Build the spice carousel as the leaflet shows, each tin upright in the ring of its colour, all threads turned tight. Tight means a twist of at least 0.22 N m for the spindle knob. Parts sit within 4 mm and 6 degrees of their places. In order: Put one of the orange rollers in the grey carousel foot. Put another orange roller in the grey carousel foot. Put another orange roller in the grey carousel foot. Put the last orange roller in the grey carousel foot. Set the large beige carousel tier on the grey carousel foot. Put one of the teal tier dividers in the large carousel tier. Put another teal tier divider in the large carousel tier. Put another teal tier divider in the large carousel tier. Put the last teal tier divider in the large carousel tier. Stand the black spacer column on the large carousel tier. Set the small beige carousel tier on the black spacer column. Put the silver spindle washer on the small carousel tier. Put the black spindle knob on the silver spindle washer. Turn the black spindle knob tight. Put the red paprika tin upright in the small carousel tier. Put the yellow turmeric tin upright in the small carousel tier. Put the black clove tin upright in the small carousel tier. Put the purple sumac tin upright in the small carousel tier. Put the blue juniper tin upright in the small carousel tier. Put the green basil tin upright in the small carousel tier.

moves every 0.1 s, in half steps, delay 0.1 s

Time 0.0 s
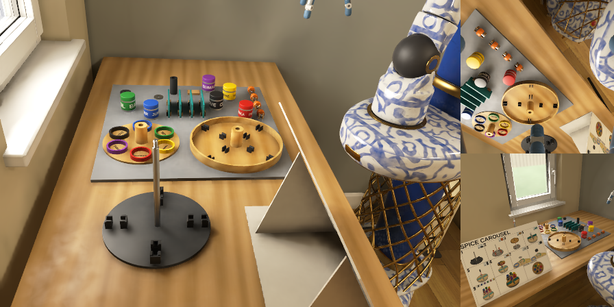C533 R567572553500600500543500410142t500418647i571541647m429541647e644506524

hold
R500494500
R500480500e500482500
R500464500e500464500
R500454500e500456500
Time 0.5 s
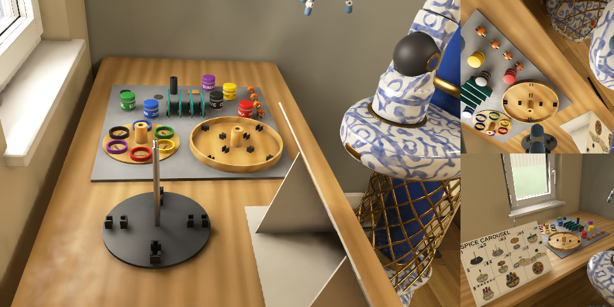C533 R567570553500600500543500410142t500418647i571541647m429541647e644505524

R500450500e500458500
R500454500e500458500
R500460500e498458500
R500468500e498458500
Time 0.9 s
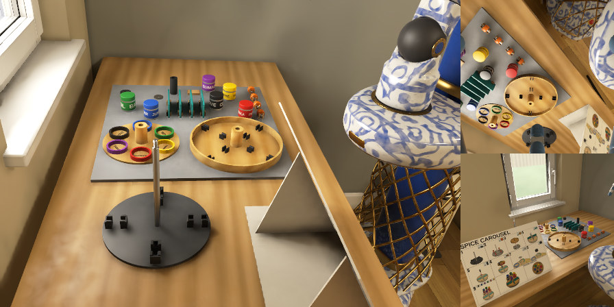C533 R567559553499600500543500410142t500418647i571541647m429541647e644496524

R500482500e500470500
hold
hold
hold
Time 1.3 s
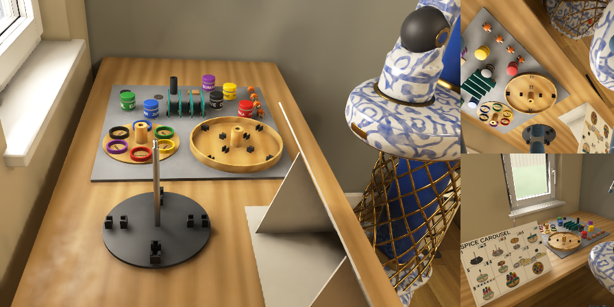C533 R567556553500600500543500410142t500418647i571541647m429541647e644489524

hold
hold
B504502496
B511506487
B520511477
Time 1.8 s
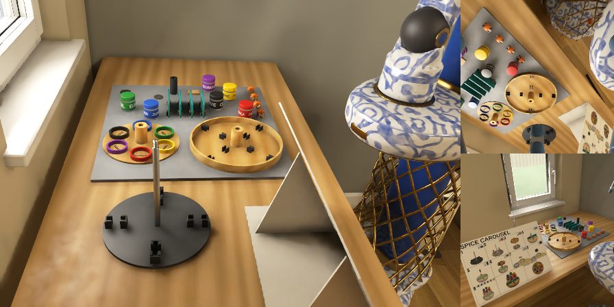C533 R567556553499600499543500410142t500418647i571541647m429541647e643490524

B529515468
R498500498 B537519460
B542521455
B545523451
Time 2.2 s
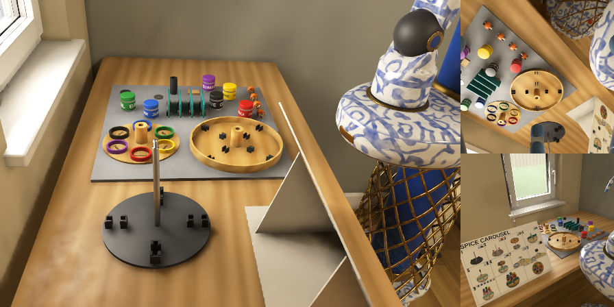C533 R563556548499600500534500406142t500418647i571541647m429541647e636490513

B546523449
B545523451
B542521455
B537519460
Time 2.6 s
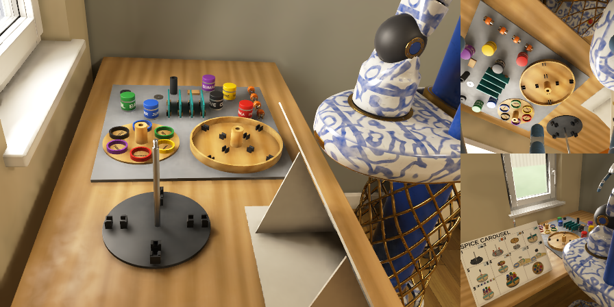C533 R555556542499600500520500402142t500418647i571541647m429541647e623489496

B530515467
B521511477
B512506487
hold
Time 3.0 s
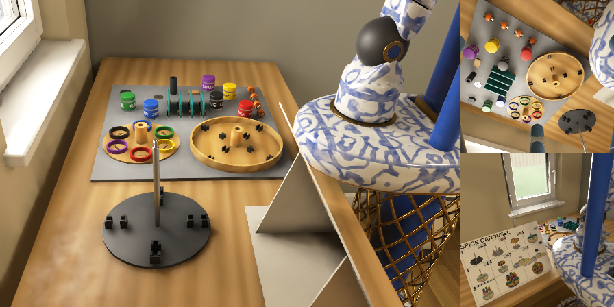C533 R549556538500600500510500401142t500418647i571541647m429541647e612489486

hold
hold
hold
R493520498t500503500i498499500m502499500
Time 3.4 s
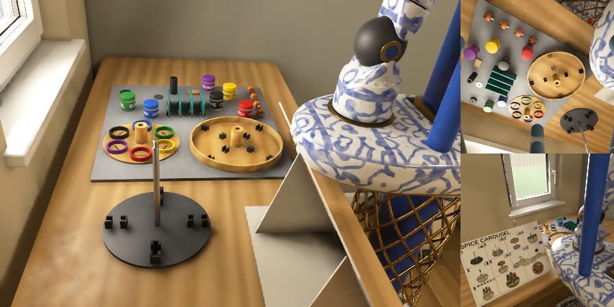C533 R549556538499600500510500400142t500418647i571541647m429541647e611489485

R488544495500502500500t500508500i493496500m507496500
R479570492500516500500t500512500i490494500m510494500
R472590489500536500500t500511500i490495500m509495500
R469602486500558500500t500508500i491495500m509495500
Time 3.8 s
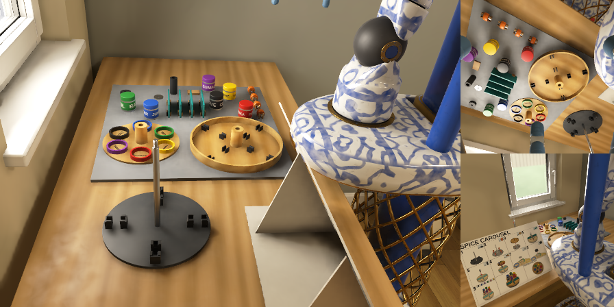C533 R547565537500600499505500400133t500426647i564537647m436537647e608488485

R467606487502576501500t500506500i491495500m509495500
R467608487502584501500t500505500i491494500m509495500
R467608487500586500500t500505500i491495500m509495500
R467608487500588500500t500506500i491495500m509494500
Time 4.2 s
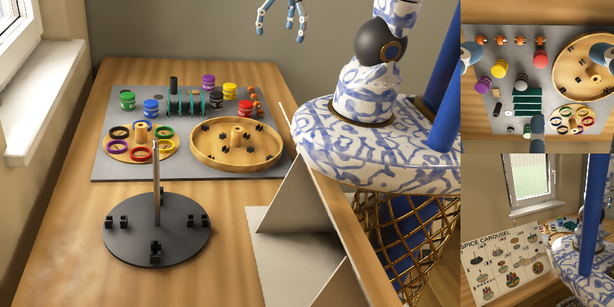C533 R540588535500600500455500411110t500435647i553531647m446531647e587485482

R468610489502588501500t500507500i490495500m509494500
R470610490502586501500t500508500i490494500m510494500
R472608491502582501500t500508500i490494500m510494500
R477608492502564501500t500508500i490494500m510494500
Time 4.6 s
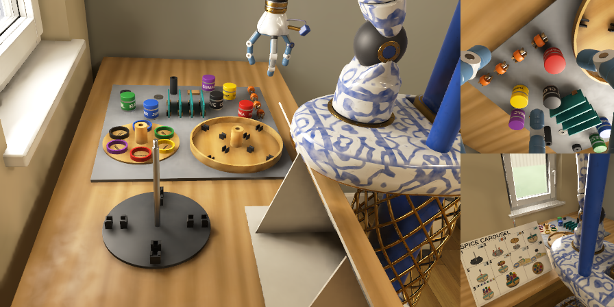C533 R533612532501600499410501456088t500443647i543525647m457525647e554491479

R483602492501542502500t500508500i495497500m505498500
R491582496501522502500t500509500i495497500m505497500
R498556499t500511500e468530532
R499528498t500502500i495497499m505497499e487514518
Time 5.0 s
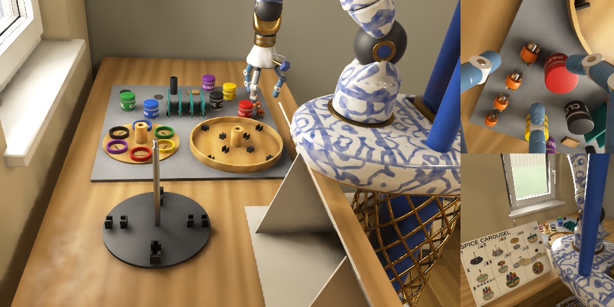C533 R529631531502600499401501488070t500452647i535520647m465520647e536502487

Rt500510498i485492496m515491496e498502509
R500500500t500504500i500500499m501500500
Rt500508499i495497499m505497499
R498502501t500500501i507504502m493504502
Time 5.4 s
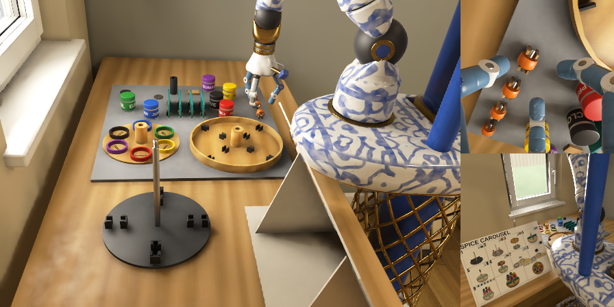C533 R529637531501600500401501489047t500463646i525515645m475514645e534504489

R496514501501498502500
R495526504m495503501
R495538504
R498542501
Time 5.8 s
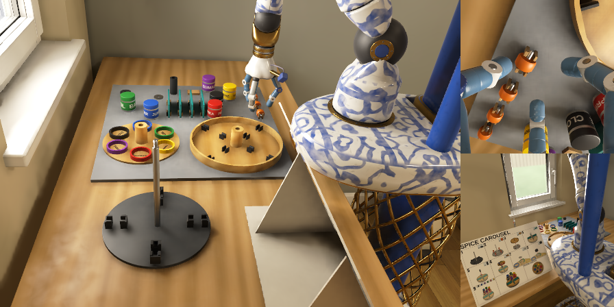C533 R529640531500600500401500488056t500463647i531518647m469518647e533506492

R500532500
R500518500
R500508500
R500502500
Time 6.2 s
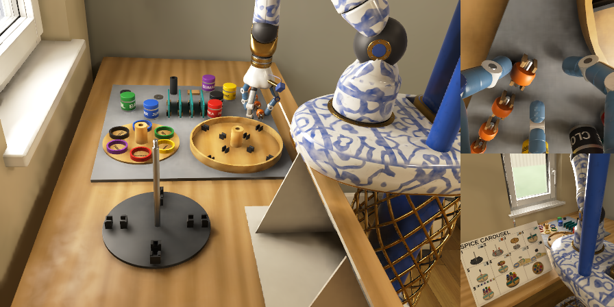C533 R528647531500600500401500488058t500463647i531518647m468518647e530510497

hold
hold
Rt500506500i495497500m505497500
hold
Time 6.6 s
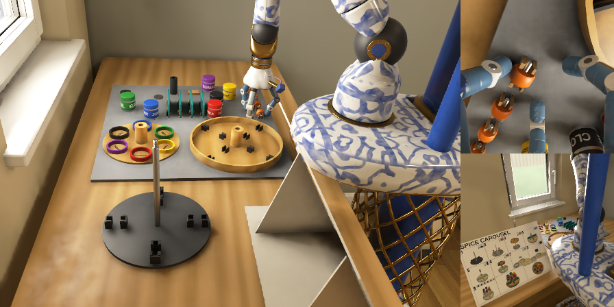C533 R528647531500600500401500489058t500463647i532518647m468518647e530510498

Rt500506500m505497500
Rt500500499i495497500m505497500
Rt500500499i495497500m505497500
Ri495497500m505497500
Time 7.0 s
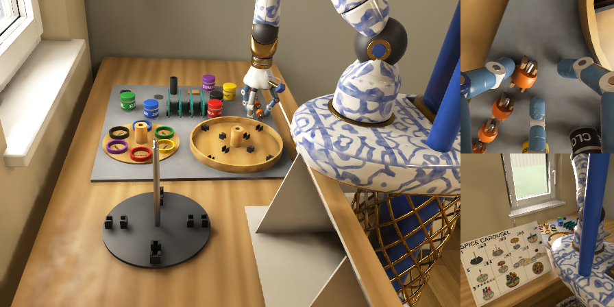C533 R528647531500600500401500489048t500466647i526516647m473515647e530510498

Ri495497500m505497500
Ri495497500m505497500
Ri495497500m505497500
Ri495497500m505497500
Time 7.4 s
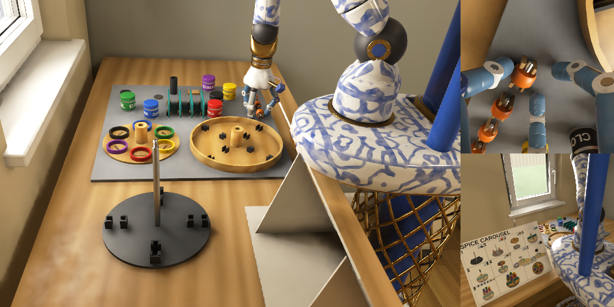C533 R528647531500600500401500489039t500465647i521512647m479512647e530510498

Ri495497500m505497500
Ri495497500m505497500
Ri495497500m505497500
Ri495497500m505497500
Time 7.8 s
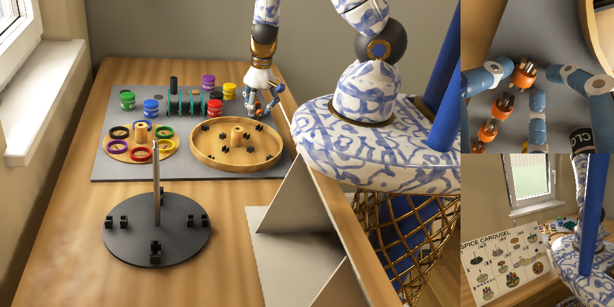C533 R528647531500600500401500489031t500465647i515509647m484509647e530510498

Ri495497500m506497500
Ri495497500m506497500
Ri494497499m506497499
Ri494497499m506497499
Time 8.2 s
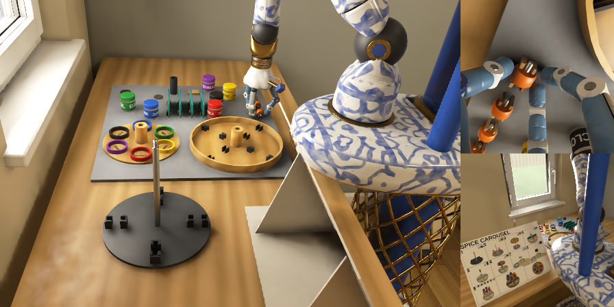C533 R528647531500600500401500489022t500465647i510506647m490506647e530510498

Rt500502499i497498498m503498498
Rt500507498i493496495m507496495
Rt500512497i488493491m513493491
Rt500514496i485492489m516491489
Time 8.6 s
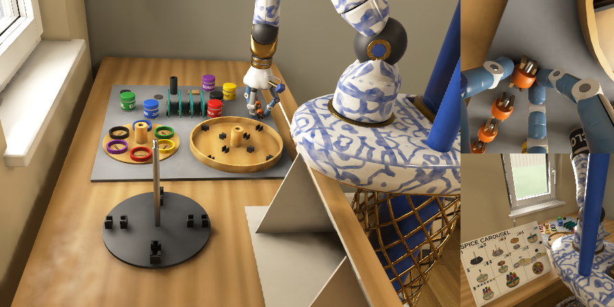C533 R528647531500600500401500489017t500465647i507504647m493503647e530510498

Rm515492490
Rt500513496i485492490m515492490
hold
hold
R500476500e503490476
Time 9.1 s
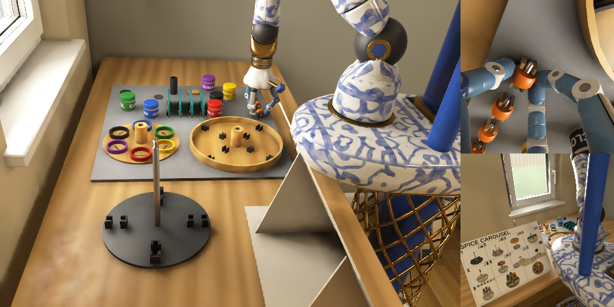C533 R528647531500600500401500489014t500467646i506502645m495502645e530510498

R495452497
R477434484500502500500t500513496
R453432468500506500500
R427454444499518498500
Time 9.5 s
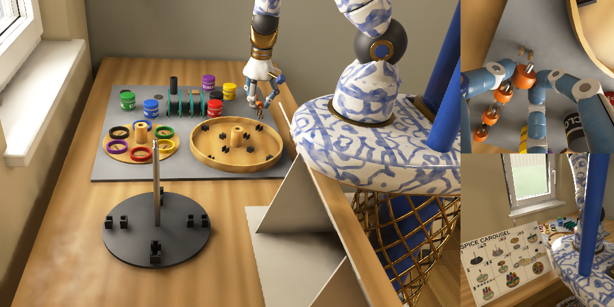C533 R526638530499600500401499489014t500467646i506502645m495502645e533505489

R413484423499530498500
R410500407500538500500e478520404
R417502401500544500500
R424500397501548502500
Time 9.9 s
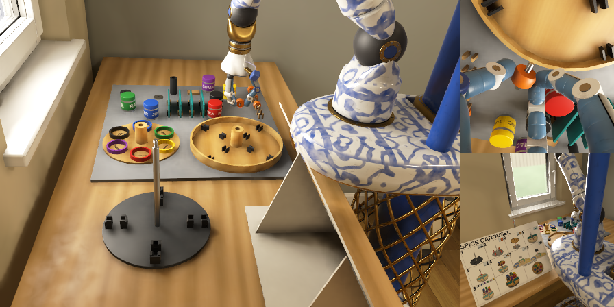C533 R509633515500600500400500508014t500467646i506502645m495502645e530505469

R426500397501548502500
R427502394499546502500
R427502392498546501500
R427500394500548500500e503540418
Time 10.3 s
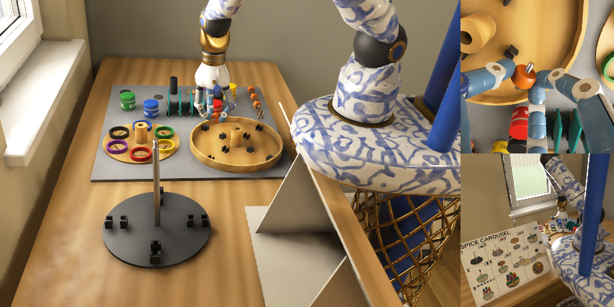C533 R493633492500600501409500542014t500467646i506502645m495502645e529511450

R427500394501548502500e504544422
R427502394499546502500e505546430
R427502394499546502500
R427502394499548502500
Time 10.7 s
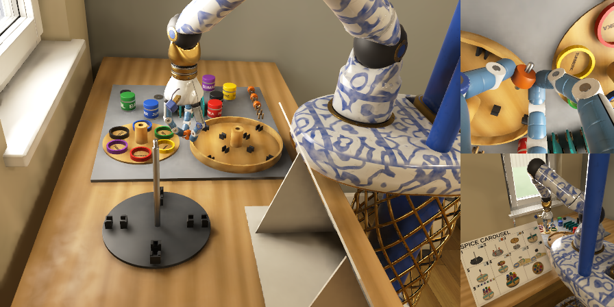C533 R477633469501600501429500571014t500467646i506502645m495502645e530521432

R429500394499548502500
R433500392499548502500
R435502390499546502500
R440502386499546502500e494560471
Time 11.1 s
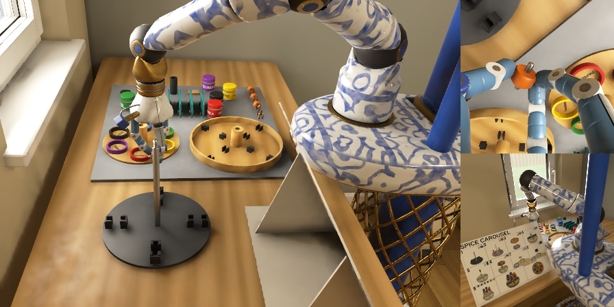C533 R462633445501600501458500591014t500467646i506502645m495502645e530532422

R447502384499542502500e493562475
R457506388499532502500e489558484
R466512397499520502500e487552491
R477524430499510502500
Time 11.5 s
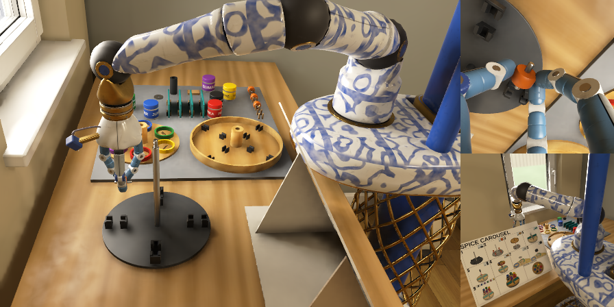C533 R451634420501600501487499599014t500467646i506502645m495502645e528546417

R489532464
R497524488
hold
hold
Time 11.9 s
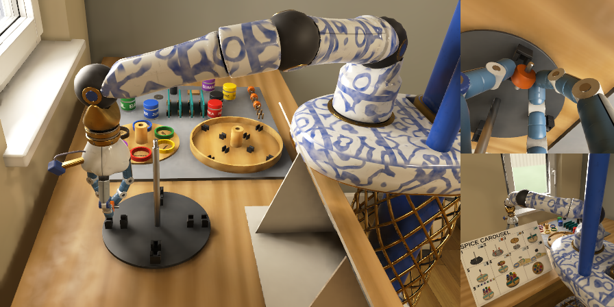C533 R448640410500600501491499600014t500467646i506502645m495502645e526553416

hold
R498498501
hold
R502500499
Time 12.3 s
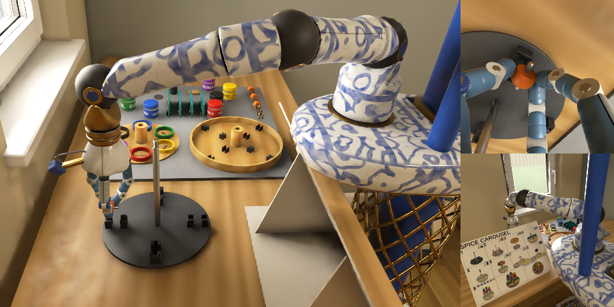C533 R448640410500600500491500600014t500467646i506502645m495502645e526553416

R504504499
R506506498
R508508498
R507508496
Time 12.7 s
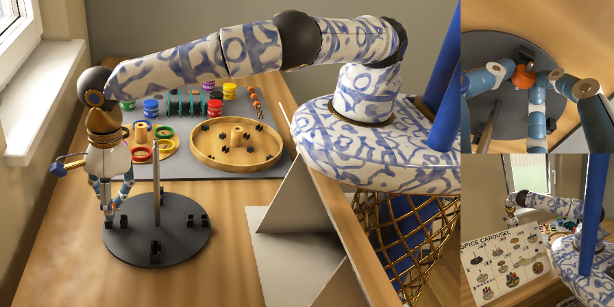C533 R449641410500600500491500600014t500467646i506502645m495502645e526553416

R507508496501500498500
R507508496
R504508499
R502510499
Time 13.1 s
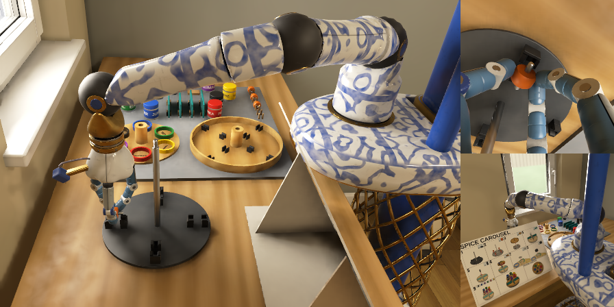C533 R451643409501600501491499600014t500467646i506502645m495502645e527554415

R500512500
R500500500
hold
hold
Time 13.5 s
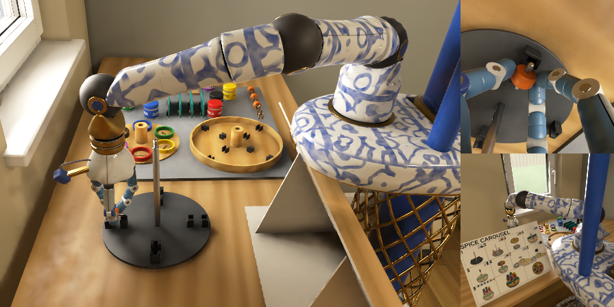C533 R451643409501600501491499600014t500468646i506503645m495503645e527554415

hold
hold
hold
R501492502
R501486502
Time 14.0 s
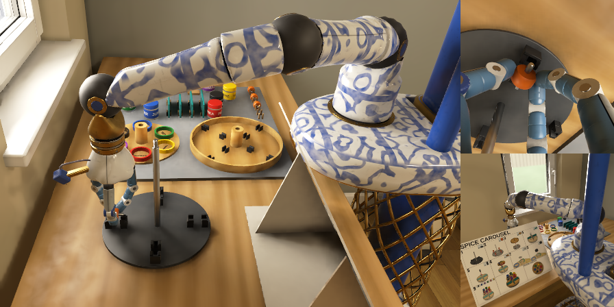C533 R451643409501600501491499600014t500468646i506503645m495503645e527554415

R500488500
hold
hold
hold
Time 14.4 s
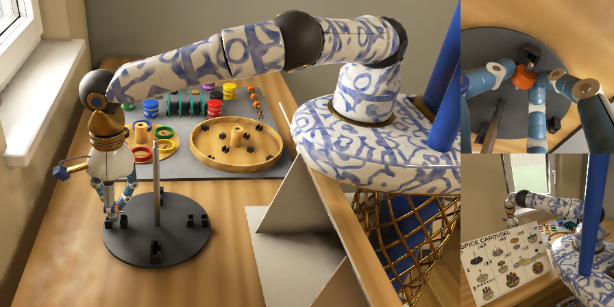C533 R451641409501600501491499600014t500468646i506503645m495503645e527553415

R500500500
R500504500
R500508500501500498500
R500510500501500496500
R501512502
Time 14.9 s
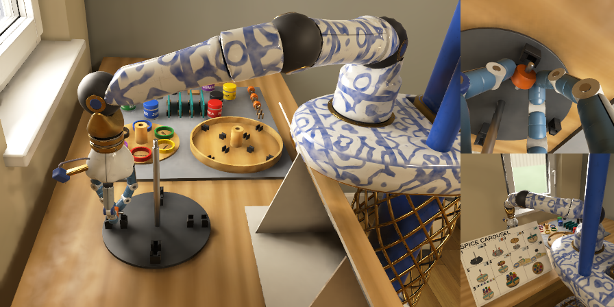C533 R451642409502600502491499600014t500468646i506503645m495503645e526554415

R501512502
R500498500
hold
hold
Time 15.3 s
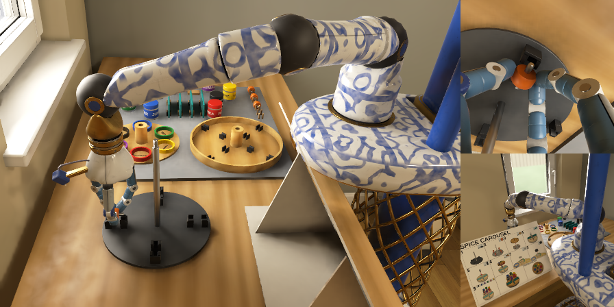C533 R451643409503600501491499600014t500468646i506503645m495503645e526555416

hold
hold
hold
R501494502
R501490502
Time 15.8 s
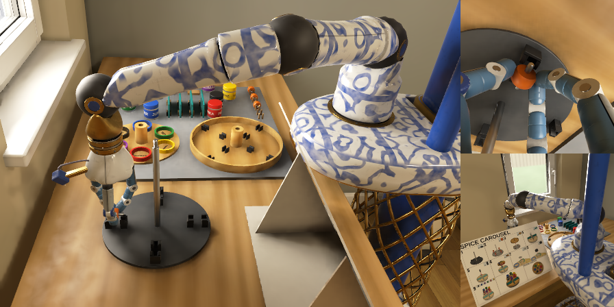C533 R451643409503600501491499600014t500468646i506503645m495503645e526555416

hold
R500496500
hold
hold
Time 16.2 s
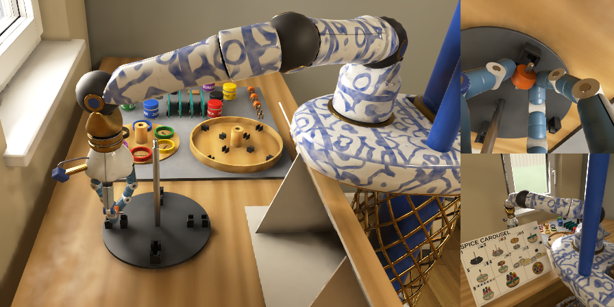C533 R451642409503600501491499600014t500468646i506503645m495503645e526554416

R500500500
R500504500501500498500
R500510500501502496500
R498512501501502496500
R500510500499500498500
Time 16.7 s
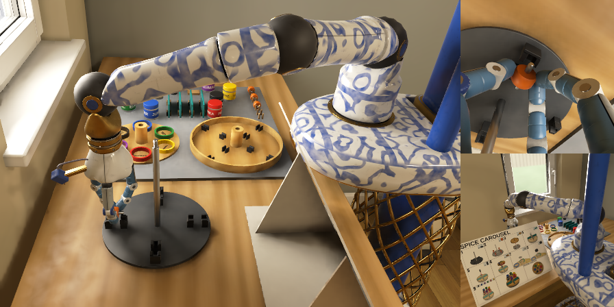C533 R451642409504600502491498600014t500468646i506503645m495503645e525555416

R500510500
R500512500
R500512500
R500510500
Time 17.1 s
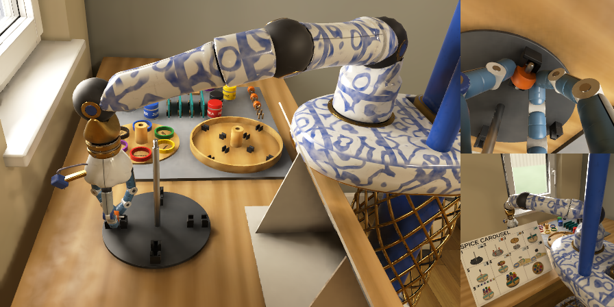C533 R451645409506600502492499600014t500468646i506503645m495503645e524557417

R500510500
R500512500
R500510500
R500498500
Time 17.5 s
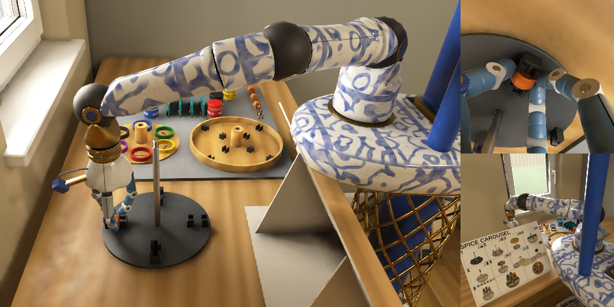C533 R451647409506600502492499600014t500468646i506503645m495503645e523558417

hold
R500500500
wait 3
Rt500510497i488494492m512493492
R500498500t500504499i495497497m505497497
Rt500499500i501500500m499500500
Rt500499500i501501500m499501500
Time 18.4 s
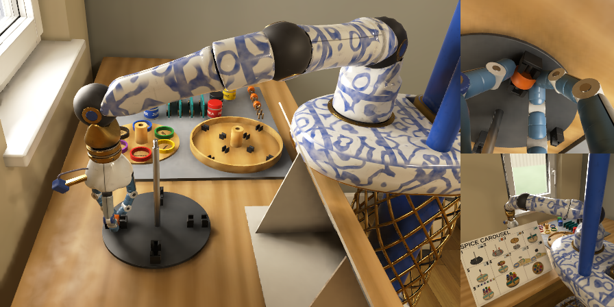C533 R451647409506600502492499600014t500467646i506503645m494503646e524558417

Rt500499500i502501500m499501500
Rt500498500m498501500
Rt500495500i505503500m495503500
R501496502t500489500i515509500m485509500
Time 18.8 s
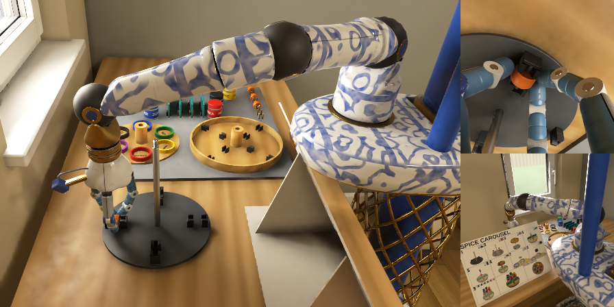C533 R451647409506600502492499600019t500465646i508504646m493504646e524558417

R501478504t500487500i523514501m477513501
R503458512t500492500m480512501
R512454547500504500500t500498500
R521462586500510500500t500502500i506503500m494504500
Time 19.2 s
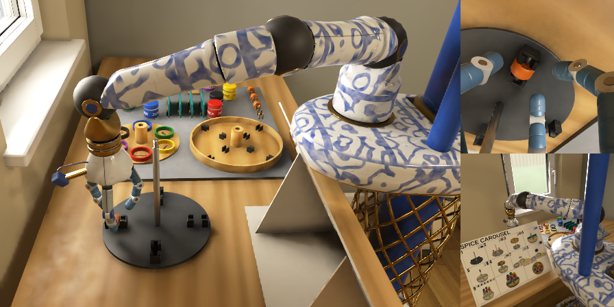C533 R451643410505600502492499600055t500453647i526515647m474515647e524554417

R532474609502518499500t500504500e520444503
R541484619502528499500t500504500e516454504
R549488619502536501500t500505500
R555488617502540501500t500505500
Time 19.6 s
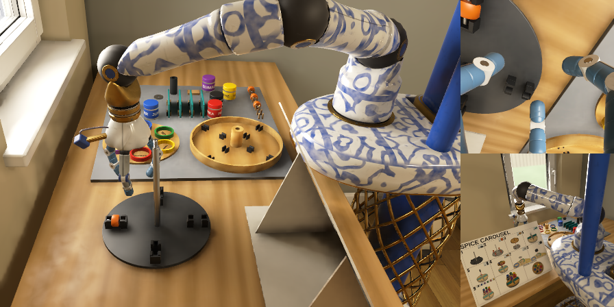C533 R457637431505600501505499600062t500456647i532518647m468519647e528542418

R563488615504542501500t500505500
R566488612504542499500t500504500e510466512
R567490610502542499500e503472516
R567490610502542501500e498472521
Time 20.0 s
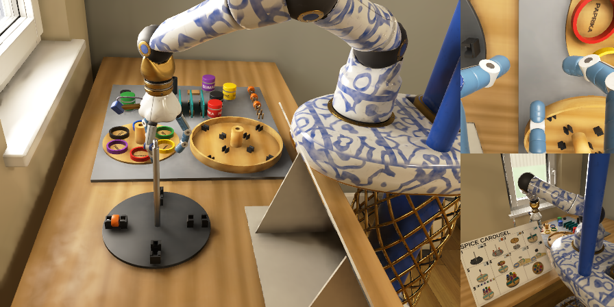C533 R470634456504600501535498594059t500462647i532518647m468519647e530533421

R569490609502542501500e493474527
R571488608502542499500e489478532
R569488609502542499500e482482539
R569490609502542499500e477484544
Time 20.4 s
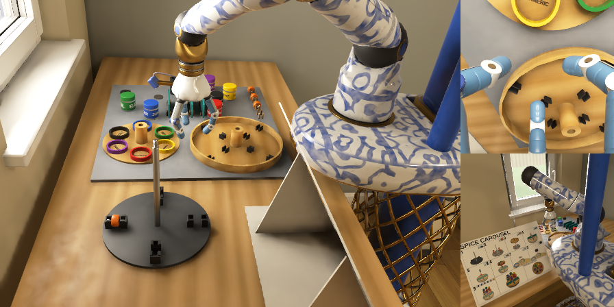C533 R485632479502600500562499579058t500463647i532518647m468519647e529526427

R571490608502540499500e473488552
R571490608502542501500e471492556
R571490606502542501500e468494563
R573488606502542499500e468496570
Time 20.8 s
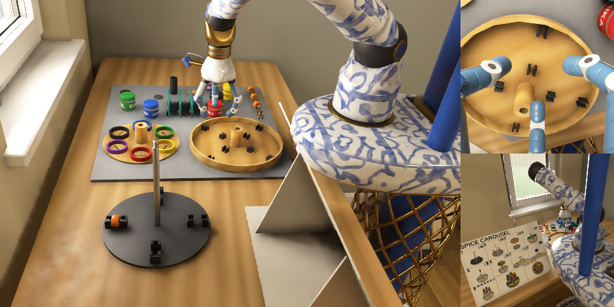C533 R500630502501600500583499556058t500463647i532518647m468519647e524523438

R574488605500542500500e469500578
R578490602500540500500e470502584
R579490600502536499500e474504589
R580496595502532499500e479506594
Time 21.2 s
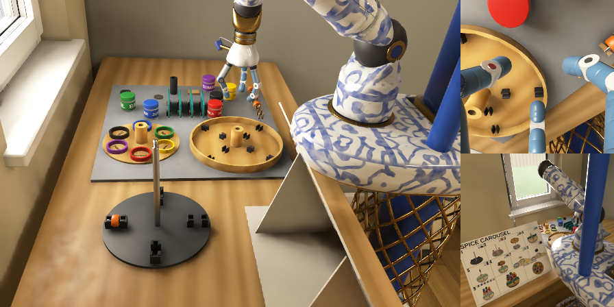C533 R514628522500600499595500532058t500463647i532518647m468519647e517522456

R575516586500522500500e481516599
R566534575500512500500e480528595
R538546545502504499500
R515548516
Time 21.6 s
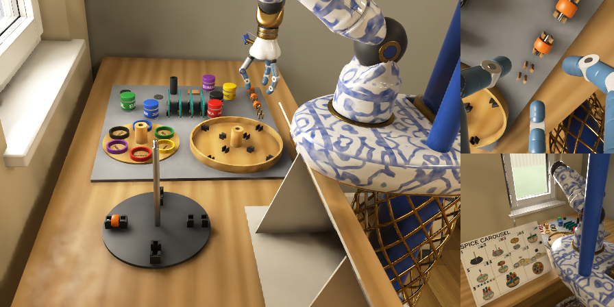C533 R531630542500600499599500512058t500463647i532518647m468519647e513526477

R502530501
hold
hold
hold
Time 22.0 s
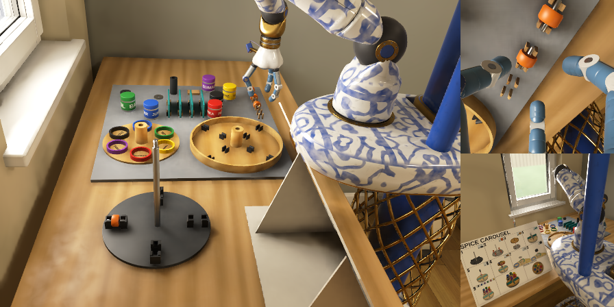C533 R535637546500600500599500511058t500463647i532518647m468519647e511529482

hold
R499512502500498500500
R499528504
R499538502500498500500
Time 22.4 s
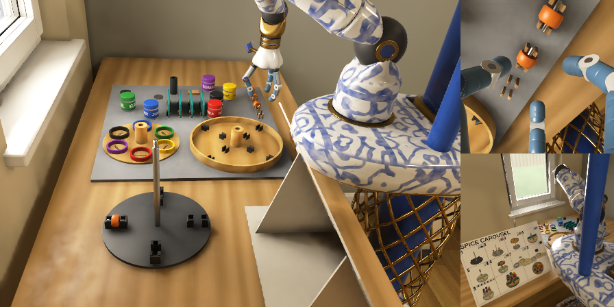C533 R534638546500600500599500511058t500463647i532518647m468519647e511530483

R500540500
R500530500
R501518502
R500508500
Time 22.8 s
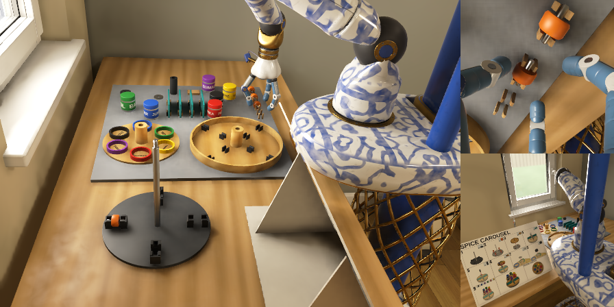C533 R534646546500600500599500512058t500463647i532518647m468519647e510534486

hold
hold
hold
Rt500503500i497499500m503498500
Rt500505500i496498500m505497500
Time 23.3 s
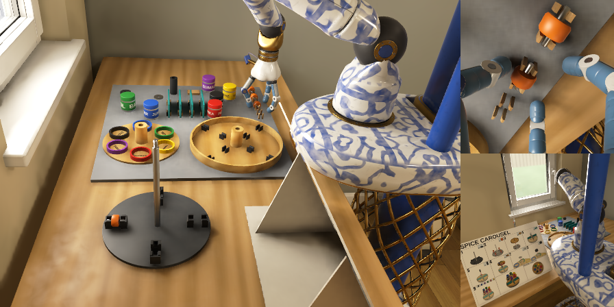C533 R534647546500600500599500512058t500463647i532518647m468519647e509535487

Rt500505500i496498500
Rt500505500i496498500m505497500
Rt500500499i496498500m505497500
Rt500499500i496498500m505497500
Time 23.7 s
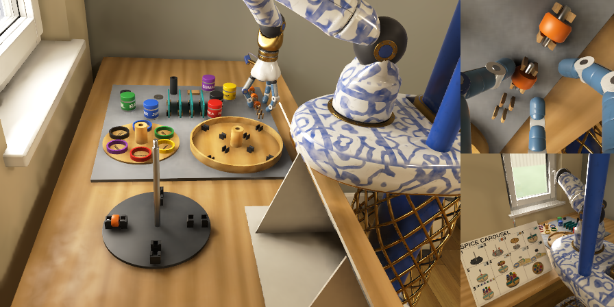C533 R534647546500600500599500512049t500467647i528516647m473516647e509535487

Rt500499500i496497500m505497500
Ri496497500m505497500
Ri496497500m505497500
Ri496498500m505497500
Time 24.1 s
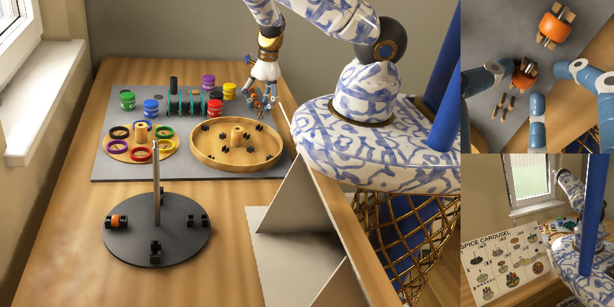C533 R534647546500600500599500512041t500466647i523513647m479512647e509535487

Ri496498500m505497500
Ri496498500m505497500
Ri496498500m505497500
Ri496498500m505497500
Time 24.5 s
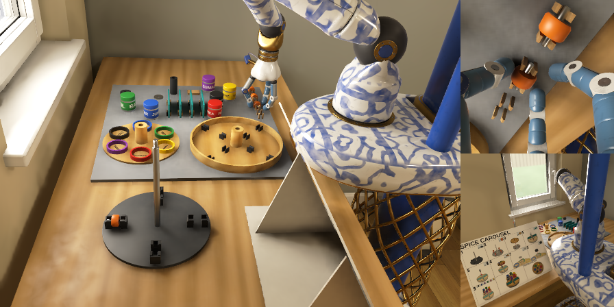C533 R534647546500600500599500512034t500466647i519511647m484509647e509535487

Ri496498500m505497500
Ri496498500m505497500
Ri496497500m505497500
Ri496497500m505497500
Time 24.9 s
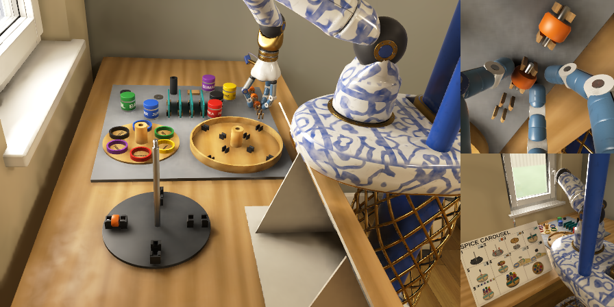C533 R534647546500600500599500512026t500466647i514508647m490506647e509535487

Ri495497500m505497499
Ri495498500m504497499
Ri495498500
Ri495497500
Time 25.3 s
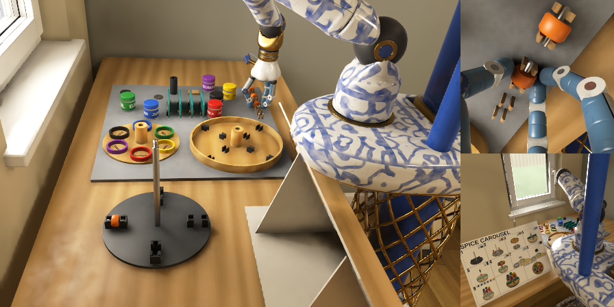C533 R534647546500600500599500512019t500465647i510506647m494504647e509535487

Ri495497499
Rt500504499i496498497m505497497
Rt500509497i491495493m511494493
Rt500514495i485492489m517491488
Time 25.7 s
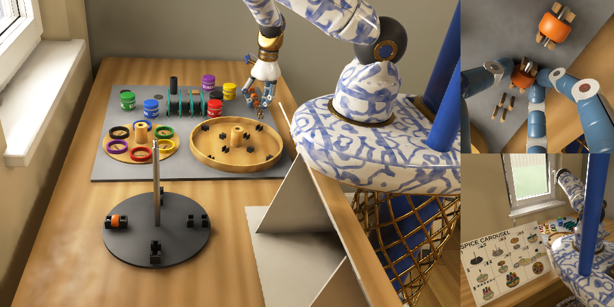C533 R534647546500600500599500512017t500466647i507504647m494503647e509535487

Rt500515495i484491489m518490487
Rm517490488
Rt500513496i485492490
hold
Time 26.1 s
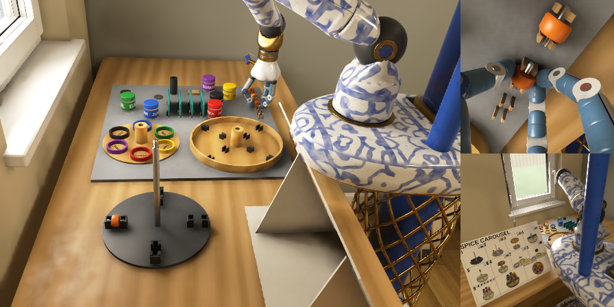C533 R534647546500600500599500512014t500468646i506503646m495503646e509535487

hold
R500478500
R498452499e508476477
R485426490
R465412481500498500500
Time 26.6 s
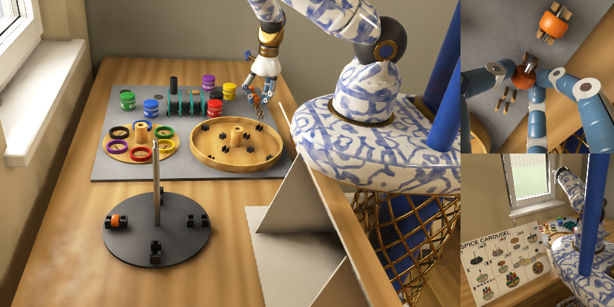C533 R534642546500600500599500512014t500468646i507503646m496503646e510532484

R437424462500488500500
R412448449499476498500e516478412
R395472439499462498500e510496420
R390490436500448500500e510500433
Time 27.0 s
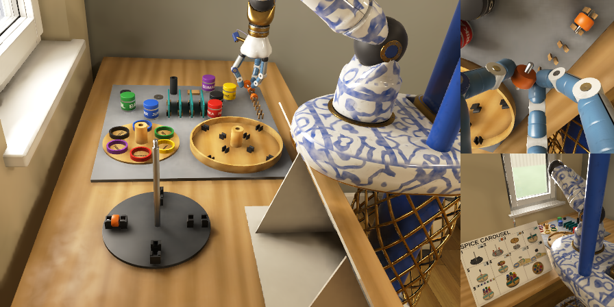C533 R521627539500600501598500521014t500468646i507503646m496503646e515523468

R394500431498440501500e510500443
R400506423498434501500e512502449
R411508409500432500500e517498445
R424508397500432500500e523494443
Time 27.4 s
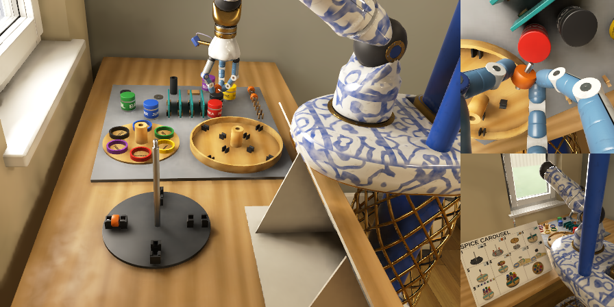C533 R499626524500600500580500560014t500468646i507503646m496503646e517524455

R446508387499432502500e531488441
R465510381499432502500
R483508376498432501500
R497508374498432501500
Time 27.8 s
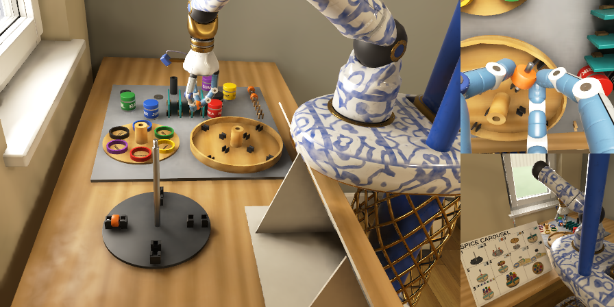C533 R486628500500600501540499592014t500468646i507503646m496503646e523522441

R509508374498432501500e558476448
R516508375498434501500e558480450
R518508376499434498500
R516506377499432498500
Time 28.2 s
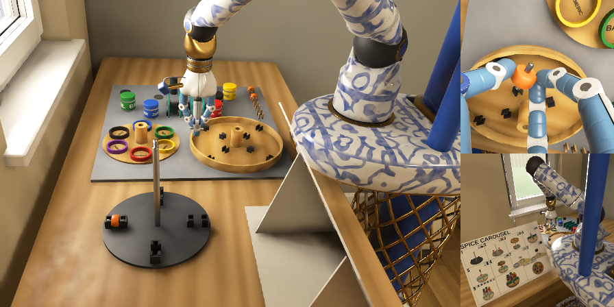C533 R487630472499600500490500600014t500468646i507503646m496503646e535517430

R516506375498432501500
R517508374498432501500e549494467
R517508374499434498500e546502466
R516508375499434498500e539506470
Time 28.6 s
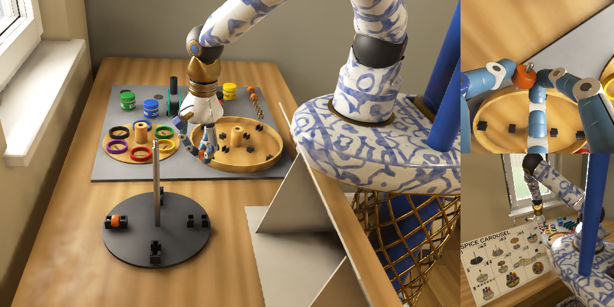C533 R491632445499600500443499582014t500468646i507503646m496503646e547514422

R514506375498432501500e533508472
R510508376498432501500
R499508375500434500500
R483508376500436500500
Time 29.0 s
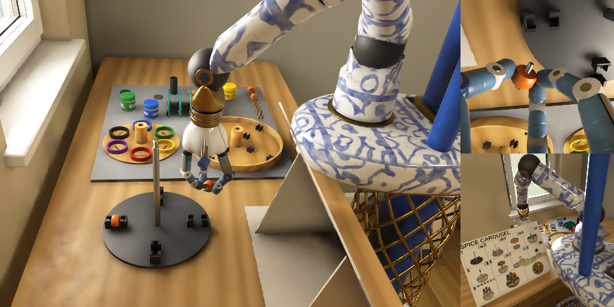C533 R494633418500600501410499543014t500468646i507503646m496503646e554516415

R457508388498442499500
R432508403498450499500
R410512428498464501500e442572486
R405516453498480501500e434578494
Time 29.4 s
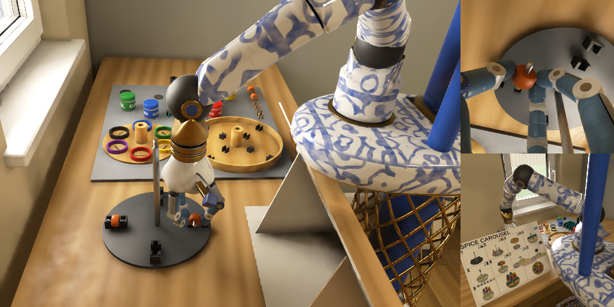C533 R485635393500600501400500501014t500468646i507503646m496503646e550526410

R429526477498492501500
R458534493496498501500
R482524501
hold
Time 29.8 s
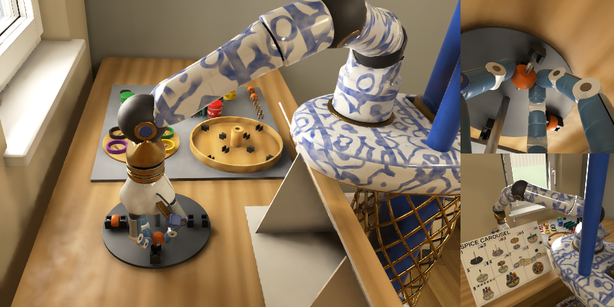C533 R471640386501600501400501490014t500468646i507503646m496503646e539540409

hold
R500498500
R500500500
R500502500504504501500
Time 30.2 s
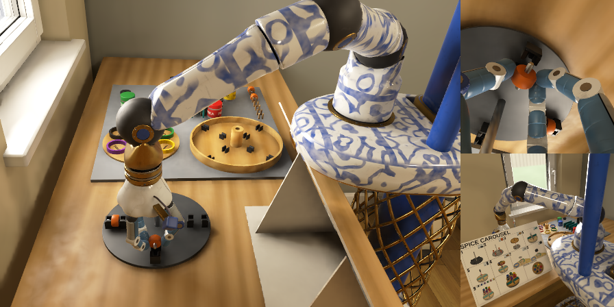C533 R470642386500600500400500491014t500468646i507503646m496503646e538541409

R501506502509508502500
R500510500
R500510500
R501510502
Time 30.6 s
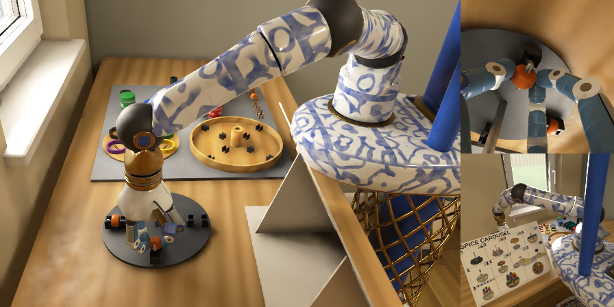C533 R470643386500600504400500494014t500468646i507503646m496503646e539543408

R501510502
R500512500
R500512500
R500510500
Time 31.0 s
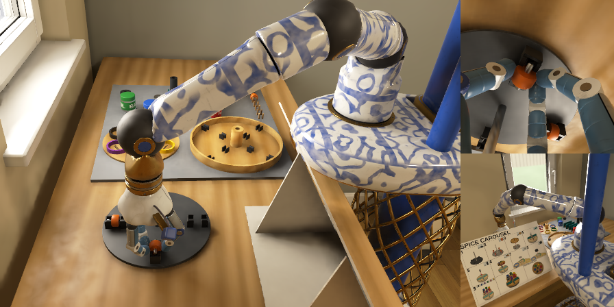C533 R470646386500600504400500494014t500468646i507503646m496503646e538545408

R500510500
R500508500
hold
R500500500
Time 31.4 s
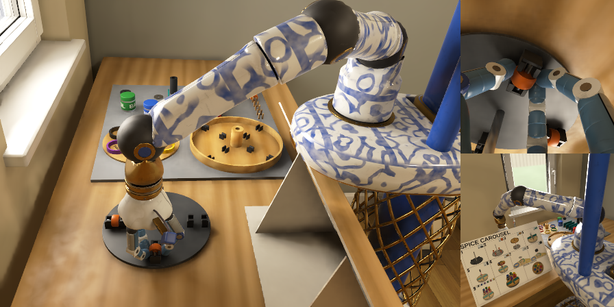C533 R470647386500600504400500494014t500468646i507503645m496502646e538546408

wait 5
R500498500t500509498i490495494m511494493
Rt500502500i498499499m503498499
Rt500499500i501500500m499500500
Rt500499500i501501500m499501500
Rt500498499i501501499m498501499
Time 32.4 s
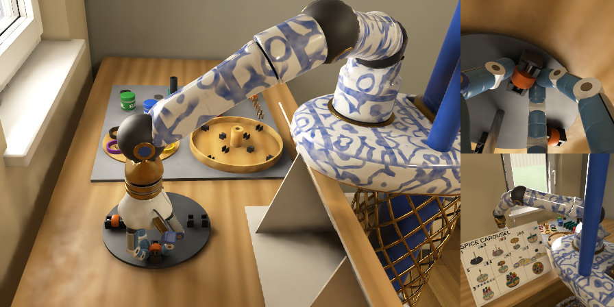C533 R470647386500600504400500494016t500466647i508503646m495503647e538546408

Rt500498499i502501499m498501499
Rt500493500i508505500m492504500
R501496502t500488500i518511501m483510500
R501476502t500488500i522513501m477514500
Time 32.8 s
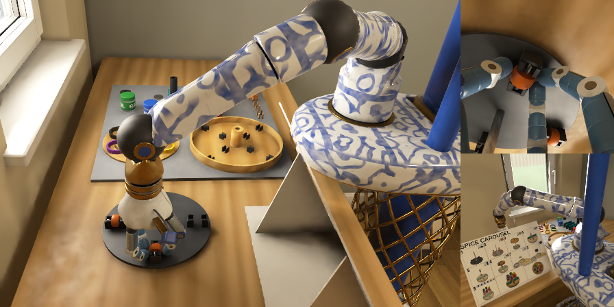C533 R470647386500600504400500494022t500463646i510505645m492504646e538546408

R500450500t500493500i517511501m480512500
R500420500t500499500
R499396502t500503500
R499378504t500504500
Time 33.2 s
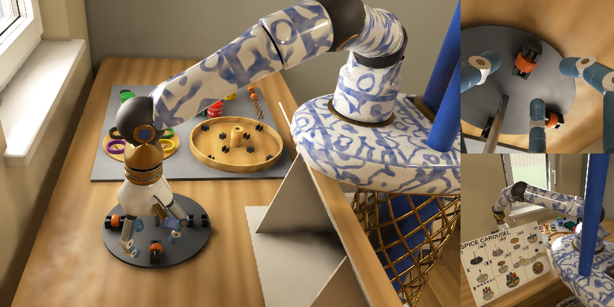C533 R470637386499600503400500494062t500452646i530517647m470518646e540539409

R496372509t500505500e516446520
R493374519t500505500e513450523
R488378531t500505500e504454528
R478388552t500504500
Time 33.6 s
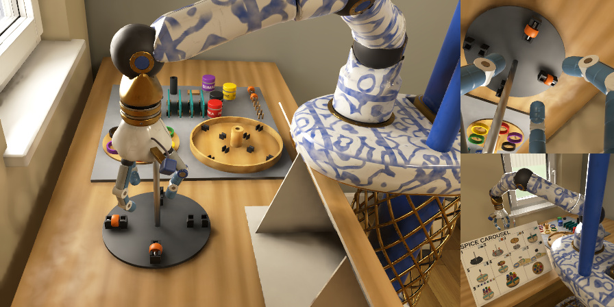C533 R469611388499600503400499494061t500457646i531518647m468519646e544527414

R468408576t500504500
R460446597
R455484611499500498500
R462510619
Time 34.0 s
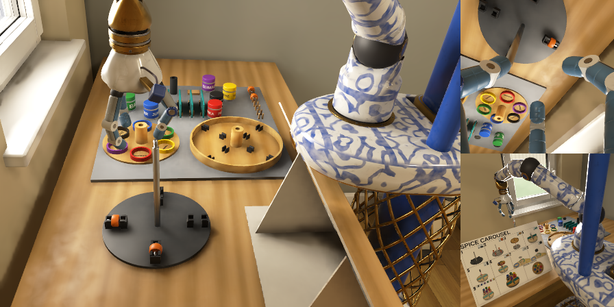C533 R464592401499600503400499494059t500462646i532518647m468519646e541518423

R476524624500498500500e481486535
R495528624e491482532
R509528624e497476534
R525530622500500500500e504470536
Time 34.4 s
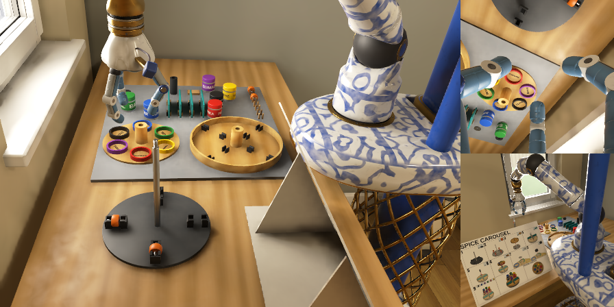C533 R457595427500600502400500493058t500463646i532518647m468519646e537514431

R539530618500498500500e508468535
R552530614
R558530612
R561528609501498498500
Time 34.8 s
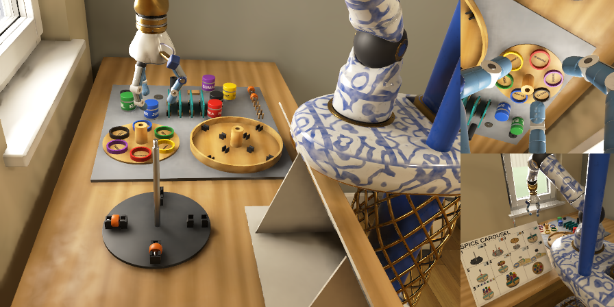C533 R464602453499600502400499492058t500463646i532518647m468519646e539507439

R563528609499498498500
R562530607
R563530609e498488542
R563530609e492492544
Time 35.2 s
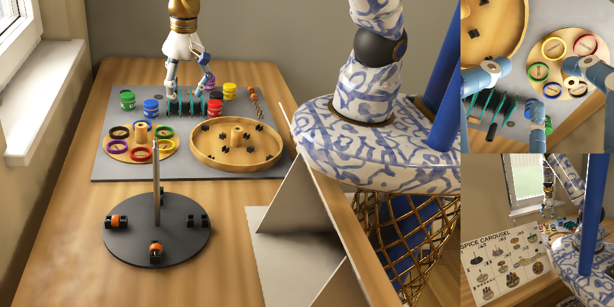C533 R479609480499600501400499491058t500463646i532518647m468519646e540501450

R562530607499498498500e489494549
R564530606
R562528607
R563528609
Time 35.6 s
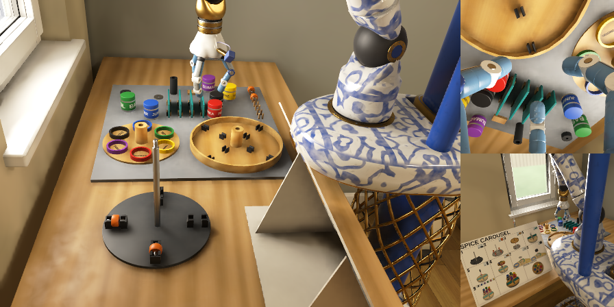C533 R492616503500600500400500490058t500463646i532518647m468519646e538500461

R563530609
R563530609500500500500
R562530607500498500500e478518575
R562530607e479524577
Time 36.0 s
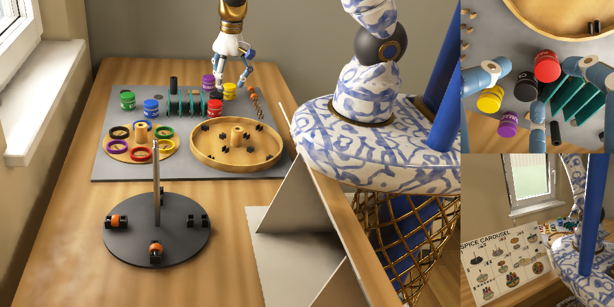C533 R506622527500600500401500490058t500463646i532518647m468519646e535502477

R562532607
R561536601
R554538591
R537540562
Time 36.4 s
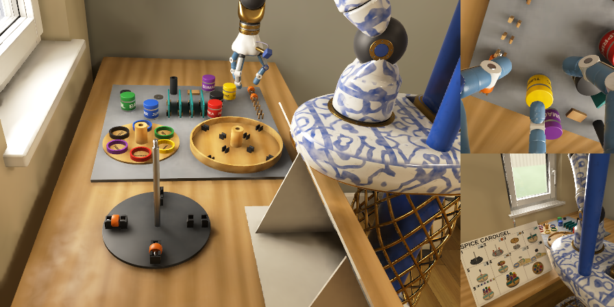C533 R520630549500600500401500489058t500463646i532518647m468519646e532507495

R520538534
R508522514
R501506504500500500500
hold
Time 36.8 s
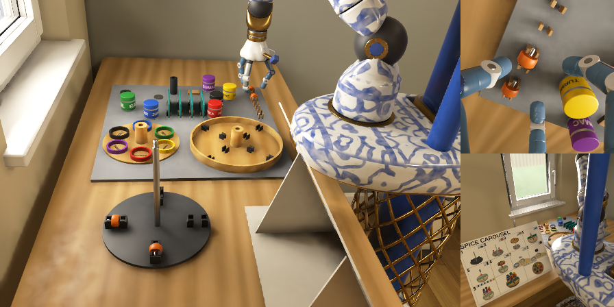C533 R525637559500600500401500489058t500463646i532518647m468519646e531513506

hold
R498514499502498499500
R495528497
R498536499
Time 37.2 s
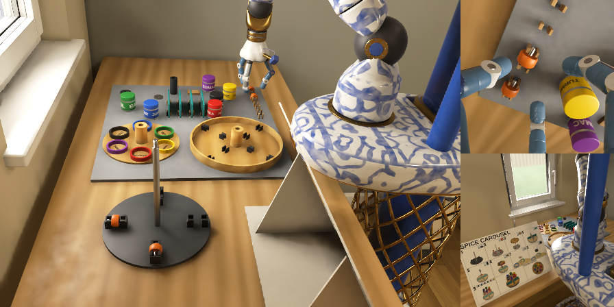C533 R525638559500600500401500489058t500463646i532518647m468519646e530514506

R500538500
R500532500e489522514
R500518500
R499508498
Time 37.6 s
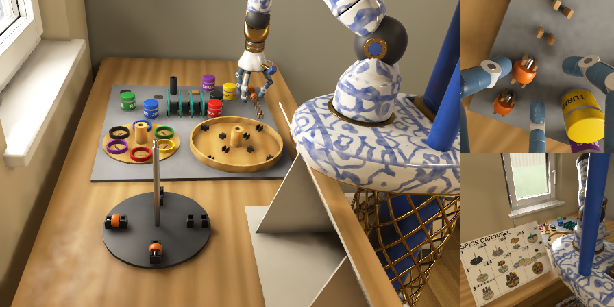C533 R525646559500600500401500488058t500463646i532518647m468519646e528518510

hold
hold
hold
Rt500504500i496497500m504498500
hold
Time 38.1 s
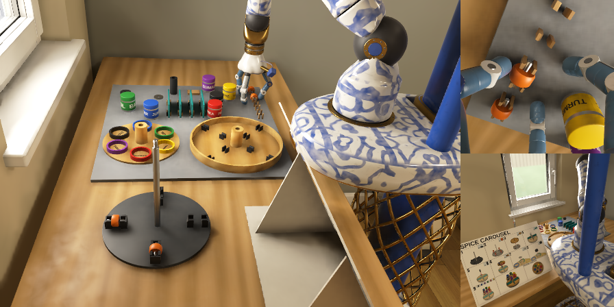C533 R525647558500600500401500488058t500463646i532518647m468519646e528519510

Rt500504500i496497500
Rt500499500i495498500m503498500
Ri495498500m503498500
Ri495498500m503498500
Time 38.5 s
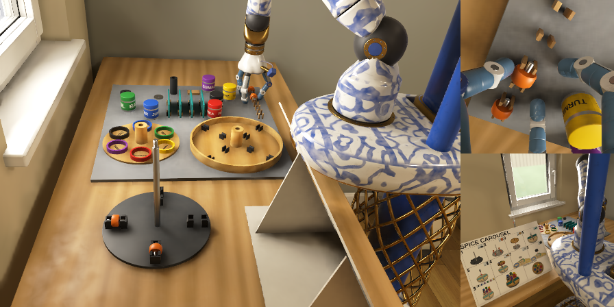C533 R525647558500600500401500488050t500466646i528516647m471517646e528519510

Ri496497500m503498500
Ri496497500m503498500
Ri496497500m503498500
Ri496497500m503498500
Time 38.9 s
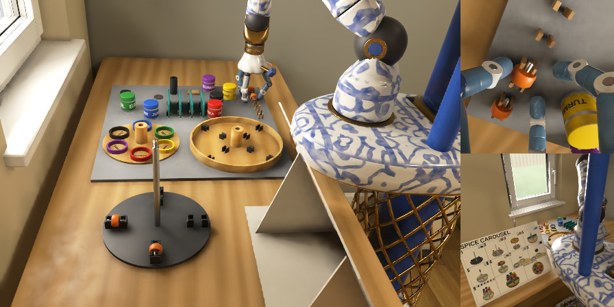C533 R525647558500600500401500488045t500464646i523513647m475515646e528519510

Ri495498500m503498500
Ri495498500m503498500
Ri495498500m503498500
Ri495497500m503498500
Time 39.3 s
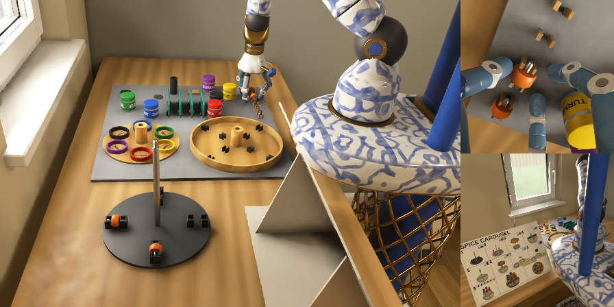C533 R525647558500600500401500488038t500464646i517510647m478512646e528519510

Ri495497500m503498500
Ri495497499m503498500
Ri495497499m504498500
Ri496497500
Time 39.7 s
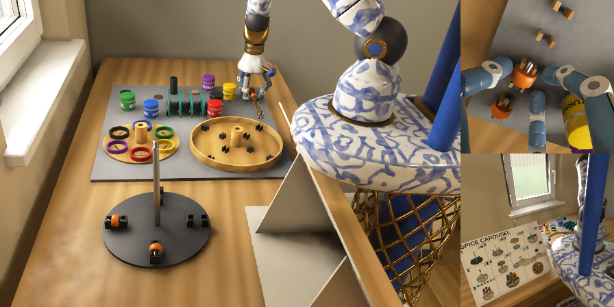C533 R525647558500600500401500488031t500464646i512507647m482510646e528519510

Ri496498500m504498500
Ri496498500m504498500
Ri496497500
Ri496498500m504498500
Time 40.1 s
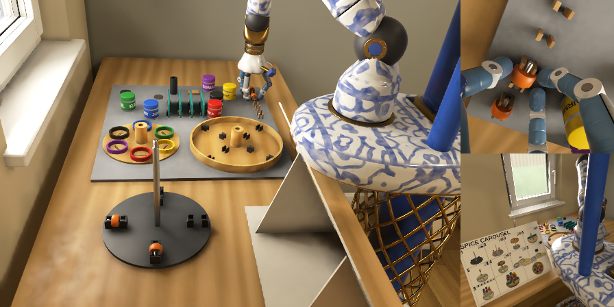C533 R525647558500600500401500488024t500464646i507504647m486508646e528519510

Rm504498500
Rm504498500
Rm504498500
Rm504497500
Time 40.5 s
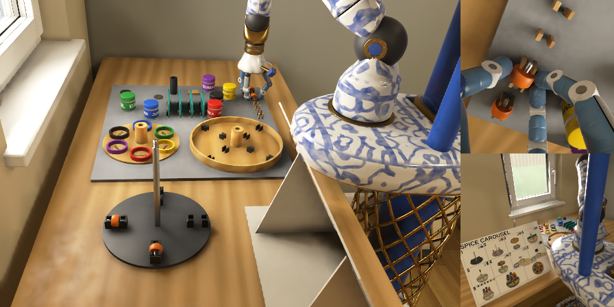C533 R525647558500600500401500488019t500464646i504503647m490506647e528519510

Rm505497500
Rm505497499
Rt500502500i496498498m504498498
Rt500507498i489494493m510495493
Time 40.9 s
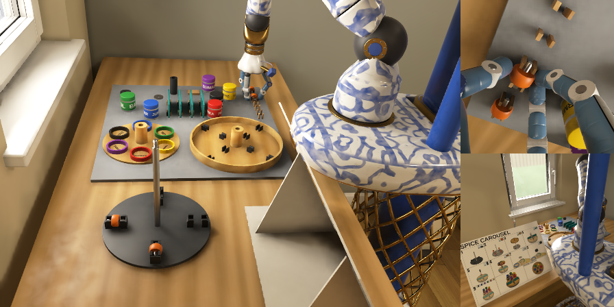C533 R525647558500600500401500488018t500464646i505503647m492504648e528519510

Rt500512497i483491489m515492489
Rt500513496i482491487m516491488
Ri482491488
Rt500512497m516492490
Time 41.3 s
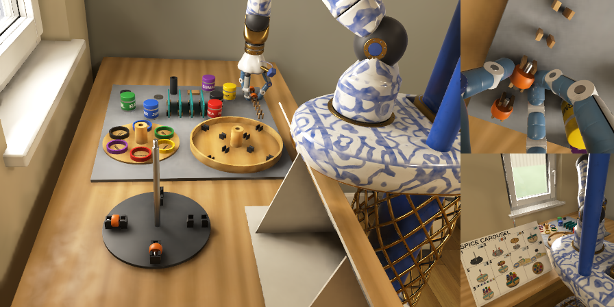C533 R525647558500600500401500488014t500466646i504501646m493502646e528519510

hold
hold
R500476500t500512496
R498454492500498500500
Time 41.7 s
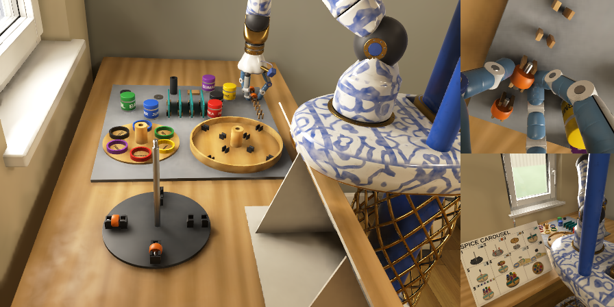C533 R525647558500600500401500488014t500466646i504501647m493502646e528519510

R487444462500494500500
R473444429500484500500
R461458403500462500500
R457478390498438499500e515462431
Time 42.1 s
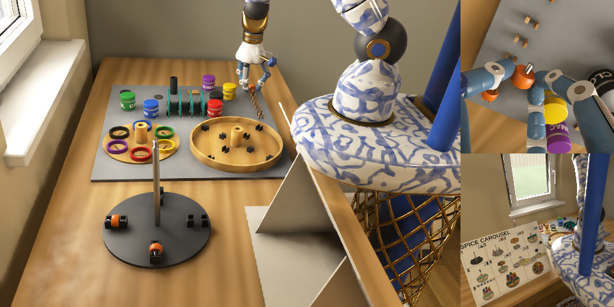C533 R521635548499600501402500479014t500467646i504502647m493502646e531510500

R457492388498422499500e512474440
R455498390499414498500
R458502391499412498500
R458502391498412499500
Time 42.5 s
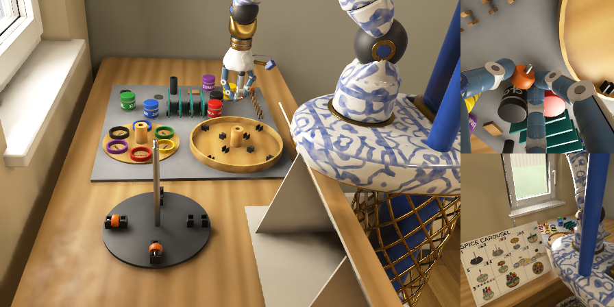C533 R511633524500600501430501428014t500467646i504502647m493502646e534503486

R457502394498412501500
R458502393498412501500
R458502391498410501500
R456502392498412501500e496502457
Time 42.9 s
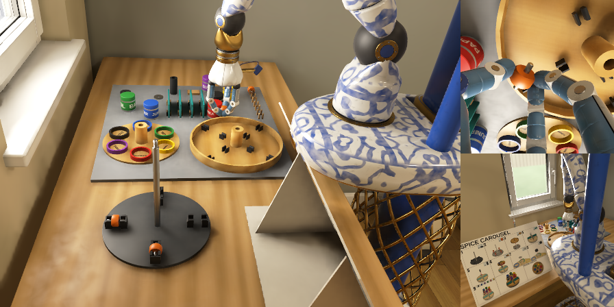C533 R502634501500600500490500401014t500467646i504502647m493502646e536501478

R457502394500412500500
R458504393500412500500
R458504393498412501500
R458502393498412501500
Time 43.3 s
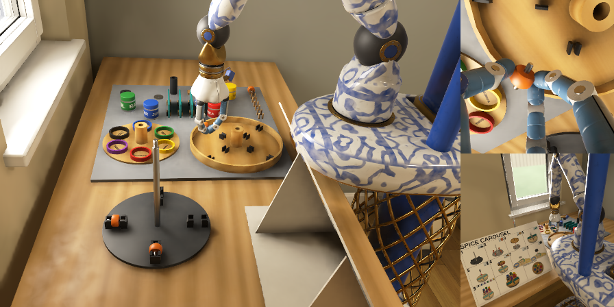C533 R493635477500600501554501416014t500467646i504502647m493502646e534502469

R458502391498412501500
R458502391500412500500e481522464
R456504392500414500500e478526467
R457508390498418501500e469532486
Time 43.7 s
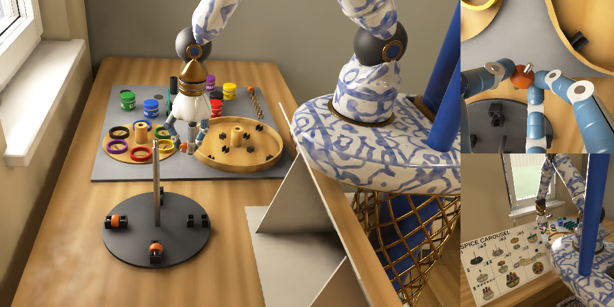C533 R483635454500600501594500467014t500467646i504502647m493502646e531506462

R458510391498438501500e465538487
R461514401498460501500
R472524427498480501500
R485530456
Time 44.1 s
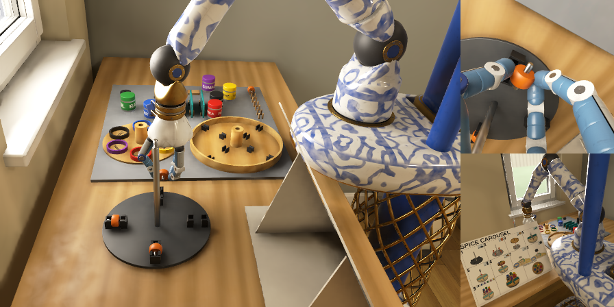C533 R475638431501600500600499508014t500467646i504502647m493502646e524514456

R495520483499500502500
R499508496
hold
hold
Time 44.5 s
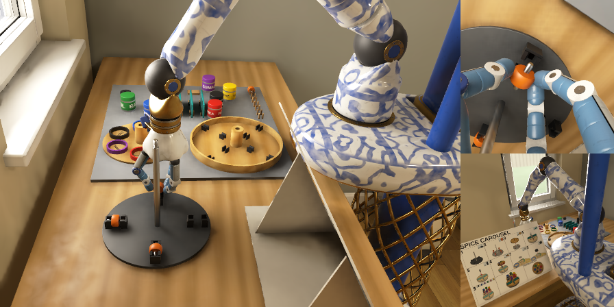C533 R474642428500600500600500509014t500467646i504502647m493502646e521518453

R500498500
hold
R500498500
R500498500
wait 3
R499500502500498500500
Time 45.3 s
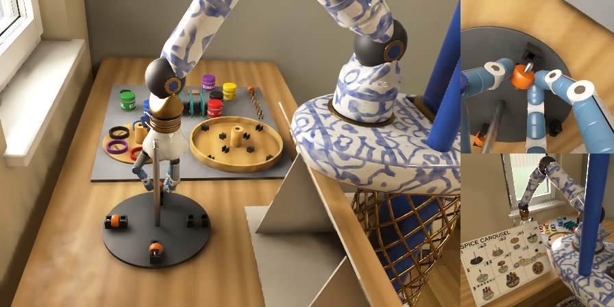C533 R474641428500600500600500509014t500467646i504502647m493502646e521518453

R499504504500496500500
R501508504500496500500
R500510500
R500510500
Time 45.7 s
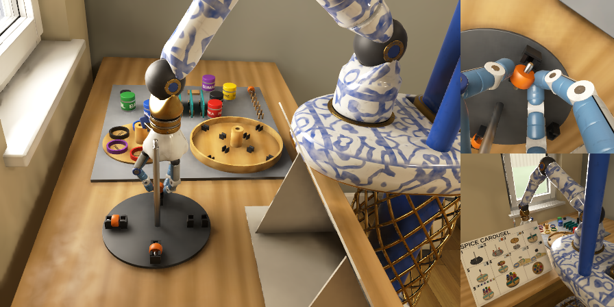C533 R473643428500600500599500511014t500467646i504502647m493502646e521518454

R500510500
R500512500
R500512500
R500510500
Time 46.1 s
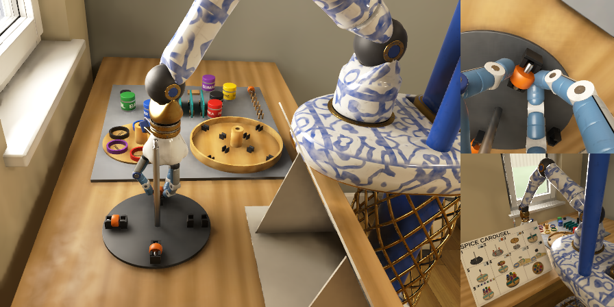C533 R473645428500600500599500511014t500467646i504502647m493502646e520520453

R500510500
R500508500
R500504500
hold
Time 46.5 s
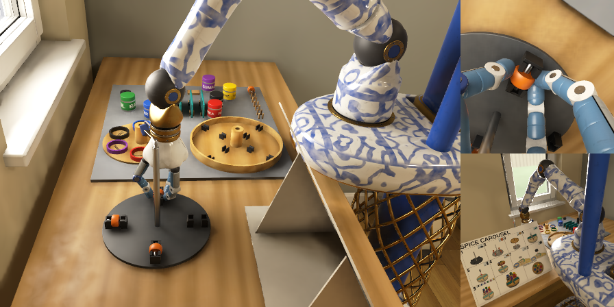C533 R473647428500600500599500511014t500467646i504502647m493502646e519521453

hold
Rt500506499i490494494m509495495
R500500500t500501500i499499500m501500500
Rt500499500i501500500m499500500
R500500500t500499500i501501500m499501500
Rt500498500i502501499m499501499
Rt500498500i502501499m498501499
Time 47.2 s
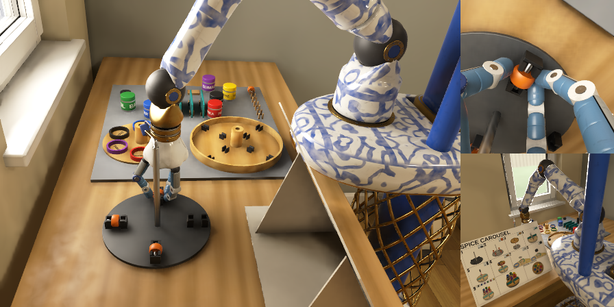C533 R473647428500600500599500511017t500465646i505503647m491504647e519521453

Rt500491500i511506499m491506499
R500496500t500486500i523513499m481512500
R501476502i526514499m479513500
R503452510t500494500i520511500
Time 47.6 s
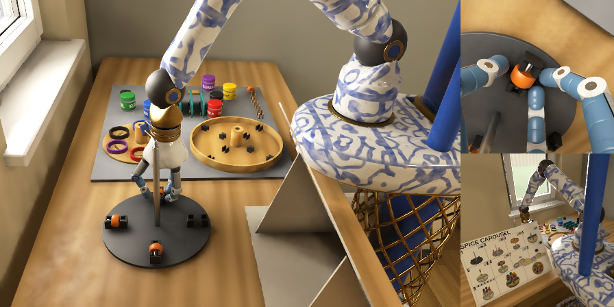C533 R473647428500600500599500511034t500457646i513508646m484508646e519521453

R514438542500506500500t500500501i510506500
R527438578500516500500t500503500i503502501
R537452604500538500500t500504500
R543470619499562498500t500504500e541452542
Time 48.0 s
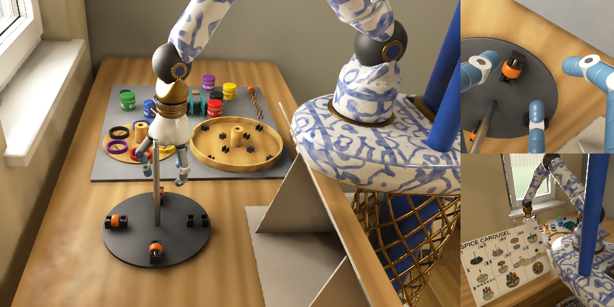C533 R476635437499600500600501506064t500452647i532518646m468518646e526511460

R543484625499580498500t500504500
R543490627499590498500t500504500
R543492627501594498500t500505500
R543492625501594498500t500505500
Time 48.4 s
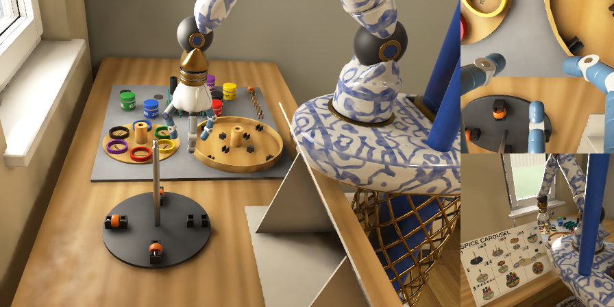C533 R485631463499600499588501453061t500457646i532518647m468518646e534502469

R544494623502592499500t500504500
R545494624500592500500t500503500
R542494623500592500500
R543494625501592498500e507498531
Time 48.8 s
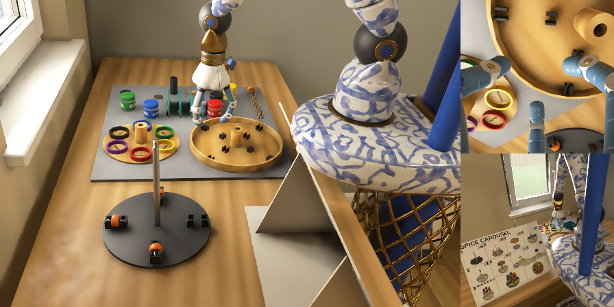C533 R494629486499600500545500411058t500462647i532518647m468518646e539498478

R544494623501592498500e502502529
R542494623502592499500e499506534
R543494625502592499500e494510537
R542494623502592499500e491514540
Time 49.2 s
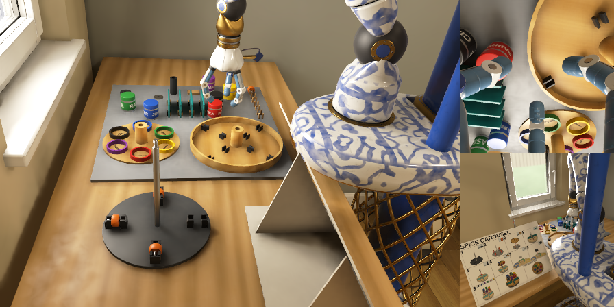C533 R504628517499600500468500405057t500463647i532518647m468518646e540499486

R542494623500592500500e487520541
R542494623500590500500e482526545
R543498625502586499500
R544504623501578498500
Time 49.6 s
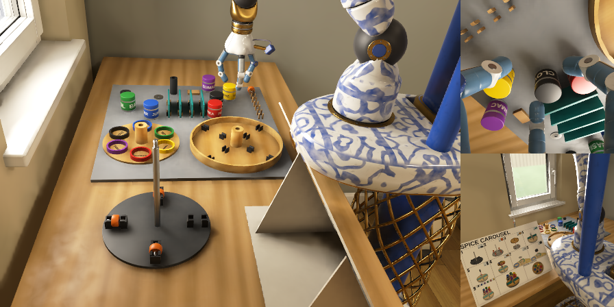C533 R513627543499600499415499447057t500463647i532518647m468518646e538503495

R540518617502554499500
R534532603502530499500
R523546566502514499500
R510548526
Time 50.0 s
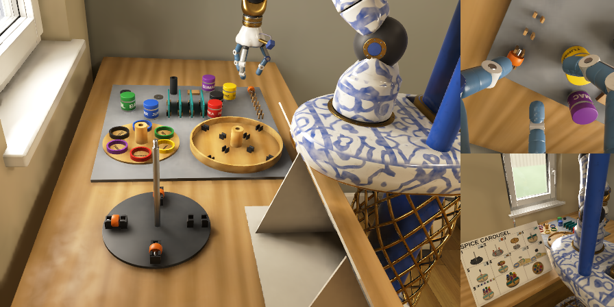C533 R522630569500600499401500488057t500463647i532518647m468518646e534513510

R502530506
R500510500502498501500
R499502498
hold
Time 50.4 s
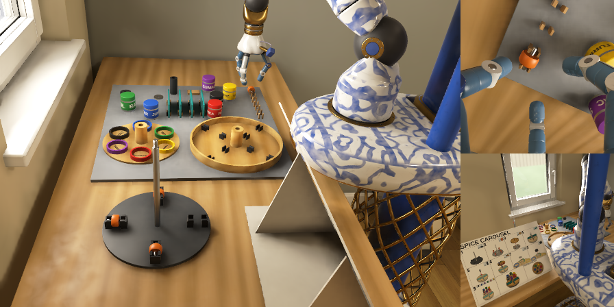C533 R524637572500600500401500490057t500463647i532518647m468518646e533517515

hold
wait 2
R498500501
hold
hold
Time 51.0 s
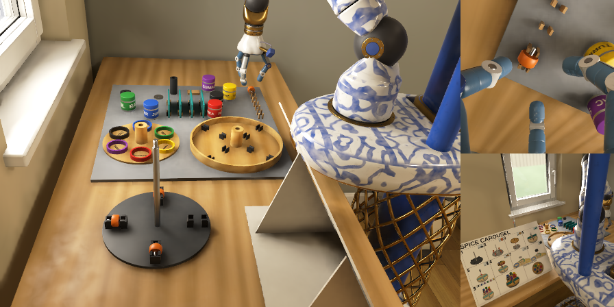C533 R523637572500600500401500489057t500463647i532518647m468518646e533517515

hold
R498512499
R495528497500498500500
R498538499
R500540500
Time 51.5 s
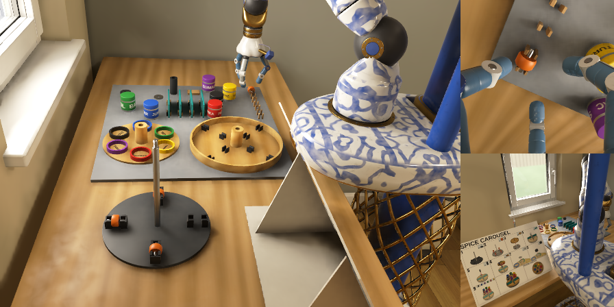C533 R523640572500600500401500489057t500463647i532518647m468518646e532519516

R502532499
R500518500
R500508500
hold
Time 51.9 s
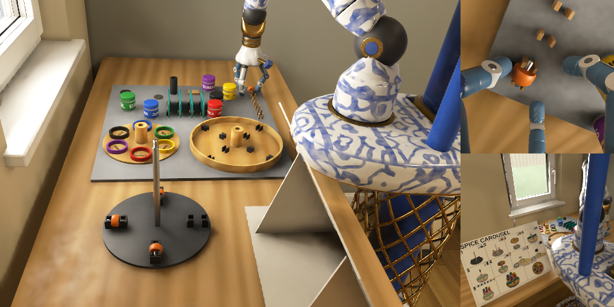C533 R523647572500600500401500488057t500463647i532518647m468518646e531523519

hold
hold
Rt500505500i496498500m504498500
hold
Rt500505500i496498500
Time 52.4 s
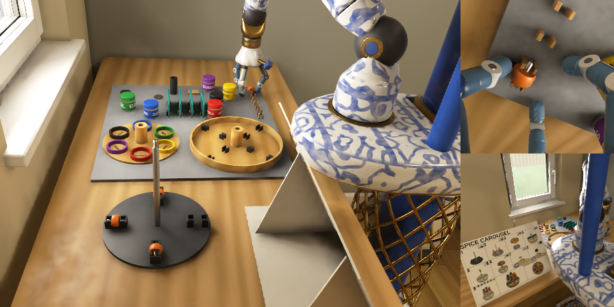C533 R523647572500600500401500488056t500464647i531518647m468518646e531523519

Rt500499500i496497500m504498501
Rt500499500i496497500
Ri496497500m504498500
Ri496498500m505497500
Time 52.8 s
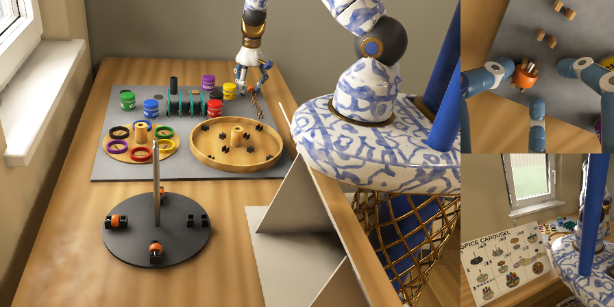C533 R523647572500600500401500488048t500465647i526515647m473515647e531523519

Ri496498500m505497500
Ri496498500m505498500
Ri496498500m505497500
Ri496498500m505497500
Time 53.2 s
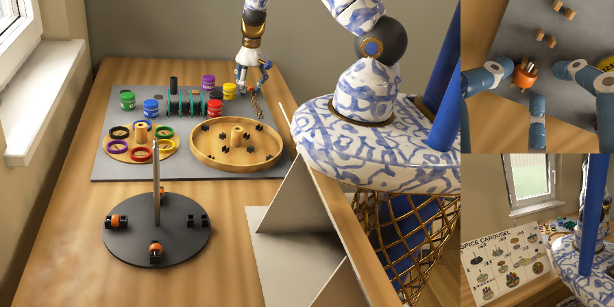C533 R523647572500600500401500488041t500465647i522512647m478512647e531523519

Ri496498500m505497500
Ri496498500m505497500
Ri496497500m505497500
Ri496497500m505497500
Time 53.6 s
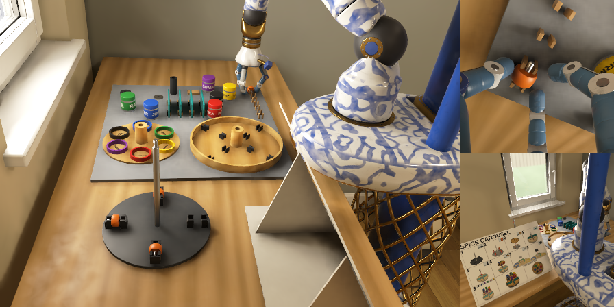C533 R523647572500600500401500488033t500465647i518510647m484509647e531523519

Ri495497500m505497500
Ri495498500m505497500
Ri495498500m505497500
Ri495497500m505497500
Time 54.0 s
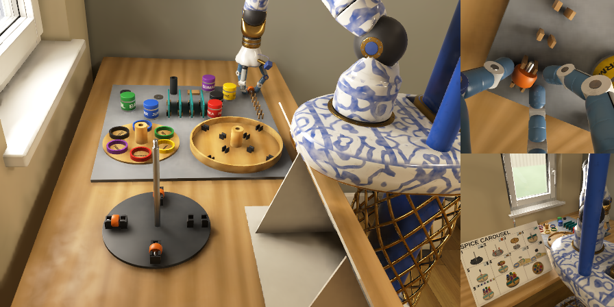C533 R523647572500600500401500488025t500465647i513507647m489506647e531523519

Ri495497500m506497500
Ri495497500
Ri495497500m504498499
Rt500506498i494497496m507496495
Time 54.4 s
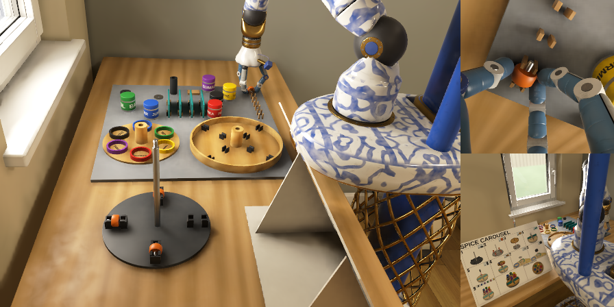C533 R523647572500600500401500488019t500465647i508505647m493504648e531523519

Rt500511497i488494492m513493491
Rt500515495i484491487m518490487
hold
Rt500514496i484492489
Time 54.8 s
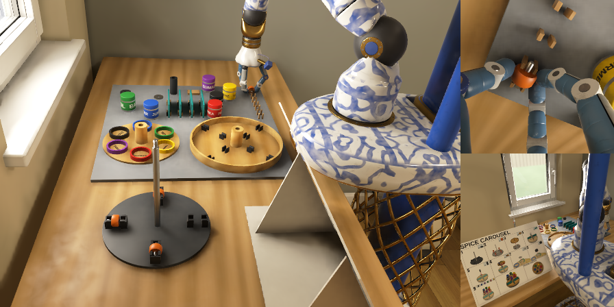C533 R523647572500600500401500488015t500467646i506503646m495503647e531523519

Ri485492490
hold
hold
R499476498e498490486
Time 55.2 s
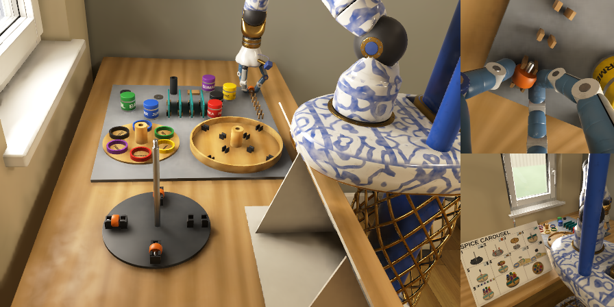C533 R523647572500600500401500488014t500468646i506502646m495502647e531523519

R497450497
R487426483
R473414466500498500500
R454424441500492500500
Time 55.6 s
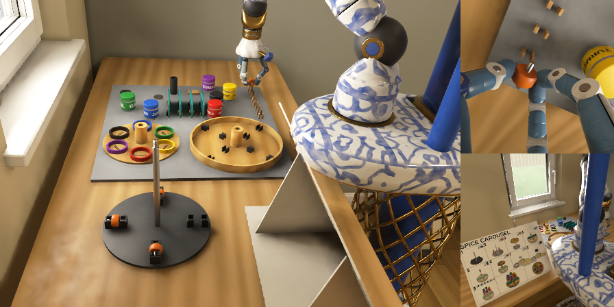C533 R522638571500600500401500488014t500468646i506503646m495503647e532517514

R434448417499486498500
R424474403498478499500
R421492400498472499500
R420502398500466500500e480496439
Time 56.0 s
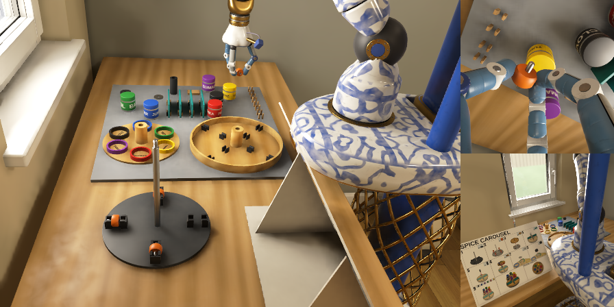C533 R509626554500600500402500478013t500468646i506503646m495503647e532508499

R418506399500464500500
R420506398500464500500
R421508400498464501500
R422508398498464501500
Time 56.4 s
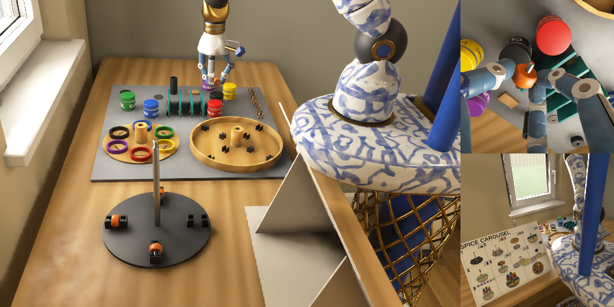C533 R491627532500600501411500454013t500468646i506503646m495503647e528508486

R426508395500464500500
R435508390500464500500
R446508385498464501500e491510446
R463508380498464501500e496506443
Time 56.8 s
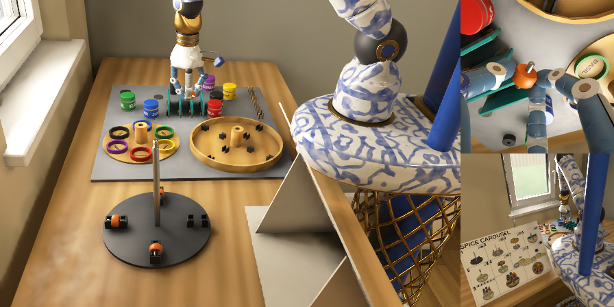C533 R477628513500600501425501434013t500468646i506503646m495503647e525510476

R476508376500464500500
R493508375501464502500
R507508373499464502500
R522508375498464501500
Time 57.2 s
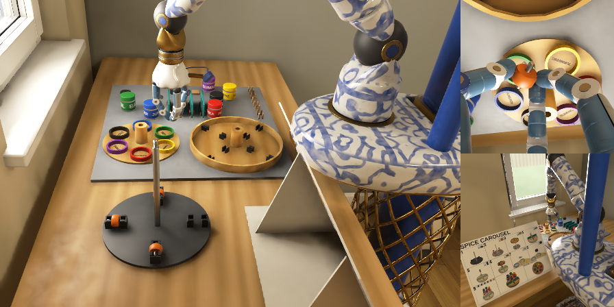C533 R470631483500600501448501415013t500468646i506503646m495503647e525511463

R533508378498464499500
R539506378500464500500e528492446
R541506378500464500500e529494444
R541508378499464498500e527498448
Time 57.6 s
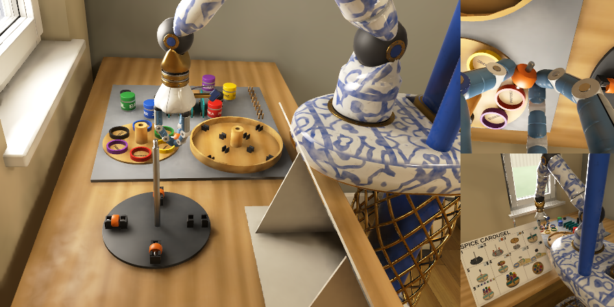C533 R475632459500600500470500405013t500468646i506503646m495503647e530508452

R539508378498466499500e525502451
R539510378498468501500
R540510380500472500500
R537514385500480500500
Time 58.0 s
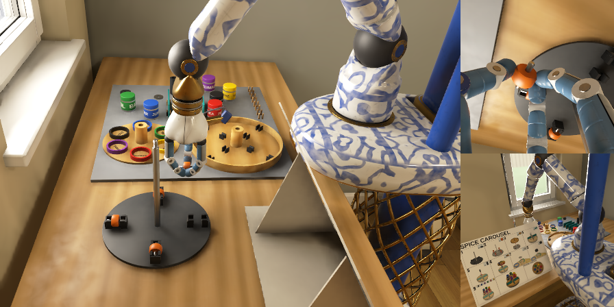C533 R485634429500600500498500400013t500468646i506503646m495503647e536509441

R534518394498488501500
R522526425
R509532460
R502522485
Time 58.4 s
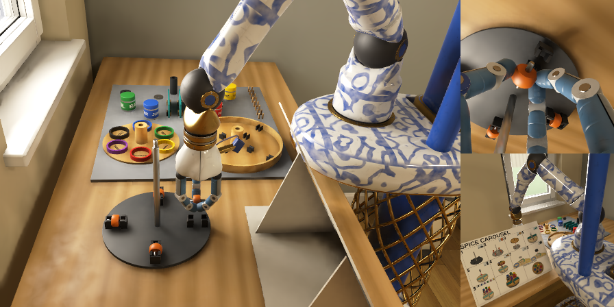C533 R492638407500600500509500400013t500468646i506503646m495503647e539513430

hold
hold
hold
R500500500
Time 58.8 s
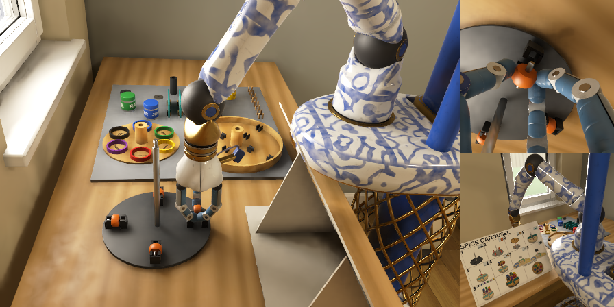C533 R492641405500600500509500400013t500468646i506503646m495503647e538515429

R502504499499502504500
R502508499501504510500
R501510502500504508500
R501510502
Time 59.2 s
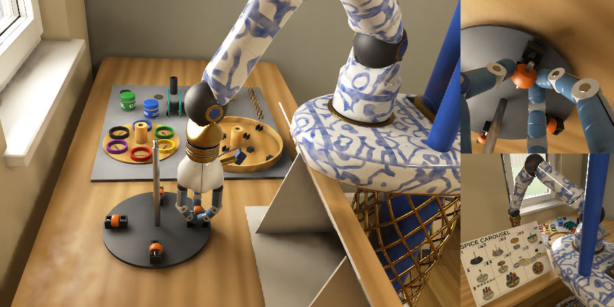C533 R492642405496600500507500400013t500468646i506503646m495503647e539515428

R501512502
R500512500
R500510500
R500510500
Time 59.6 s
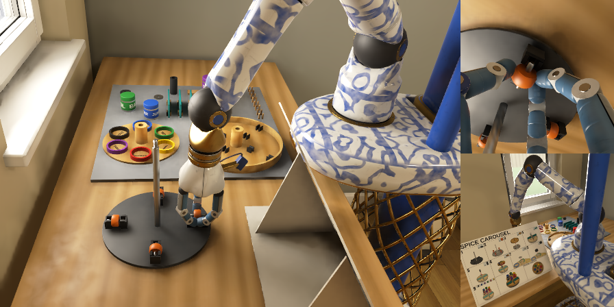C533 R492645405495600500506500400013t500468646i506503646m495503647e539516427

R500512500
R500512500
R500508500
hold
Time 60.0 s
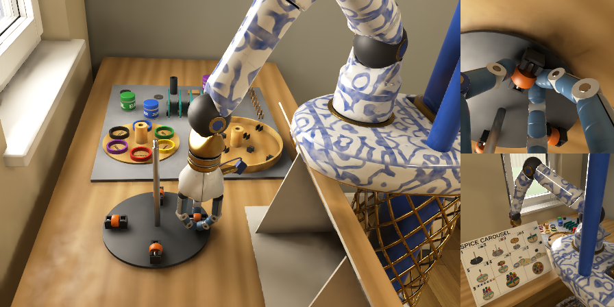C533 R492647405495600500506500400013t500468646i506503646m495503647e538518426

R500500500
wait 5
R500498500t500507498i492496495m509495495
Rt500501500i499500500m501500500
Rt500499500i501500500m499500500
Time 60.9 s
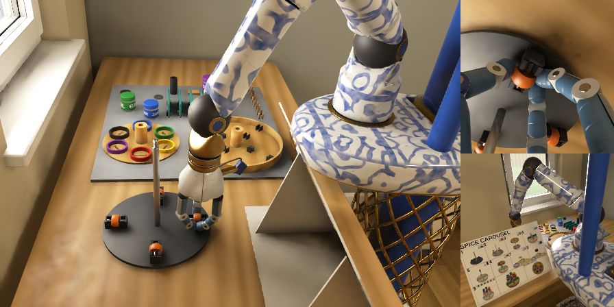C533 R492647405495600500506500400014t500467646i506503646m495503647e538518426

Rt500498500i501500500m498500500
Ri502501499m498501499
Rt500498499i502501499m498501499
Rt500491500i511507500m488507499
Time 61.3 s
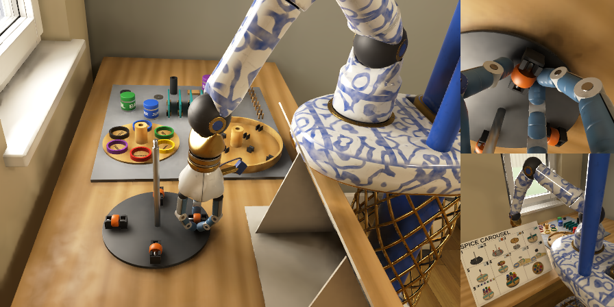C533 R492647405495600500506500400019t500465647i508504646m493504647e538518426

R500494500t500490500i517510501m482510500
R500476500t500493500i517511501m481511500
R501452502t500499500
R501420502t500503500i506504500
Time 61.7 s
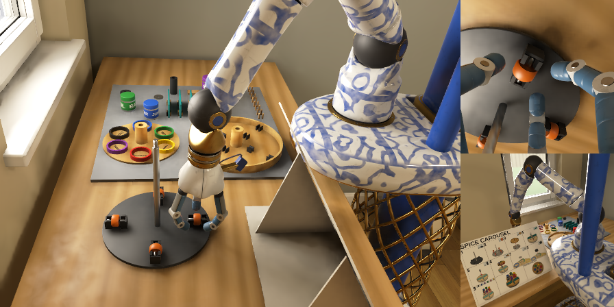C533 R492644405495600500506500400049t500456646i524513647m477513646e539516427

R500394500t500504500
R501380502t500505500
R501374504502502499500t500505500
R504370507499512498500t500505500
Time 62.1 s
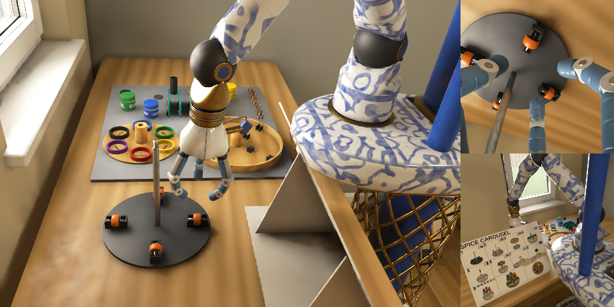C533 R492621406494600499506500400053t500461646i527516647m472516646e547505434

R508370512499526498500t500505500
R515378529499542498500t500504500e557458544
R522396548499556496500t500504500
R529450577499562496500
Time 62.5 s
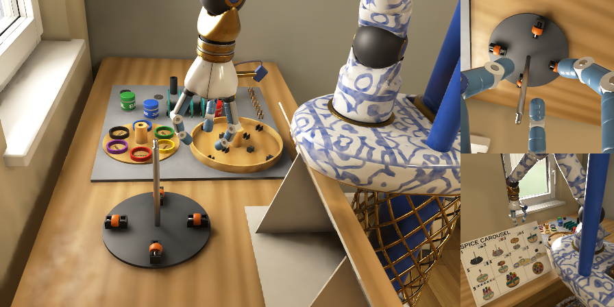C533 R495594410495600499483498401049t500466646i527516647m472516646e559494444

R529506606499564496500
R525534620499564496500
R516538625499564496500
R509538624499564498500
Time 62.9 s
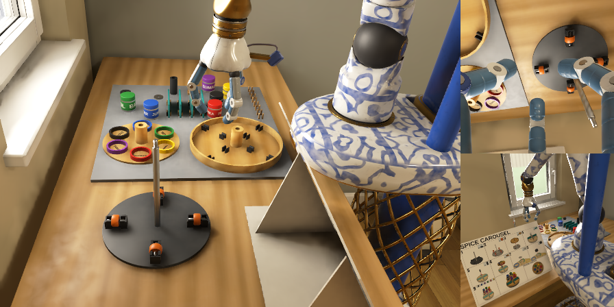C533 R500595433497600499440497420048t500468646i527516647m472516646e567488455

R505540624501564498500
R503538624501564498500
R502540622501562498500
R502544620501562498500e461512495
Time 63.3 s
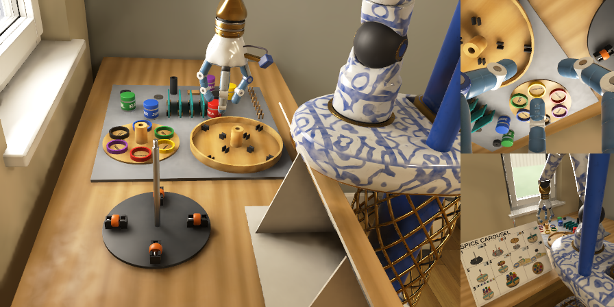C533 R501603460498600499410498457048t500468646i527516647m472516646e565488461

R501548618501558498500e447518490
R500558606502542499500
R501566589502524499500
R500564556502510499500
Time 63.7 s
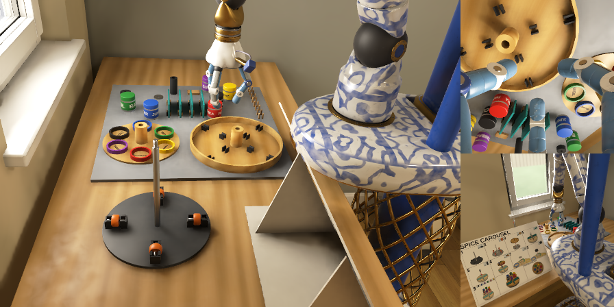C533 R502615484500600499400500493048t500468646i527516647m472516646e554491461

R501554525
R502530506
R500508500
hold
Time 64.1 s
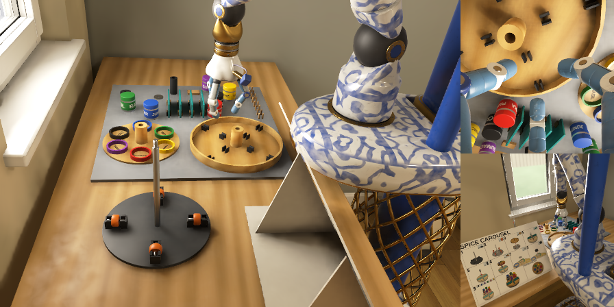C533 R502624489500600500400500495048t500468646i527516647m472516646e543497462

hold
B496500501
B485501503
B475502505
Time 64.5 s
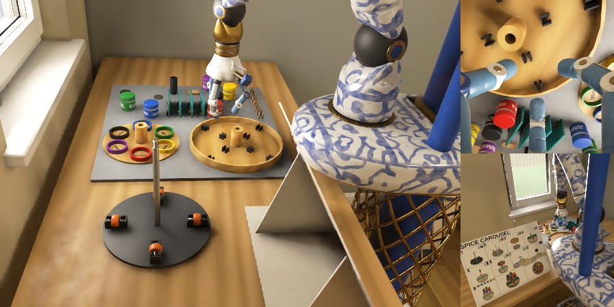C533 R503624489500600500400500495048t500468646i527516647m472516646e544497462

B473502505
B482501504
hold
hold
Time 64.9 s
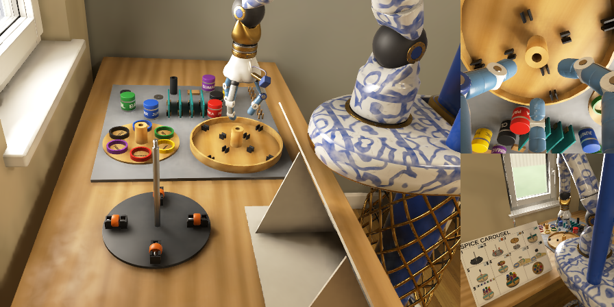C533 R512624488500600500400500494048t500468646i527516647m472516646e554497462

hold
hold
hold
hold
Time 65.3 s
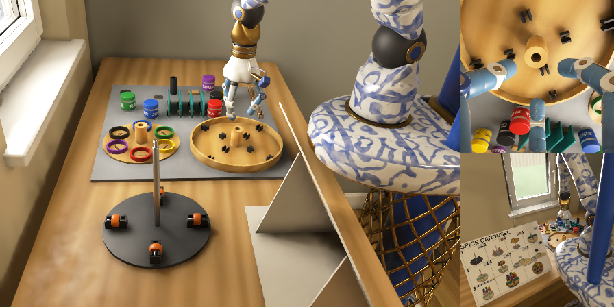C533 R512624488500600500400500494048t500468646i527516647m472516646e554497462

R505512496
R511524495
R507518496
R504510499
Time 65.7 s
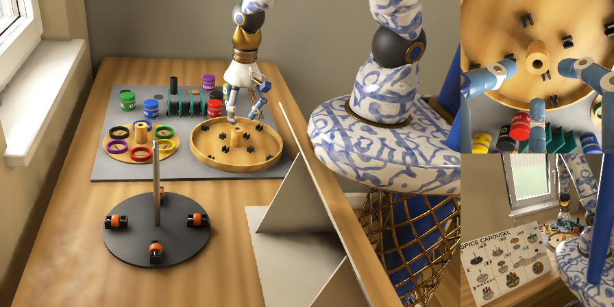C533 R513627487500600500400500494048t500468646i527516647m472516646e552497462

R502524499
R500544500
R500548500
R500540500
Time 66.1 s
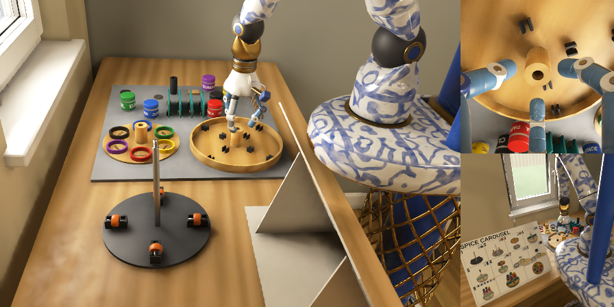C533 R513633487500600500400500494048t500468646i527516647m472516646e548500463

R500528500
R500516500
hold
R500502500
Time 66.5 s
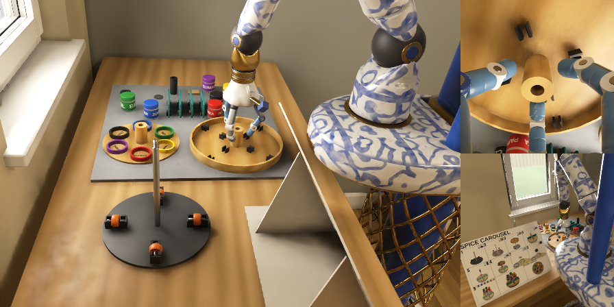C533 R513639487500600500400500494048t500468646i527516647m472516646e543504465

R500500500
hold
hold
hold
hold
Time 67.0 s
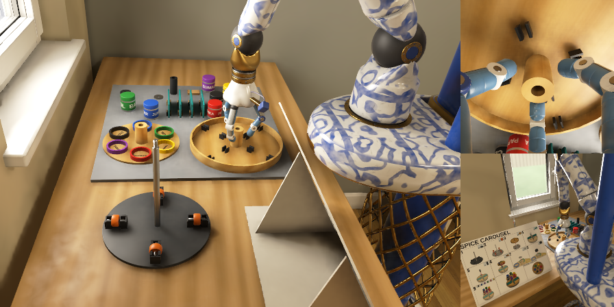C533 R513640487500600500400500494048t500468646i527516647m472516646e543504465

R502500499
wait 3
Rt500504500i496497500m504498500
hold
Rt500504500i496497500
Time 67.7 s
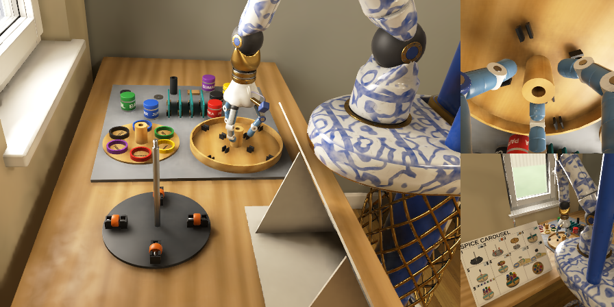C533 R514640487500600500400500494047t500469646i527516647m473516646e543504465

Rt500504500i495498500m504498500
Rt500504500i495498500m503498500
Rt500504500i495498500m503498500
Rt500504500i496497500m503498500
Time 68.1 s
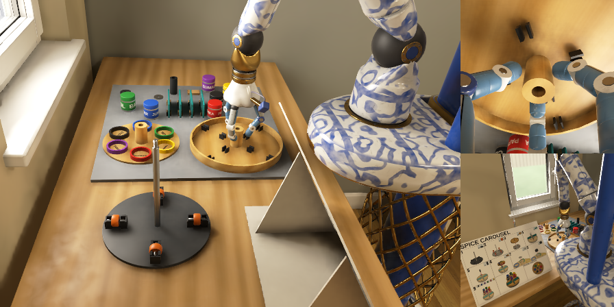C533 R514640487500600500400500494037t500474646i522513647m477514646e543504465

Rt500504500i496497500m503498500
Rt500504500i495497500m503498500
Rt500504500i500500499m499500500
Rt500501500i497499499m501499500
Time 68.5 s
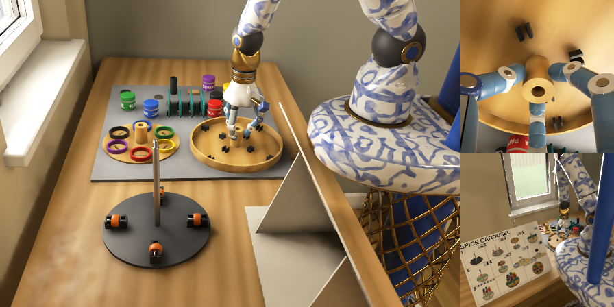C533 R514640487500600500400500494028t500479647i518510648m480512647e543504465

Rt500507497i489494495m510494496
Rt500513493i480488489m519489490
Rt500517491i476486485m524487486
R500486500t500514493i480488488m520490489
R500464500t500511495i484491491m516492492
R500434500t500510495
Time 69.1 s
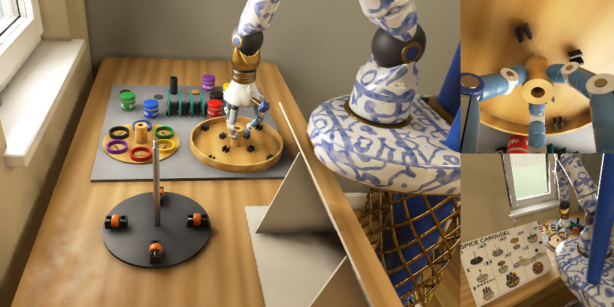C533 R514639487500600500400500494024t500481646i517509646m481511646e543503465

R499402498t500511495i482491491m517491492
R496382493500498500500t500513494i480490489m519490490
R492374486500496500500t500515492i478489487m522489488
R485376475499484498500t500516492i477489486m523488487
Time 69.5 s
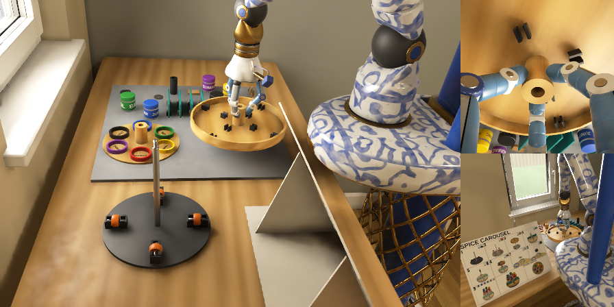C533 R513620486499600500400499493024t500481646i517509646m481511646e559494462

R477378461501468498500
R469386446501454498500
R462394431500446500500
R457406420500442500500
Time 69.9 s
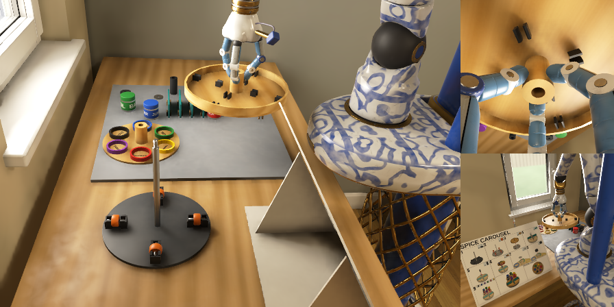C533 R509594478500600500404500472024t500481645i517509646m481511646e576487467

R452416409500442500500
R448426402499442498500
R445432399499442498500e466514453
R446434401500442500500e463518450
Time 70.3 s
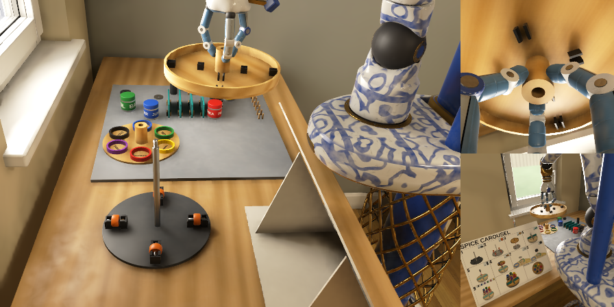C533 R499575459500600500425500434024t500482645i517509646m481511646e576487464

R447434398500442500500
R447434398498442501500
R445438399498442501500
R445450397498444501500
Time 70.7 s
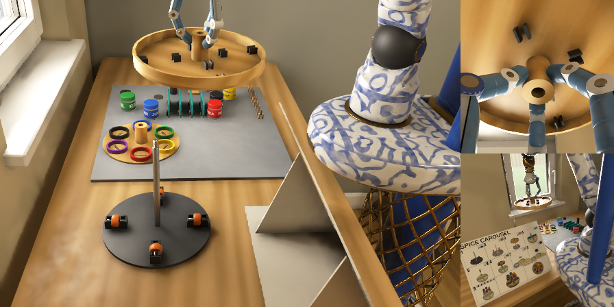C533 R487561437501600500460501408024t500482645i517509646m481511646e567492453

R443470391498446501500
R446512401499456502500i476490487
R455566421499472502500
R472600450498486501500
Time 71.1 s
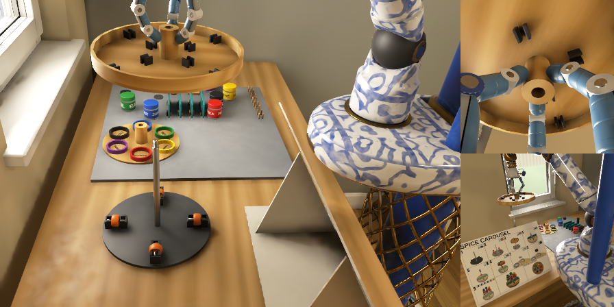C533 R476555415500600501498501400024t500482645i517509646m481511646e551504442

R487612477
R496602495e503508482
R501578502
R501548502
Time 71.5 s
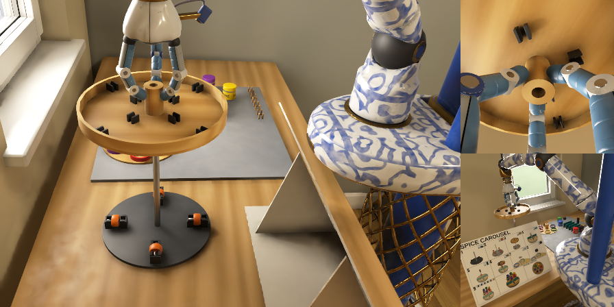C533 R472578408501600500505500400024t500482645i517510646m481511646e547510437

R501518502
R501502502
hold
hold
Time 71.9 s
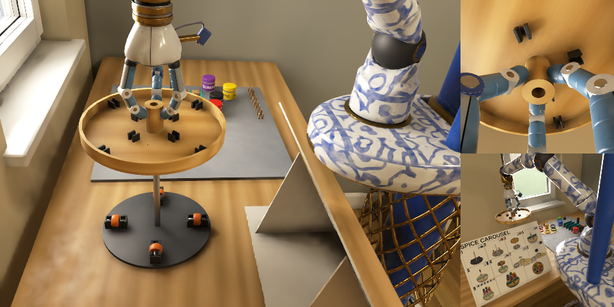C533 R472584408500600500504500400024t500482645i517510646m481511646e547511436

R501500502
R502504501498502501500
R502508499496502501500
R502510499
R500510500
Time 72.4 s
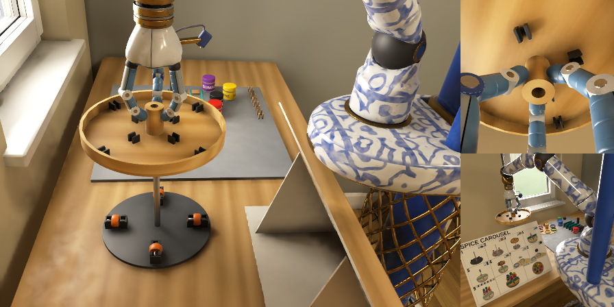C533 R472585408500600498503498400024t500482645i517510646m481511646e548510437

R500508500
R501510502
R501510502
R500508500
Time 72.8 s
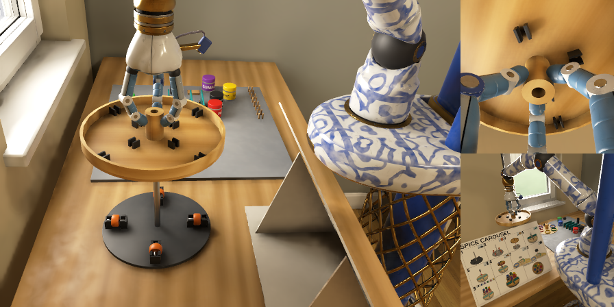C533 R472588408500600498503498400024t500482645i517510646m481511646e547511436

R500508500t500514493i476490486m524488486
R502510499
R501508502
R501508502
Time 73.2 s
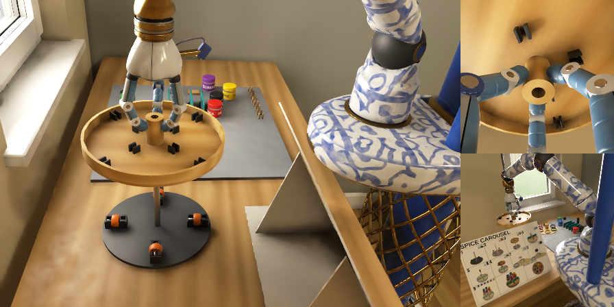C533 R472590408500600498503498400024t500482645i517510646m481511646e547511436

R500510500
R502510499
R500498500
hold
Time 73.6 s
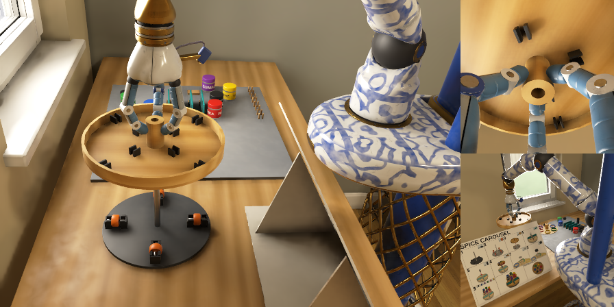C533 R472592408500600498503498400024t500482645i516509646m481511646e547511436

hold
hold
hold
hold
R502484499
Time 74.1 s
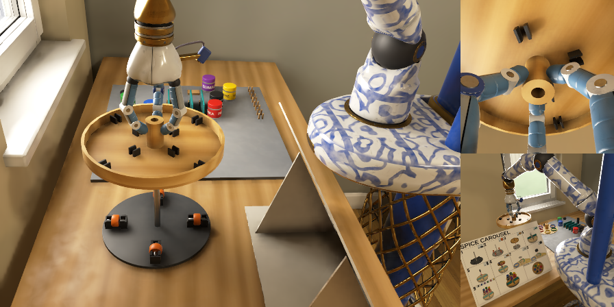C533 R472592408500600498503498400024t500482645i516510646m481511646e547511436

R502468499
R502460499
R501464502
R501478502
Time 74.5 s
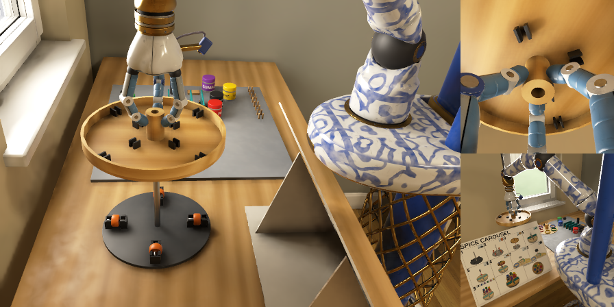C533 R472587408500600498503498400024t500482645i516510646m481511646e548510437

hold
hold
Rm524489486
R500498500
R502502499
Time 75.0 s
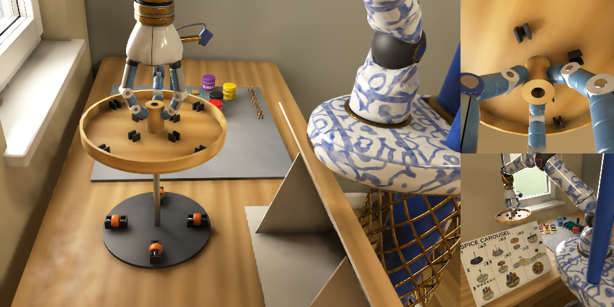C533 R472584408500600498503498400024t500482645i516510646m481511646e548510437

R502508501
R502510501
R502508501
R502508499
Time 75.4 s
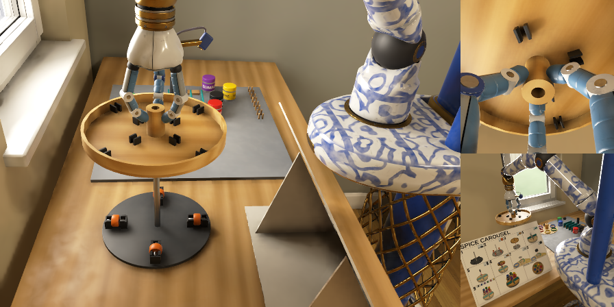C533 R472586408500600498503498400024t500482645i516510646m481511646e548510437

R500508500
R500510500
R501510502
R500510500
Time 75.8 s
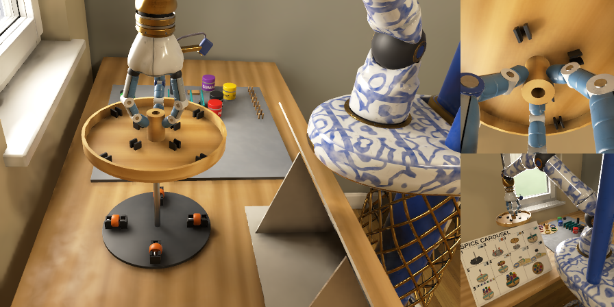C533 R473588408500600498503498400024t500482645i516510646m481511646e548510437

R500510500
R500510500
R502508501
R502508501
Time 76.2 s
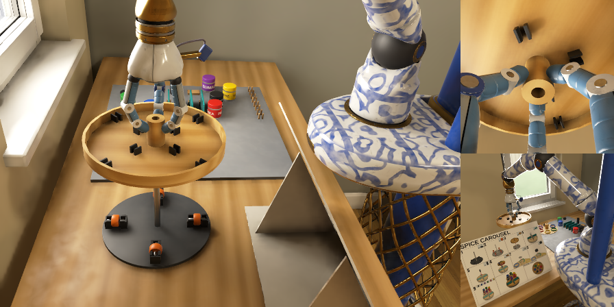C533 R472591408500600498503498400024t500482645i516510646m481511646e547511437

R500508500
R500510500
R500498500
hold
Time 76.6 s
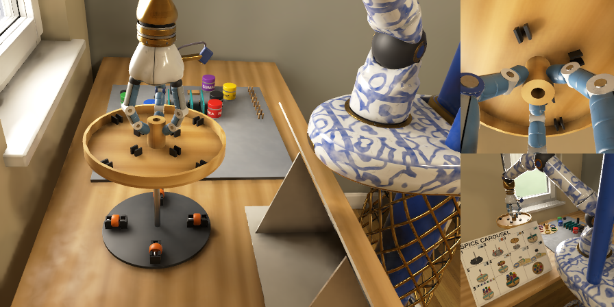C533 R473592408500600498503498400024t500482645i516509646m481511645e547511436

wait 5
R500500500t499514494i476491487
R500502500
hold
R500504500
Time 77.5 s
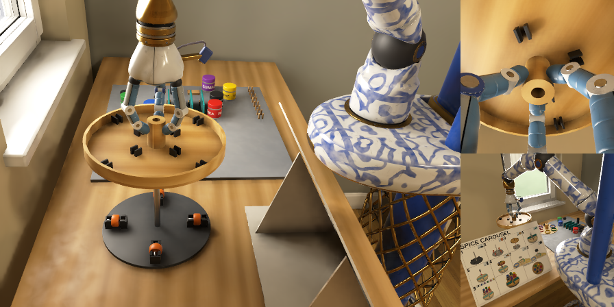C533 R473592408500600498503498400024t500481646i516509646m481511646e547511437

hold
R500502500
R500500500
R498500501
R500498500
R502496501
R502498501
R501496498
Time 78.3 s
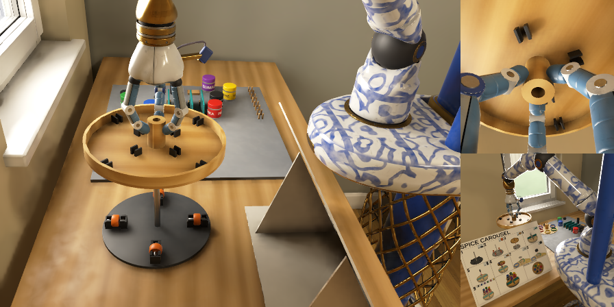C533 R473592408500600498503498400024t500481646i516510646m481511646e547511437

hold
R499498498
R500502500
R500504500
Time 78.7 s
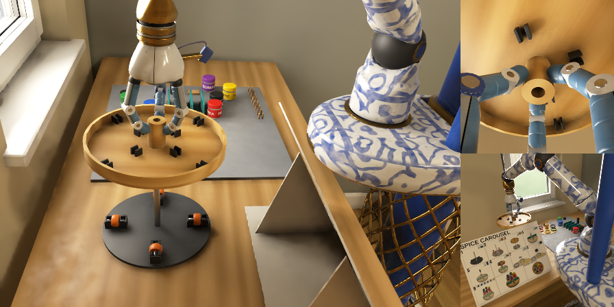C533 R473592408500600498503498400024t500482646i517510646m481511646e547511436

R500504500
R500502500
R501502502
R501504502
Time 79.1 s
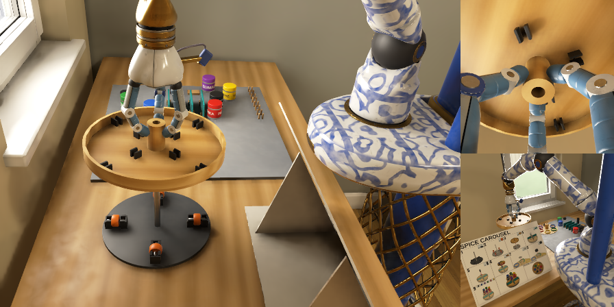C533 R473593408500600498503498400024t500482646i517510646m481511646e547511436

R502504499
R502504499
R500502500
R501502502501500502500
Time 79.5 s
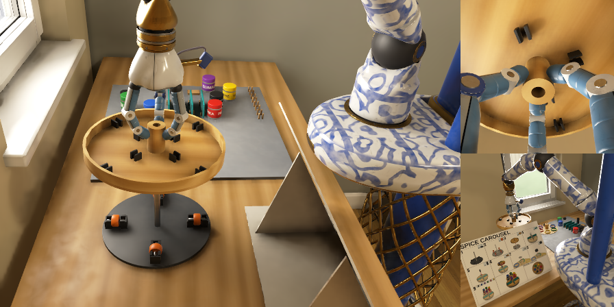C533 R473594408500600498503498400024t500482646i516510646m481511646e547511436

R501504502t499514493m525490486
R502504499
R500504500
R500502500
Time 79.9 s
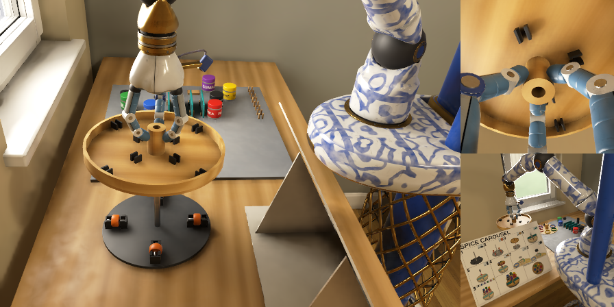C533 R473596408499600498503498400024t500482646i517510647m481512646e547511436

R501502502
R500504500
R500504500
R500502500t499513494i475491486m524489487
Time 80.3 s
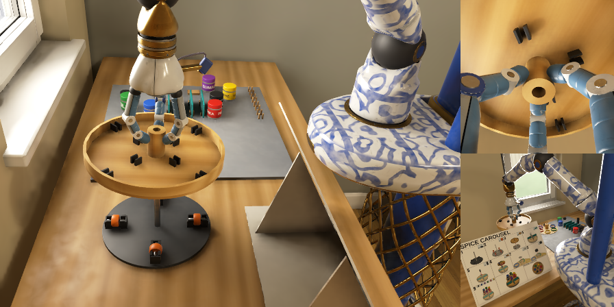C533 R473597408499600498503498400024t500482646i517510647m481512646e547512436

R501502502
R501504502
R502504499
R502504499
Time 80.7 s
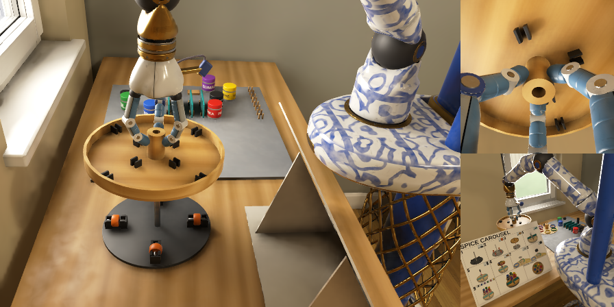C533 R472598408499600498503498400024t500482646i517510647m481512646e547512436

R502504499
R501504502
R501504502
R500504500
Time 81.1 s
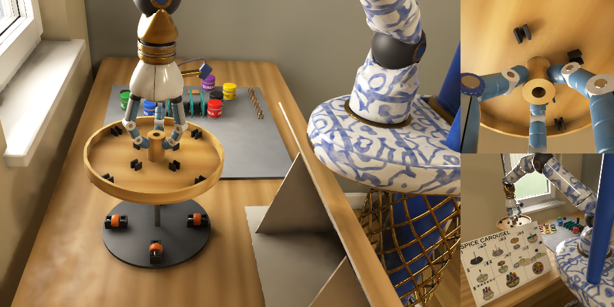C533 R473599408499600498503498400024t500482646i517510647m481512646e546512435

R502504499501500502500
R502502499
R500502500
R500504500
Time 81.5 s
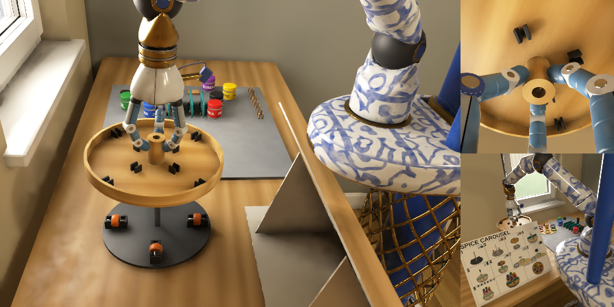C533 R473600408498600499503499400024t500482646i517510647m481512646e546512435

R500504500
R500502500
R500502500t499513494i475492486m524488486
R500502500
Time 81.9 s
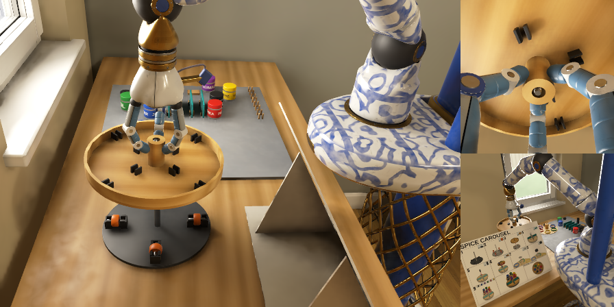C533 R472602407498600499503499400024t500482646i517510647m481512646e546513435

R501504502
R501504502
R500504500
R500502500
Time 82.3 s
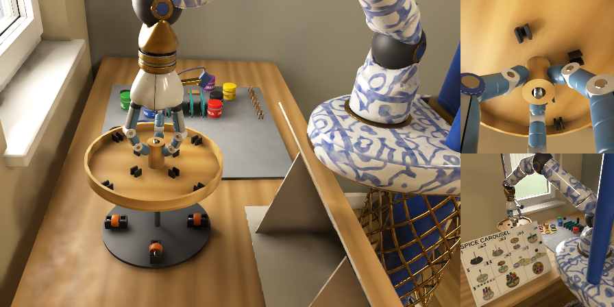C533 R472603408498600499503499400024t500482646i516510647m481512646e546513435

R500502500
R502504499
R502504499
R500504500
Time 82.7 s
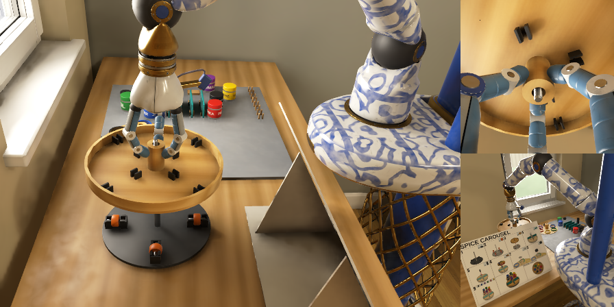C533 R472604407498600499503499400024t500482646i516510647m481512646e546513435

R500504500
R500502500
R500502500
R500504500
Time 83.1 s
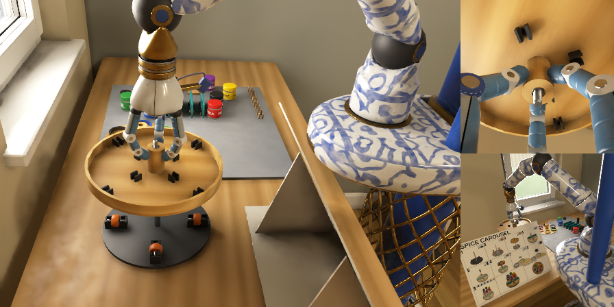C533 R472605407498600499503499400024t500482646i516510647m481511646e545514434

R500504500
R500504500
R501504502
R500504500
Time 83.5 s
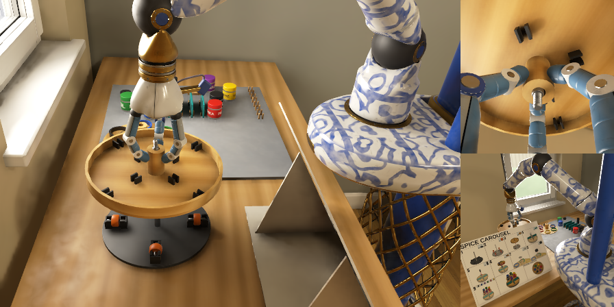C533 R472606407498600499503499400024t500482646i516510647m481511646e545514434

R500502500499500498500
R500502500
R500504500
R500504500
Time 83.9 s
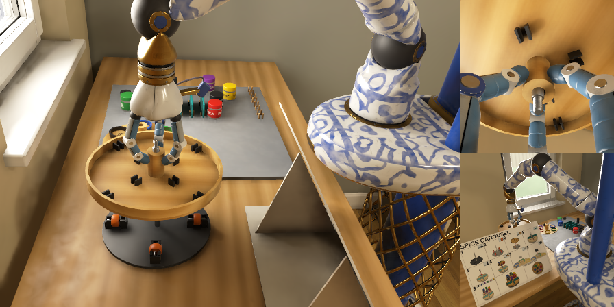C533 R472608407499600499503499400024t500482646i516510647m481511646e544515434

R500502500
R500502500
R502504501
R501504502502500499500
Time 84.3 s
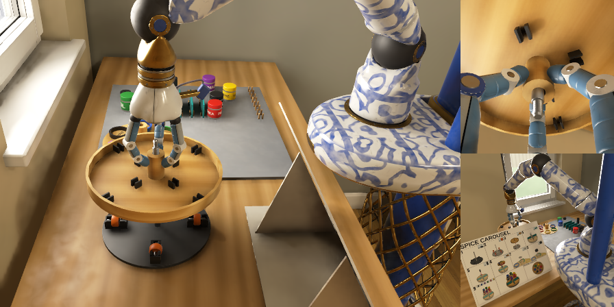C533 R472609407499600499503499400024t500482646i516510647m481511646e544516434

R500502500
R500502500
R500504500
R500504500t499512494i475491486m525490486
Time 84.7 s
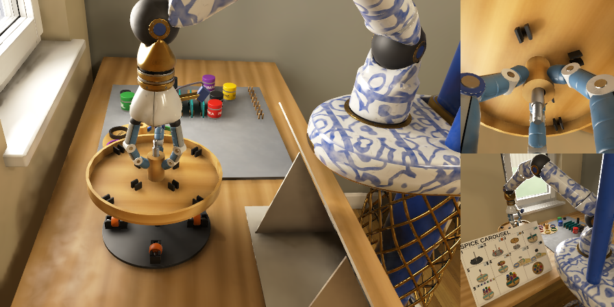C533 R472610407499600499503499400024t500482646i516510647m481511646e543516433

R500504500
R502504501
R502504501
R500502500
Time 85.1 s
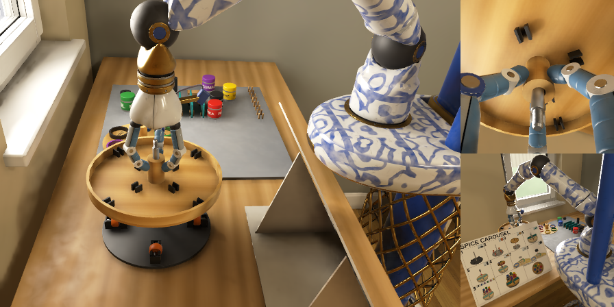C533 R472612407500600499503499400024t500482646i516510647m481512646e543517433

hold
hold
hold
hold
hold
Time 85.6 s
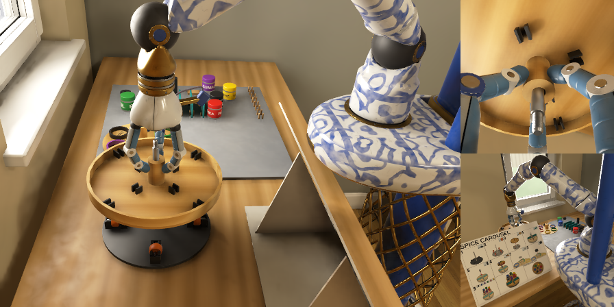C533 R472612407499600499503499400024t500482645i516510647m481512646e543517433

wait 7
Rt499511495i477492487m523490487
R500498500498500499500
R501498502492500500500t499510495i478492488m522491488
R501500504484500500500
R501502504475500499500t499510496
R502508506468500498500t499509496i479493489m522491489
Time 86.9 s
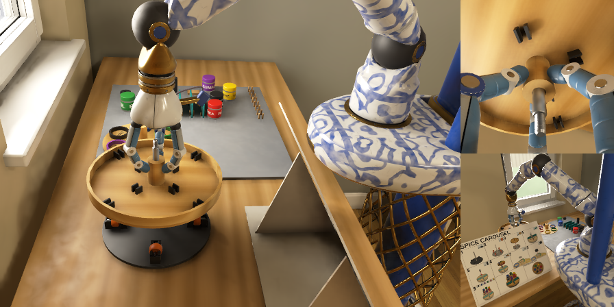C533 R472612408500600493503493400024t500482645i516510647m481512646e543515436

R502516506462498498500t499509496
R502530506462498498500t499509497
R500546506462500498500t499508497m522491488
R502552506465500499500
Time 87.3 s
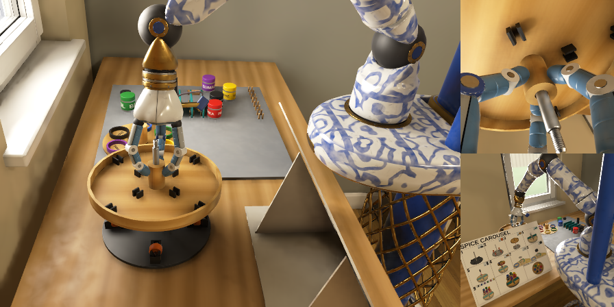C533 R472616408501595469503469405024t500483645i516510647m480513647e538513447

R502548506469500500500
R502544506477500500500
R501538504485500498500
R501530502t499506498i480492489
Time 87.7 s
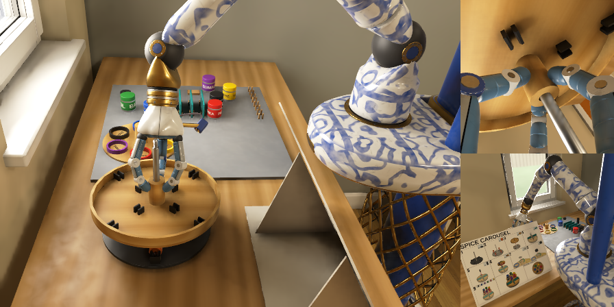C533 R472626409501587450503450413025t500484644i515512647m479515647e530518458

R500522500t499506498m524488487
R500514500t499505499
R500508500t499505499
Rt499505499
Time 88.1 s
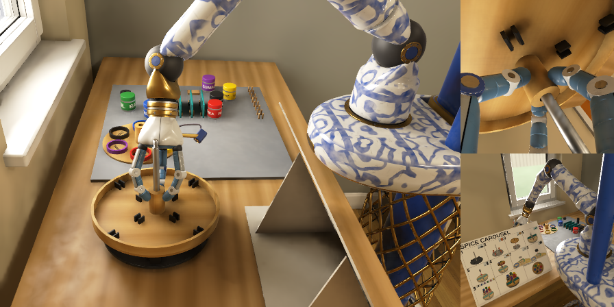C533 R472631409501585448502448415025t500484644i515512647m479515647e528521459

Rt499505499
Rt499505498
Rt499505499m524487486
R500502500
R502504499498504501500
R502508499498506501500e499500498
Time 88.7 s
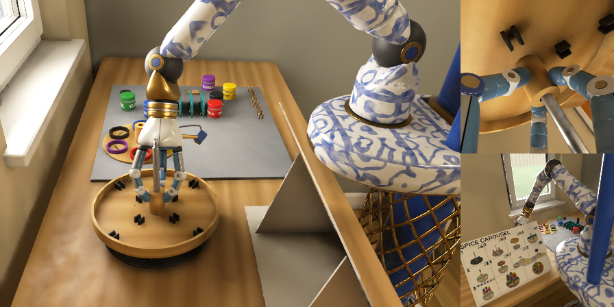C533 R472632409501586448502448415025t500484644i515512647m479515647e527522459

R502510499498506501500e498504499
R500512500e495506504
R500510500e495506504
R500506500
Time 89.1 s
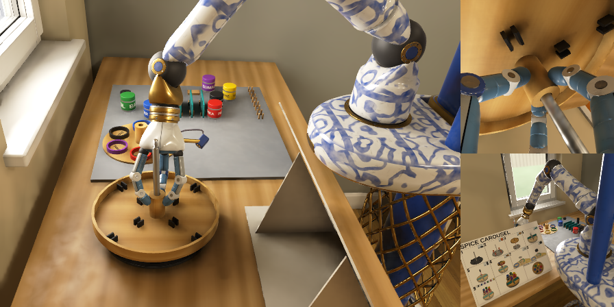C533 R472634409499586448499448414025t500484644i515512647m479515647e527522458

R501504502
hold
hold
hold
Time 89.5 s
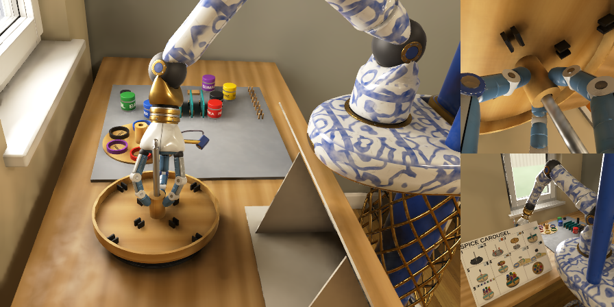C533 R473634409499586448499448414025t500484644i515513647m479516647e527522458

Rt499502499i490496495m513492494
Rt500500501i499500500m501500500
Rt500499500i501500500m499500500
Rt500498500i501500500m499501500
R498500499t500497500i502501500m499500500
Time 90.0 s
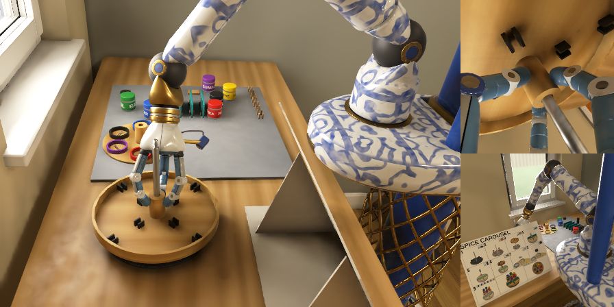C533 R473635409499585448499448415028t500483645i516514647m477517648e527522458

R498496501t500497500i502501499m499501499
R500484506t500488501i511504499m493502499
R502470516t500485502i513504500m491503499
R501452527m492502499
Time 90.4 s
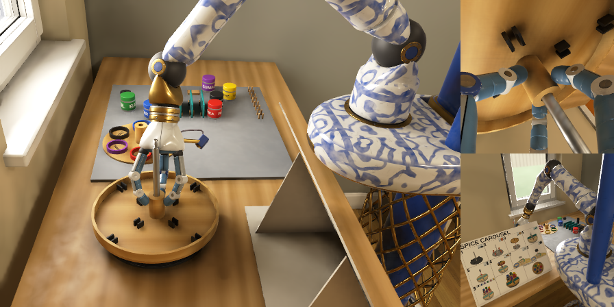C533 R472633409499585448499448415035t500479645i519515646m475518647e527522459

R501438533t500493501i506501500m497500500
R501436535m501498500
R500444529
R500466516
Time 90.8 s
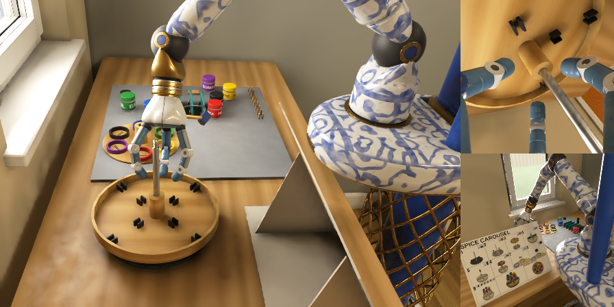C533 R473621416499585447499447415055t500466646i530518647m468519647e533514463

hold
hold
hold
hold
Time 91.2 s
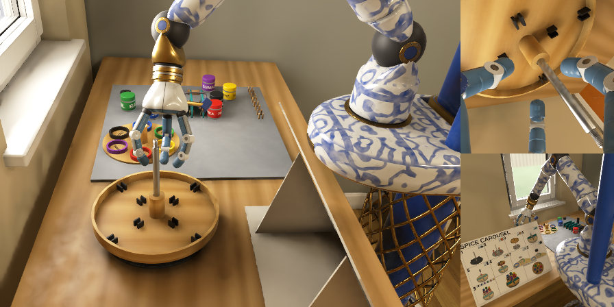C533 R473617418499585448499448415053t500466646i530518646m470518647e535511464

R500482515t500502500i498499500m502499500
R501464535499504498500t500508500i493496500m507496500
R507462562503522487500t500511500i490494500m510494500
R508472583506542476500t500511500i490494500m510494500
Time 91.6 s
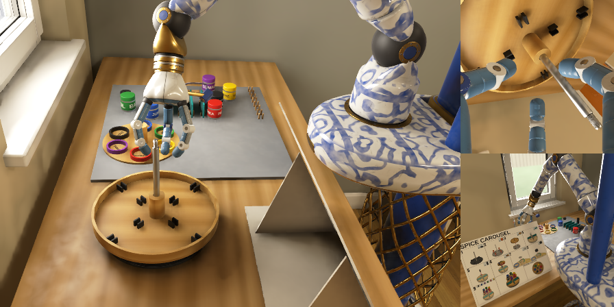C533 R473612423499585448496448415046t500470646i527516646m473516647e536509465

R508484581507560465500t500502500i498498499m503498499
R508494568509572458500t500507498i491495497m509495497e512492490
R507500556511578458500t500503500i497498500m503498500e509496481
R508504552511580458500t500505498i494497498m506497498e506498484
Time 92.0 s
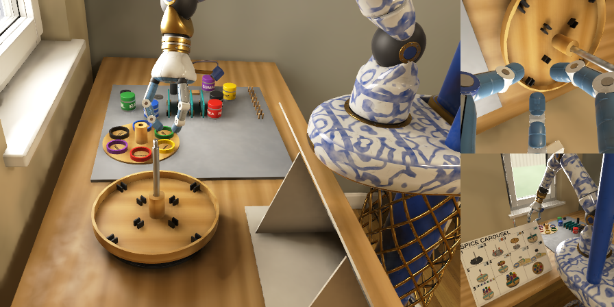C533 R475610440499588453445460427027t500478646i518511645m482511645e541505467

R509504554512582459500t500499501i502501501m499501501e503498487
R507506556512582461500t500501500i498499500m502499500e503500487
R507506554511582464500t500506498i493496497m508495497e500502485
R507506554511584466500t500499500i501500500m500500501
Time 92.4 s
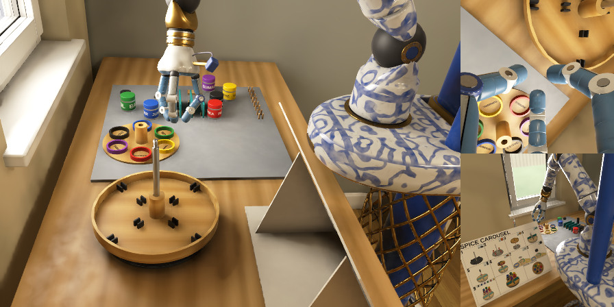C533 R476611450499592460408484465023t500480646i517510645m484510646e542505464

R506506552512586468500t500504499i495497498m505497498
R508508552510586470500t500496502i505503503m495503502
R509508554510586470500
R509508554511586472500
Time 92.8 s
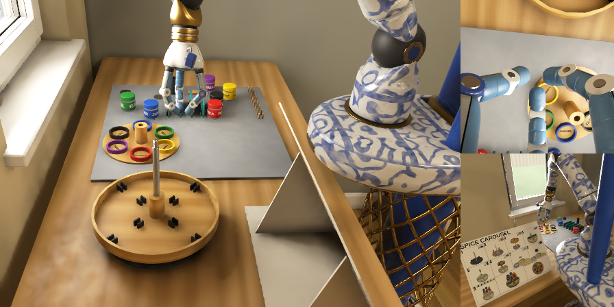C533 R478612462499594467404509528015t500483645i513508644m487507645e541506462

R506508552512586474500i502501501
R506508552512588476500e492514477
R507508554513588478500e491514475
R509508554511588480500e490516480
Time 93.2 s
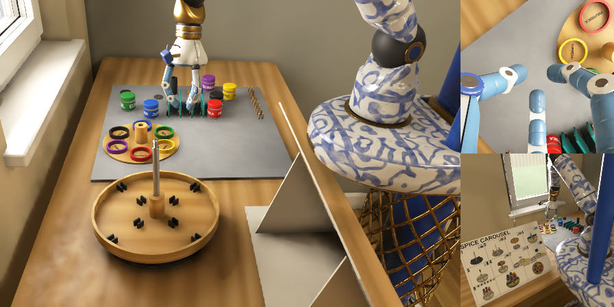C533 R480614475500597476451521585024t500480646i517510647m483510646e540508458

R509506554512588482500
R508508552512590484500
R506508552513590486500
R509508554511588487500
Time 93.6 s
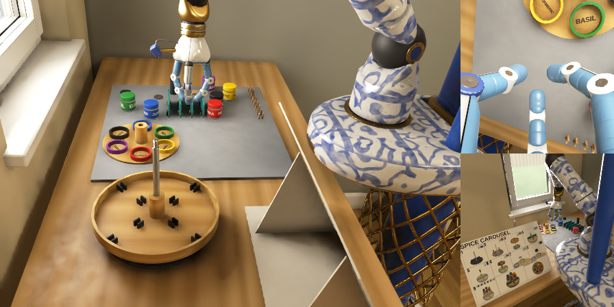C533 R481616487499599484517516597024t500480646i517510647m483510646e537511455

R509508554511590489500
R507510554512590491500e480530481
R506510552512590492500e478534479
R507512556513588494500e477534485
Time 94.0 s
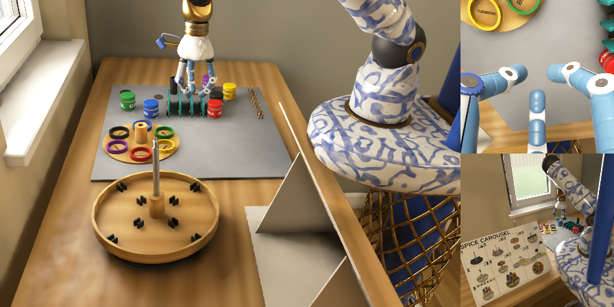C533 R483618499500600492575505566024t500480646i517510647m483510646e533517452

R510516568512584497500e473536501
R511522576510574497500e469538515
R509532562506544498500e470536521
R506536538502516501500
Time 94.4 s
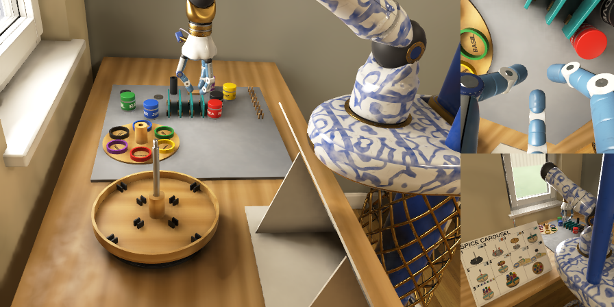C533 R485622514501600499599500514024t500480646i517510647m483510646e527525452

R504524515
R502506506502500499500
hold
hold
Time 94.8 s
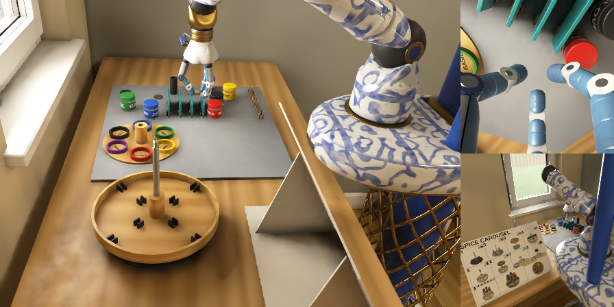C533 R486627517500600500599500511024t500480646i517510647m483510646e524528455

hold
B506495500
B515486500
B524478500
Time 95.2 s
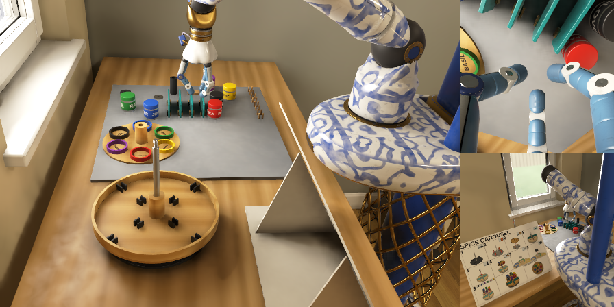C533 R484626518500600500599500511024t500480646i517510647m483510646e523528456

B530473500
B532471500
B531472500
B526477499
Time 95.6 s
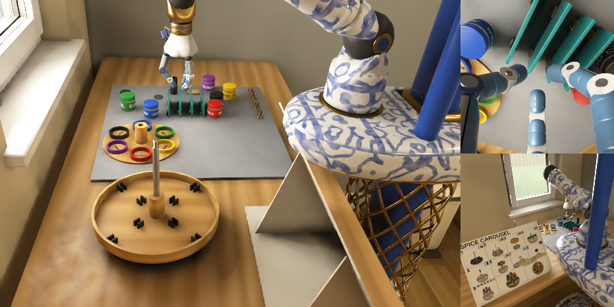C533 R470627529500600500599500511024t500480646i517510647m483510646e510528465

B517484500
hold
hold
hold
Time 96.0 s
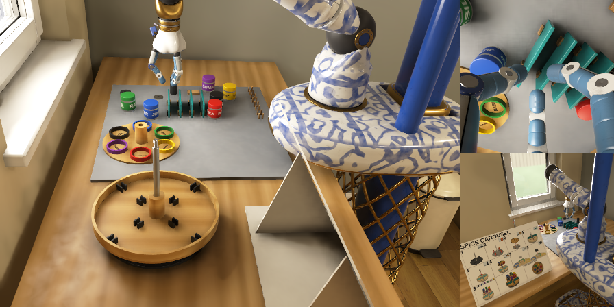C533 R463627534501600500599499511024t500480646i517510647m483510646e502528471

hold
hold
hold
hold
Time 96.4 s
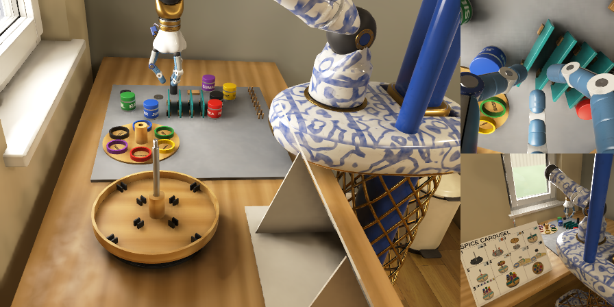C533 R463627533500600500599500511024t500480646i517510647m483510646e502528471

hold
R498514499
R496528495500498500500
R497542497
R500548500
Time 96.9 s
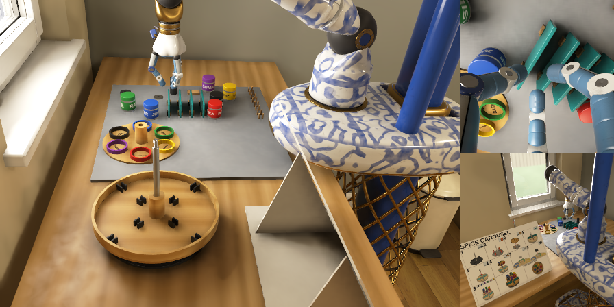C533 R463630533501600500599499511024t500480646i517510647m483510646e501530471

R500544500
R500532500
R500522500
R500514500
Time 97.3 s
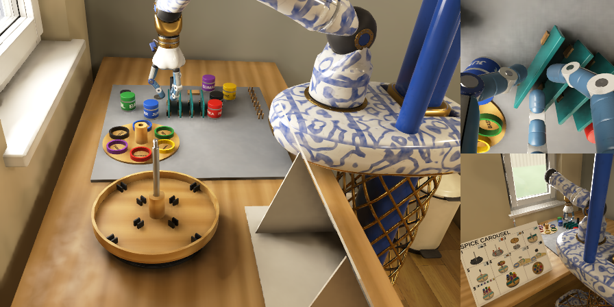C533 R463639533501600500599499512024t500480646i517510647m483510646e499534473

R500506500
hold
R500500500
hold
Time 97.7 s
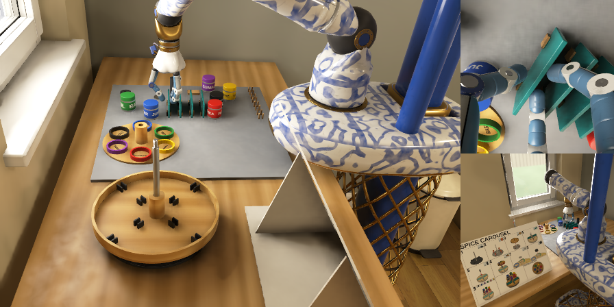C533 R463641533500600500599500512024t500480646i517510647m483510646e498535473

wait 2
Rt500504500i496498500m503498500
hold
Rt500505500i495497500
Rt500505500i495497500m504498500
Rt500504500i495497500
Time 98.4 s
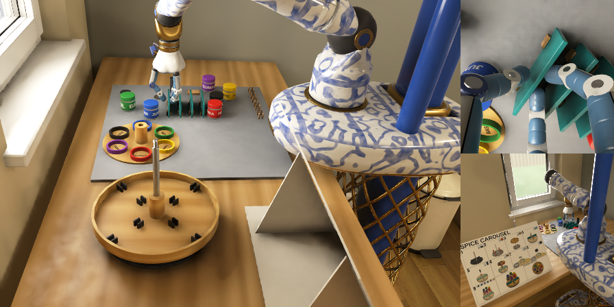C533 R463641533500600500599500512017t500484646i514508647m486508646e498535473

Rt500504500i495497499m503498500
Rt500505500i495497499m504498500
Rt500499500i499500499m504498500
Rt500499500m504498500
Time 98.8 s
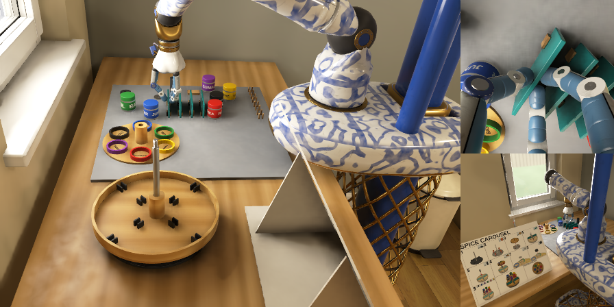C533 R463641533500600500599500512009t500488647i510506647m489507646e498535473

Rm504497500
Rm504497500
Rm505497500
Rt500504498i497498498m504497497
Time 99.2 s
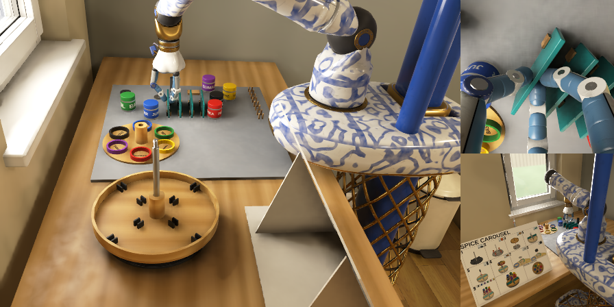C533 R463641533500600500599500512007t500486647i509506646m492505647e498535473

Rt500509496i491494495m509494493
Rt500514493i486491491m514491488
Ri486491491m515490489
R500488500
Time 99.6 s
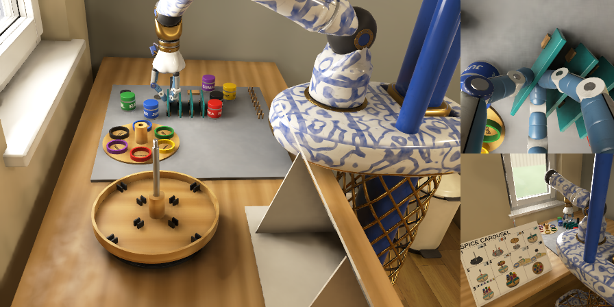C533 R463641533500600500599500512002t500488646i507505645m495504646e498535473

R500466500
R500446484t500513493
R500432456500498500500e532462458
R498436424498492501500e542460441
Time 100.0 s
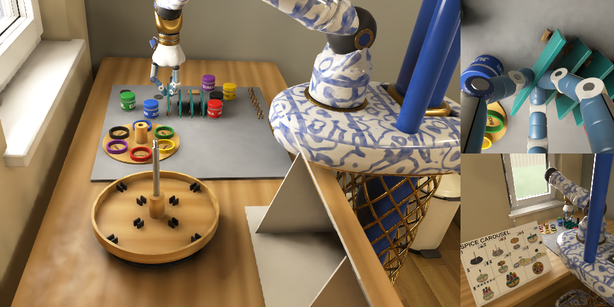C533 R463636532500600500599500512001t500488646i506504644m495504646e500531471

R497452397498484501500
R495468383498478501500
R496478379498474501500
R495484377498472501500
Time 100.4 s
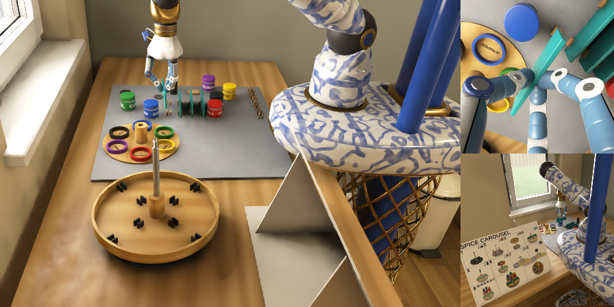C533 R462624514499600499598501520001t500488646i506504644m495504646e511523458

R495490377498472501500e549490443
R495490375498472501500e547494446
R495490377498472501500e545494454
R493490377499470502500e543496459
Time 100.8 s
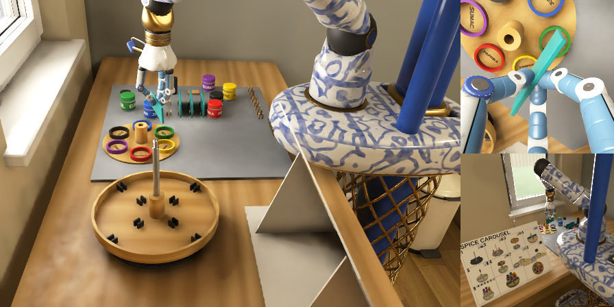C533 R461621484498600499591502542001t500488646i506504644m495504646e522520445

R495490377499470502500e539500462
R495490377498472501500e536504465
R495492377496472501500
R495494377497472503500
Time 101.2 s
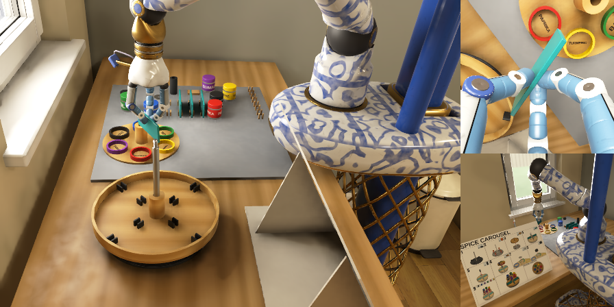C533 R460618457498600498579503561001t500488646i506504644m495504646e530520436

R495498377499474502500
R497510383499478502500
R499526390499486502500e511536466
R502536418498494501500e504540470
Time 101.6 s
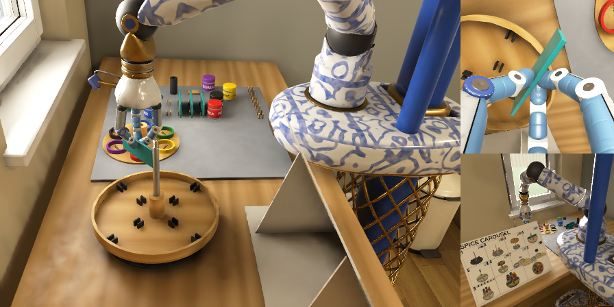C533 R459619431497600497566505575001t500488646i506504644m495504646e535523430

R504544455498498501500
R503536487
R502518499
hold
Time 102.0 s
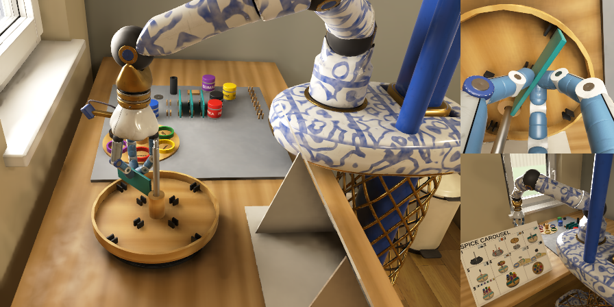C533 R459627419497600496564505577001t500488646i506504644m495504646e535530425

hold
hold
hold
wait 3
R500502500
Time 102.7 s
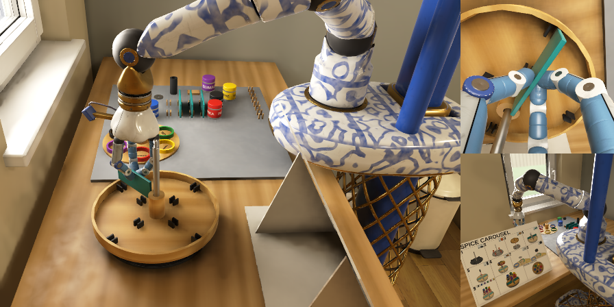C533 R459627419496600496564505577001t500488646i506504644m495504646e535530425

R499504498499500504500
R497508497
R499510498
R500512500
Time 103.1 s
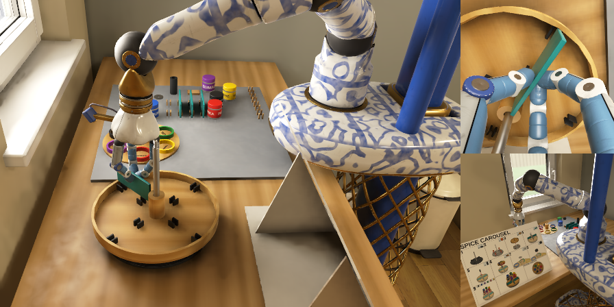C533 R459629419495600495564507577001t500488646i506504644m495504646e536531425

R500510500
R500510500
R500512500
R501512502
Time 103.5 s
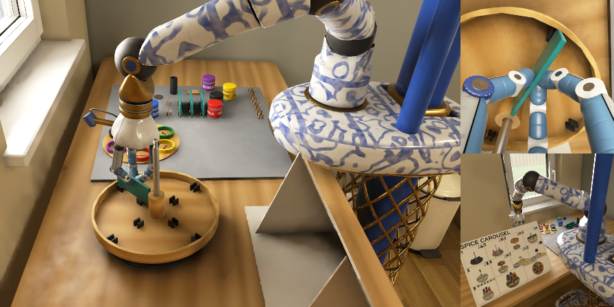C533 R459631419495600495564507577001t500488646i506504644m495504646e535532425

R501510502
R500510500
R500508500
hold
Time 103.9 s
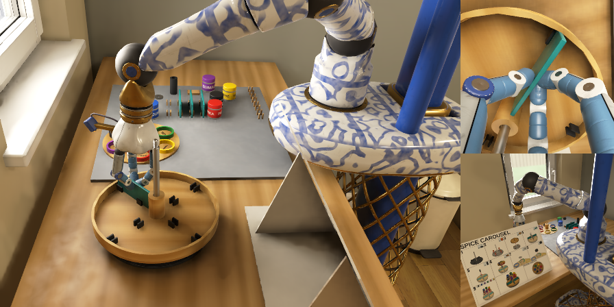C533 R459634419495600496564507577001t500488646i506504644m495504646e534533424

hold
hold
Rt500506497i494496496m507495495
R500500500t500499500i499500500m501500500
Ri501500500m499500500
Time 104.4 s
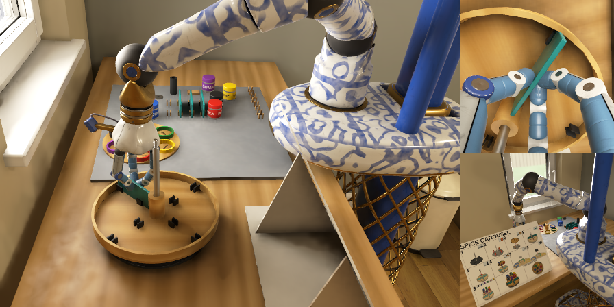C533 R459634419494600495564507577002t500488646i507505645m495504646e534533424

Rt500499500i501501500m499501500
R500500500t500499500i502501500m498501500
Rt500498500i503501500m498501500
Rt500492500i507503501m490505500
R500494500i507503501m489505500
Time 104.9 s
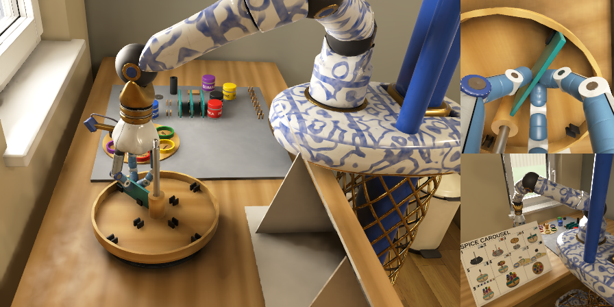C533 R459634419495600495564507577008t500485647i509506645m492506646e534533424

R500474500t500496500i506503501m492504500
R502454508i504502501
R506452546500502500500m499500501
R510462589500508500500e504458524
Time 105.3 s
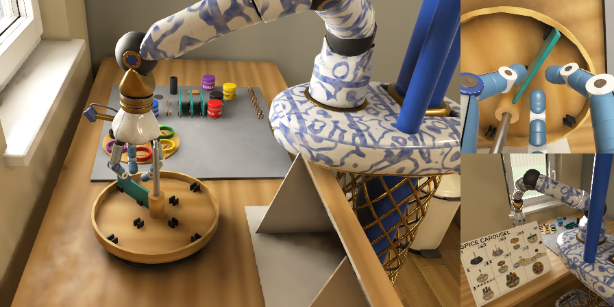C533 R459627420494600495564507577023t500479647i516509646m483510646e536530425

R512478619501516498500e495464528
R513492629501524496500e484470533
R514500633501528496500e475478536
R514504635501530496500e470484535
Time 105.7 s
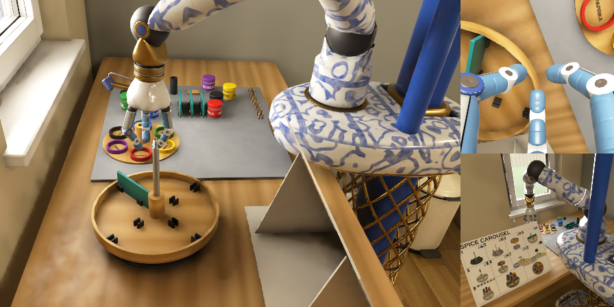C533 R461623442495600496572507569024t500480647i516510646m483510647e535521432

R514504635503530495500e464490535
R514506635503530495500e459496538
R514506633501532498500e456500543
R514504633501532498500e453504546
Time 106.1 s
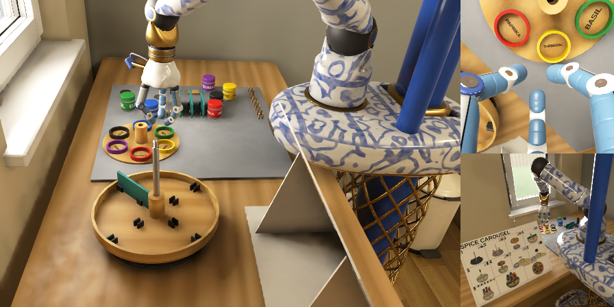C533 R465624472497600497586504551024t500480647i516510646m483510647e527519440

R514504633503530497500
R514506633503530497500
R514506633503530497500
R514508633503530497500
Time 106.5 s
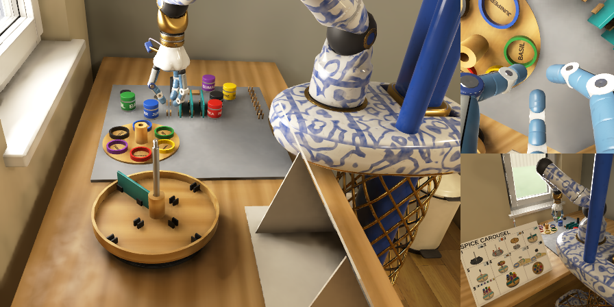C533 R468626504498600498596502527024t500480647i516510646m483510647e517519452

R512512627501524498500e446528569
R512516617501516498500
R509526585502508499500
R506532546
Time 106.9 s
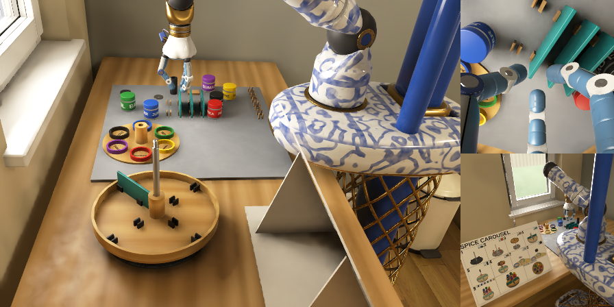C533 R471629530501600499599500512024t500480647i517510646m483510647e505525467

R503520518
hold
R500500500
hold
R500502500
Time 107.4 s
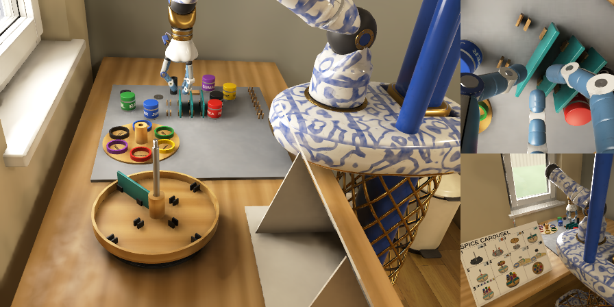C533 R471633534500600500599500511024t500480647i517510646m483510647e502528472

R499512498
R499526498500498500500
R500532500
R500530500
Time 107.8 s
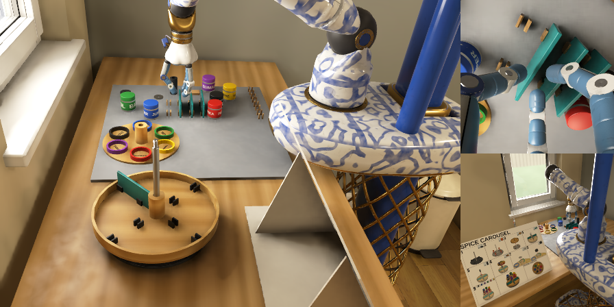C533 R471636534500600500599500512024t500480647i517510646m483510647e501529473

R500522500
R500516500
hold
R500502500
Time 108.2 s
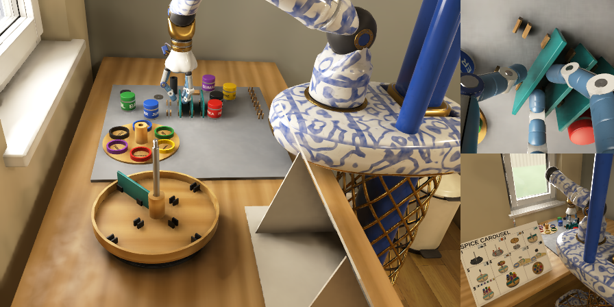C533 R471641534500600500599500512024t500480647i517510646m483510647e500532474

hold
hold
Rt500505500i496498500m505497500
hold
Rt500505500m505497500
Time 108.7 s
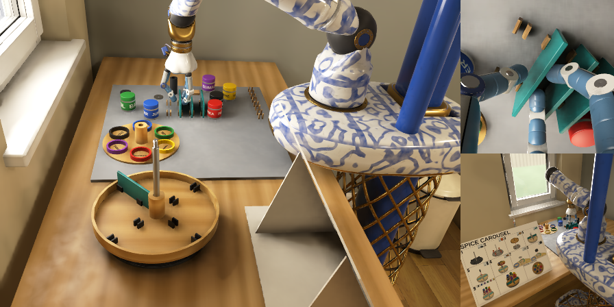C533 R471641534500600500599500512020t500482647i515509647m485509647e500532474

Rt500505500i496497500m505497499
Rt500505500i496497500m505497499
Rt500505500i496497500m505497500
Rt500501500i495497500m500499500
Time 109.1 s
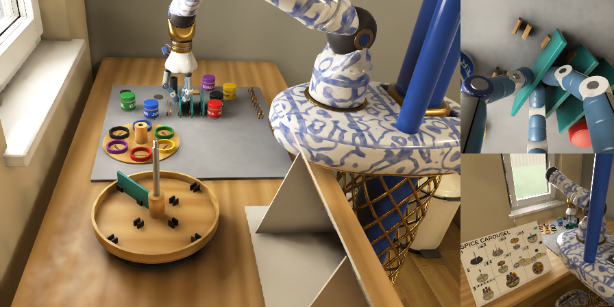C533 R471641534500600500599500512009t500487647i511506647m490506647e500532474

Ri495497500m499500500
Rt500500499i494497499
Rt500502499i498498499m502499499
Rt500508497i493495495m508495496
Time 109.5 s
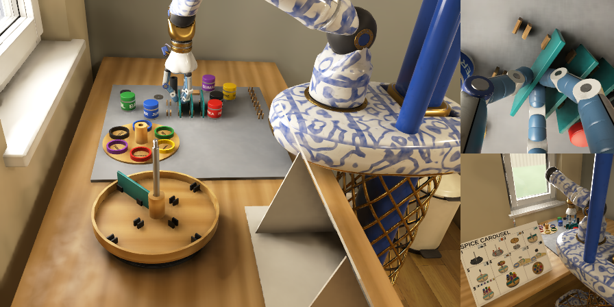C533 R471641534500600500599500512007t500487647i507505648m490506647e500532474

Rt500512494i488492491m514492492
Rt500515492i484490488m516490489
hold
R500486500t500513493
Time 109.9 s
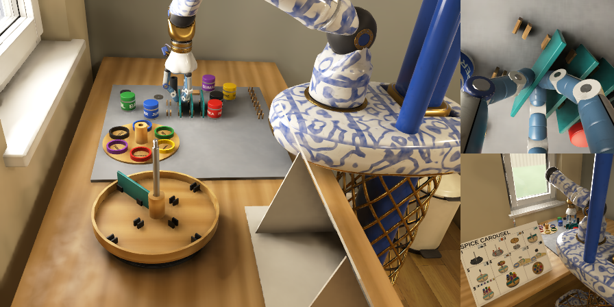C533 R471641534500600500599500512002t500489646i506505646m493505645e500532474

R500464500i486490490m514491491
R497436490e523470477
R494410472e536458463
R488408443500490500500
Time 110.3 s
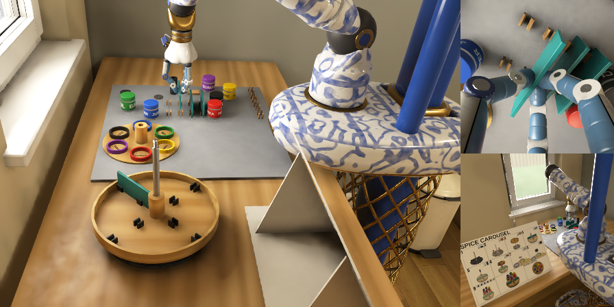C533 R471631533500600500599500512001t500489646i505505646m494505645e502528472

R479426410499476498500
R471450388499458498500
R468472376499442498500
R469486372498432499500e540488450
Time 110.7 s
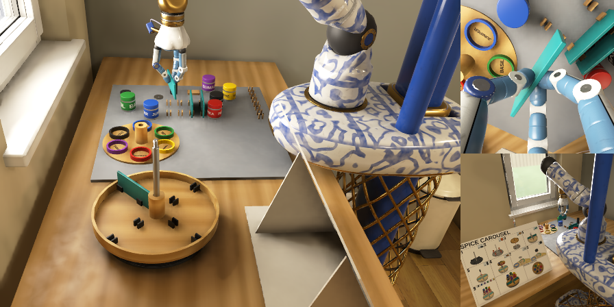C533 R466617513500600500594500535001t500489646i505505646m494505645e513518460

R471496371497430497500
R469500372497428497500
R469500372496428499500
R469498372496428501500
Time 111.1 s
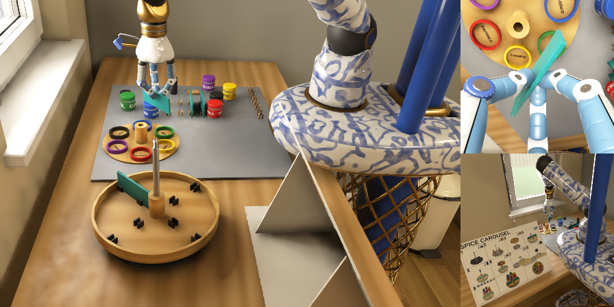C533 R459616485502600500563499578001t500489646i505505646m494505645e521517450

R469498372496430501500
R469500372496430499500
R471500371496430499500e501524473
R475500370496428501500
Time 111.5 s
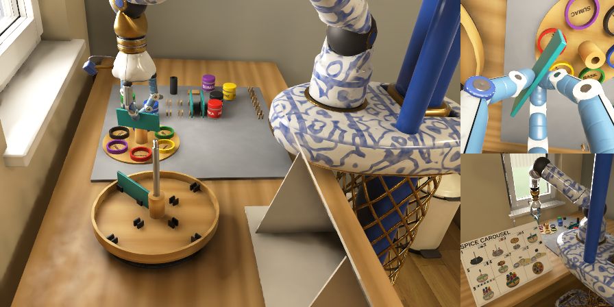C533 R453616460503600499521501598001t500489646i505505646m494505645e524518445

R480500368496428501500
R487500371494430502500
R497500370494430500500
R512500370494432500500
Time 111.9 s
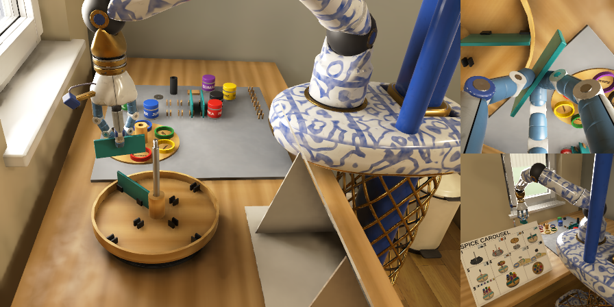C533 R449616428503600498462503592001t500489646i505505646m494505645e523524439

R525500371494436502500e512528468
R535512380496448501500
R540534396498468501500
R532548427496484501500
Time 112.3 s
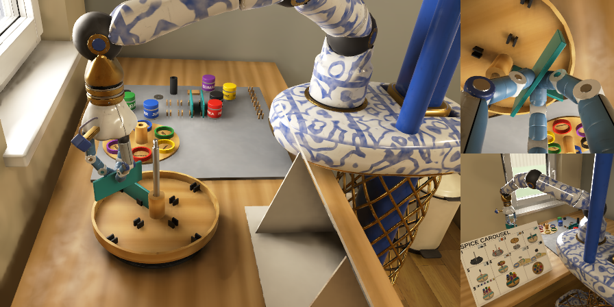C533 R455618401504600498426505568001t500489646i505505646m494505645e525531432

R520552466
R509542493
hold
R501504502500500500500
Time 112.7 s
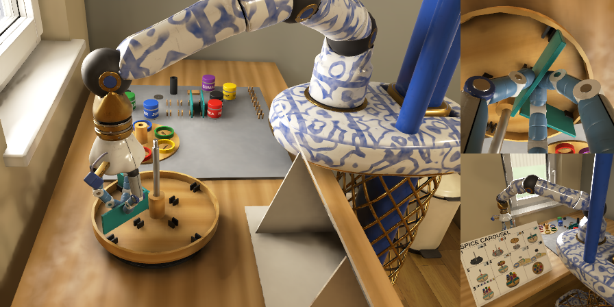C533 R459628394504600496424506564001t500489646i505505646m494505645e526537428

hold
hold
R501500502
R504504501499500498500
R506508500501500498500
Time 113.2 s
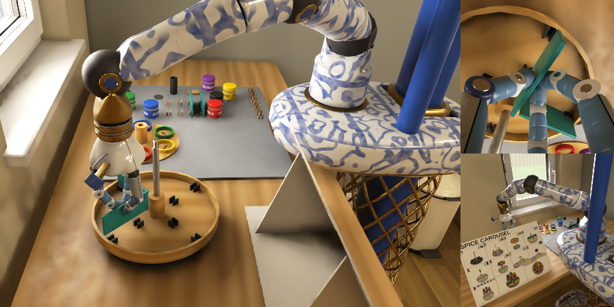C533 R459628394504600497424505564001t500489646i505505646m494505645e526537428

R504510501
R502510499
R500510500
R498512501
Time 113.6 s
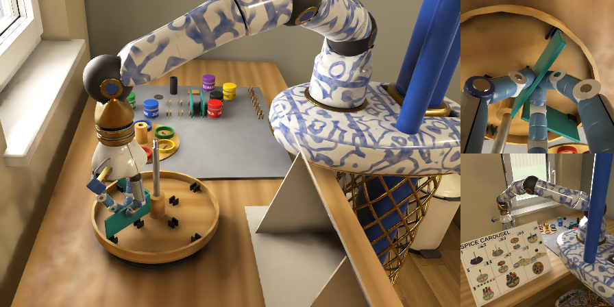C533 R460630394505600497424506564001t500489646i505505646m494505645e526538428

R501512502
R501510502
R500510500
R500512500
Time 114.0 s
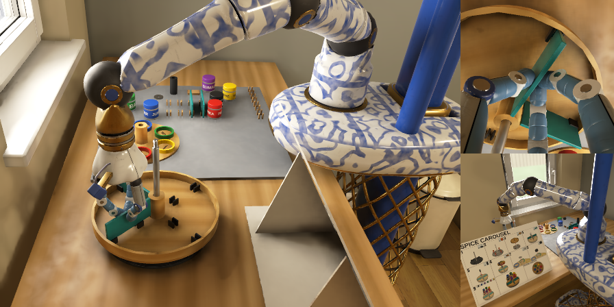C533 R460632394505600497424506564001t500489646i505505646m494505645e525539427

R500510500
hold
hold
Rt500509496i490493494m509494494
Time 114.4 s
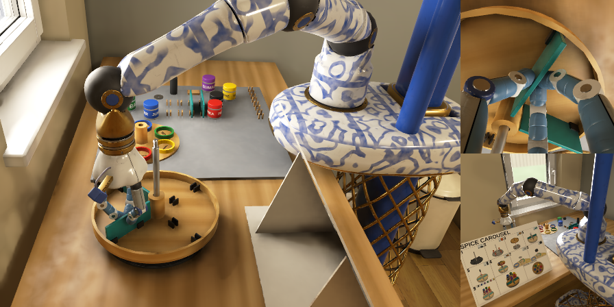C533 R460634394505600497424506564001t500489646i505505646m494505645e525540427

R500500500t500502499i498498499m502499499
Rt500499500i501500500m499500500
Rt500499500i501501500m499501500
Rt500498500i502501500m498501500
Rt500498500i502501500m498501500
Rt500493499i509504499m493503500
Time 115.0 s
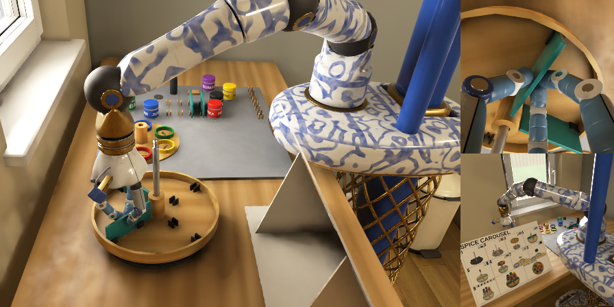C533 R460634394505600497424506564006t500486647i507506646m492506646e525540427

R500496500t500493500i510504500m492503501
R500476500t500495500m493503501
R498456507t500499500
R489450534500504500500m498501500
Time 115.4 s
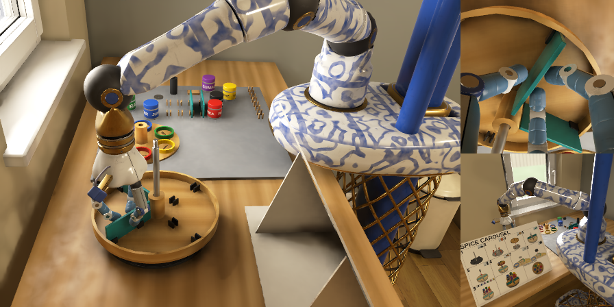C533 R460632394505600497424506564021t500480647i516509646m485509646e525539428

R475454567500510500500
R464472597502526499500
R462490612504542499500e483480528
R471500620504556499500e487482522
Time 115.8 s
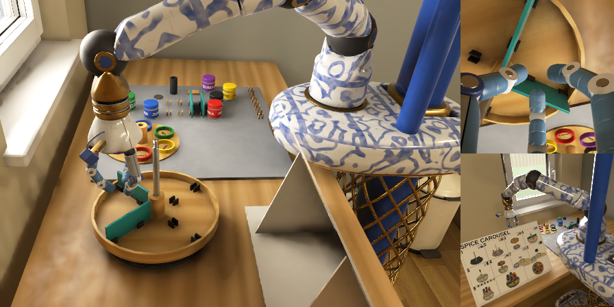C533 R455623407505600497430506571024t500480646i517510646m483510646e524531433

R484502623504564499500e494478522
R501502624504568501500e500474521
R512504625504568501500e503474520
R522502625504568499500
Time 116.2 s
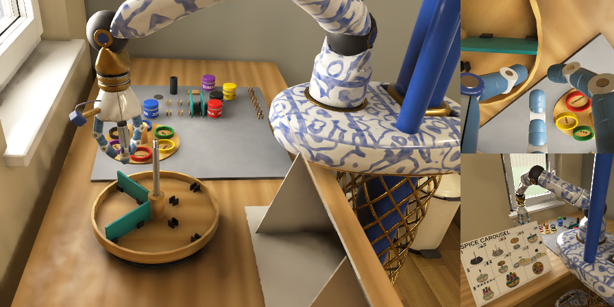C533 R451624433504600497469504595024t500480646i517510646m483510646e522526438

R528502623506568498500
R533504620506568500500
R535504619504568501500
R537502620504568499500
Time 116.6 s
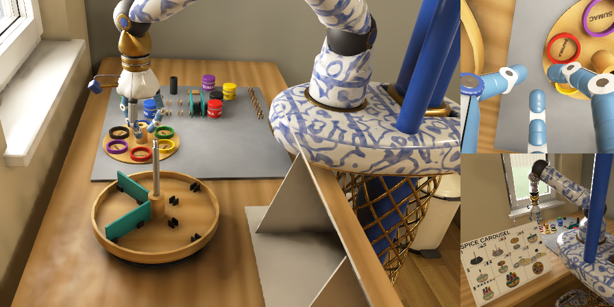C533 R456624457503600498514502599024t500480646i517510646m483510646e523520443

R537502620504568499500e487494520
R537504620504568501500e483500521
R537504618504568501500e476502527
R537504618504568499500e472504533
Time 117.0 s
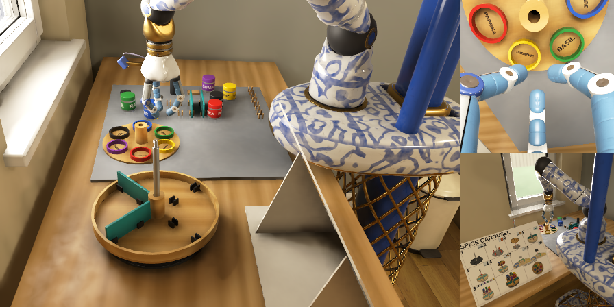C533 R465625486501600498566500575024t500480646i517510646m483510646e520518449

R537504618502566499500e467508538
R537506618502564501500
R537506618502560501500
R535510613502544499500
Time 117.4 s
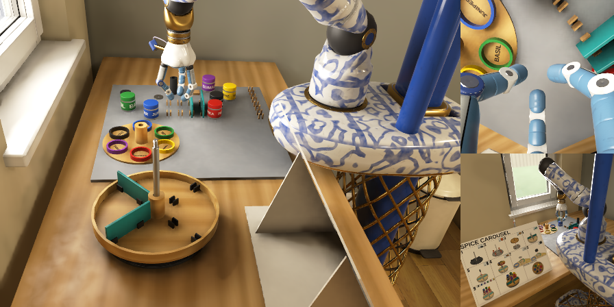C533 R473626512500600499594500534024t500480646i517510646m483510646e513519458

R530516602502526499500
R522524571502512499500
R513530538
R504520515502500501500
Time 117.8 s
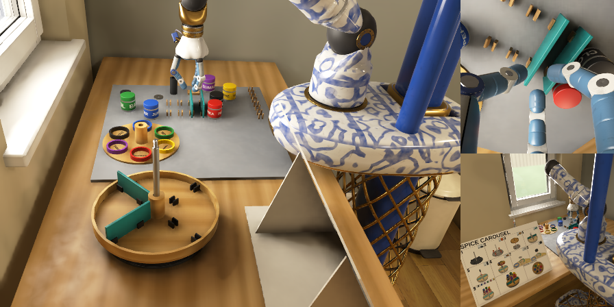C533 R479630533500600499599500511024t500480646i517510646m483510646e506523471

hold
hold
R499500498500500500500
R499502498
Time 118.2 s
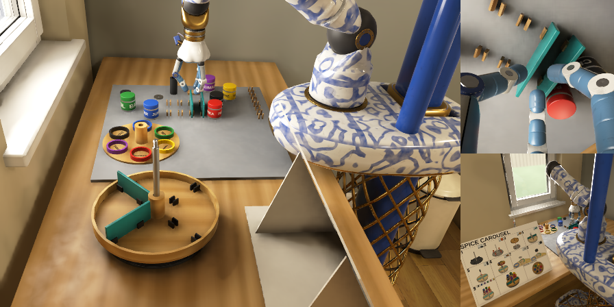C533 R480633535500600500599500511024t500480646i517510646m483510646e504524473

R500514500e493512498
R500526500500498500500e488520501
R498530501
R500530500
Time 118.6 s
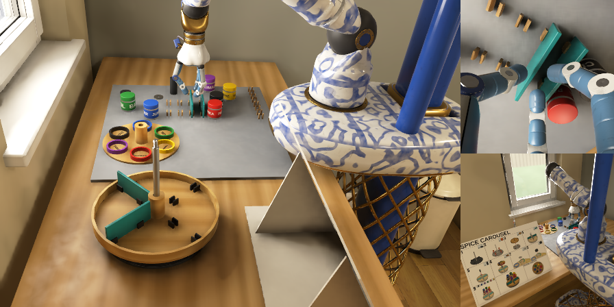C533 R480636535500600500599500512024t500480646i517510646m483510646e503526473

R502524499
R500516500
hold
hold
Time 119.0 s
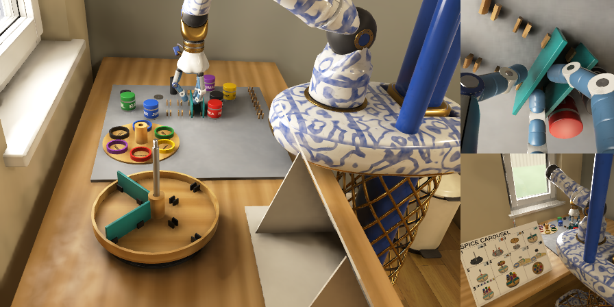C533 R480641535500600500599500512024t500480646i517510646m483510646e501529474

hold
R500500500t500505500i496498500m504498500
hold
Ri496498500
Rt500505500i496497500m504498500
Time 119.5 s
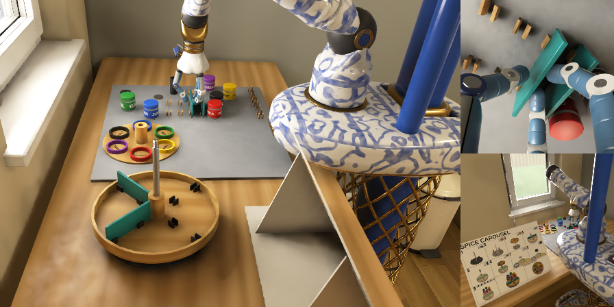C533 R480641535500600500599500512018t500483646i515509646m485509646e501529474

Rt500504500i496497500m504498500
Rt500504500m504498500
Ri496498500m504497500
Rt500499500i500500499m504497500
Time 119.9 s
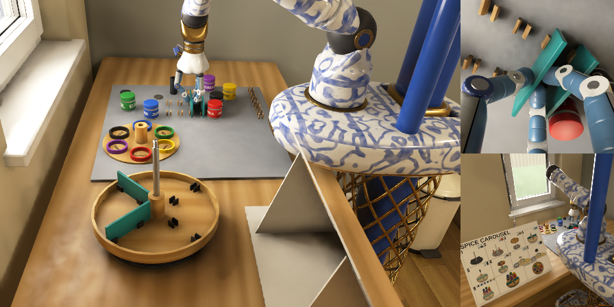C533 R480641535500600500599500512010t500488647i512507647m489507647e501529474

Rt500499500m505497500
Ri501500500m505496500
Rt500502499i499499500m502498499
Rt500507497i493496497m507495495
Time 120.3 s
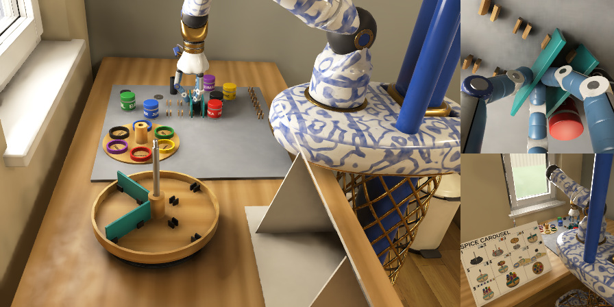C533 R480641535500600500599500512008t500486647i511507646m493505648e501529474

Rt500512494i487492492m512492490
Rt500514493i485491490m515490488
R500486500
R500466500i488493492
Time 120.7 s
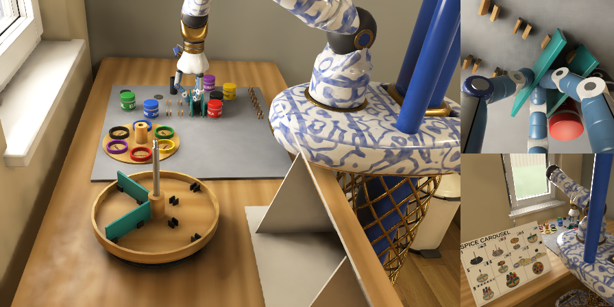C533 R480641535500600500599500512002t500488646i507505644m495504646e501529474

R502444483500496500500m513491490
R504426453500492500500i488492492
R506428424499476498500
R506442401499450498500e571448433
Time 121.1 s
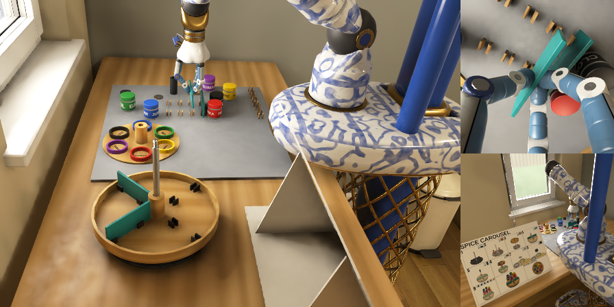C533 R480630530499600500599501515002t500489646i507505644m495505645e507521469

R506458393501428498500
R506470395501416498500
R505478399499412496500
R506482401499410496500
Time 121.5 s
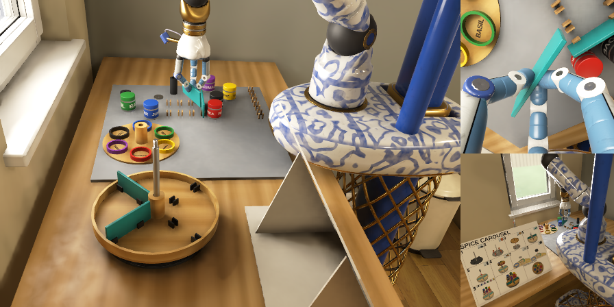C533 R481620509500600501581499559002t500489646i507505644m495505645e523510456

R504482403499410498500
R506482403499410496500
R506482403499410496500e549478491
R506482403499410496500e543480492
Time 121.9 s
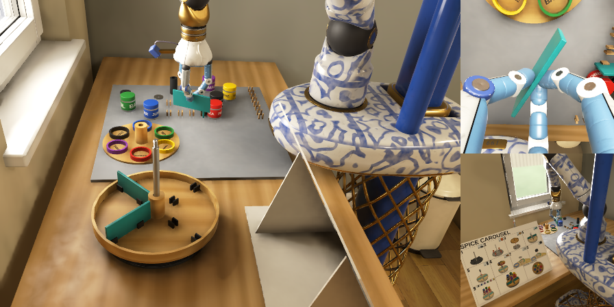C533 R482617490500600502534498594002t500489646i507505644m495505645e536502454

R506482403499412496500e537482498
R504482401497412497500e532486502
R504482401497412497500
R504480403499410496500
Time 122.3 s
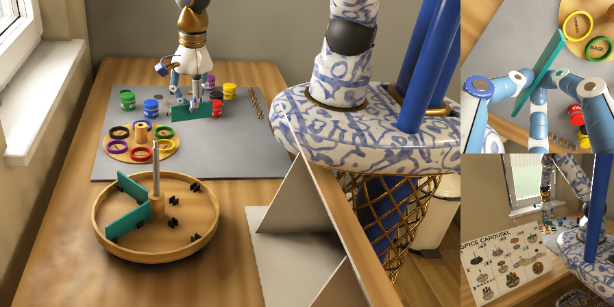C533 R484612466502600503460498592002t500489646i507505644m495505645e545499452

R504480403499410496500
R506482403497412497500
R506482403496412495500
R504482403498412494500
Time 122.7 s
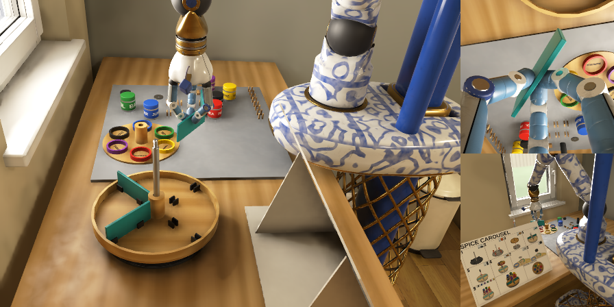C533 R485608445502600503411500546002t500489646i507505644m495505645e549498452

R504482403499412496500e499510480
R506484403497412497500e498514478
R506486401496410495500
R503492398496410495500
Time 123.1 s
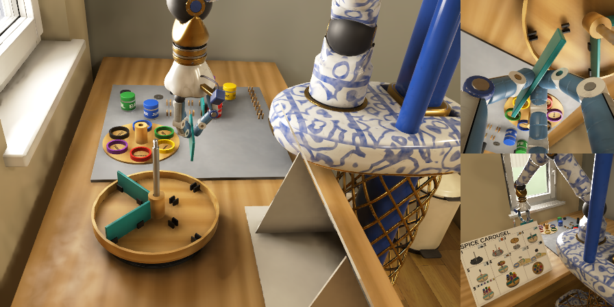C533 R486604423503600504402503482002t500489646i507505644m495505645e549500448

R502510394496420495500
R499536392497436497500t500513493m512490491
R496566412498458499500
R491592451498480499500
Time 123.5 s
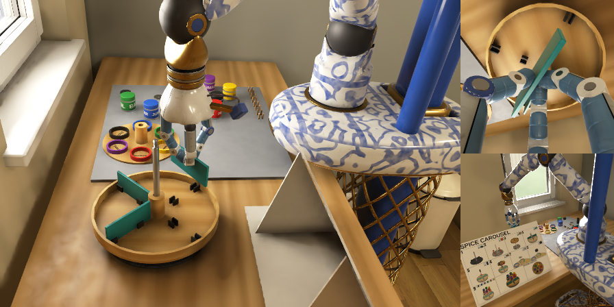C533 R487605404504600505426506433002t500489646i507505644m495505645e544508440

R489594482
R490576501e483536476
R495548505
R499520504
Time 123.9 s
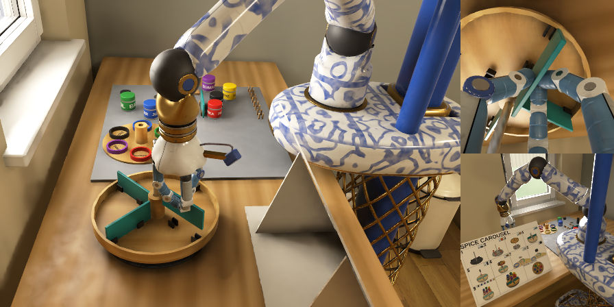C533 R485625394504600505436506423001t500489646i507505644m495505645e538519432

hold
hold
hold
R499502502
R499506504502502499500
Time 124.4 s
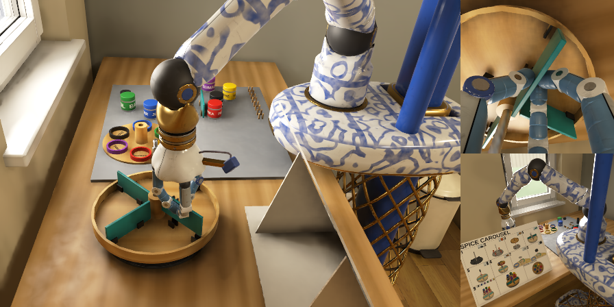C533 R485628394504600504436506424001t500489646i507505644m495505645e537520431

R497508505501504498500
R499510502501504498500
R499510502
R500510500
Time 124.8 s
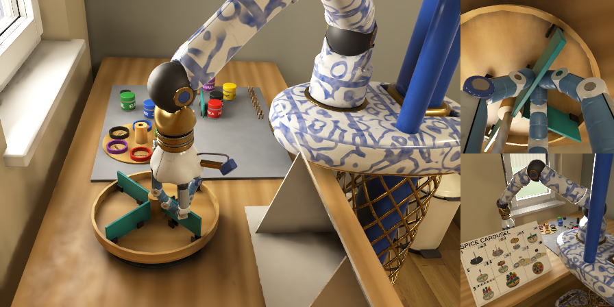C533 R484629395505600505434507425001t500489646i507505644m495505645e536521431

R500510500
R500510500
R500510500
R500512500
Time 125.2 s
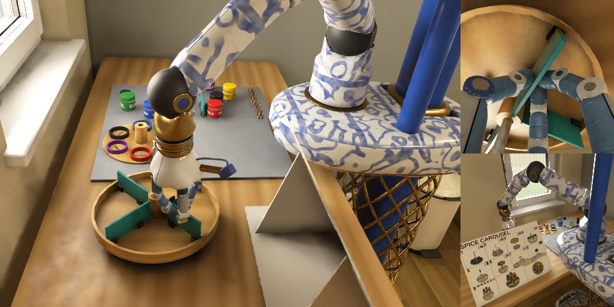C533 R484632395505600505434507425001t500489646i507505644m495505645e536522430

R500512500
R500510500
R500506500
hold
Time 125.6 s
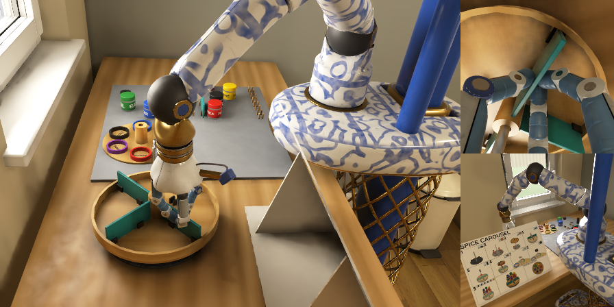C533 R484634395505600505434507425001t500489646i507505644m495505645e535524430

R500500500
hold
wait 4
R501498502t500507497i493496496m507494496
Rt500501500i499500500m501499500
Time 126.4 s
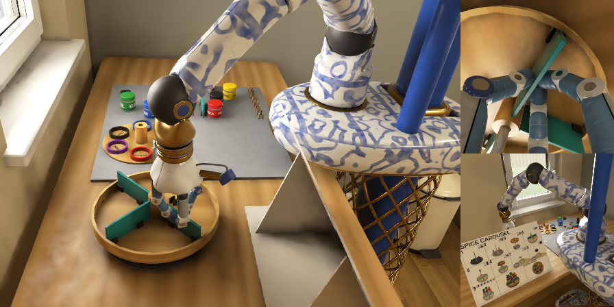C533 R484634395505600505434507425001t500489646i507505644m495505645e535524430

R500498500t500499500i501500500m499500500
Rt500499500i502501500m499501500
Rt500498499m498501499
Rt500498499i502501499m498501499
Rt500493500i506503501m490505500
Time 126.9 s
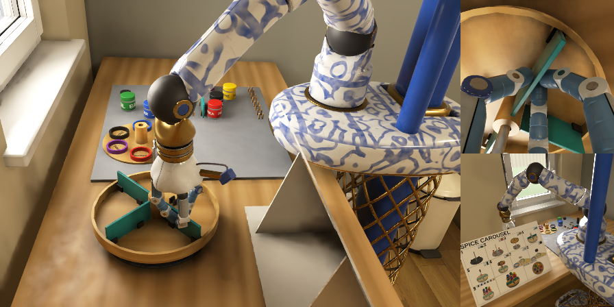C533 R484634395505600505434507425006t500486647i509506645m494506646e535523430

R500496500i507503501
R500476500t500496500i506503502m492503501
R501448502t500499500i504502501
R501416502m498500501
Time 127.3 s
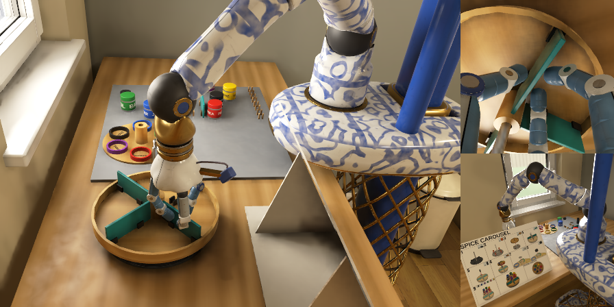C533 R484633395505600505434507425019t500480647i514508645m486510646e536522430

R500392506
R501378518500502500500
R501376535502510499500
R501394564502532501500
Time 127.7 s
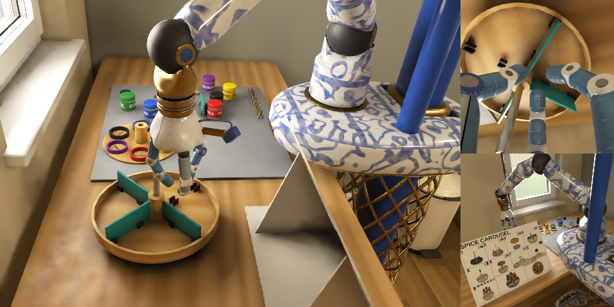C533 R484614396505600504434507425023t500480646i517510646m483510647e540511437

R500420591503554503500
R503456607503574503500e536454548
R504488611503588503500
R503512607505592503500
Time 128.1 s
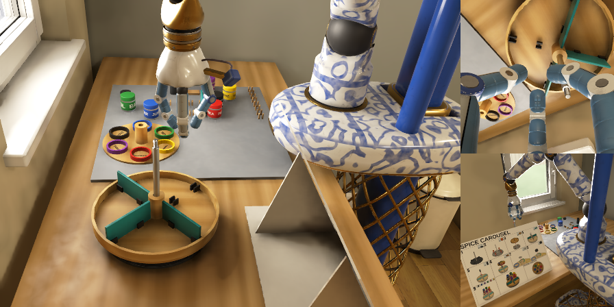C533 R485593414504600503411505454023t500480646i517510646m483510647e548499449

R503524607505592503500
R503530607504594505500
R502530605504592505500
R504530605503592503500e502496508
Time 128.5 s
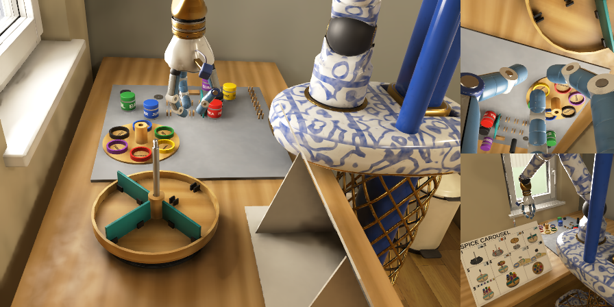C533 R485597437504600503402503522023t500480646i517510646m483510647e551495456

R502530605503592503500
R504530605503592503500
R504528605503592503500
R503528603503592503500
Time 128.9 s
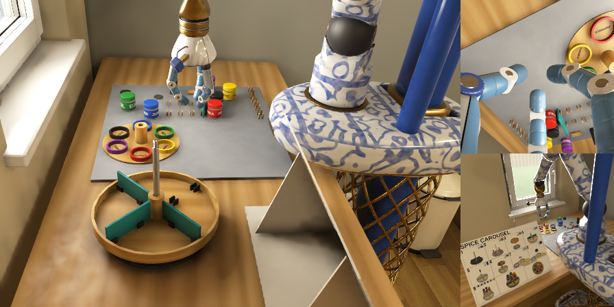C533 R486604460503600502439501579023t500480646i517510646m483510647e550494458

R501530603503592503500
R501530603503590503500
R502530605503590503500e454524490
R503530603503592503500
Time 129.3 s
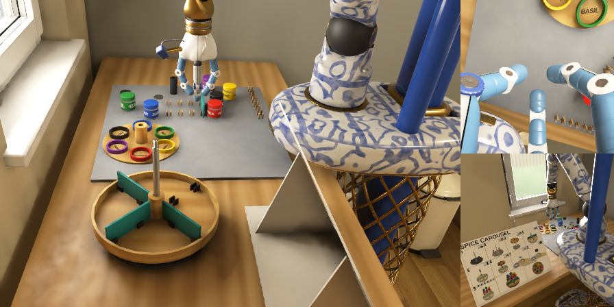C533 R486610483502600501504499600023t500480646i517510646m483510647e543496459

R503530603503592503500
R504528605501592502500
R501528603501590502500
R500532606501590502500
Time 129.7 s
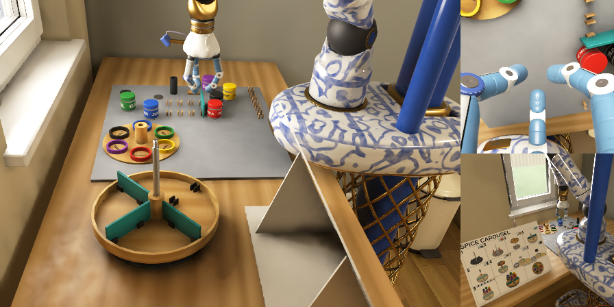C533 R487616503501600501561499579023t500480646i517510646m483510647e530503460

R503536609501586502500
R504538613502568501500
R502542605502546501500e432552562
R502544574501522502500e450544551
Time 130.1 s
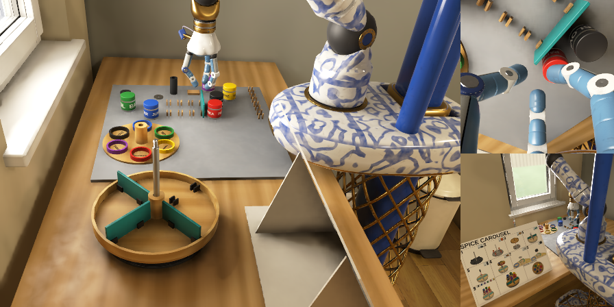C533 R487625529501600499598499521023t500480646i517510646m483510647e513513470

R501540541501506502500
R500524516502500501500
hold
hold
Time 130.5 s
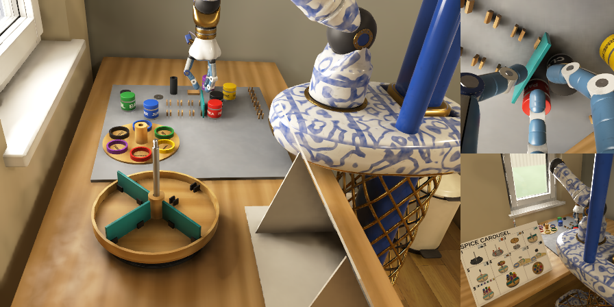C533 R488632540500600499599500510023t500480646i517510646m483510647e505521478

R500498500
R500502500
R500512500500498500500
R499524502
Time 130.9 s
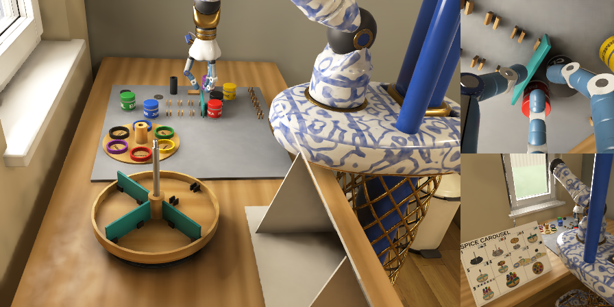C533 R488633540500600500599500511023t500480646i517510646m483510647e505521478

R499530502500498500500
R500530500
R500524500
R500516500
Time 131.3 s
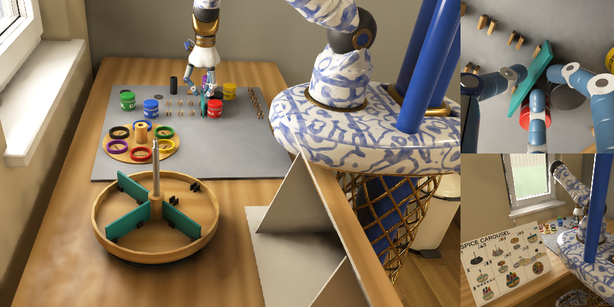C533 R488639541500600500599500512023t500480646i517510646m483510647e503524480

hold
hold
hold
Rt500505500i497498500m505497499
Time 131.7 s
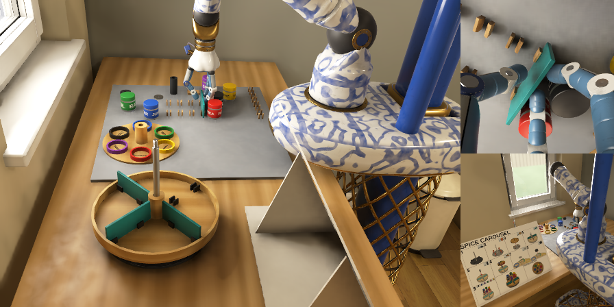C533 R488641541500600500599500512023t500480646i517510646m483510647e502525481

hold
Ri497498500m505497500
Rt500505500i496498500m504497500
Rt500505500i497498500m503498500
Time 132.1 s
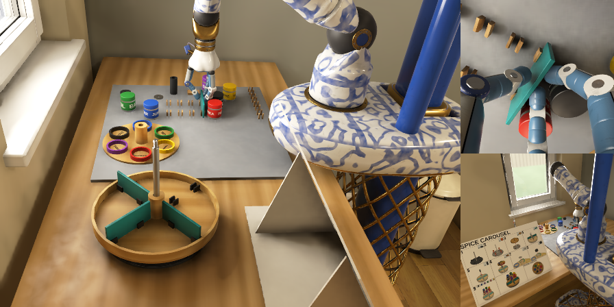C533 R488641541500600500599500512015t500485646i514508646m488508646e502525481

Ri496498500m504497500
Rt500501500i496498500m500499500
Rt500499500i496497500
Ri496497500
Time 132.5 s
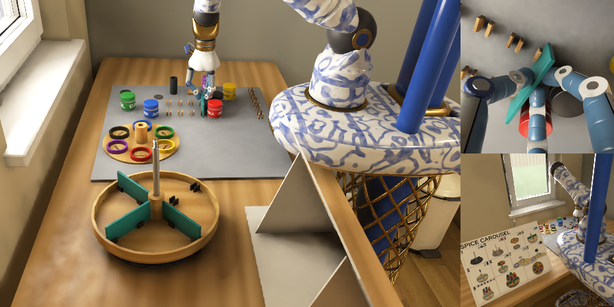C533 R488641541500600500599500512009t500488647i510507647m490506647e502525481

Ri496497500
Ri495497500
Rt500502499i498498499m502499499
Rt500507497i493495495m508496496
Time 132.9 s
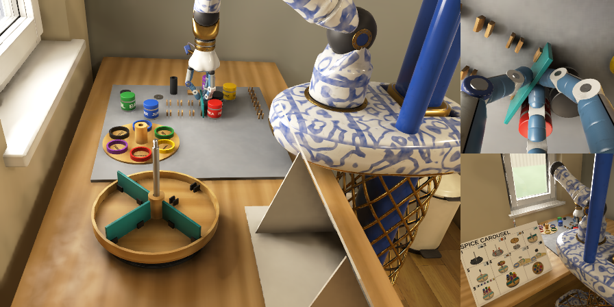C533 R488641541500600500599500512007t500486647i507505648m489506647e502525481

Rt500512494i488492490m514493492
Rt500514492i485490488m515491490
Rt500513493
R500488500i486491490
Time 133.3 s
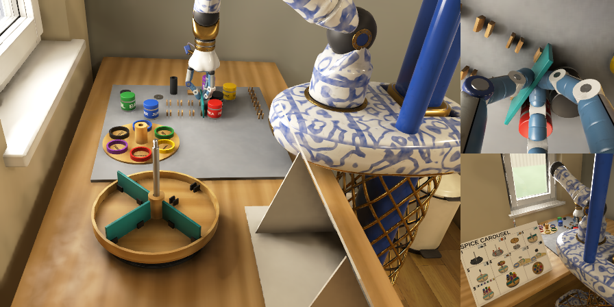C533 R488641541500600500599500512001t500488646i505504645m493504645e502525481

R500466500
R501444481500494500500
R501432450500484500500
R502440425500462500500
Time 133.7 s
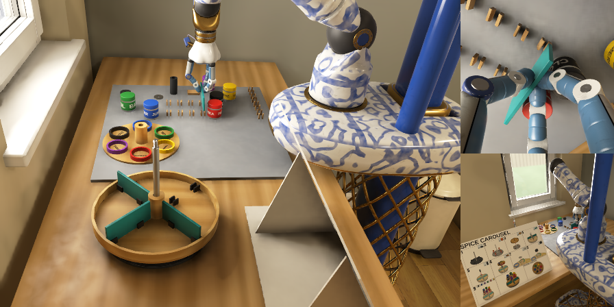C533 R488632538500600500599500515001t500488646i505504645m493504645e505521478

R501462421500434500500e556452454
R501482427500416500500
R499490436499408498500
R501492442499408498500
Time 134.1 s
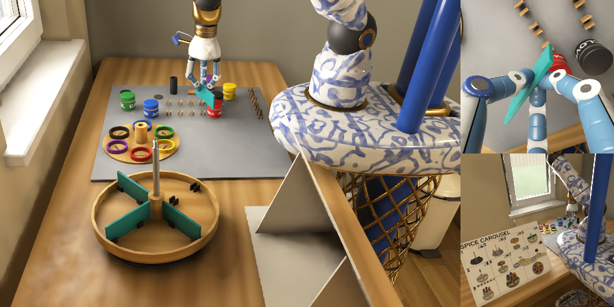C533 R488625521499600501579500561001t500488646i505504645m493504645e517510468

R501496444500410500500
R499496444500410500500
R499496444502410499500
R502498446502410499500
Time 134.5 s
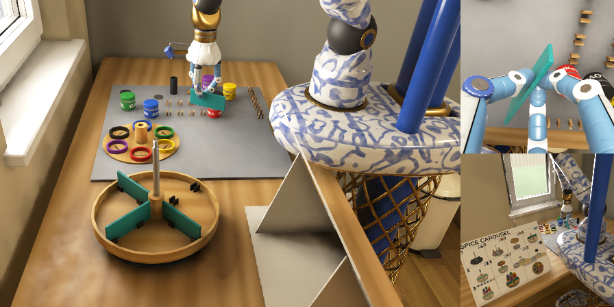C533 R488624509499600501522499598001t500489646i505504645m493504645e526503468

R502498446499410498500e525484499
R499498444499412498500
R499498444502412499500
R501498444502410499500
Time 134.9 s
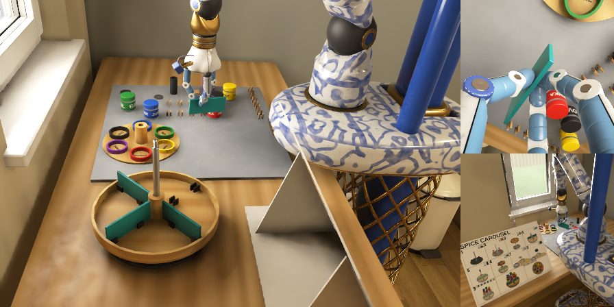C533 R488624497499600502456498590001t500489646i505504645m493504645e532499468

R499498444499410498500
R499498444499412498500
R500498446502412499500
R502498446502410499500
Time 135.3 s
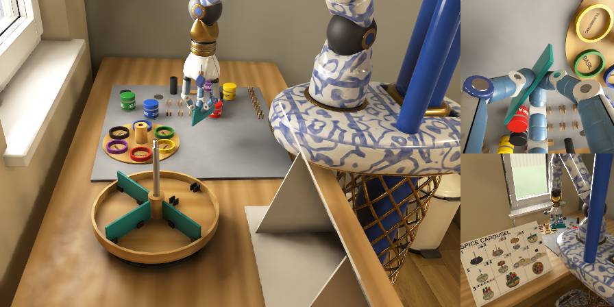C533 R488623485498600502410497543001t500489646i505504645m493504645e536496469

R501498444501410498500
R499498444501412498500
R499498444502412499500
R501498444502410499500
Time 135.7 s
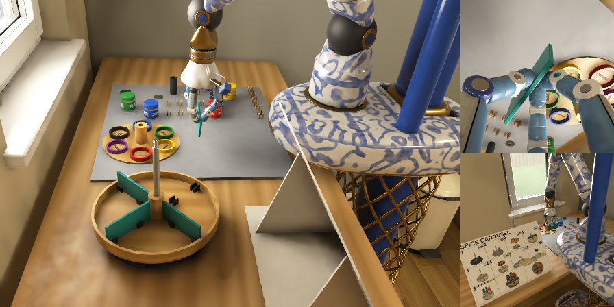C533 R488623474498600502401498485001t500489646i505504645m493504645e538495469

R501498444501410498500e501500489
R499498444501410498500e501502487
R499498444503412497500e498504494
R501498444504412499500e497504497
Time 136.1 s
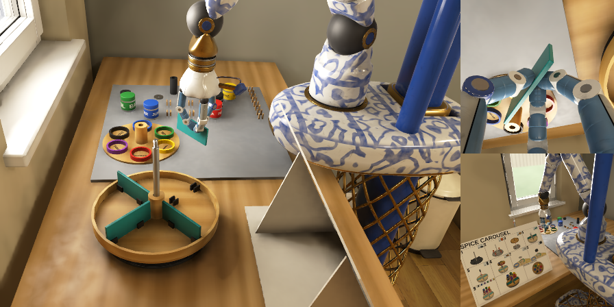C533 R488623460497600502439500421001t500488646i505504645m493504645e538495467

R501498444504410499500
R499500444503410497500
R500500446503410497500
R499500444501410498500
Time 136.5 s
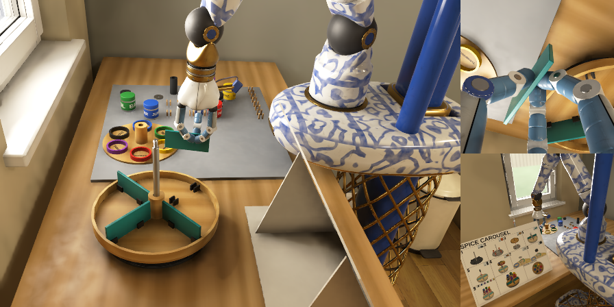C533 R488623450497600504494503400001t500489646i505504645m493504645e537496466

R501500442501412498500
R499502430504416499500
R499506415504424499500
R501514419502444499500
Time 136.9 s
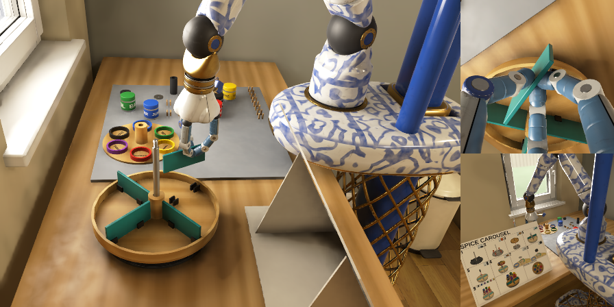C533 R487623434496600504562505422001t500489646i505504645m493504645e534499464

R499526442500474500500
R498524469
R499512488498500501500
R499502498
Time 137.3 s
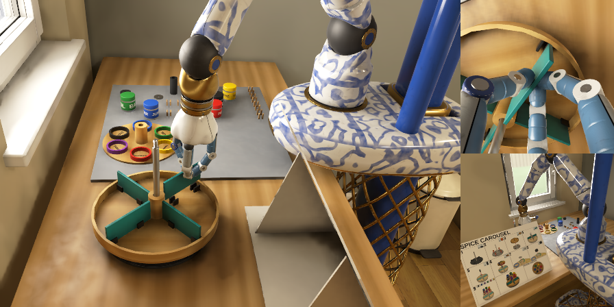C533 R487628423496600504576506435001t500489646i505504645m493504645e530504458

hold
hold
R498502501
R496506501499498504500
R496508499497496505500
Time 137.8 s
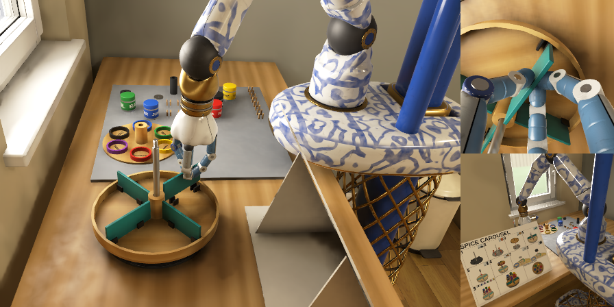C533 R487628423496600503576505435001t500489646i505504645m493504645e529504458

R498508501
R500510500
R500512500
R500512500501500502500i487490490
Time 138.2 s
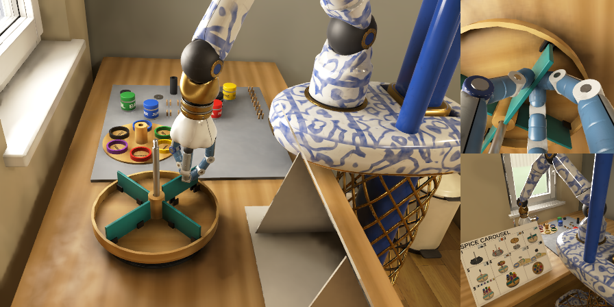C533 R486630423493600502577506436001t500489646i505504645m493504645e529505457

R501510502
R500510500
R500510500
R500510500
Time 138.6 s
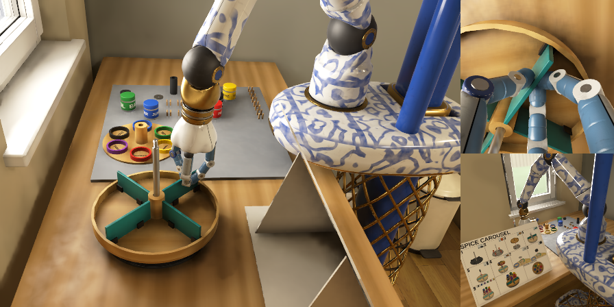C533 R486633423493600502577507436001t500488646i505504645m493504645e528506456

R500510500
R500508500
R500498500
hold
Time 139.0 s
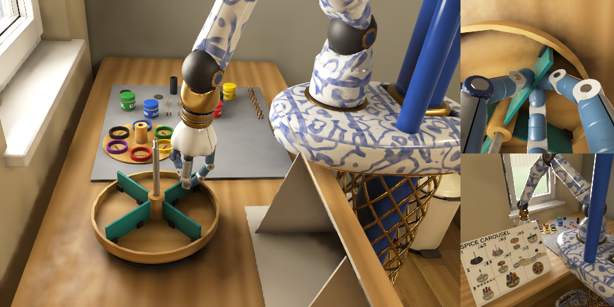C533 R486634423492600502577507436001t500488646i505504645m494504644e528507455

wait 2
R500500500
hold
Rt500509496i490493494m509494495
Rt500503499i497498499m503498499
R500498500t500499500i501500500m499500500
Rt500499500i501501500m499501500
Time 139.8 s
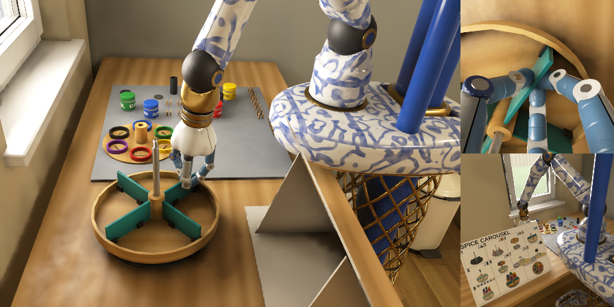C533 R486634423493600502577507436002t500488646i505505646m493505645e528507456

Rt500498499i502501499m498501499
Rt500498499i502501499m498501499
Rt500494499i508504500m494503500
Rt500488501i514507501m488506502
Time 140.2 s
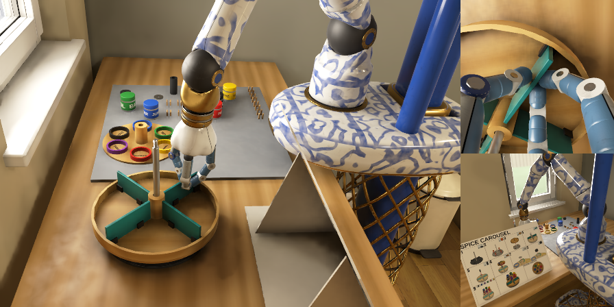C533 R486634423493600502577507436008t500485646i508506645m491506644e528507456

R501494502t500489501i515507501m487507502
R501474502
R499454511
R492450546499506498500
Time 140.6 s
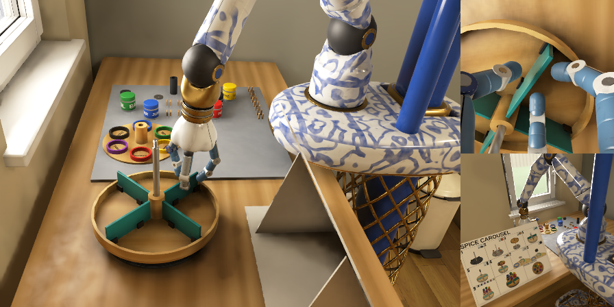C533 R486630423492600502577507436035t500474647i522513646m479513646e529505457

R484460585499516498500m498501500
R481476613498534499500
R481490626498550499500
R480498630496562499500
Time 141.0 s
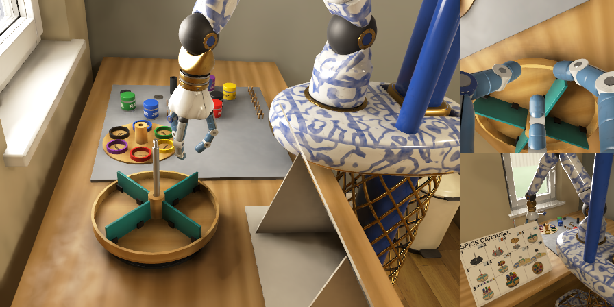C533 R483623442493600502564505423038t500473647i523513646m477514646e532499468

R478502631496570499500
R478502631498572499500
R477502629498572499500
R477502629498574499500e487504535
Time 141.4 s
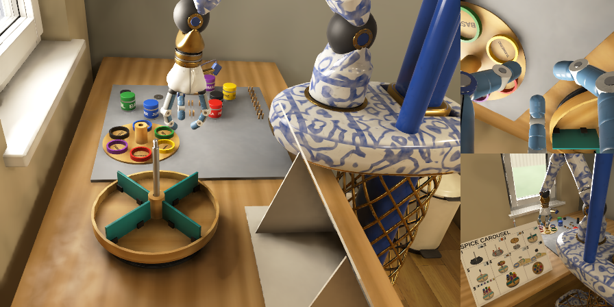C533 R479623467495600501524502403038t500473647i523513646m476514646e531496479

R478502631498572499500e482508534
R479502628498572499500
R479502628498572499500
R477502629499572498500
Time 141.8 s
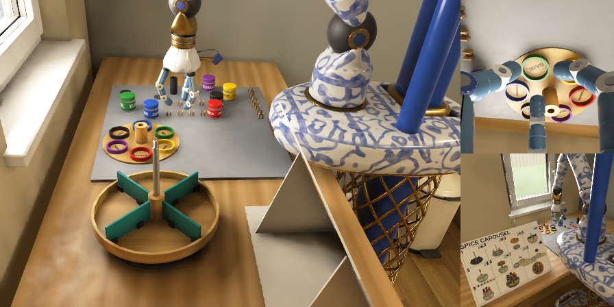C533 R474624495497600501470500405038t500473647i523513646m476514646e528498487

R479504628499572498500
R480504630499572498500
R478502631500572500500
R477502629500570500500
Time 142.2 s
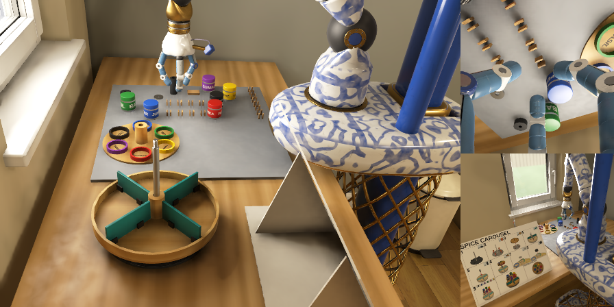C533 R469624527499600500420499439038t500473647i523513646m476514646e521503497

R479506626500566500500
R480510622502550499500e461552548
R481516611502532499500e466552549
R488526576e476544540
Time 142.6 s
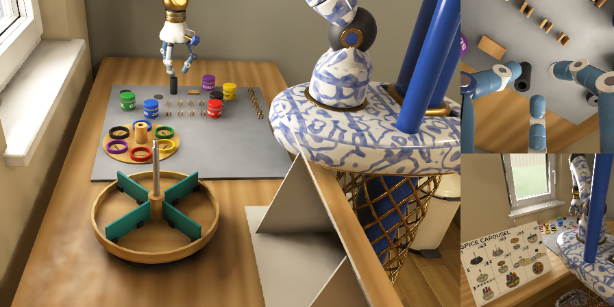C533 R465626554501600500402500479038t500473647i523513646m476514646e513513508

R495530541501504502500
R498520515
hold
hold
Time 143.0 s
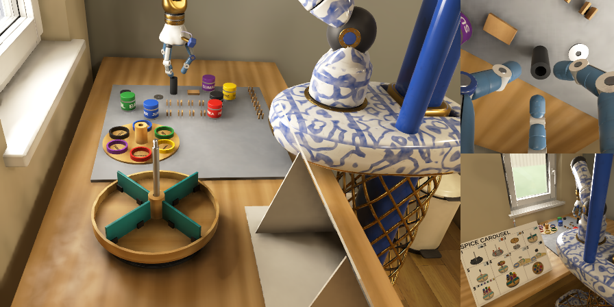C533 R463631562500600500402500483038t500473647i523513646m476514646e509520515

hold
hold
hold
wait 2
R497510497
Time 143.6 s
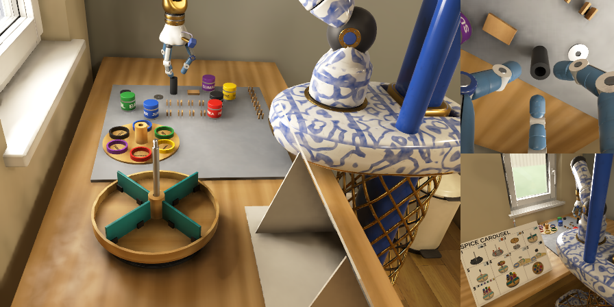C533 R464631562500600500402500482038t500473647i523513646m476514646e509520515

R493522496
R493530498
R498532499
R502526499
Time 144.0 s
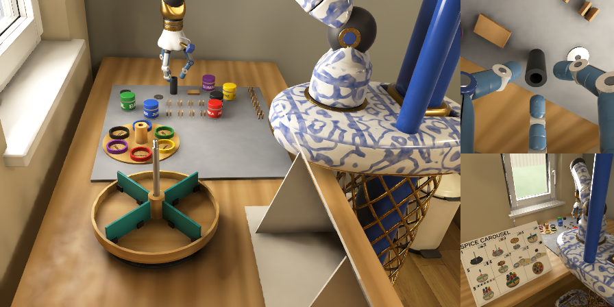C533 R462635561500600500402500482038t500473647i523513646m476514646e508523515

R502516499
hold
R500502500
hold
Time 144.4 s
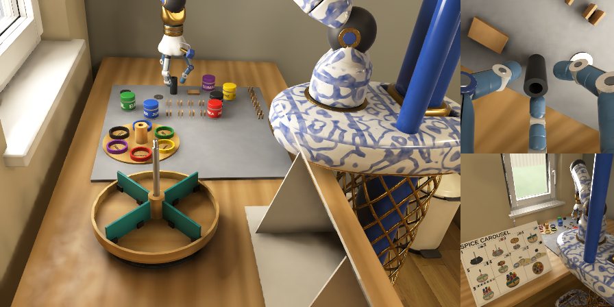C533 R463639561500600500402500482038t500473647i523513646m476514646e507525516

hold
Rt500503500i498499500m502499500
Rt500505500i496498500m504498500
Rt500505500
Rt500505500i496498500m504498500
Rt500505500i496498500m504498500
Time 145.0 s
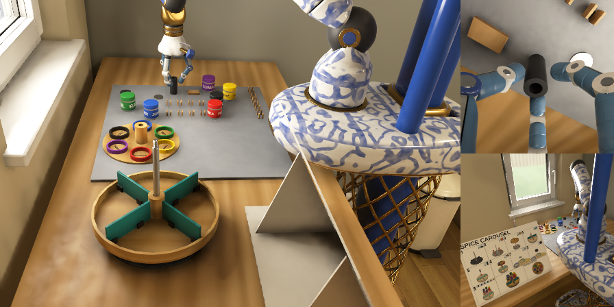C533 R462639561500600500402500482030t500478647i520512646m479512646e507525516

Rt500505500m504498500
Rt500505500i496498500m504497500
Rt500505500i496498500m504497500
Rt500500499i496498500m504497500
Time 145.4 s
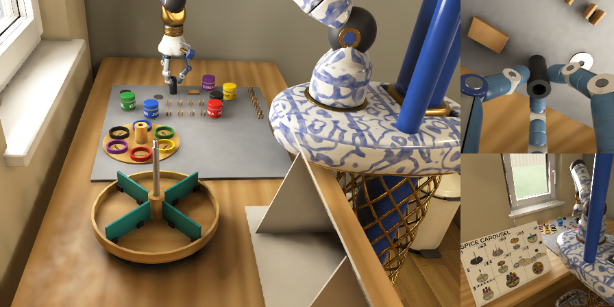C533 R463639561500600500402500482021t500483647i516510646m483510647e507525516

Rt500502499i499499499m501499499
Rt500507496i494496496m507496496
Rt500513495i488493493m513493493
R501496502t500515493i484491491m516491491
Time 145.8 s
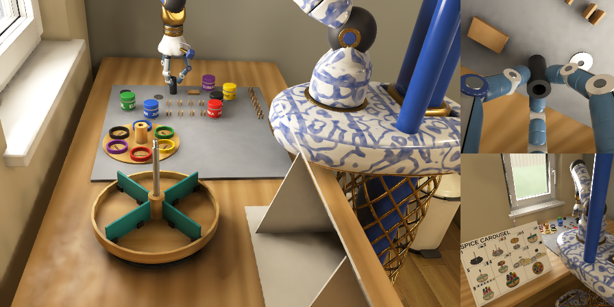C533 R462639561500600500402500482019t500484646i515509646m484509646e507525516

R500476500t500513494m516490491
R501454496
R503436472500498500500
R503428443500496500500
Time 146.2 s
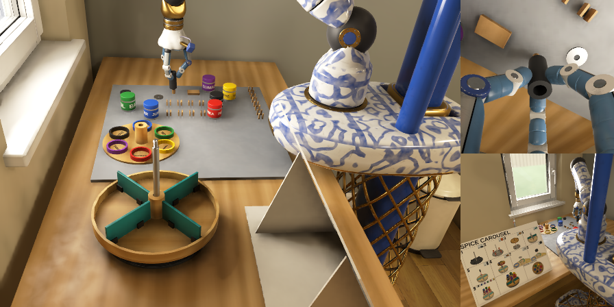C533 R463634561500600500402500482017t500485646i515509646m485509646e508522515

R505434412500490500500
R507444390499484498500
R506454380499476498500
R508458378499470498500
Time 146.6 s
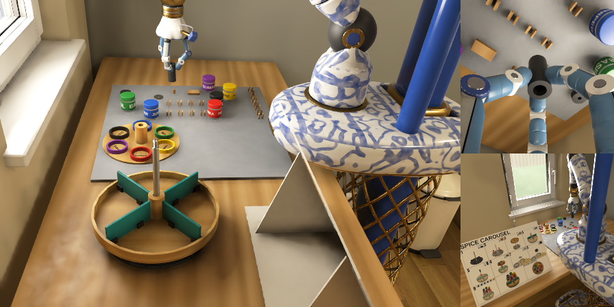C533 R464619541499600500404499473017t500485646i515509646m485509646e515509503

R508460378499468498500e541460439
R507460376499468498500
R507462376498468499500
R508462378498466499500
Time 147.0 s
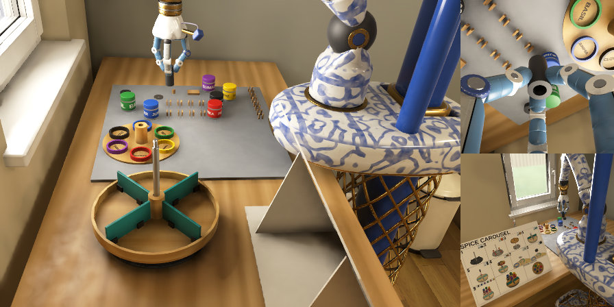C533 R465610514499600501413500452017t500485646i515509646m485509646e525500490

R506462378499466498500
R506462378499468498500
R508462379499468498500
R508460378498468501500
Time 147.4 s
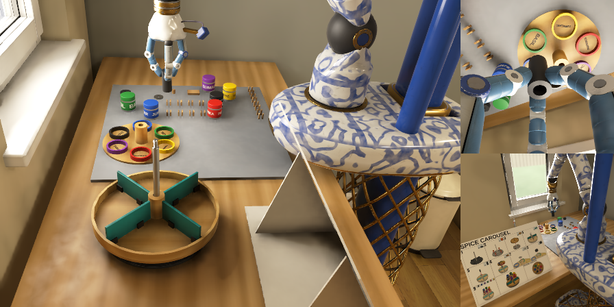C533 R467602488500600501427500432017t500485646i515509646m485509646e534495482

R506460378498468501500
R506462380499468498500
R506462380499468498500
R506462378498468501500
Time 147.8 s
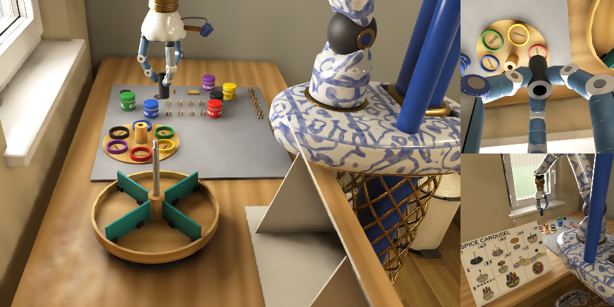C533 R468594461500600501446501416017t500485646i515509646m485509646e539493476

R508462378498468501500
R508462379500468500500e497512459
R506464378500470500500e494516456
R506466378498472499500e488520456
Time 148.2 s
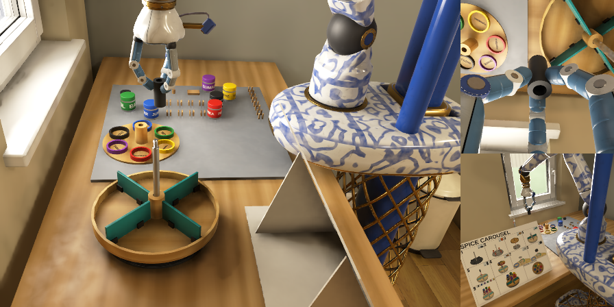C533 R470585435500600501467501405017t500485646i515509646m485509646e539494469

R507470384498480499500
R508478392498488501500
R505498422498494501500m516492491
R502516456
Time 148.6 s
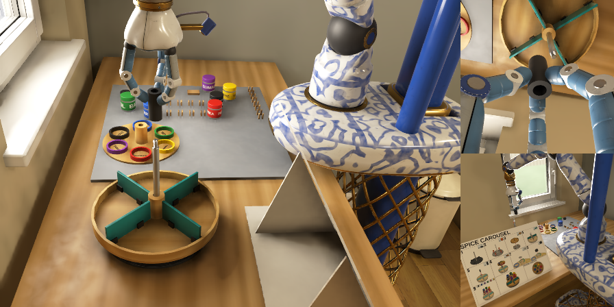C533 R471580413500600501480501402017t500485646i515509646m485509646e536500459

R499516482
hold
hold
hold
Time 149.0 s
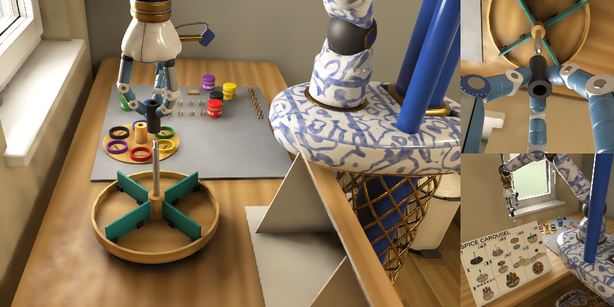C533 R472582407500600500480500402017t500485646i515509646m485509646e534502456

hold
hold
R501500502
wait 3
R501502502
R501506502498500501500
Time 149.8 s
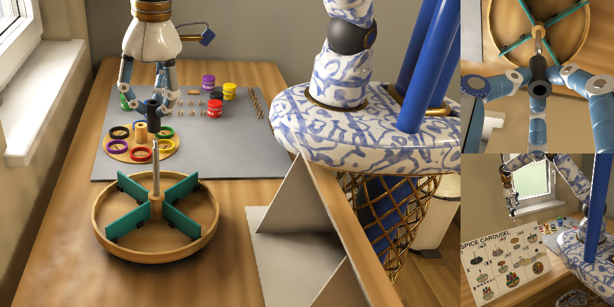C533 R472582407500600500480500402017t500485646i515509646m485509646e535502456

R501510502496500501500
R501510502496500501500
R501510502496500501500
R501510502
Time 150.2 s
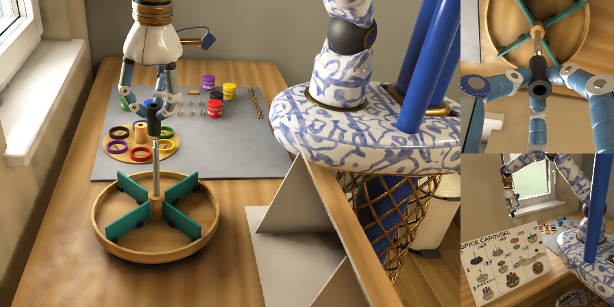C533 R472584407500600498480498402017t500485646i515509646m485509646e535501457

R501510502
R500512500
R500512500
R500510500
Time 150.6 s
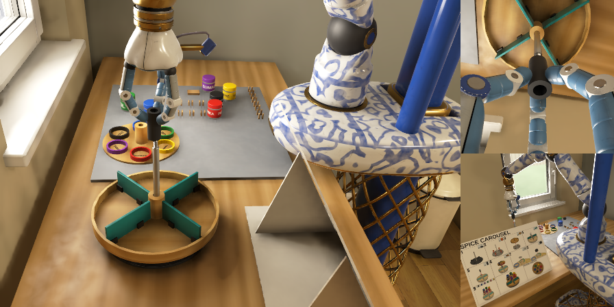C533 R472587408499600497480497402017t500485646i515509646m485509646e535501457

R500510500
R500512500
R500512500
R500510500
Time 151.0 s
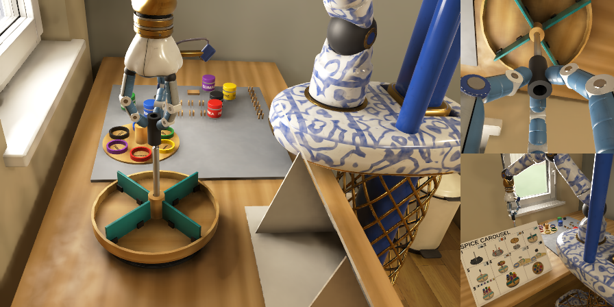C533 R472589407499600497480497402017t500485646i515509646m485510646e534502456

R501510502
R501510502
R500510500
R500512500
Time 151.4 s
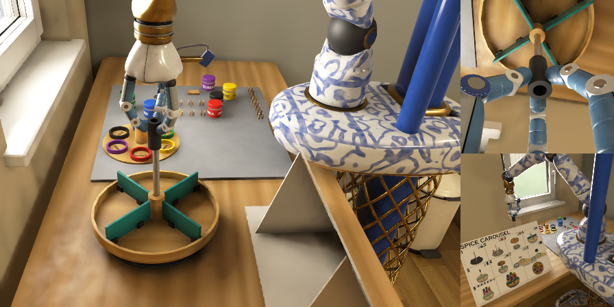C533 R472592408499600497480497402017t500485646i515509646m485509646e534502456

R500498500
hold
Rt500511495m516490491
hold
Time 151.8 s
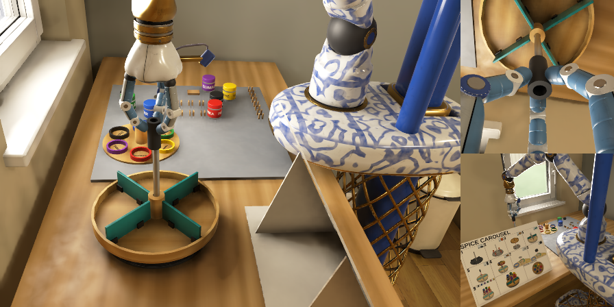C533 R472591408499600497480497402017t500485646i515509646m485510646e534502456

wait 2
R500502500
hold
R500504500
hold
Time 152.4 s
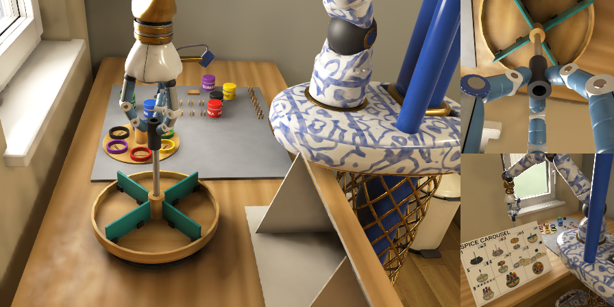C533 R472592408499600497480497402017t500485646i515509646m485509646e534502456

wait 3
R500502500
hold
R501500502
R502498501
hold
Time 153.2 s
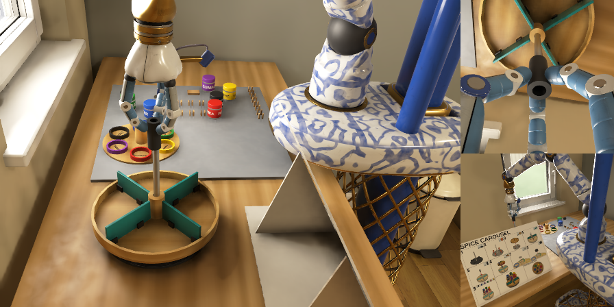C533 R472591408499600497480497402017t500485646i515509645m485509646e534502456

R501498498
R499498496
hold
R500502500
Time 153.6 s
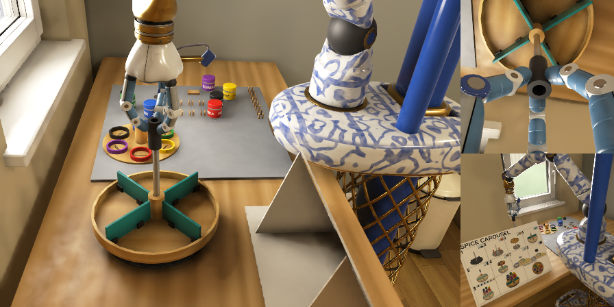C533 R472591407499600497480497402017t500485646i515509645m485509646e534502456

R500504500
R500506500
R500506500
R501506502
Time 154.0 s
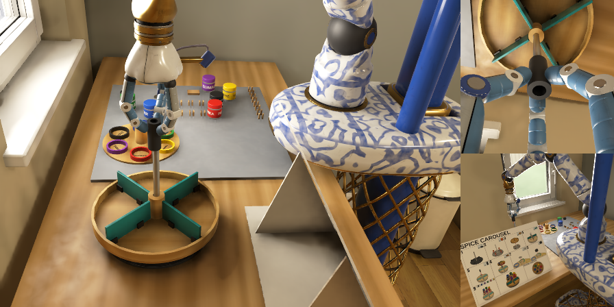C533 R472592407499600497480497402017t500485646i515509645m485509646e534503456

hold
R499502502
R498502501
R498504501
R500504500
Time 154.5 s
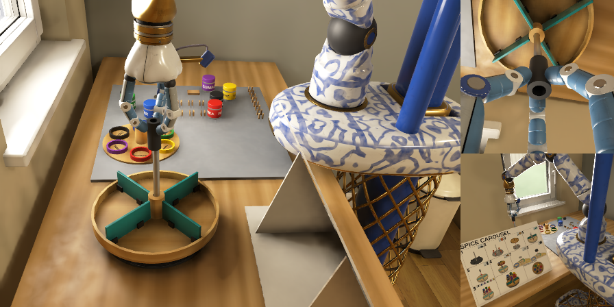C533 R472592407499600497480497402017t500485646i515509645m485509646e533503456

R500506500
hold
R499506502
R497504503
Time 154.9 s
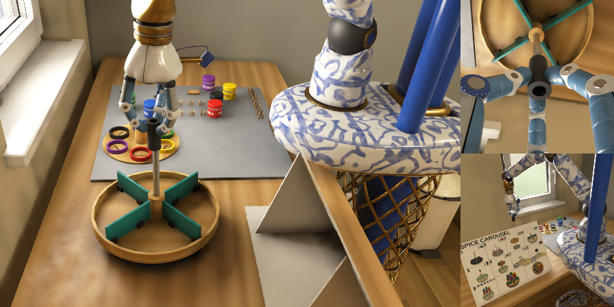C533 R472592407499600497480497402017t500485646i515509645m485509646e533503456

R499502502
R500504500
hold
R500506500
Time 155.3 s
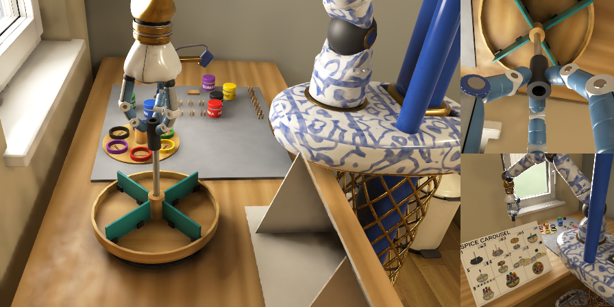C533 R471592407499600497480497402017t500485646i515509645m485509646e533503456

hold
R499504504
R499502504
R500504500
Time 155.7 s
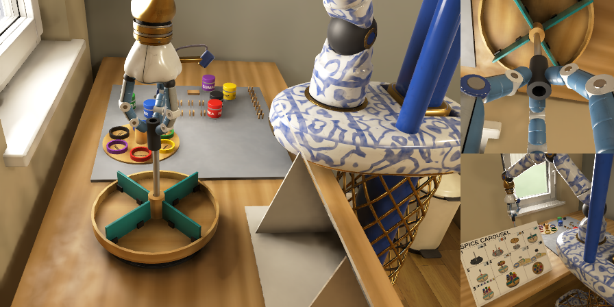C533 R471592408499600497480497402017t500485646i515509645m485509646e533503456

hold
R500506500t500512494m517492491
hold
R501506502
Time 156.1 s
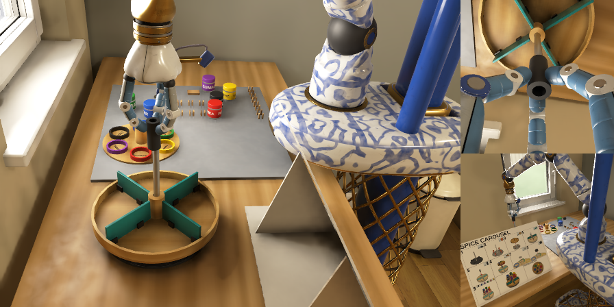C533 R471592408499600497480497402017t500485646i515509645m485509646e533503456

R503504503
hold
R500504500
hold
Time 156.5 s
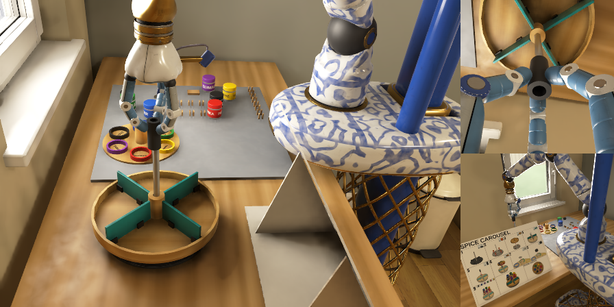C533 R472592408499600496480496402017t500485646i515509645m485509646e534502456

hold
R501506502
hold
R502504501
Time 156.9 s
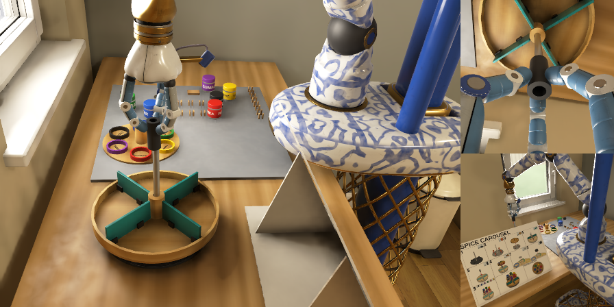C533 R471592408499600496480496402017t500485646i515509645m485509646e533502456

R505502503
R505502503
R504500499
hold
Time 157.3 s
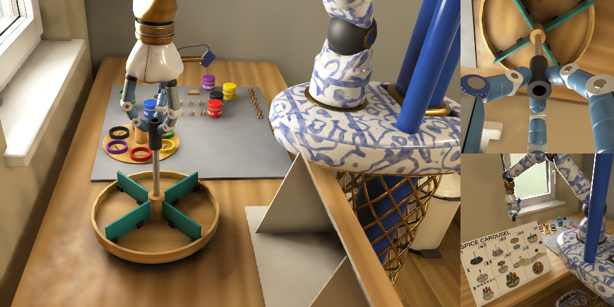C533 R472592408499600497480497402017t500485646i515509645m485509646e534502457

R500502500
R498504501
R498506501
R500504500
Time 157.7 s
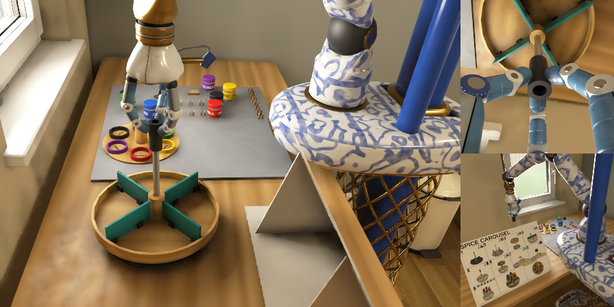C533 R472592408499600497480497402017t500485646i515509646m485509646e534502456

R500504500
R500504500
R500506500
R500506500
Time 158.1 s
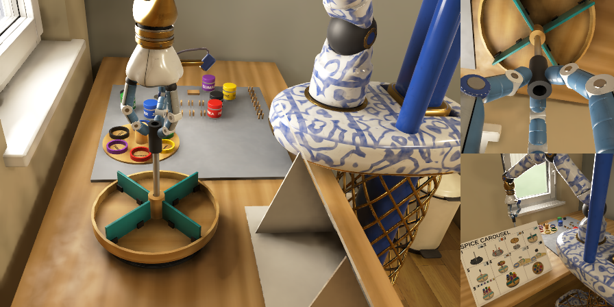C533 R472593408499600497480497402017t500485646i515509646m485510646e533503456

R500506500
R500504500
R500504500
R502506501
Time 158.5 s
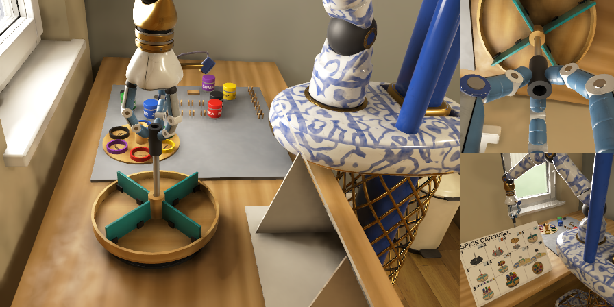C533 R472595408499600497480497402017t500485646i515509646m485510646e533503456

R502506501
R500504500
R500504500
R500506500
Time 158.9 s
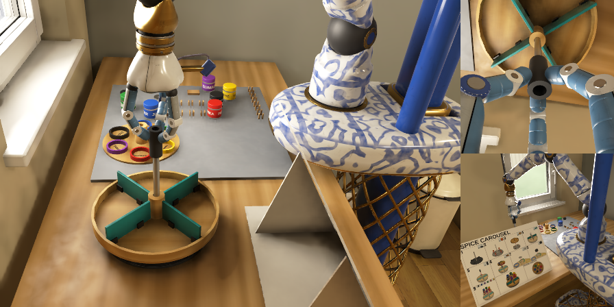C533 R472596408499600497480497402017t500485646i515509646m485510646e533503456

R500506500i485492492m516490491
R500506500
R500506500
R500504500
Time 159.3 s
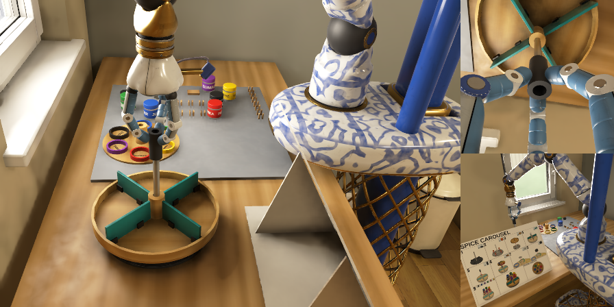C533 R472597408499600497480497402017t500485646i515509646m485509646e533503455

R500504500
R500504500
R500506500
R500506500
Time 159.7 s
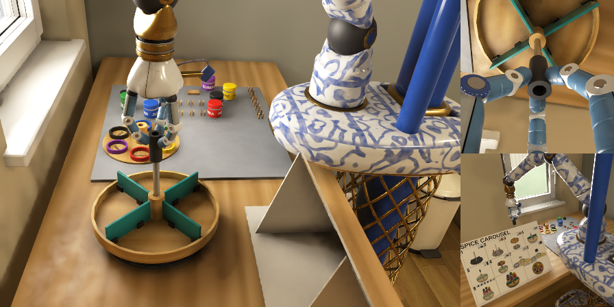C533 R472598408499600497480497402017t500485646i515509646m485509646e532504455

R500504500
R500504500
R500504500
R500504500
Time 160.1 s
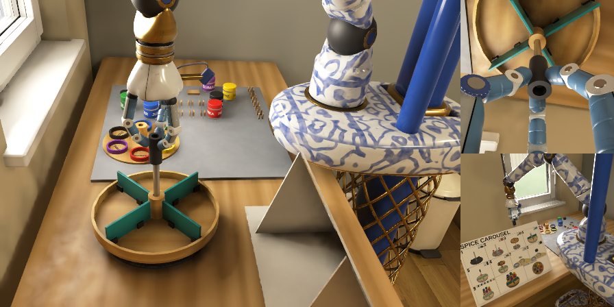C533 R472600408499600497480497402017t500485646i515509646m485509646e532504455

R500506500
R500506500
R500504500
R500504500
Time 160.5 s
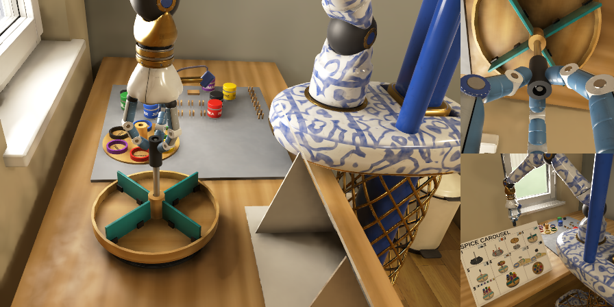C533 R472601408499600497480497402017t500485646i515509646m485509646e532505455

R500506500
R500506500
R500504500
R500504500
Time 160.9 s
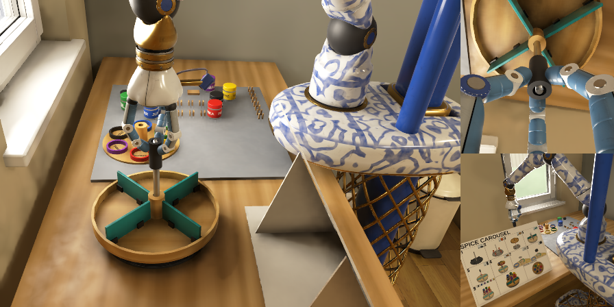C533 R472602407499600497480497402017t500485646i515509646m485509646e531505454

R500506500
R500506500
R500506500
R500504500
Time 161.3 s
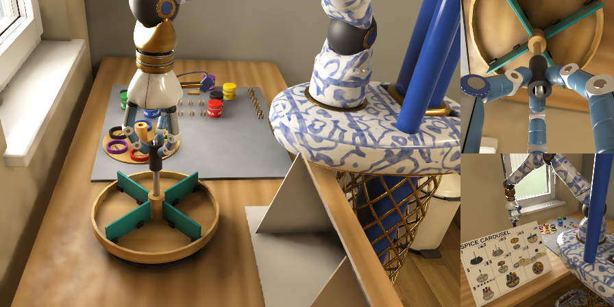C533 R472603407499600497480497402017t500485646i515509646m485509646e531505454

R500504500
R500504500
R500506500i485491492m517492491
R500506500
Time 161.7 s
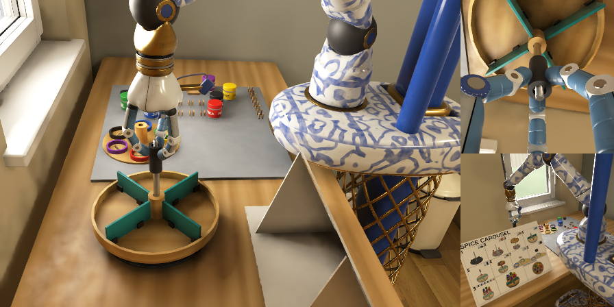C533 R472604407499600497480497402017t500485646i515509646m485509646e531506454

R500504500
R500504500
R500504500
R500504500
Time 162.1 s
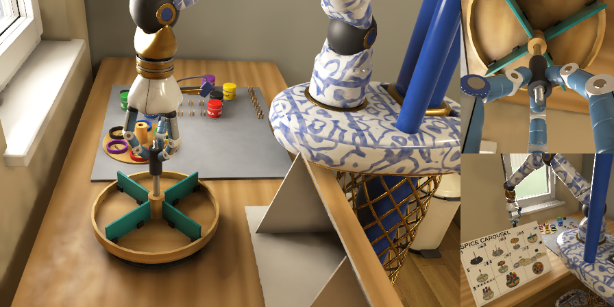C533 R472606407499600497480497402017t500485646i515509646m485510646e530506454

R500504500
R500506500
R500506500
R500504500
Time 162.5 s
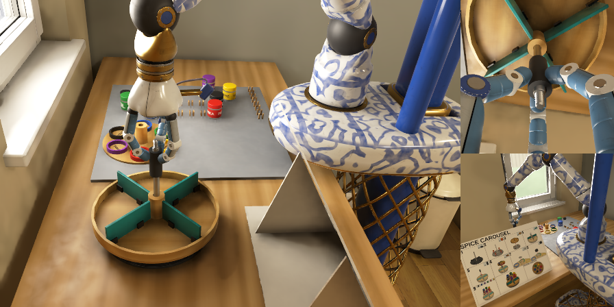C533 R472607407499600497480497402017t500485646i515509646m485510646e530506453

R500504500
R500506500
R500506500
R500504500
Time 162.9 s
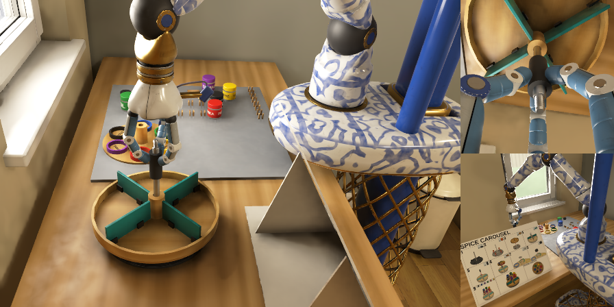C533 R472608407499600497480497402017t500485646i515509646m485510646e530507453

R500504500
R500506500499498498500i484492492m516490491
R500506500
R500504500500500500500
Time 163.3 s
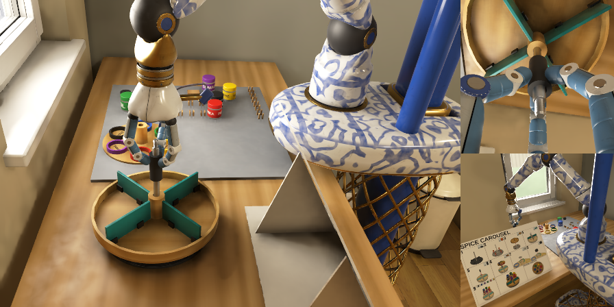C533 R472609407500600497481497402017t500485646i515509646m485510646e529507453

R500504500
R500504500
R500506500
R500506500
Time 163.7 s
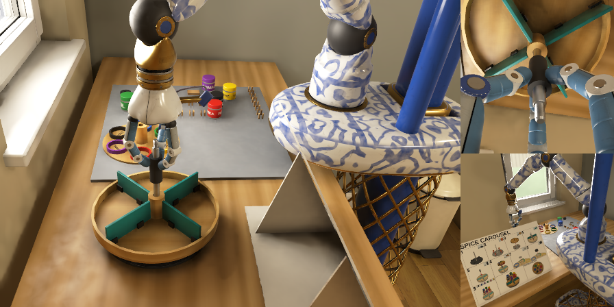C533 R472610407500600497481497402017t500485646i515509646m485509646e529508453

R500504500
R500504500
hold
R500502500
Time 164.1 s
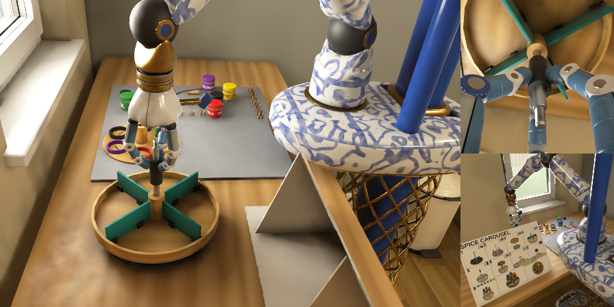C533 R472611407500600497481497402017t500485646i515509646m485509646e528508452

hold
hold
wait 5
R500520500
R500538500
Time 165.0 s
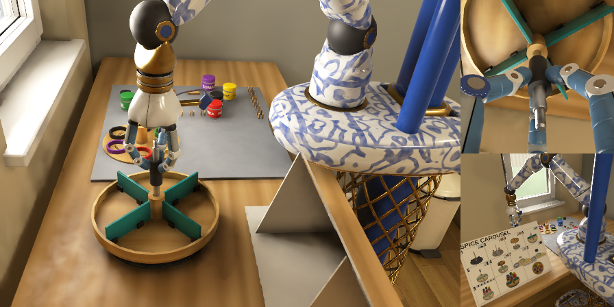C533 R472612407500600497481497402017t500485646i515509646m485509646e528508452

R500540500
R500528500
R502514499
Rt501511495i484491491m516492491
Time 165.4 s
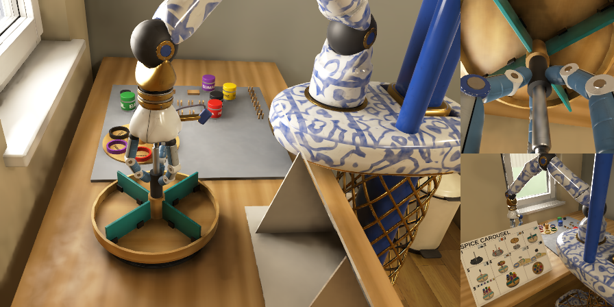C533 R472619407500600497481497402017t500485646i515509646m485509646e526511451

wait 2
R500500500t500506498i492496496m509496496
Rt500501500i500500501m501500500
Rt500499500i501501500m499500500
R500500500t500499499i501501500m499501500
Rt500498499i502501499m498501499
R500496500t500497500i502501500
R500476500t500489500i508504500m492505500
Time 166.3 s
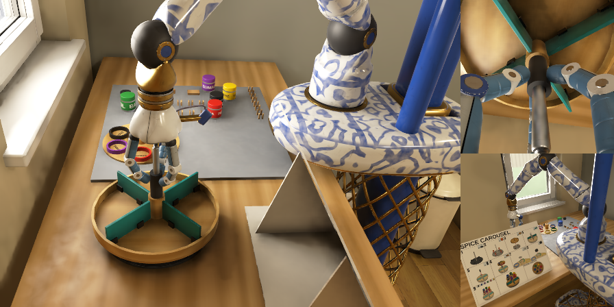C533 R472619407500600497481497402022t500483646i517510646m483510646e526511451

R500452500t500487500i510505501m490506501
R501422502i508504501m492504501
R497396505t500495500
R493384519500506500500i502501500
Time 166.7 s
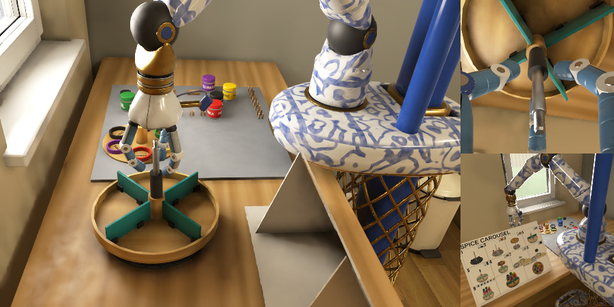C533 R472612407500600497481497402040t500472646i524514646m476514646e529507453

R489386536500518500500
R482416563501546498500
R473452584501572496500
R472492593501586496500
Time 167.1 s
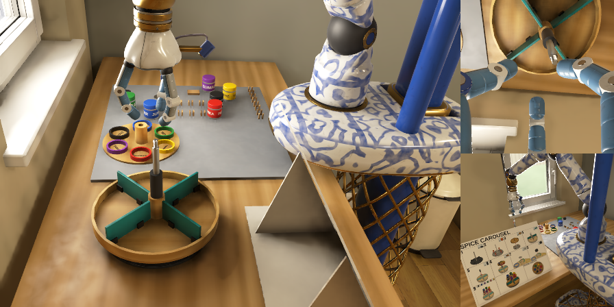C533 R470587415499600496465496406045t500469646i527515647m474515646e535500461

R471520591501588498500
R474538586501588498500
R473546584501588498500
R475548584501590498500e484510496
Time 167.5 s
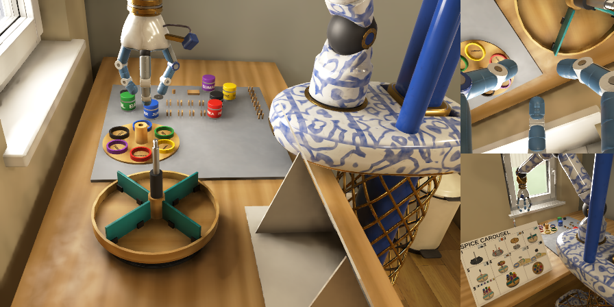C533 R464590434500600497415498447045t500469646i527515647m474515646e535498465

R475548584502590499500
R475546582502588499500
R475548582502588499500
R475550582502588499500
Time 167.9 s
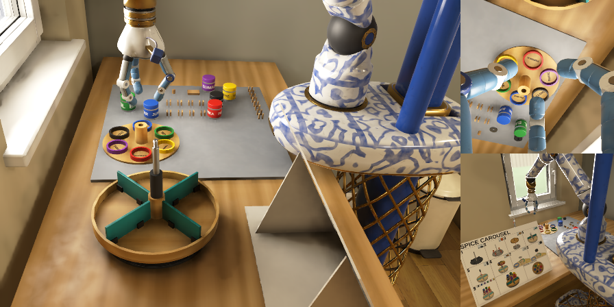C533 R458600452500600498401500511045t500469646i527515647m474515646e530501465

R477550581502588499500
R477554581502588501500
R476558579502584501500
R477570575502568501500
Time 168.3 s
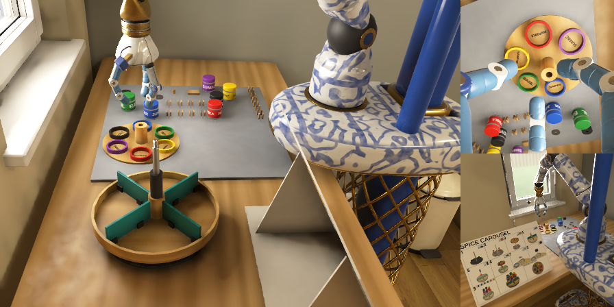C533 R453610468501600499424501565045t500469646i527515647m474515646e522507465

R479576568502544501500
R487570543501522502500
R497556518
R501530504
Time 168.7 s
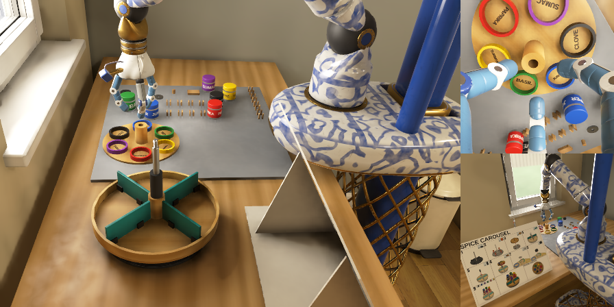C533 R448627484500600500460500592045t500469646i527515647m474515646e512516467

R500508500
hold
hold
hold
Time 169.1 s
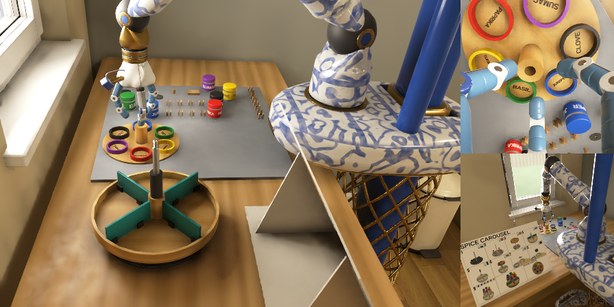C533 R449631485500600500460500592045t500469646i527515647m474515646e510518467

hold
R505510495500510500500
R510520491500518500500
R509516493500512500500
R504508499500504500500
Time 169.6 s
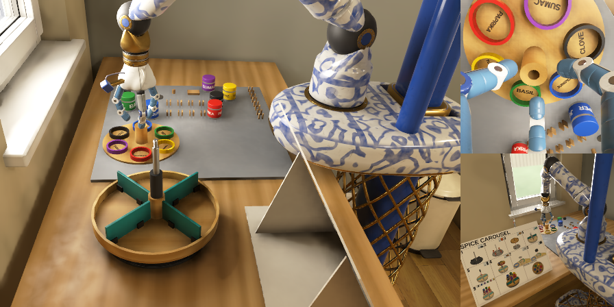C533 R450633483500600500466500594045t500469646i527515647m474515646e510518466

R501516502
R500526500
R500526500
R500518500
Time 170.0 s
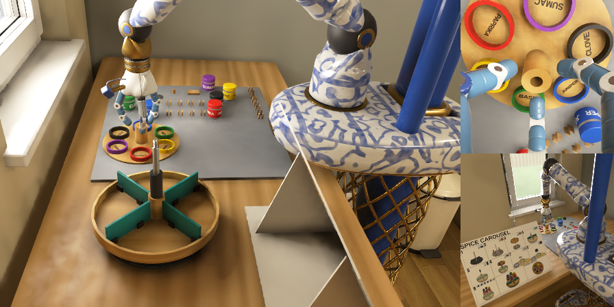C533 R450637483500600500468500595045t500469646i527515647m474515646e509520466

hold
hold
hold
Rt500504500i496498500m504498500
hold
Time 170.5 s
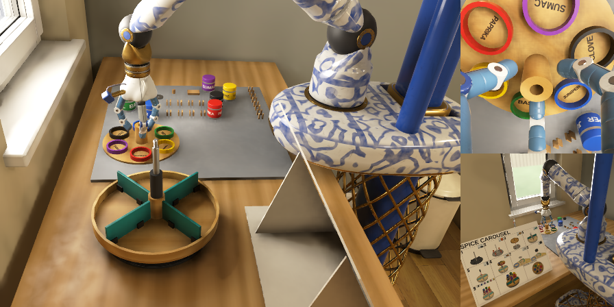C533 R450639483500600500468500595045t500469646i527515647m474515646e508522466

Rt500504500i496498500m504498500
Rt500504500i496498500m504498500
Rt500504500i496498500m504498500
Rt500504500i496498500m504498500
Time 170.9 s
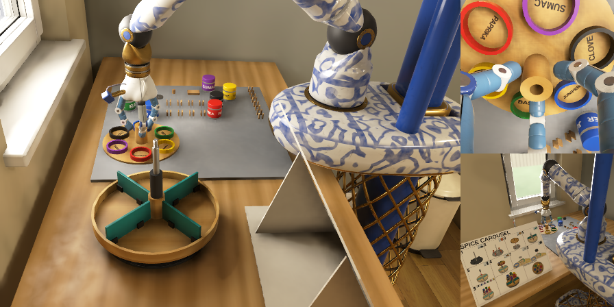C533 R450639483500600500468500595036t500474646i523513647m478513646e508522466

Rt500504500i496497500m501500500
Rt500504500i496497500m499500500
R500500500t500499500i496497500m499500500
Rt500501500i499500500m501499500
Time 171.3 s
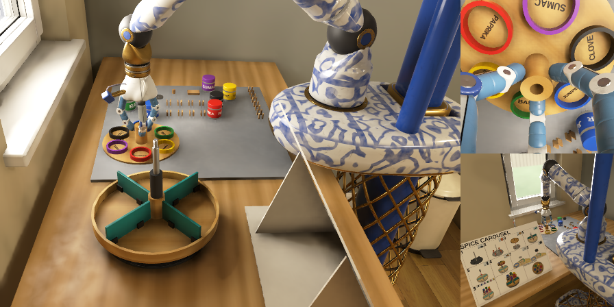C533 R450639483500600500468500595029t500478647i518510647m479512647e508522466

Rt500508497i491495496m511494496
Rt500515494i484491491m518490491
R502488499t500513495i485491492m516491493
R500466500t500513494i484490490m517490491
R502436493500498500500e528470490
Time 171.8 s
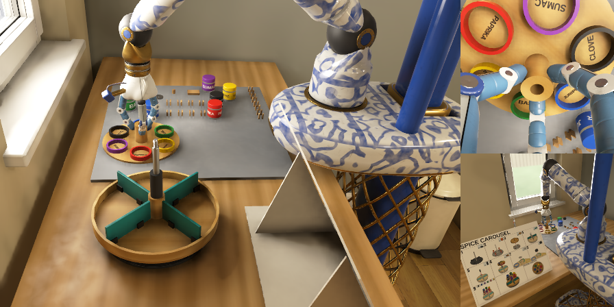C533 R450638483500600500468500595025t500480646i517510646m481511646e508521466

R505408482500496500500
R509398466500476500500t500515493i482489489m519489490
R514404453499446498500t500517492i480488488m521488488
R516418446501424498500t500518490i478487486m523487486
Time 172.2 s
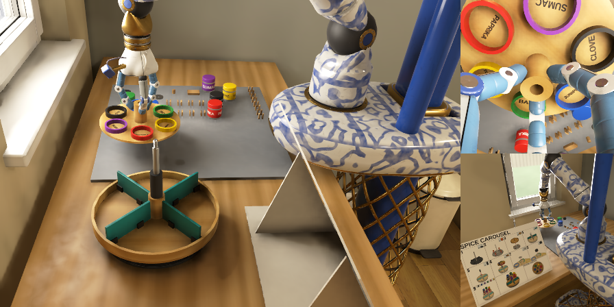C533 R452619478499600500455500589025t500480646i517510646m481511646e517512464

R515432442501414498500
R517442441499410498500t500518491
R516446438499410498500i478486486
R518448437499410498500
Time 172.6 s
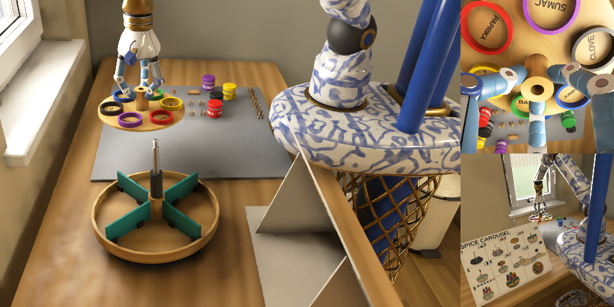C533 R455604466500600500410500545024t500480646i517510646m481510646e526503466

R519452435499410498500
R519454435499412498500
R519456433500412500500
R519456435499412498500
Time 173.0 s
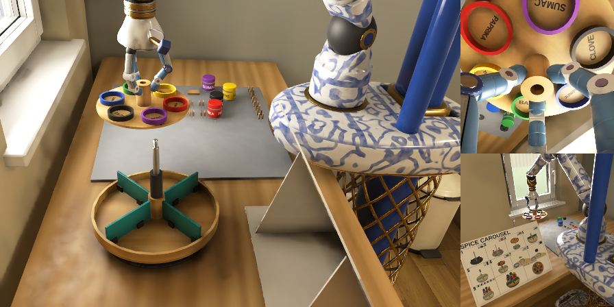C533 R459594451500600500402500479024t500480646i517509646m481510646e532499467

R517454435499412498500
R517454435499410498500
R519456435500412500500
R519456433500412500500e507498488
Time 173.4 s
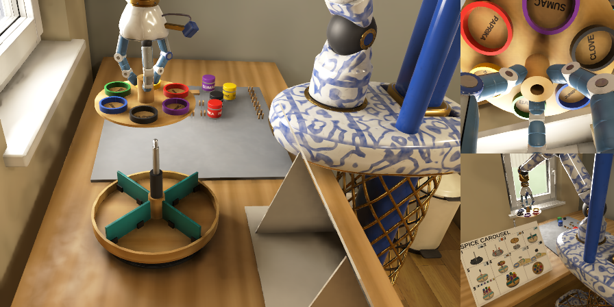C533 R463585437500600500437500422024t500480646i517509646m481510646e535497467

R519458433499412498500e504502484
R520460428499410498500
R522462421499412498500
R525480418500428500500
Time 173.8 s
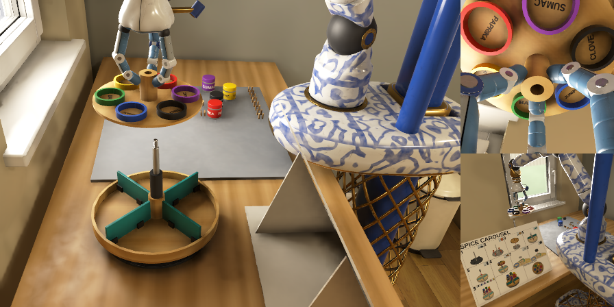C533 R467576422500600500499500400024t500480646i517509646m481510646e536498465

R525516418500454500500
R518542437500478500500
R508552469
R503540495
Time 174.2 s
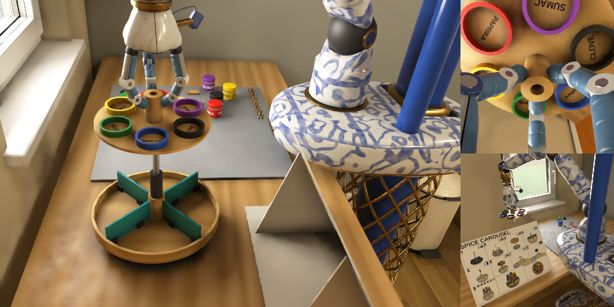C533 R472580407500600501528501404024t500480646i517509646m481510646e533501458

R501518502498500501500
hold
Rm522488487
R501498502
R501502502
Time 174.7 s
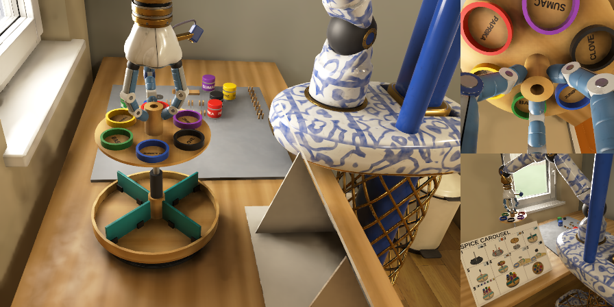C533 R472584406500600500529500404024t500480646i517509646m481510646e533502458

R501506502500502500500
R501508502
R501508502500502500500
R501510502
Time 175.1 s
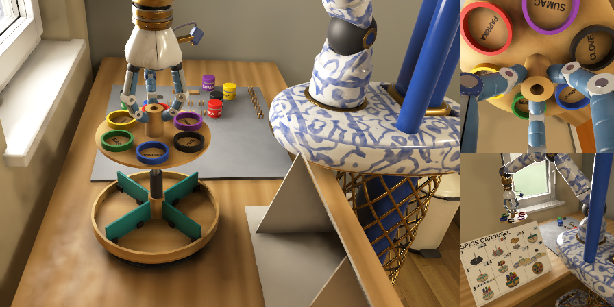C533 R472585407500600500528500404024t500480646i517509646m481510646e533502458

R500510500
R500510500
R502510501
R502510501
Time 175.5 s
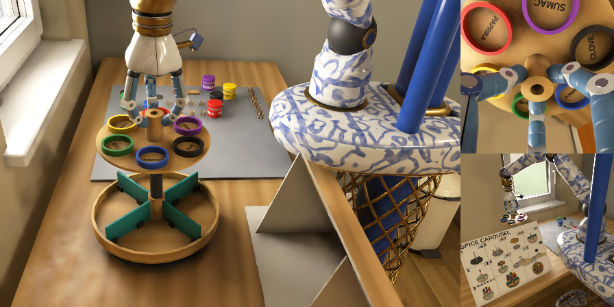C533 R472588407500600500527500404024t500480646i517509646m481510646e532503457

R500508500i478485485
R500510500
R500510500
R500510500
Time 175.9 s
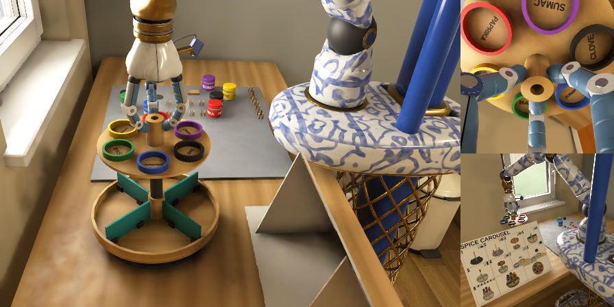C533 R472590407500600500527500404024t500480646i517509646m481510646e532503457

R500510500
R501510502
R501508502
hold
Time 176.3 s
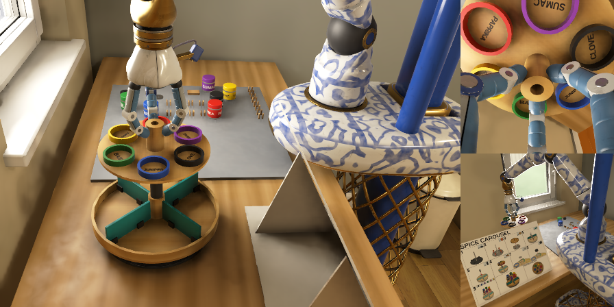C533 R472593407500600500527500404024t500480646i517509646m481510646e531504457

hold
hold
R500516500
R500534500
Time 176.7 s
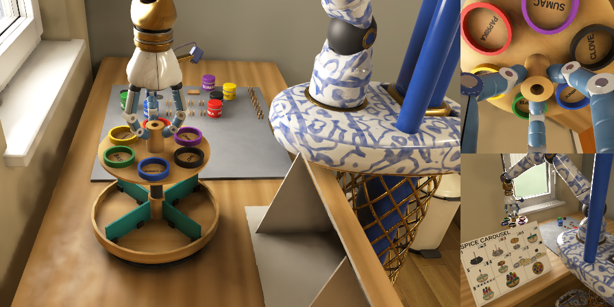C533 R472594407500600500527500404024t500480646i517509646m481510646e531504457

R500546500
R500546500
R500536500
R500522500
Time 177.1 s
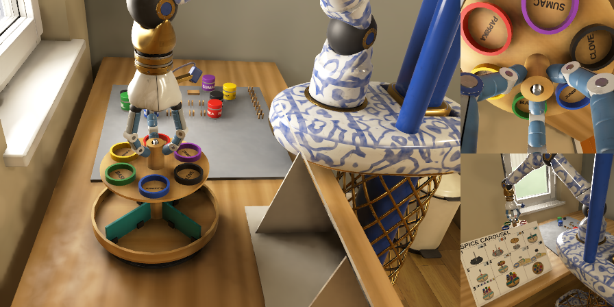C533 R472604407500600500527500404024t500480646i517509646m482510646e529506455

R501512502
hold
Rt501518491m521489488
R500502500
Rt501516492i481488488m518490490
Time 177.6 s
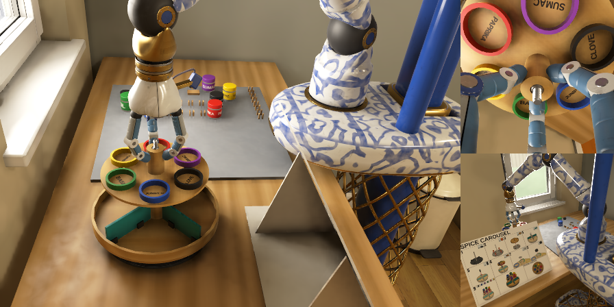C533 R472606407500600500527500404025t500480646i517509646m482510646e528507454

Rt501507499i487492494m512494496
Rt500483506i510505505m489507506
Rt500458506i538522506m469518506
Rt500445500i545528503m452528501
Rt500458497i537523499m458524497
Rt500476495i526516493m472516494
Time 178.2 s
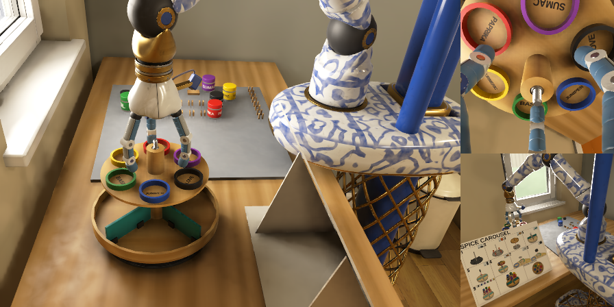C533 R472606407500600500527500404106t500435651i552529652m449530652e528507454

Rt500489497
Rt500494498
Rt500495499
Rt500497499i502501500
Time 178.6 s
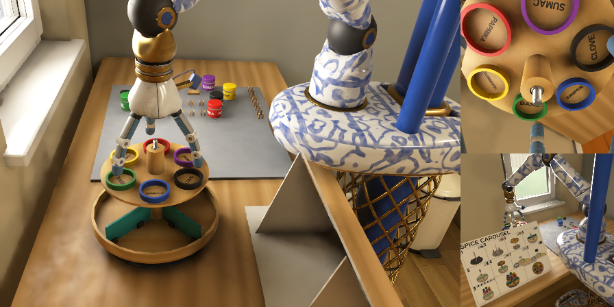C533 R472606407500600500527500404142t500419647i570540647m430541647e528507454

hold
R501492502t500507500i495497500m504498500
R500474508t500512500i490494500m509495500
R495468528500502500500t500512500i490494500m510494500
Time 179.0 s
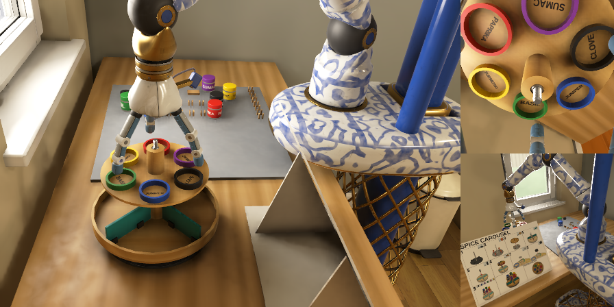C533 R472605407500600500527500404142t500418647i570540647m430540647e528507455

R490482569499508498500t500510500i491495500m509494500
R485502604499516498500t500507500i490494500m509494500
R483514621500532500500t500506500i490494500m509494500
R483522625502544499500t500505500i490495500m510495500e506482536
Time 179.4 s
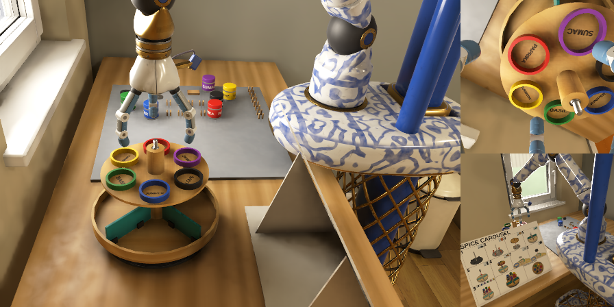C533 R470602421500600500521499402118t500432647i558533647m442533647e530502462

R483528625502552499500t500506500i490495500m510495500
R482532623500554500500t500507500i490494500m510495500
R483530625500556500500t500508500i490494500m510494500
R485530625502556499500t500509500i490494497m510494498
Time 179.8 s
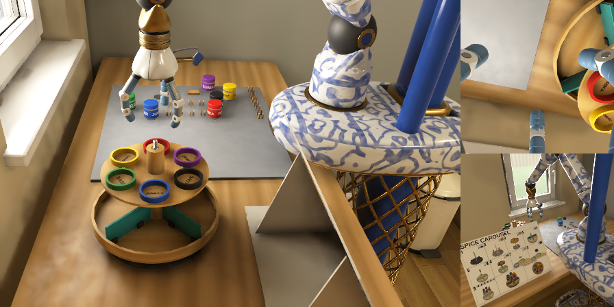C533 R466609451500600499479499402092t500441647i544526647m455526647e530499470

R484530623502556499500t500509499i490494492m510494493
R482530623502556499500t500509500i490494489m510494489
R483530625502556501500t500508500i490494489m511494488
R483530625501556502500t500511495i491495493m509495492
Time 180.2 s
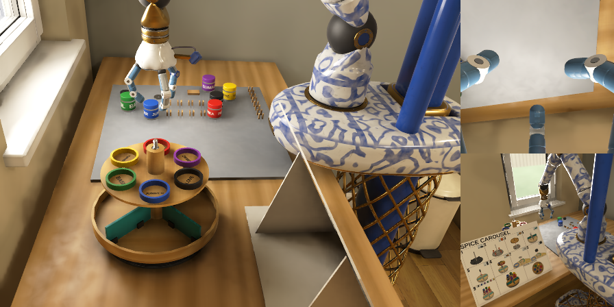C533 R462615478501600500440500420065t500451647i531518638m468518639e525500477

R484530623500554500500t500512490i496498496m504498496e465522532
R483532625502554499500t500512487i497499498m503498498e461528531
R482532623502556501500t500511490i499499499e461532538
R483530625501556502500t500507499i495497498m505497498e462536544
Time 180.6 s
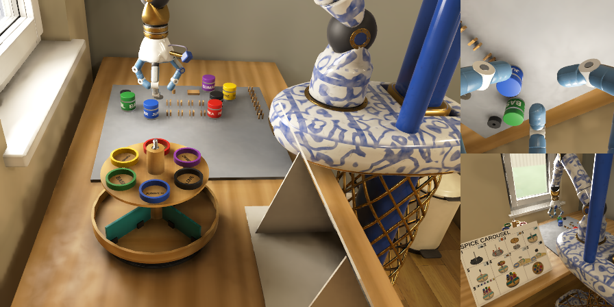C533 R458622505501600500413501451046t500466636i525515633m475515633e518505485

R485530625501556502500t500495505i499499500m501500500
R484532623502554501500t500497502
R482538621502550501500t500501496
R482546615501540502500t500506495
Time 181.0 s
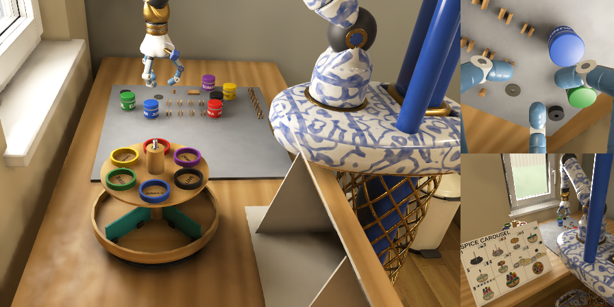C533 R455629532501600500401501490043t500466637i523513632m477514632e509514496

R486556606501526502500t500502497i499499499m501499499
R489560582501514502500t500504498i493496497m507496497
R493558543t500502499i501501500m499500500
R497546513m498501501
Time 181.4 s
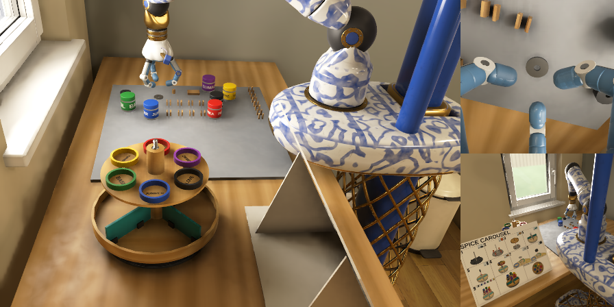C533 R452641552501600499400501508035t500471633i521512631m479512631e502528509

R500524500
Ri502501501m498501501
R499500498
hold
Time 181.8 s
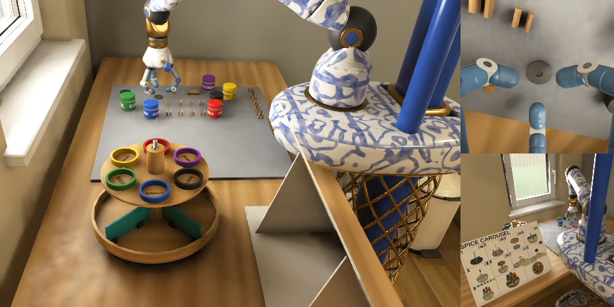C533 R452646553500600500400500508040t500472632i524514632m476514633e500533511

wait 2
R500502500
R500508500
R498510499
R498510499
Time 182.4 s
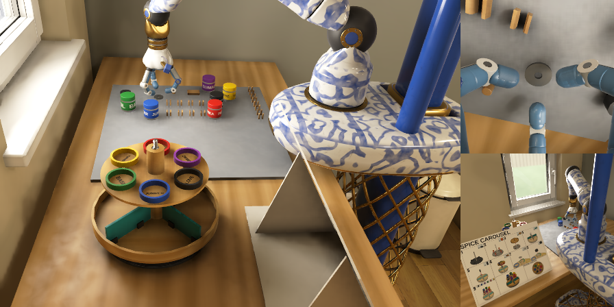C533 R452647552500600500400500507040t500472632i524514633m476514633e500533511

R499510498
R499512498
R500512500
R500512500
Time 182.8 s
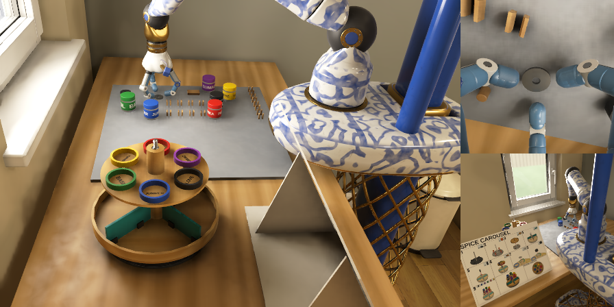C533 R451650552500600500400500507040t500472632i524514633m476514633e500535512

R502510499
R502510499
R500510500
R500500500
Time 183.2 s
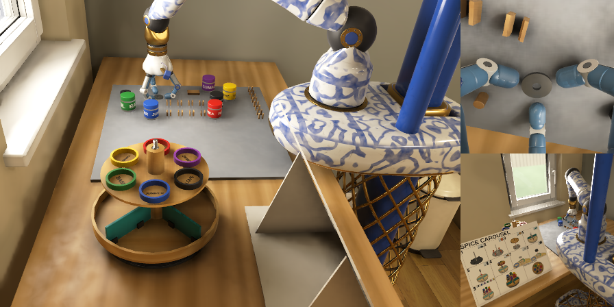C533 R452652552500600500400500507039t500472632i524514632m476514632e499536512

hold
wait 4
Rt500501500m501500500
Rt500505500i496498500m504498500
hold
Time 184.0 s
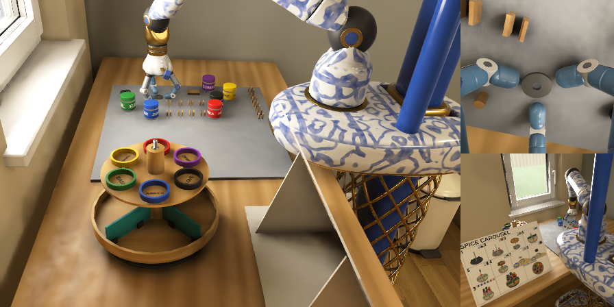C533 R452652552500600500400500507039t500473632i524514632m476514632e499536512

Ri496498500m504497500
Rt500503500i496498500m504497500
Ri496498500m504498500
Rt500502500i496498500m504498500
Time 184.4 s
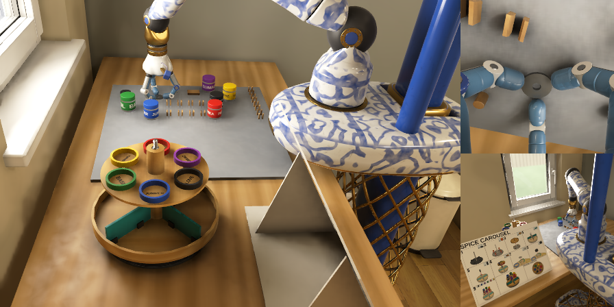C533 R452652552500600500400500507028t500478632i519511632m481511632e499536512

Rt500503500i496498500m504498500
Rt500503500i496498500m504498500
Rt500499500i499499500m501499500
Rt500501498i497498497m504498497
Rt500502498i496497497m505497497
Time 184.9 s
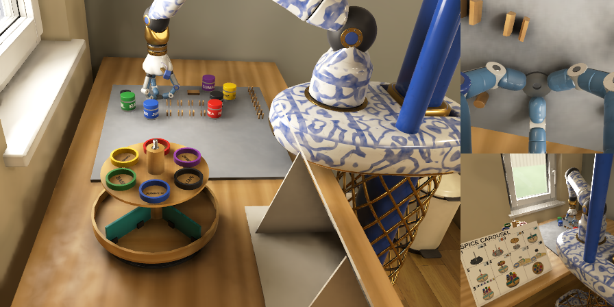C533 R452652552500600500400500507024t500479633i517510633m484509633e499536512

R500502500m504498497
hold
hold
Rm503498498
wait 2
R499478498
R502452491
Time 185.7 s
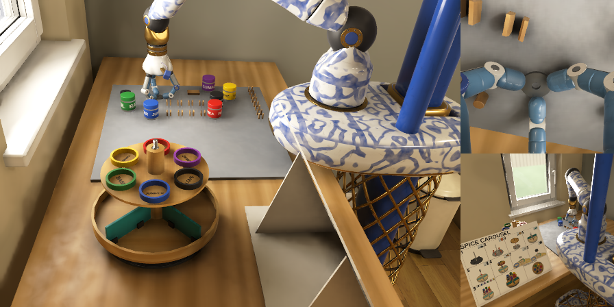C533 R452651552500600500400500507023t500478632i516509632m484509632e499536512

R505430465500498500500t500502499i498499499m502499499
R509422435500494500500
R514428407502488499500
R517438389499480498500t500503498i497498498m502498498
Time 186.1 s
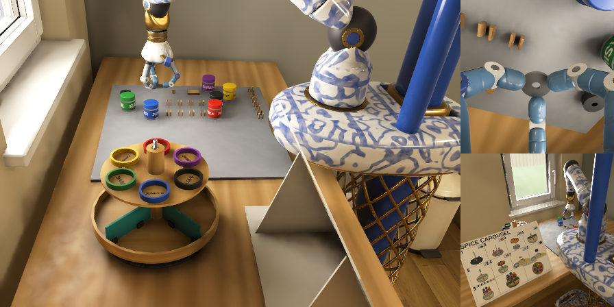C533 R452639545499600500400499505023t500478632i516509632m484509632e503525506

R517448379499472498500m503498498
R516454377499468498500
R517458375499466498500i497497498
R519460374499466498500
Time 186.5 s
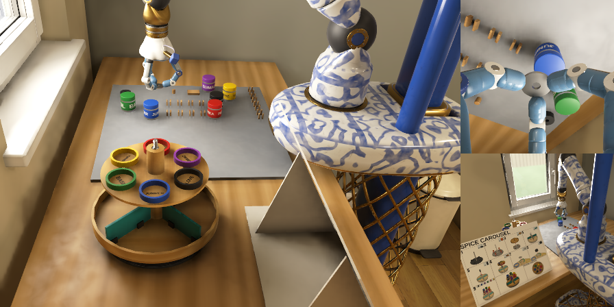C533 R456627520499600501401499487023t500479632i516510632m484509632e512511492

R517460375499466498500e542466443
R517460375499466498500e541472447
R517460375499466498500e542476455
R518460377499466498500e539478460
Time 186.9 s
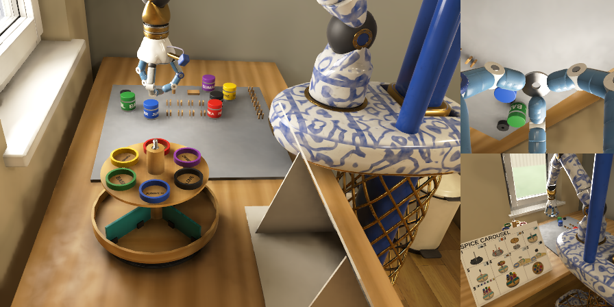C533 R460617489499600501409500459023t500479632i516509632m484509632e522503480

R518460377499466498500e536482463
R517462375498466499500t500502499i498498499m501498500e532488466
R517462375498466499500i498498498m501498499
R515460375499468498500t500503498i497497498m502498499
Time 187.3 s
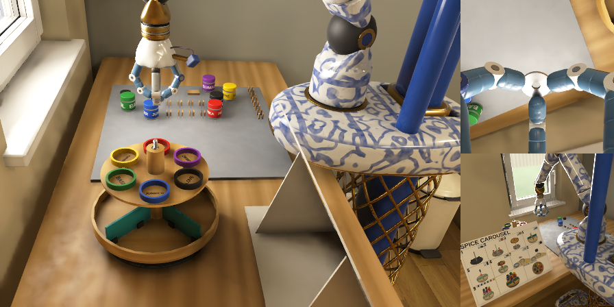C533 R464609462500600500422500437023t500479632i516509632m484509632e530499471

R516460377500468500500i498498499
R518462377500466500500i498497498
R518462377498468499500i497497498m503498498
R516464377498470499500
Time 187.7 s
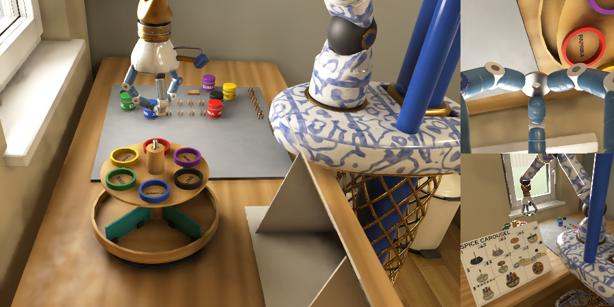C533 R468600436500600501440501420023t500479632i517509632m484509632e534499464

R517468379498478501500
R517476388500486500500
R511498420500492500500
R506516453
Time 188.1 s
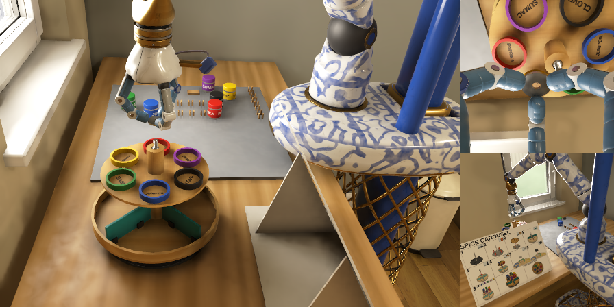C533 R471594411500600501453501412023t500479632i517509632m484509632e534503456

R503516482
Rt500502499i498498498m501498499
R500500500
hold
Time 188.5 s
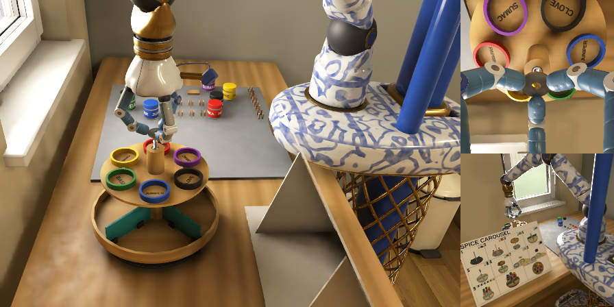C533 R472597407500600501453501412023t500479632i517509632m484509632e533505452

R500500500498500501500i498498499
R500502500497500505500
R498506501496500507500
R498508501495500505500
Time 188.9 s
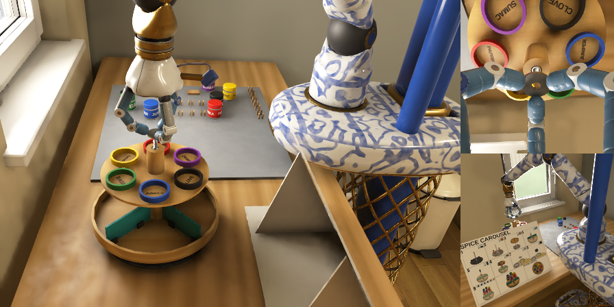C533 R472597407498600499453498412023t500478632i517509632m483508632e534505453

R498510501
R501512502
R500512500
R500510500
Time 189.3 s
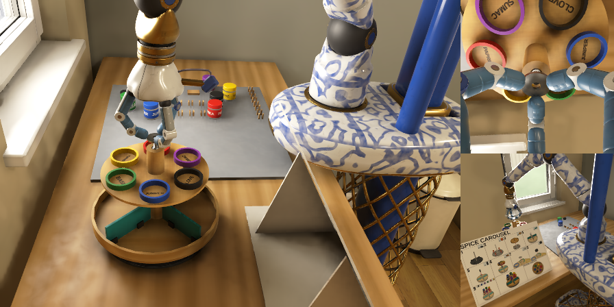C533 R471599407497600497453496412023t500478632i517509632m483508632e534504453

R500510500
R500510500
R500512500
R500512500
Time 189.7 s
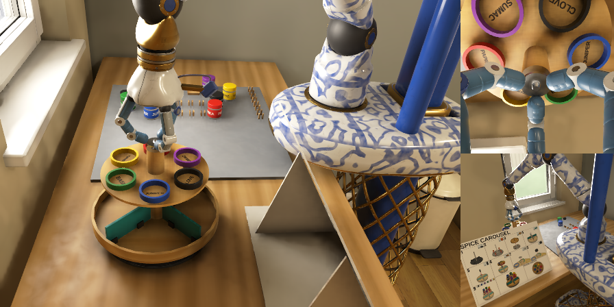C533 R471602407496600497453496412023t500478632i517509632m483508632e533505452

R501512502
R501508502
R500504500
Rm503500499
Rt500503499i497497498
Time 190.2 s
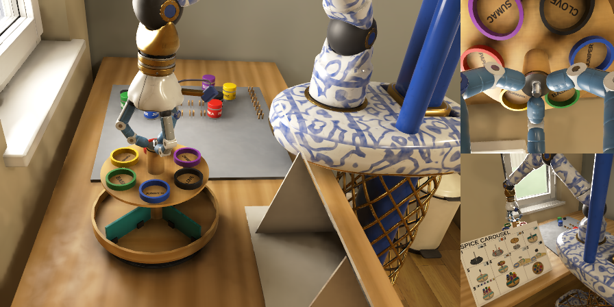C533 R472604407496600497453496412023t500479632i517509632m483508632e533505452

R500500500m504499498
hold
hold
hold
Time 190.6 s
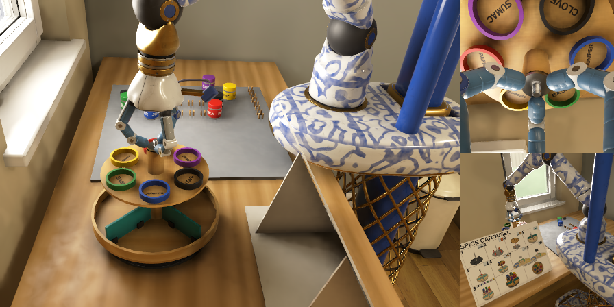C533 R471604407496600497453496412023t500479632i517509632m484509632e533505452

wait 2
Rt500501501i499498501m501500501
Rt500489510i510506511m489507511
Rt500468516i532519517m468519517
Rt500447514i545527515m454527514
Rt500455506i544526505m456526505
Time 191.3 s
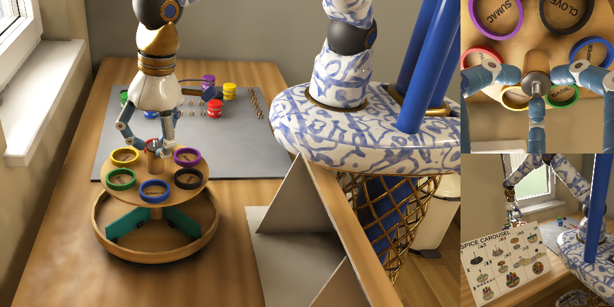C533 R472604407496600497453496412045t500468642i526514642m474515642e533505452

hold
Rt500486497i514509496m486508497
Rm495503498
Ri502502499
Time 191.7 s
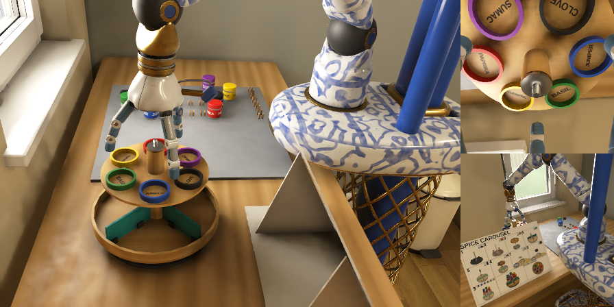C533 R471604407496600497453496412141t500423648i569539648m431540648e533505452

hold
R500488500t500511500i495497500m504497500
R501466502t500513500i490494500m509495500
R494452522t500512500i490494500m510494500
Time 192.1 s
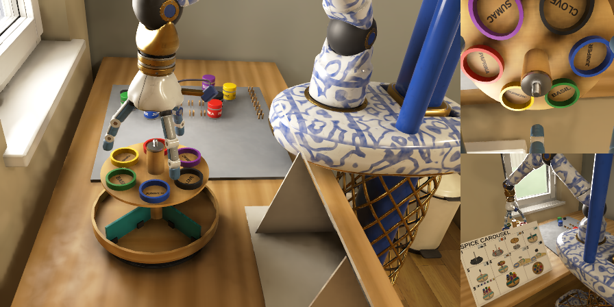C533 R471603407496600497453496412142t500420647i570541647m430540647e533505452

R481452559t500507499i491495499m509495499
R471468591t500506500i491495500m509495500
R464490611501496498500i490494500m509495500
R462508618501494498500t500505500i490494500m510494500
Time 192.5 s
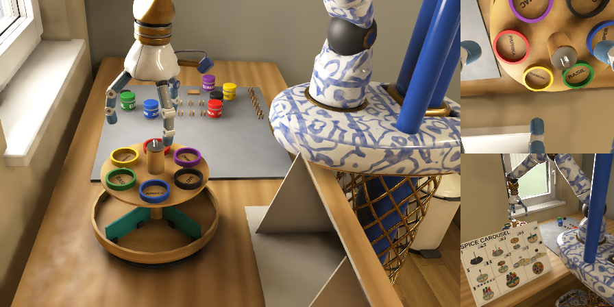C533 R468594418496600497453496412117t500434647i557533647m442533647e535500459

R462518618502494499500t500506500i490494500m510495500
R463522620502494499500t500507500i490494500m510495500
R463524620502492499500t500508500i490494500m510494500
R462526618502492499500t500508500i490494500m510494500
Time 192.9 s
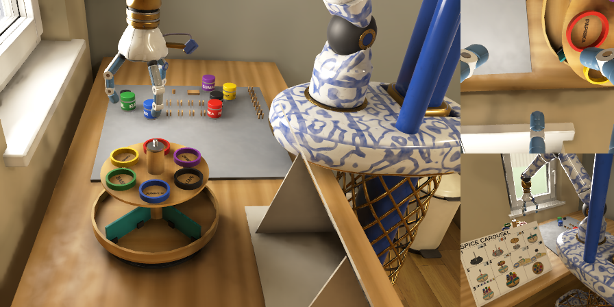C533 R460597444497600497457496410095t500441647i546526647m454527647e531499469

R463526616502494499500t500508500i490494500m510494500
R464526618502494499500t500508500i490494500m510494500
R462526618502492499500t500509500i495497500m509494500
R462524618502492499500t500512500i495497500m505497500e462524535
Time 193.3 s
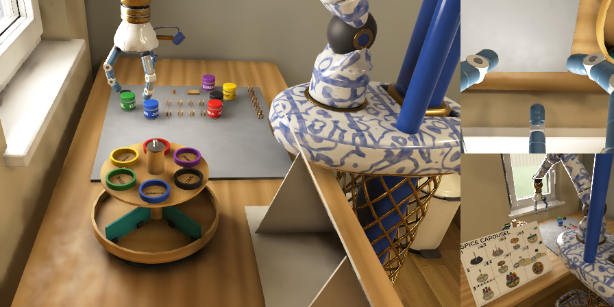C533 R452603469498600498462497407071t500450647i534520647m465520647e524501478

R464524618502494499500t500512500i496498500m504498500
R463526616502494499500t500502499i498499499m503499499
R462526618502494499500t500503499i492496498m507496498
R462526618502492499500t500503500i499500500m501500500
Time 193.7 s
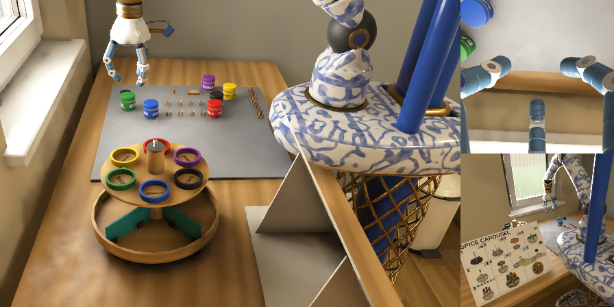C533 R444608495499600498468498405054t500463647i529517647m471517647e516507488

R464526618502492499500t500502500i498499500m501499500
R463528616502494499500t500505499i496497499m504497499
R462530616502494501500t500501500i502501500m498501500
R463538614502494501500i500499500m501500500
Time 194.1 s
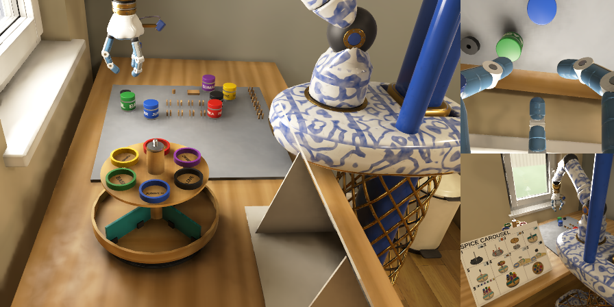C533 R437613517500600499472499404049t500464646i527516646m473516646e507518501

R466548609502494501500t500501501i504502501m496502501
R470564593
R476582571501498502500
R483584544m499501500
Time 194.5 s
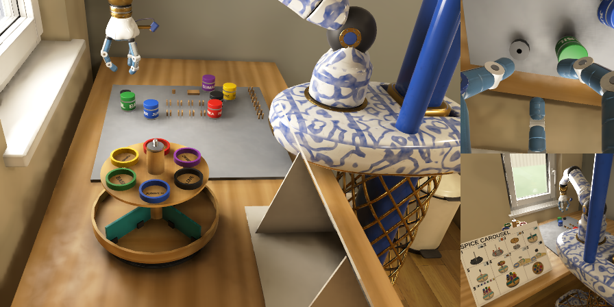C533 R429625544501600500477500403049t500466647i528516646m473516646e500536514

R492570517
R498544501
R499518498
hold
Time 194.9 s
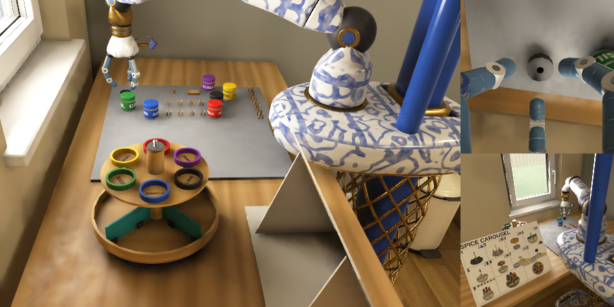C533 R427639550500600500477500403050t500467647i528516646m472516646e497549519

R499500498
hold
R499506498500492500500
R499516496500476500500
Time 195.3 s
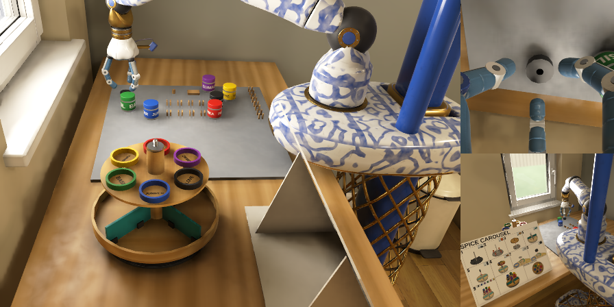C533 R427640549500600500477500403050t500467647i528516646m472517646e497549519

R498524494500472500500
R501526496
R502522499
R500516500
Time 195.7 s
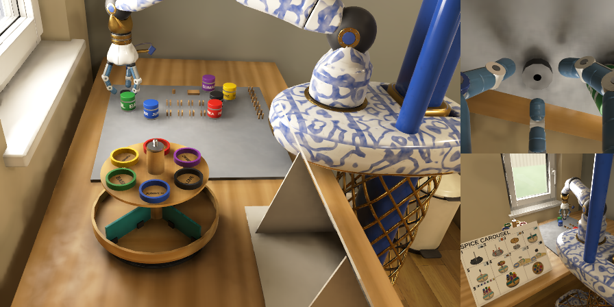C533 R427644549500600500492500400050t500467647i528516646m472517646e496552519

R500510500
R500506500
hold
hold
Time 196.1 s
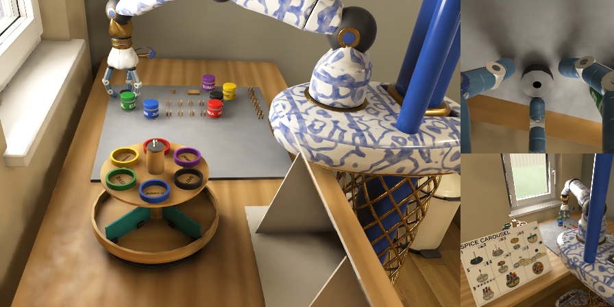C533 R427647549500600500491500400050t500467647i528516646m472517646e496553519

hold
Rt500505500i496498500m504498500
hold
Rt500505500i496498500m504498500
Rt500505500i496498500m504497500
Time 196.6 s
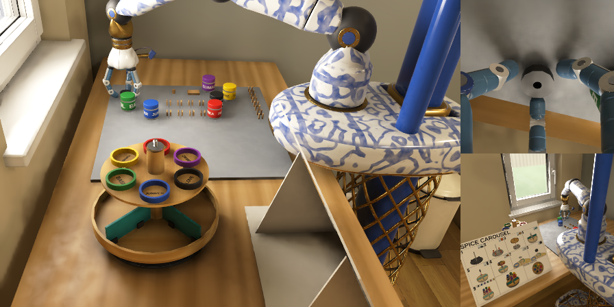C533 R427647549500600500491500400043t500471647i526515646m474515646e496553519

Rt500505500i496498500m504497500
Rt500505500i496498500m504497500
Rt500505500i496498500m504498500
Rt500505500i496498500m504498500
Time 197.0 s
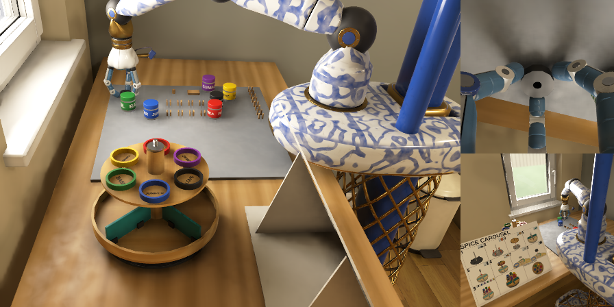C533 R427647549500600500491500400033t500477647i522513646m479512646e496553519

Rt500503500i499499500m504498500
Rt500503499i497498499m503498499
Rt500507497i491494496m509495496
Rt500512494i485491492m514492492
R500486500t500509495i488493494m511493494
R501462498t500509496
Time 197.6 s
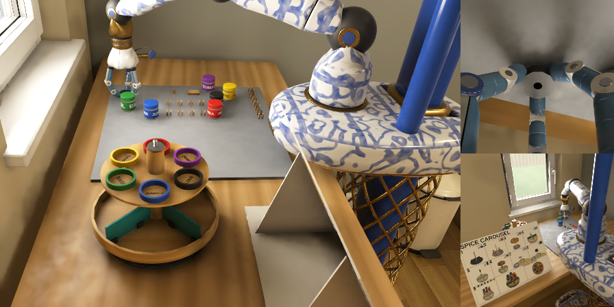C533 R427647549500600500491500400027t500479646i520511646m481511646e496553519

R507440479500498500500
R515424450500494500500i489494495e514412461
R526420420500484500500i489493495m511494495
R534428397499470498500t500511496i487492494m513493494
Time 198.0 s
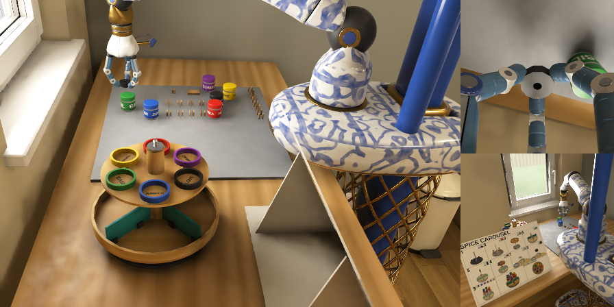C533 R428636544499600500493500400028t500479646i519511646m481511646e498541515

R539440386499456498500t500512495i485491493m515492493
R540448381499446498500t500513494m515491492
R539452377499442496500i485491492
R539456377499442496500
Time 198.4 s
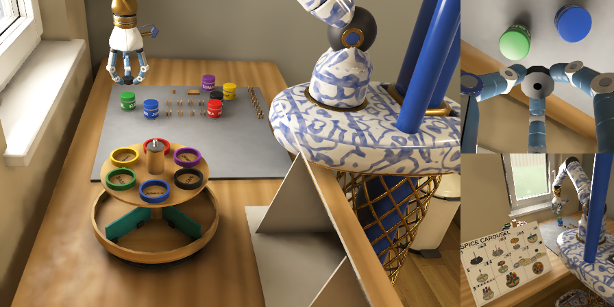C533 R436622520499600500523501403027t500479646i519511646m481511646e506520504

R539456377499442498500
R539456377499442498500
R539456377499442498500
R539458379499442498500
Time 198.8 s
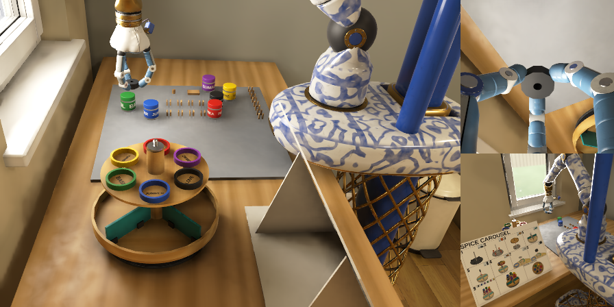C533 R445612491499600501566501424027t500480646i519511646m481511646e515508494

R539458379499442498500
R539456379499442498500
R539456379499442498500e527484462
R537458380499442498500e523488463
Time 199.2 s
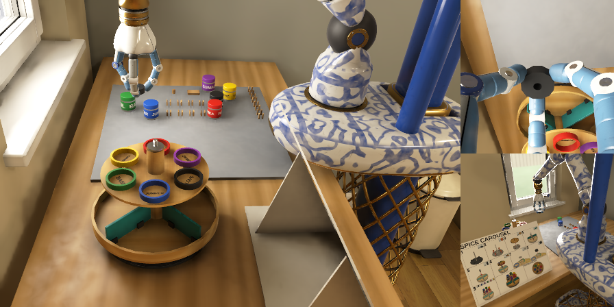C533 R453602464499600501591501460027t500480646i519511646m481511646e522502487

R537458380499442498500e516492467
R537458380499442498500e512496468
R539458379499444498500
R539458379499448498500
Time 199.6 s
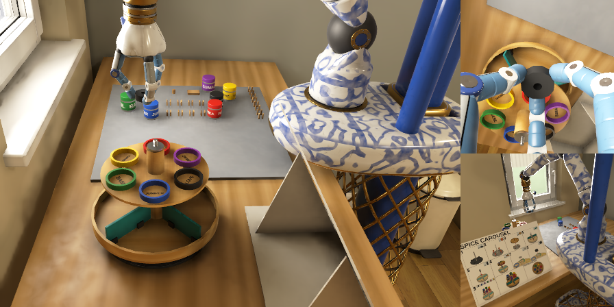C533 R461594442499600501600501497027t500480646i519511646m481511646e526500479

R538462382498456499500
R537468384498468499500
R530484405500482500500
R520508436500492500500
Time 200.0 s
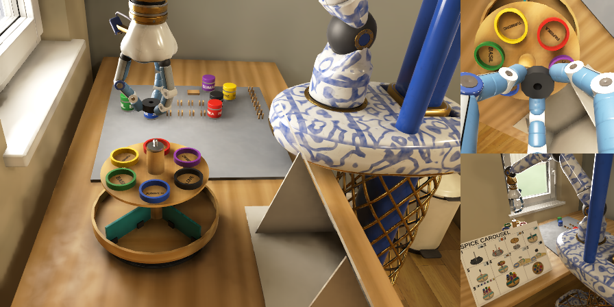C533 R469586416500600500596500530027t500480646i519511646m481511646e526502470

R510516468
R503510489
hold
hold
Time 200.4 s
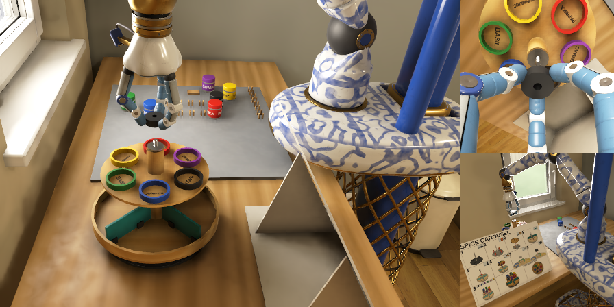C533 R472588407500600501594500533027t500480646i519511646m481511646e525505465

hold
R501516502
R501532502
R499530502
R498518501
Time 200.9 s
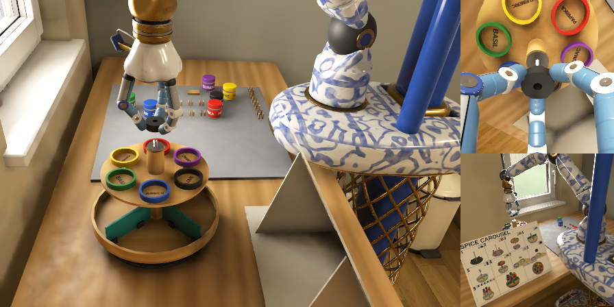C533 R472591407500600500594500533027t500480646i519511646m481511646e524505465

R500508500
hold
hold
hold
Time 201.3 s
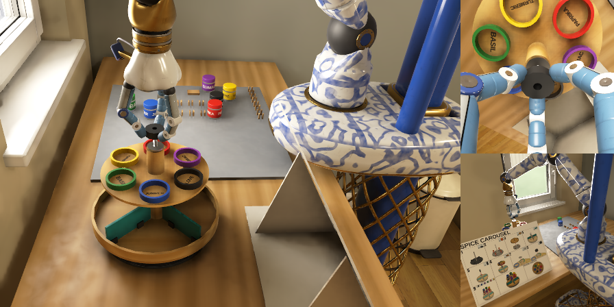C533 R472594407500600500594500533027t500480646i519511646m481511646e523506465

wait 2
R502504499
R502508499
R501510502
R499510502
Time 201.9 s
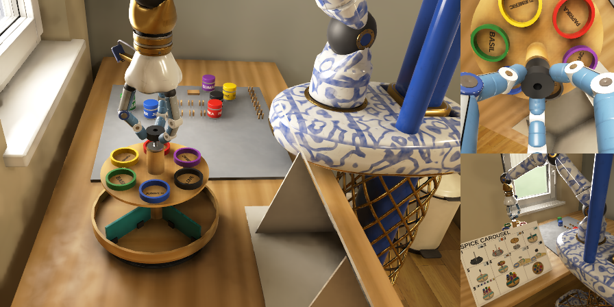C533 R472595407500600500594500533027t500480646i519511646m481511646e523506464

R500512500
R500512500
R500510500
R500506500
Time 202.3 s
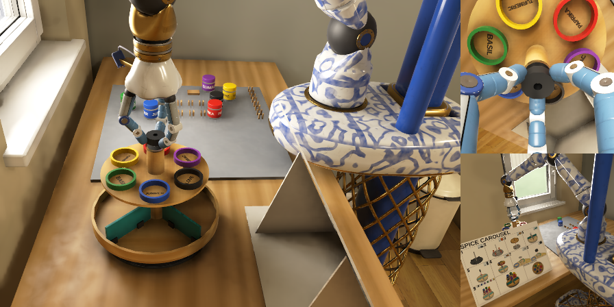C533 R472597407500600500594500533027t500480646i519511646m481511646e523507464

hold
hold
R500504500500548500500t500513494i483490491m518490490
R500504500500596500500m518489490
R501504502500614500500i482490491
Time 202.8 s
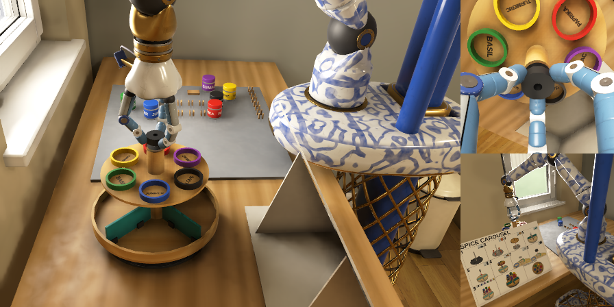C533 R472597407500600500598500520027t500480646i519511646m481511646e523507464

R501504502500616500500t500514494
R501504502500618500500e520496474
R501504502500618500500
R500504500500618500500
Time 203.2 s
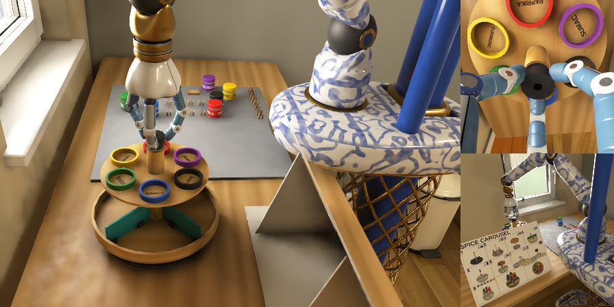C533 R472598407501600500580500439027t500480646i519511646m482511645e527505459

R501504502500618500500
R501504502500618500500
R500504500500618500500
R500504500500616500500
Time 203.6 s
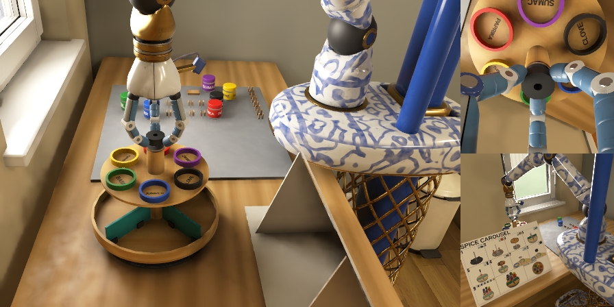C533 R472598407501600500505499400027t500480646i519511646m482511645e530505455

R500504500501616502500
R500504500501618502500
R500504500500618500500
R500504500498618501500
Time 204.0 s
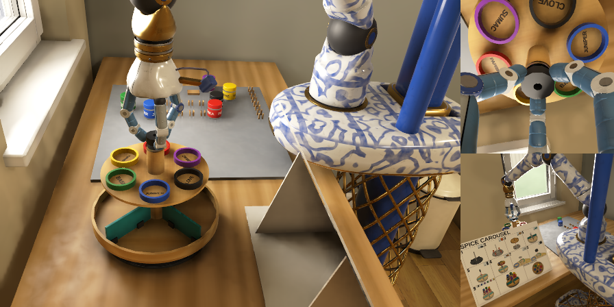C533 R472598407500600500427500431027t500480646i520511646m482511645e534505452

R500504500499618502500
R500504500501616502500i481491491m516488491e522506473
R500504500500616500500
R500504500500618500500
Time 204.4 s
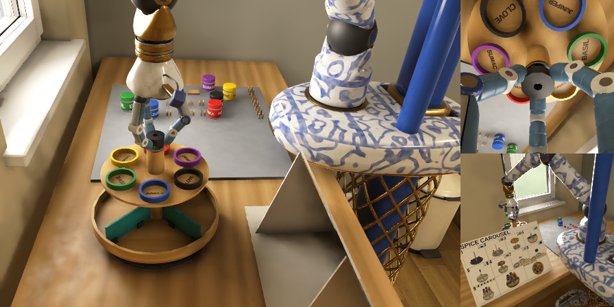C533 R472598407500600499401500511027t500480646i520511646m482511645e537506447

R500504500501618502500
R500504500501616502500
R500502500501616502500
R501502502500618500500
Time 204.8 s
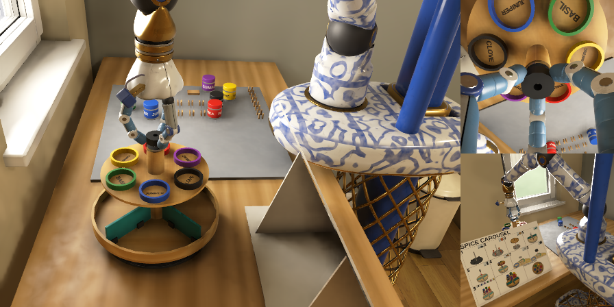C533 R472598407499600500443500582027t500480646i519512646m481511646e540507442

R501504502500618500500e519516470
R500504500501618502500
R500502500501610502500
R501502502500570500500
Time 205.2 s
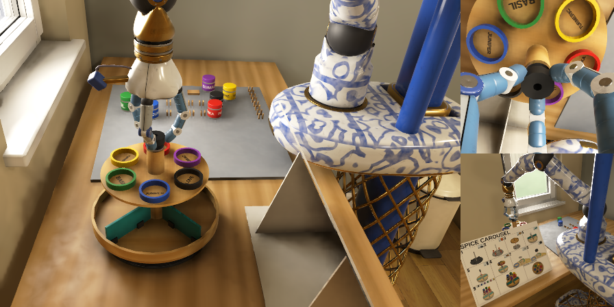C533 R472598407499600500526500596027t500480646i519511646m481511646e544510437

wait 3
Rt500507497i491495496m509494496
Rt500499500i499500500m501500500
R500500500i501500500m499500500
R500500500500494500500t500499500i501501500m499501500
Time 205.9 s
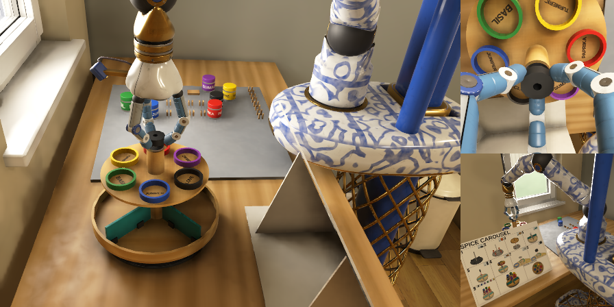C533 R472598407499600500554500584028t500479646i519512646m481511646e545511435

R500502500500456500500t500498500i501501500m498501500
R501502502502414499500t500497500i502501500m498501500
R501500502502394499500t500497500i503501500m498502500
R502498499499390498500i502501500m499501500
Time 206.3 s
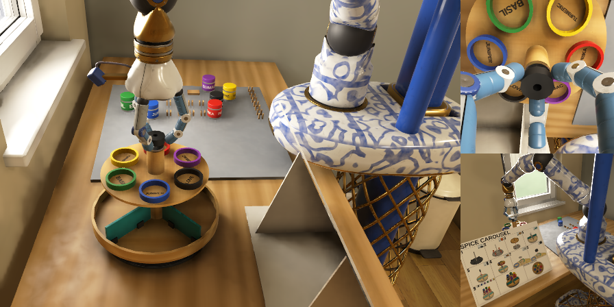C533 R472598407499600501524500597033t500476646i521513646m478512646e544510437

R500498500499390498500t500498500
R500500500500390500500m499500500
R501500502500390500500i501500500m499501500
R500500500499390498500t500499500e488494518
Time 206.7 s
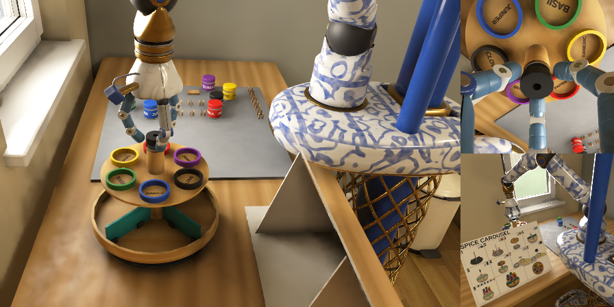C533 R472598407499600500445500584037t500473646i523514646m477513646e540507442

R500498500499392498500m499501500
R500500500501392498500
R501500502502390499500
R498500501500390500500
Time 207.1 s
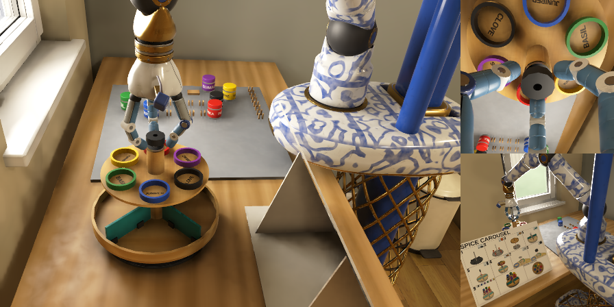C533 R472598407500600500402500517039t500472646i524514646m476514646e537506446

R500498500499390498500
R500498500499390498500
R500500500499392498500
R500500500502392499500
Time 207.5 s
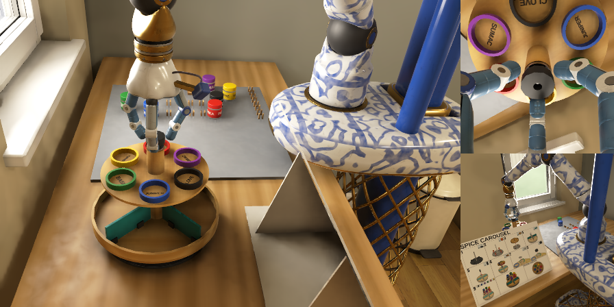C533 R472598407500600499421500439039t500472646i524514646m476514646e534505451

R500500500502390499500
R500500500499390498500
R500500500499390498500
R500500500502392499500e489502511
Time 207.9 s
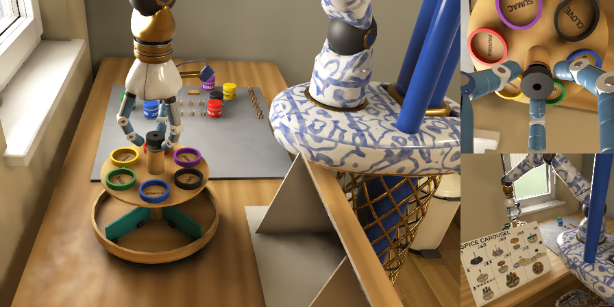C533 R472598407501600500490500400039t500472646i524514646m476514646e530505455

R500500500502392499500
R500500500499390498500
R501500502499390498500
R500500500500390500500
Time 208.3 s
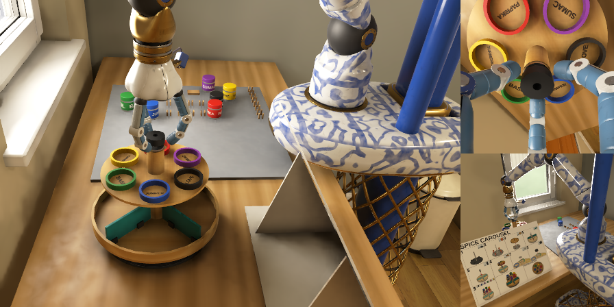C533 R472598407501600500566500425039t500472646i524514646m476514646e527506458

R500500500500392500500
R500500500502398499500
R500500500500436500500
R500500500500478500500
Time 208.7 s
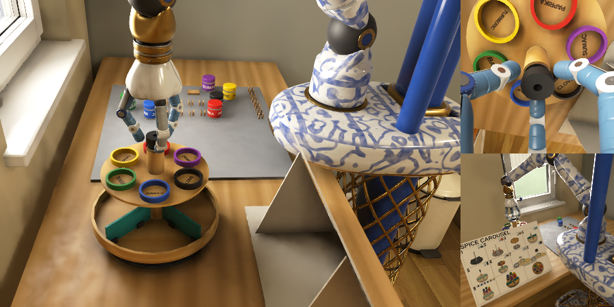C533 R472598407500600501600500495039t500472646i524514646m476514646e524506462

hold
hold
Rt500502500i498499500m502499500
Rt500505500i496498500m503498500
hold
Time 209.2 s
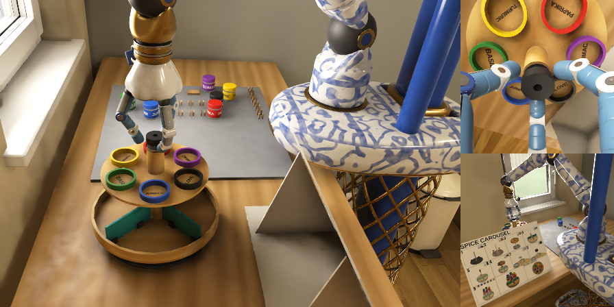C533 R472598407500600501600500505039t500473646i524514646m476514646e523507463

Rt500504500i496498500m503498500
Rt500504500i496498500m504498500
Rt500504500i501500500
Rt500501500i499499500m501499500
Rt500506497i491495496m508495496
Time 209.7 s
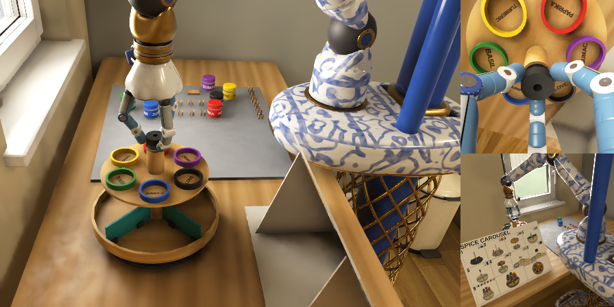C533 R472598407500600501600500505029t500479646i519511646m480512646e523507463

Rt500511495i484491492m514491493
Rt500510495i486492493m513492493
R500498500500506500500
R500498500500544500500m513492494
R500498500498586501500t500510496i486492494e517496481
R500498500498606501500t500511495i485491493m514491493
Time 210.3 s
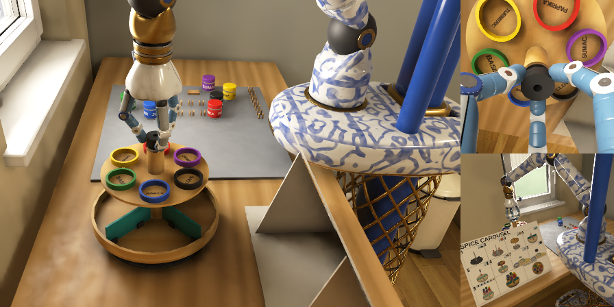C533 R472598407500600501598500483027t500479646i519511646m481512646e524506462

R500498500501610502500t500512495i483491492m515490492
R500498500501610502500t500514494i481490490m517489491
R500498500500610500500
R500498500498610501500
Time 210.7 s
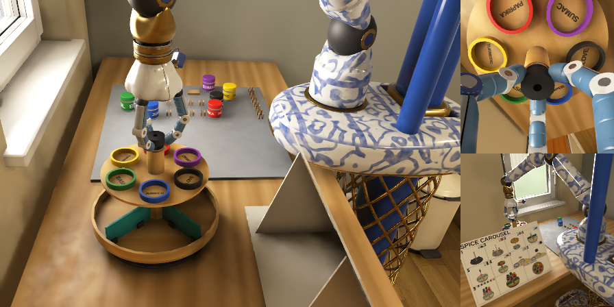C533 R472598407501600500554500416027t500479646i519511646m481512646e528506458

R500498500499610502500
R500498500501610502500
R500498500500610500500
R500498500498610501500
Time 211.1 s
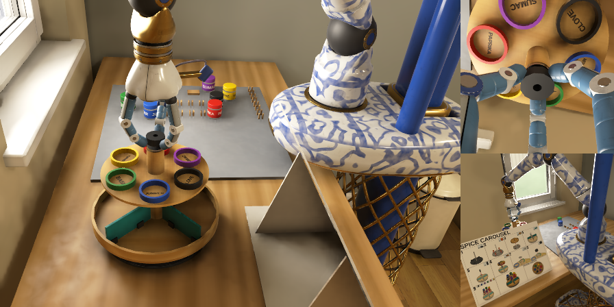C533 R472598407501600500486500401027t500479646i519510646m481512646e531505454

R500498500499610502500m516488491
R500498500501610502500
R500498500500610500500e518502476
R501498502500608500500
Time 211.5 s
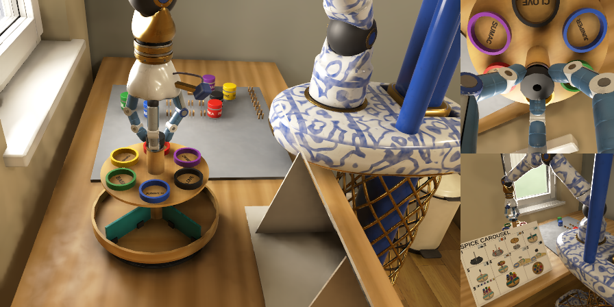C533 R472598407500600500412500452027t500479646i518511646m481511646e534505451

R501498502501610502500
R501498502501610502500
R501498502499610502500
R501498502499610502500
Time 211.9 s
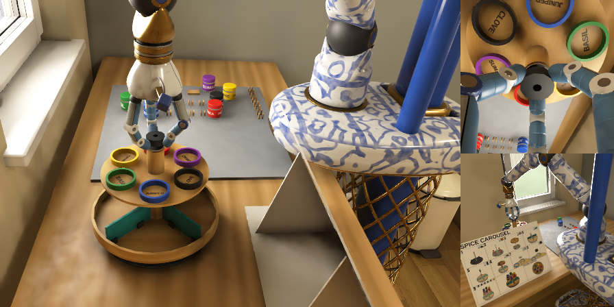C533 R472599407500600499405500531027t500479646i518511646m481511646e537506446

R501498502501610502500
R500498500500610500500
R501498502500608500500
R501498502501608502500e519514472
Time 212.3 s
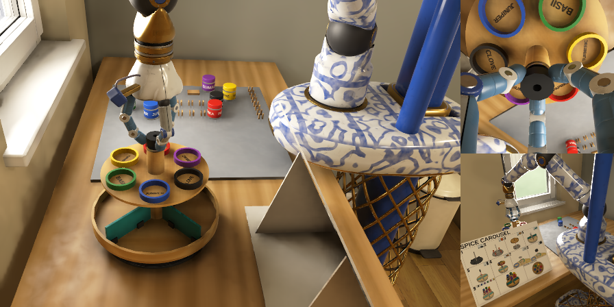C533 R472599407500600499458500591027t500479646i518511646m481511646e540508442

R501498502501610502500
R502498499501610502500
R500498500500602500500
R500498500500564500500i483490491m516489491
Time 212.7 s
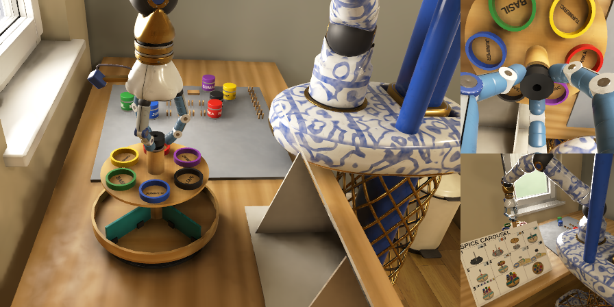C533 R472599407499600500528500596027t500479646i518511646m481511646e544511436

R502498499500524500500
hold
hold
R501496502t500511495i487492493m512491493
Rt500504498i495497498m504497498
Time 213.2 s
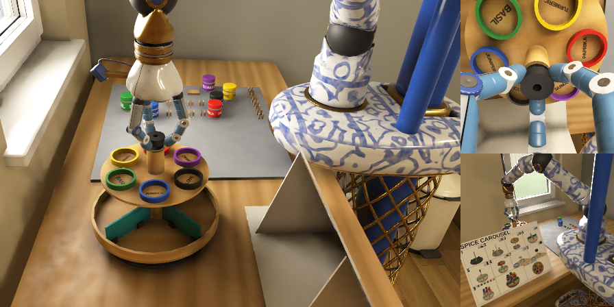C533 R472599407500600500555500584027t500479646i518511646m481511646e545512435

Rt500499500i501500500m499500500
R500496500500492500500t500499500i501501500m499501500
R500496500500454500500t500499500i501501500m499501500
R500498500502414499500t500498500i502501500m498501500
R501500502502394499500t500496500i503501500m497502500
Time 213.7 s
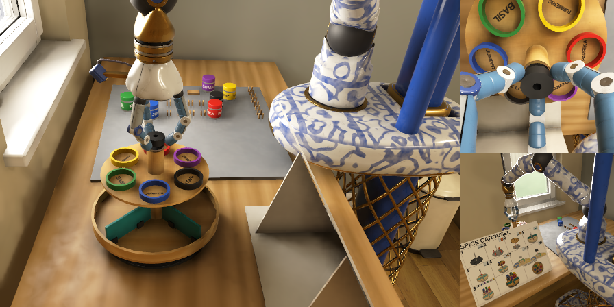C533 R472598407499600500542500591031t500477646i520512647m479512646e544511436

R502500499499390498500m498501500
R500500500499390498500
R500500500500390500500t500499500
R501500502500390500500t500499500i501501500m499501500e490492517
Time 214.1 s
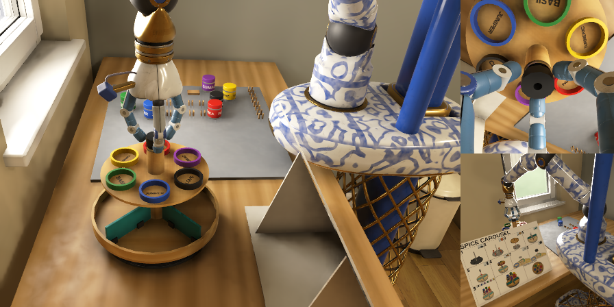C533 R472598407500600500464500593037t500473647i523513647m477513646e541508441

R501498502499390498500
R500498500499392498500
R498500501499392498500
R500500500502390499500
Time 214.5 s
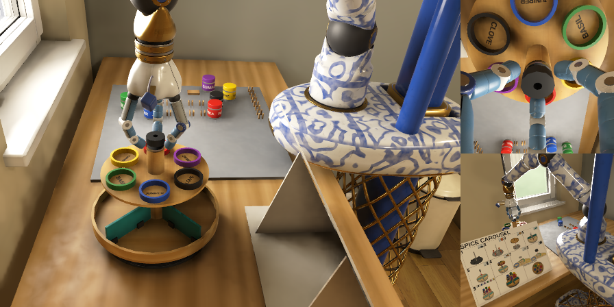C533 R472598407500600499411500546039t500472647i524514647m476514646e538506445

R500500500500390500500
R500500500499392498500
R500500500501392498500
R500500500502390499500
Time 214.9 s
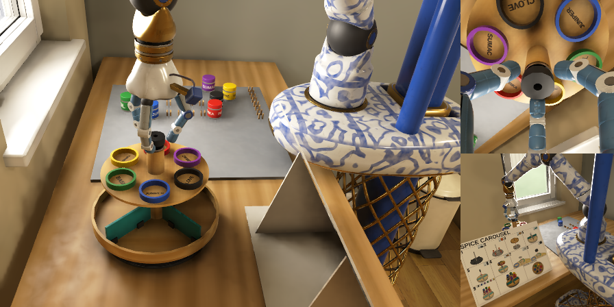C533 R472598407500600499410500457040t500472647i524514647m476514646e535505450

R500500500500390500500
R500500500499392498500
R498500501501390498500
R500500500502390499500e489500511
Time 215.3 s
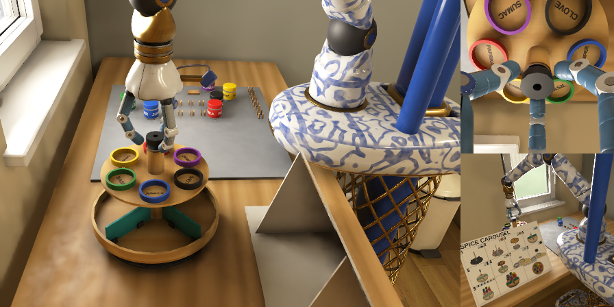C533 R472598407500600500470500405040t500472647i524514647m476514646e531505454

R501500502500392500500
R501500502499392498500
R500500500501390498500
R499500498502390499500
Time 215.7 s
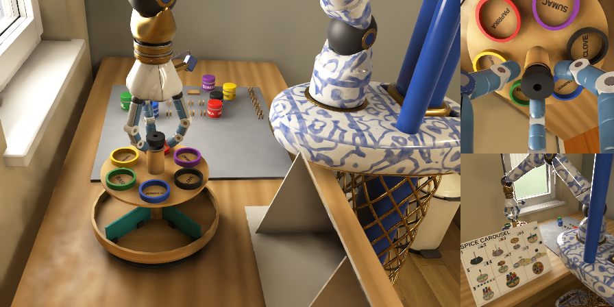C533 R472598407501600500549500413040t500472647i524514647m476514646e528505457

R500500500500390500500
R501500502499390498500
R500500500499398498500
R502500499500438500500
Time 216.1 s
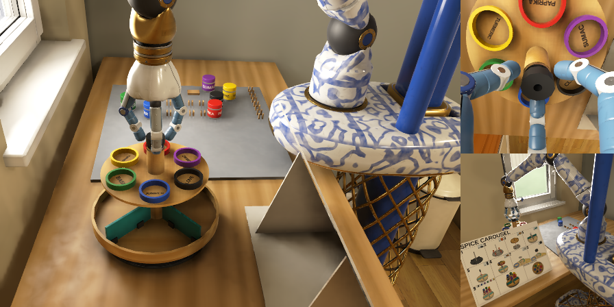C533 R472599407500600501597500477040t500472647i524514647m476514646e524506461

R500500500500478500500
R500498500500496500500
hold
Rt500503500i497498500m502499500
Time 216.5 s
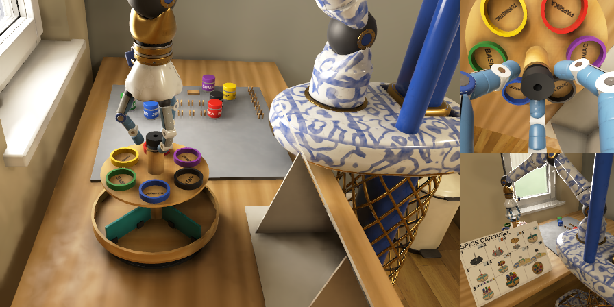C533 R472598407500600501600500506040t500472647i524514647m476514646e523507463

Rt500505500i496497500m504498500
Ri496497500
Rt500505500i495497500m504498500
Rt500505500i495497500m504497500
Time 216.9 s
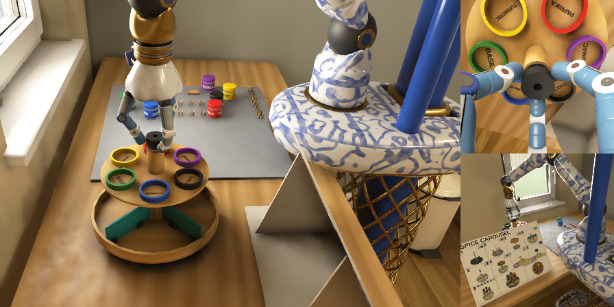C533 R472598407500600501600500506032t500476647i521512647m479513646e523507463

Rt500501500i499499500m500499500
Rt500505498i492495496m507496497
Rt500511495i485491492m514492493
R500502500500508500500t500515492i480489488m519489489
R500500500500546500500i481489489m518490490
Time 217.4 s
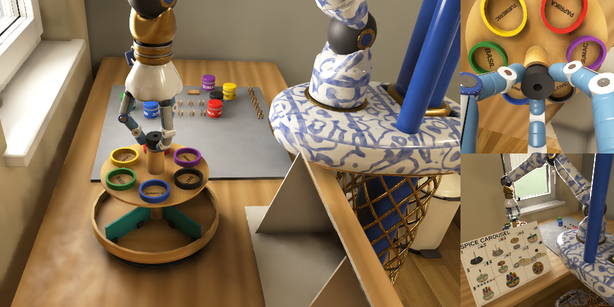C533 R472598407500600501600500505027t500479646i519511647m481511646e523507463

R501500502500586500500e517494481
R501498502499606502500t500513494
R501498502501610502500
R500498500500610500500m517491491
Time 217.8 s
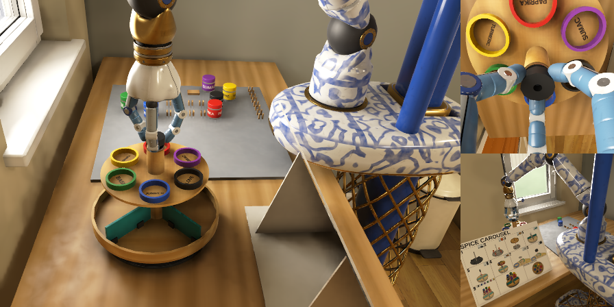C533 R472599407500600500583500445027t500479646i519510646m481511646e526506460

R500498500500610500500
R501498502499610502500
R501498502499608502500
R500498500500610500500
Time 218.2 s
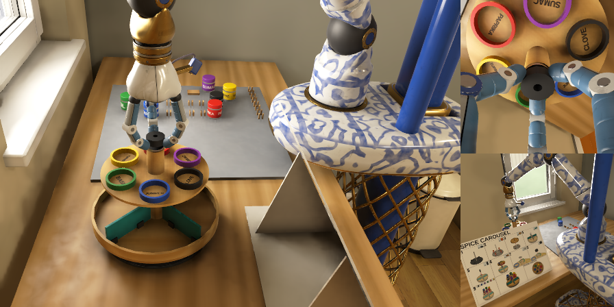C533 R472599407500600500516500401027t500479646i519510646m481511646e529505456

R500498500500610500500
R500498500501610502500
R502498499501610502500
R500498500498610501500
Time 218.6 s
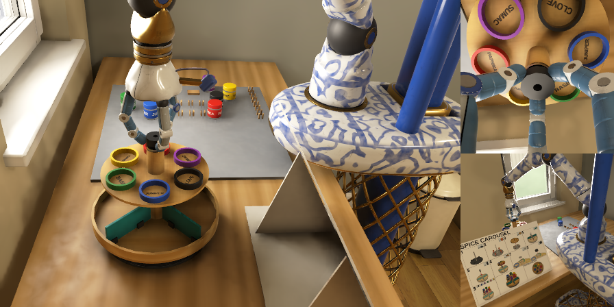C533 R472599407501600500439500421027t500479646i519510646m481511646e532505453

R500498500498610501500e521502478
R500498500501608502500
R500498500501610502500
R500498500501610502500
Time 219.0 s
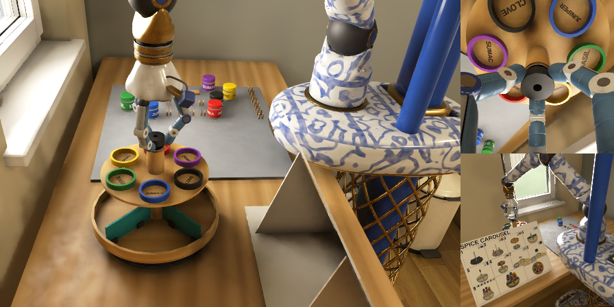C533 R472599407500600499400500491027t500479646i519510646m481511646e536506448

R500498500501610502500
R500498500501610502500
R500498500498610501500
R500498500498608501500
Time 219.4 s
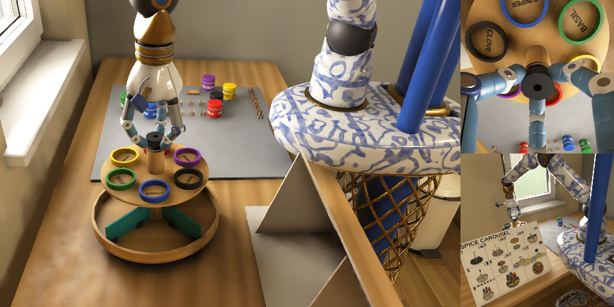C533 R472599407500600500426500567027t500479646i519510646m481511646e539507444

R500498500501608502500
R500498500501610502500
R500498500500610500500
R501498502500610500500e517518472
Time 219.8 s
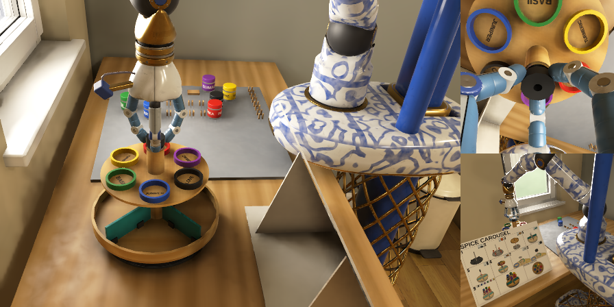C533 R472599407499600500498500600027t500479646i519510646m481511646e542509439

R501498502501602502500
R500498500501564502500
R501498502500524500500
hold
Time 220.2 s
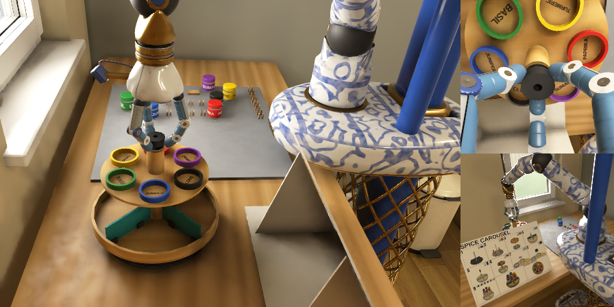C533 R472599407499600500553500585027t500479646i519510646m481511646e545512435

hold
R501496502t500511496i485493493m513493494
Rt500504499i495498498m505498498
Rt500499500i501500500m499500500
R501496502500492500500i501501500m499501500
R498496501502454499500t500498500i501501500m499501500
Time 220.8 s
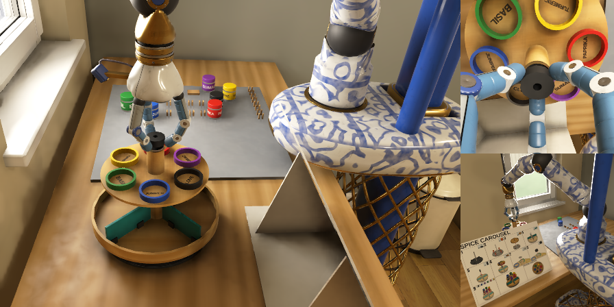C533 R472599407499600500554500584030t500477647i520511647m480511646e545512435

R498498501502414499500t500498499i502501499m499501499
R501500502499394498500t500497499i503501499m498502499
R502500501499390498500t500498500i502501500
R500500500500390500500t500499500i502501500m499501500
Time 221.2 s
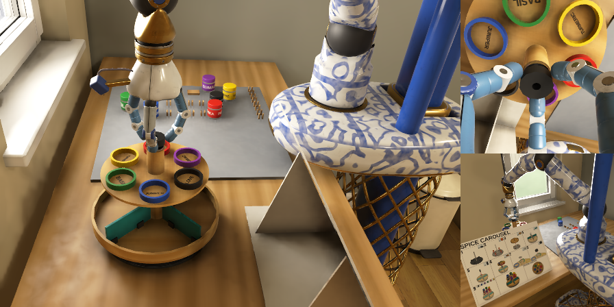C533 R472599407499600500494500600035t500474646i522512646m478512645e543510438

R500500500500390500500m499500501
R500500500499390498500t500499500i501501500m499500501
R500498500501392498500
R500498500502390499500m499501501e488494516
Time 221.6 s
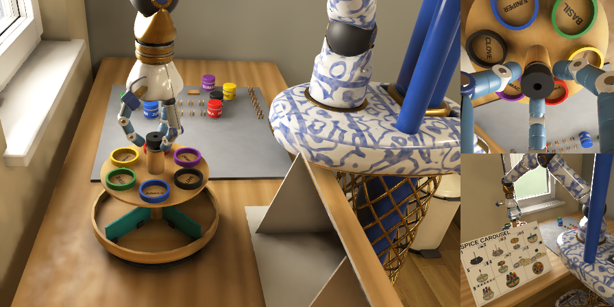C533 R472599407499600499423500563037t500473646i524513646m477513646e540507444

R500500500499390498500t500499501
R500500500499390498500
R498500501499390498500
R500500500500392500500
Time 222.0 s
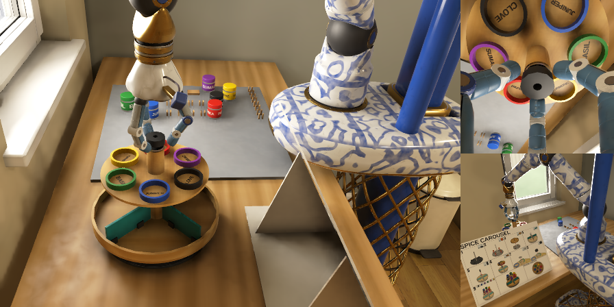C533 R472599407500600499401500486039t500472647i524513646m476514647e536506448

R500498500500392500500
R500498500501390498500
R499500502501390498500
R500502500500390500500e489500513
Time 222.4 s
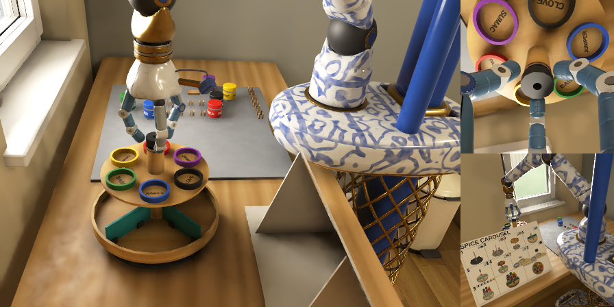C533 R472598407501600500443500418039t500472647i524513646m476514647e533505452

R500500500500390500500
R500500500502392499500
R500500500501392498500
R500500500499390498500
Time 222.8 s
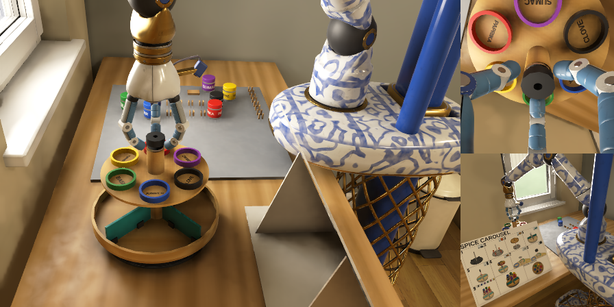C533 R472599407500600500510500401039t500472647i524513646m476514647e530506455

R501500502500390500500
R501500502500390500500
R500498500502390499500
R500498500502390499500
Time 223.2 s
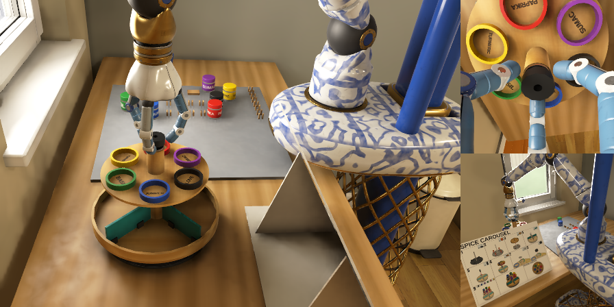C533 R472599407500600500586500449039t500472647i524513646m476514647e526506460

R502500499499400498500
R502500499499436498500
hold
hold
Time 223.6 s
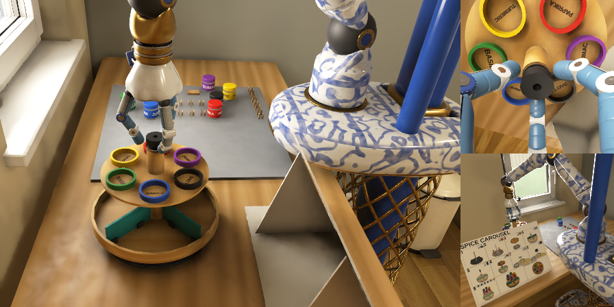C533 R472598407500600501600500506039t500472647i524513646m476514647e523507463

hold
Rt500504500i498499501m503498500
Rt500506500i496498501m505497500
hold
Rt500506500i495497500m505497500
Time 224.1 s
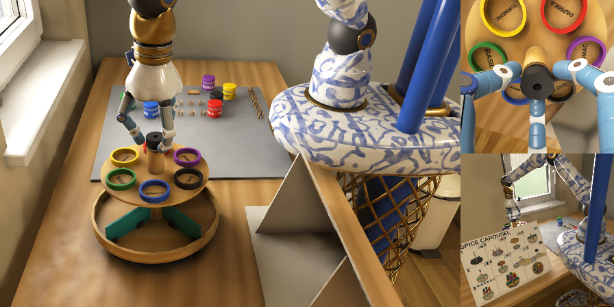C533 R472599407500600501600500505035t500475647i523513647m478513647e523507463

Rt500501500i494497500m505497500
Rt500500499i497498499m501499499
Rt500508497i492496496m508495496
Rt500514494i485492492m515491492
R500500500500506500500
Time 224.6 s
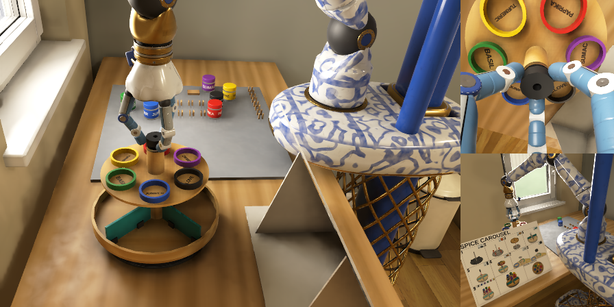C533 R472599407500600501600500505028t500477647i519510647m481511647e523507463

R500500500500544500500i486492493
R500500500501586502500e517494481
R500498500501606502500
R500498500498610501500t500514494i483491491m516489491
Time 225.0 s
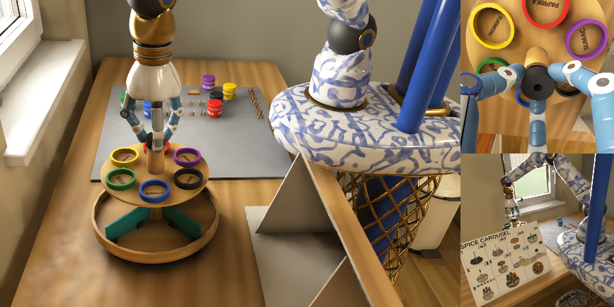C533 R472599407500600501593500463027t500478647i519510647m482511647e525506461

R500498500498610501500t500516493i481491490m518488490
R500498500501610502500i480490489m518488489
R500498500501610502500
R500498500498610501500m518487489
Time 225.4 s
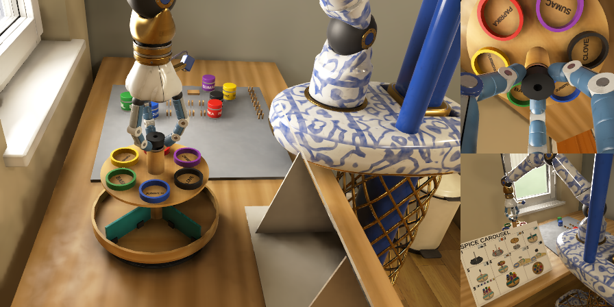C533 R472599407501600500536500407027t500479647i519510647m482511646e528506457

R500498500498610501500
R500498500500610500500
R500498500500610500500e520502476
R500498500501610502500
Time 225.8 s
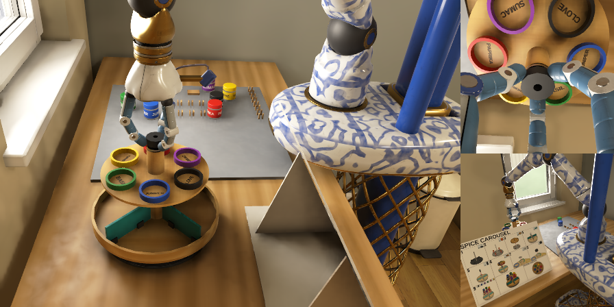C533 R472599407501600499456500410026t500479647i519510647m482511646e531505454

R500498500501610502500
R498498501499608502500
R498498501499608502500
R498498501500610500500
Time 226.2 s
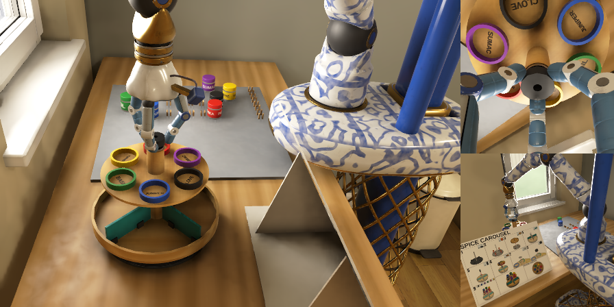C533 R472599407500600499405500470026t500478647i519509646m482511646e535506449

R498498501500610500500i480492490
R501498502501610502500
R501498502501610502500
R501498502501610502500
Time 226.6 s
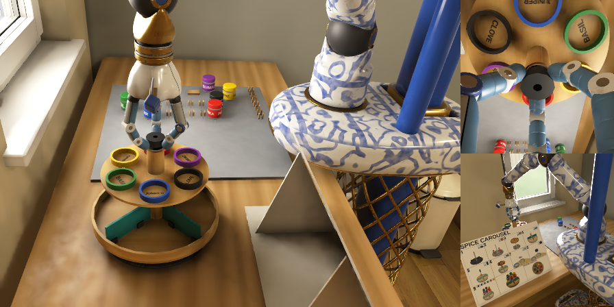C533 R472599407500600499413500550026t500479647i518510646m482511646e538507445

R501498502501610502500
R501498502501610502500
R501498502501610502500e519512472
R501498502500610500500
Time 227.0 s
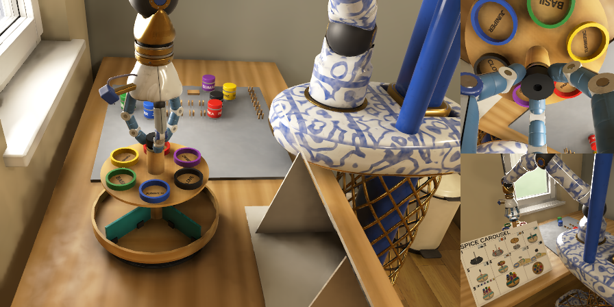C533 R472599407499600500478500598026t500478647i518510646m481510646e541508441

R501498502500610500500
R501498502501602502500
R501498502501564502500
hold
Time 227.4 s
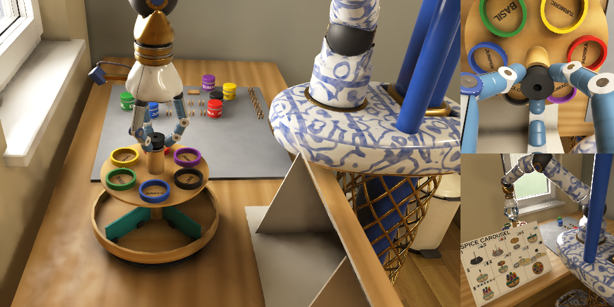C533 R472599407499600500551500586026t500478647i518510646m481510646e544511435

Rt500514494i483492492m516489492
Rt500512495i485493493m514490493
Rt500510496i488495494m511492494
R502496501t500503499i496498498m504497498
Rt500499500i501500500m500500499
R501496502t500499500i501501500m499501500
R501496502500494500500t500499500i501501500m499501500
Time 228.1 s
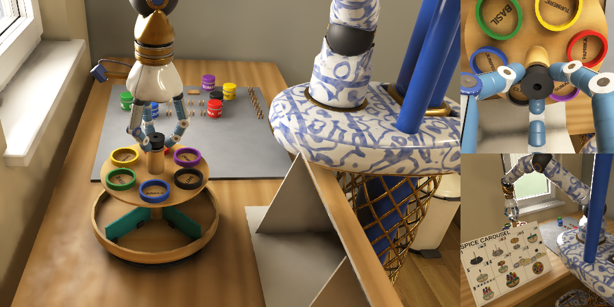C533 R472599407499600500554500584029t500477647i519510647m480511647e545511435

R500498500500452500500t500499500i501501500m498501500
R500500500502406499500t500496499i504503500m496503500
R501500502501386498500
R500500500499382498500e485488523
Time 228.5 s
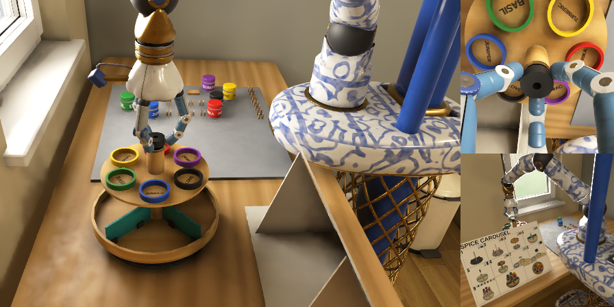C533 R472599407499600501522500598034t500475647i521512647m478512647e544510437

R500500500499382498500t500499500
R500498500500382500500
R498498501500382500500
R500500500499382498500
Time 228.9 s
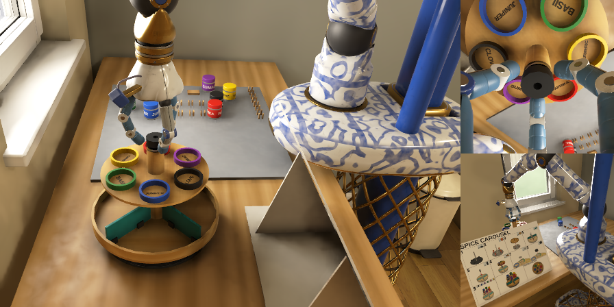C533 R472599407499600500447500585040t500472646i524514647m476514647e540507442

R500500500499382498500
R500500500499382498500
R500500500500382500500
R500500500500382500500
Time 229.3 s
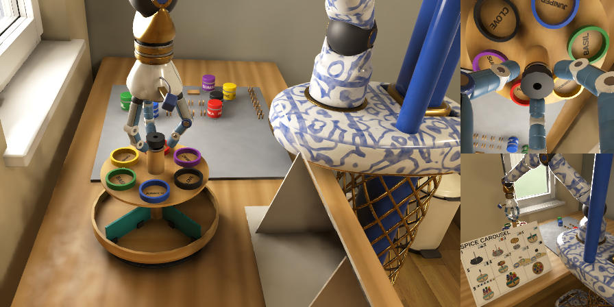C533 R472599407500600499400500502040t500472647i524514647m475514647e536506448

R501500502501382498500e485500514
R500500500501382498500
R500500500500382500500
R498500501500382500500
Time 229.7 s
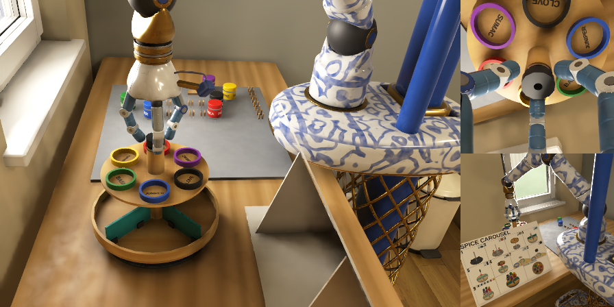C533 R472599407501600499435500424040t500472647i524514647m475514647e533505452

R500500500501382498500
R500500500501382498500
R500500500500382500500
R501500502500382500500
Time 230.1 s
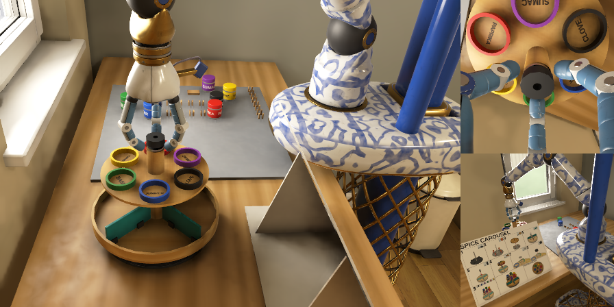C533 R472599407501600500518500402040t500472647i524514647m475514647e529506456

R500500500500382500500
R500500500502382499500
R500500500502382499500e489504513
R500500500499390498500
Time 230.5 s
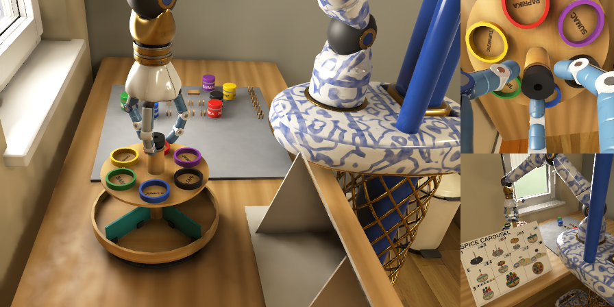C533 R472599407500600500582500443040t500472647i524514647m475514647e525506460

R500500500499432498500
R501500502500476500500
hold
hold
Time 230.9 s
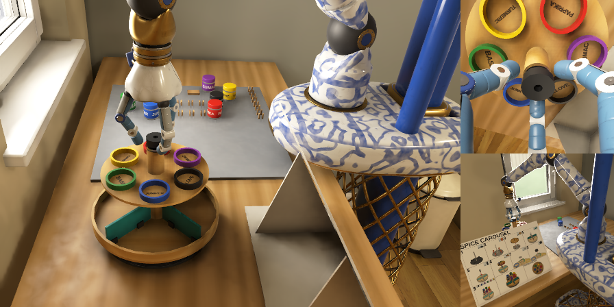C533 R472599407500600501600500503040t500472647i524514647m475514647e524507462

Rt500503500i497498500m503498500
Rt500505500i495497500m505497500
Rt500505500
R500498500t500505500i495497500m505497500
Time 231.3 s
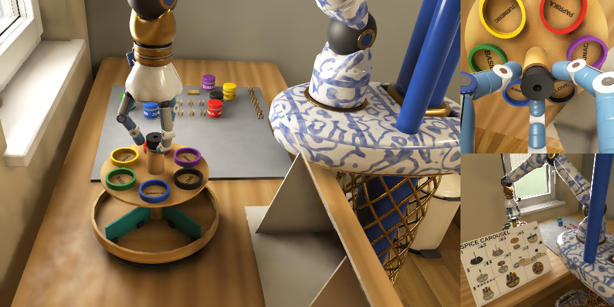C533 R472599407500600501600500503034t500475647i521512647m478513647e524507462

Rt500505500i497499500m505497500
Rt500505500i499500499m501500499
Rt500505498i492495496m507496496
Rt500513493i480489489m518489489
Rt500521488i471483481m528483482
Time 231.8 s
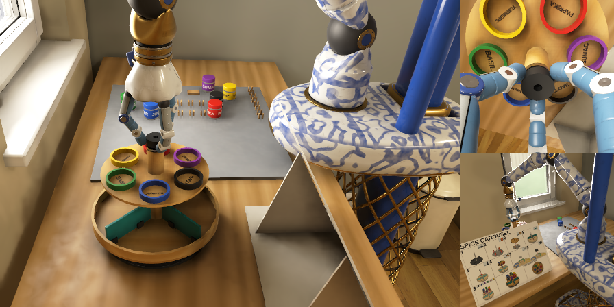C533 R472599407500600501600500503028t500479647i520511647m480512647e524507462

Rt500522488i470483480m529483481
R500498500500508500500i471484481
R500498500500546500500
R500498500500588500500i471485481
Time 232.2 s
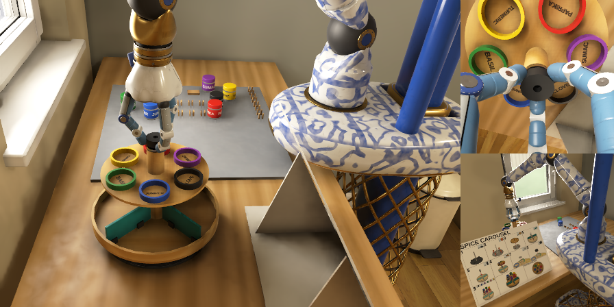C533 R472599407500600501600500496025t500480646i518509646m482511646e524507462

R500498500501608502500
R500498500501612502500
R500498500498614501500
R500498500498614501500i470486481
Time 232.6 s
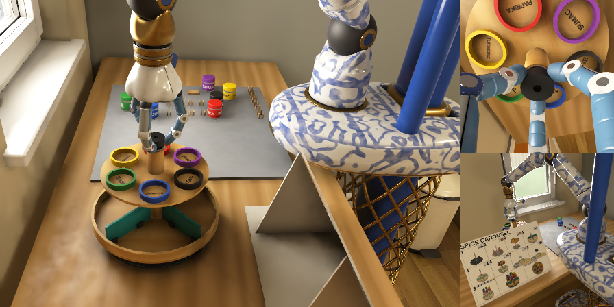C533 R472599407501600501575500434025t500480646i519509646m482511646e527506459

R500498500501614502500
R500498500501612502500
R498498501500612500500e519498478
R498498501498614501500
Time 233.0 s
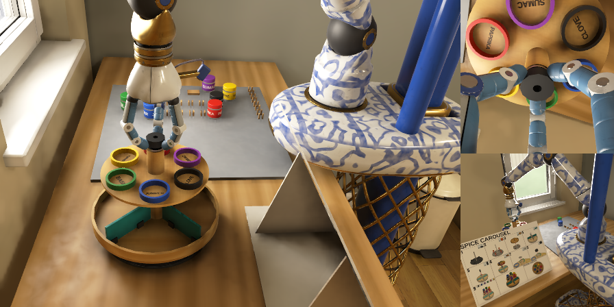C533 R472599407501600500489500401025t500480646i519509646m482511646e530506455

R498498501501614502500
R498498501501614502500i470487481m527482481
R498498501501612502500
R499496502501608502500
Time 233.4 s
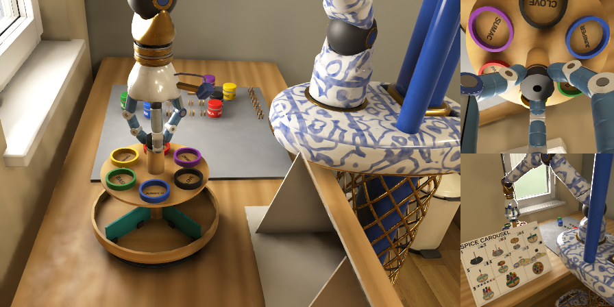C533 R472599407501600499418500443025t500480646i518509646m482511646e533506451

R499496502500584500500
R499496502498558501500
R499496502501544502500
R499496502501540502500i470488481
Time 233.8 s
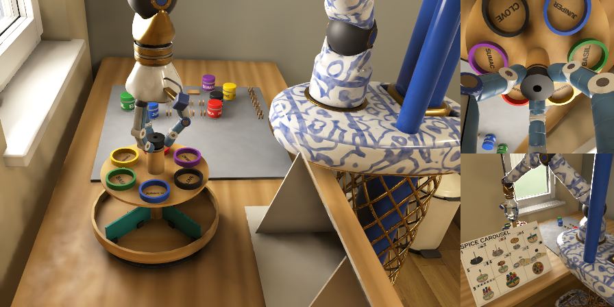C533 R472599407500600499400500496025t500480646i518510646m481511646e536506448

R499496502501540502500
R499496502500542500500
R499496502500542500500
R499496502501540502500
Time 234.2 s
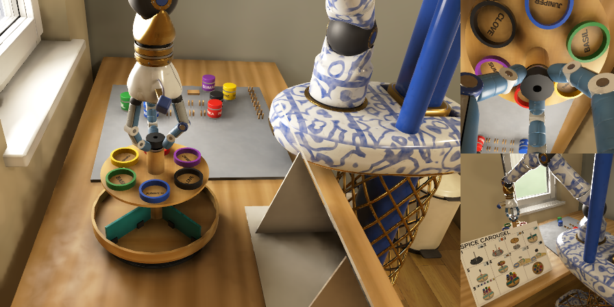C533 R472599407500600499404500527025t500480646i518510646m481510646e537506446

R499496504501540502500
R501496504500542500500e511504487
R501496504500542500500
R501496502500542500500
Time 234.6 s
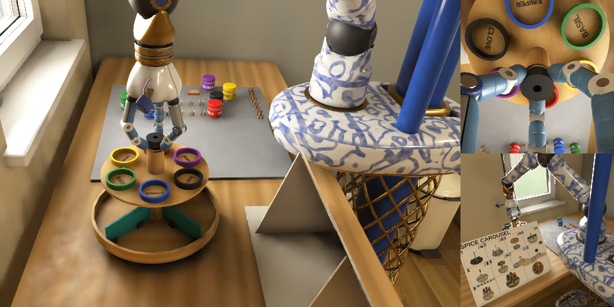C533 R472599407500600499417500555025t500480646i518510646m481511646e539507444

R501496504500542500500
R501496504502542499500
R501496504502542501500
R501496504501542502500
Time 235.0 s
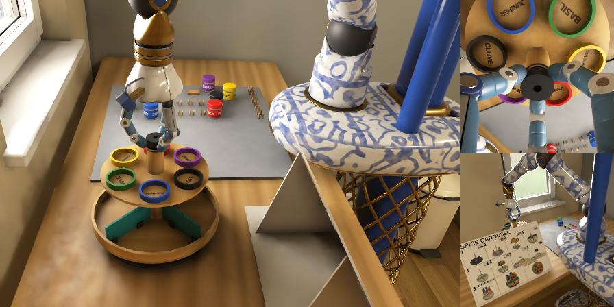C533 R472599407500600499435500576025t500480646i518510646m482511646e540508442

R501496504500540500500
R501496502500542500500t500522488i469489481m527482482
R501496502500542500500
R501496502500540500500
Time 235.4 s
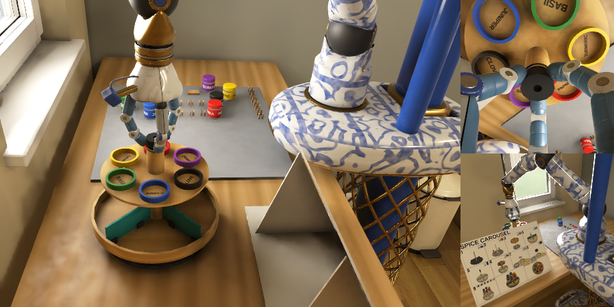C533 R472600407499600500465500594025t500480646i519509646m482512646e541508440

R501496502500530500500i468491481m526480482
R501496504500522500500
R501496502500516500500i467493481m525479482
R501496502500514500500
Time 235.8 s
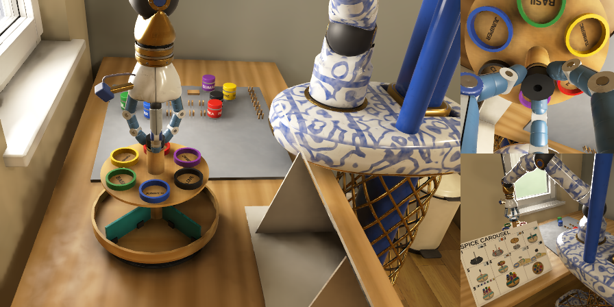C533 R472600407499600500484500599025t500480646i520508646m483513646e542509439

R501498502500496500500
R501498502500490500500i466494481m524478482
hold
hold
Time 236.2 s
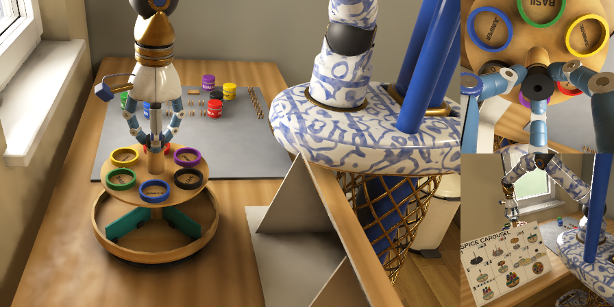C533 R472600407499600500482500598025t500480646i519509646m482512646e542509439

hold
Rt500511495i483494492m514488492
R501496502t500501500i499500500m501500500
Rt500499500i501501500m499500500
Rt500499500m498501500
Rt500499499i500502499
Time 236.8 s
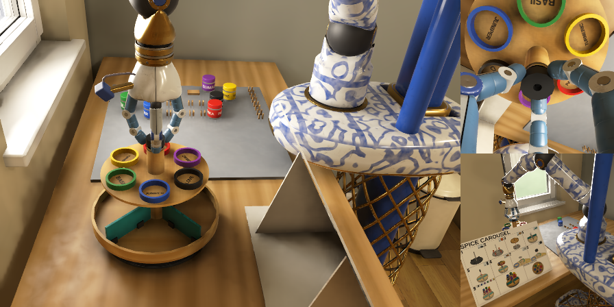C533 R472599407499600500483500598029t500478647i521509647m481513647e542509439

R501494502t500498499i501502499m498501499
R501476502t500491500i507506500m493503500
R503456512t500484500i511509500m488505500
R511458549t500487500i510507500
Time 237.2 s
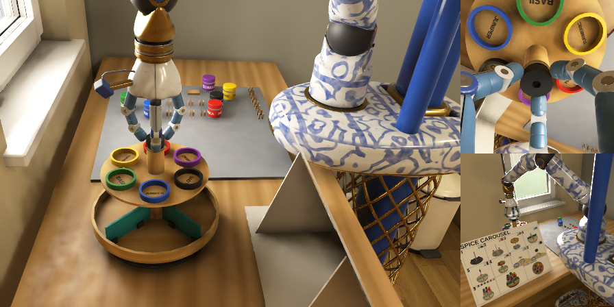C533 R472597407499600499483500599035t500475646i523511646m479514646e542508440

R520472588t500494500i506504500
R525498613499502498500
R526522624i500501500
R526536626502502499500
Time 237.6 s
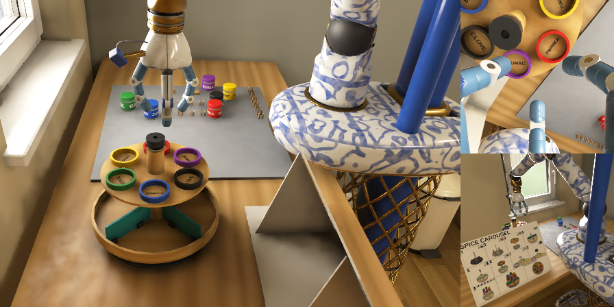C533 R475592423499600499484501599057t500463646i532518646m469518646e547499450

R526542624502504499500
R527544621
R525544622501502498500
R528544623501504498500
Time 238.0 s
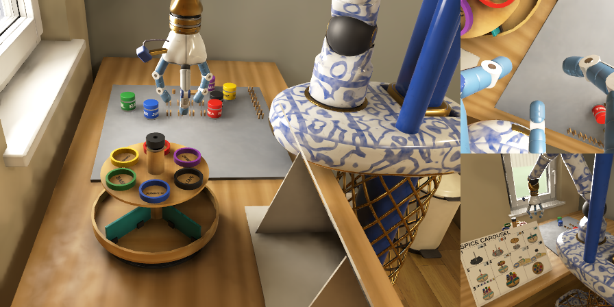C533 R480599447499600499486501599057t500463646i532519646m468518646e549493461

R528544623
R525544622502502499500
R525544620502504499500e473504524
R527544621e465508524
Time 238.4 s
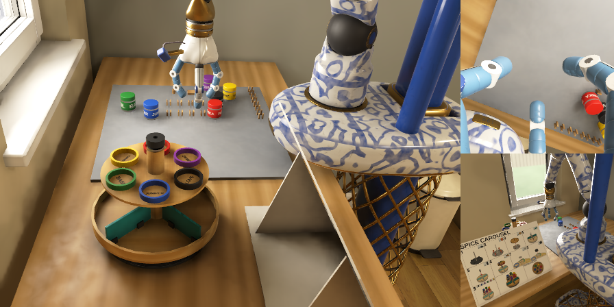C533 R487610477500600499488501599057t500463646i532519646m468518646e546492470

R527544621502502499500
R525544622502504499500
R525546620
R523548614
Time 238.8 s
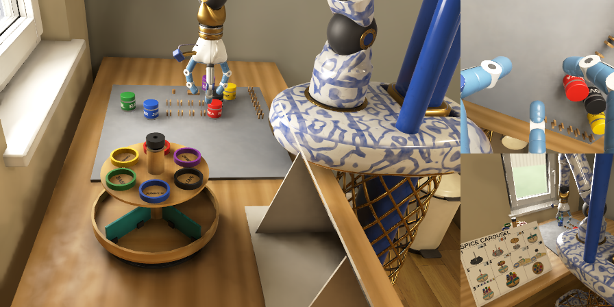C533 R492620503500600499491501600057t500463646i532519646m468518646e537494477

R522550602500502500500
R515548570
R509542539
R504526515
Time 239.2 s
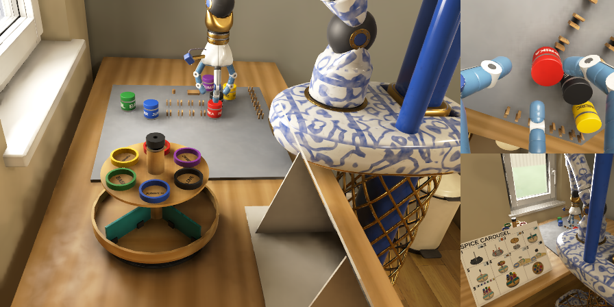C533 R497631524501600498492502600057t500463646i532519646m468518646e525500490

R501508504
hold
hold
hold
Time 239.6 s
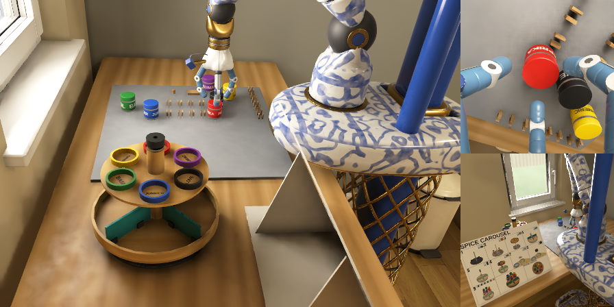C533 R497634526500600499492501600057t500463646i532519646m468518646e522502492

hold
R499504502
R498512507502500501500
R498522507
R499530502
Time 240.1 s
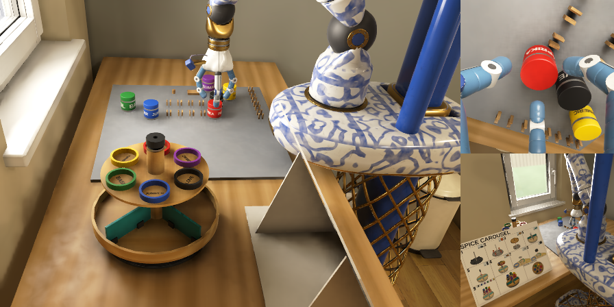C533 R497635527500600500492500600057t500463646i532519646m468518646e522502493

R500526500
R500516500
R500508500
hold
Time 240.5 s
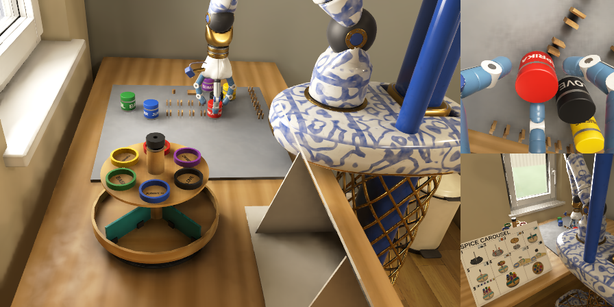C533 R497641527500600500492500600057t500463646i532519646m468518646e518505496

hold
hold
Rt500502500i498499500m502499500
Rt500504500i496498500m504498500
hold
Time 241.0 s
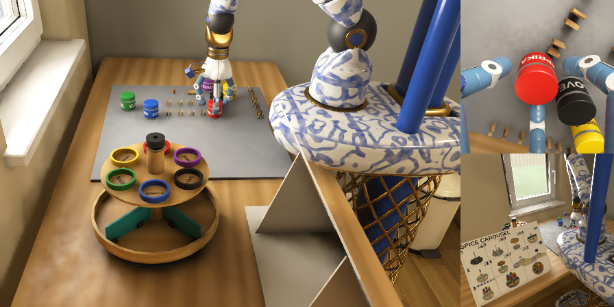C533 R497641527500600500492500600056t500464646i531518646m469518646e518506496

Rt500504500i496498500m504498500
Rt500504500i496497500m504498500
Rt500504500m504498500
Rt500504500i496497500m504498500
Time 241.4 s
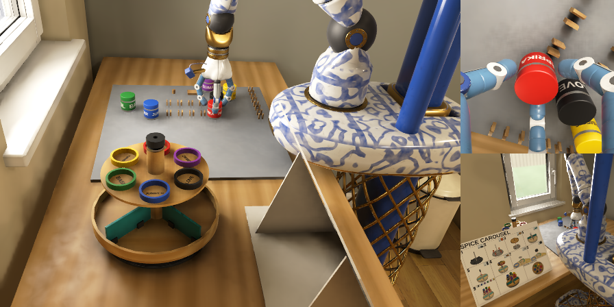C533 R497641527500600500492500600045t500469646i526516646m474516646e518506496

Rt500504500i496498500m504498500
Rt500504500i496498500m504497500
Rt500499500i499500500m501499500
Rt500506498i492495497m508495497
Rt500512495i485491493m516490492
R500496500t500517493i480488489m521488489
R500474500i481489490
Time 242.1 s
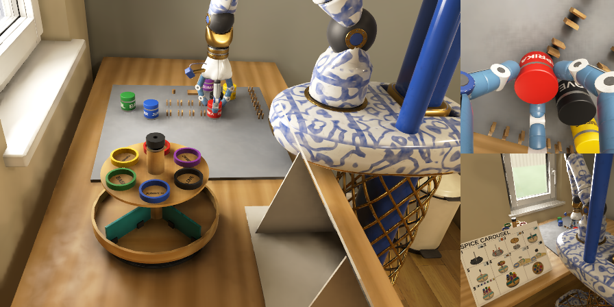C533 R497641527500600500492500600038t500472646i523513646m477514646e518506496

R498450494500498500500m519489491
R489428474500494500500
R478416450499488498500t500515494
R467430418499472498500i482489491
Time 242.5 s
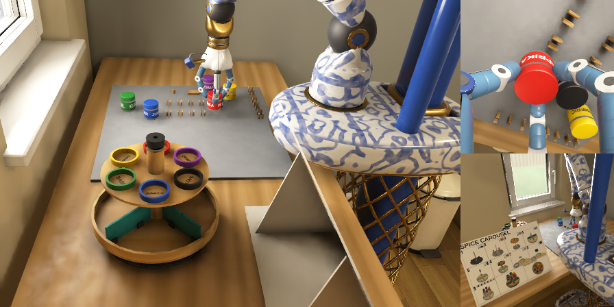C533 R496631525499600500490500600037t500473646i522513646m477513646e525500490

R460452393499456498500
R461464380499448498500
R466464377500444500500
R470462376500444500500
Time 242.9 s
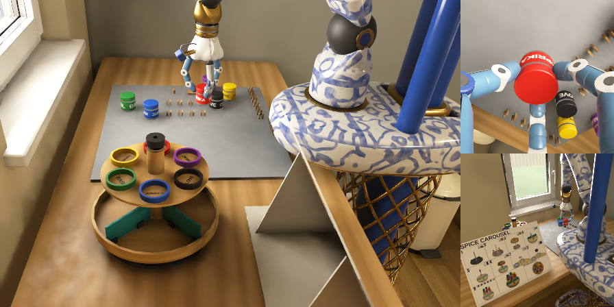C533 R488619504500600500462500593037t500473646i522513646m477513646e535494479

R472464375500444500500
R472464375498444501500
R474464376498444499500
R474464376498444499500e507506465
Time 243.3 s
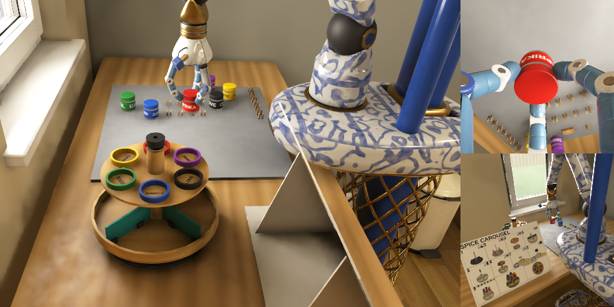C533 R482611477500600501427499569037t500473646i522513646m477513646e542493472

R472464375500442500500
R474464374500442500500
R474466376498446501500
R473472379498458501500
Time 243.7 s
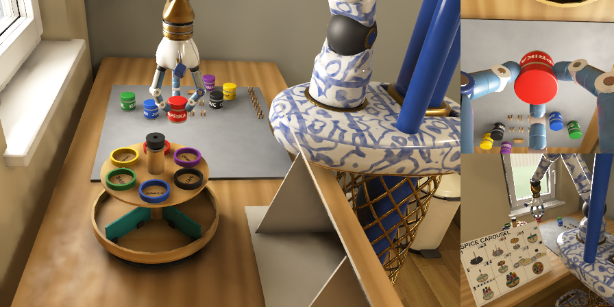C533 R476603450500600501405500532037t500473646i522513646m477513646e542495464

R476480388498470501500
R482500420498484501500
R490518455498494501500
R497516480m518488491
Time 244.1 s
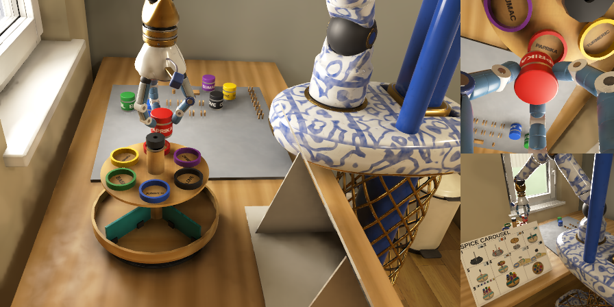C533 R471599427500600501400500508037t500473646i522513646m477513646e538500456

hold
hold
hold
hold
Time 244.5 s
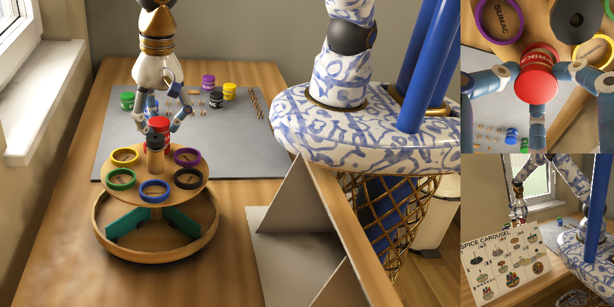C533 R471601424500600500400500508037t500473646i522513646m477513646e537502454

R496502501
R492506500
R490508501
R494508502
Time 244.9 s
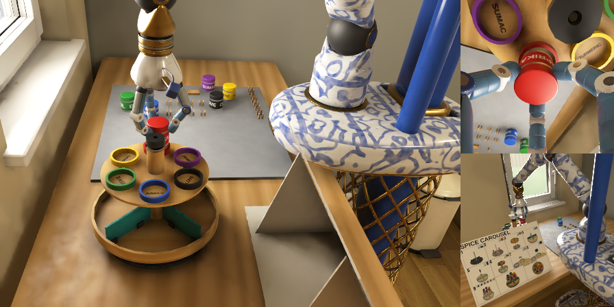C533 R470602424500600500400500508037t500473646i522513646m477513646e536502454

R498508501
R500510500
R500510500
R501510502
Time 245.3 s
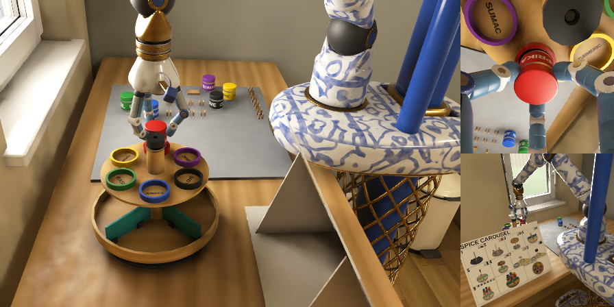C533 R469604424500600500400500508037t500473646i522513646m477513646e535503453

R501510502
R500508500
hold
hold
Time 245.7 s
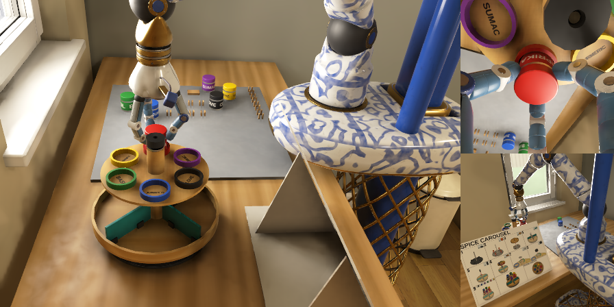C533 R469606424500600500400500508037t500473646i522513646m477513646e534504453

R500498500t500513495i486491493m515490493
Rt500505498i494496498m506496498
Rt500499500i501500500m499500500
Rt500499500i501501500m499501500
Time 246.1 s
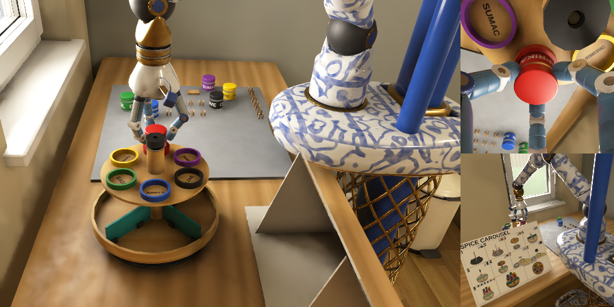C533 R469606424500600500400500508037t500472646i522513646m477513646e534504453

Rt500498500i501501500m499501500
R500494500t500498500i502501500m499501500
R500474500t500495500i505503500m495503500
R504454507t500493500i507504500m493504500
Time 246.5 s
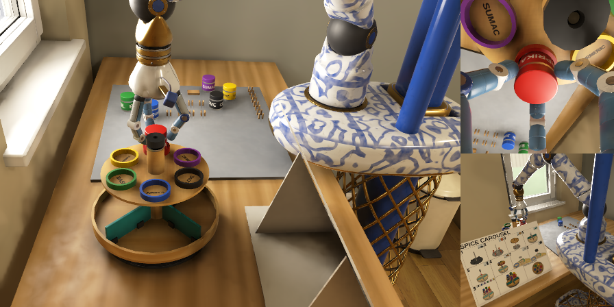C533 R469606424500600500400500508042t500470646i524514646m475515646e534504453

R514448544500502500500t500495500
R523454583500506500500
R530480610499514498500t500499500i502501500
R535506621501524498500
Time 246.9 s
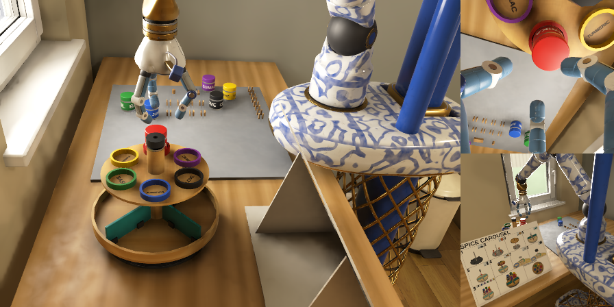C533 R472596433499600500401499510056t500464646i531518646m469518646e540497460

R537524627501530498500
R539532626502534499500
R539534626502536499500
R536534625502538499500
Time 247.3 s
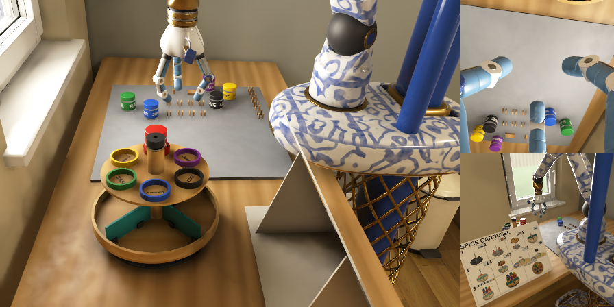C533 R480600459500600500405500530057t500463646i532518646m468519646e546491472

R536534625499538498500
R536534625499536498500
R536534625502536499500e489502522
R536534625502536499500e480504518
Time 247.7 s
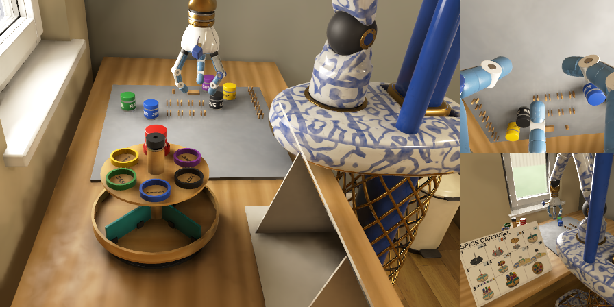C533 R488607487500600499417501556057t500463646i532518646m468519646e547489480

R536534625502536499500
R535534625502536499500
R535534625502538499500
R536534623502536499500
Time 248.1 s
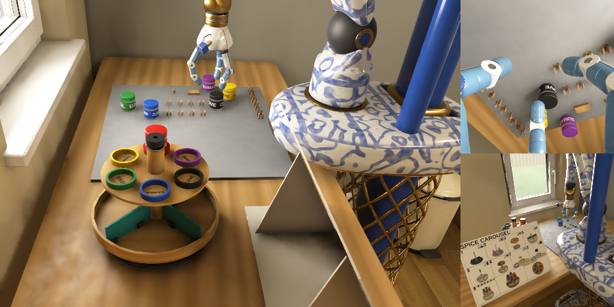C533 R495615514500600499435501576057t500463646i532518646m468519646e541491485

R536536625502536499500
R536538623502534499500
R532540618502526499500
R530542608502516499500
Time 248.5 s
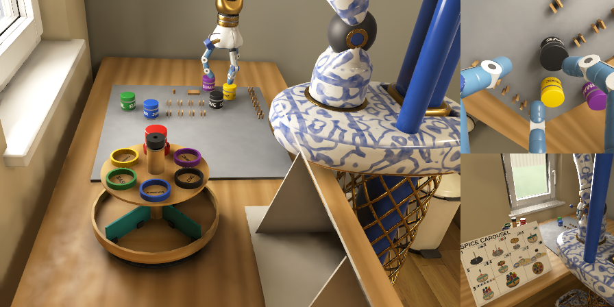C533 R503623540500600499458501591057t500463646i532518646m468519646e530497498

R521542575502508501500
R512540542
R504524515
hold
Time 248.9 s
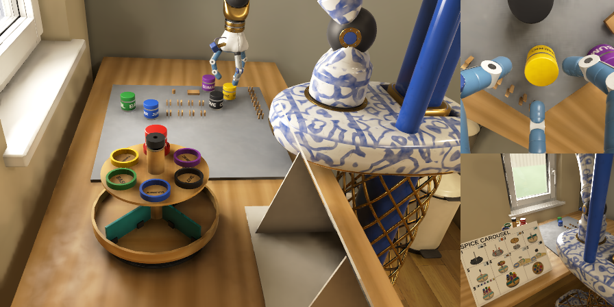C533 R508632558500600499465501594057t500463646i532518646m468519646e524504511

R500500500
hold
hold
R499508502
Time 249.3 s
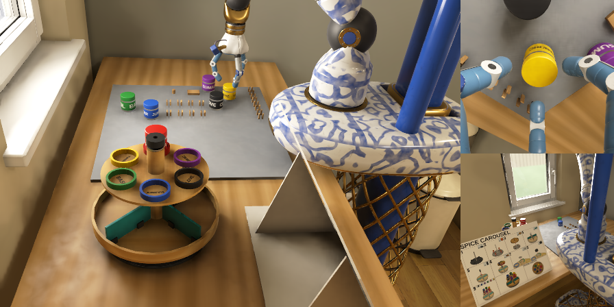C533 R509633558500600500465500594057t500463646i532518646m468519646e523505512

R497518505
R497526505
R498532501
R500526500
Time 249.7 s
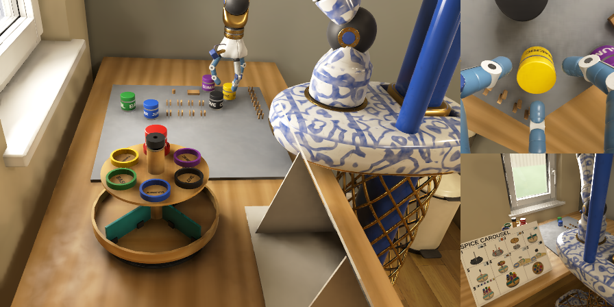C533 R508638559500600500465500594057t500463646i532518646m468519646e522507514

R500516500
R500506500
R500502500
hold
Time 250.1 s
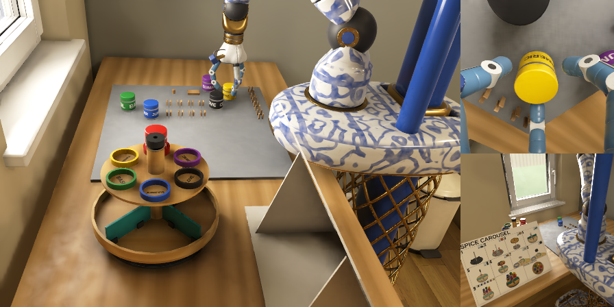C533 R508641559500600500465500594057t500463646i532518646m468519646e520509517

hold
Rt500502500i498499500m502499500
Rt500504500i497498500m504498500
hold
Rt500504500i497498500m504498500
Rt500504500i497498500m504497500
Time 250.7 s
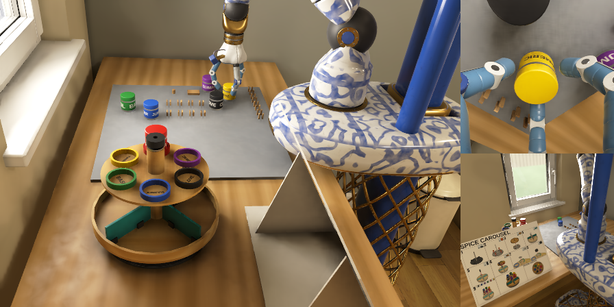C533 R508641559500600500465500594051t500467646i529516646m471517646e520509517

Ri497498500m504497500
Rt500504500i497498500m504497500
Rt500504500i497498500m504498500
Ri497499500m504498500
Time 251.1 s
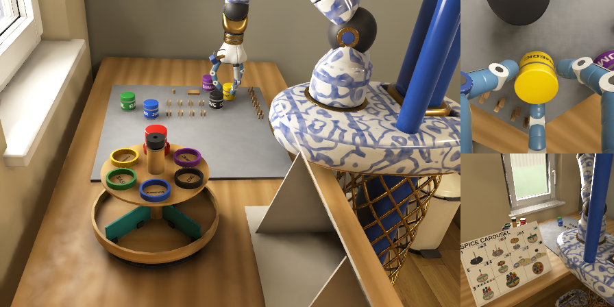C533 R508641559500600500465500594042t500471646i526514646m475514647e520509517

Rt500498501i497499501m499500500
Rt500501500i500501500m501499499
Rt500507497i493496497m509494496
Rt500514495i485491493m517490492
Rt500517493i480488490m522488489
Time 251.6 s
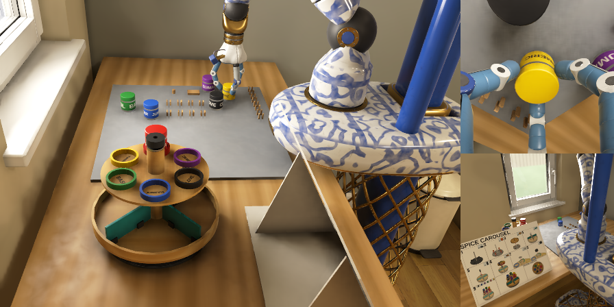C533 R508641559500600500465500594039t500472646i524514646m477514646e520509517

R500496500m520488490
R499476498
R498454492t500515494i481490491
R487436466
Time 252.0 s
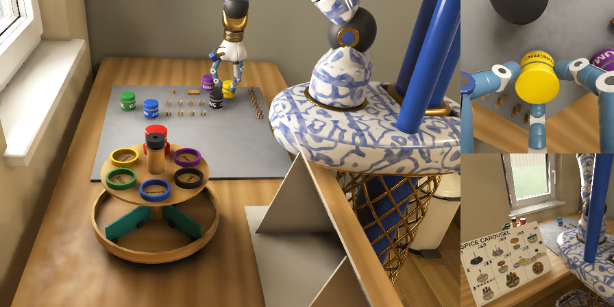C533 R508637559500600500465500594037t500473646i523513646m478513646e521508516

R473428439499496498500
R462434413499486498500
R453446397499478498500
R448458388500472500500
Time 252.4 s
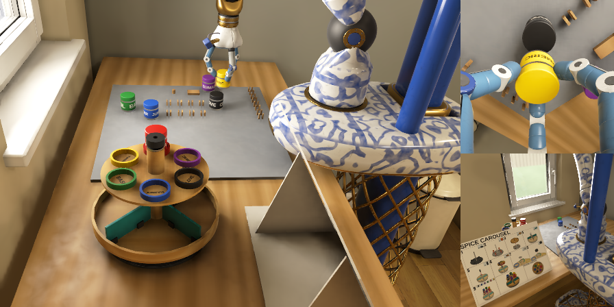C533 R501623544500600500459500591037t500473646i523513646m478513646e527499501

R450466385500466500500
R450468385499464498500
R448470386498464499500
R447470384498464501500e518494453
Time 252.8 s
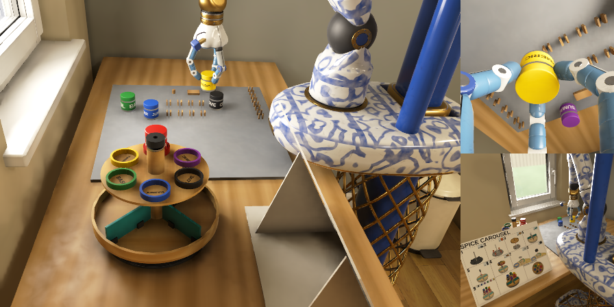C533 R490616519500600501437500578037t500473646i523513646m478513646e535494487

R449470383498464501500
R449470383498464501500
R448470388498464501500
R448470388500464500500
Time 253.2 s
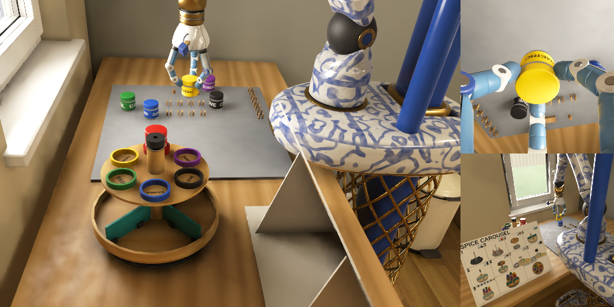C533 R479609494500600500419500558037t500473646i523513646m478513646e538493478

R447470384500464500500
R447470384498464501500
R448470386498466501500
R450470385498464501500
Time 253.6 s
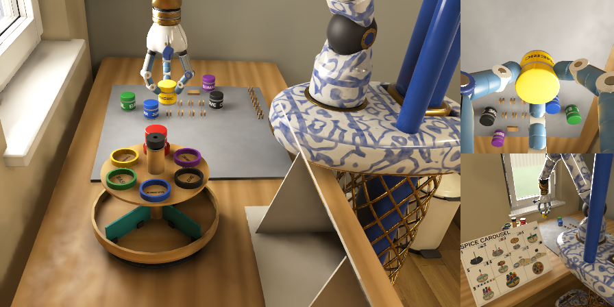C533 R468602469500600501406500534037t500473646i523513646m478513646e537495470

R450472385498464501500
R454472384498464501500
R459470381498466501500
R468470378499468502500m520489491
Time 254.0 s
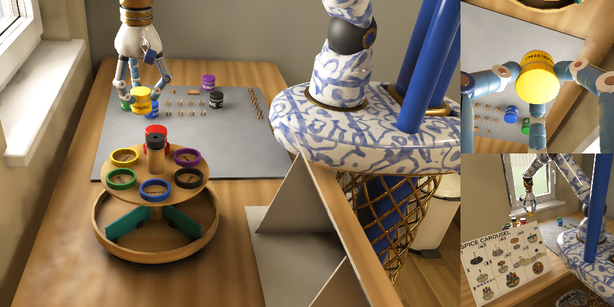C533 R457596444501600501400501508037t500473646i523513646m478513646e531501462

R480476381499472502500
R496498389498480501500
R511524406498490501500e495536454
R512542445e501526465
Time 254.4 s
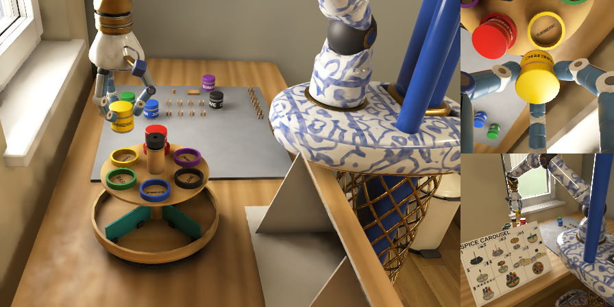C533 R454594419501600500400501490037t500473646i523513646m478513646e526510453

R507546479e497516482
R500530500e495506495
R499510502
R501500502500498500500
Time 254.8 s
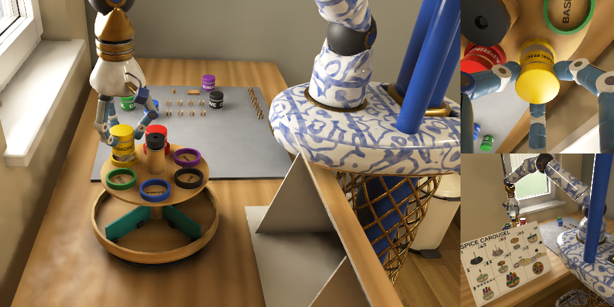C533 R455601414500600500401500490037t500473646i523513646m478513646e526514448

hold
R500500500500500500500
hold
R502504499
R500508500
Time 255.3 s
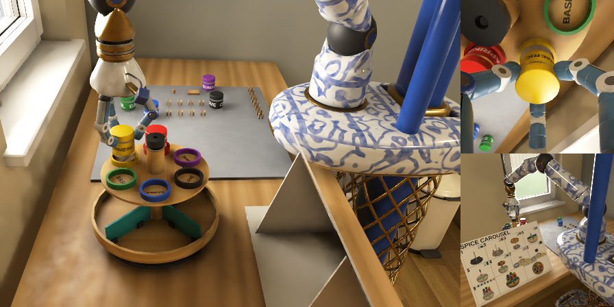C533 R456602414500600500401500489037t500473646i523513646m478513646e525514448

R500510500
R500512500
R500512500
R500510500i480491491
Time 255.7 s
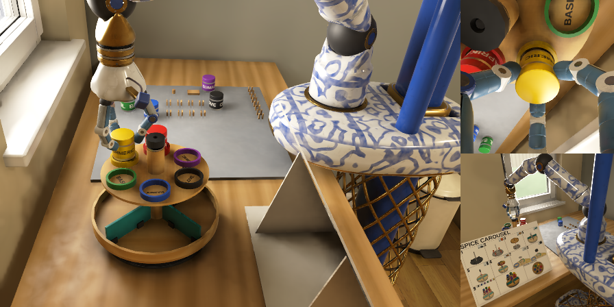C533 R456604414500600500401500489037t500473646i523513646m478513646e525515447

R501510502
R501510502
R500506500
R500502500
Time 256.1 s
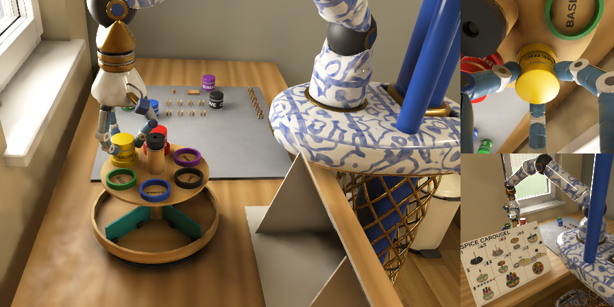C533 R456606414500600500401500489037t500473646i523513646m478513646e525515447

hold
hold
R500500500t500509497i488494495m513493495
Rt500502499i498499499m502499499
Rt500499500i501500500m499500500
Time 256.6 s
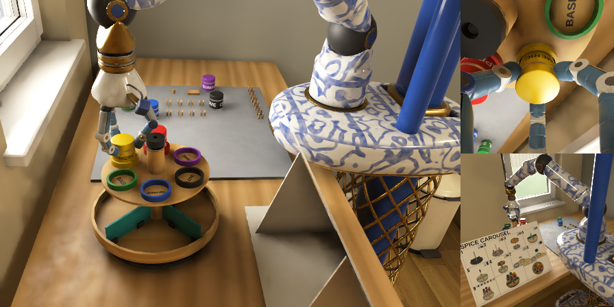C533 R456606414500600500401500489037t500473646i523514646m477513646e524515447

Rt500498500i501501500m499500500
R500498500t500498500i501501500m499501500
R500494500t500498500i502501500m498501500
R500476500t500492500i507504500m492504499
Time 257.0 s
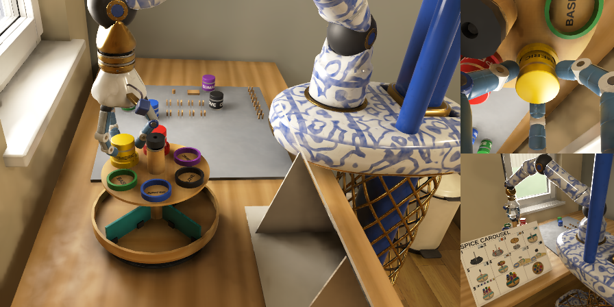C533 R456606414500600500401500489042t500471646i525515646m475515647e525515447

R502456508m493504500
R513448540500502500500
R525454574500504500500
R534478603500512500500t500499501i501500501
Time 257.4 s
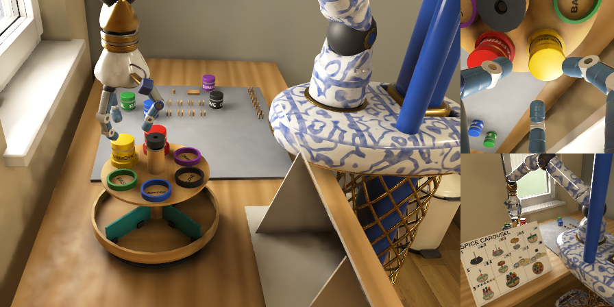C533 R457598419500600500400500490057t500464646i531518646m469518647e527511450

R539504618499522498500
R540522622501530498500
R540530622502532499500
R540534622502534499500
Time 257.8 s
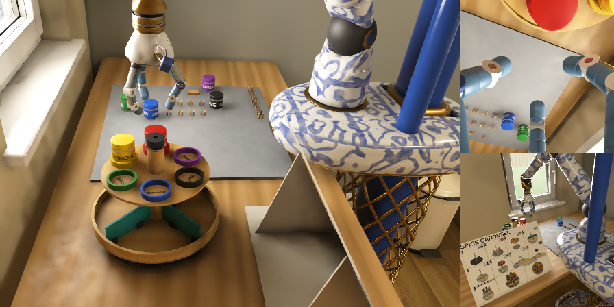C533 R466599444500600500400500507058t500463647i532518647m468519647e535499461

R540534622501534498500
R539534620501534498500
R539534620500534500500
R539534620500534500500
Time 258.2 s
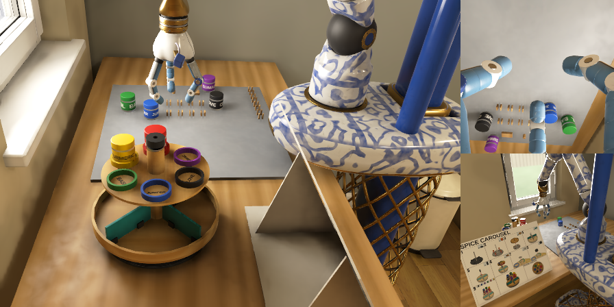C533 R474607470500600500405500532058t500463647i532518647m468519647e539495470

R539534620502534499500e493496527
R539534618501534498500e488500524
R541534617501534498500
R539534620502534499500
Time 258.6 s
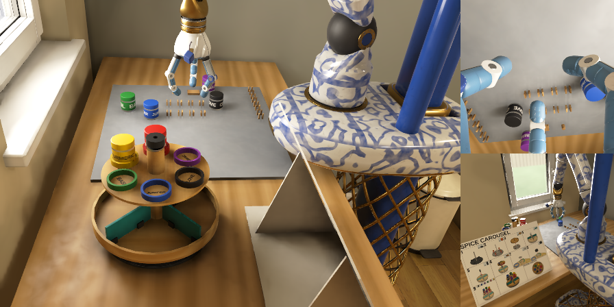C533 R483614496500600499417501555058t500463647i532518647m468519647e538493478

R539534618502534499500
R539536618502532499500
R539536618502530499500
R538538614502524499500
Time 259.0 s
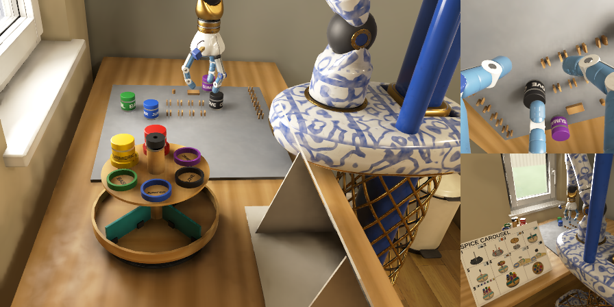C533 R491622522500600499433501574058t500463647i532518647m468519647e531496487

R532540601500516500500
R522542571501508502500
R513540538
R506524513
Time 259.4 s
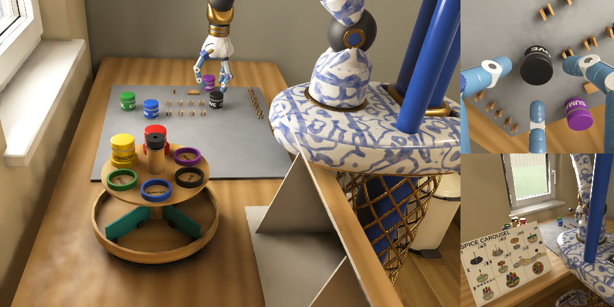C533 R497630540500600499441501581058t500463647i532518647m468519647e524501500

R501508504502500499500
hold
hold
R501508498
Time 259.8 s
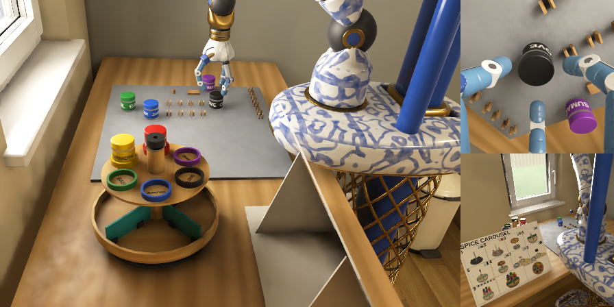C533 R498633542500600500441500581058t500463647i532518647m468519647e522503503

R502518499
R500526500
R498530501
R500526500
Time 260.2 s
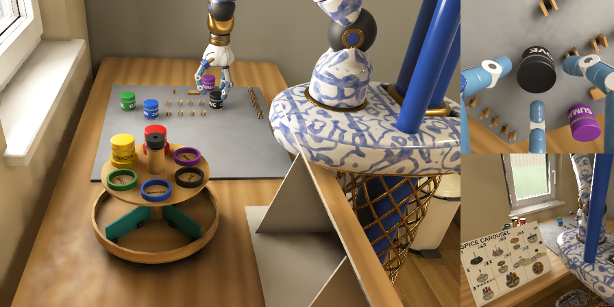C533 R498637542500600500441500581058t500463647i532518647m468519647e520505504

R500518500
hold
hold
hold
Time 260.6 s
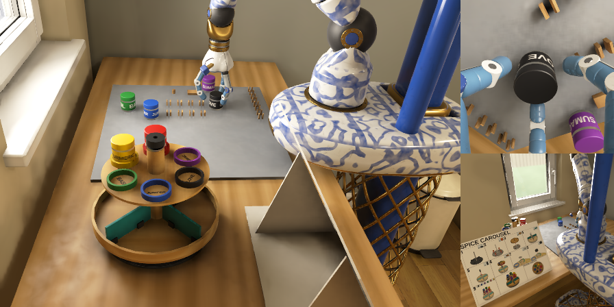C533 R498641542500600500441500581058t500463647i532518647m468519647e518508506

Rt500503500i497498500m502498500
Rt500506500i495497500m504497500
Rm504497500
Rt500506500i495497500m505498500
Rt500506500i495497500m505498500
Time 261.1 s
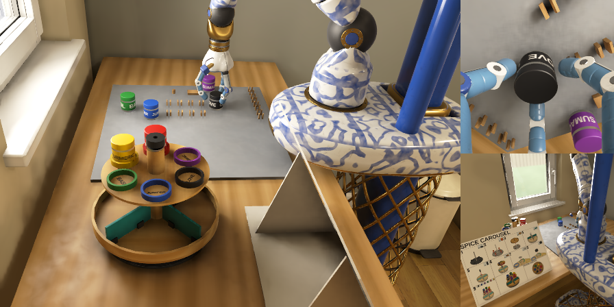C533 R498641542500600500441500581048t500468647i528516647m472516647e518507506

Rt500506500i495497500m505498500
Rt500506500i495497500m504497500
Rt500501500i498499500m500499500
Rt500507497i492495496m508495496
Rt500513494i484491492m516490492
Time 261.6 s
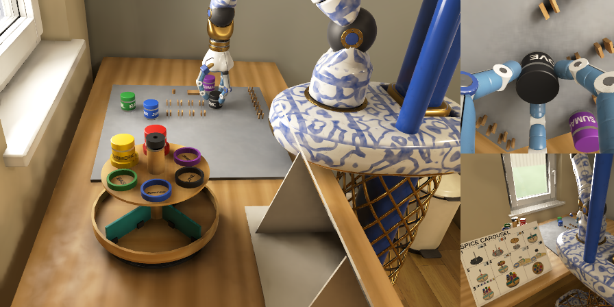C533 R498641542500600500441500581040t500473648i524514647m475515647e518507506

R500496500t500516493i482489491m519489491
R501478498t500512495i486492493m515491494
R500456492i486492494
R497436468500498500500
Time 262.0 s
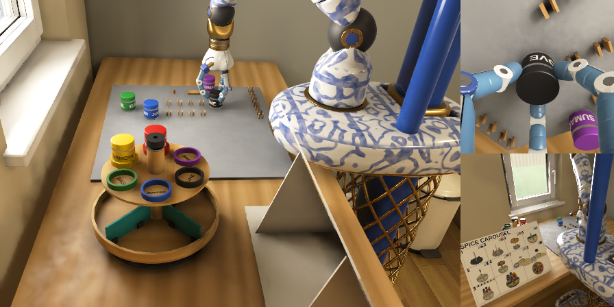C533 R498639541500600500441500581037t500474646i523513646m476515646e519506505

R497426437500496500500t500512495i485492493m515490493
R495432406500490500500t500514495i483490492m518489492
R492444388499484498500t500515494i481489491m520488491
R492456380499478498500t500516493i480489490m521488490
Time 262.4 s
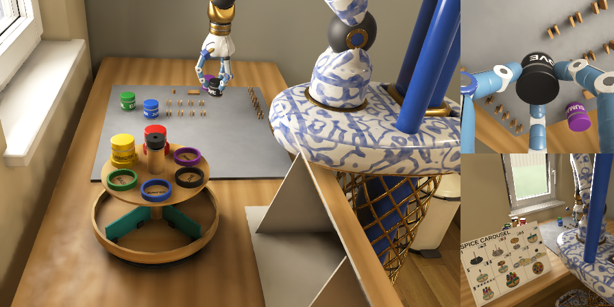C533 R497624529499600500438499578037t500474646i523513646m476514646e530496493

R491462378499474498500
R491466376499474498500m520487490
R491468376500474500500
R493468375498474501500
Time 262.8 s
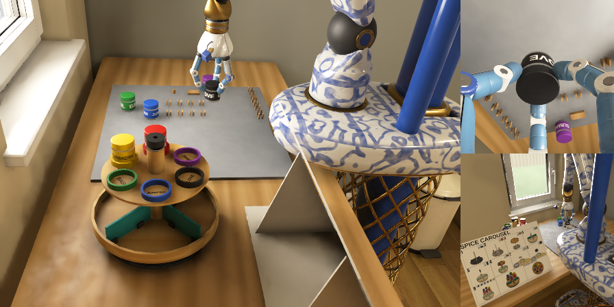C533 R495616503500600501425499566037t500475646i523513646m477515646e543490482

R493466375498474499500e534492474
R491466376498472499500e526496472
R489468377498472501500
R491468376498474501500
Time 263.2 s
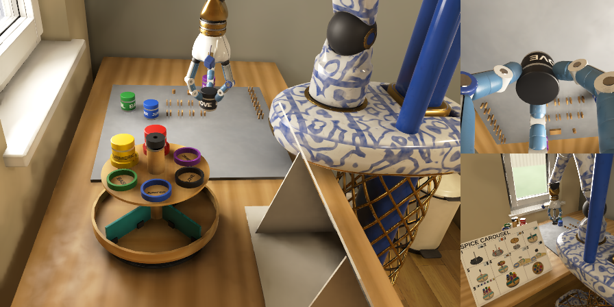C533 R493609476500600501413500550037t500475646i523513646m476514646e551489476

R491466376498474499500
R490466374498474499500
R491468376498474501500
R491468376498474501500
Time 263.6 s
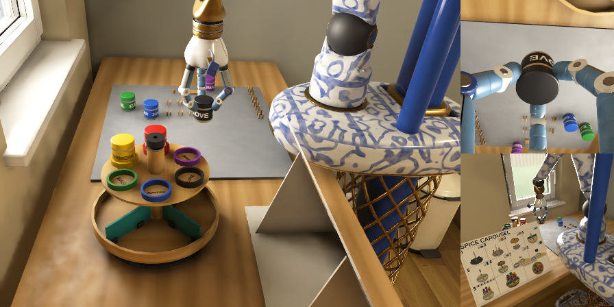C533 R491602453500600501406500534037t500475646i523513646m476514646e552489470

R491468376498474501500
R490472374498474501500
R491478376498478501500
R490494382500486500500
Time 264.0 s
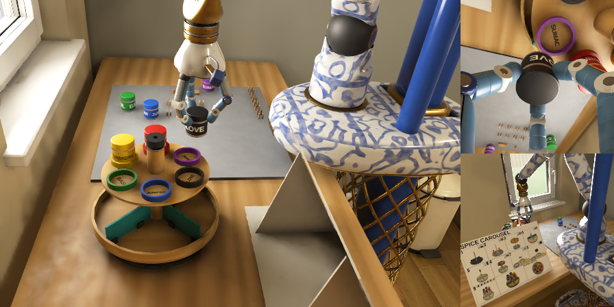C533 R489595422500600501401500513037t500475646i523513646m476514646e550493460

R492512394498492501500
R494532431
R499542473e492522469
R499528496498500501500
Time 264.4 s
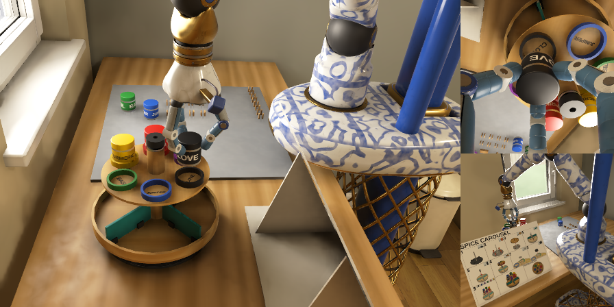C533 R488597400500600501400500505037t500475646i523513646m476514646e545501448

R498510501
Rt500513495i482491492m517489492
R501500502t500511496i485493494m514490494
hold
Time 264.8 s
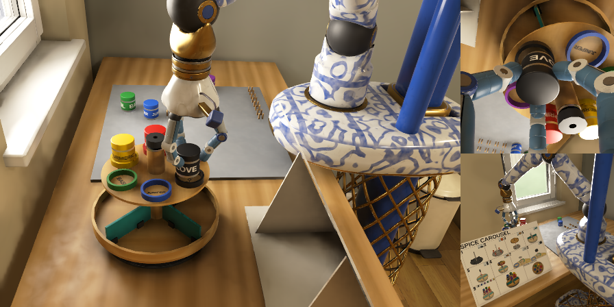C533 R487601400500600500400500505037t500475646i523513646m476514646e545503446

R502502501
R505506503
R505510503
R502510501
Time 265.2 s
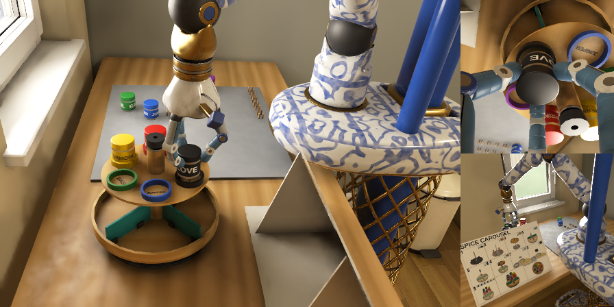C533 R488601400500600500400500505037t500474646i522513646m476514646e545503446

R500510500
R500510500
R500512500
R500512500
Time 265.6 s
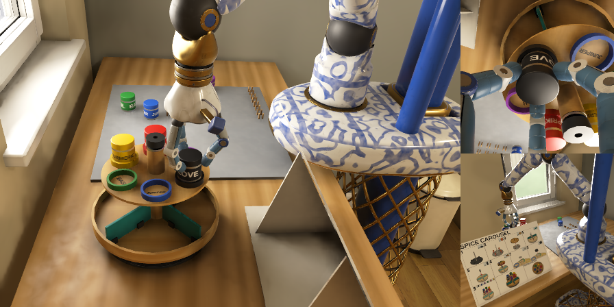C533 R488604400500600500400500506037t500474646i522513646m476514646e545503445

R501508502
hold
hold
hold
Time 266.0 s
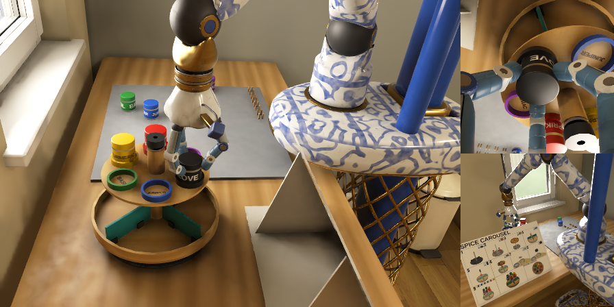C533 R488606400500600500400500506037t500474646i522513646m476514646e544504445

R500498500
hold
R499498498500504500500i486492494m515492494
R499498496500506500500
R496498495500508500500
R496500495500508500500
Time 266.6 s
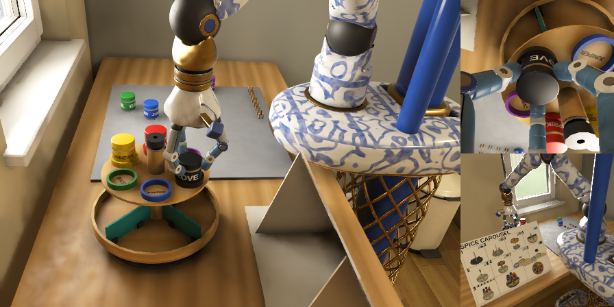C533 R488605400500600500400500508037t500474646i523513646m476515646e544504445

R499500496500506500500
hold
R501500502500498500500
R501500504500496500500
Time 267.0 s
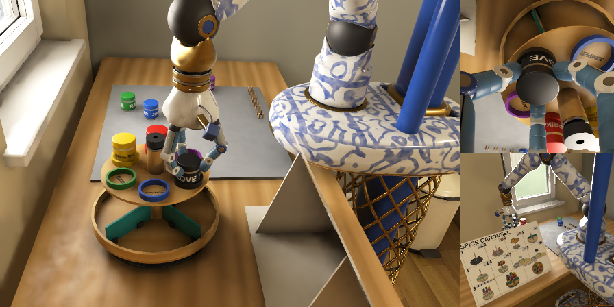C533 R488605399500600500401500512037t500474646i523513646m476515646e544504444

R501500504500496500500
hold
hold
hold
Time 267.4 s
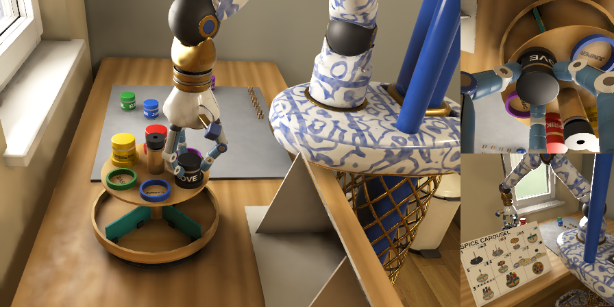C533 R488605400500600500400500510037t500474646i523513646m476515646e544504444

R500498500t500506498i492496497m508495497
Rt500499500i499500500m501500500
R500498500i501500500m499500500
R500498500t500498500i501501500m499501500
Rt500498500i502501500m498501500
R500496500t500497500i502501500m498501500
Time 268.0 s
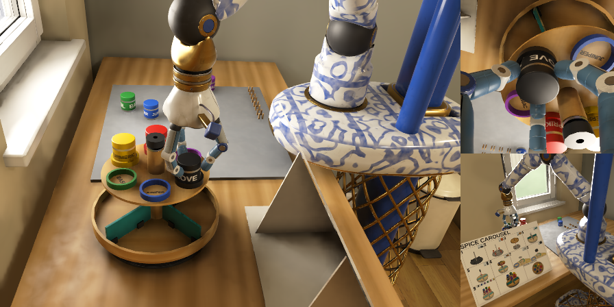C533 R488605400500600500400500510041t500472647i524514647m474516647e544504444

R500476500t500492500i507504500m493504500
R500456506m494503500
R502446539500502500500t500494500m496502500
R502450574500504500500
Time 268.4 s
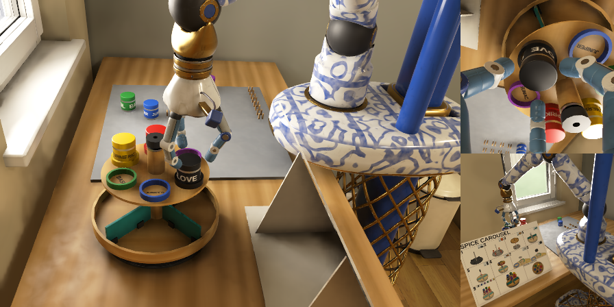C533 R488599401500600500400500510055t500465647i530517647m469519647e545502446

R501472603500508500500
R502496620500514500500
R502514626501522498500
R502522628501528498500
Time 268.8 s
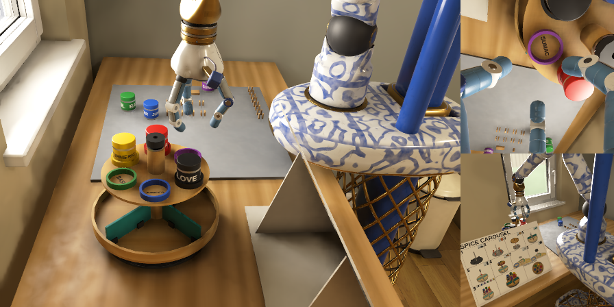C533 R488595423499600499402499518057t500463647i531518647m468519647e550494459

R502526626502530499500
R503526626502530499500
R503528624502530499500
R503528624502530499500
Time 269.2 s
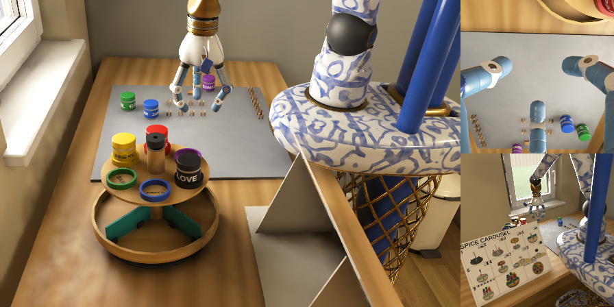C533 R489599447500600499407500536057t500463647i532518647m468519647e552490470

R503526624502530499500
R503526624502530499500
R501528624502530499500
R501528624502530499500e472506512
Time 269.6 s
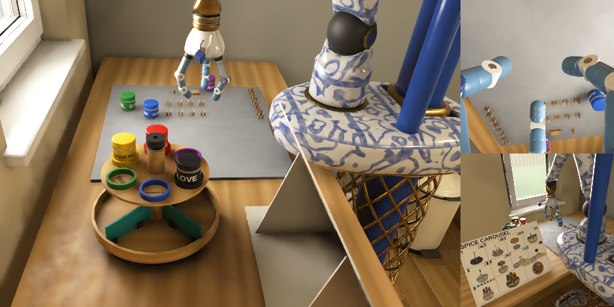C533 R490606478500600499419500559057t500463647i532518647m468519647e551489477

R502528626502530499500e463510510
R501526624502530499500
R501526624502530499500
R501526624502530501500
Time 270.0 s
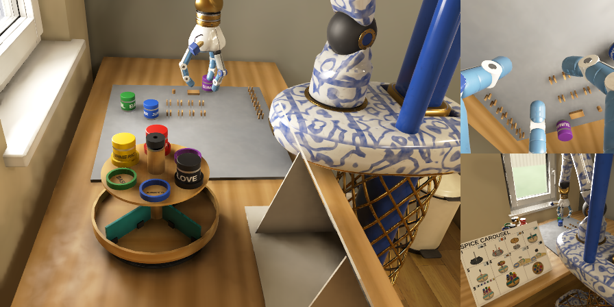C533 R490612505501600499435501576057t500463647i532518647m468519647e543491480

R501528624502530501500
R502528626502530499500
R501526624502532499500
R503526624502530501500
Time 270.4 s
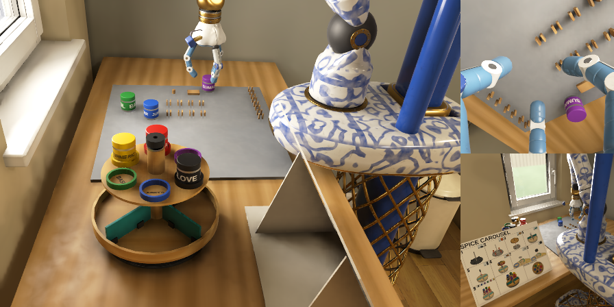C533 R490618532501600499453501589057t500463647i532518647m468519647e530496489

R503528624502528501500
R500530622502524501500
R501534616501518502500
R502536605501510502500
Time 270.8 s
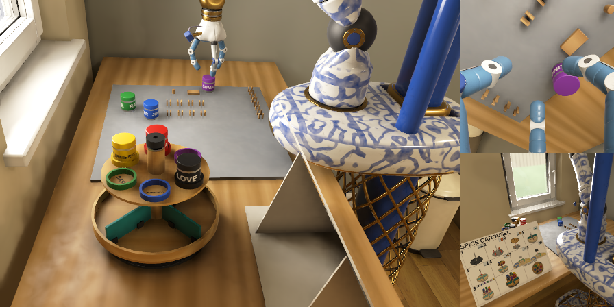C533 R491625558500600499472501596057t500463647i532518647m468519647e519505503

R501538572502504501500e472546549
R498536538
R497522513
hold
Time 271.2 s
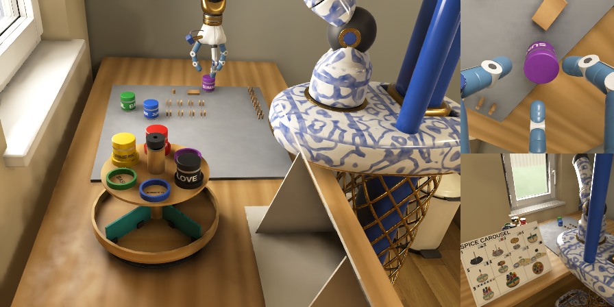C533 R491633572500600500475500597057t500463647i532518647m468519647e513515515

R500500500500500500500
hold
hold
R496508501
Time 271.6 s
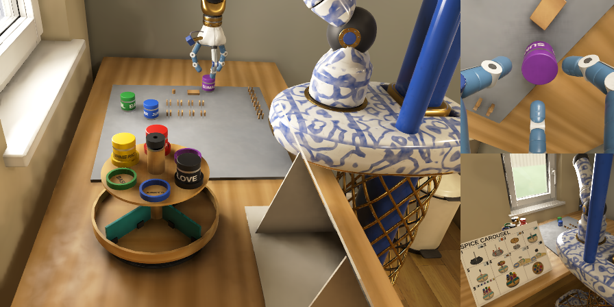C533 R491633572500600500475500597057t500463647i532518647m468519647e513516516

R492520502
R494528502
R498532501
R500526500
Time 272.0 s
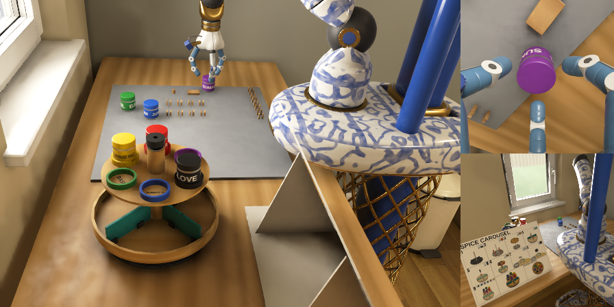C533 R490638572500600500475500597057t500463647i532518647m468519647e512518517

R500516500
R500508500
R500502500
hold
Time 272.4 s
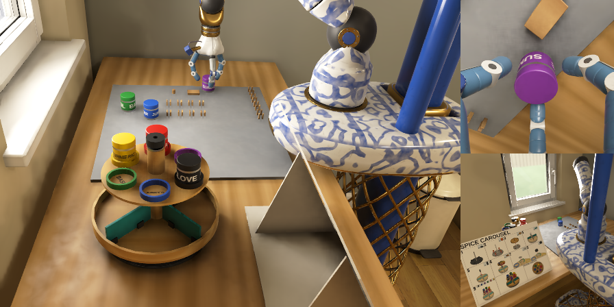C533 R490641573500600500475500597057t500463647i532518647m468519647e510521518

hold
Rt500505500i495497500m505497500
hold
Rt500505500
Rt500505500i495497500m505497500
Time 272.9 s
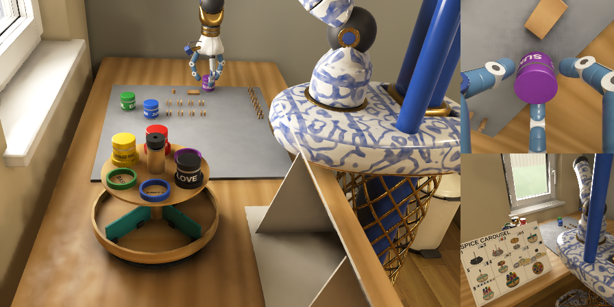C533 R490641572500600500475500597049t500467647i528516647m472517647e510521518

Rt500505500i495497500m505497500
Rt500505500m505497500
Rt500502500i495497500m502498500
Ri498499499m502498499
Rt500508497i491495496m510494496
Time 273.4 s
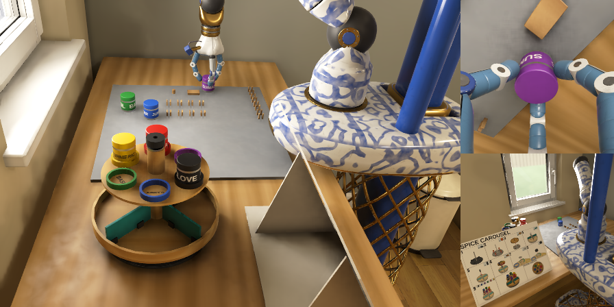C533 R490641572500600500475500597040t500471647i524513647m476515647e510521518

Rt500514495i484491492m517490492
R499488498t500513495i486492493
R499464496i486492494m515491493
R499442475
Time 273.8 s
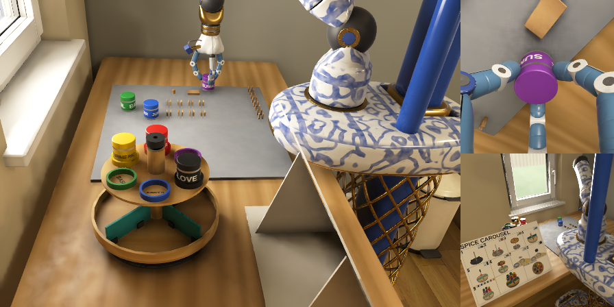C533 R490639572500600500475500597037t500473646i522513646m477514646e511520518

R501428442500496500500
R498430409500488500500i486491494m516490493
R497444385500478500500t500514494i484490492m518489491
R498458372499470498500t500516494i482489491m520488490
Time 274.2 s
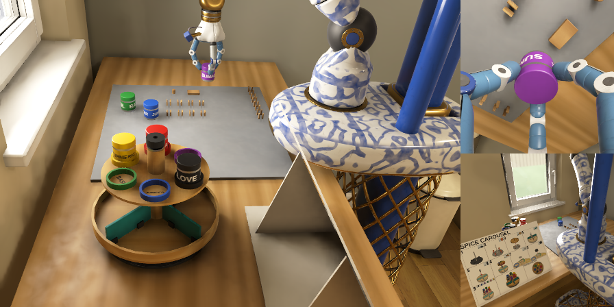C533 R490626561499600500471499596037t500473646i522513646m477514646e517508507

R499466368499462498500t500516493i481489490
R497472368499458498500m520487490
R496474366498458499500
R496474366498460499500
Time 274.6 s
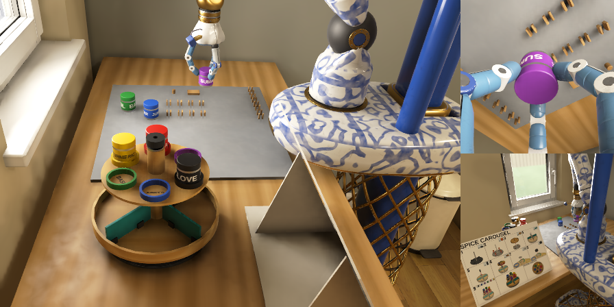C533 R489618530499600501444499583037t500473646i522513646m477514646e529497491

R497474368498460499500
R496474366499458498500
R496474366499458498500
R499474368498460499500
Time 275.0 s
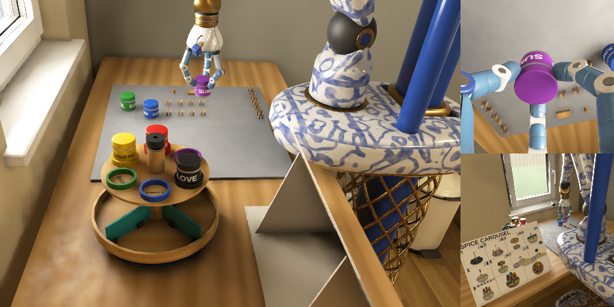C533 R488613505499600501424499565037t500473646i522513646m477514646e541491482

R497474368498460499500e531494469
R495474369498458499500
R496476366498458501500
R497474368498460501500
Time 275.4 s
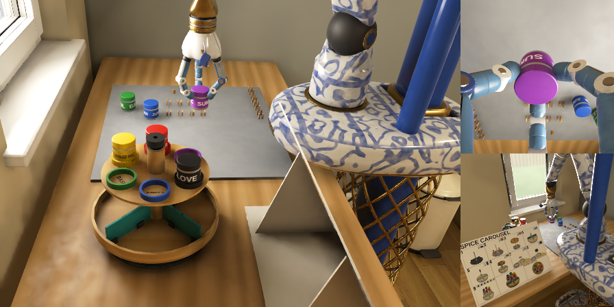C533 R488607476500600501408500539037t500473646i522513646m477514646e548490475

R497472368498460499500
R494474367499460498500
R494476367498460501500
R495480369498468501500
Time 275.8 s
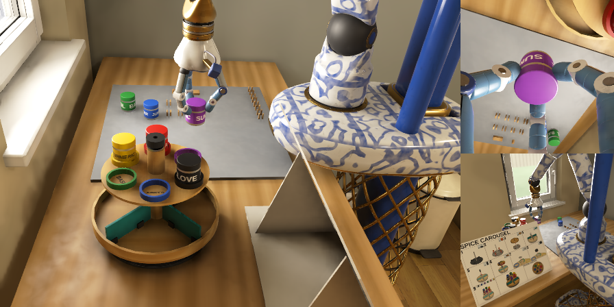C533 R487601444500600501400500506037t500473646i522513646m477514646e549491468

R497484374498478501500
R497498397498486501500i482488491
R498516432
R499520467
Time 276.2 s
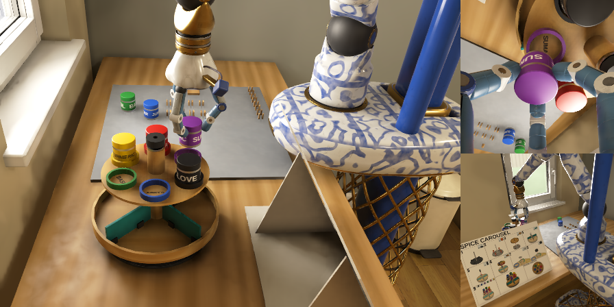C533 R486599419500600501400500491037t500473646i522513646m477514646e546495458

R497510490
Rt500514495i485490493m518489492
R500500500t500511496i488491495m514491494
R500500500
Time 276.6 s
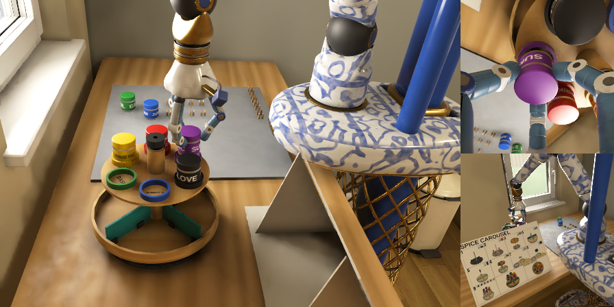C533 R486601417500600500400500491037t500473646i522513646m477514646e545497455

R498502501
R497506503
R496508501
R498510501
R500510500
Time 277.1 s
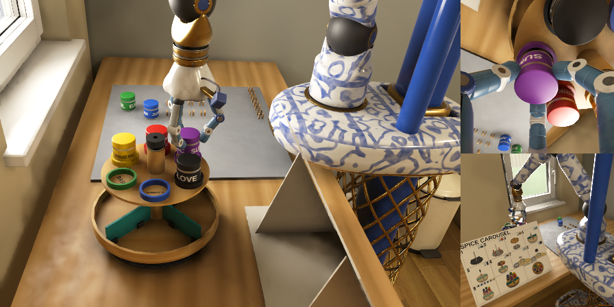C533 R486603417500600500400500491037t500473646i522512646m477514646e544498455

R500510500
R500510500
R501510502
R501510502
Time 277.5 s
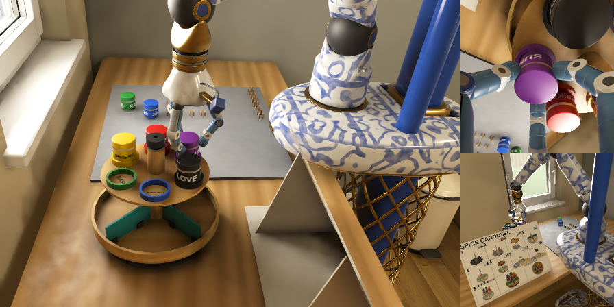C533 R486605417500600500400500491037t500473646i522512646m477514646e543498454

hold
hold
R502498499t500510496i488493495m512492495
Rt500504498i495497498m505496498
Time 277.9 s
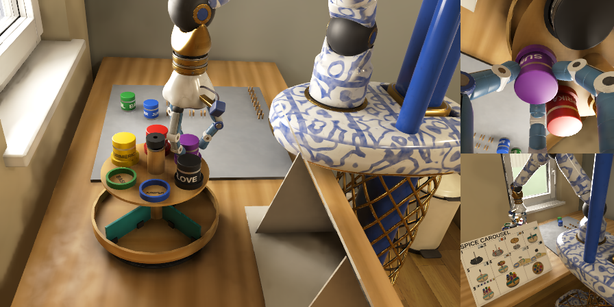C533 R486606417500600500400500491037t500473646i522512646m477514646e543499454

Rt500499500i501500500m499500500
Rt500499500m499501500
Rt500499500i502501500m499501500
R500496500t500498500i502501500m499501500
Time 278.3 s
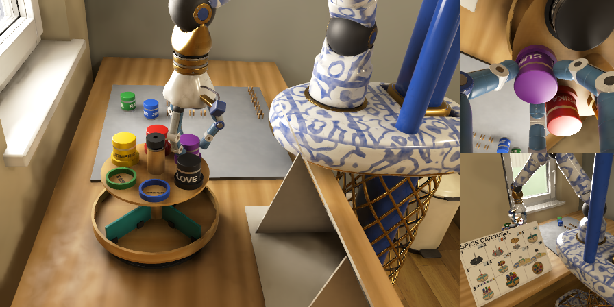C533 R486606417500600500400500491041t500470646i524513646m475515647e543499454

R500476500t500496500i504503500m496502500
R501454504t500492500i507505500m493504500
R509436525t500494500m494503500
R516434552500504500500i505503500
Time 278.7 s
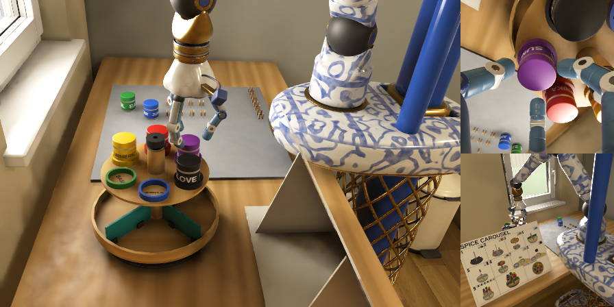C533 R486599418500600500400500491052t500465646i528516646m471517647e545497456

R513470586500510500500
R503514607501518498500
R484536616501522498500e496494524
R468540617502524499500
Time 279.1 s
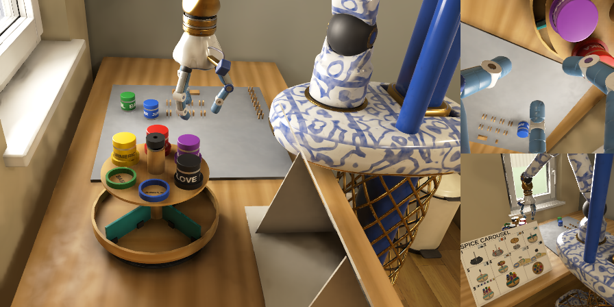C533 R488596437500600500400500500058t500463646i532518646m468518647e550491467

R459542613502524499500
R452542613500526500500
R450540611500526500500
R449540609502526501500
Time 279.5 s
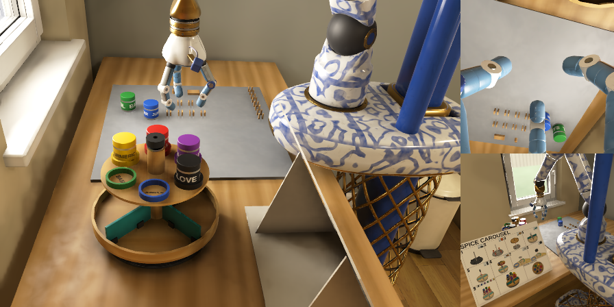C533 R478605461500600499402501519058t500463646i532518646m468518647e544492469

R447540608502526501500
R447540608501524502500
R447540610501524502500
R447542610501526502500
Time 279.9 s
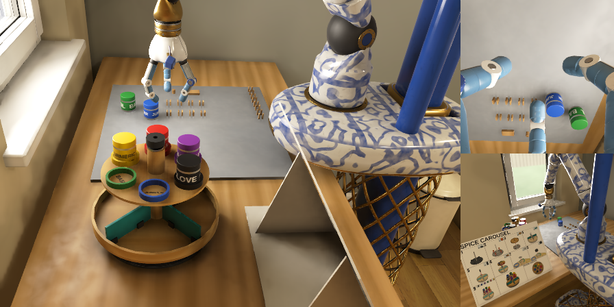C533 R467614485500600500407501537058t500463646i532518646m468518647e530498473

R447542608501526502500
R448544606501524502500
R451546601502518501500
R457546591502512501500
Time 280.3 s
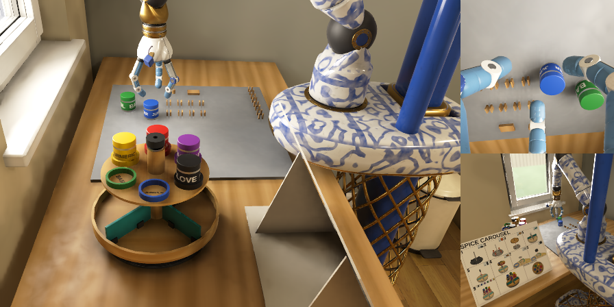C533 R456624509501600500416501554058t500463646i532518646m468518647e515509481

R469544562501506502500e457548531
R482540532
R492524510
R499508502
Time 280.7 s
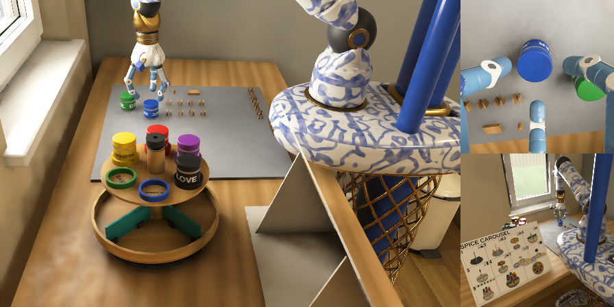C533 R450633520501600500418501557058t500463646i532518646m468518647e506519488

R500500500
hold
R499500498
R503508495
R506516492
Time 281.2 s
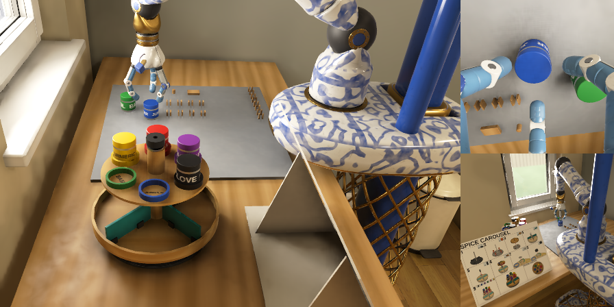C533 R450633520500600500418500557058t500463646i532518646m468518647e505520488

R505526495
R501532498
R500528500
R500516500
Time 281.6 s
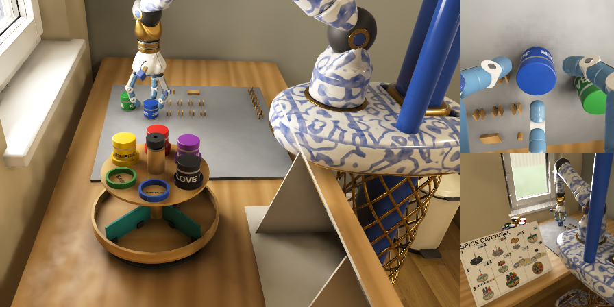C533 R451639519500600500418500557058t500463646i532518646m468518647e504522488

R500508500
hold
hold
hold
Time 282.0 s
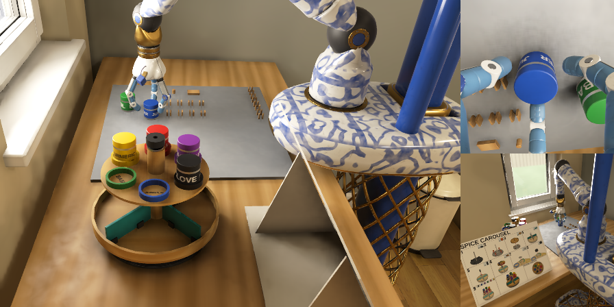C533 R451641519500600500418500557058t500463646i532518646m468518647e503523489

Rt500502500i498499500m503498500
Rt500505500i496498500m504497500
Rm504497500
Rt500505500i496498500m504497500
Rt500504500i496498500m505498500
Rt500504500i496498500m505498500
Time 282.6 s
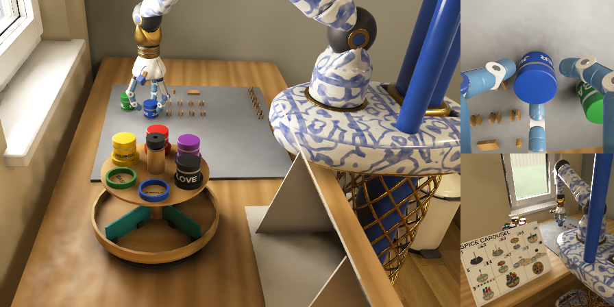C533 R451641519500600500418500557048t500468646i528517646m472516647e503523489

Rt500504500i496498500m505498500
Rt500505500i496497500m505497500
Rt500499500i496497500m500499500
Rt500501500i499499500m502498499
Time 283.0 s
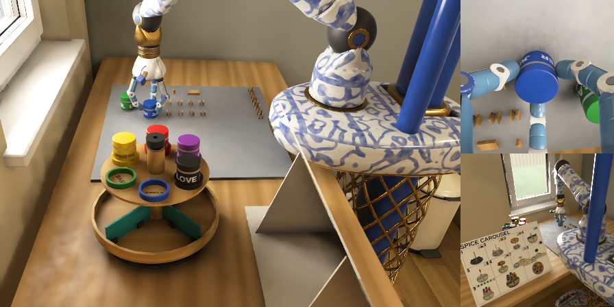C533 R451641519500600500418500557040t500472647i524514647m477514647e503523489

Rt500507497i492495496m510494495
Rt500514495i486492493m516491492
R499496498m516491493
R500476494t500513495i486492494m516491493
R500454484t500514495i484491493m517489492
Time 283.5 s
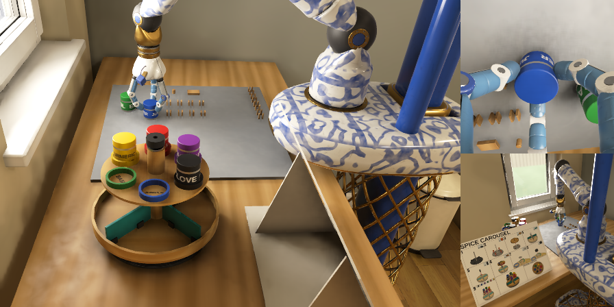C533 R451641519500600500418500557037t500472646i523513646m478513646e503523489

R494444448500494500500t500516494i482490492m519488491
R488444410500486500500t500517493i481489490m520488490
R485448386499474498500
R483452378499462498500t500511496i487493494m514491494
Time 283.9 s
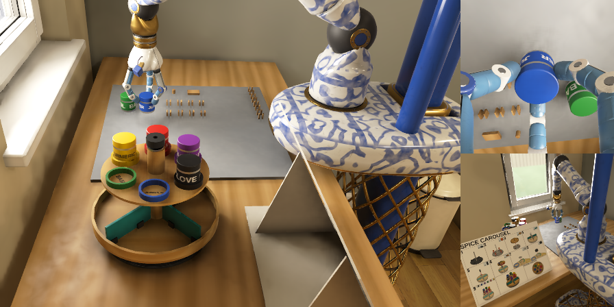C533 R449630508499600500415499553037t500473646i523513646m478513646e508516482

R482456374500454500500i487493495
R483458372500452500500t500513495i485492493m516490493
R483458372500450500500t500515494i483490492m518489491e518498452
R484460374499450498500t500511496i487492495m514491494
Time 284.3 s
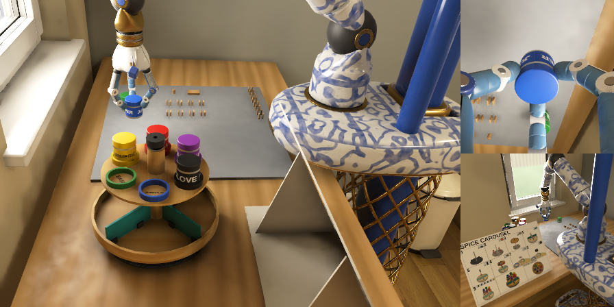C533 R446621485500600500404499528037t500473646i523513646m478513646e513513472

R483460372499450498500
R481460372500450500500
R482460374498448501500t500512496i486491494m515491494
R483460372498448501500t500511496i487492494m514491494
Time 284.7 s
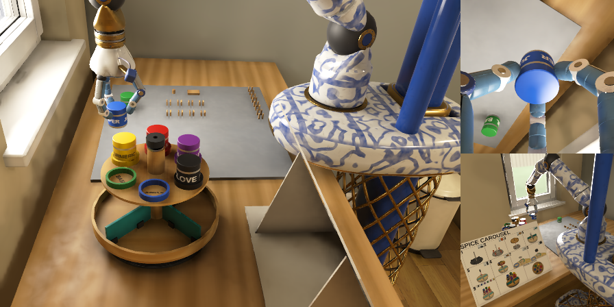C533 R442611454500600501401500486037t500473646i523514646m478513646e515514462

R484460374500450500500t500512495i486491493m515491493
R490460372500450500500t500514495i483490493m517490492
R498460372498450501500t500516494i482489491m519488491
R511458375498450501500i481489491m520488490
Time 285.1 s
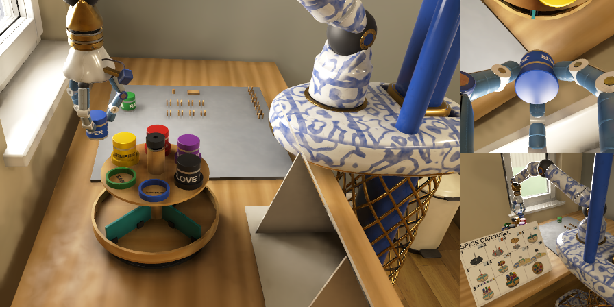C533 R439602426500600501414500449037t500473646i523513646m478513646e513522454

R538460384500450500500
R564464395500450500500
R594470420498454499500
R614480446498460499500t500511496i487492494m514492494
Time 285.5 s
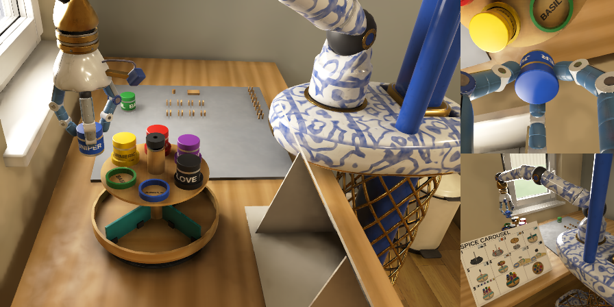C533 R444595403500600501435501424037t500473646i523513646m478513646e515528445

R618498461500470500500t500512496i486492494m515491494e579424493
R606520469500482500500t500514495i484490493m517490492
R566542482t500516494i482489491m519488491
R526548495i481489491m520488490
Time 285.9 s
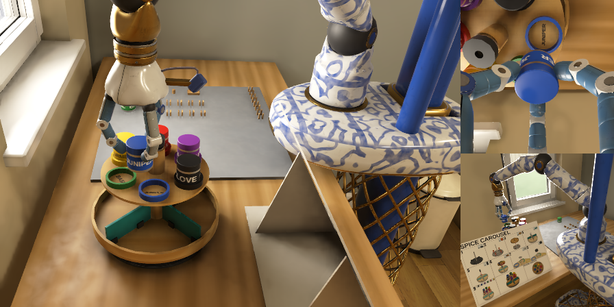C533 R470594390499600500459500409037t500473646i523513646m478513646e531513443

R504532501
R502510499t500514495i484491493m517490492
Rt500512495i486492493m515491493
Rt500511496i487492494m514491494
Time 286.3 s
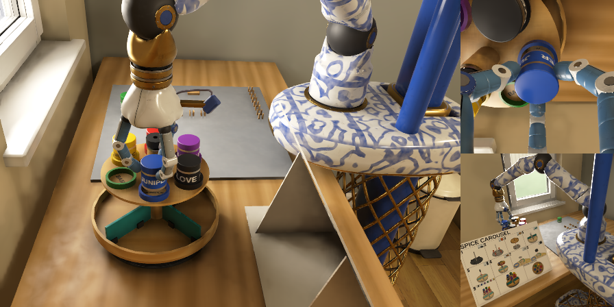C533 R474601390500600500459500409037t500473646i523513646m478513646e531513442

R498500501
R498504501
R500508500
R500510500
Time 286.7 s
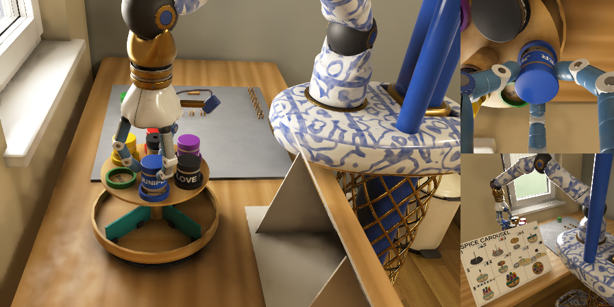C533 R474601390500600500459500409037t500473646i523513646m478513647e531513442

R500510500
R500510500
R500510500
R500512500
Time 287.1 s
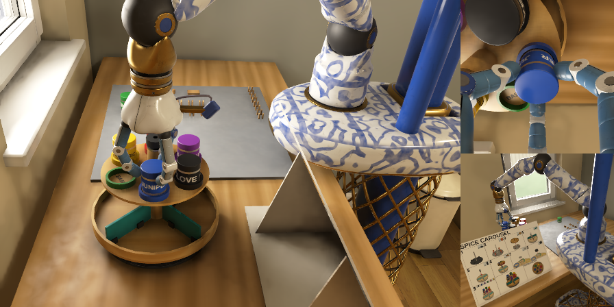C533 R474603390500600500459500409037t500473646i523513646m478513647e531514442

R501512502
hold
R500502500
hold
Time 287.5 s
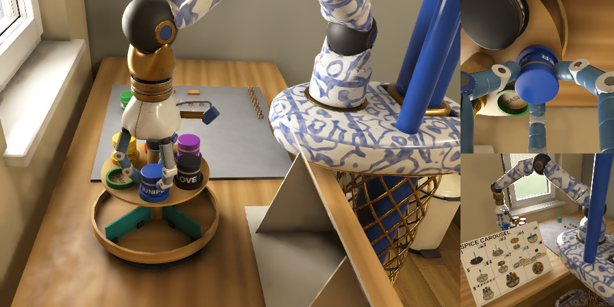C533 R474606390500600500459500409037t500473646i523513646m478513647e530515441

hold
hold
R500496500t500510497i489493496m512493495
Rt500504498i495497498m505497498
Rt500499500i501500500m499500500
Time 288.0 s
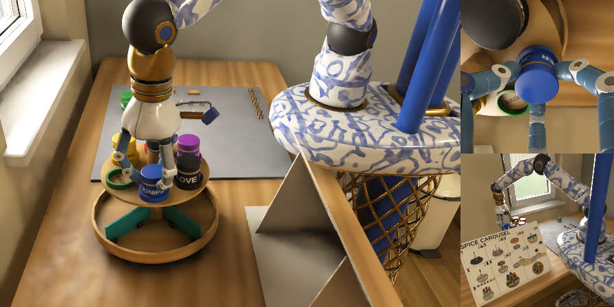C533 R474606390500600500459500409037t500473646i523513646m478513647e530515441

Rt500499500i501501500m499500500
Rt500499500i501501500m499501500
R501496502t500498500i502501500m498501500
R501478502t500496500i504502500m496503500
R499454504t500492500i507504500m492504500
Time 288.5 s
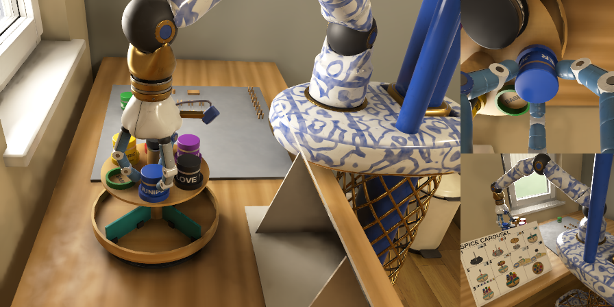C533 R474605390500600500459500409042t500470647i525515646m476514647e530515441

R494428516t500494500
R489414536
R478432572502506499500
R470464604502514499500
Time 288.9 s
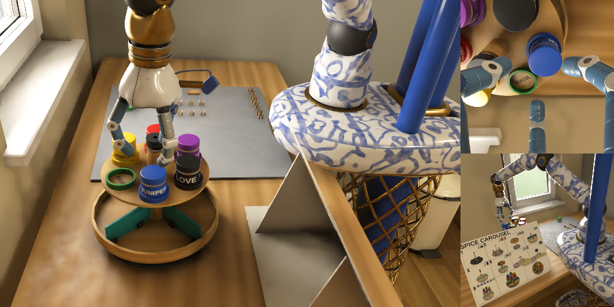C533 R473594392499600500459499409056t500463647i531518646m469518647e532510446

R463494616499524498500
R465514620499532498500
R464528618502536499500e497486534
R466532617502536499500e493492527
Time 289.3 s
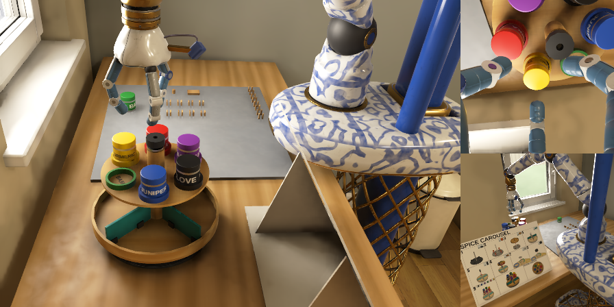C533 R465588417500600499444499417058t500463647i532518646m468518647e533503457

R466532617502536499500
R466532617500538500500
R466534617500538500500
R466534617502536499500
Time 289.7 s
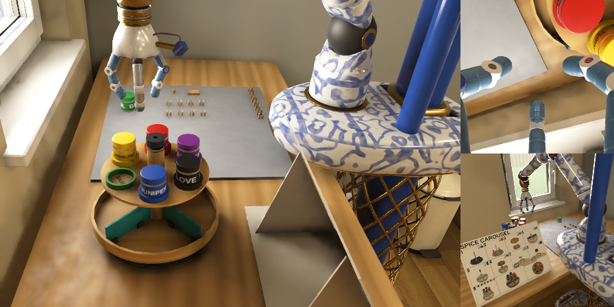C533 R458596442500600499424500435058t500463647i532518646m468518647e530501464

R465534615502536501500
R465532615501538502500
R466532617501538502500
R466532617500536500500
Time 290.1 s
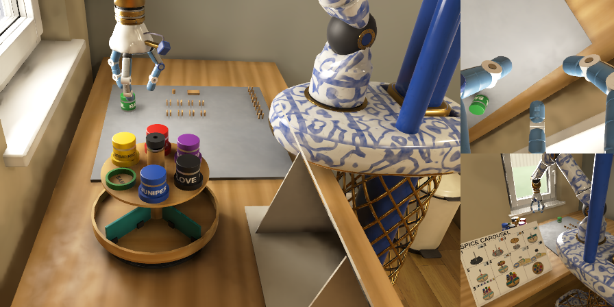C533 R450603468500600500409500459058t500463647i532518646m468518647e523504471

R465532615500536500500
R465532615501536502500
R466534617502536501500e454540536
R465536615502536501500e452548538
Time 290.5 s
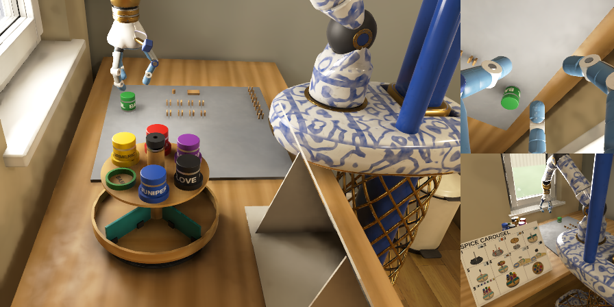C533 R443610493500600499401500486058t500463647i532518646m468518647e514510479

R465540613501534502500e453554548
R466544611501530502500
R471554599501520502500
R475564582501510502500
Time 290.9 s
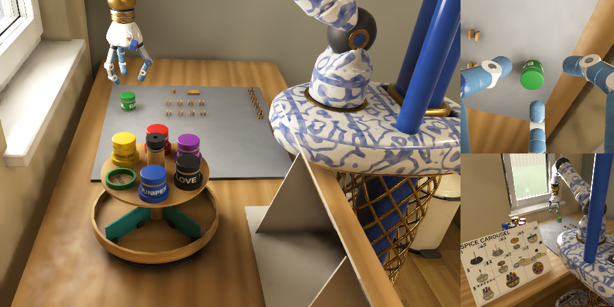C533 R436618515501600500400501508058t500463647i532518646m468518647e503522489

R485562550
R493552521
R497528503
hold
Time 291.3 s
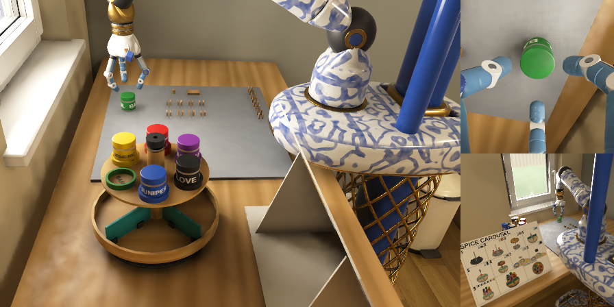C533 R432632530501600500401501516058t500463647i532518646m468518647e497533498

hold
hold
hold
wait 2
R501500498
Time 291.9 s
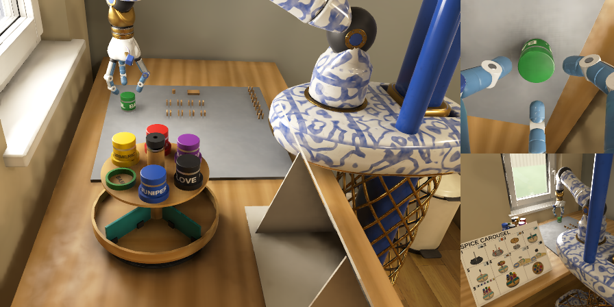C533 R432633530500600500401500515058t500463647i532518646m468518647e497534498

hold
hold
hold
R501508498
R502518493
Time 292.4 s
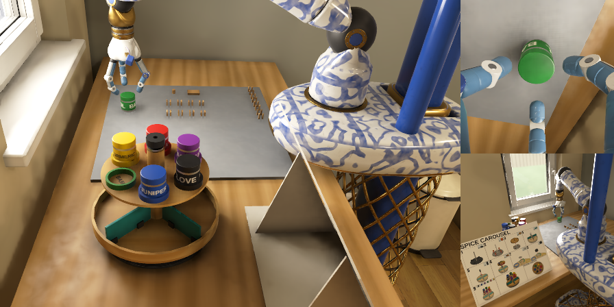C533 R432633530500600500401500515058t500463647i532518646m468518647e497534497

R501528496
R499532498
R500526500
R500516500
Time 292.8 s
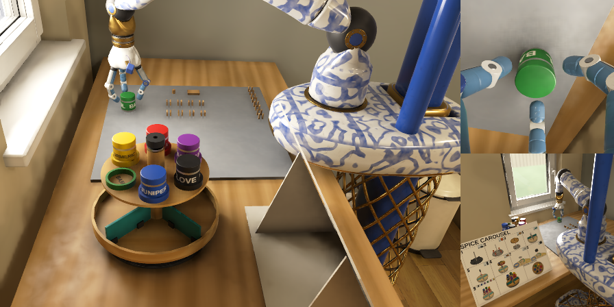C533 R432639529500600500401500515058t500463647i532518646m468518647e496536497

R500508500
hold
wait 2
Rt500505500i496498500m505497500
hold
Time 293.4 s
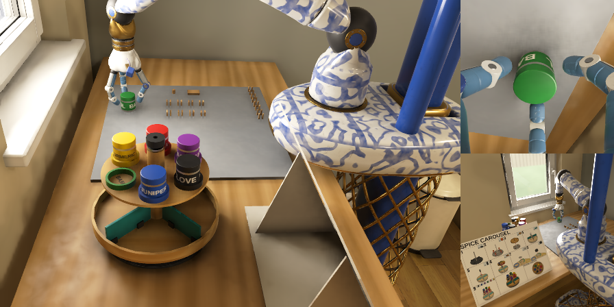C533 R432641529500600500401500515058t500463647i532518646m468518647e496538497

Rt500505500i496498500m505497500
Rt500505500i496498500m505497500
Rt500505500i496498500m505497500
Rt500505500i496498500m505497500
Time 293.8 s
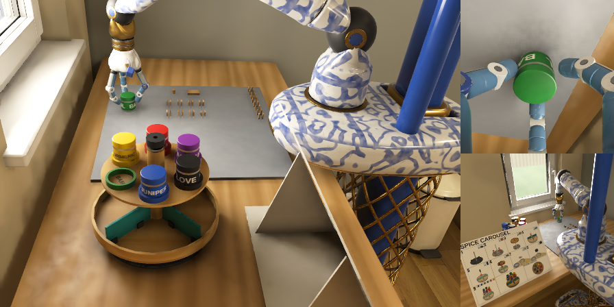C533 R432641529500600500401500515045t500470647i528516646m474515647e496538497

Rt500501500i496498500m501500500
Rt500499500i496498500
Ri496498500
Rt500501500i500499500m502498499
Rt500508497i493496497m510494496
Rt500514495i486491493m517490492
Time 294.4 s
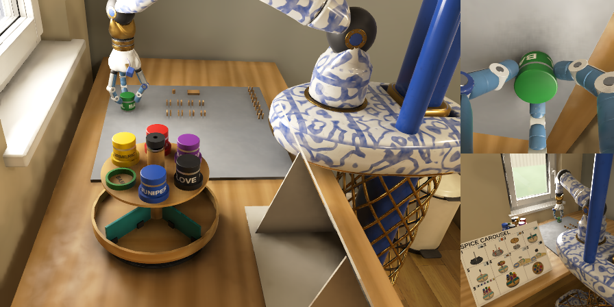C533 R432641529500600500401500515041t500470647i523514647m475515647e496537497

Rt500516494i482490491m519489491
Ri482490491m519489491
R502486499t500516493i481489490m520488490
R501464498t500516494
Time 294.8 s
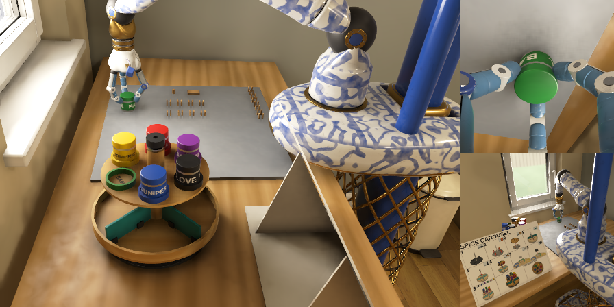C533 R432641529500600500401500515037t500473646i522513646m477514646e496538497

R503442481
R505424451500498500500i481489491
R507422419500490500500
R511430395499478498500
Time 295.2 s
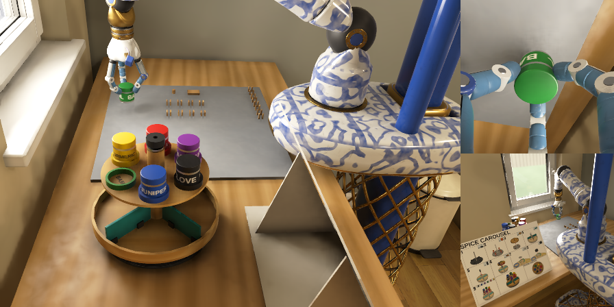C533 R433629524499600500401499515037t500473646i522513646m477514646e499529494

R511442383499470498500e532454437
R510450379499464498500
R512456376499460498500
R512458376499460498500
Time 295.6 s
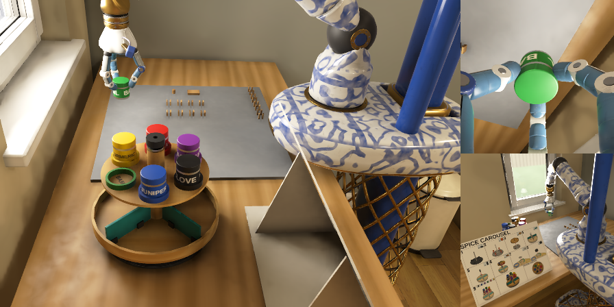C533 R435616499499600500400499494037t500473646i522513646m477514646e506519481

R512458376500462500500
R511458375500462500500
R512458376499460498500
R511458375499460498500
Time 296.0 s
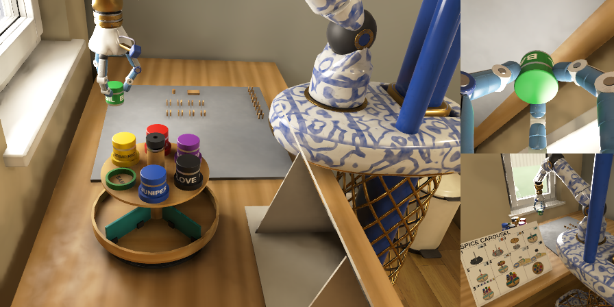C533 R437607473499600500406499465037t500473646i522513646m477514646e513513471

R512460376500462500500
R514460376500462500500
R515460375499460498500e510512454
R518460377499460498500
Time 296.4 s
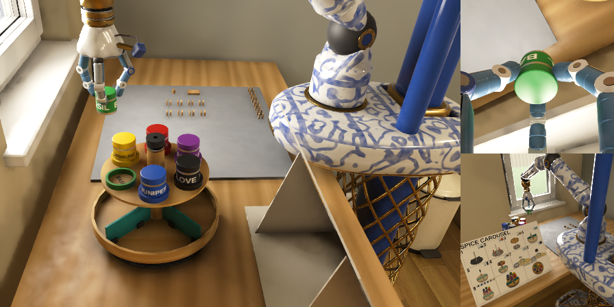C533 R440598445500600501421500439036t500473646i522513646m477514646e516513463

R524458377500460500500
R534458381498462501500
R545462386498464501500
R558470388500468500500
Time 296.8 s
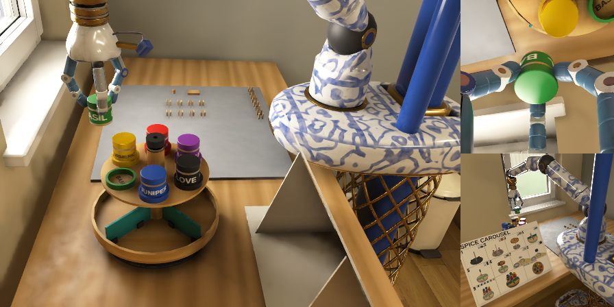C533 R445589419500600501442500419036t500473646i522513646m477514646e518516453

R557500405500478500500
R547548431498488499500
R531574460498494499500
R514568484
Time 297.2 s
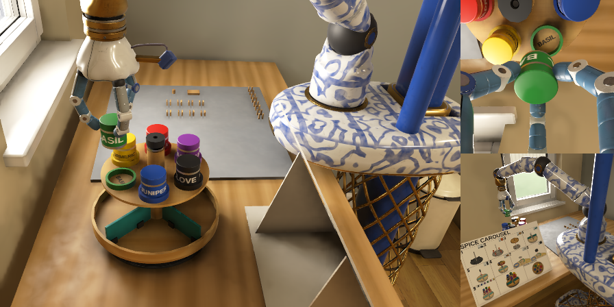C533 R457590399500600500457500410036t500473646i522513646m477514646e523518445

R503546497
R499520502
hold
hold
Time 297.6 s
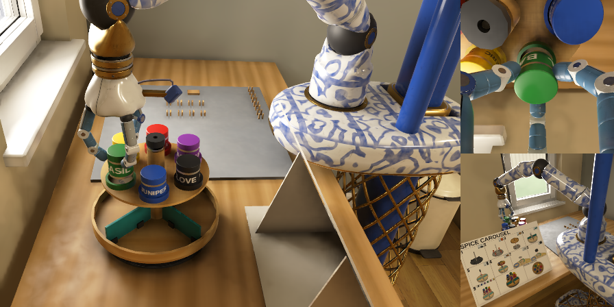C533 R458601397500600500458500409036t500473646i522513646m477514646e523520443

hold
R500502500
R498506499
R498510499
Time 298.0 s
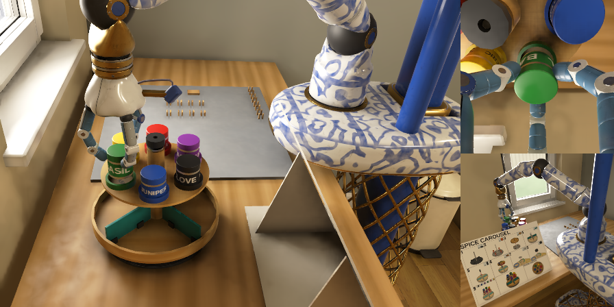C533 R458601397500600500458500409036t500473646i522513646m477514646e523520443

R498510499
R500510500
R501512502
R501512502
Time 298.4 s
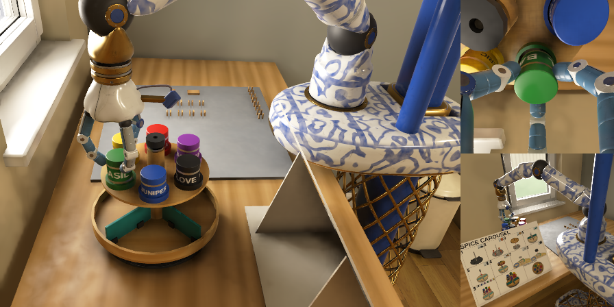C533 R458604396500600500458500409036t500473646i522513646m477514646e522521443

R500510500
R500510500
hold
hold
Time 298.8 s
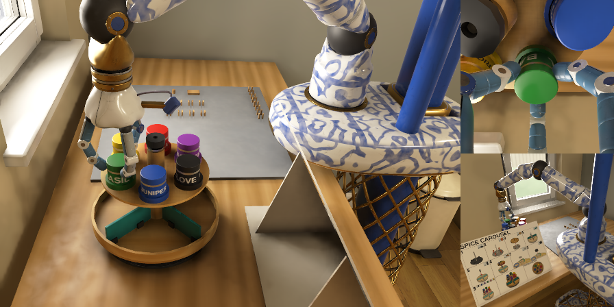C533 R458606396500600500458500409036t500473646i522513646m477514646e522522443

Rt500514495i484491493m517490493
Rt500506498i493496497m507496497
Rt500499500i501500500m499500500
Ri501500500m499500500
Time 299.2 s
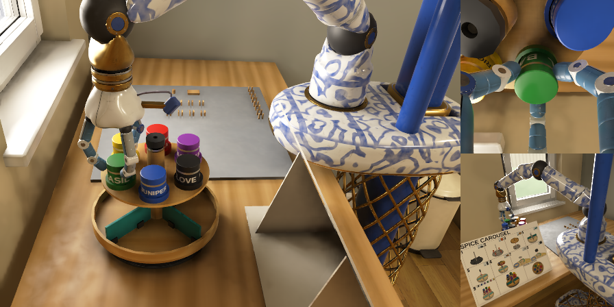C533 R458606396500600500458500409037t500473646i522513646m477514646e522522443

Rt500498500i501500500m499501500
R500496500t500498500i502501500m499501500
R500474500t500495500i504502500m496502500
R500450506500498500500t500491500i509505500m492504500
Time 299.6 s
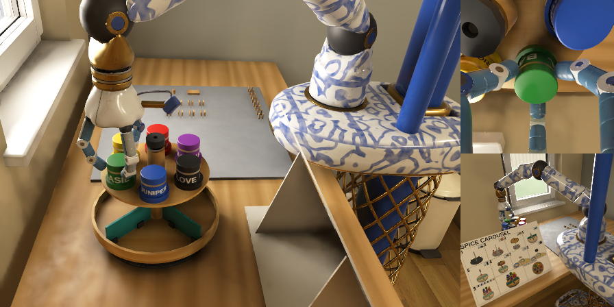C533 R458605396500600500458500409042t500470646i524514646m475515646e522522443

R497430534500486500500t500493500
R493420564500468500500
R491434596502442499500e513446556
R486456616501420498500e510448568
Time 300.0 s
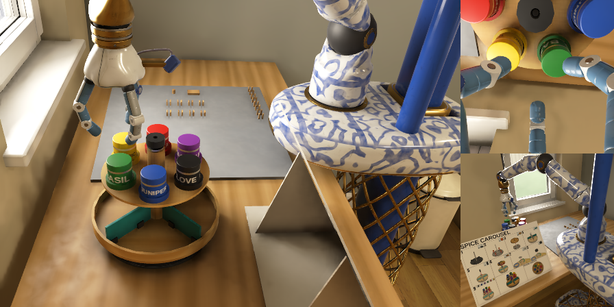C533 R457592403500600499469499405058t500463646i532519646m468519647e524514449

R485472627501408498500e506454573
R482480629501408498500
R478484624502422499500
R471488614502438499500
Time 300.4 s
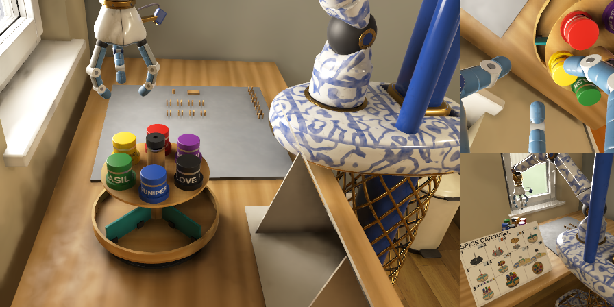C533 R453584433500600499538499408060t500462646i533519646m467519647e526504464

R471494589502464499500
R475498561
R486500531
hold
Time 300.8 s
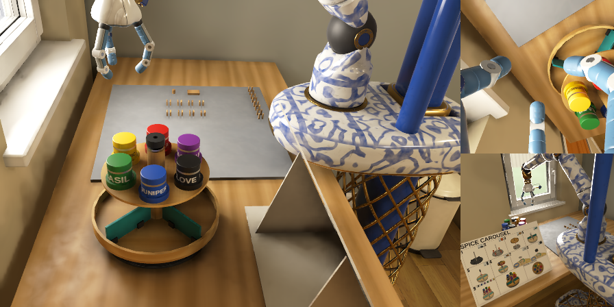C533 R448583450500600499558500418060t500462646i533519646m467519647e524502474

hold
R499498498
hold
hold
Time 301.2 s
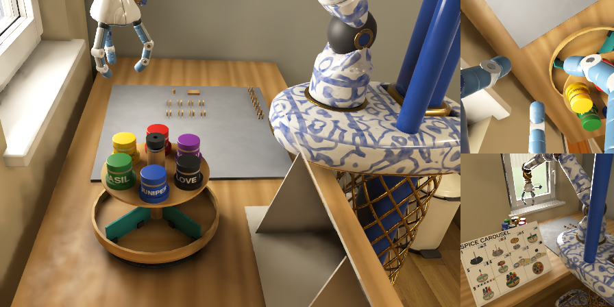C533 R447583450500600500558500418060t500462646i533519646m467519647e524503474

hold
hold
hold
hold
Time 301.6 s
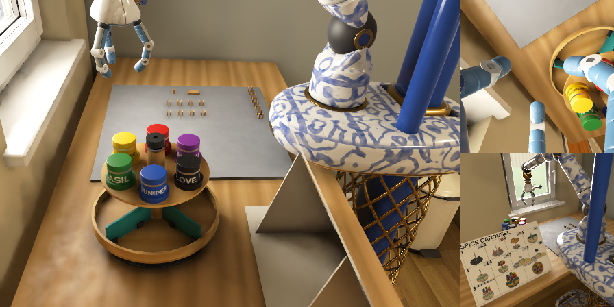C533 R447583450500600500558500418060t500462646i533519646m467519647e524503474

hold
hold
hold
hold
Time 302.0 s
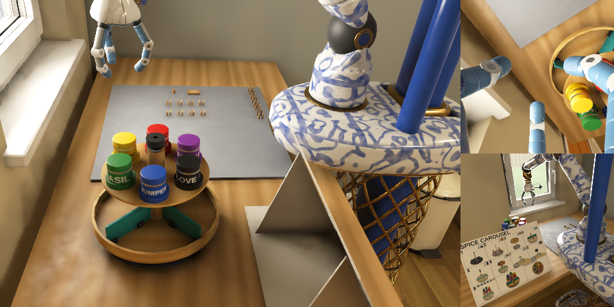C533 R447583450500600500558500418060t500462646i533519646m467519647e524503474

done
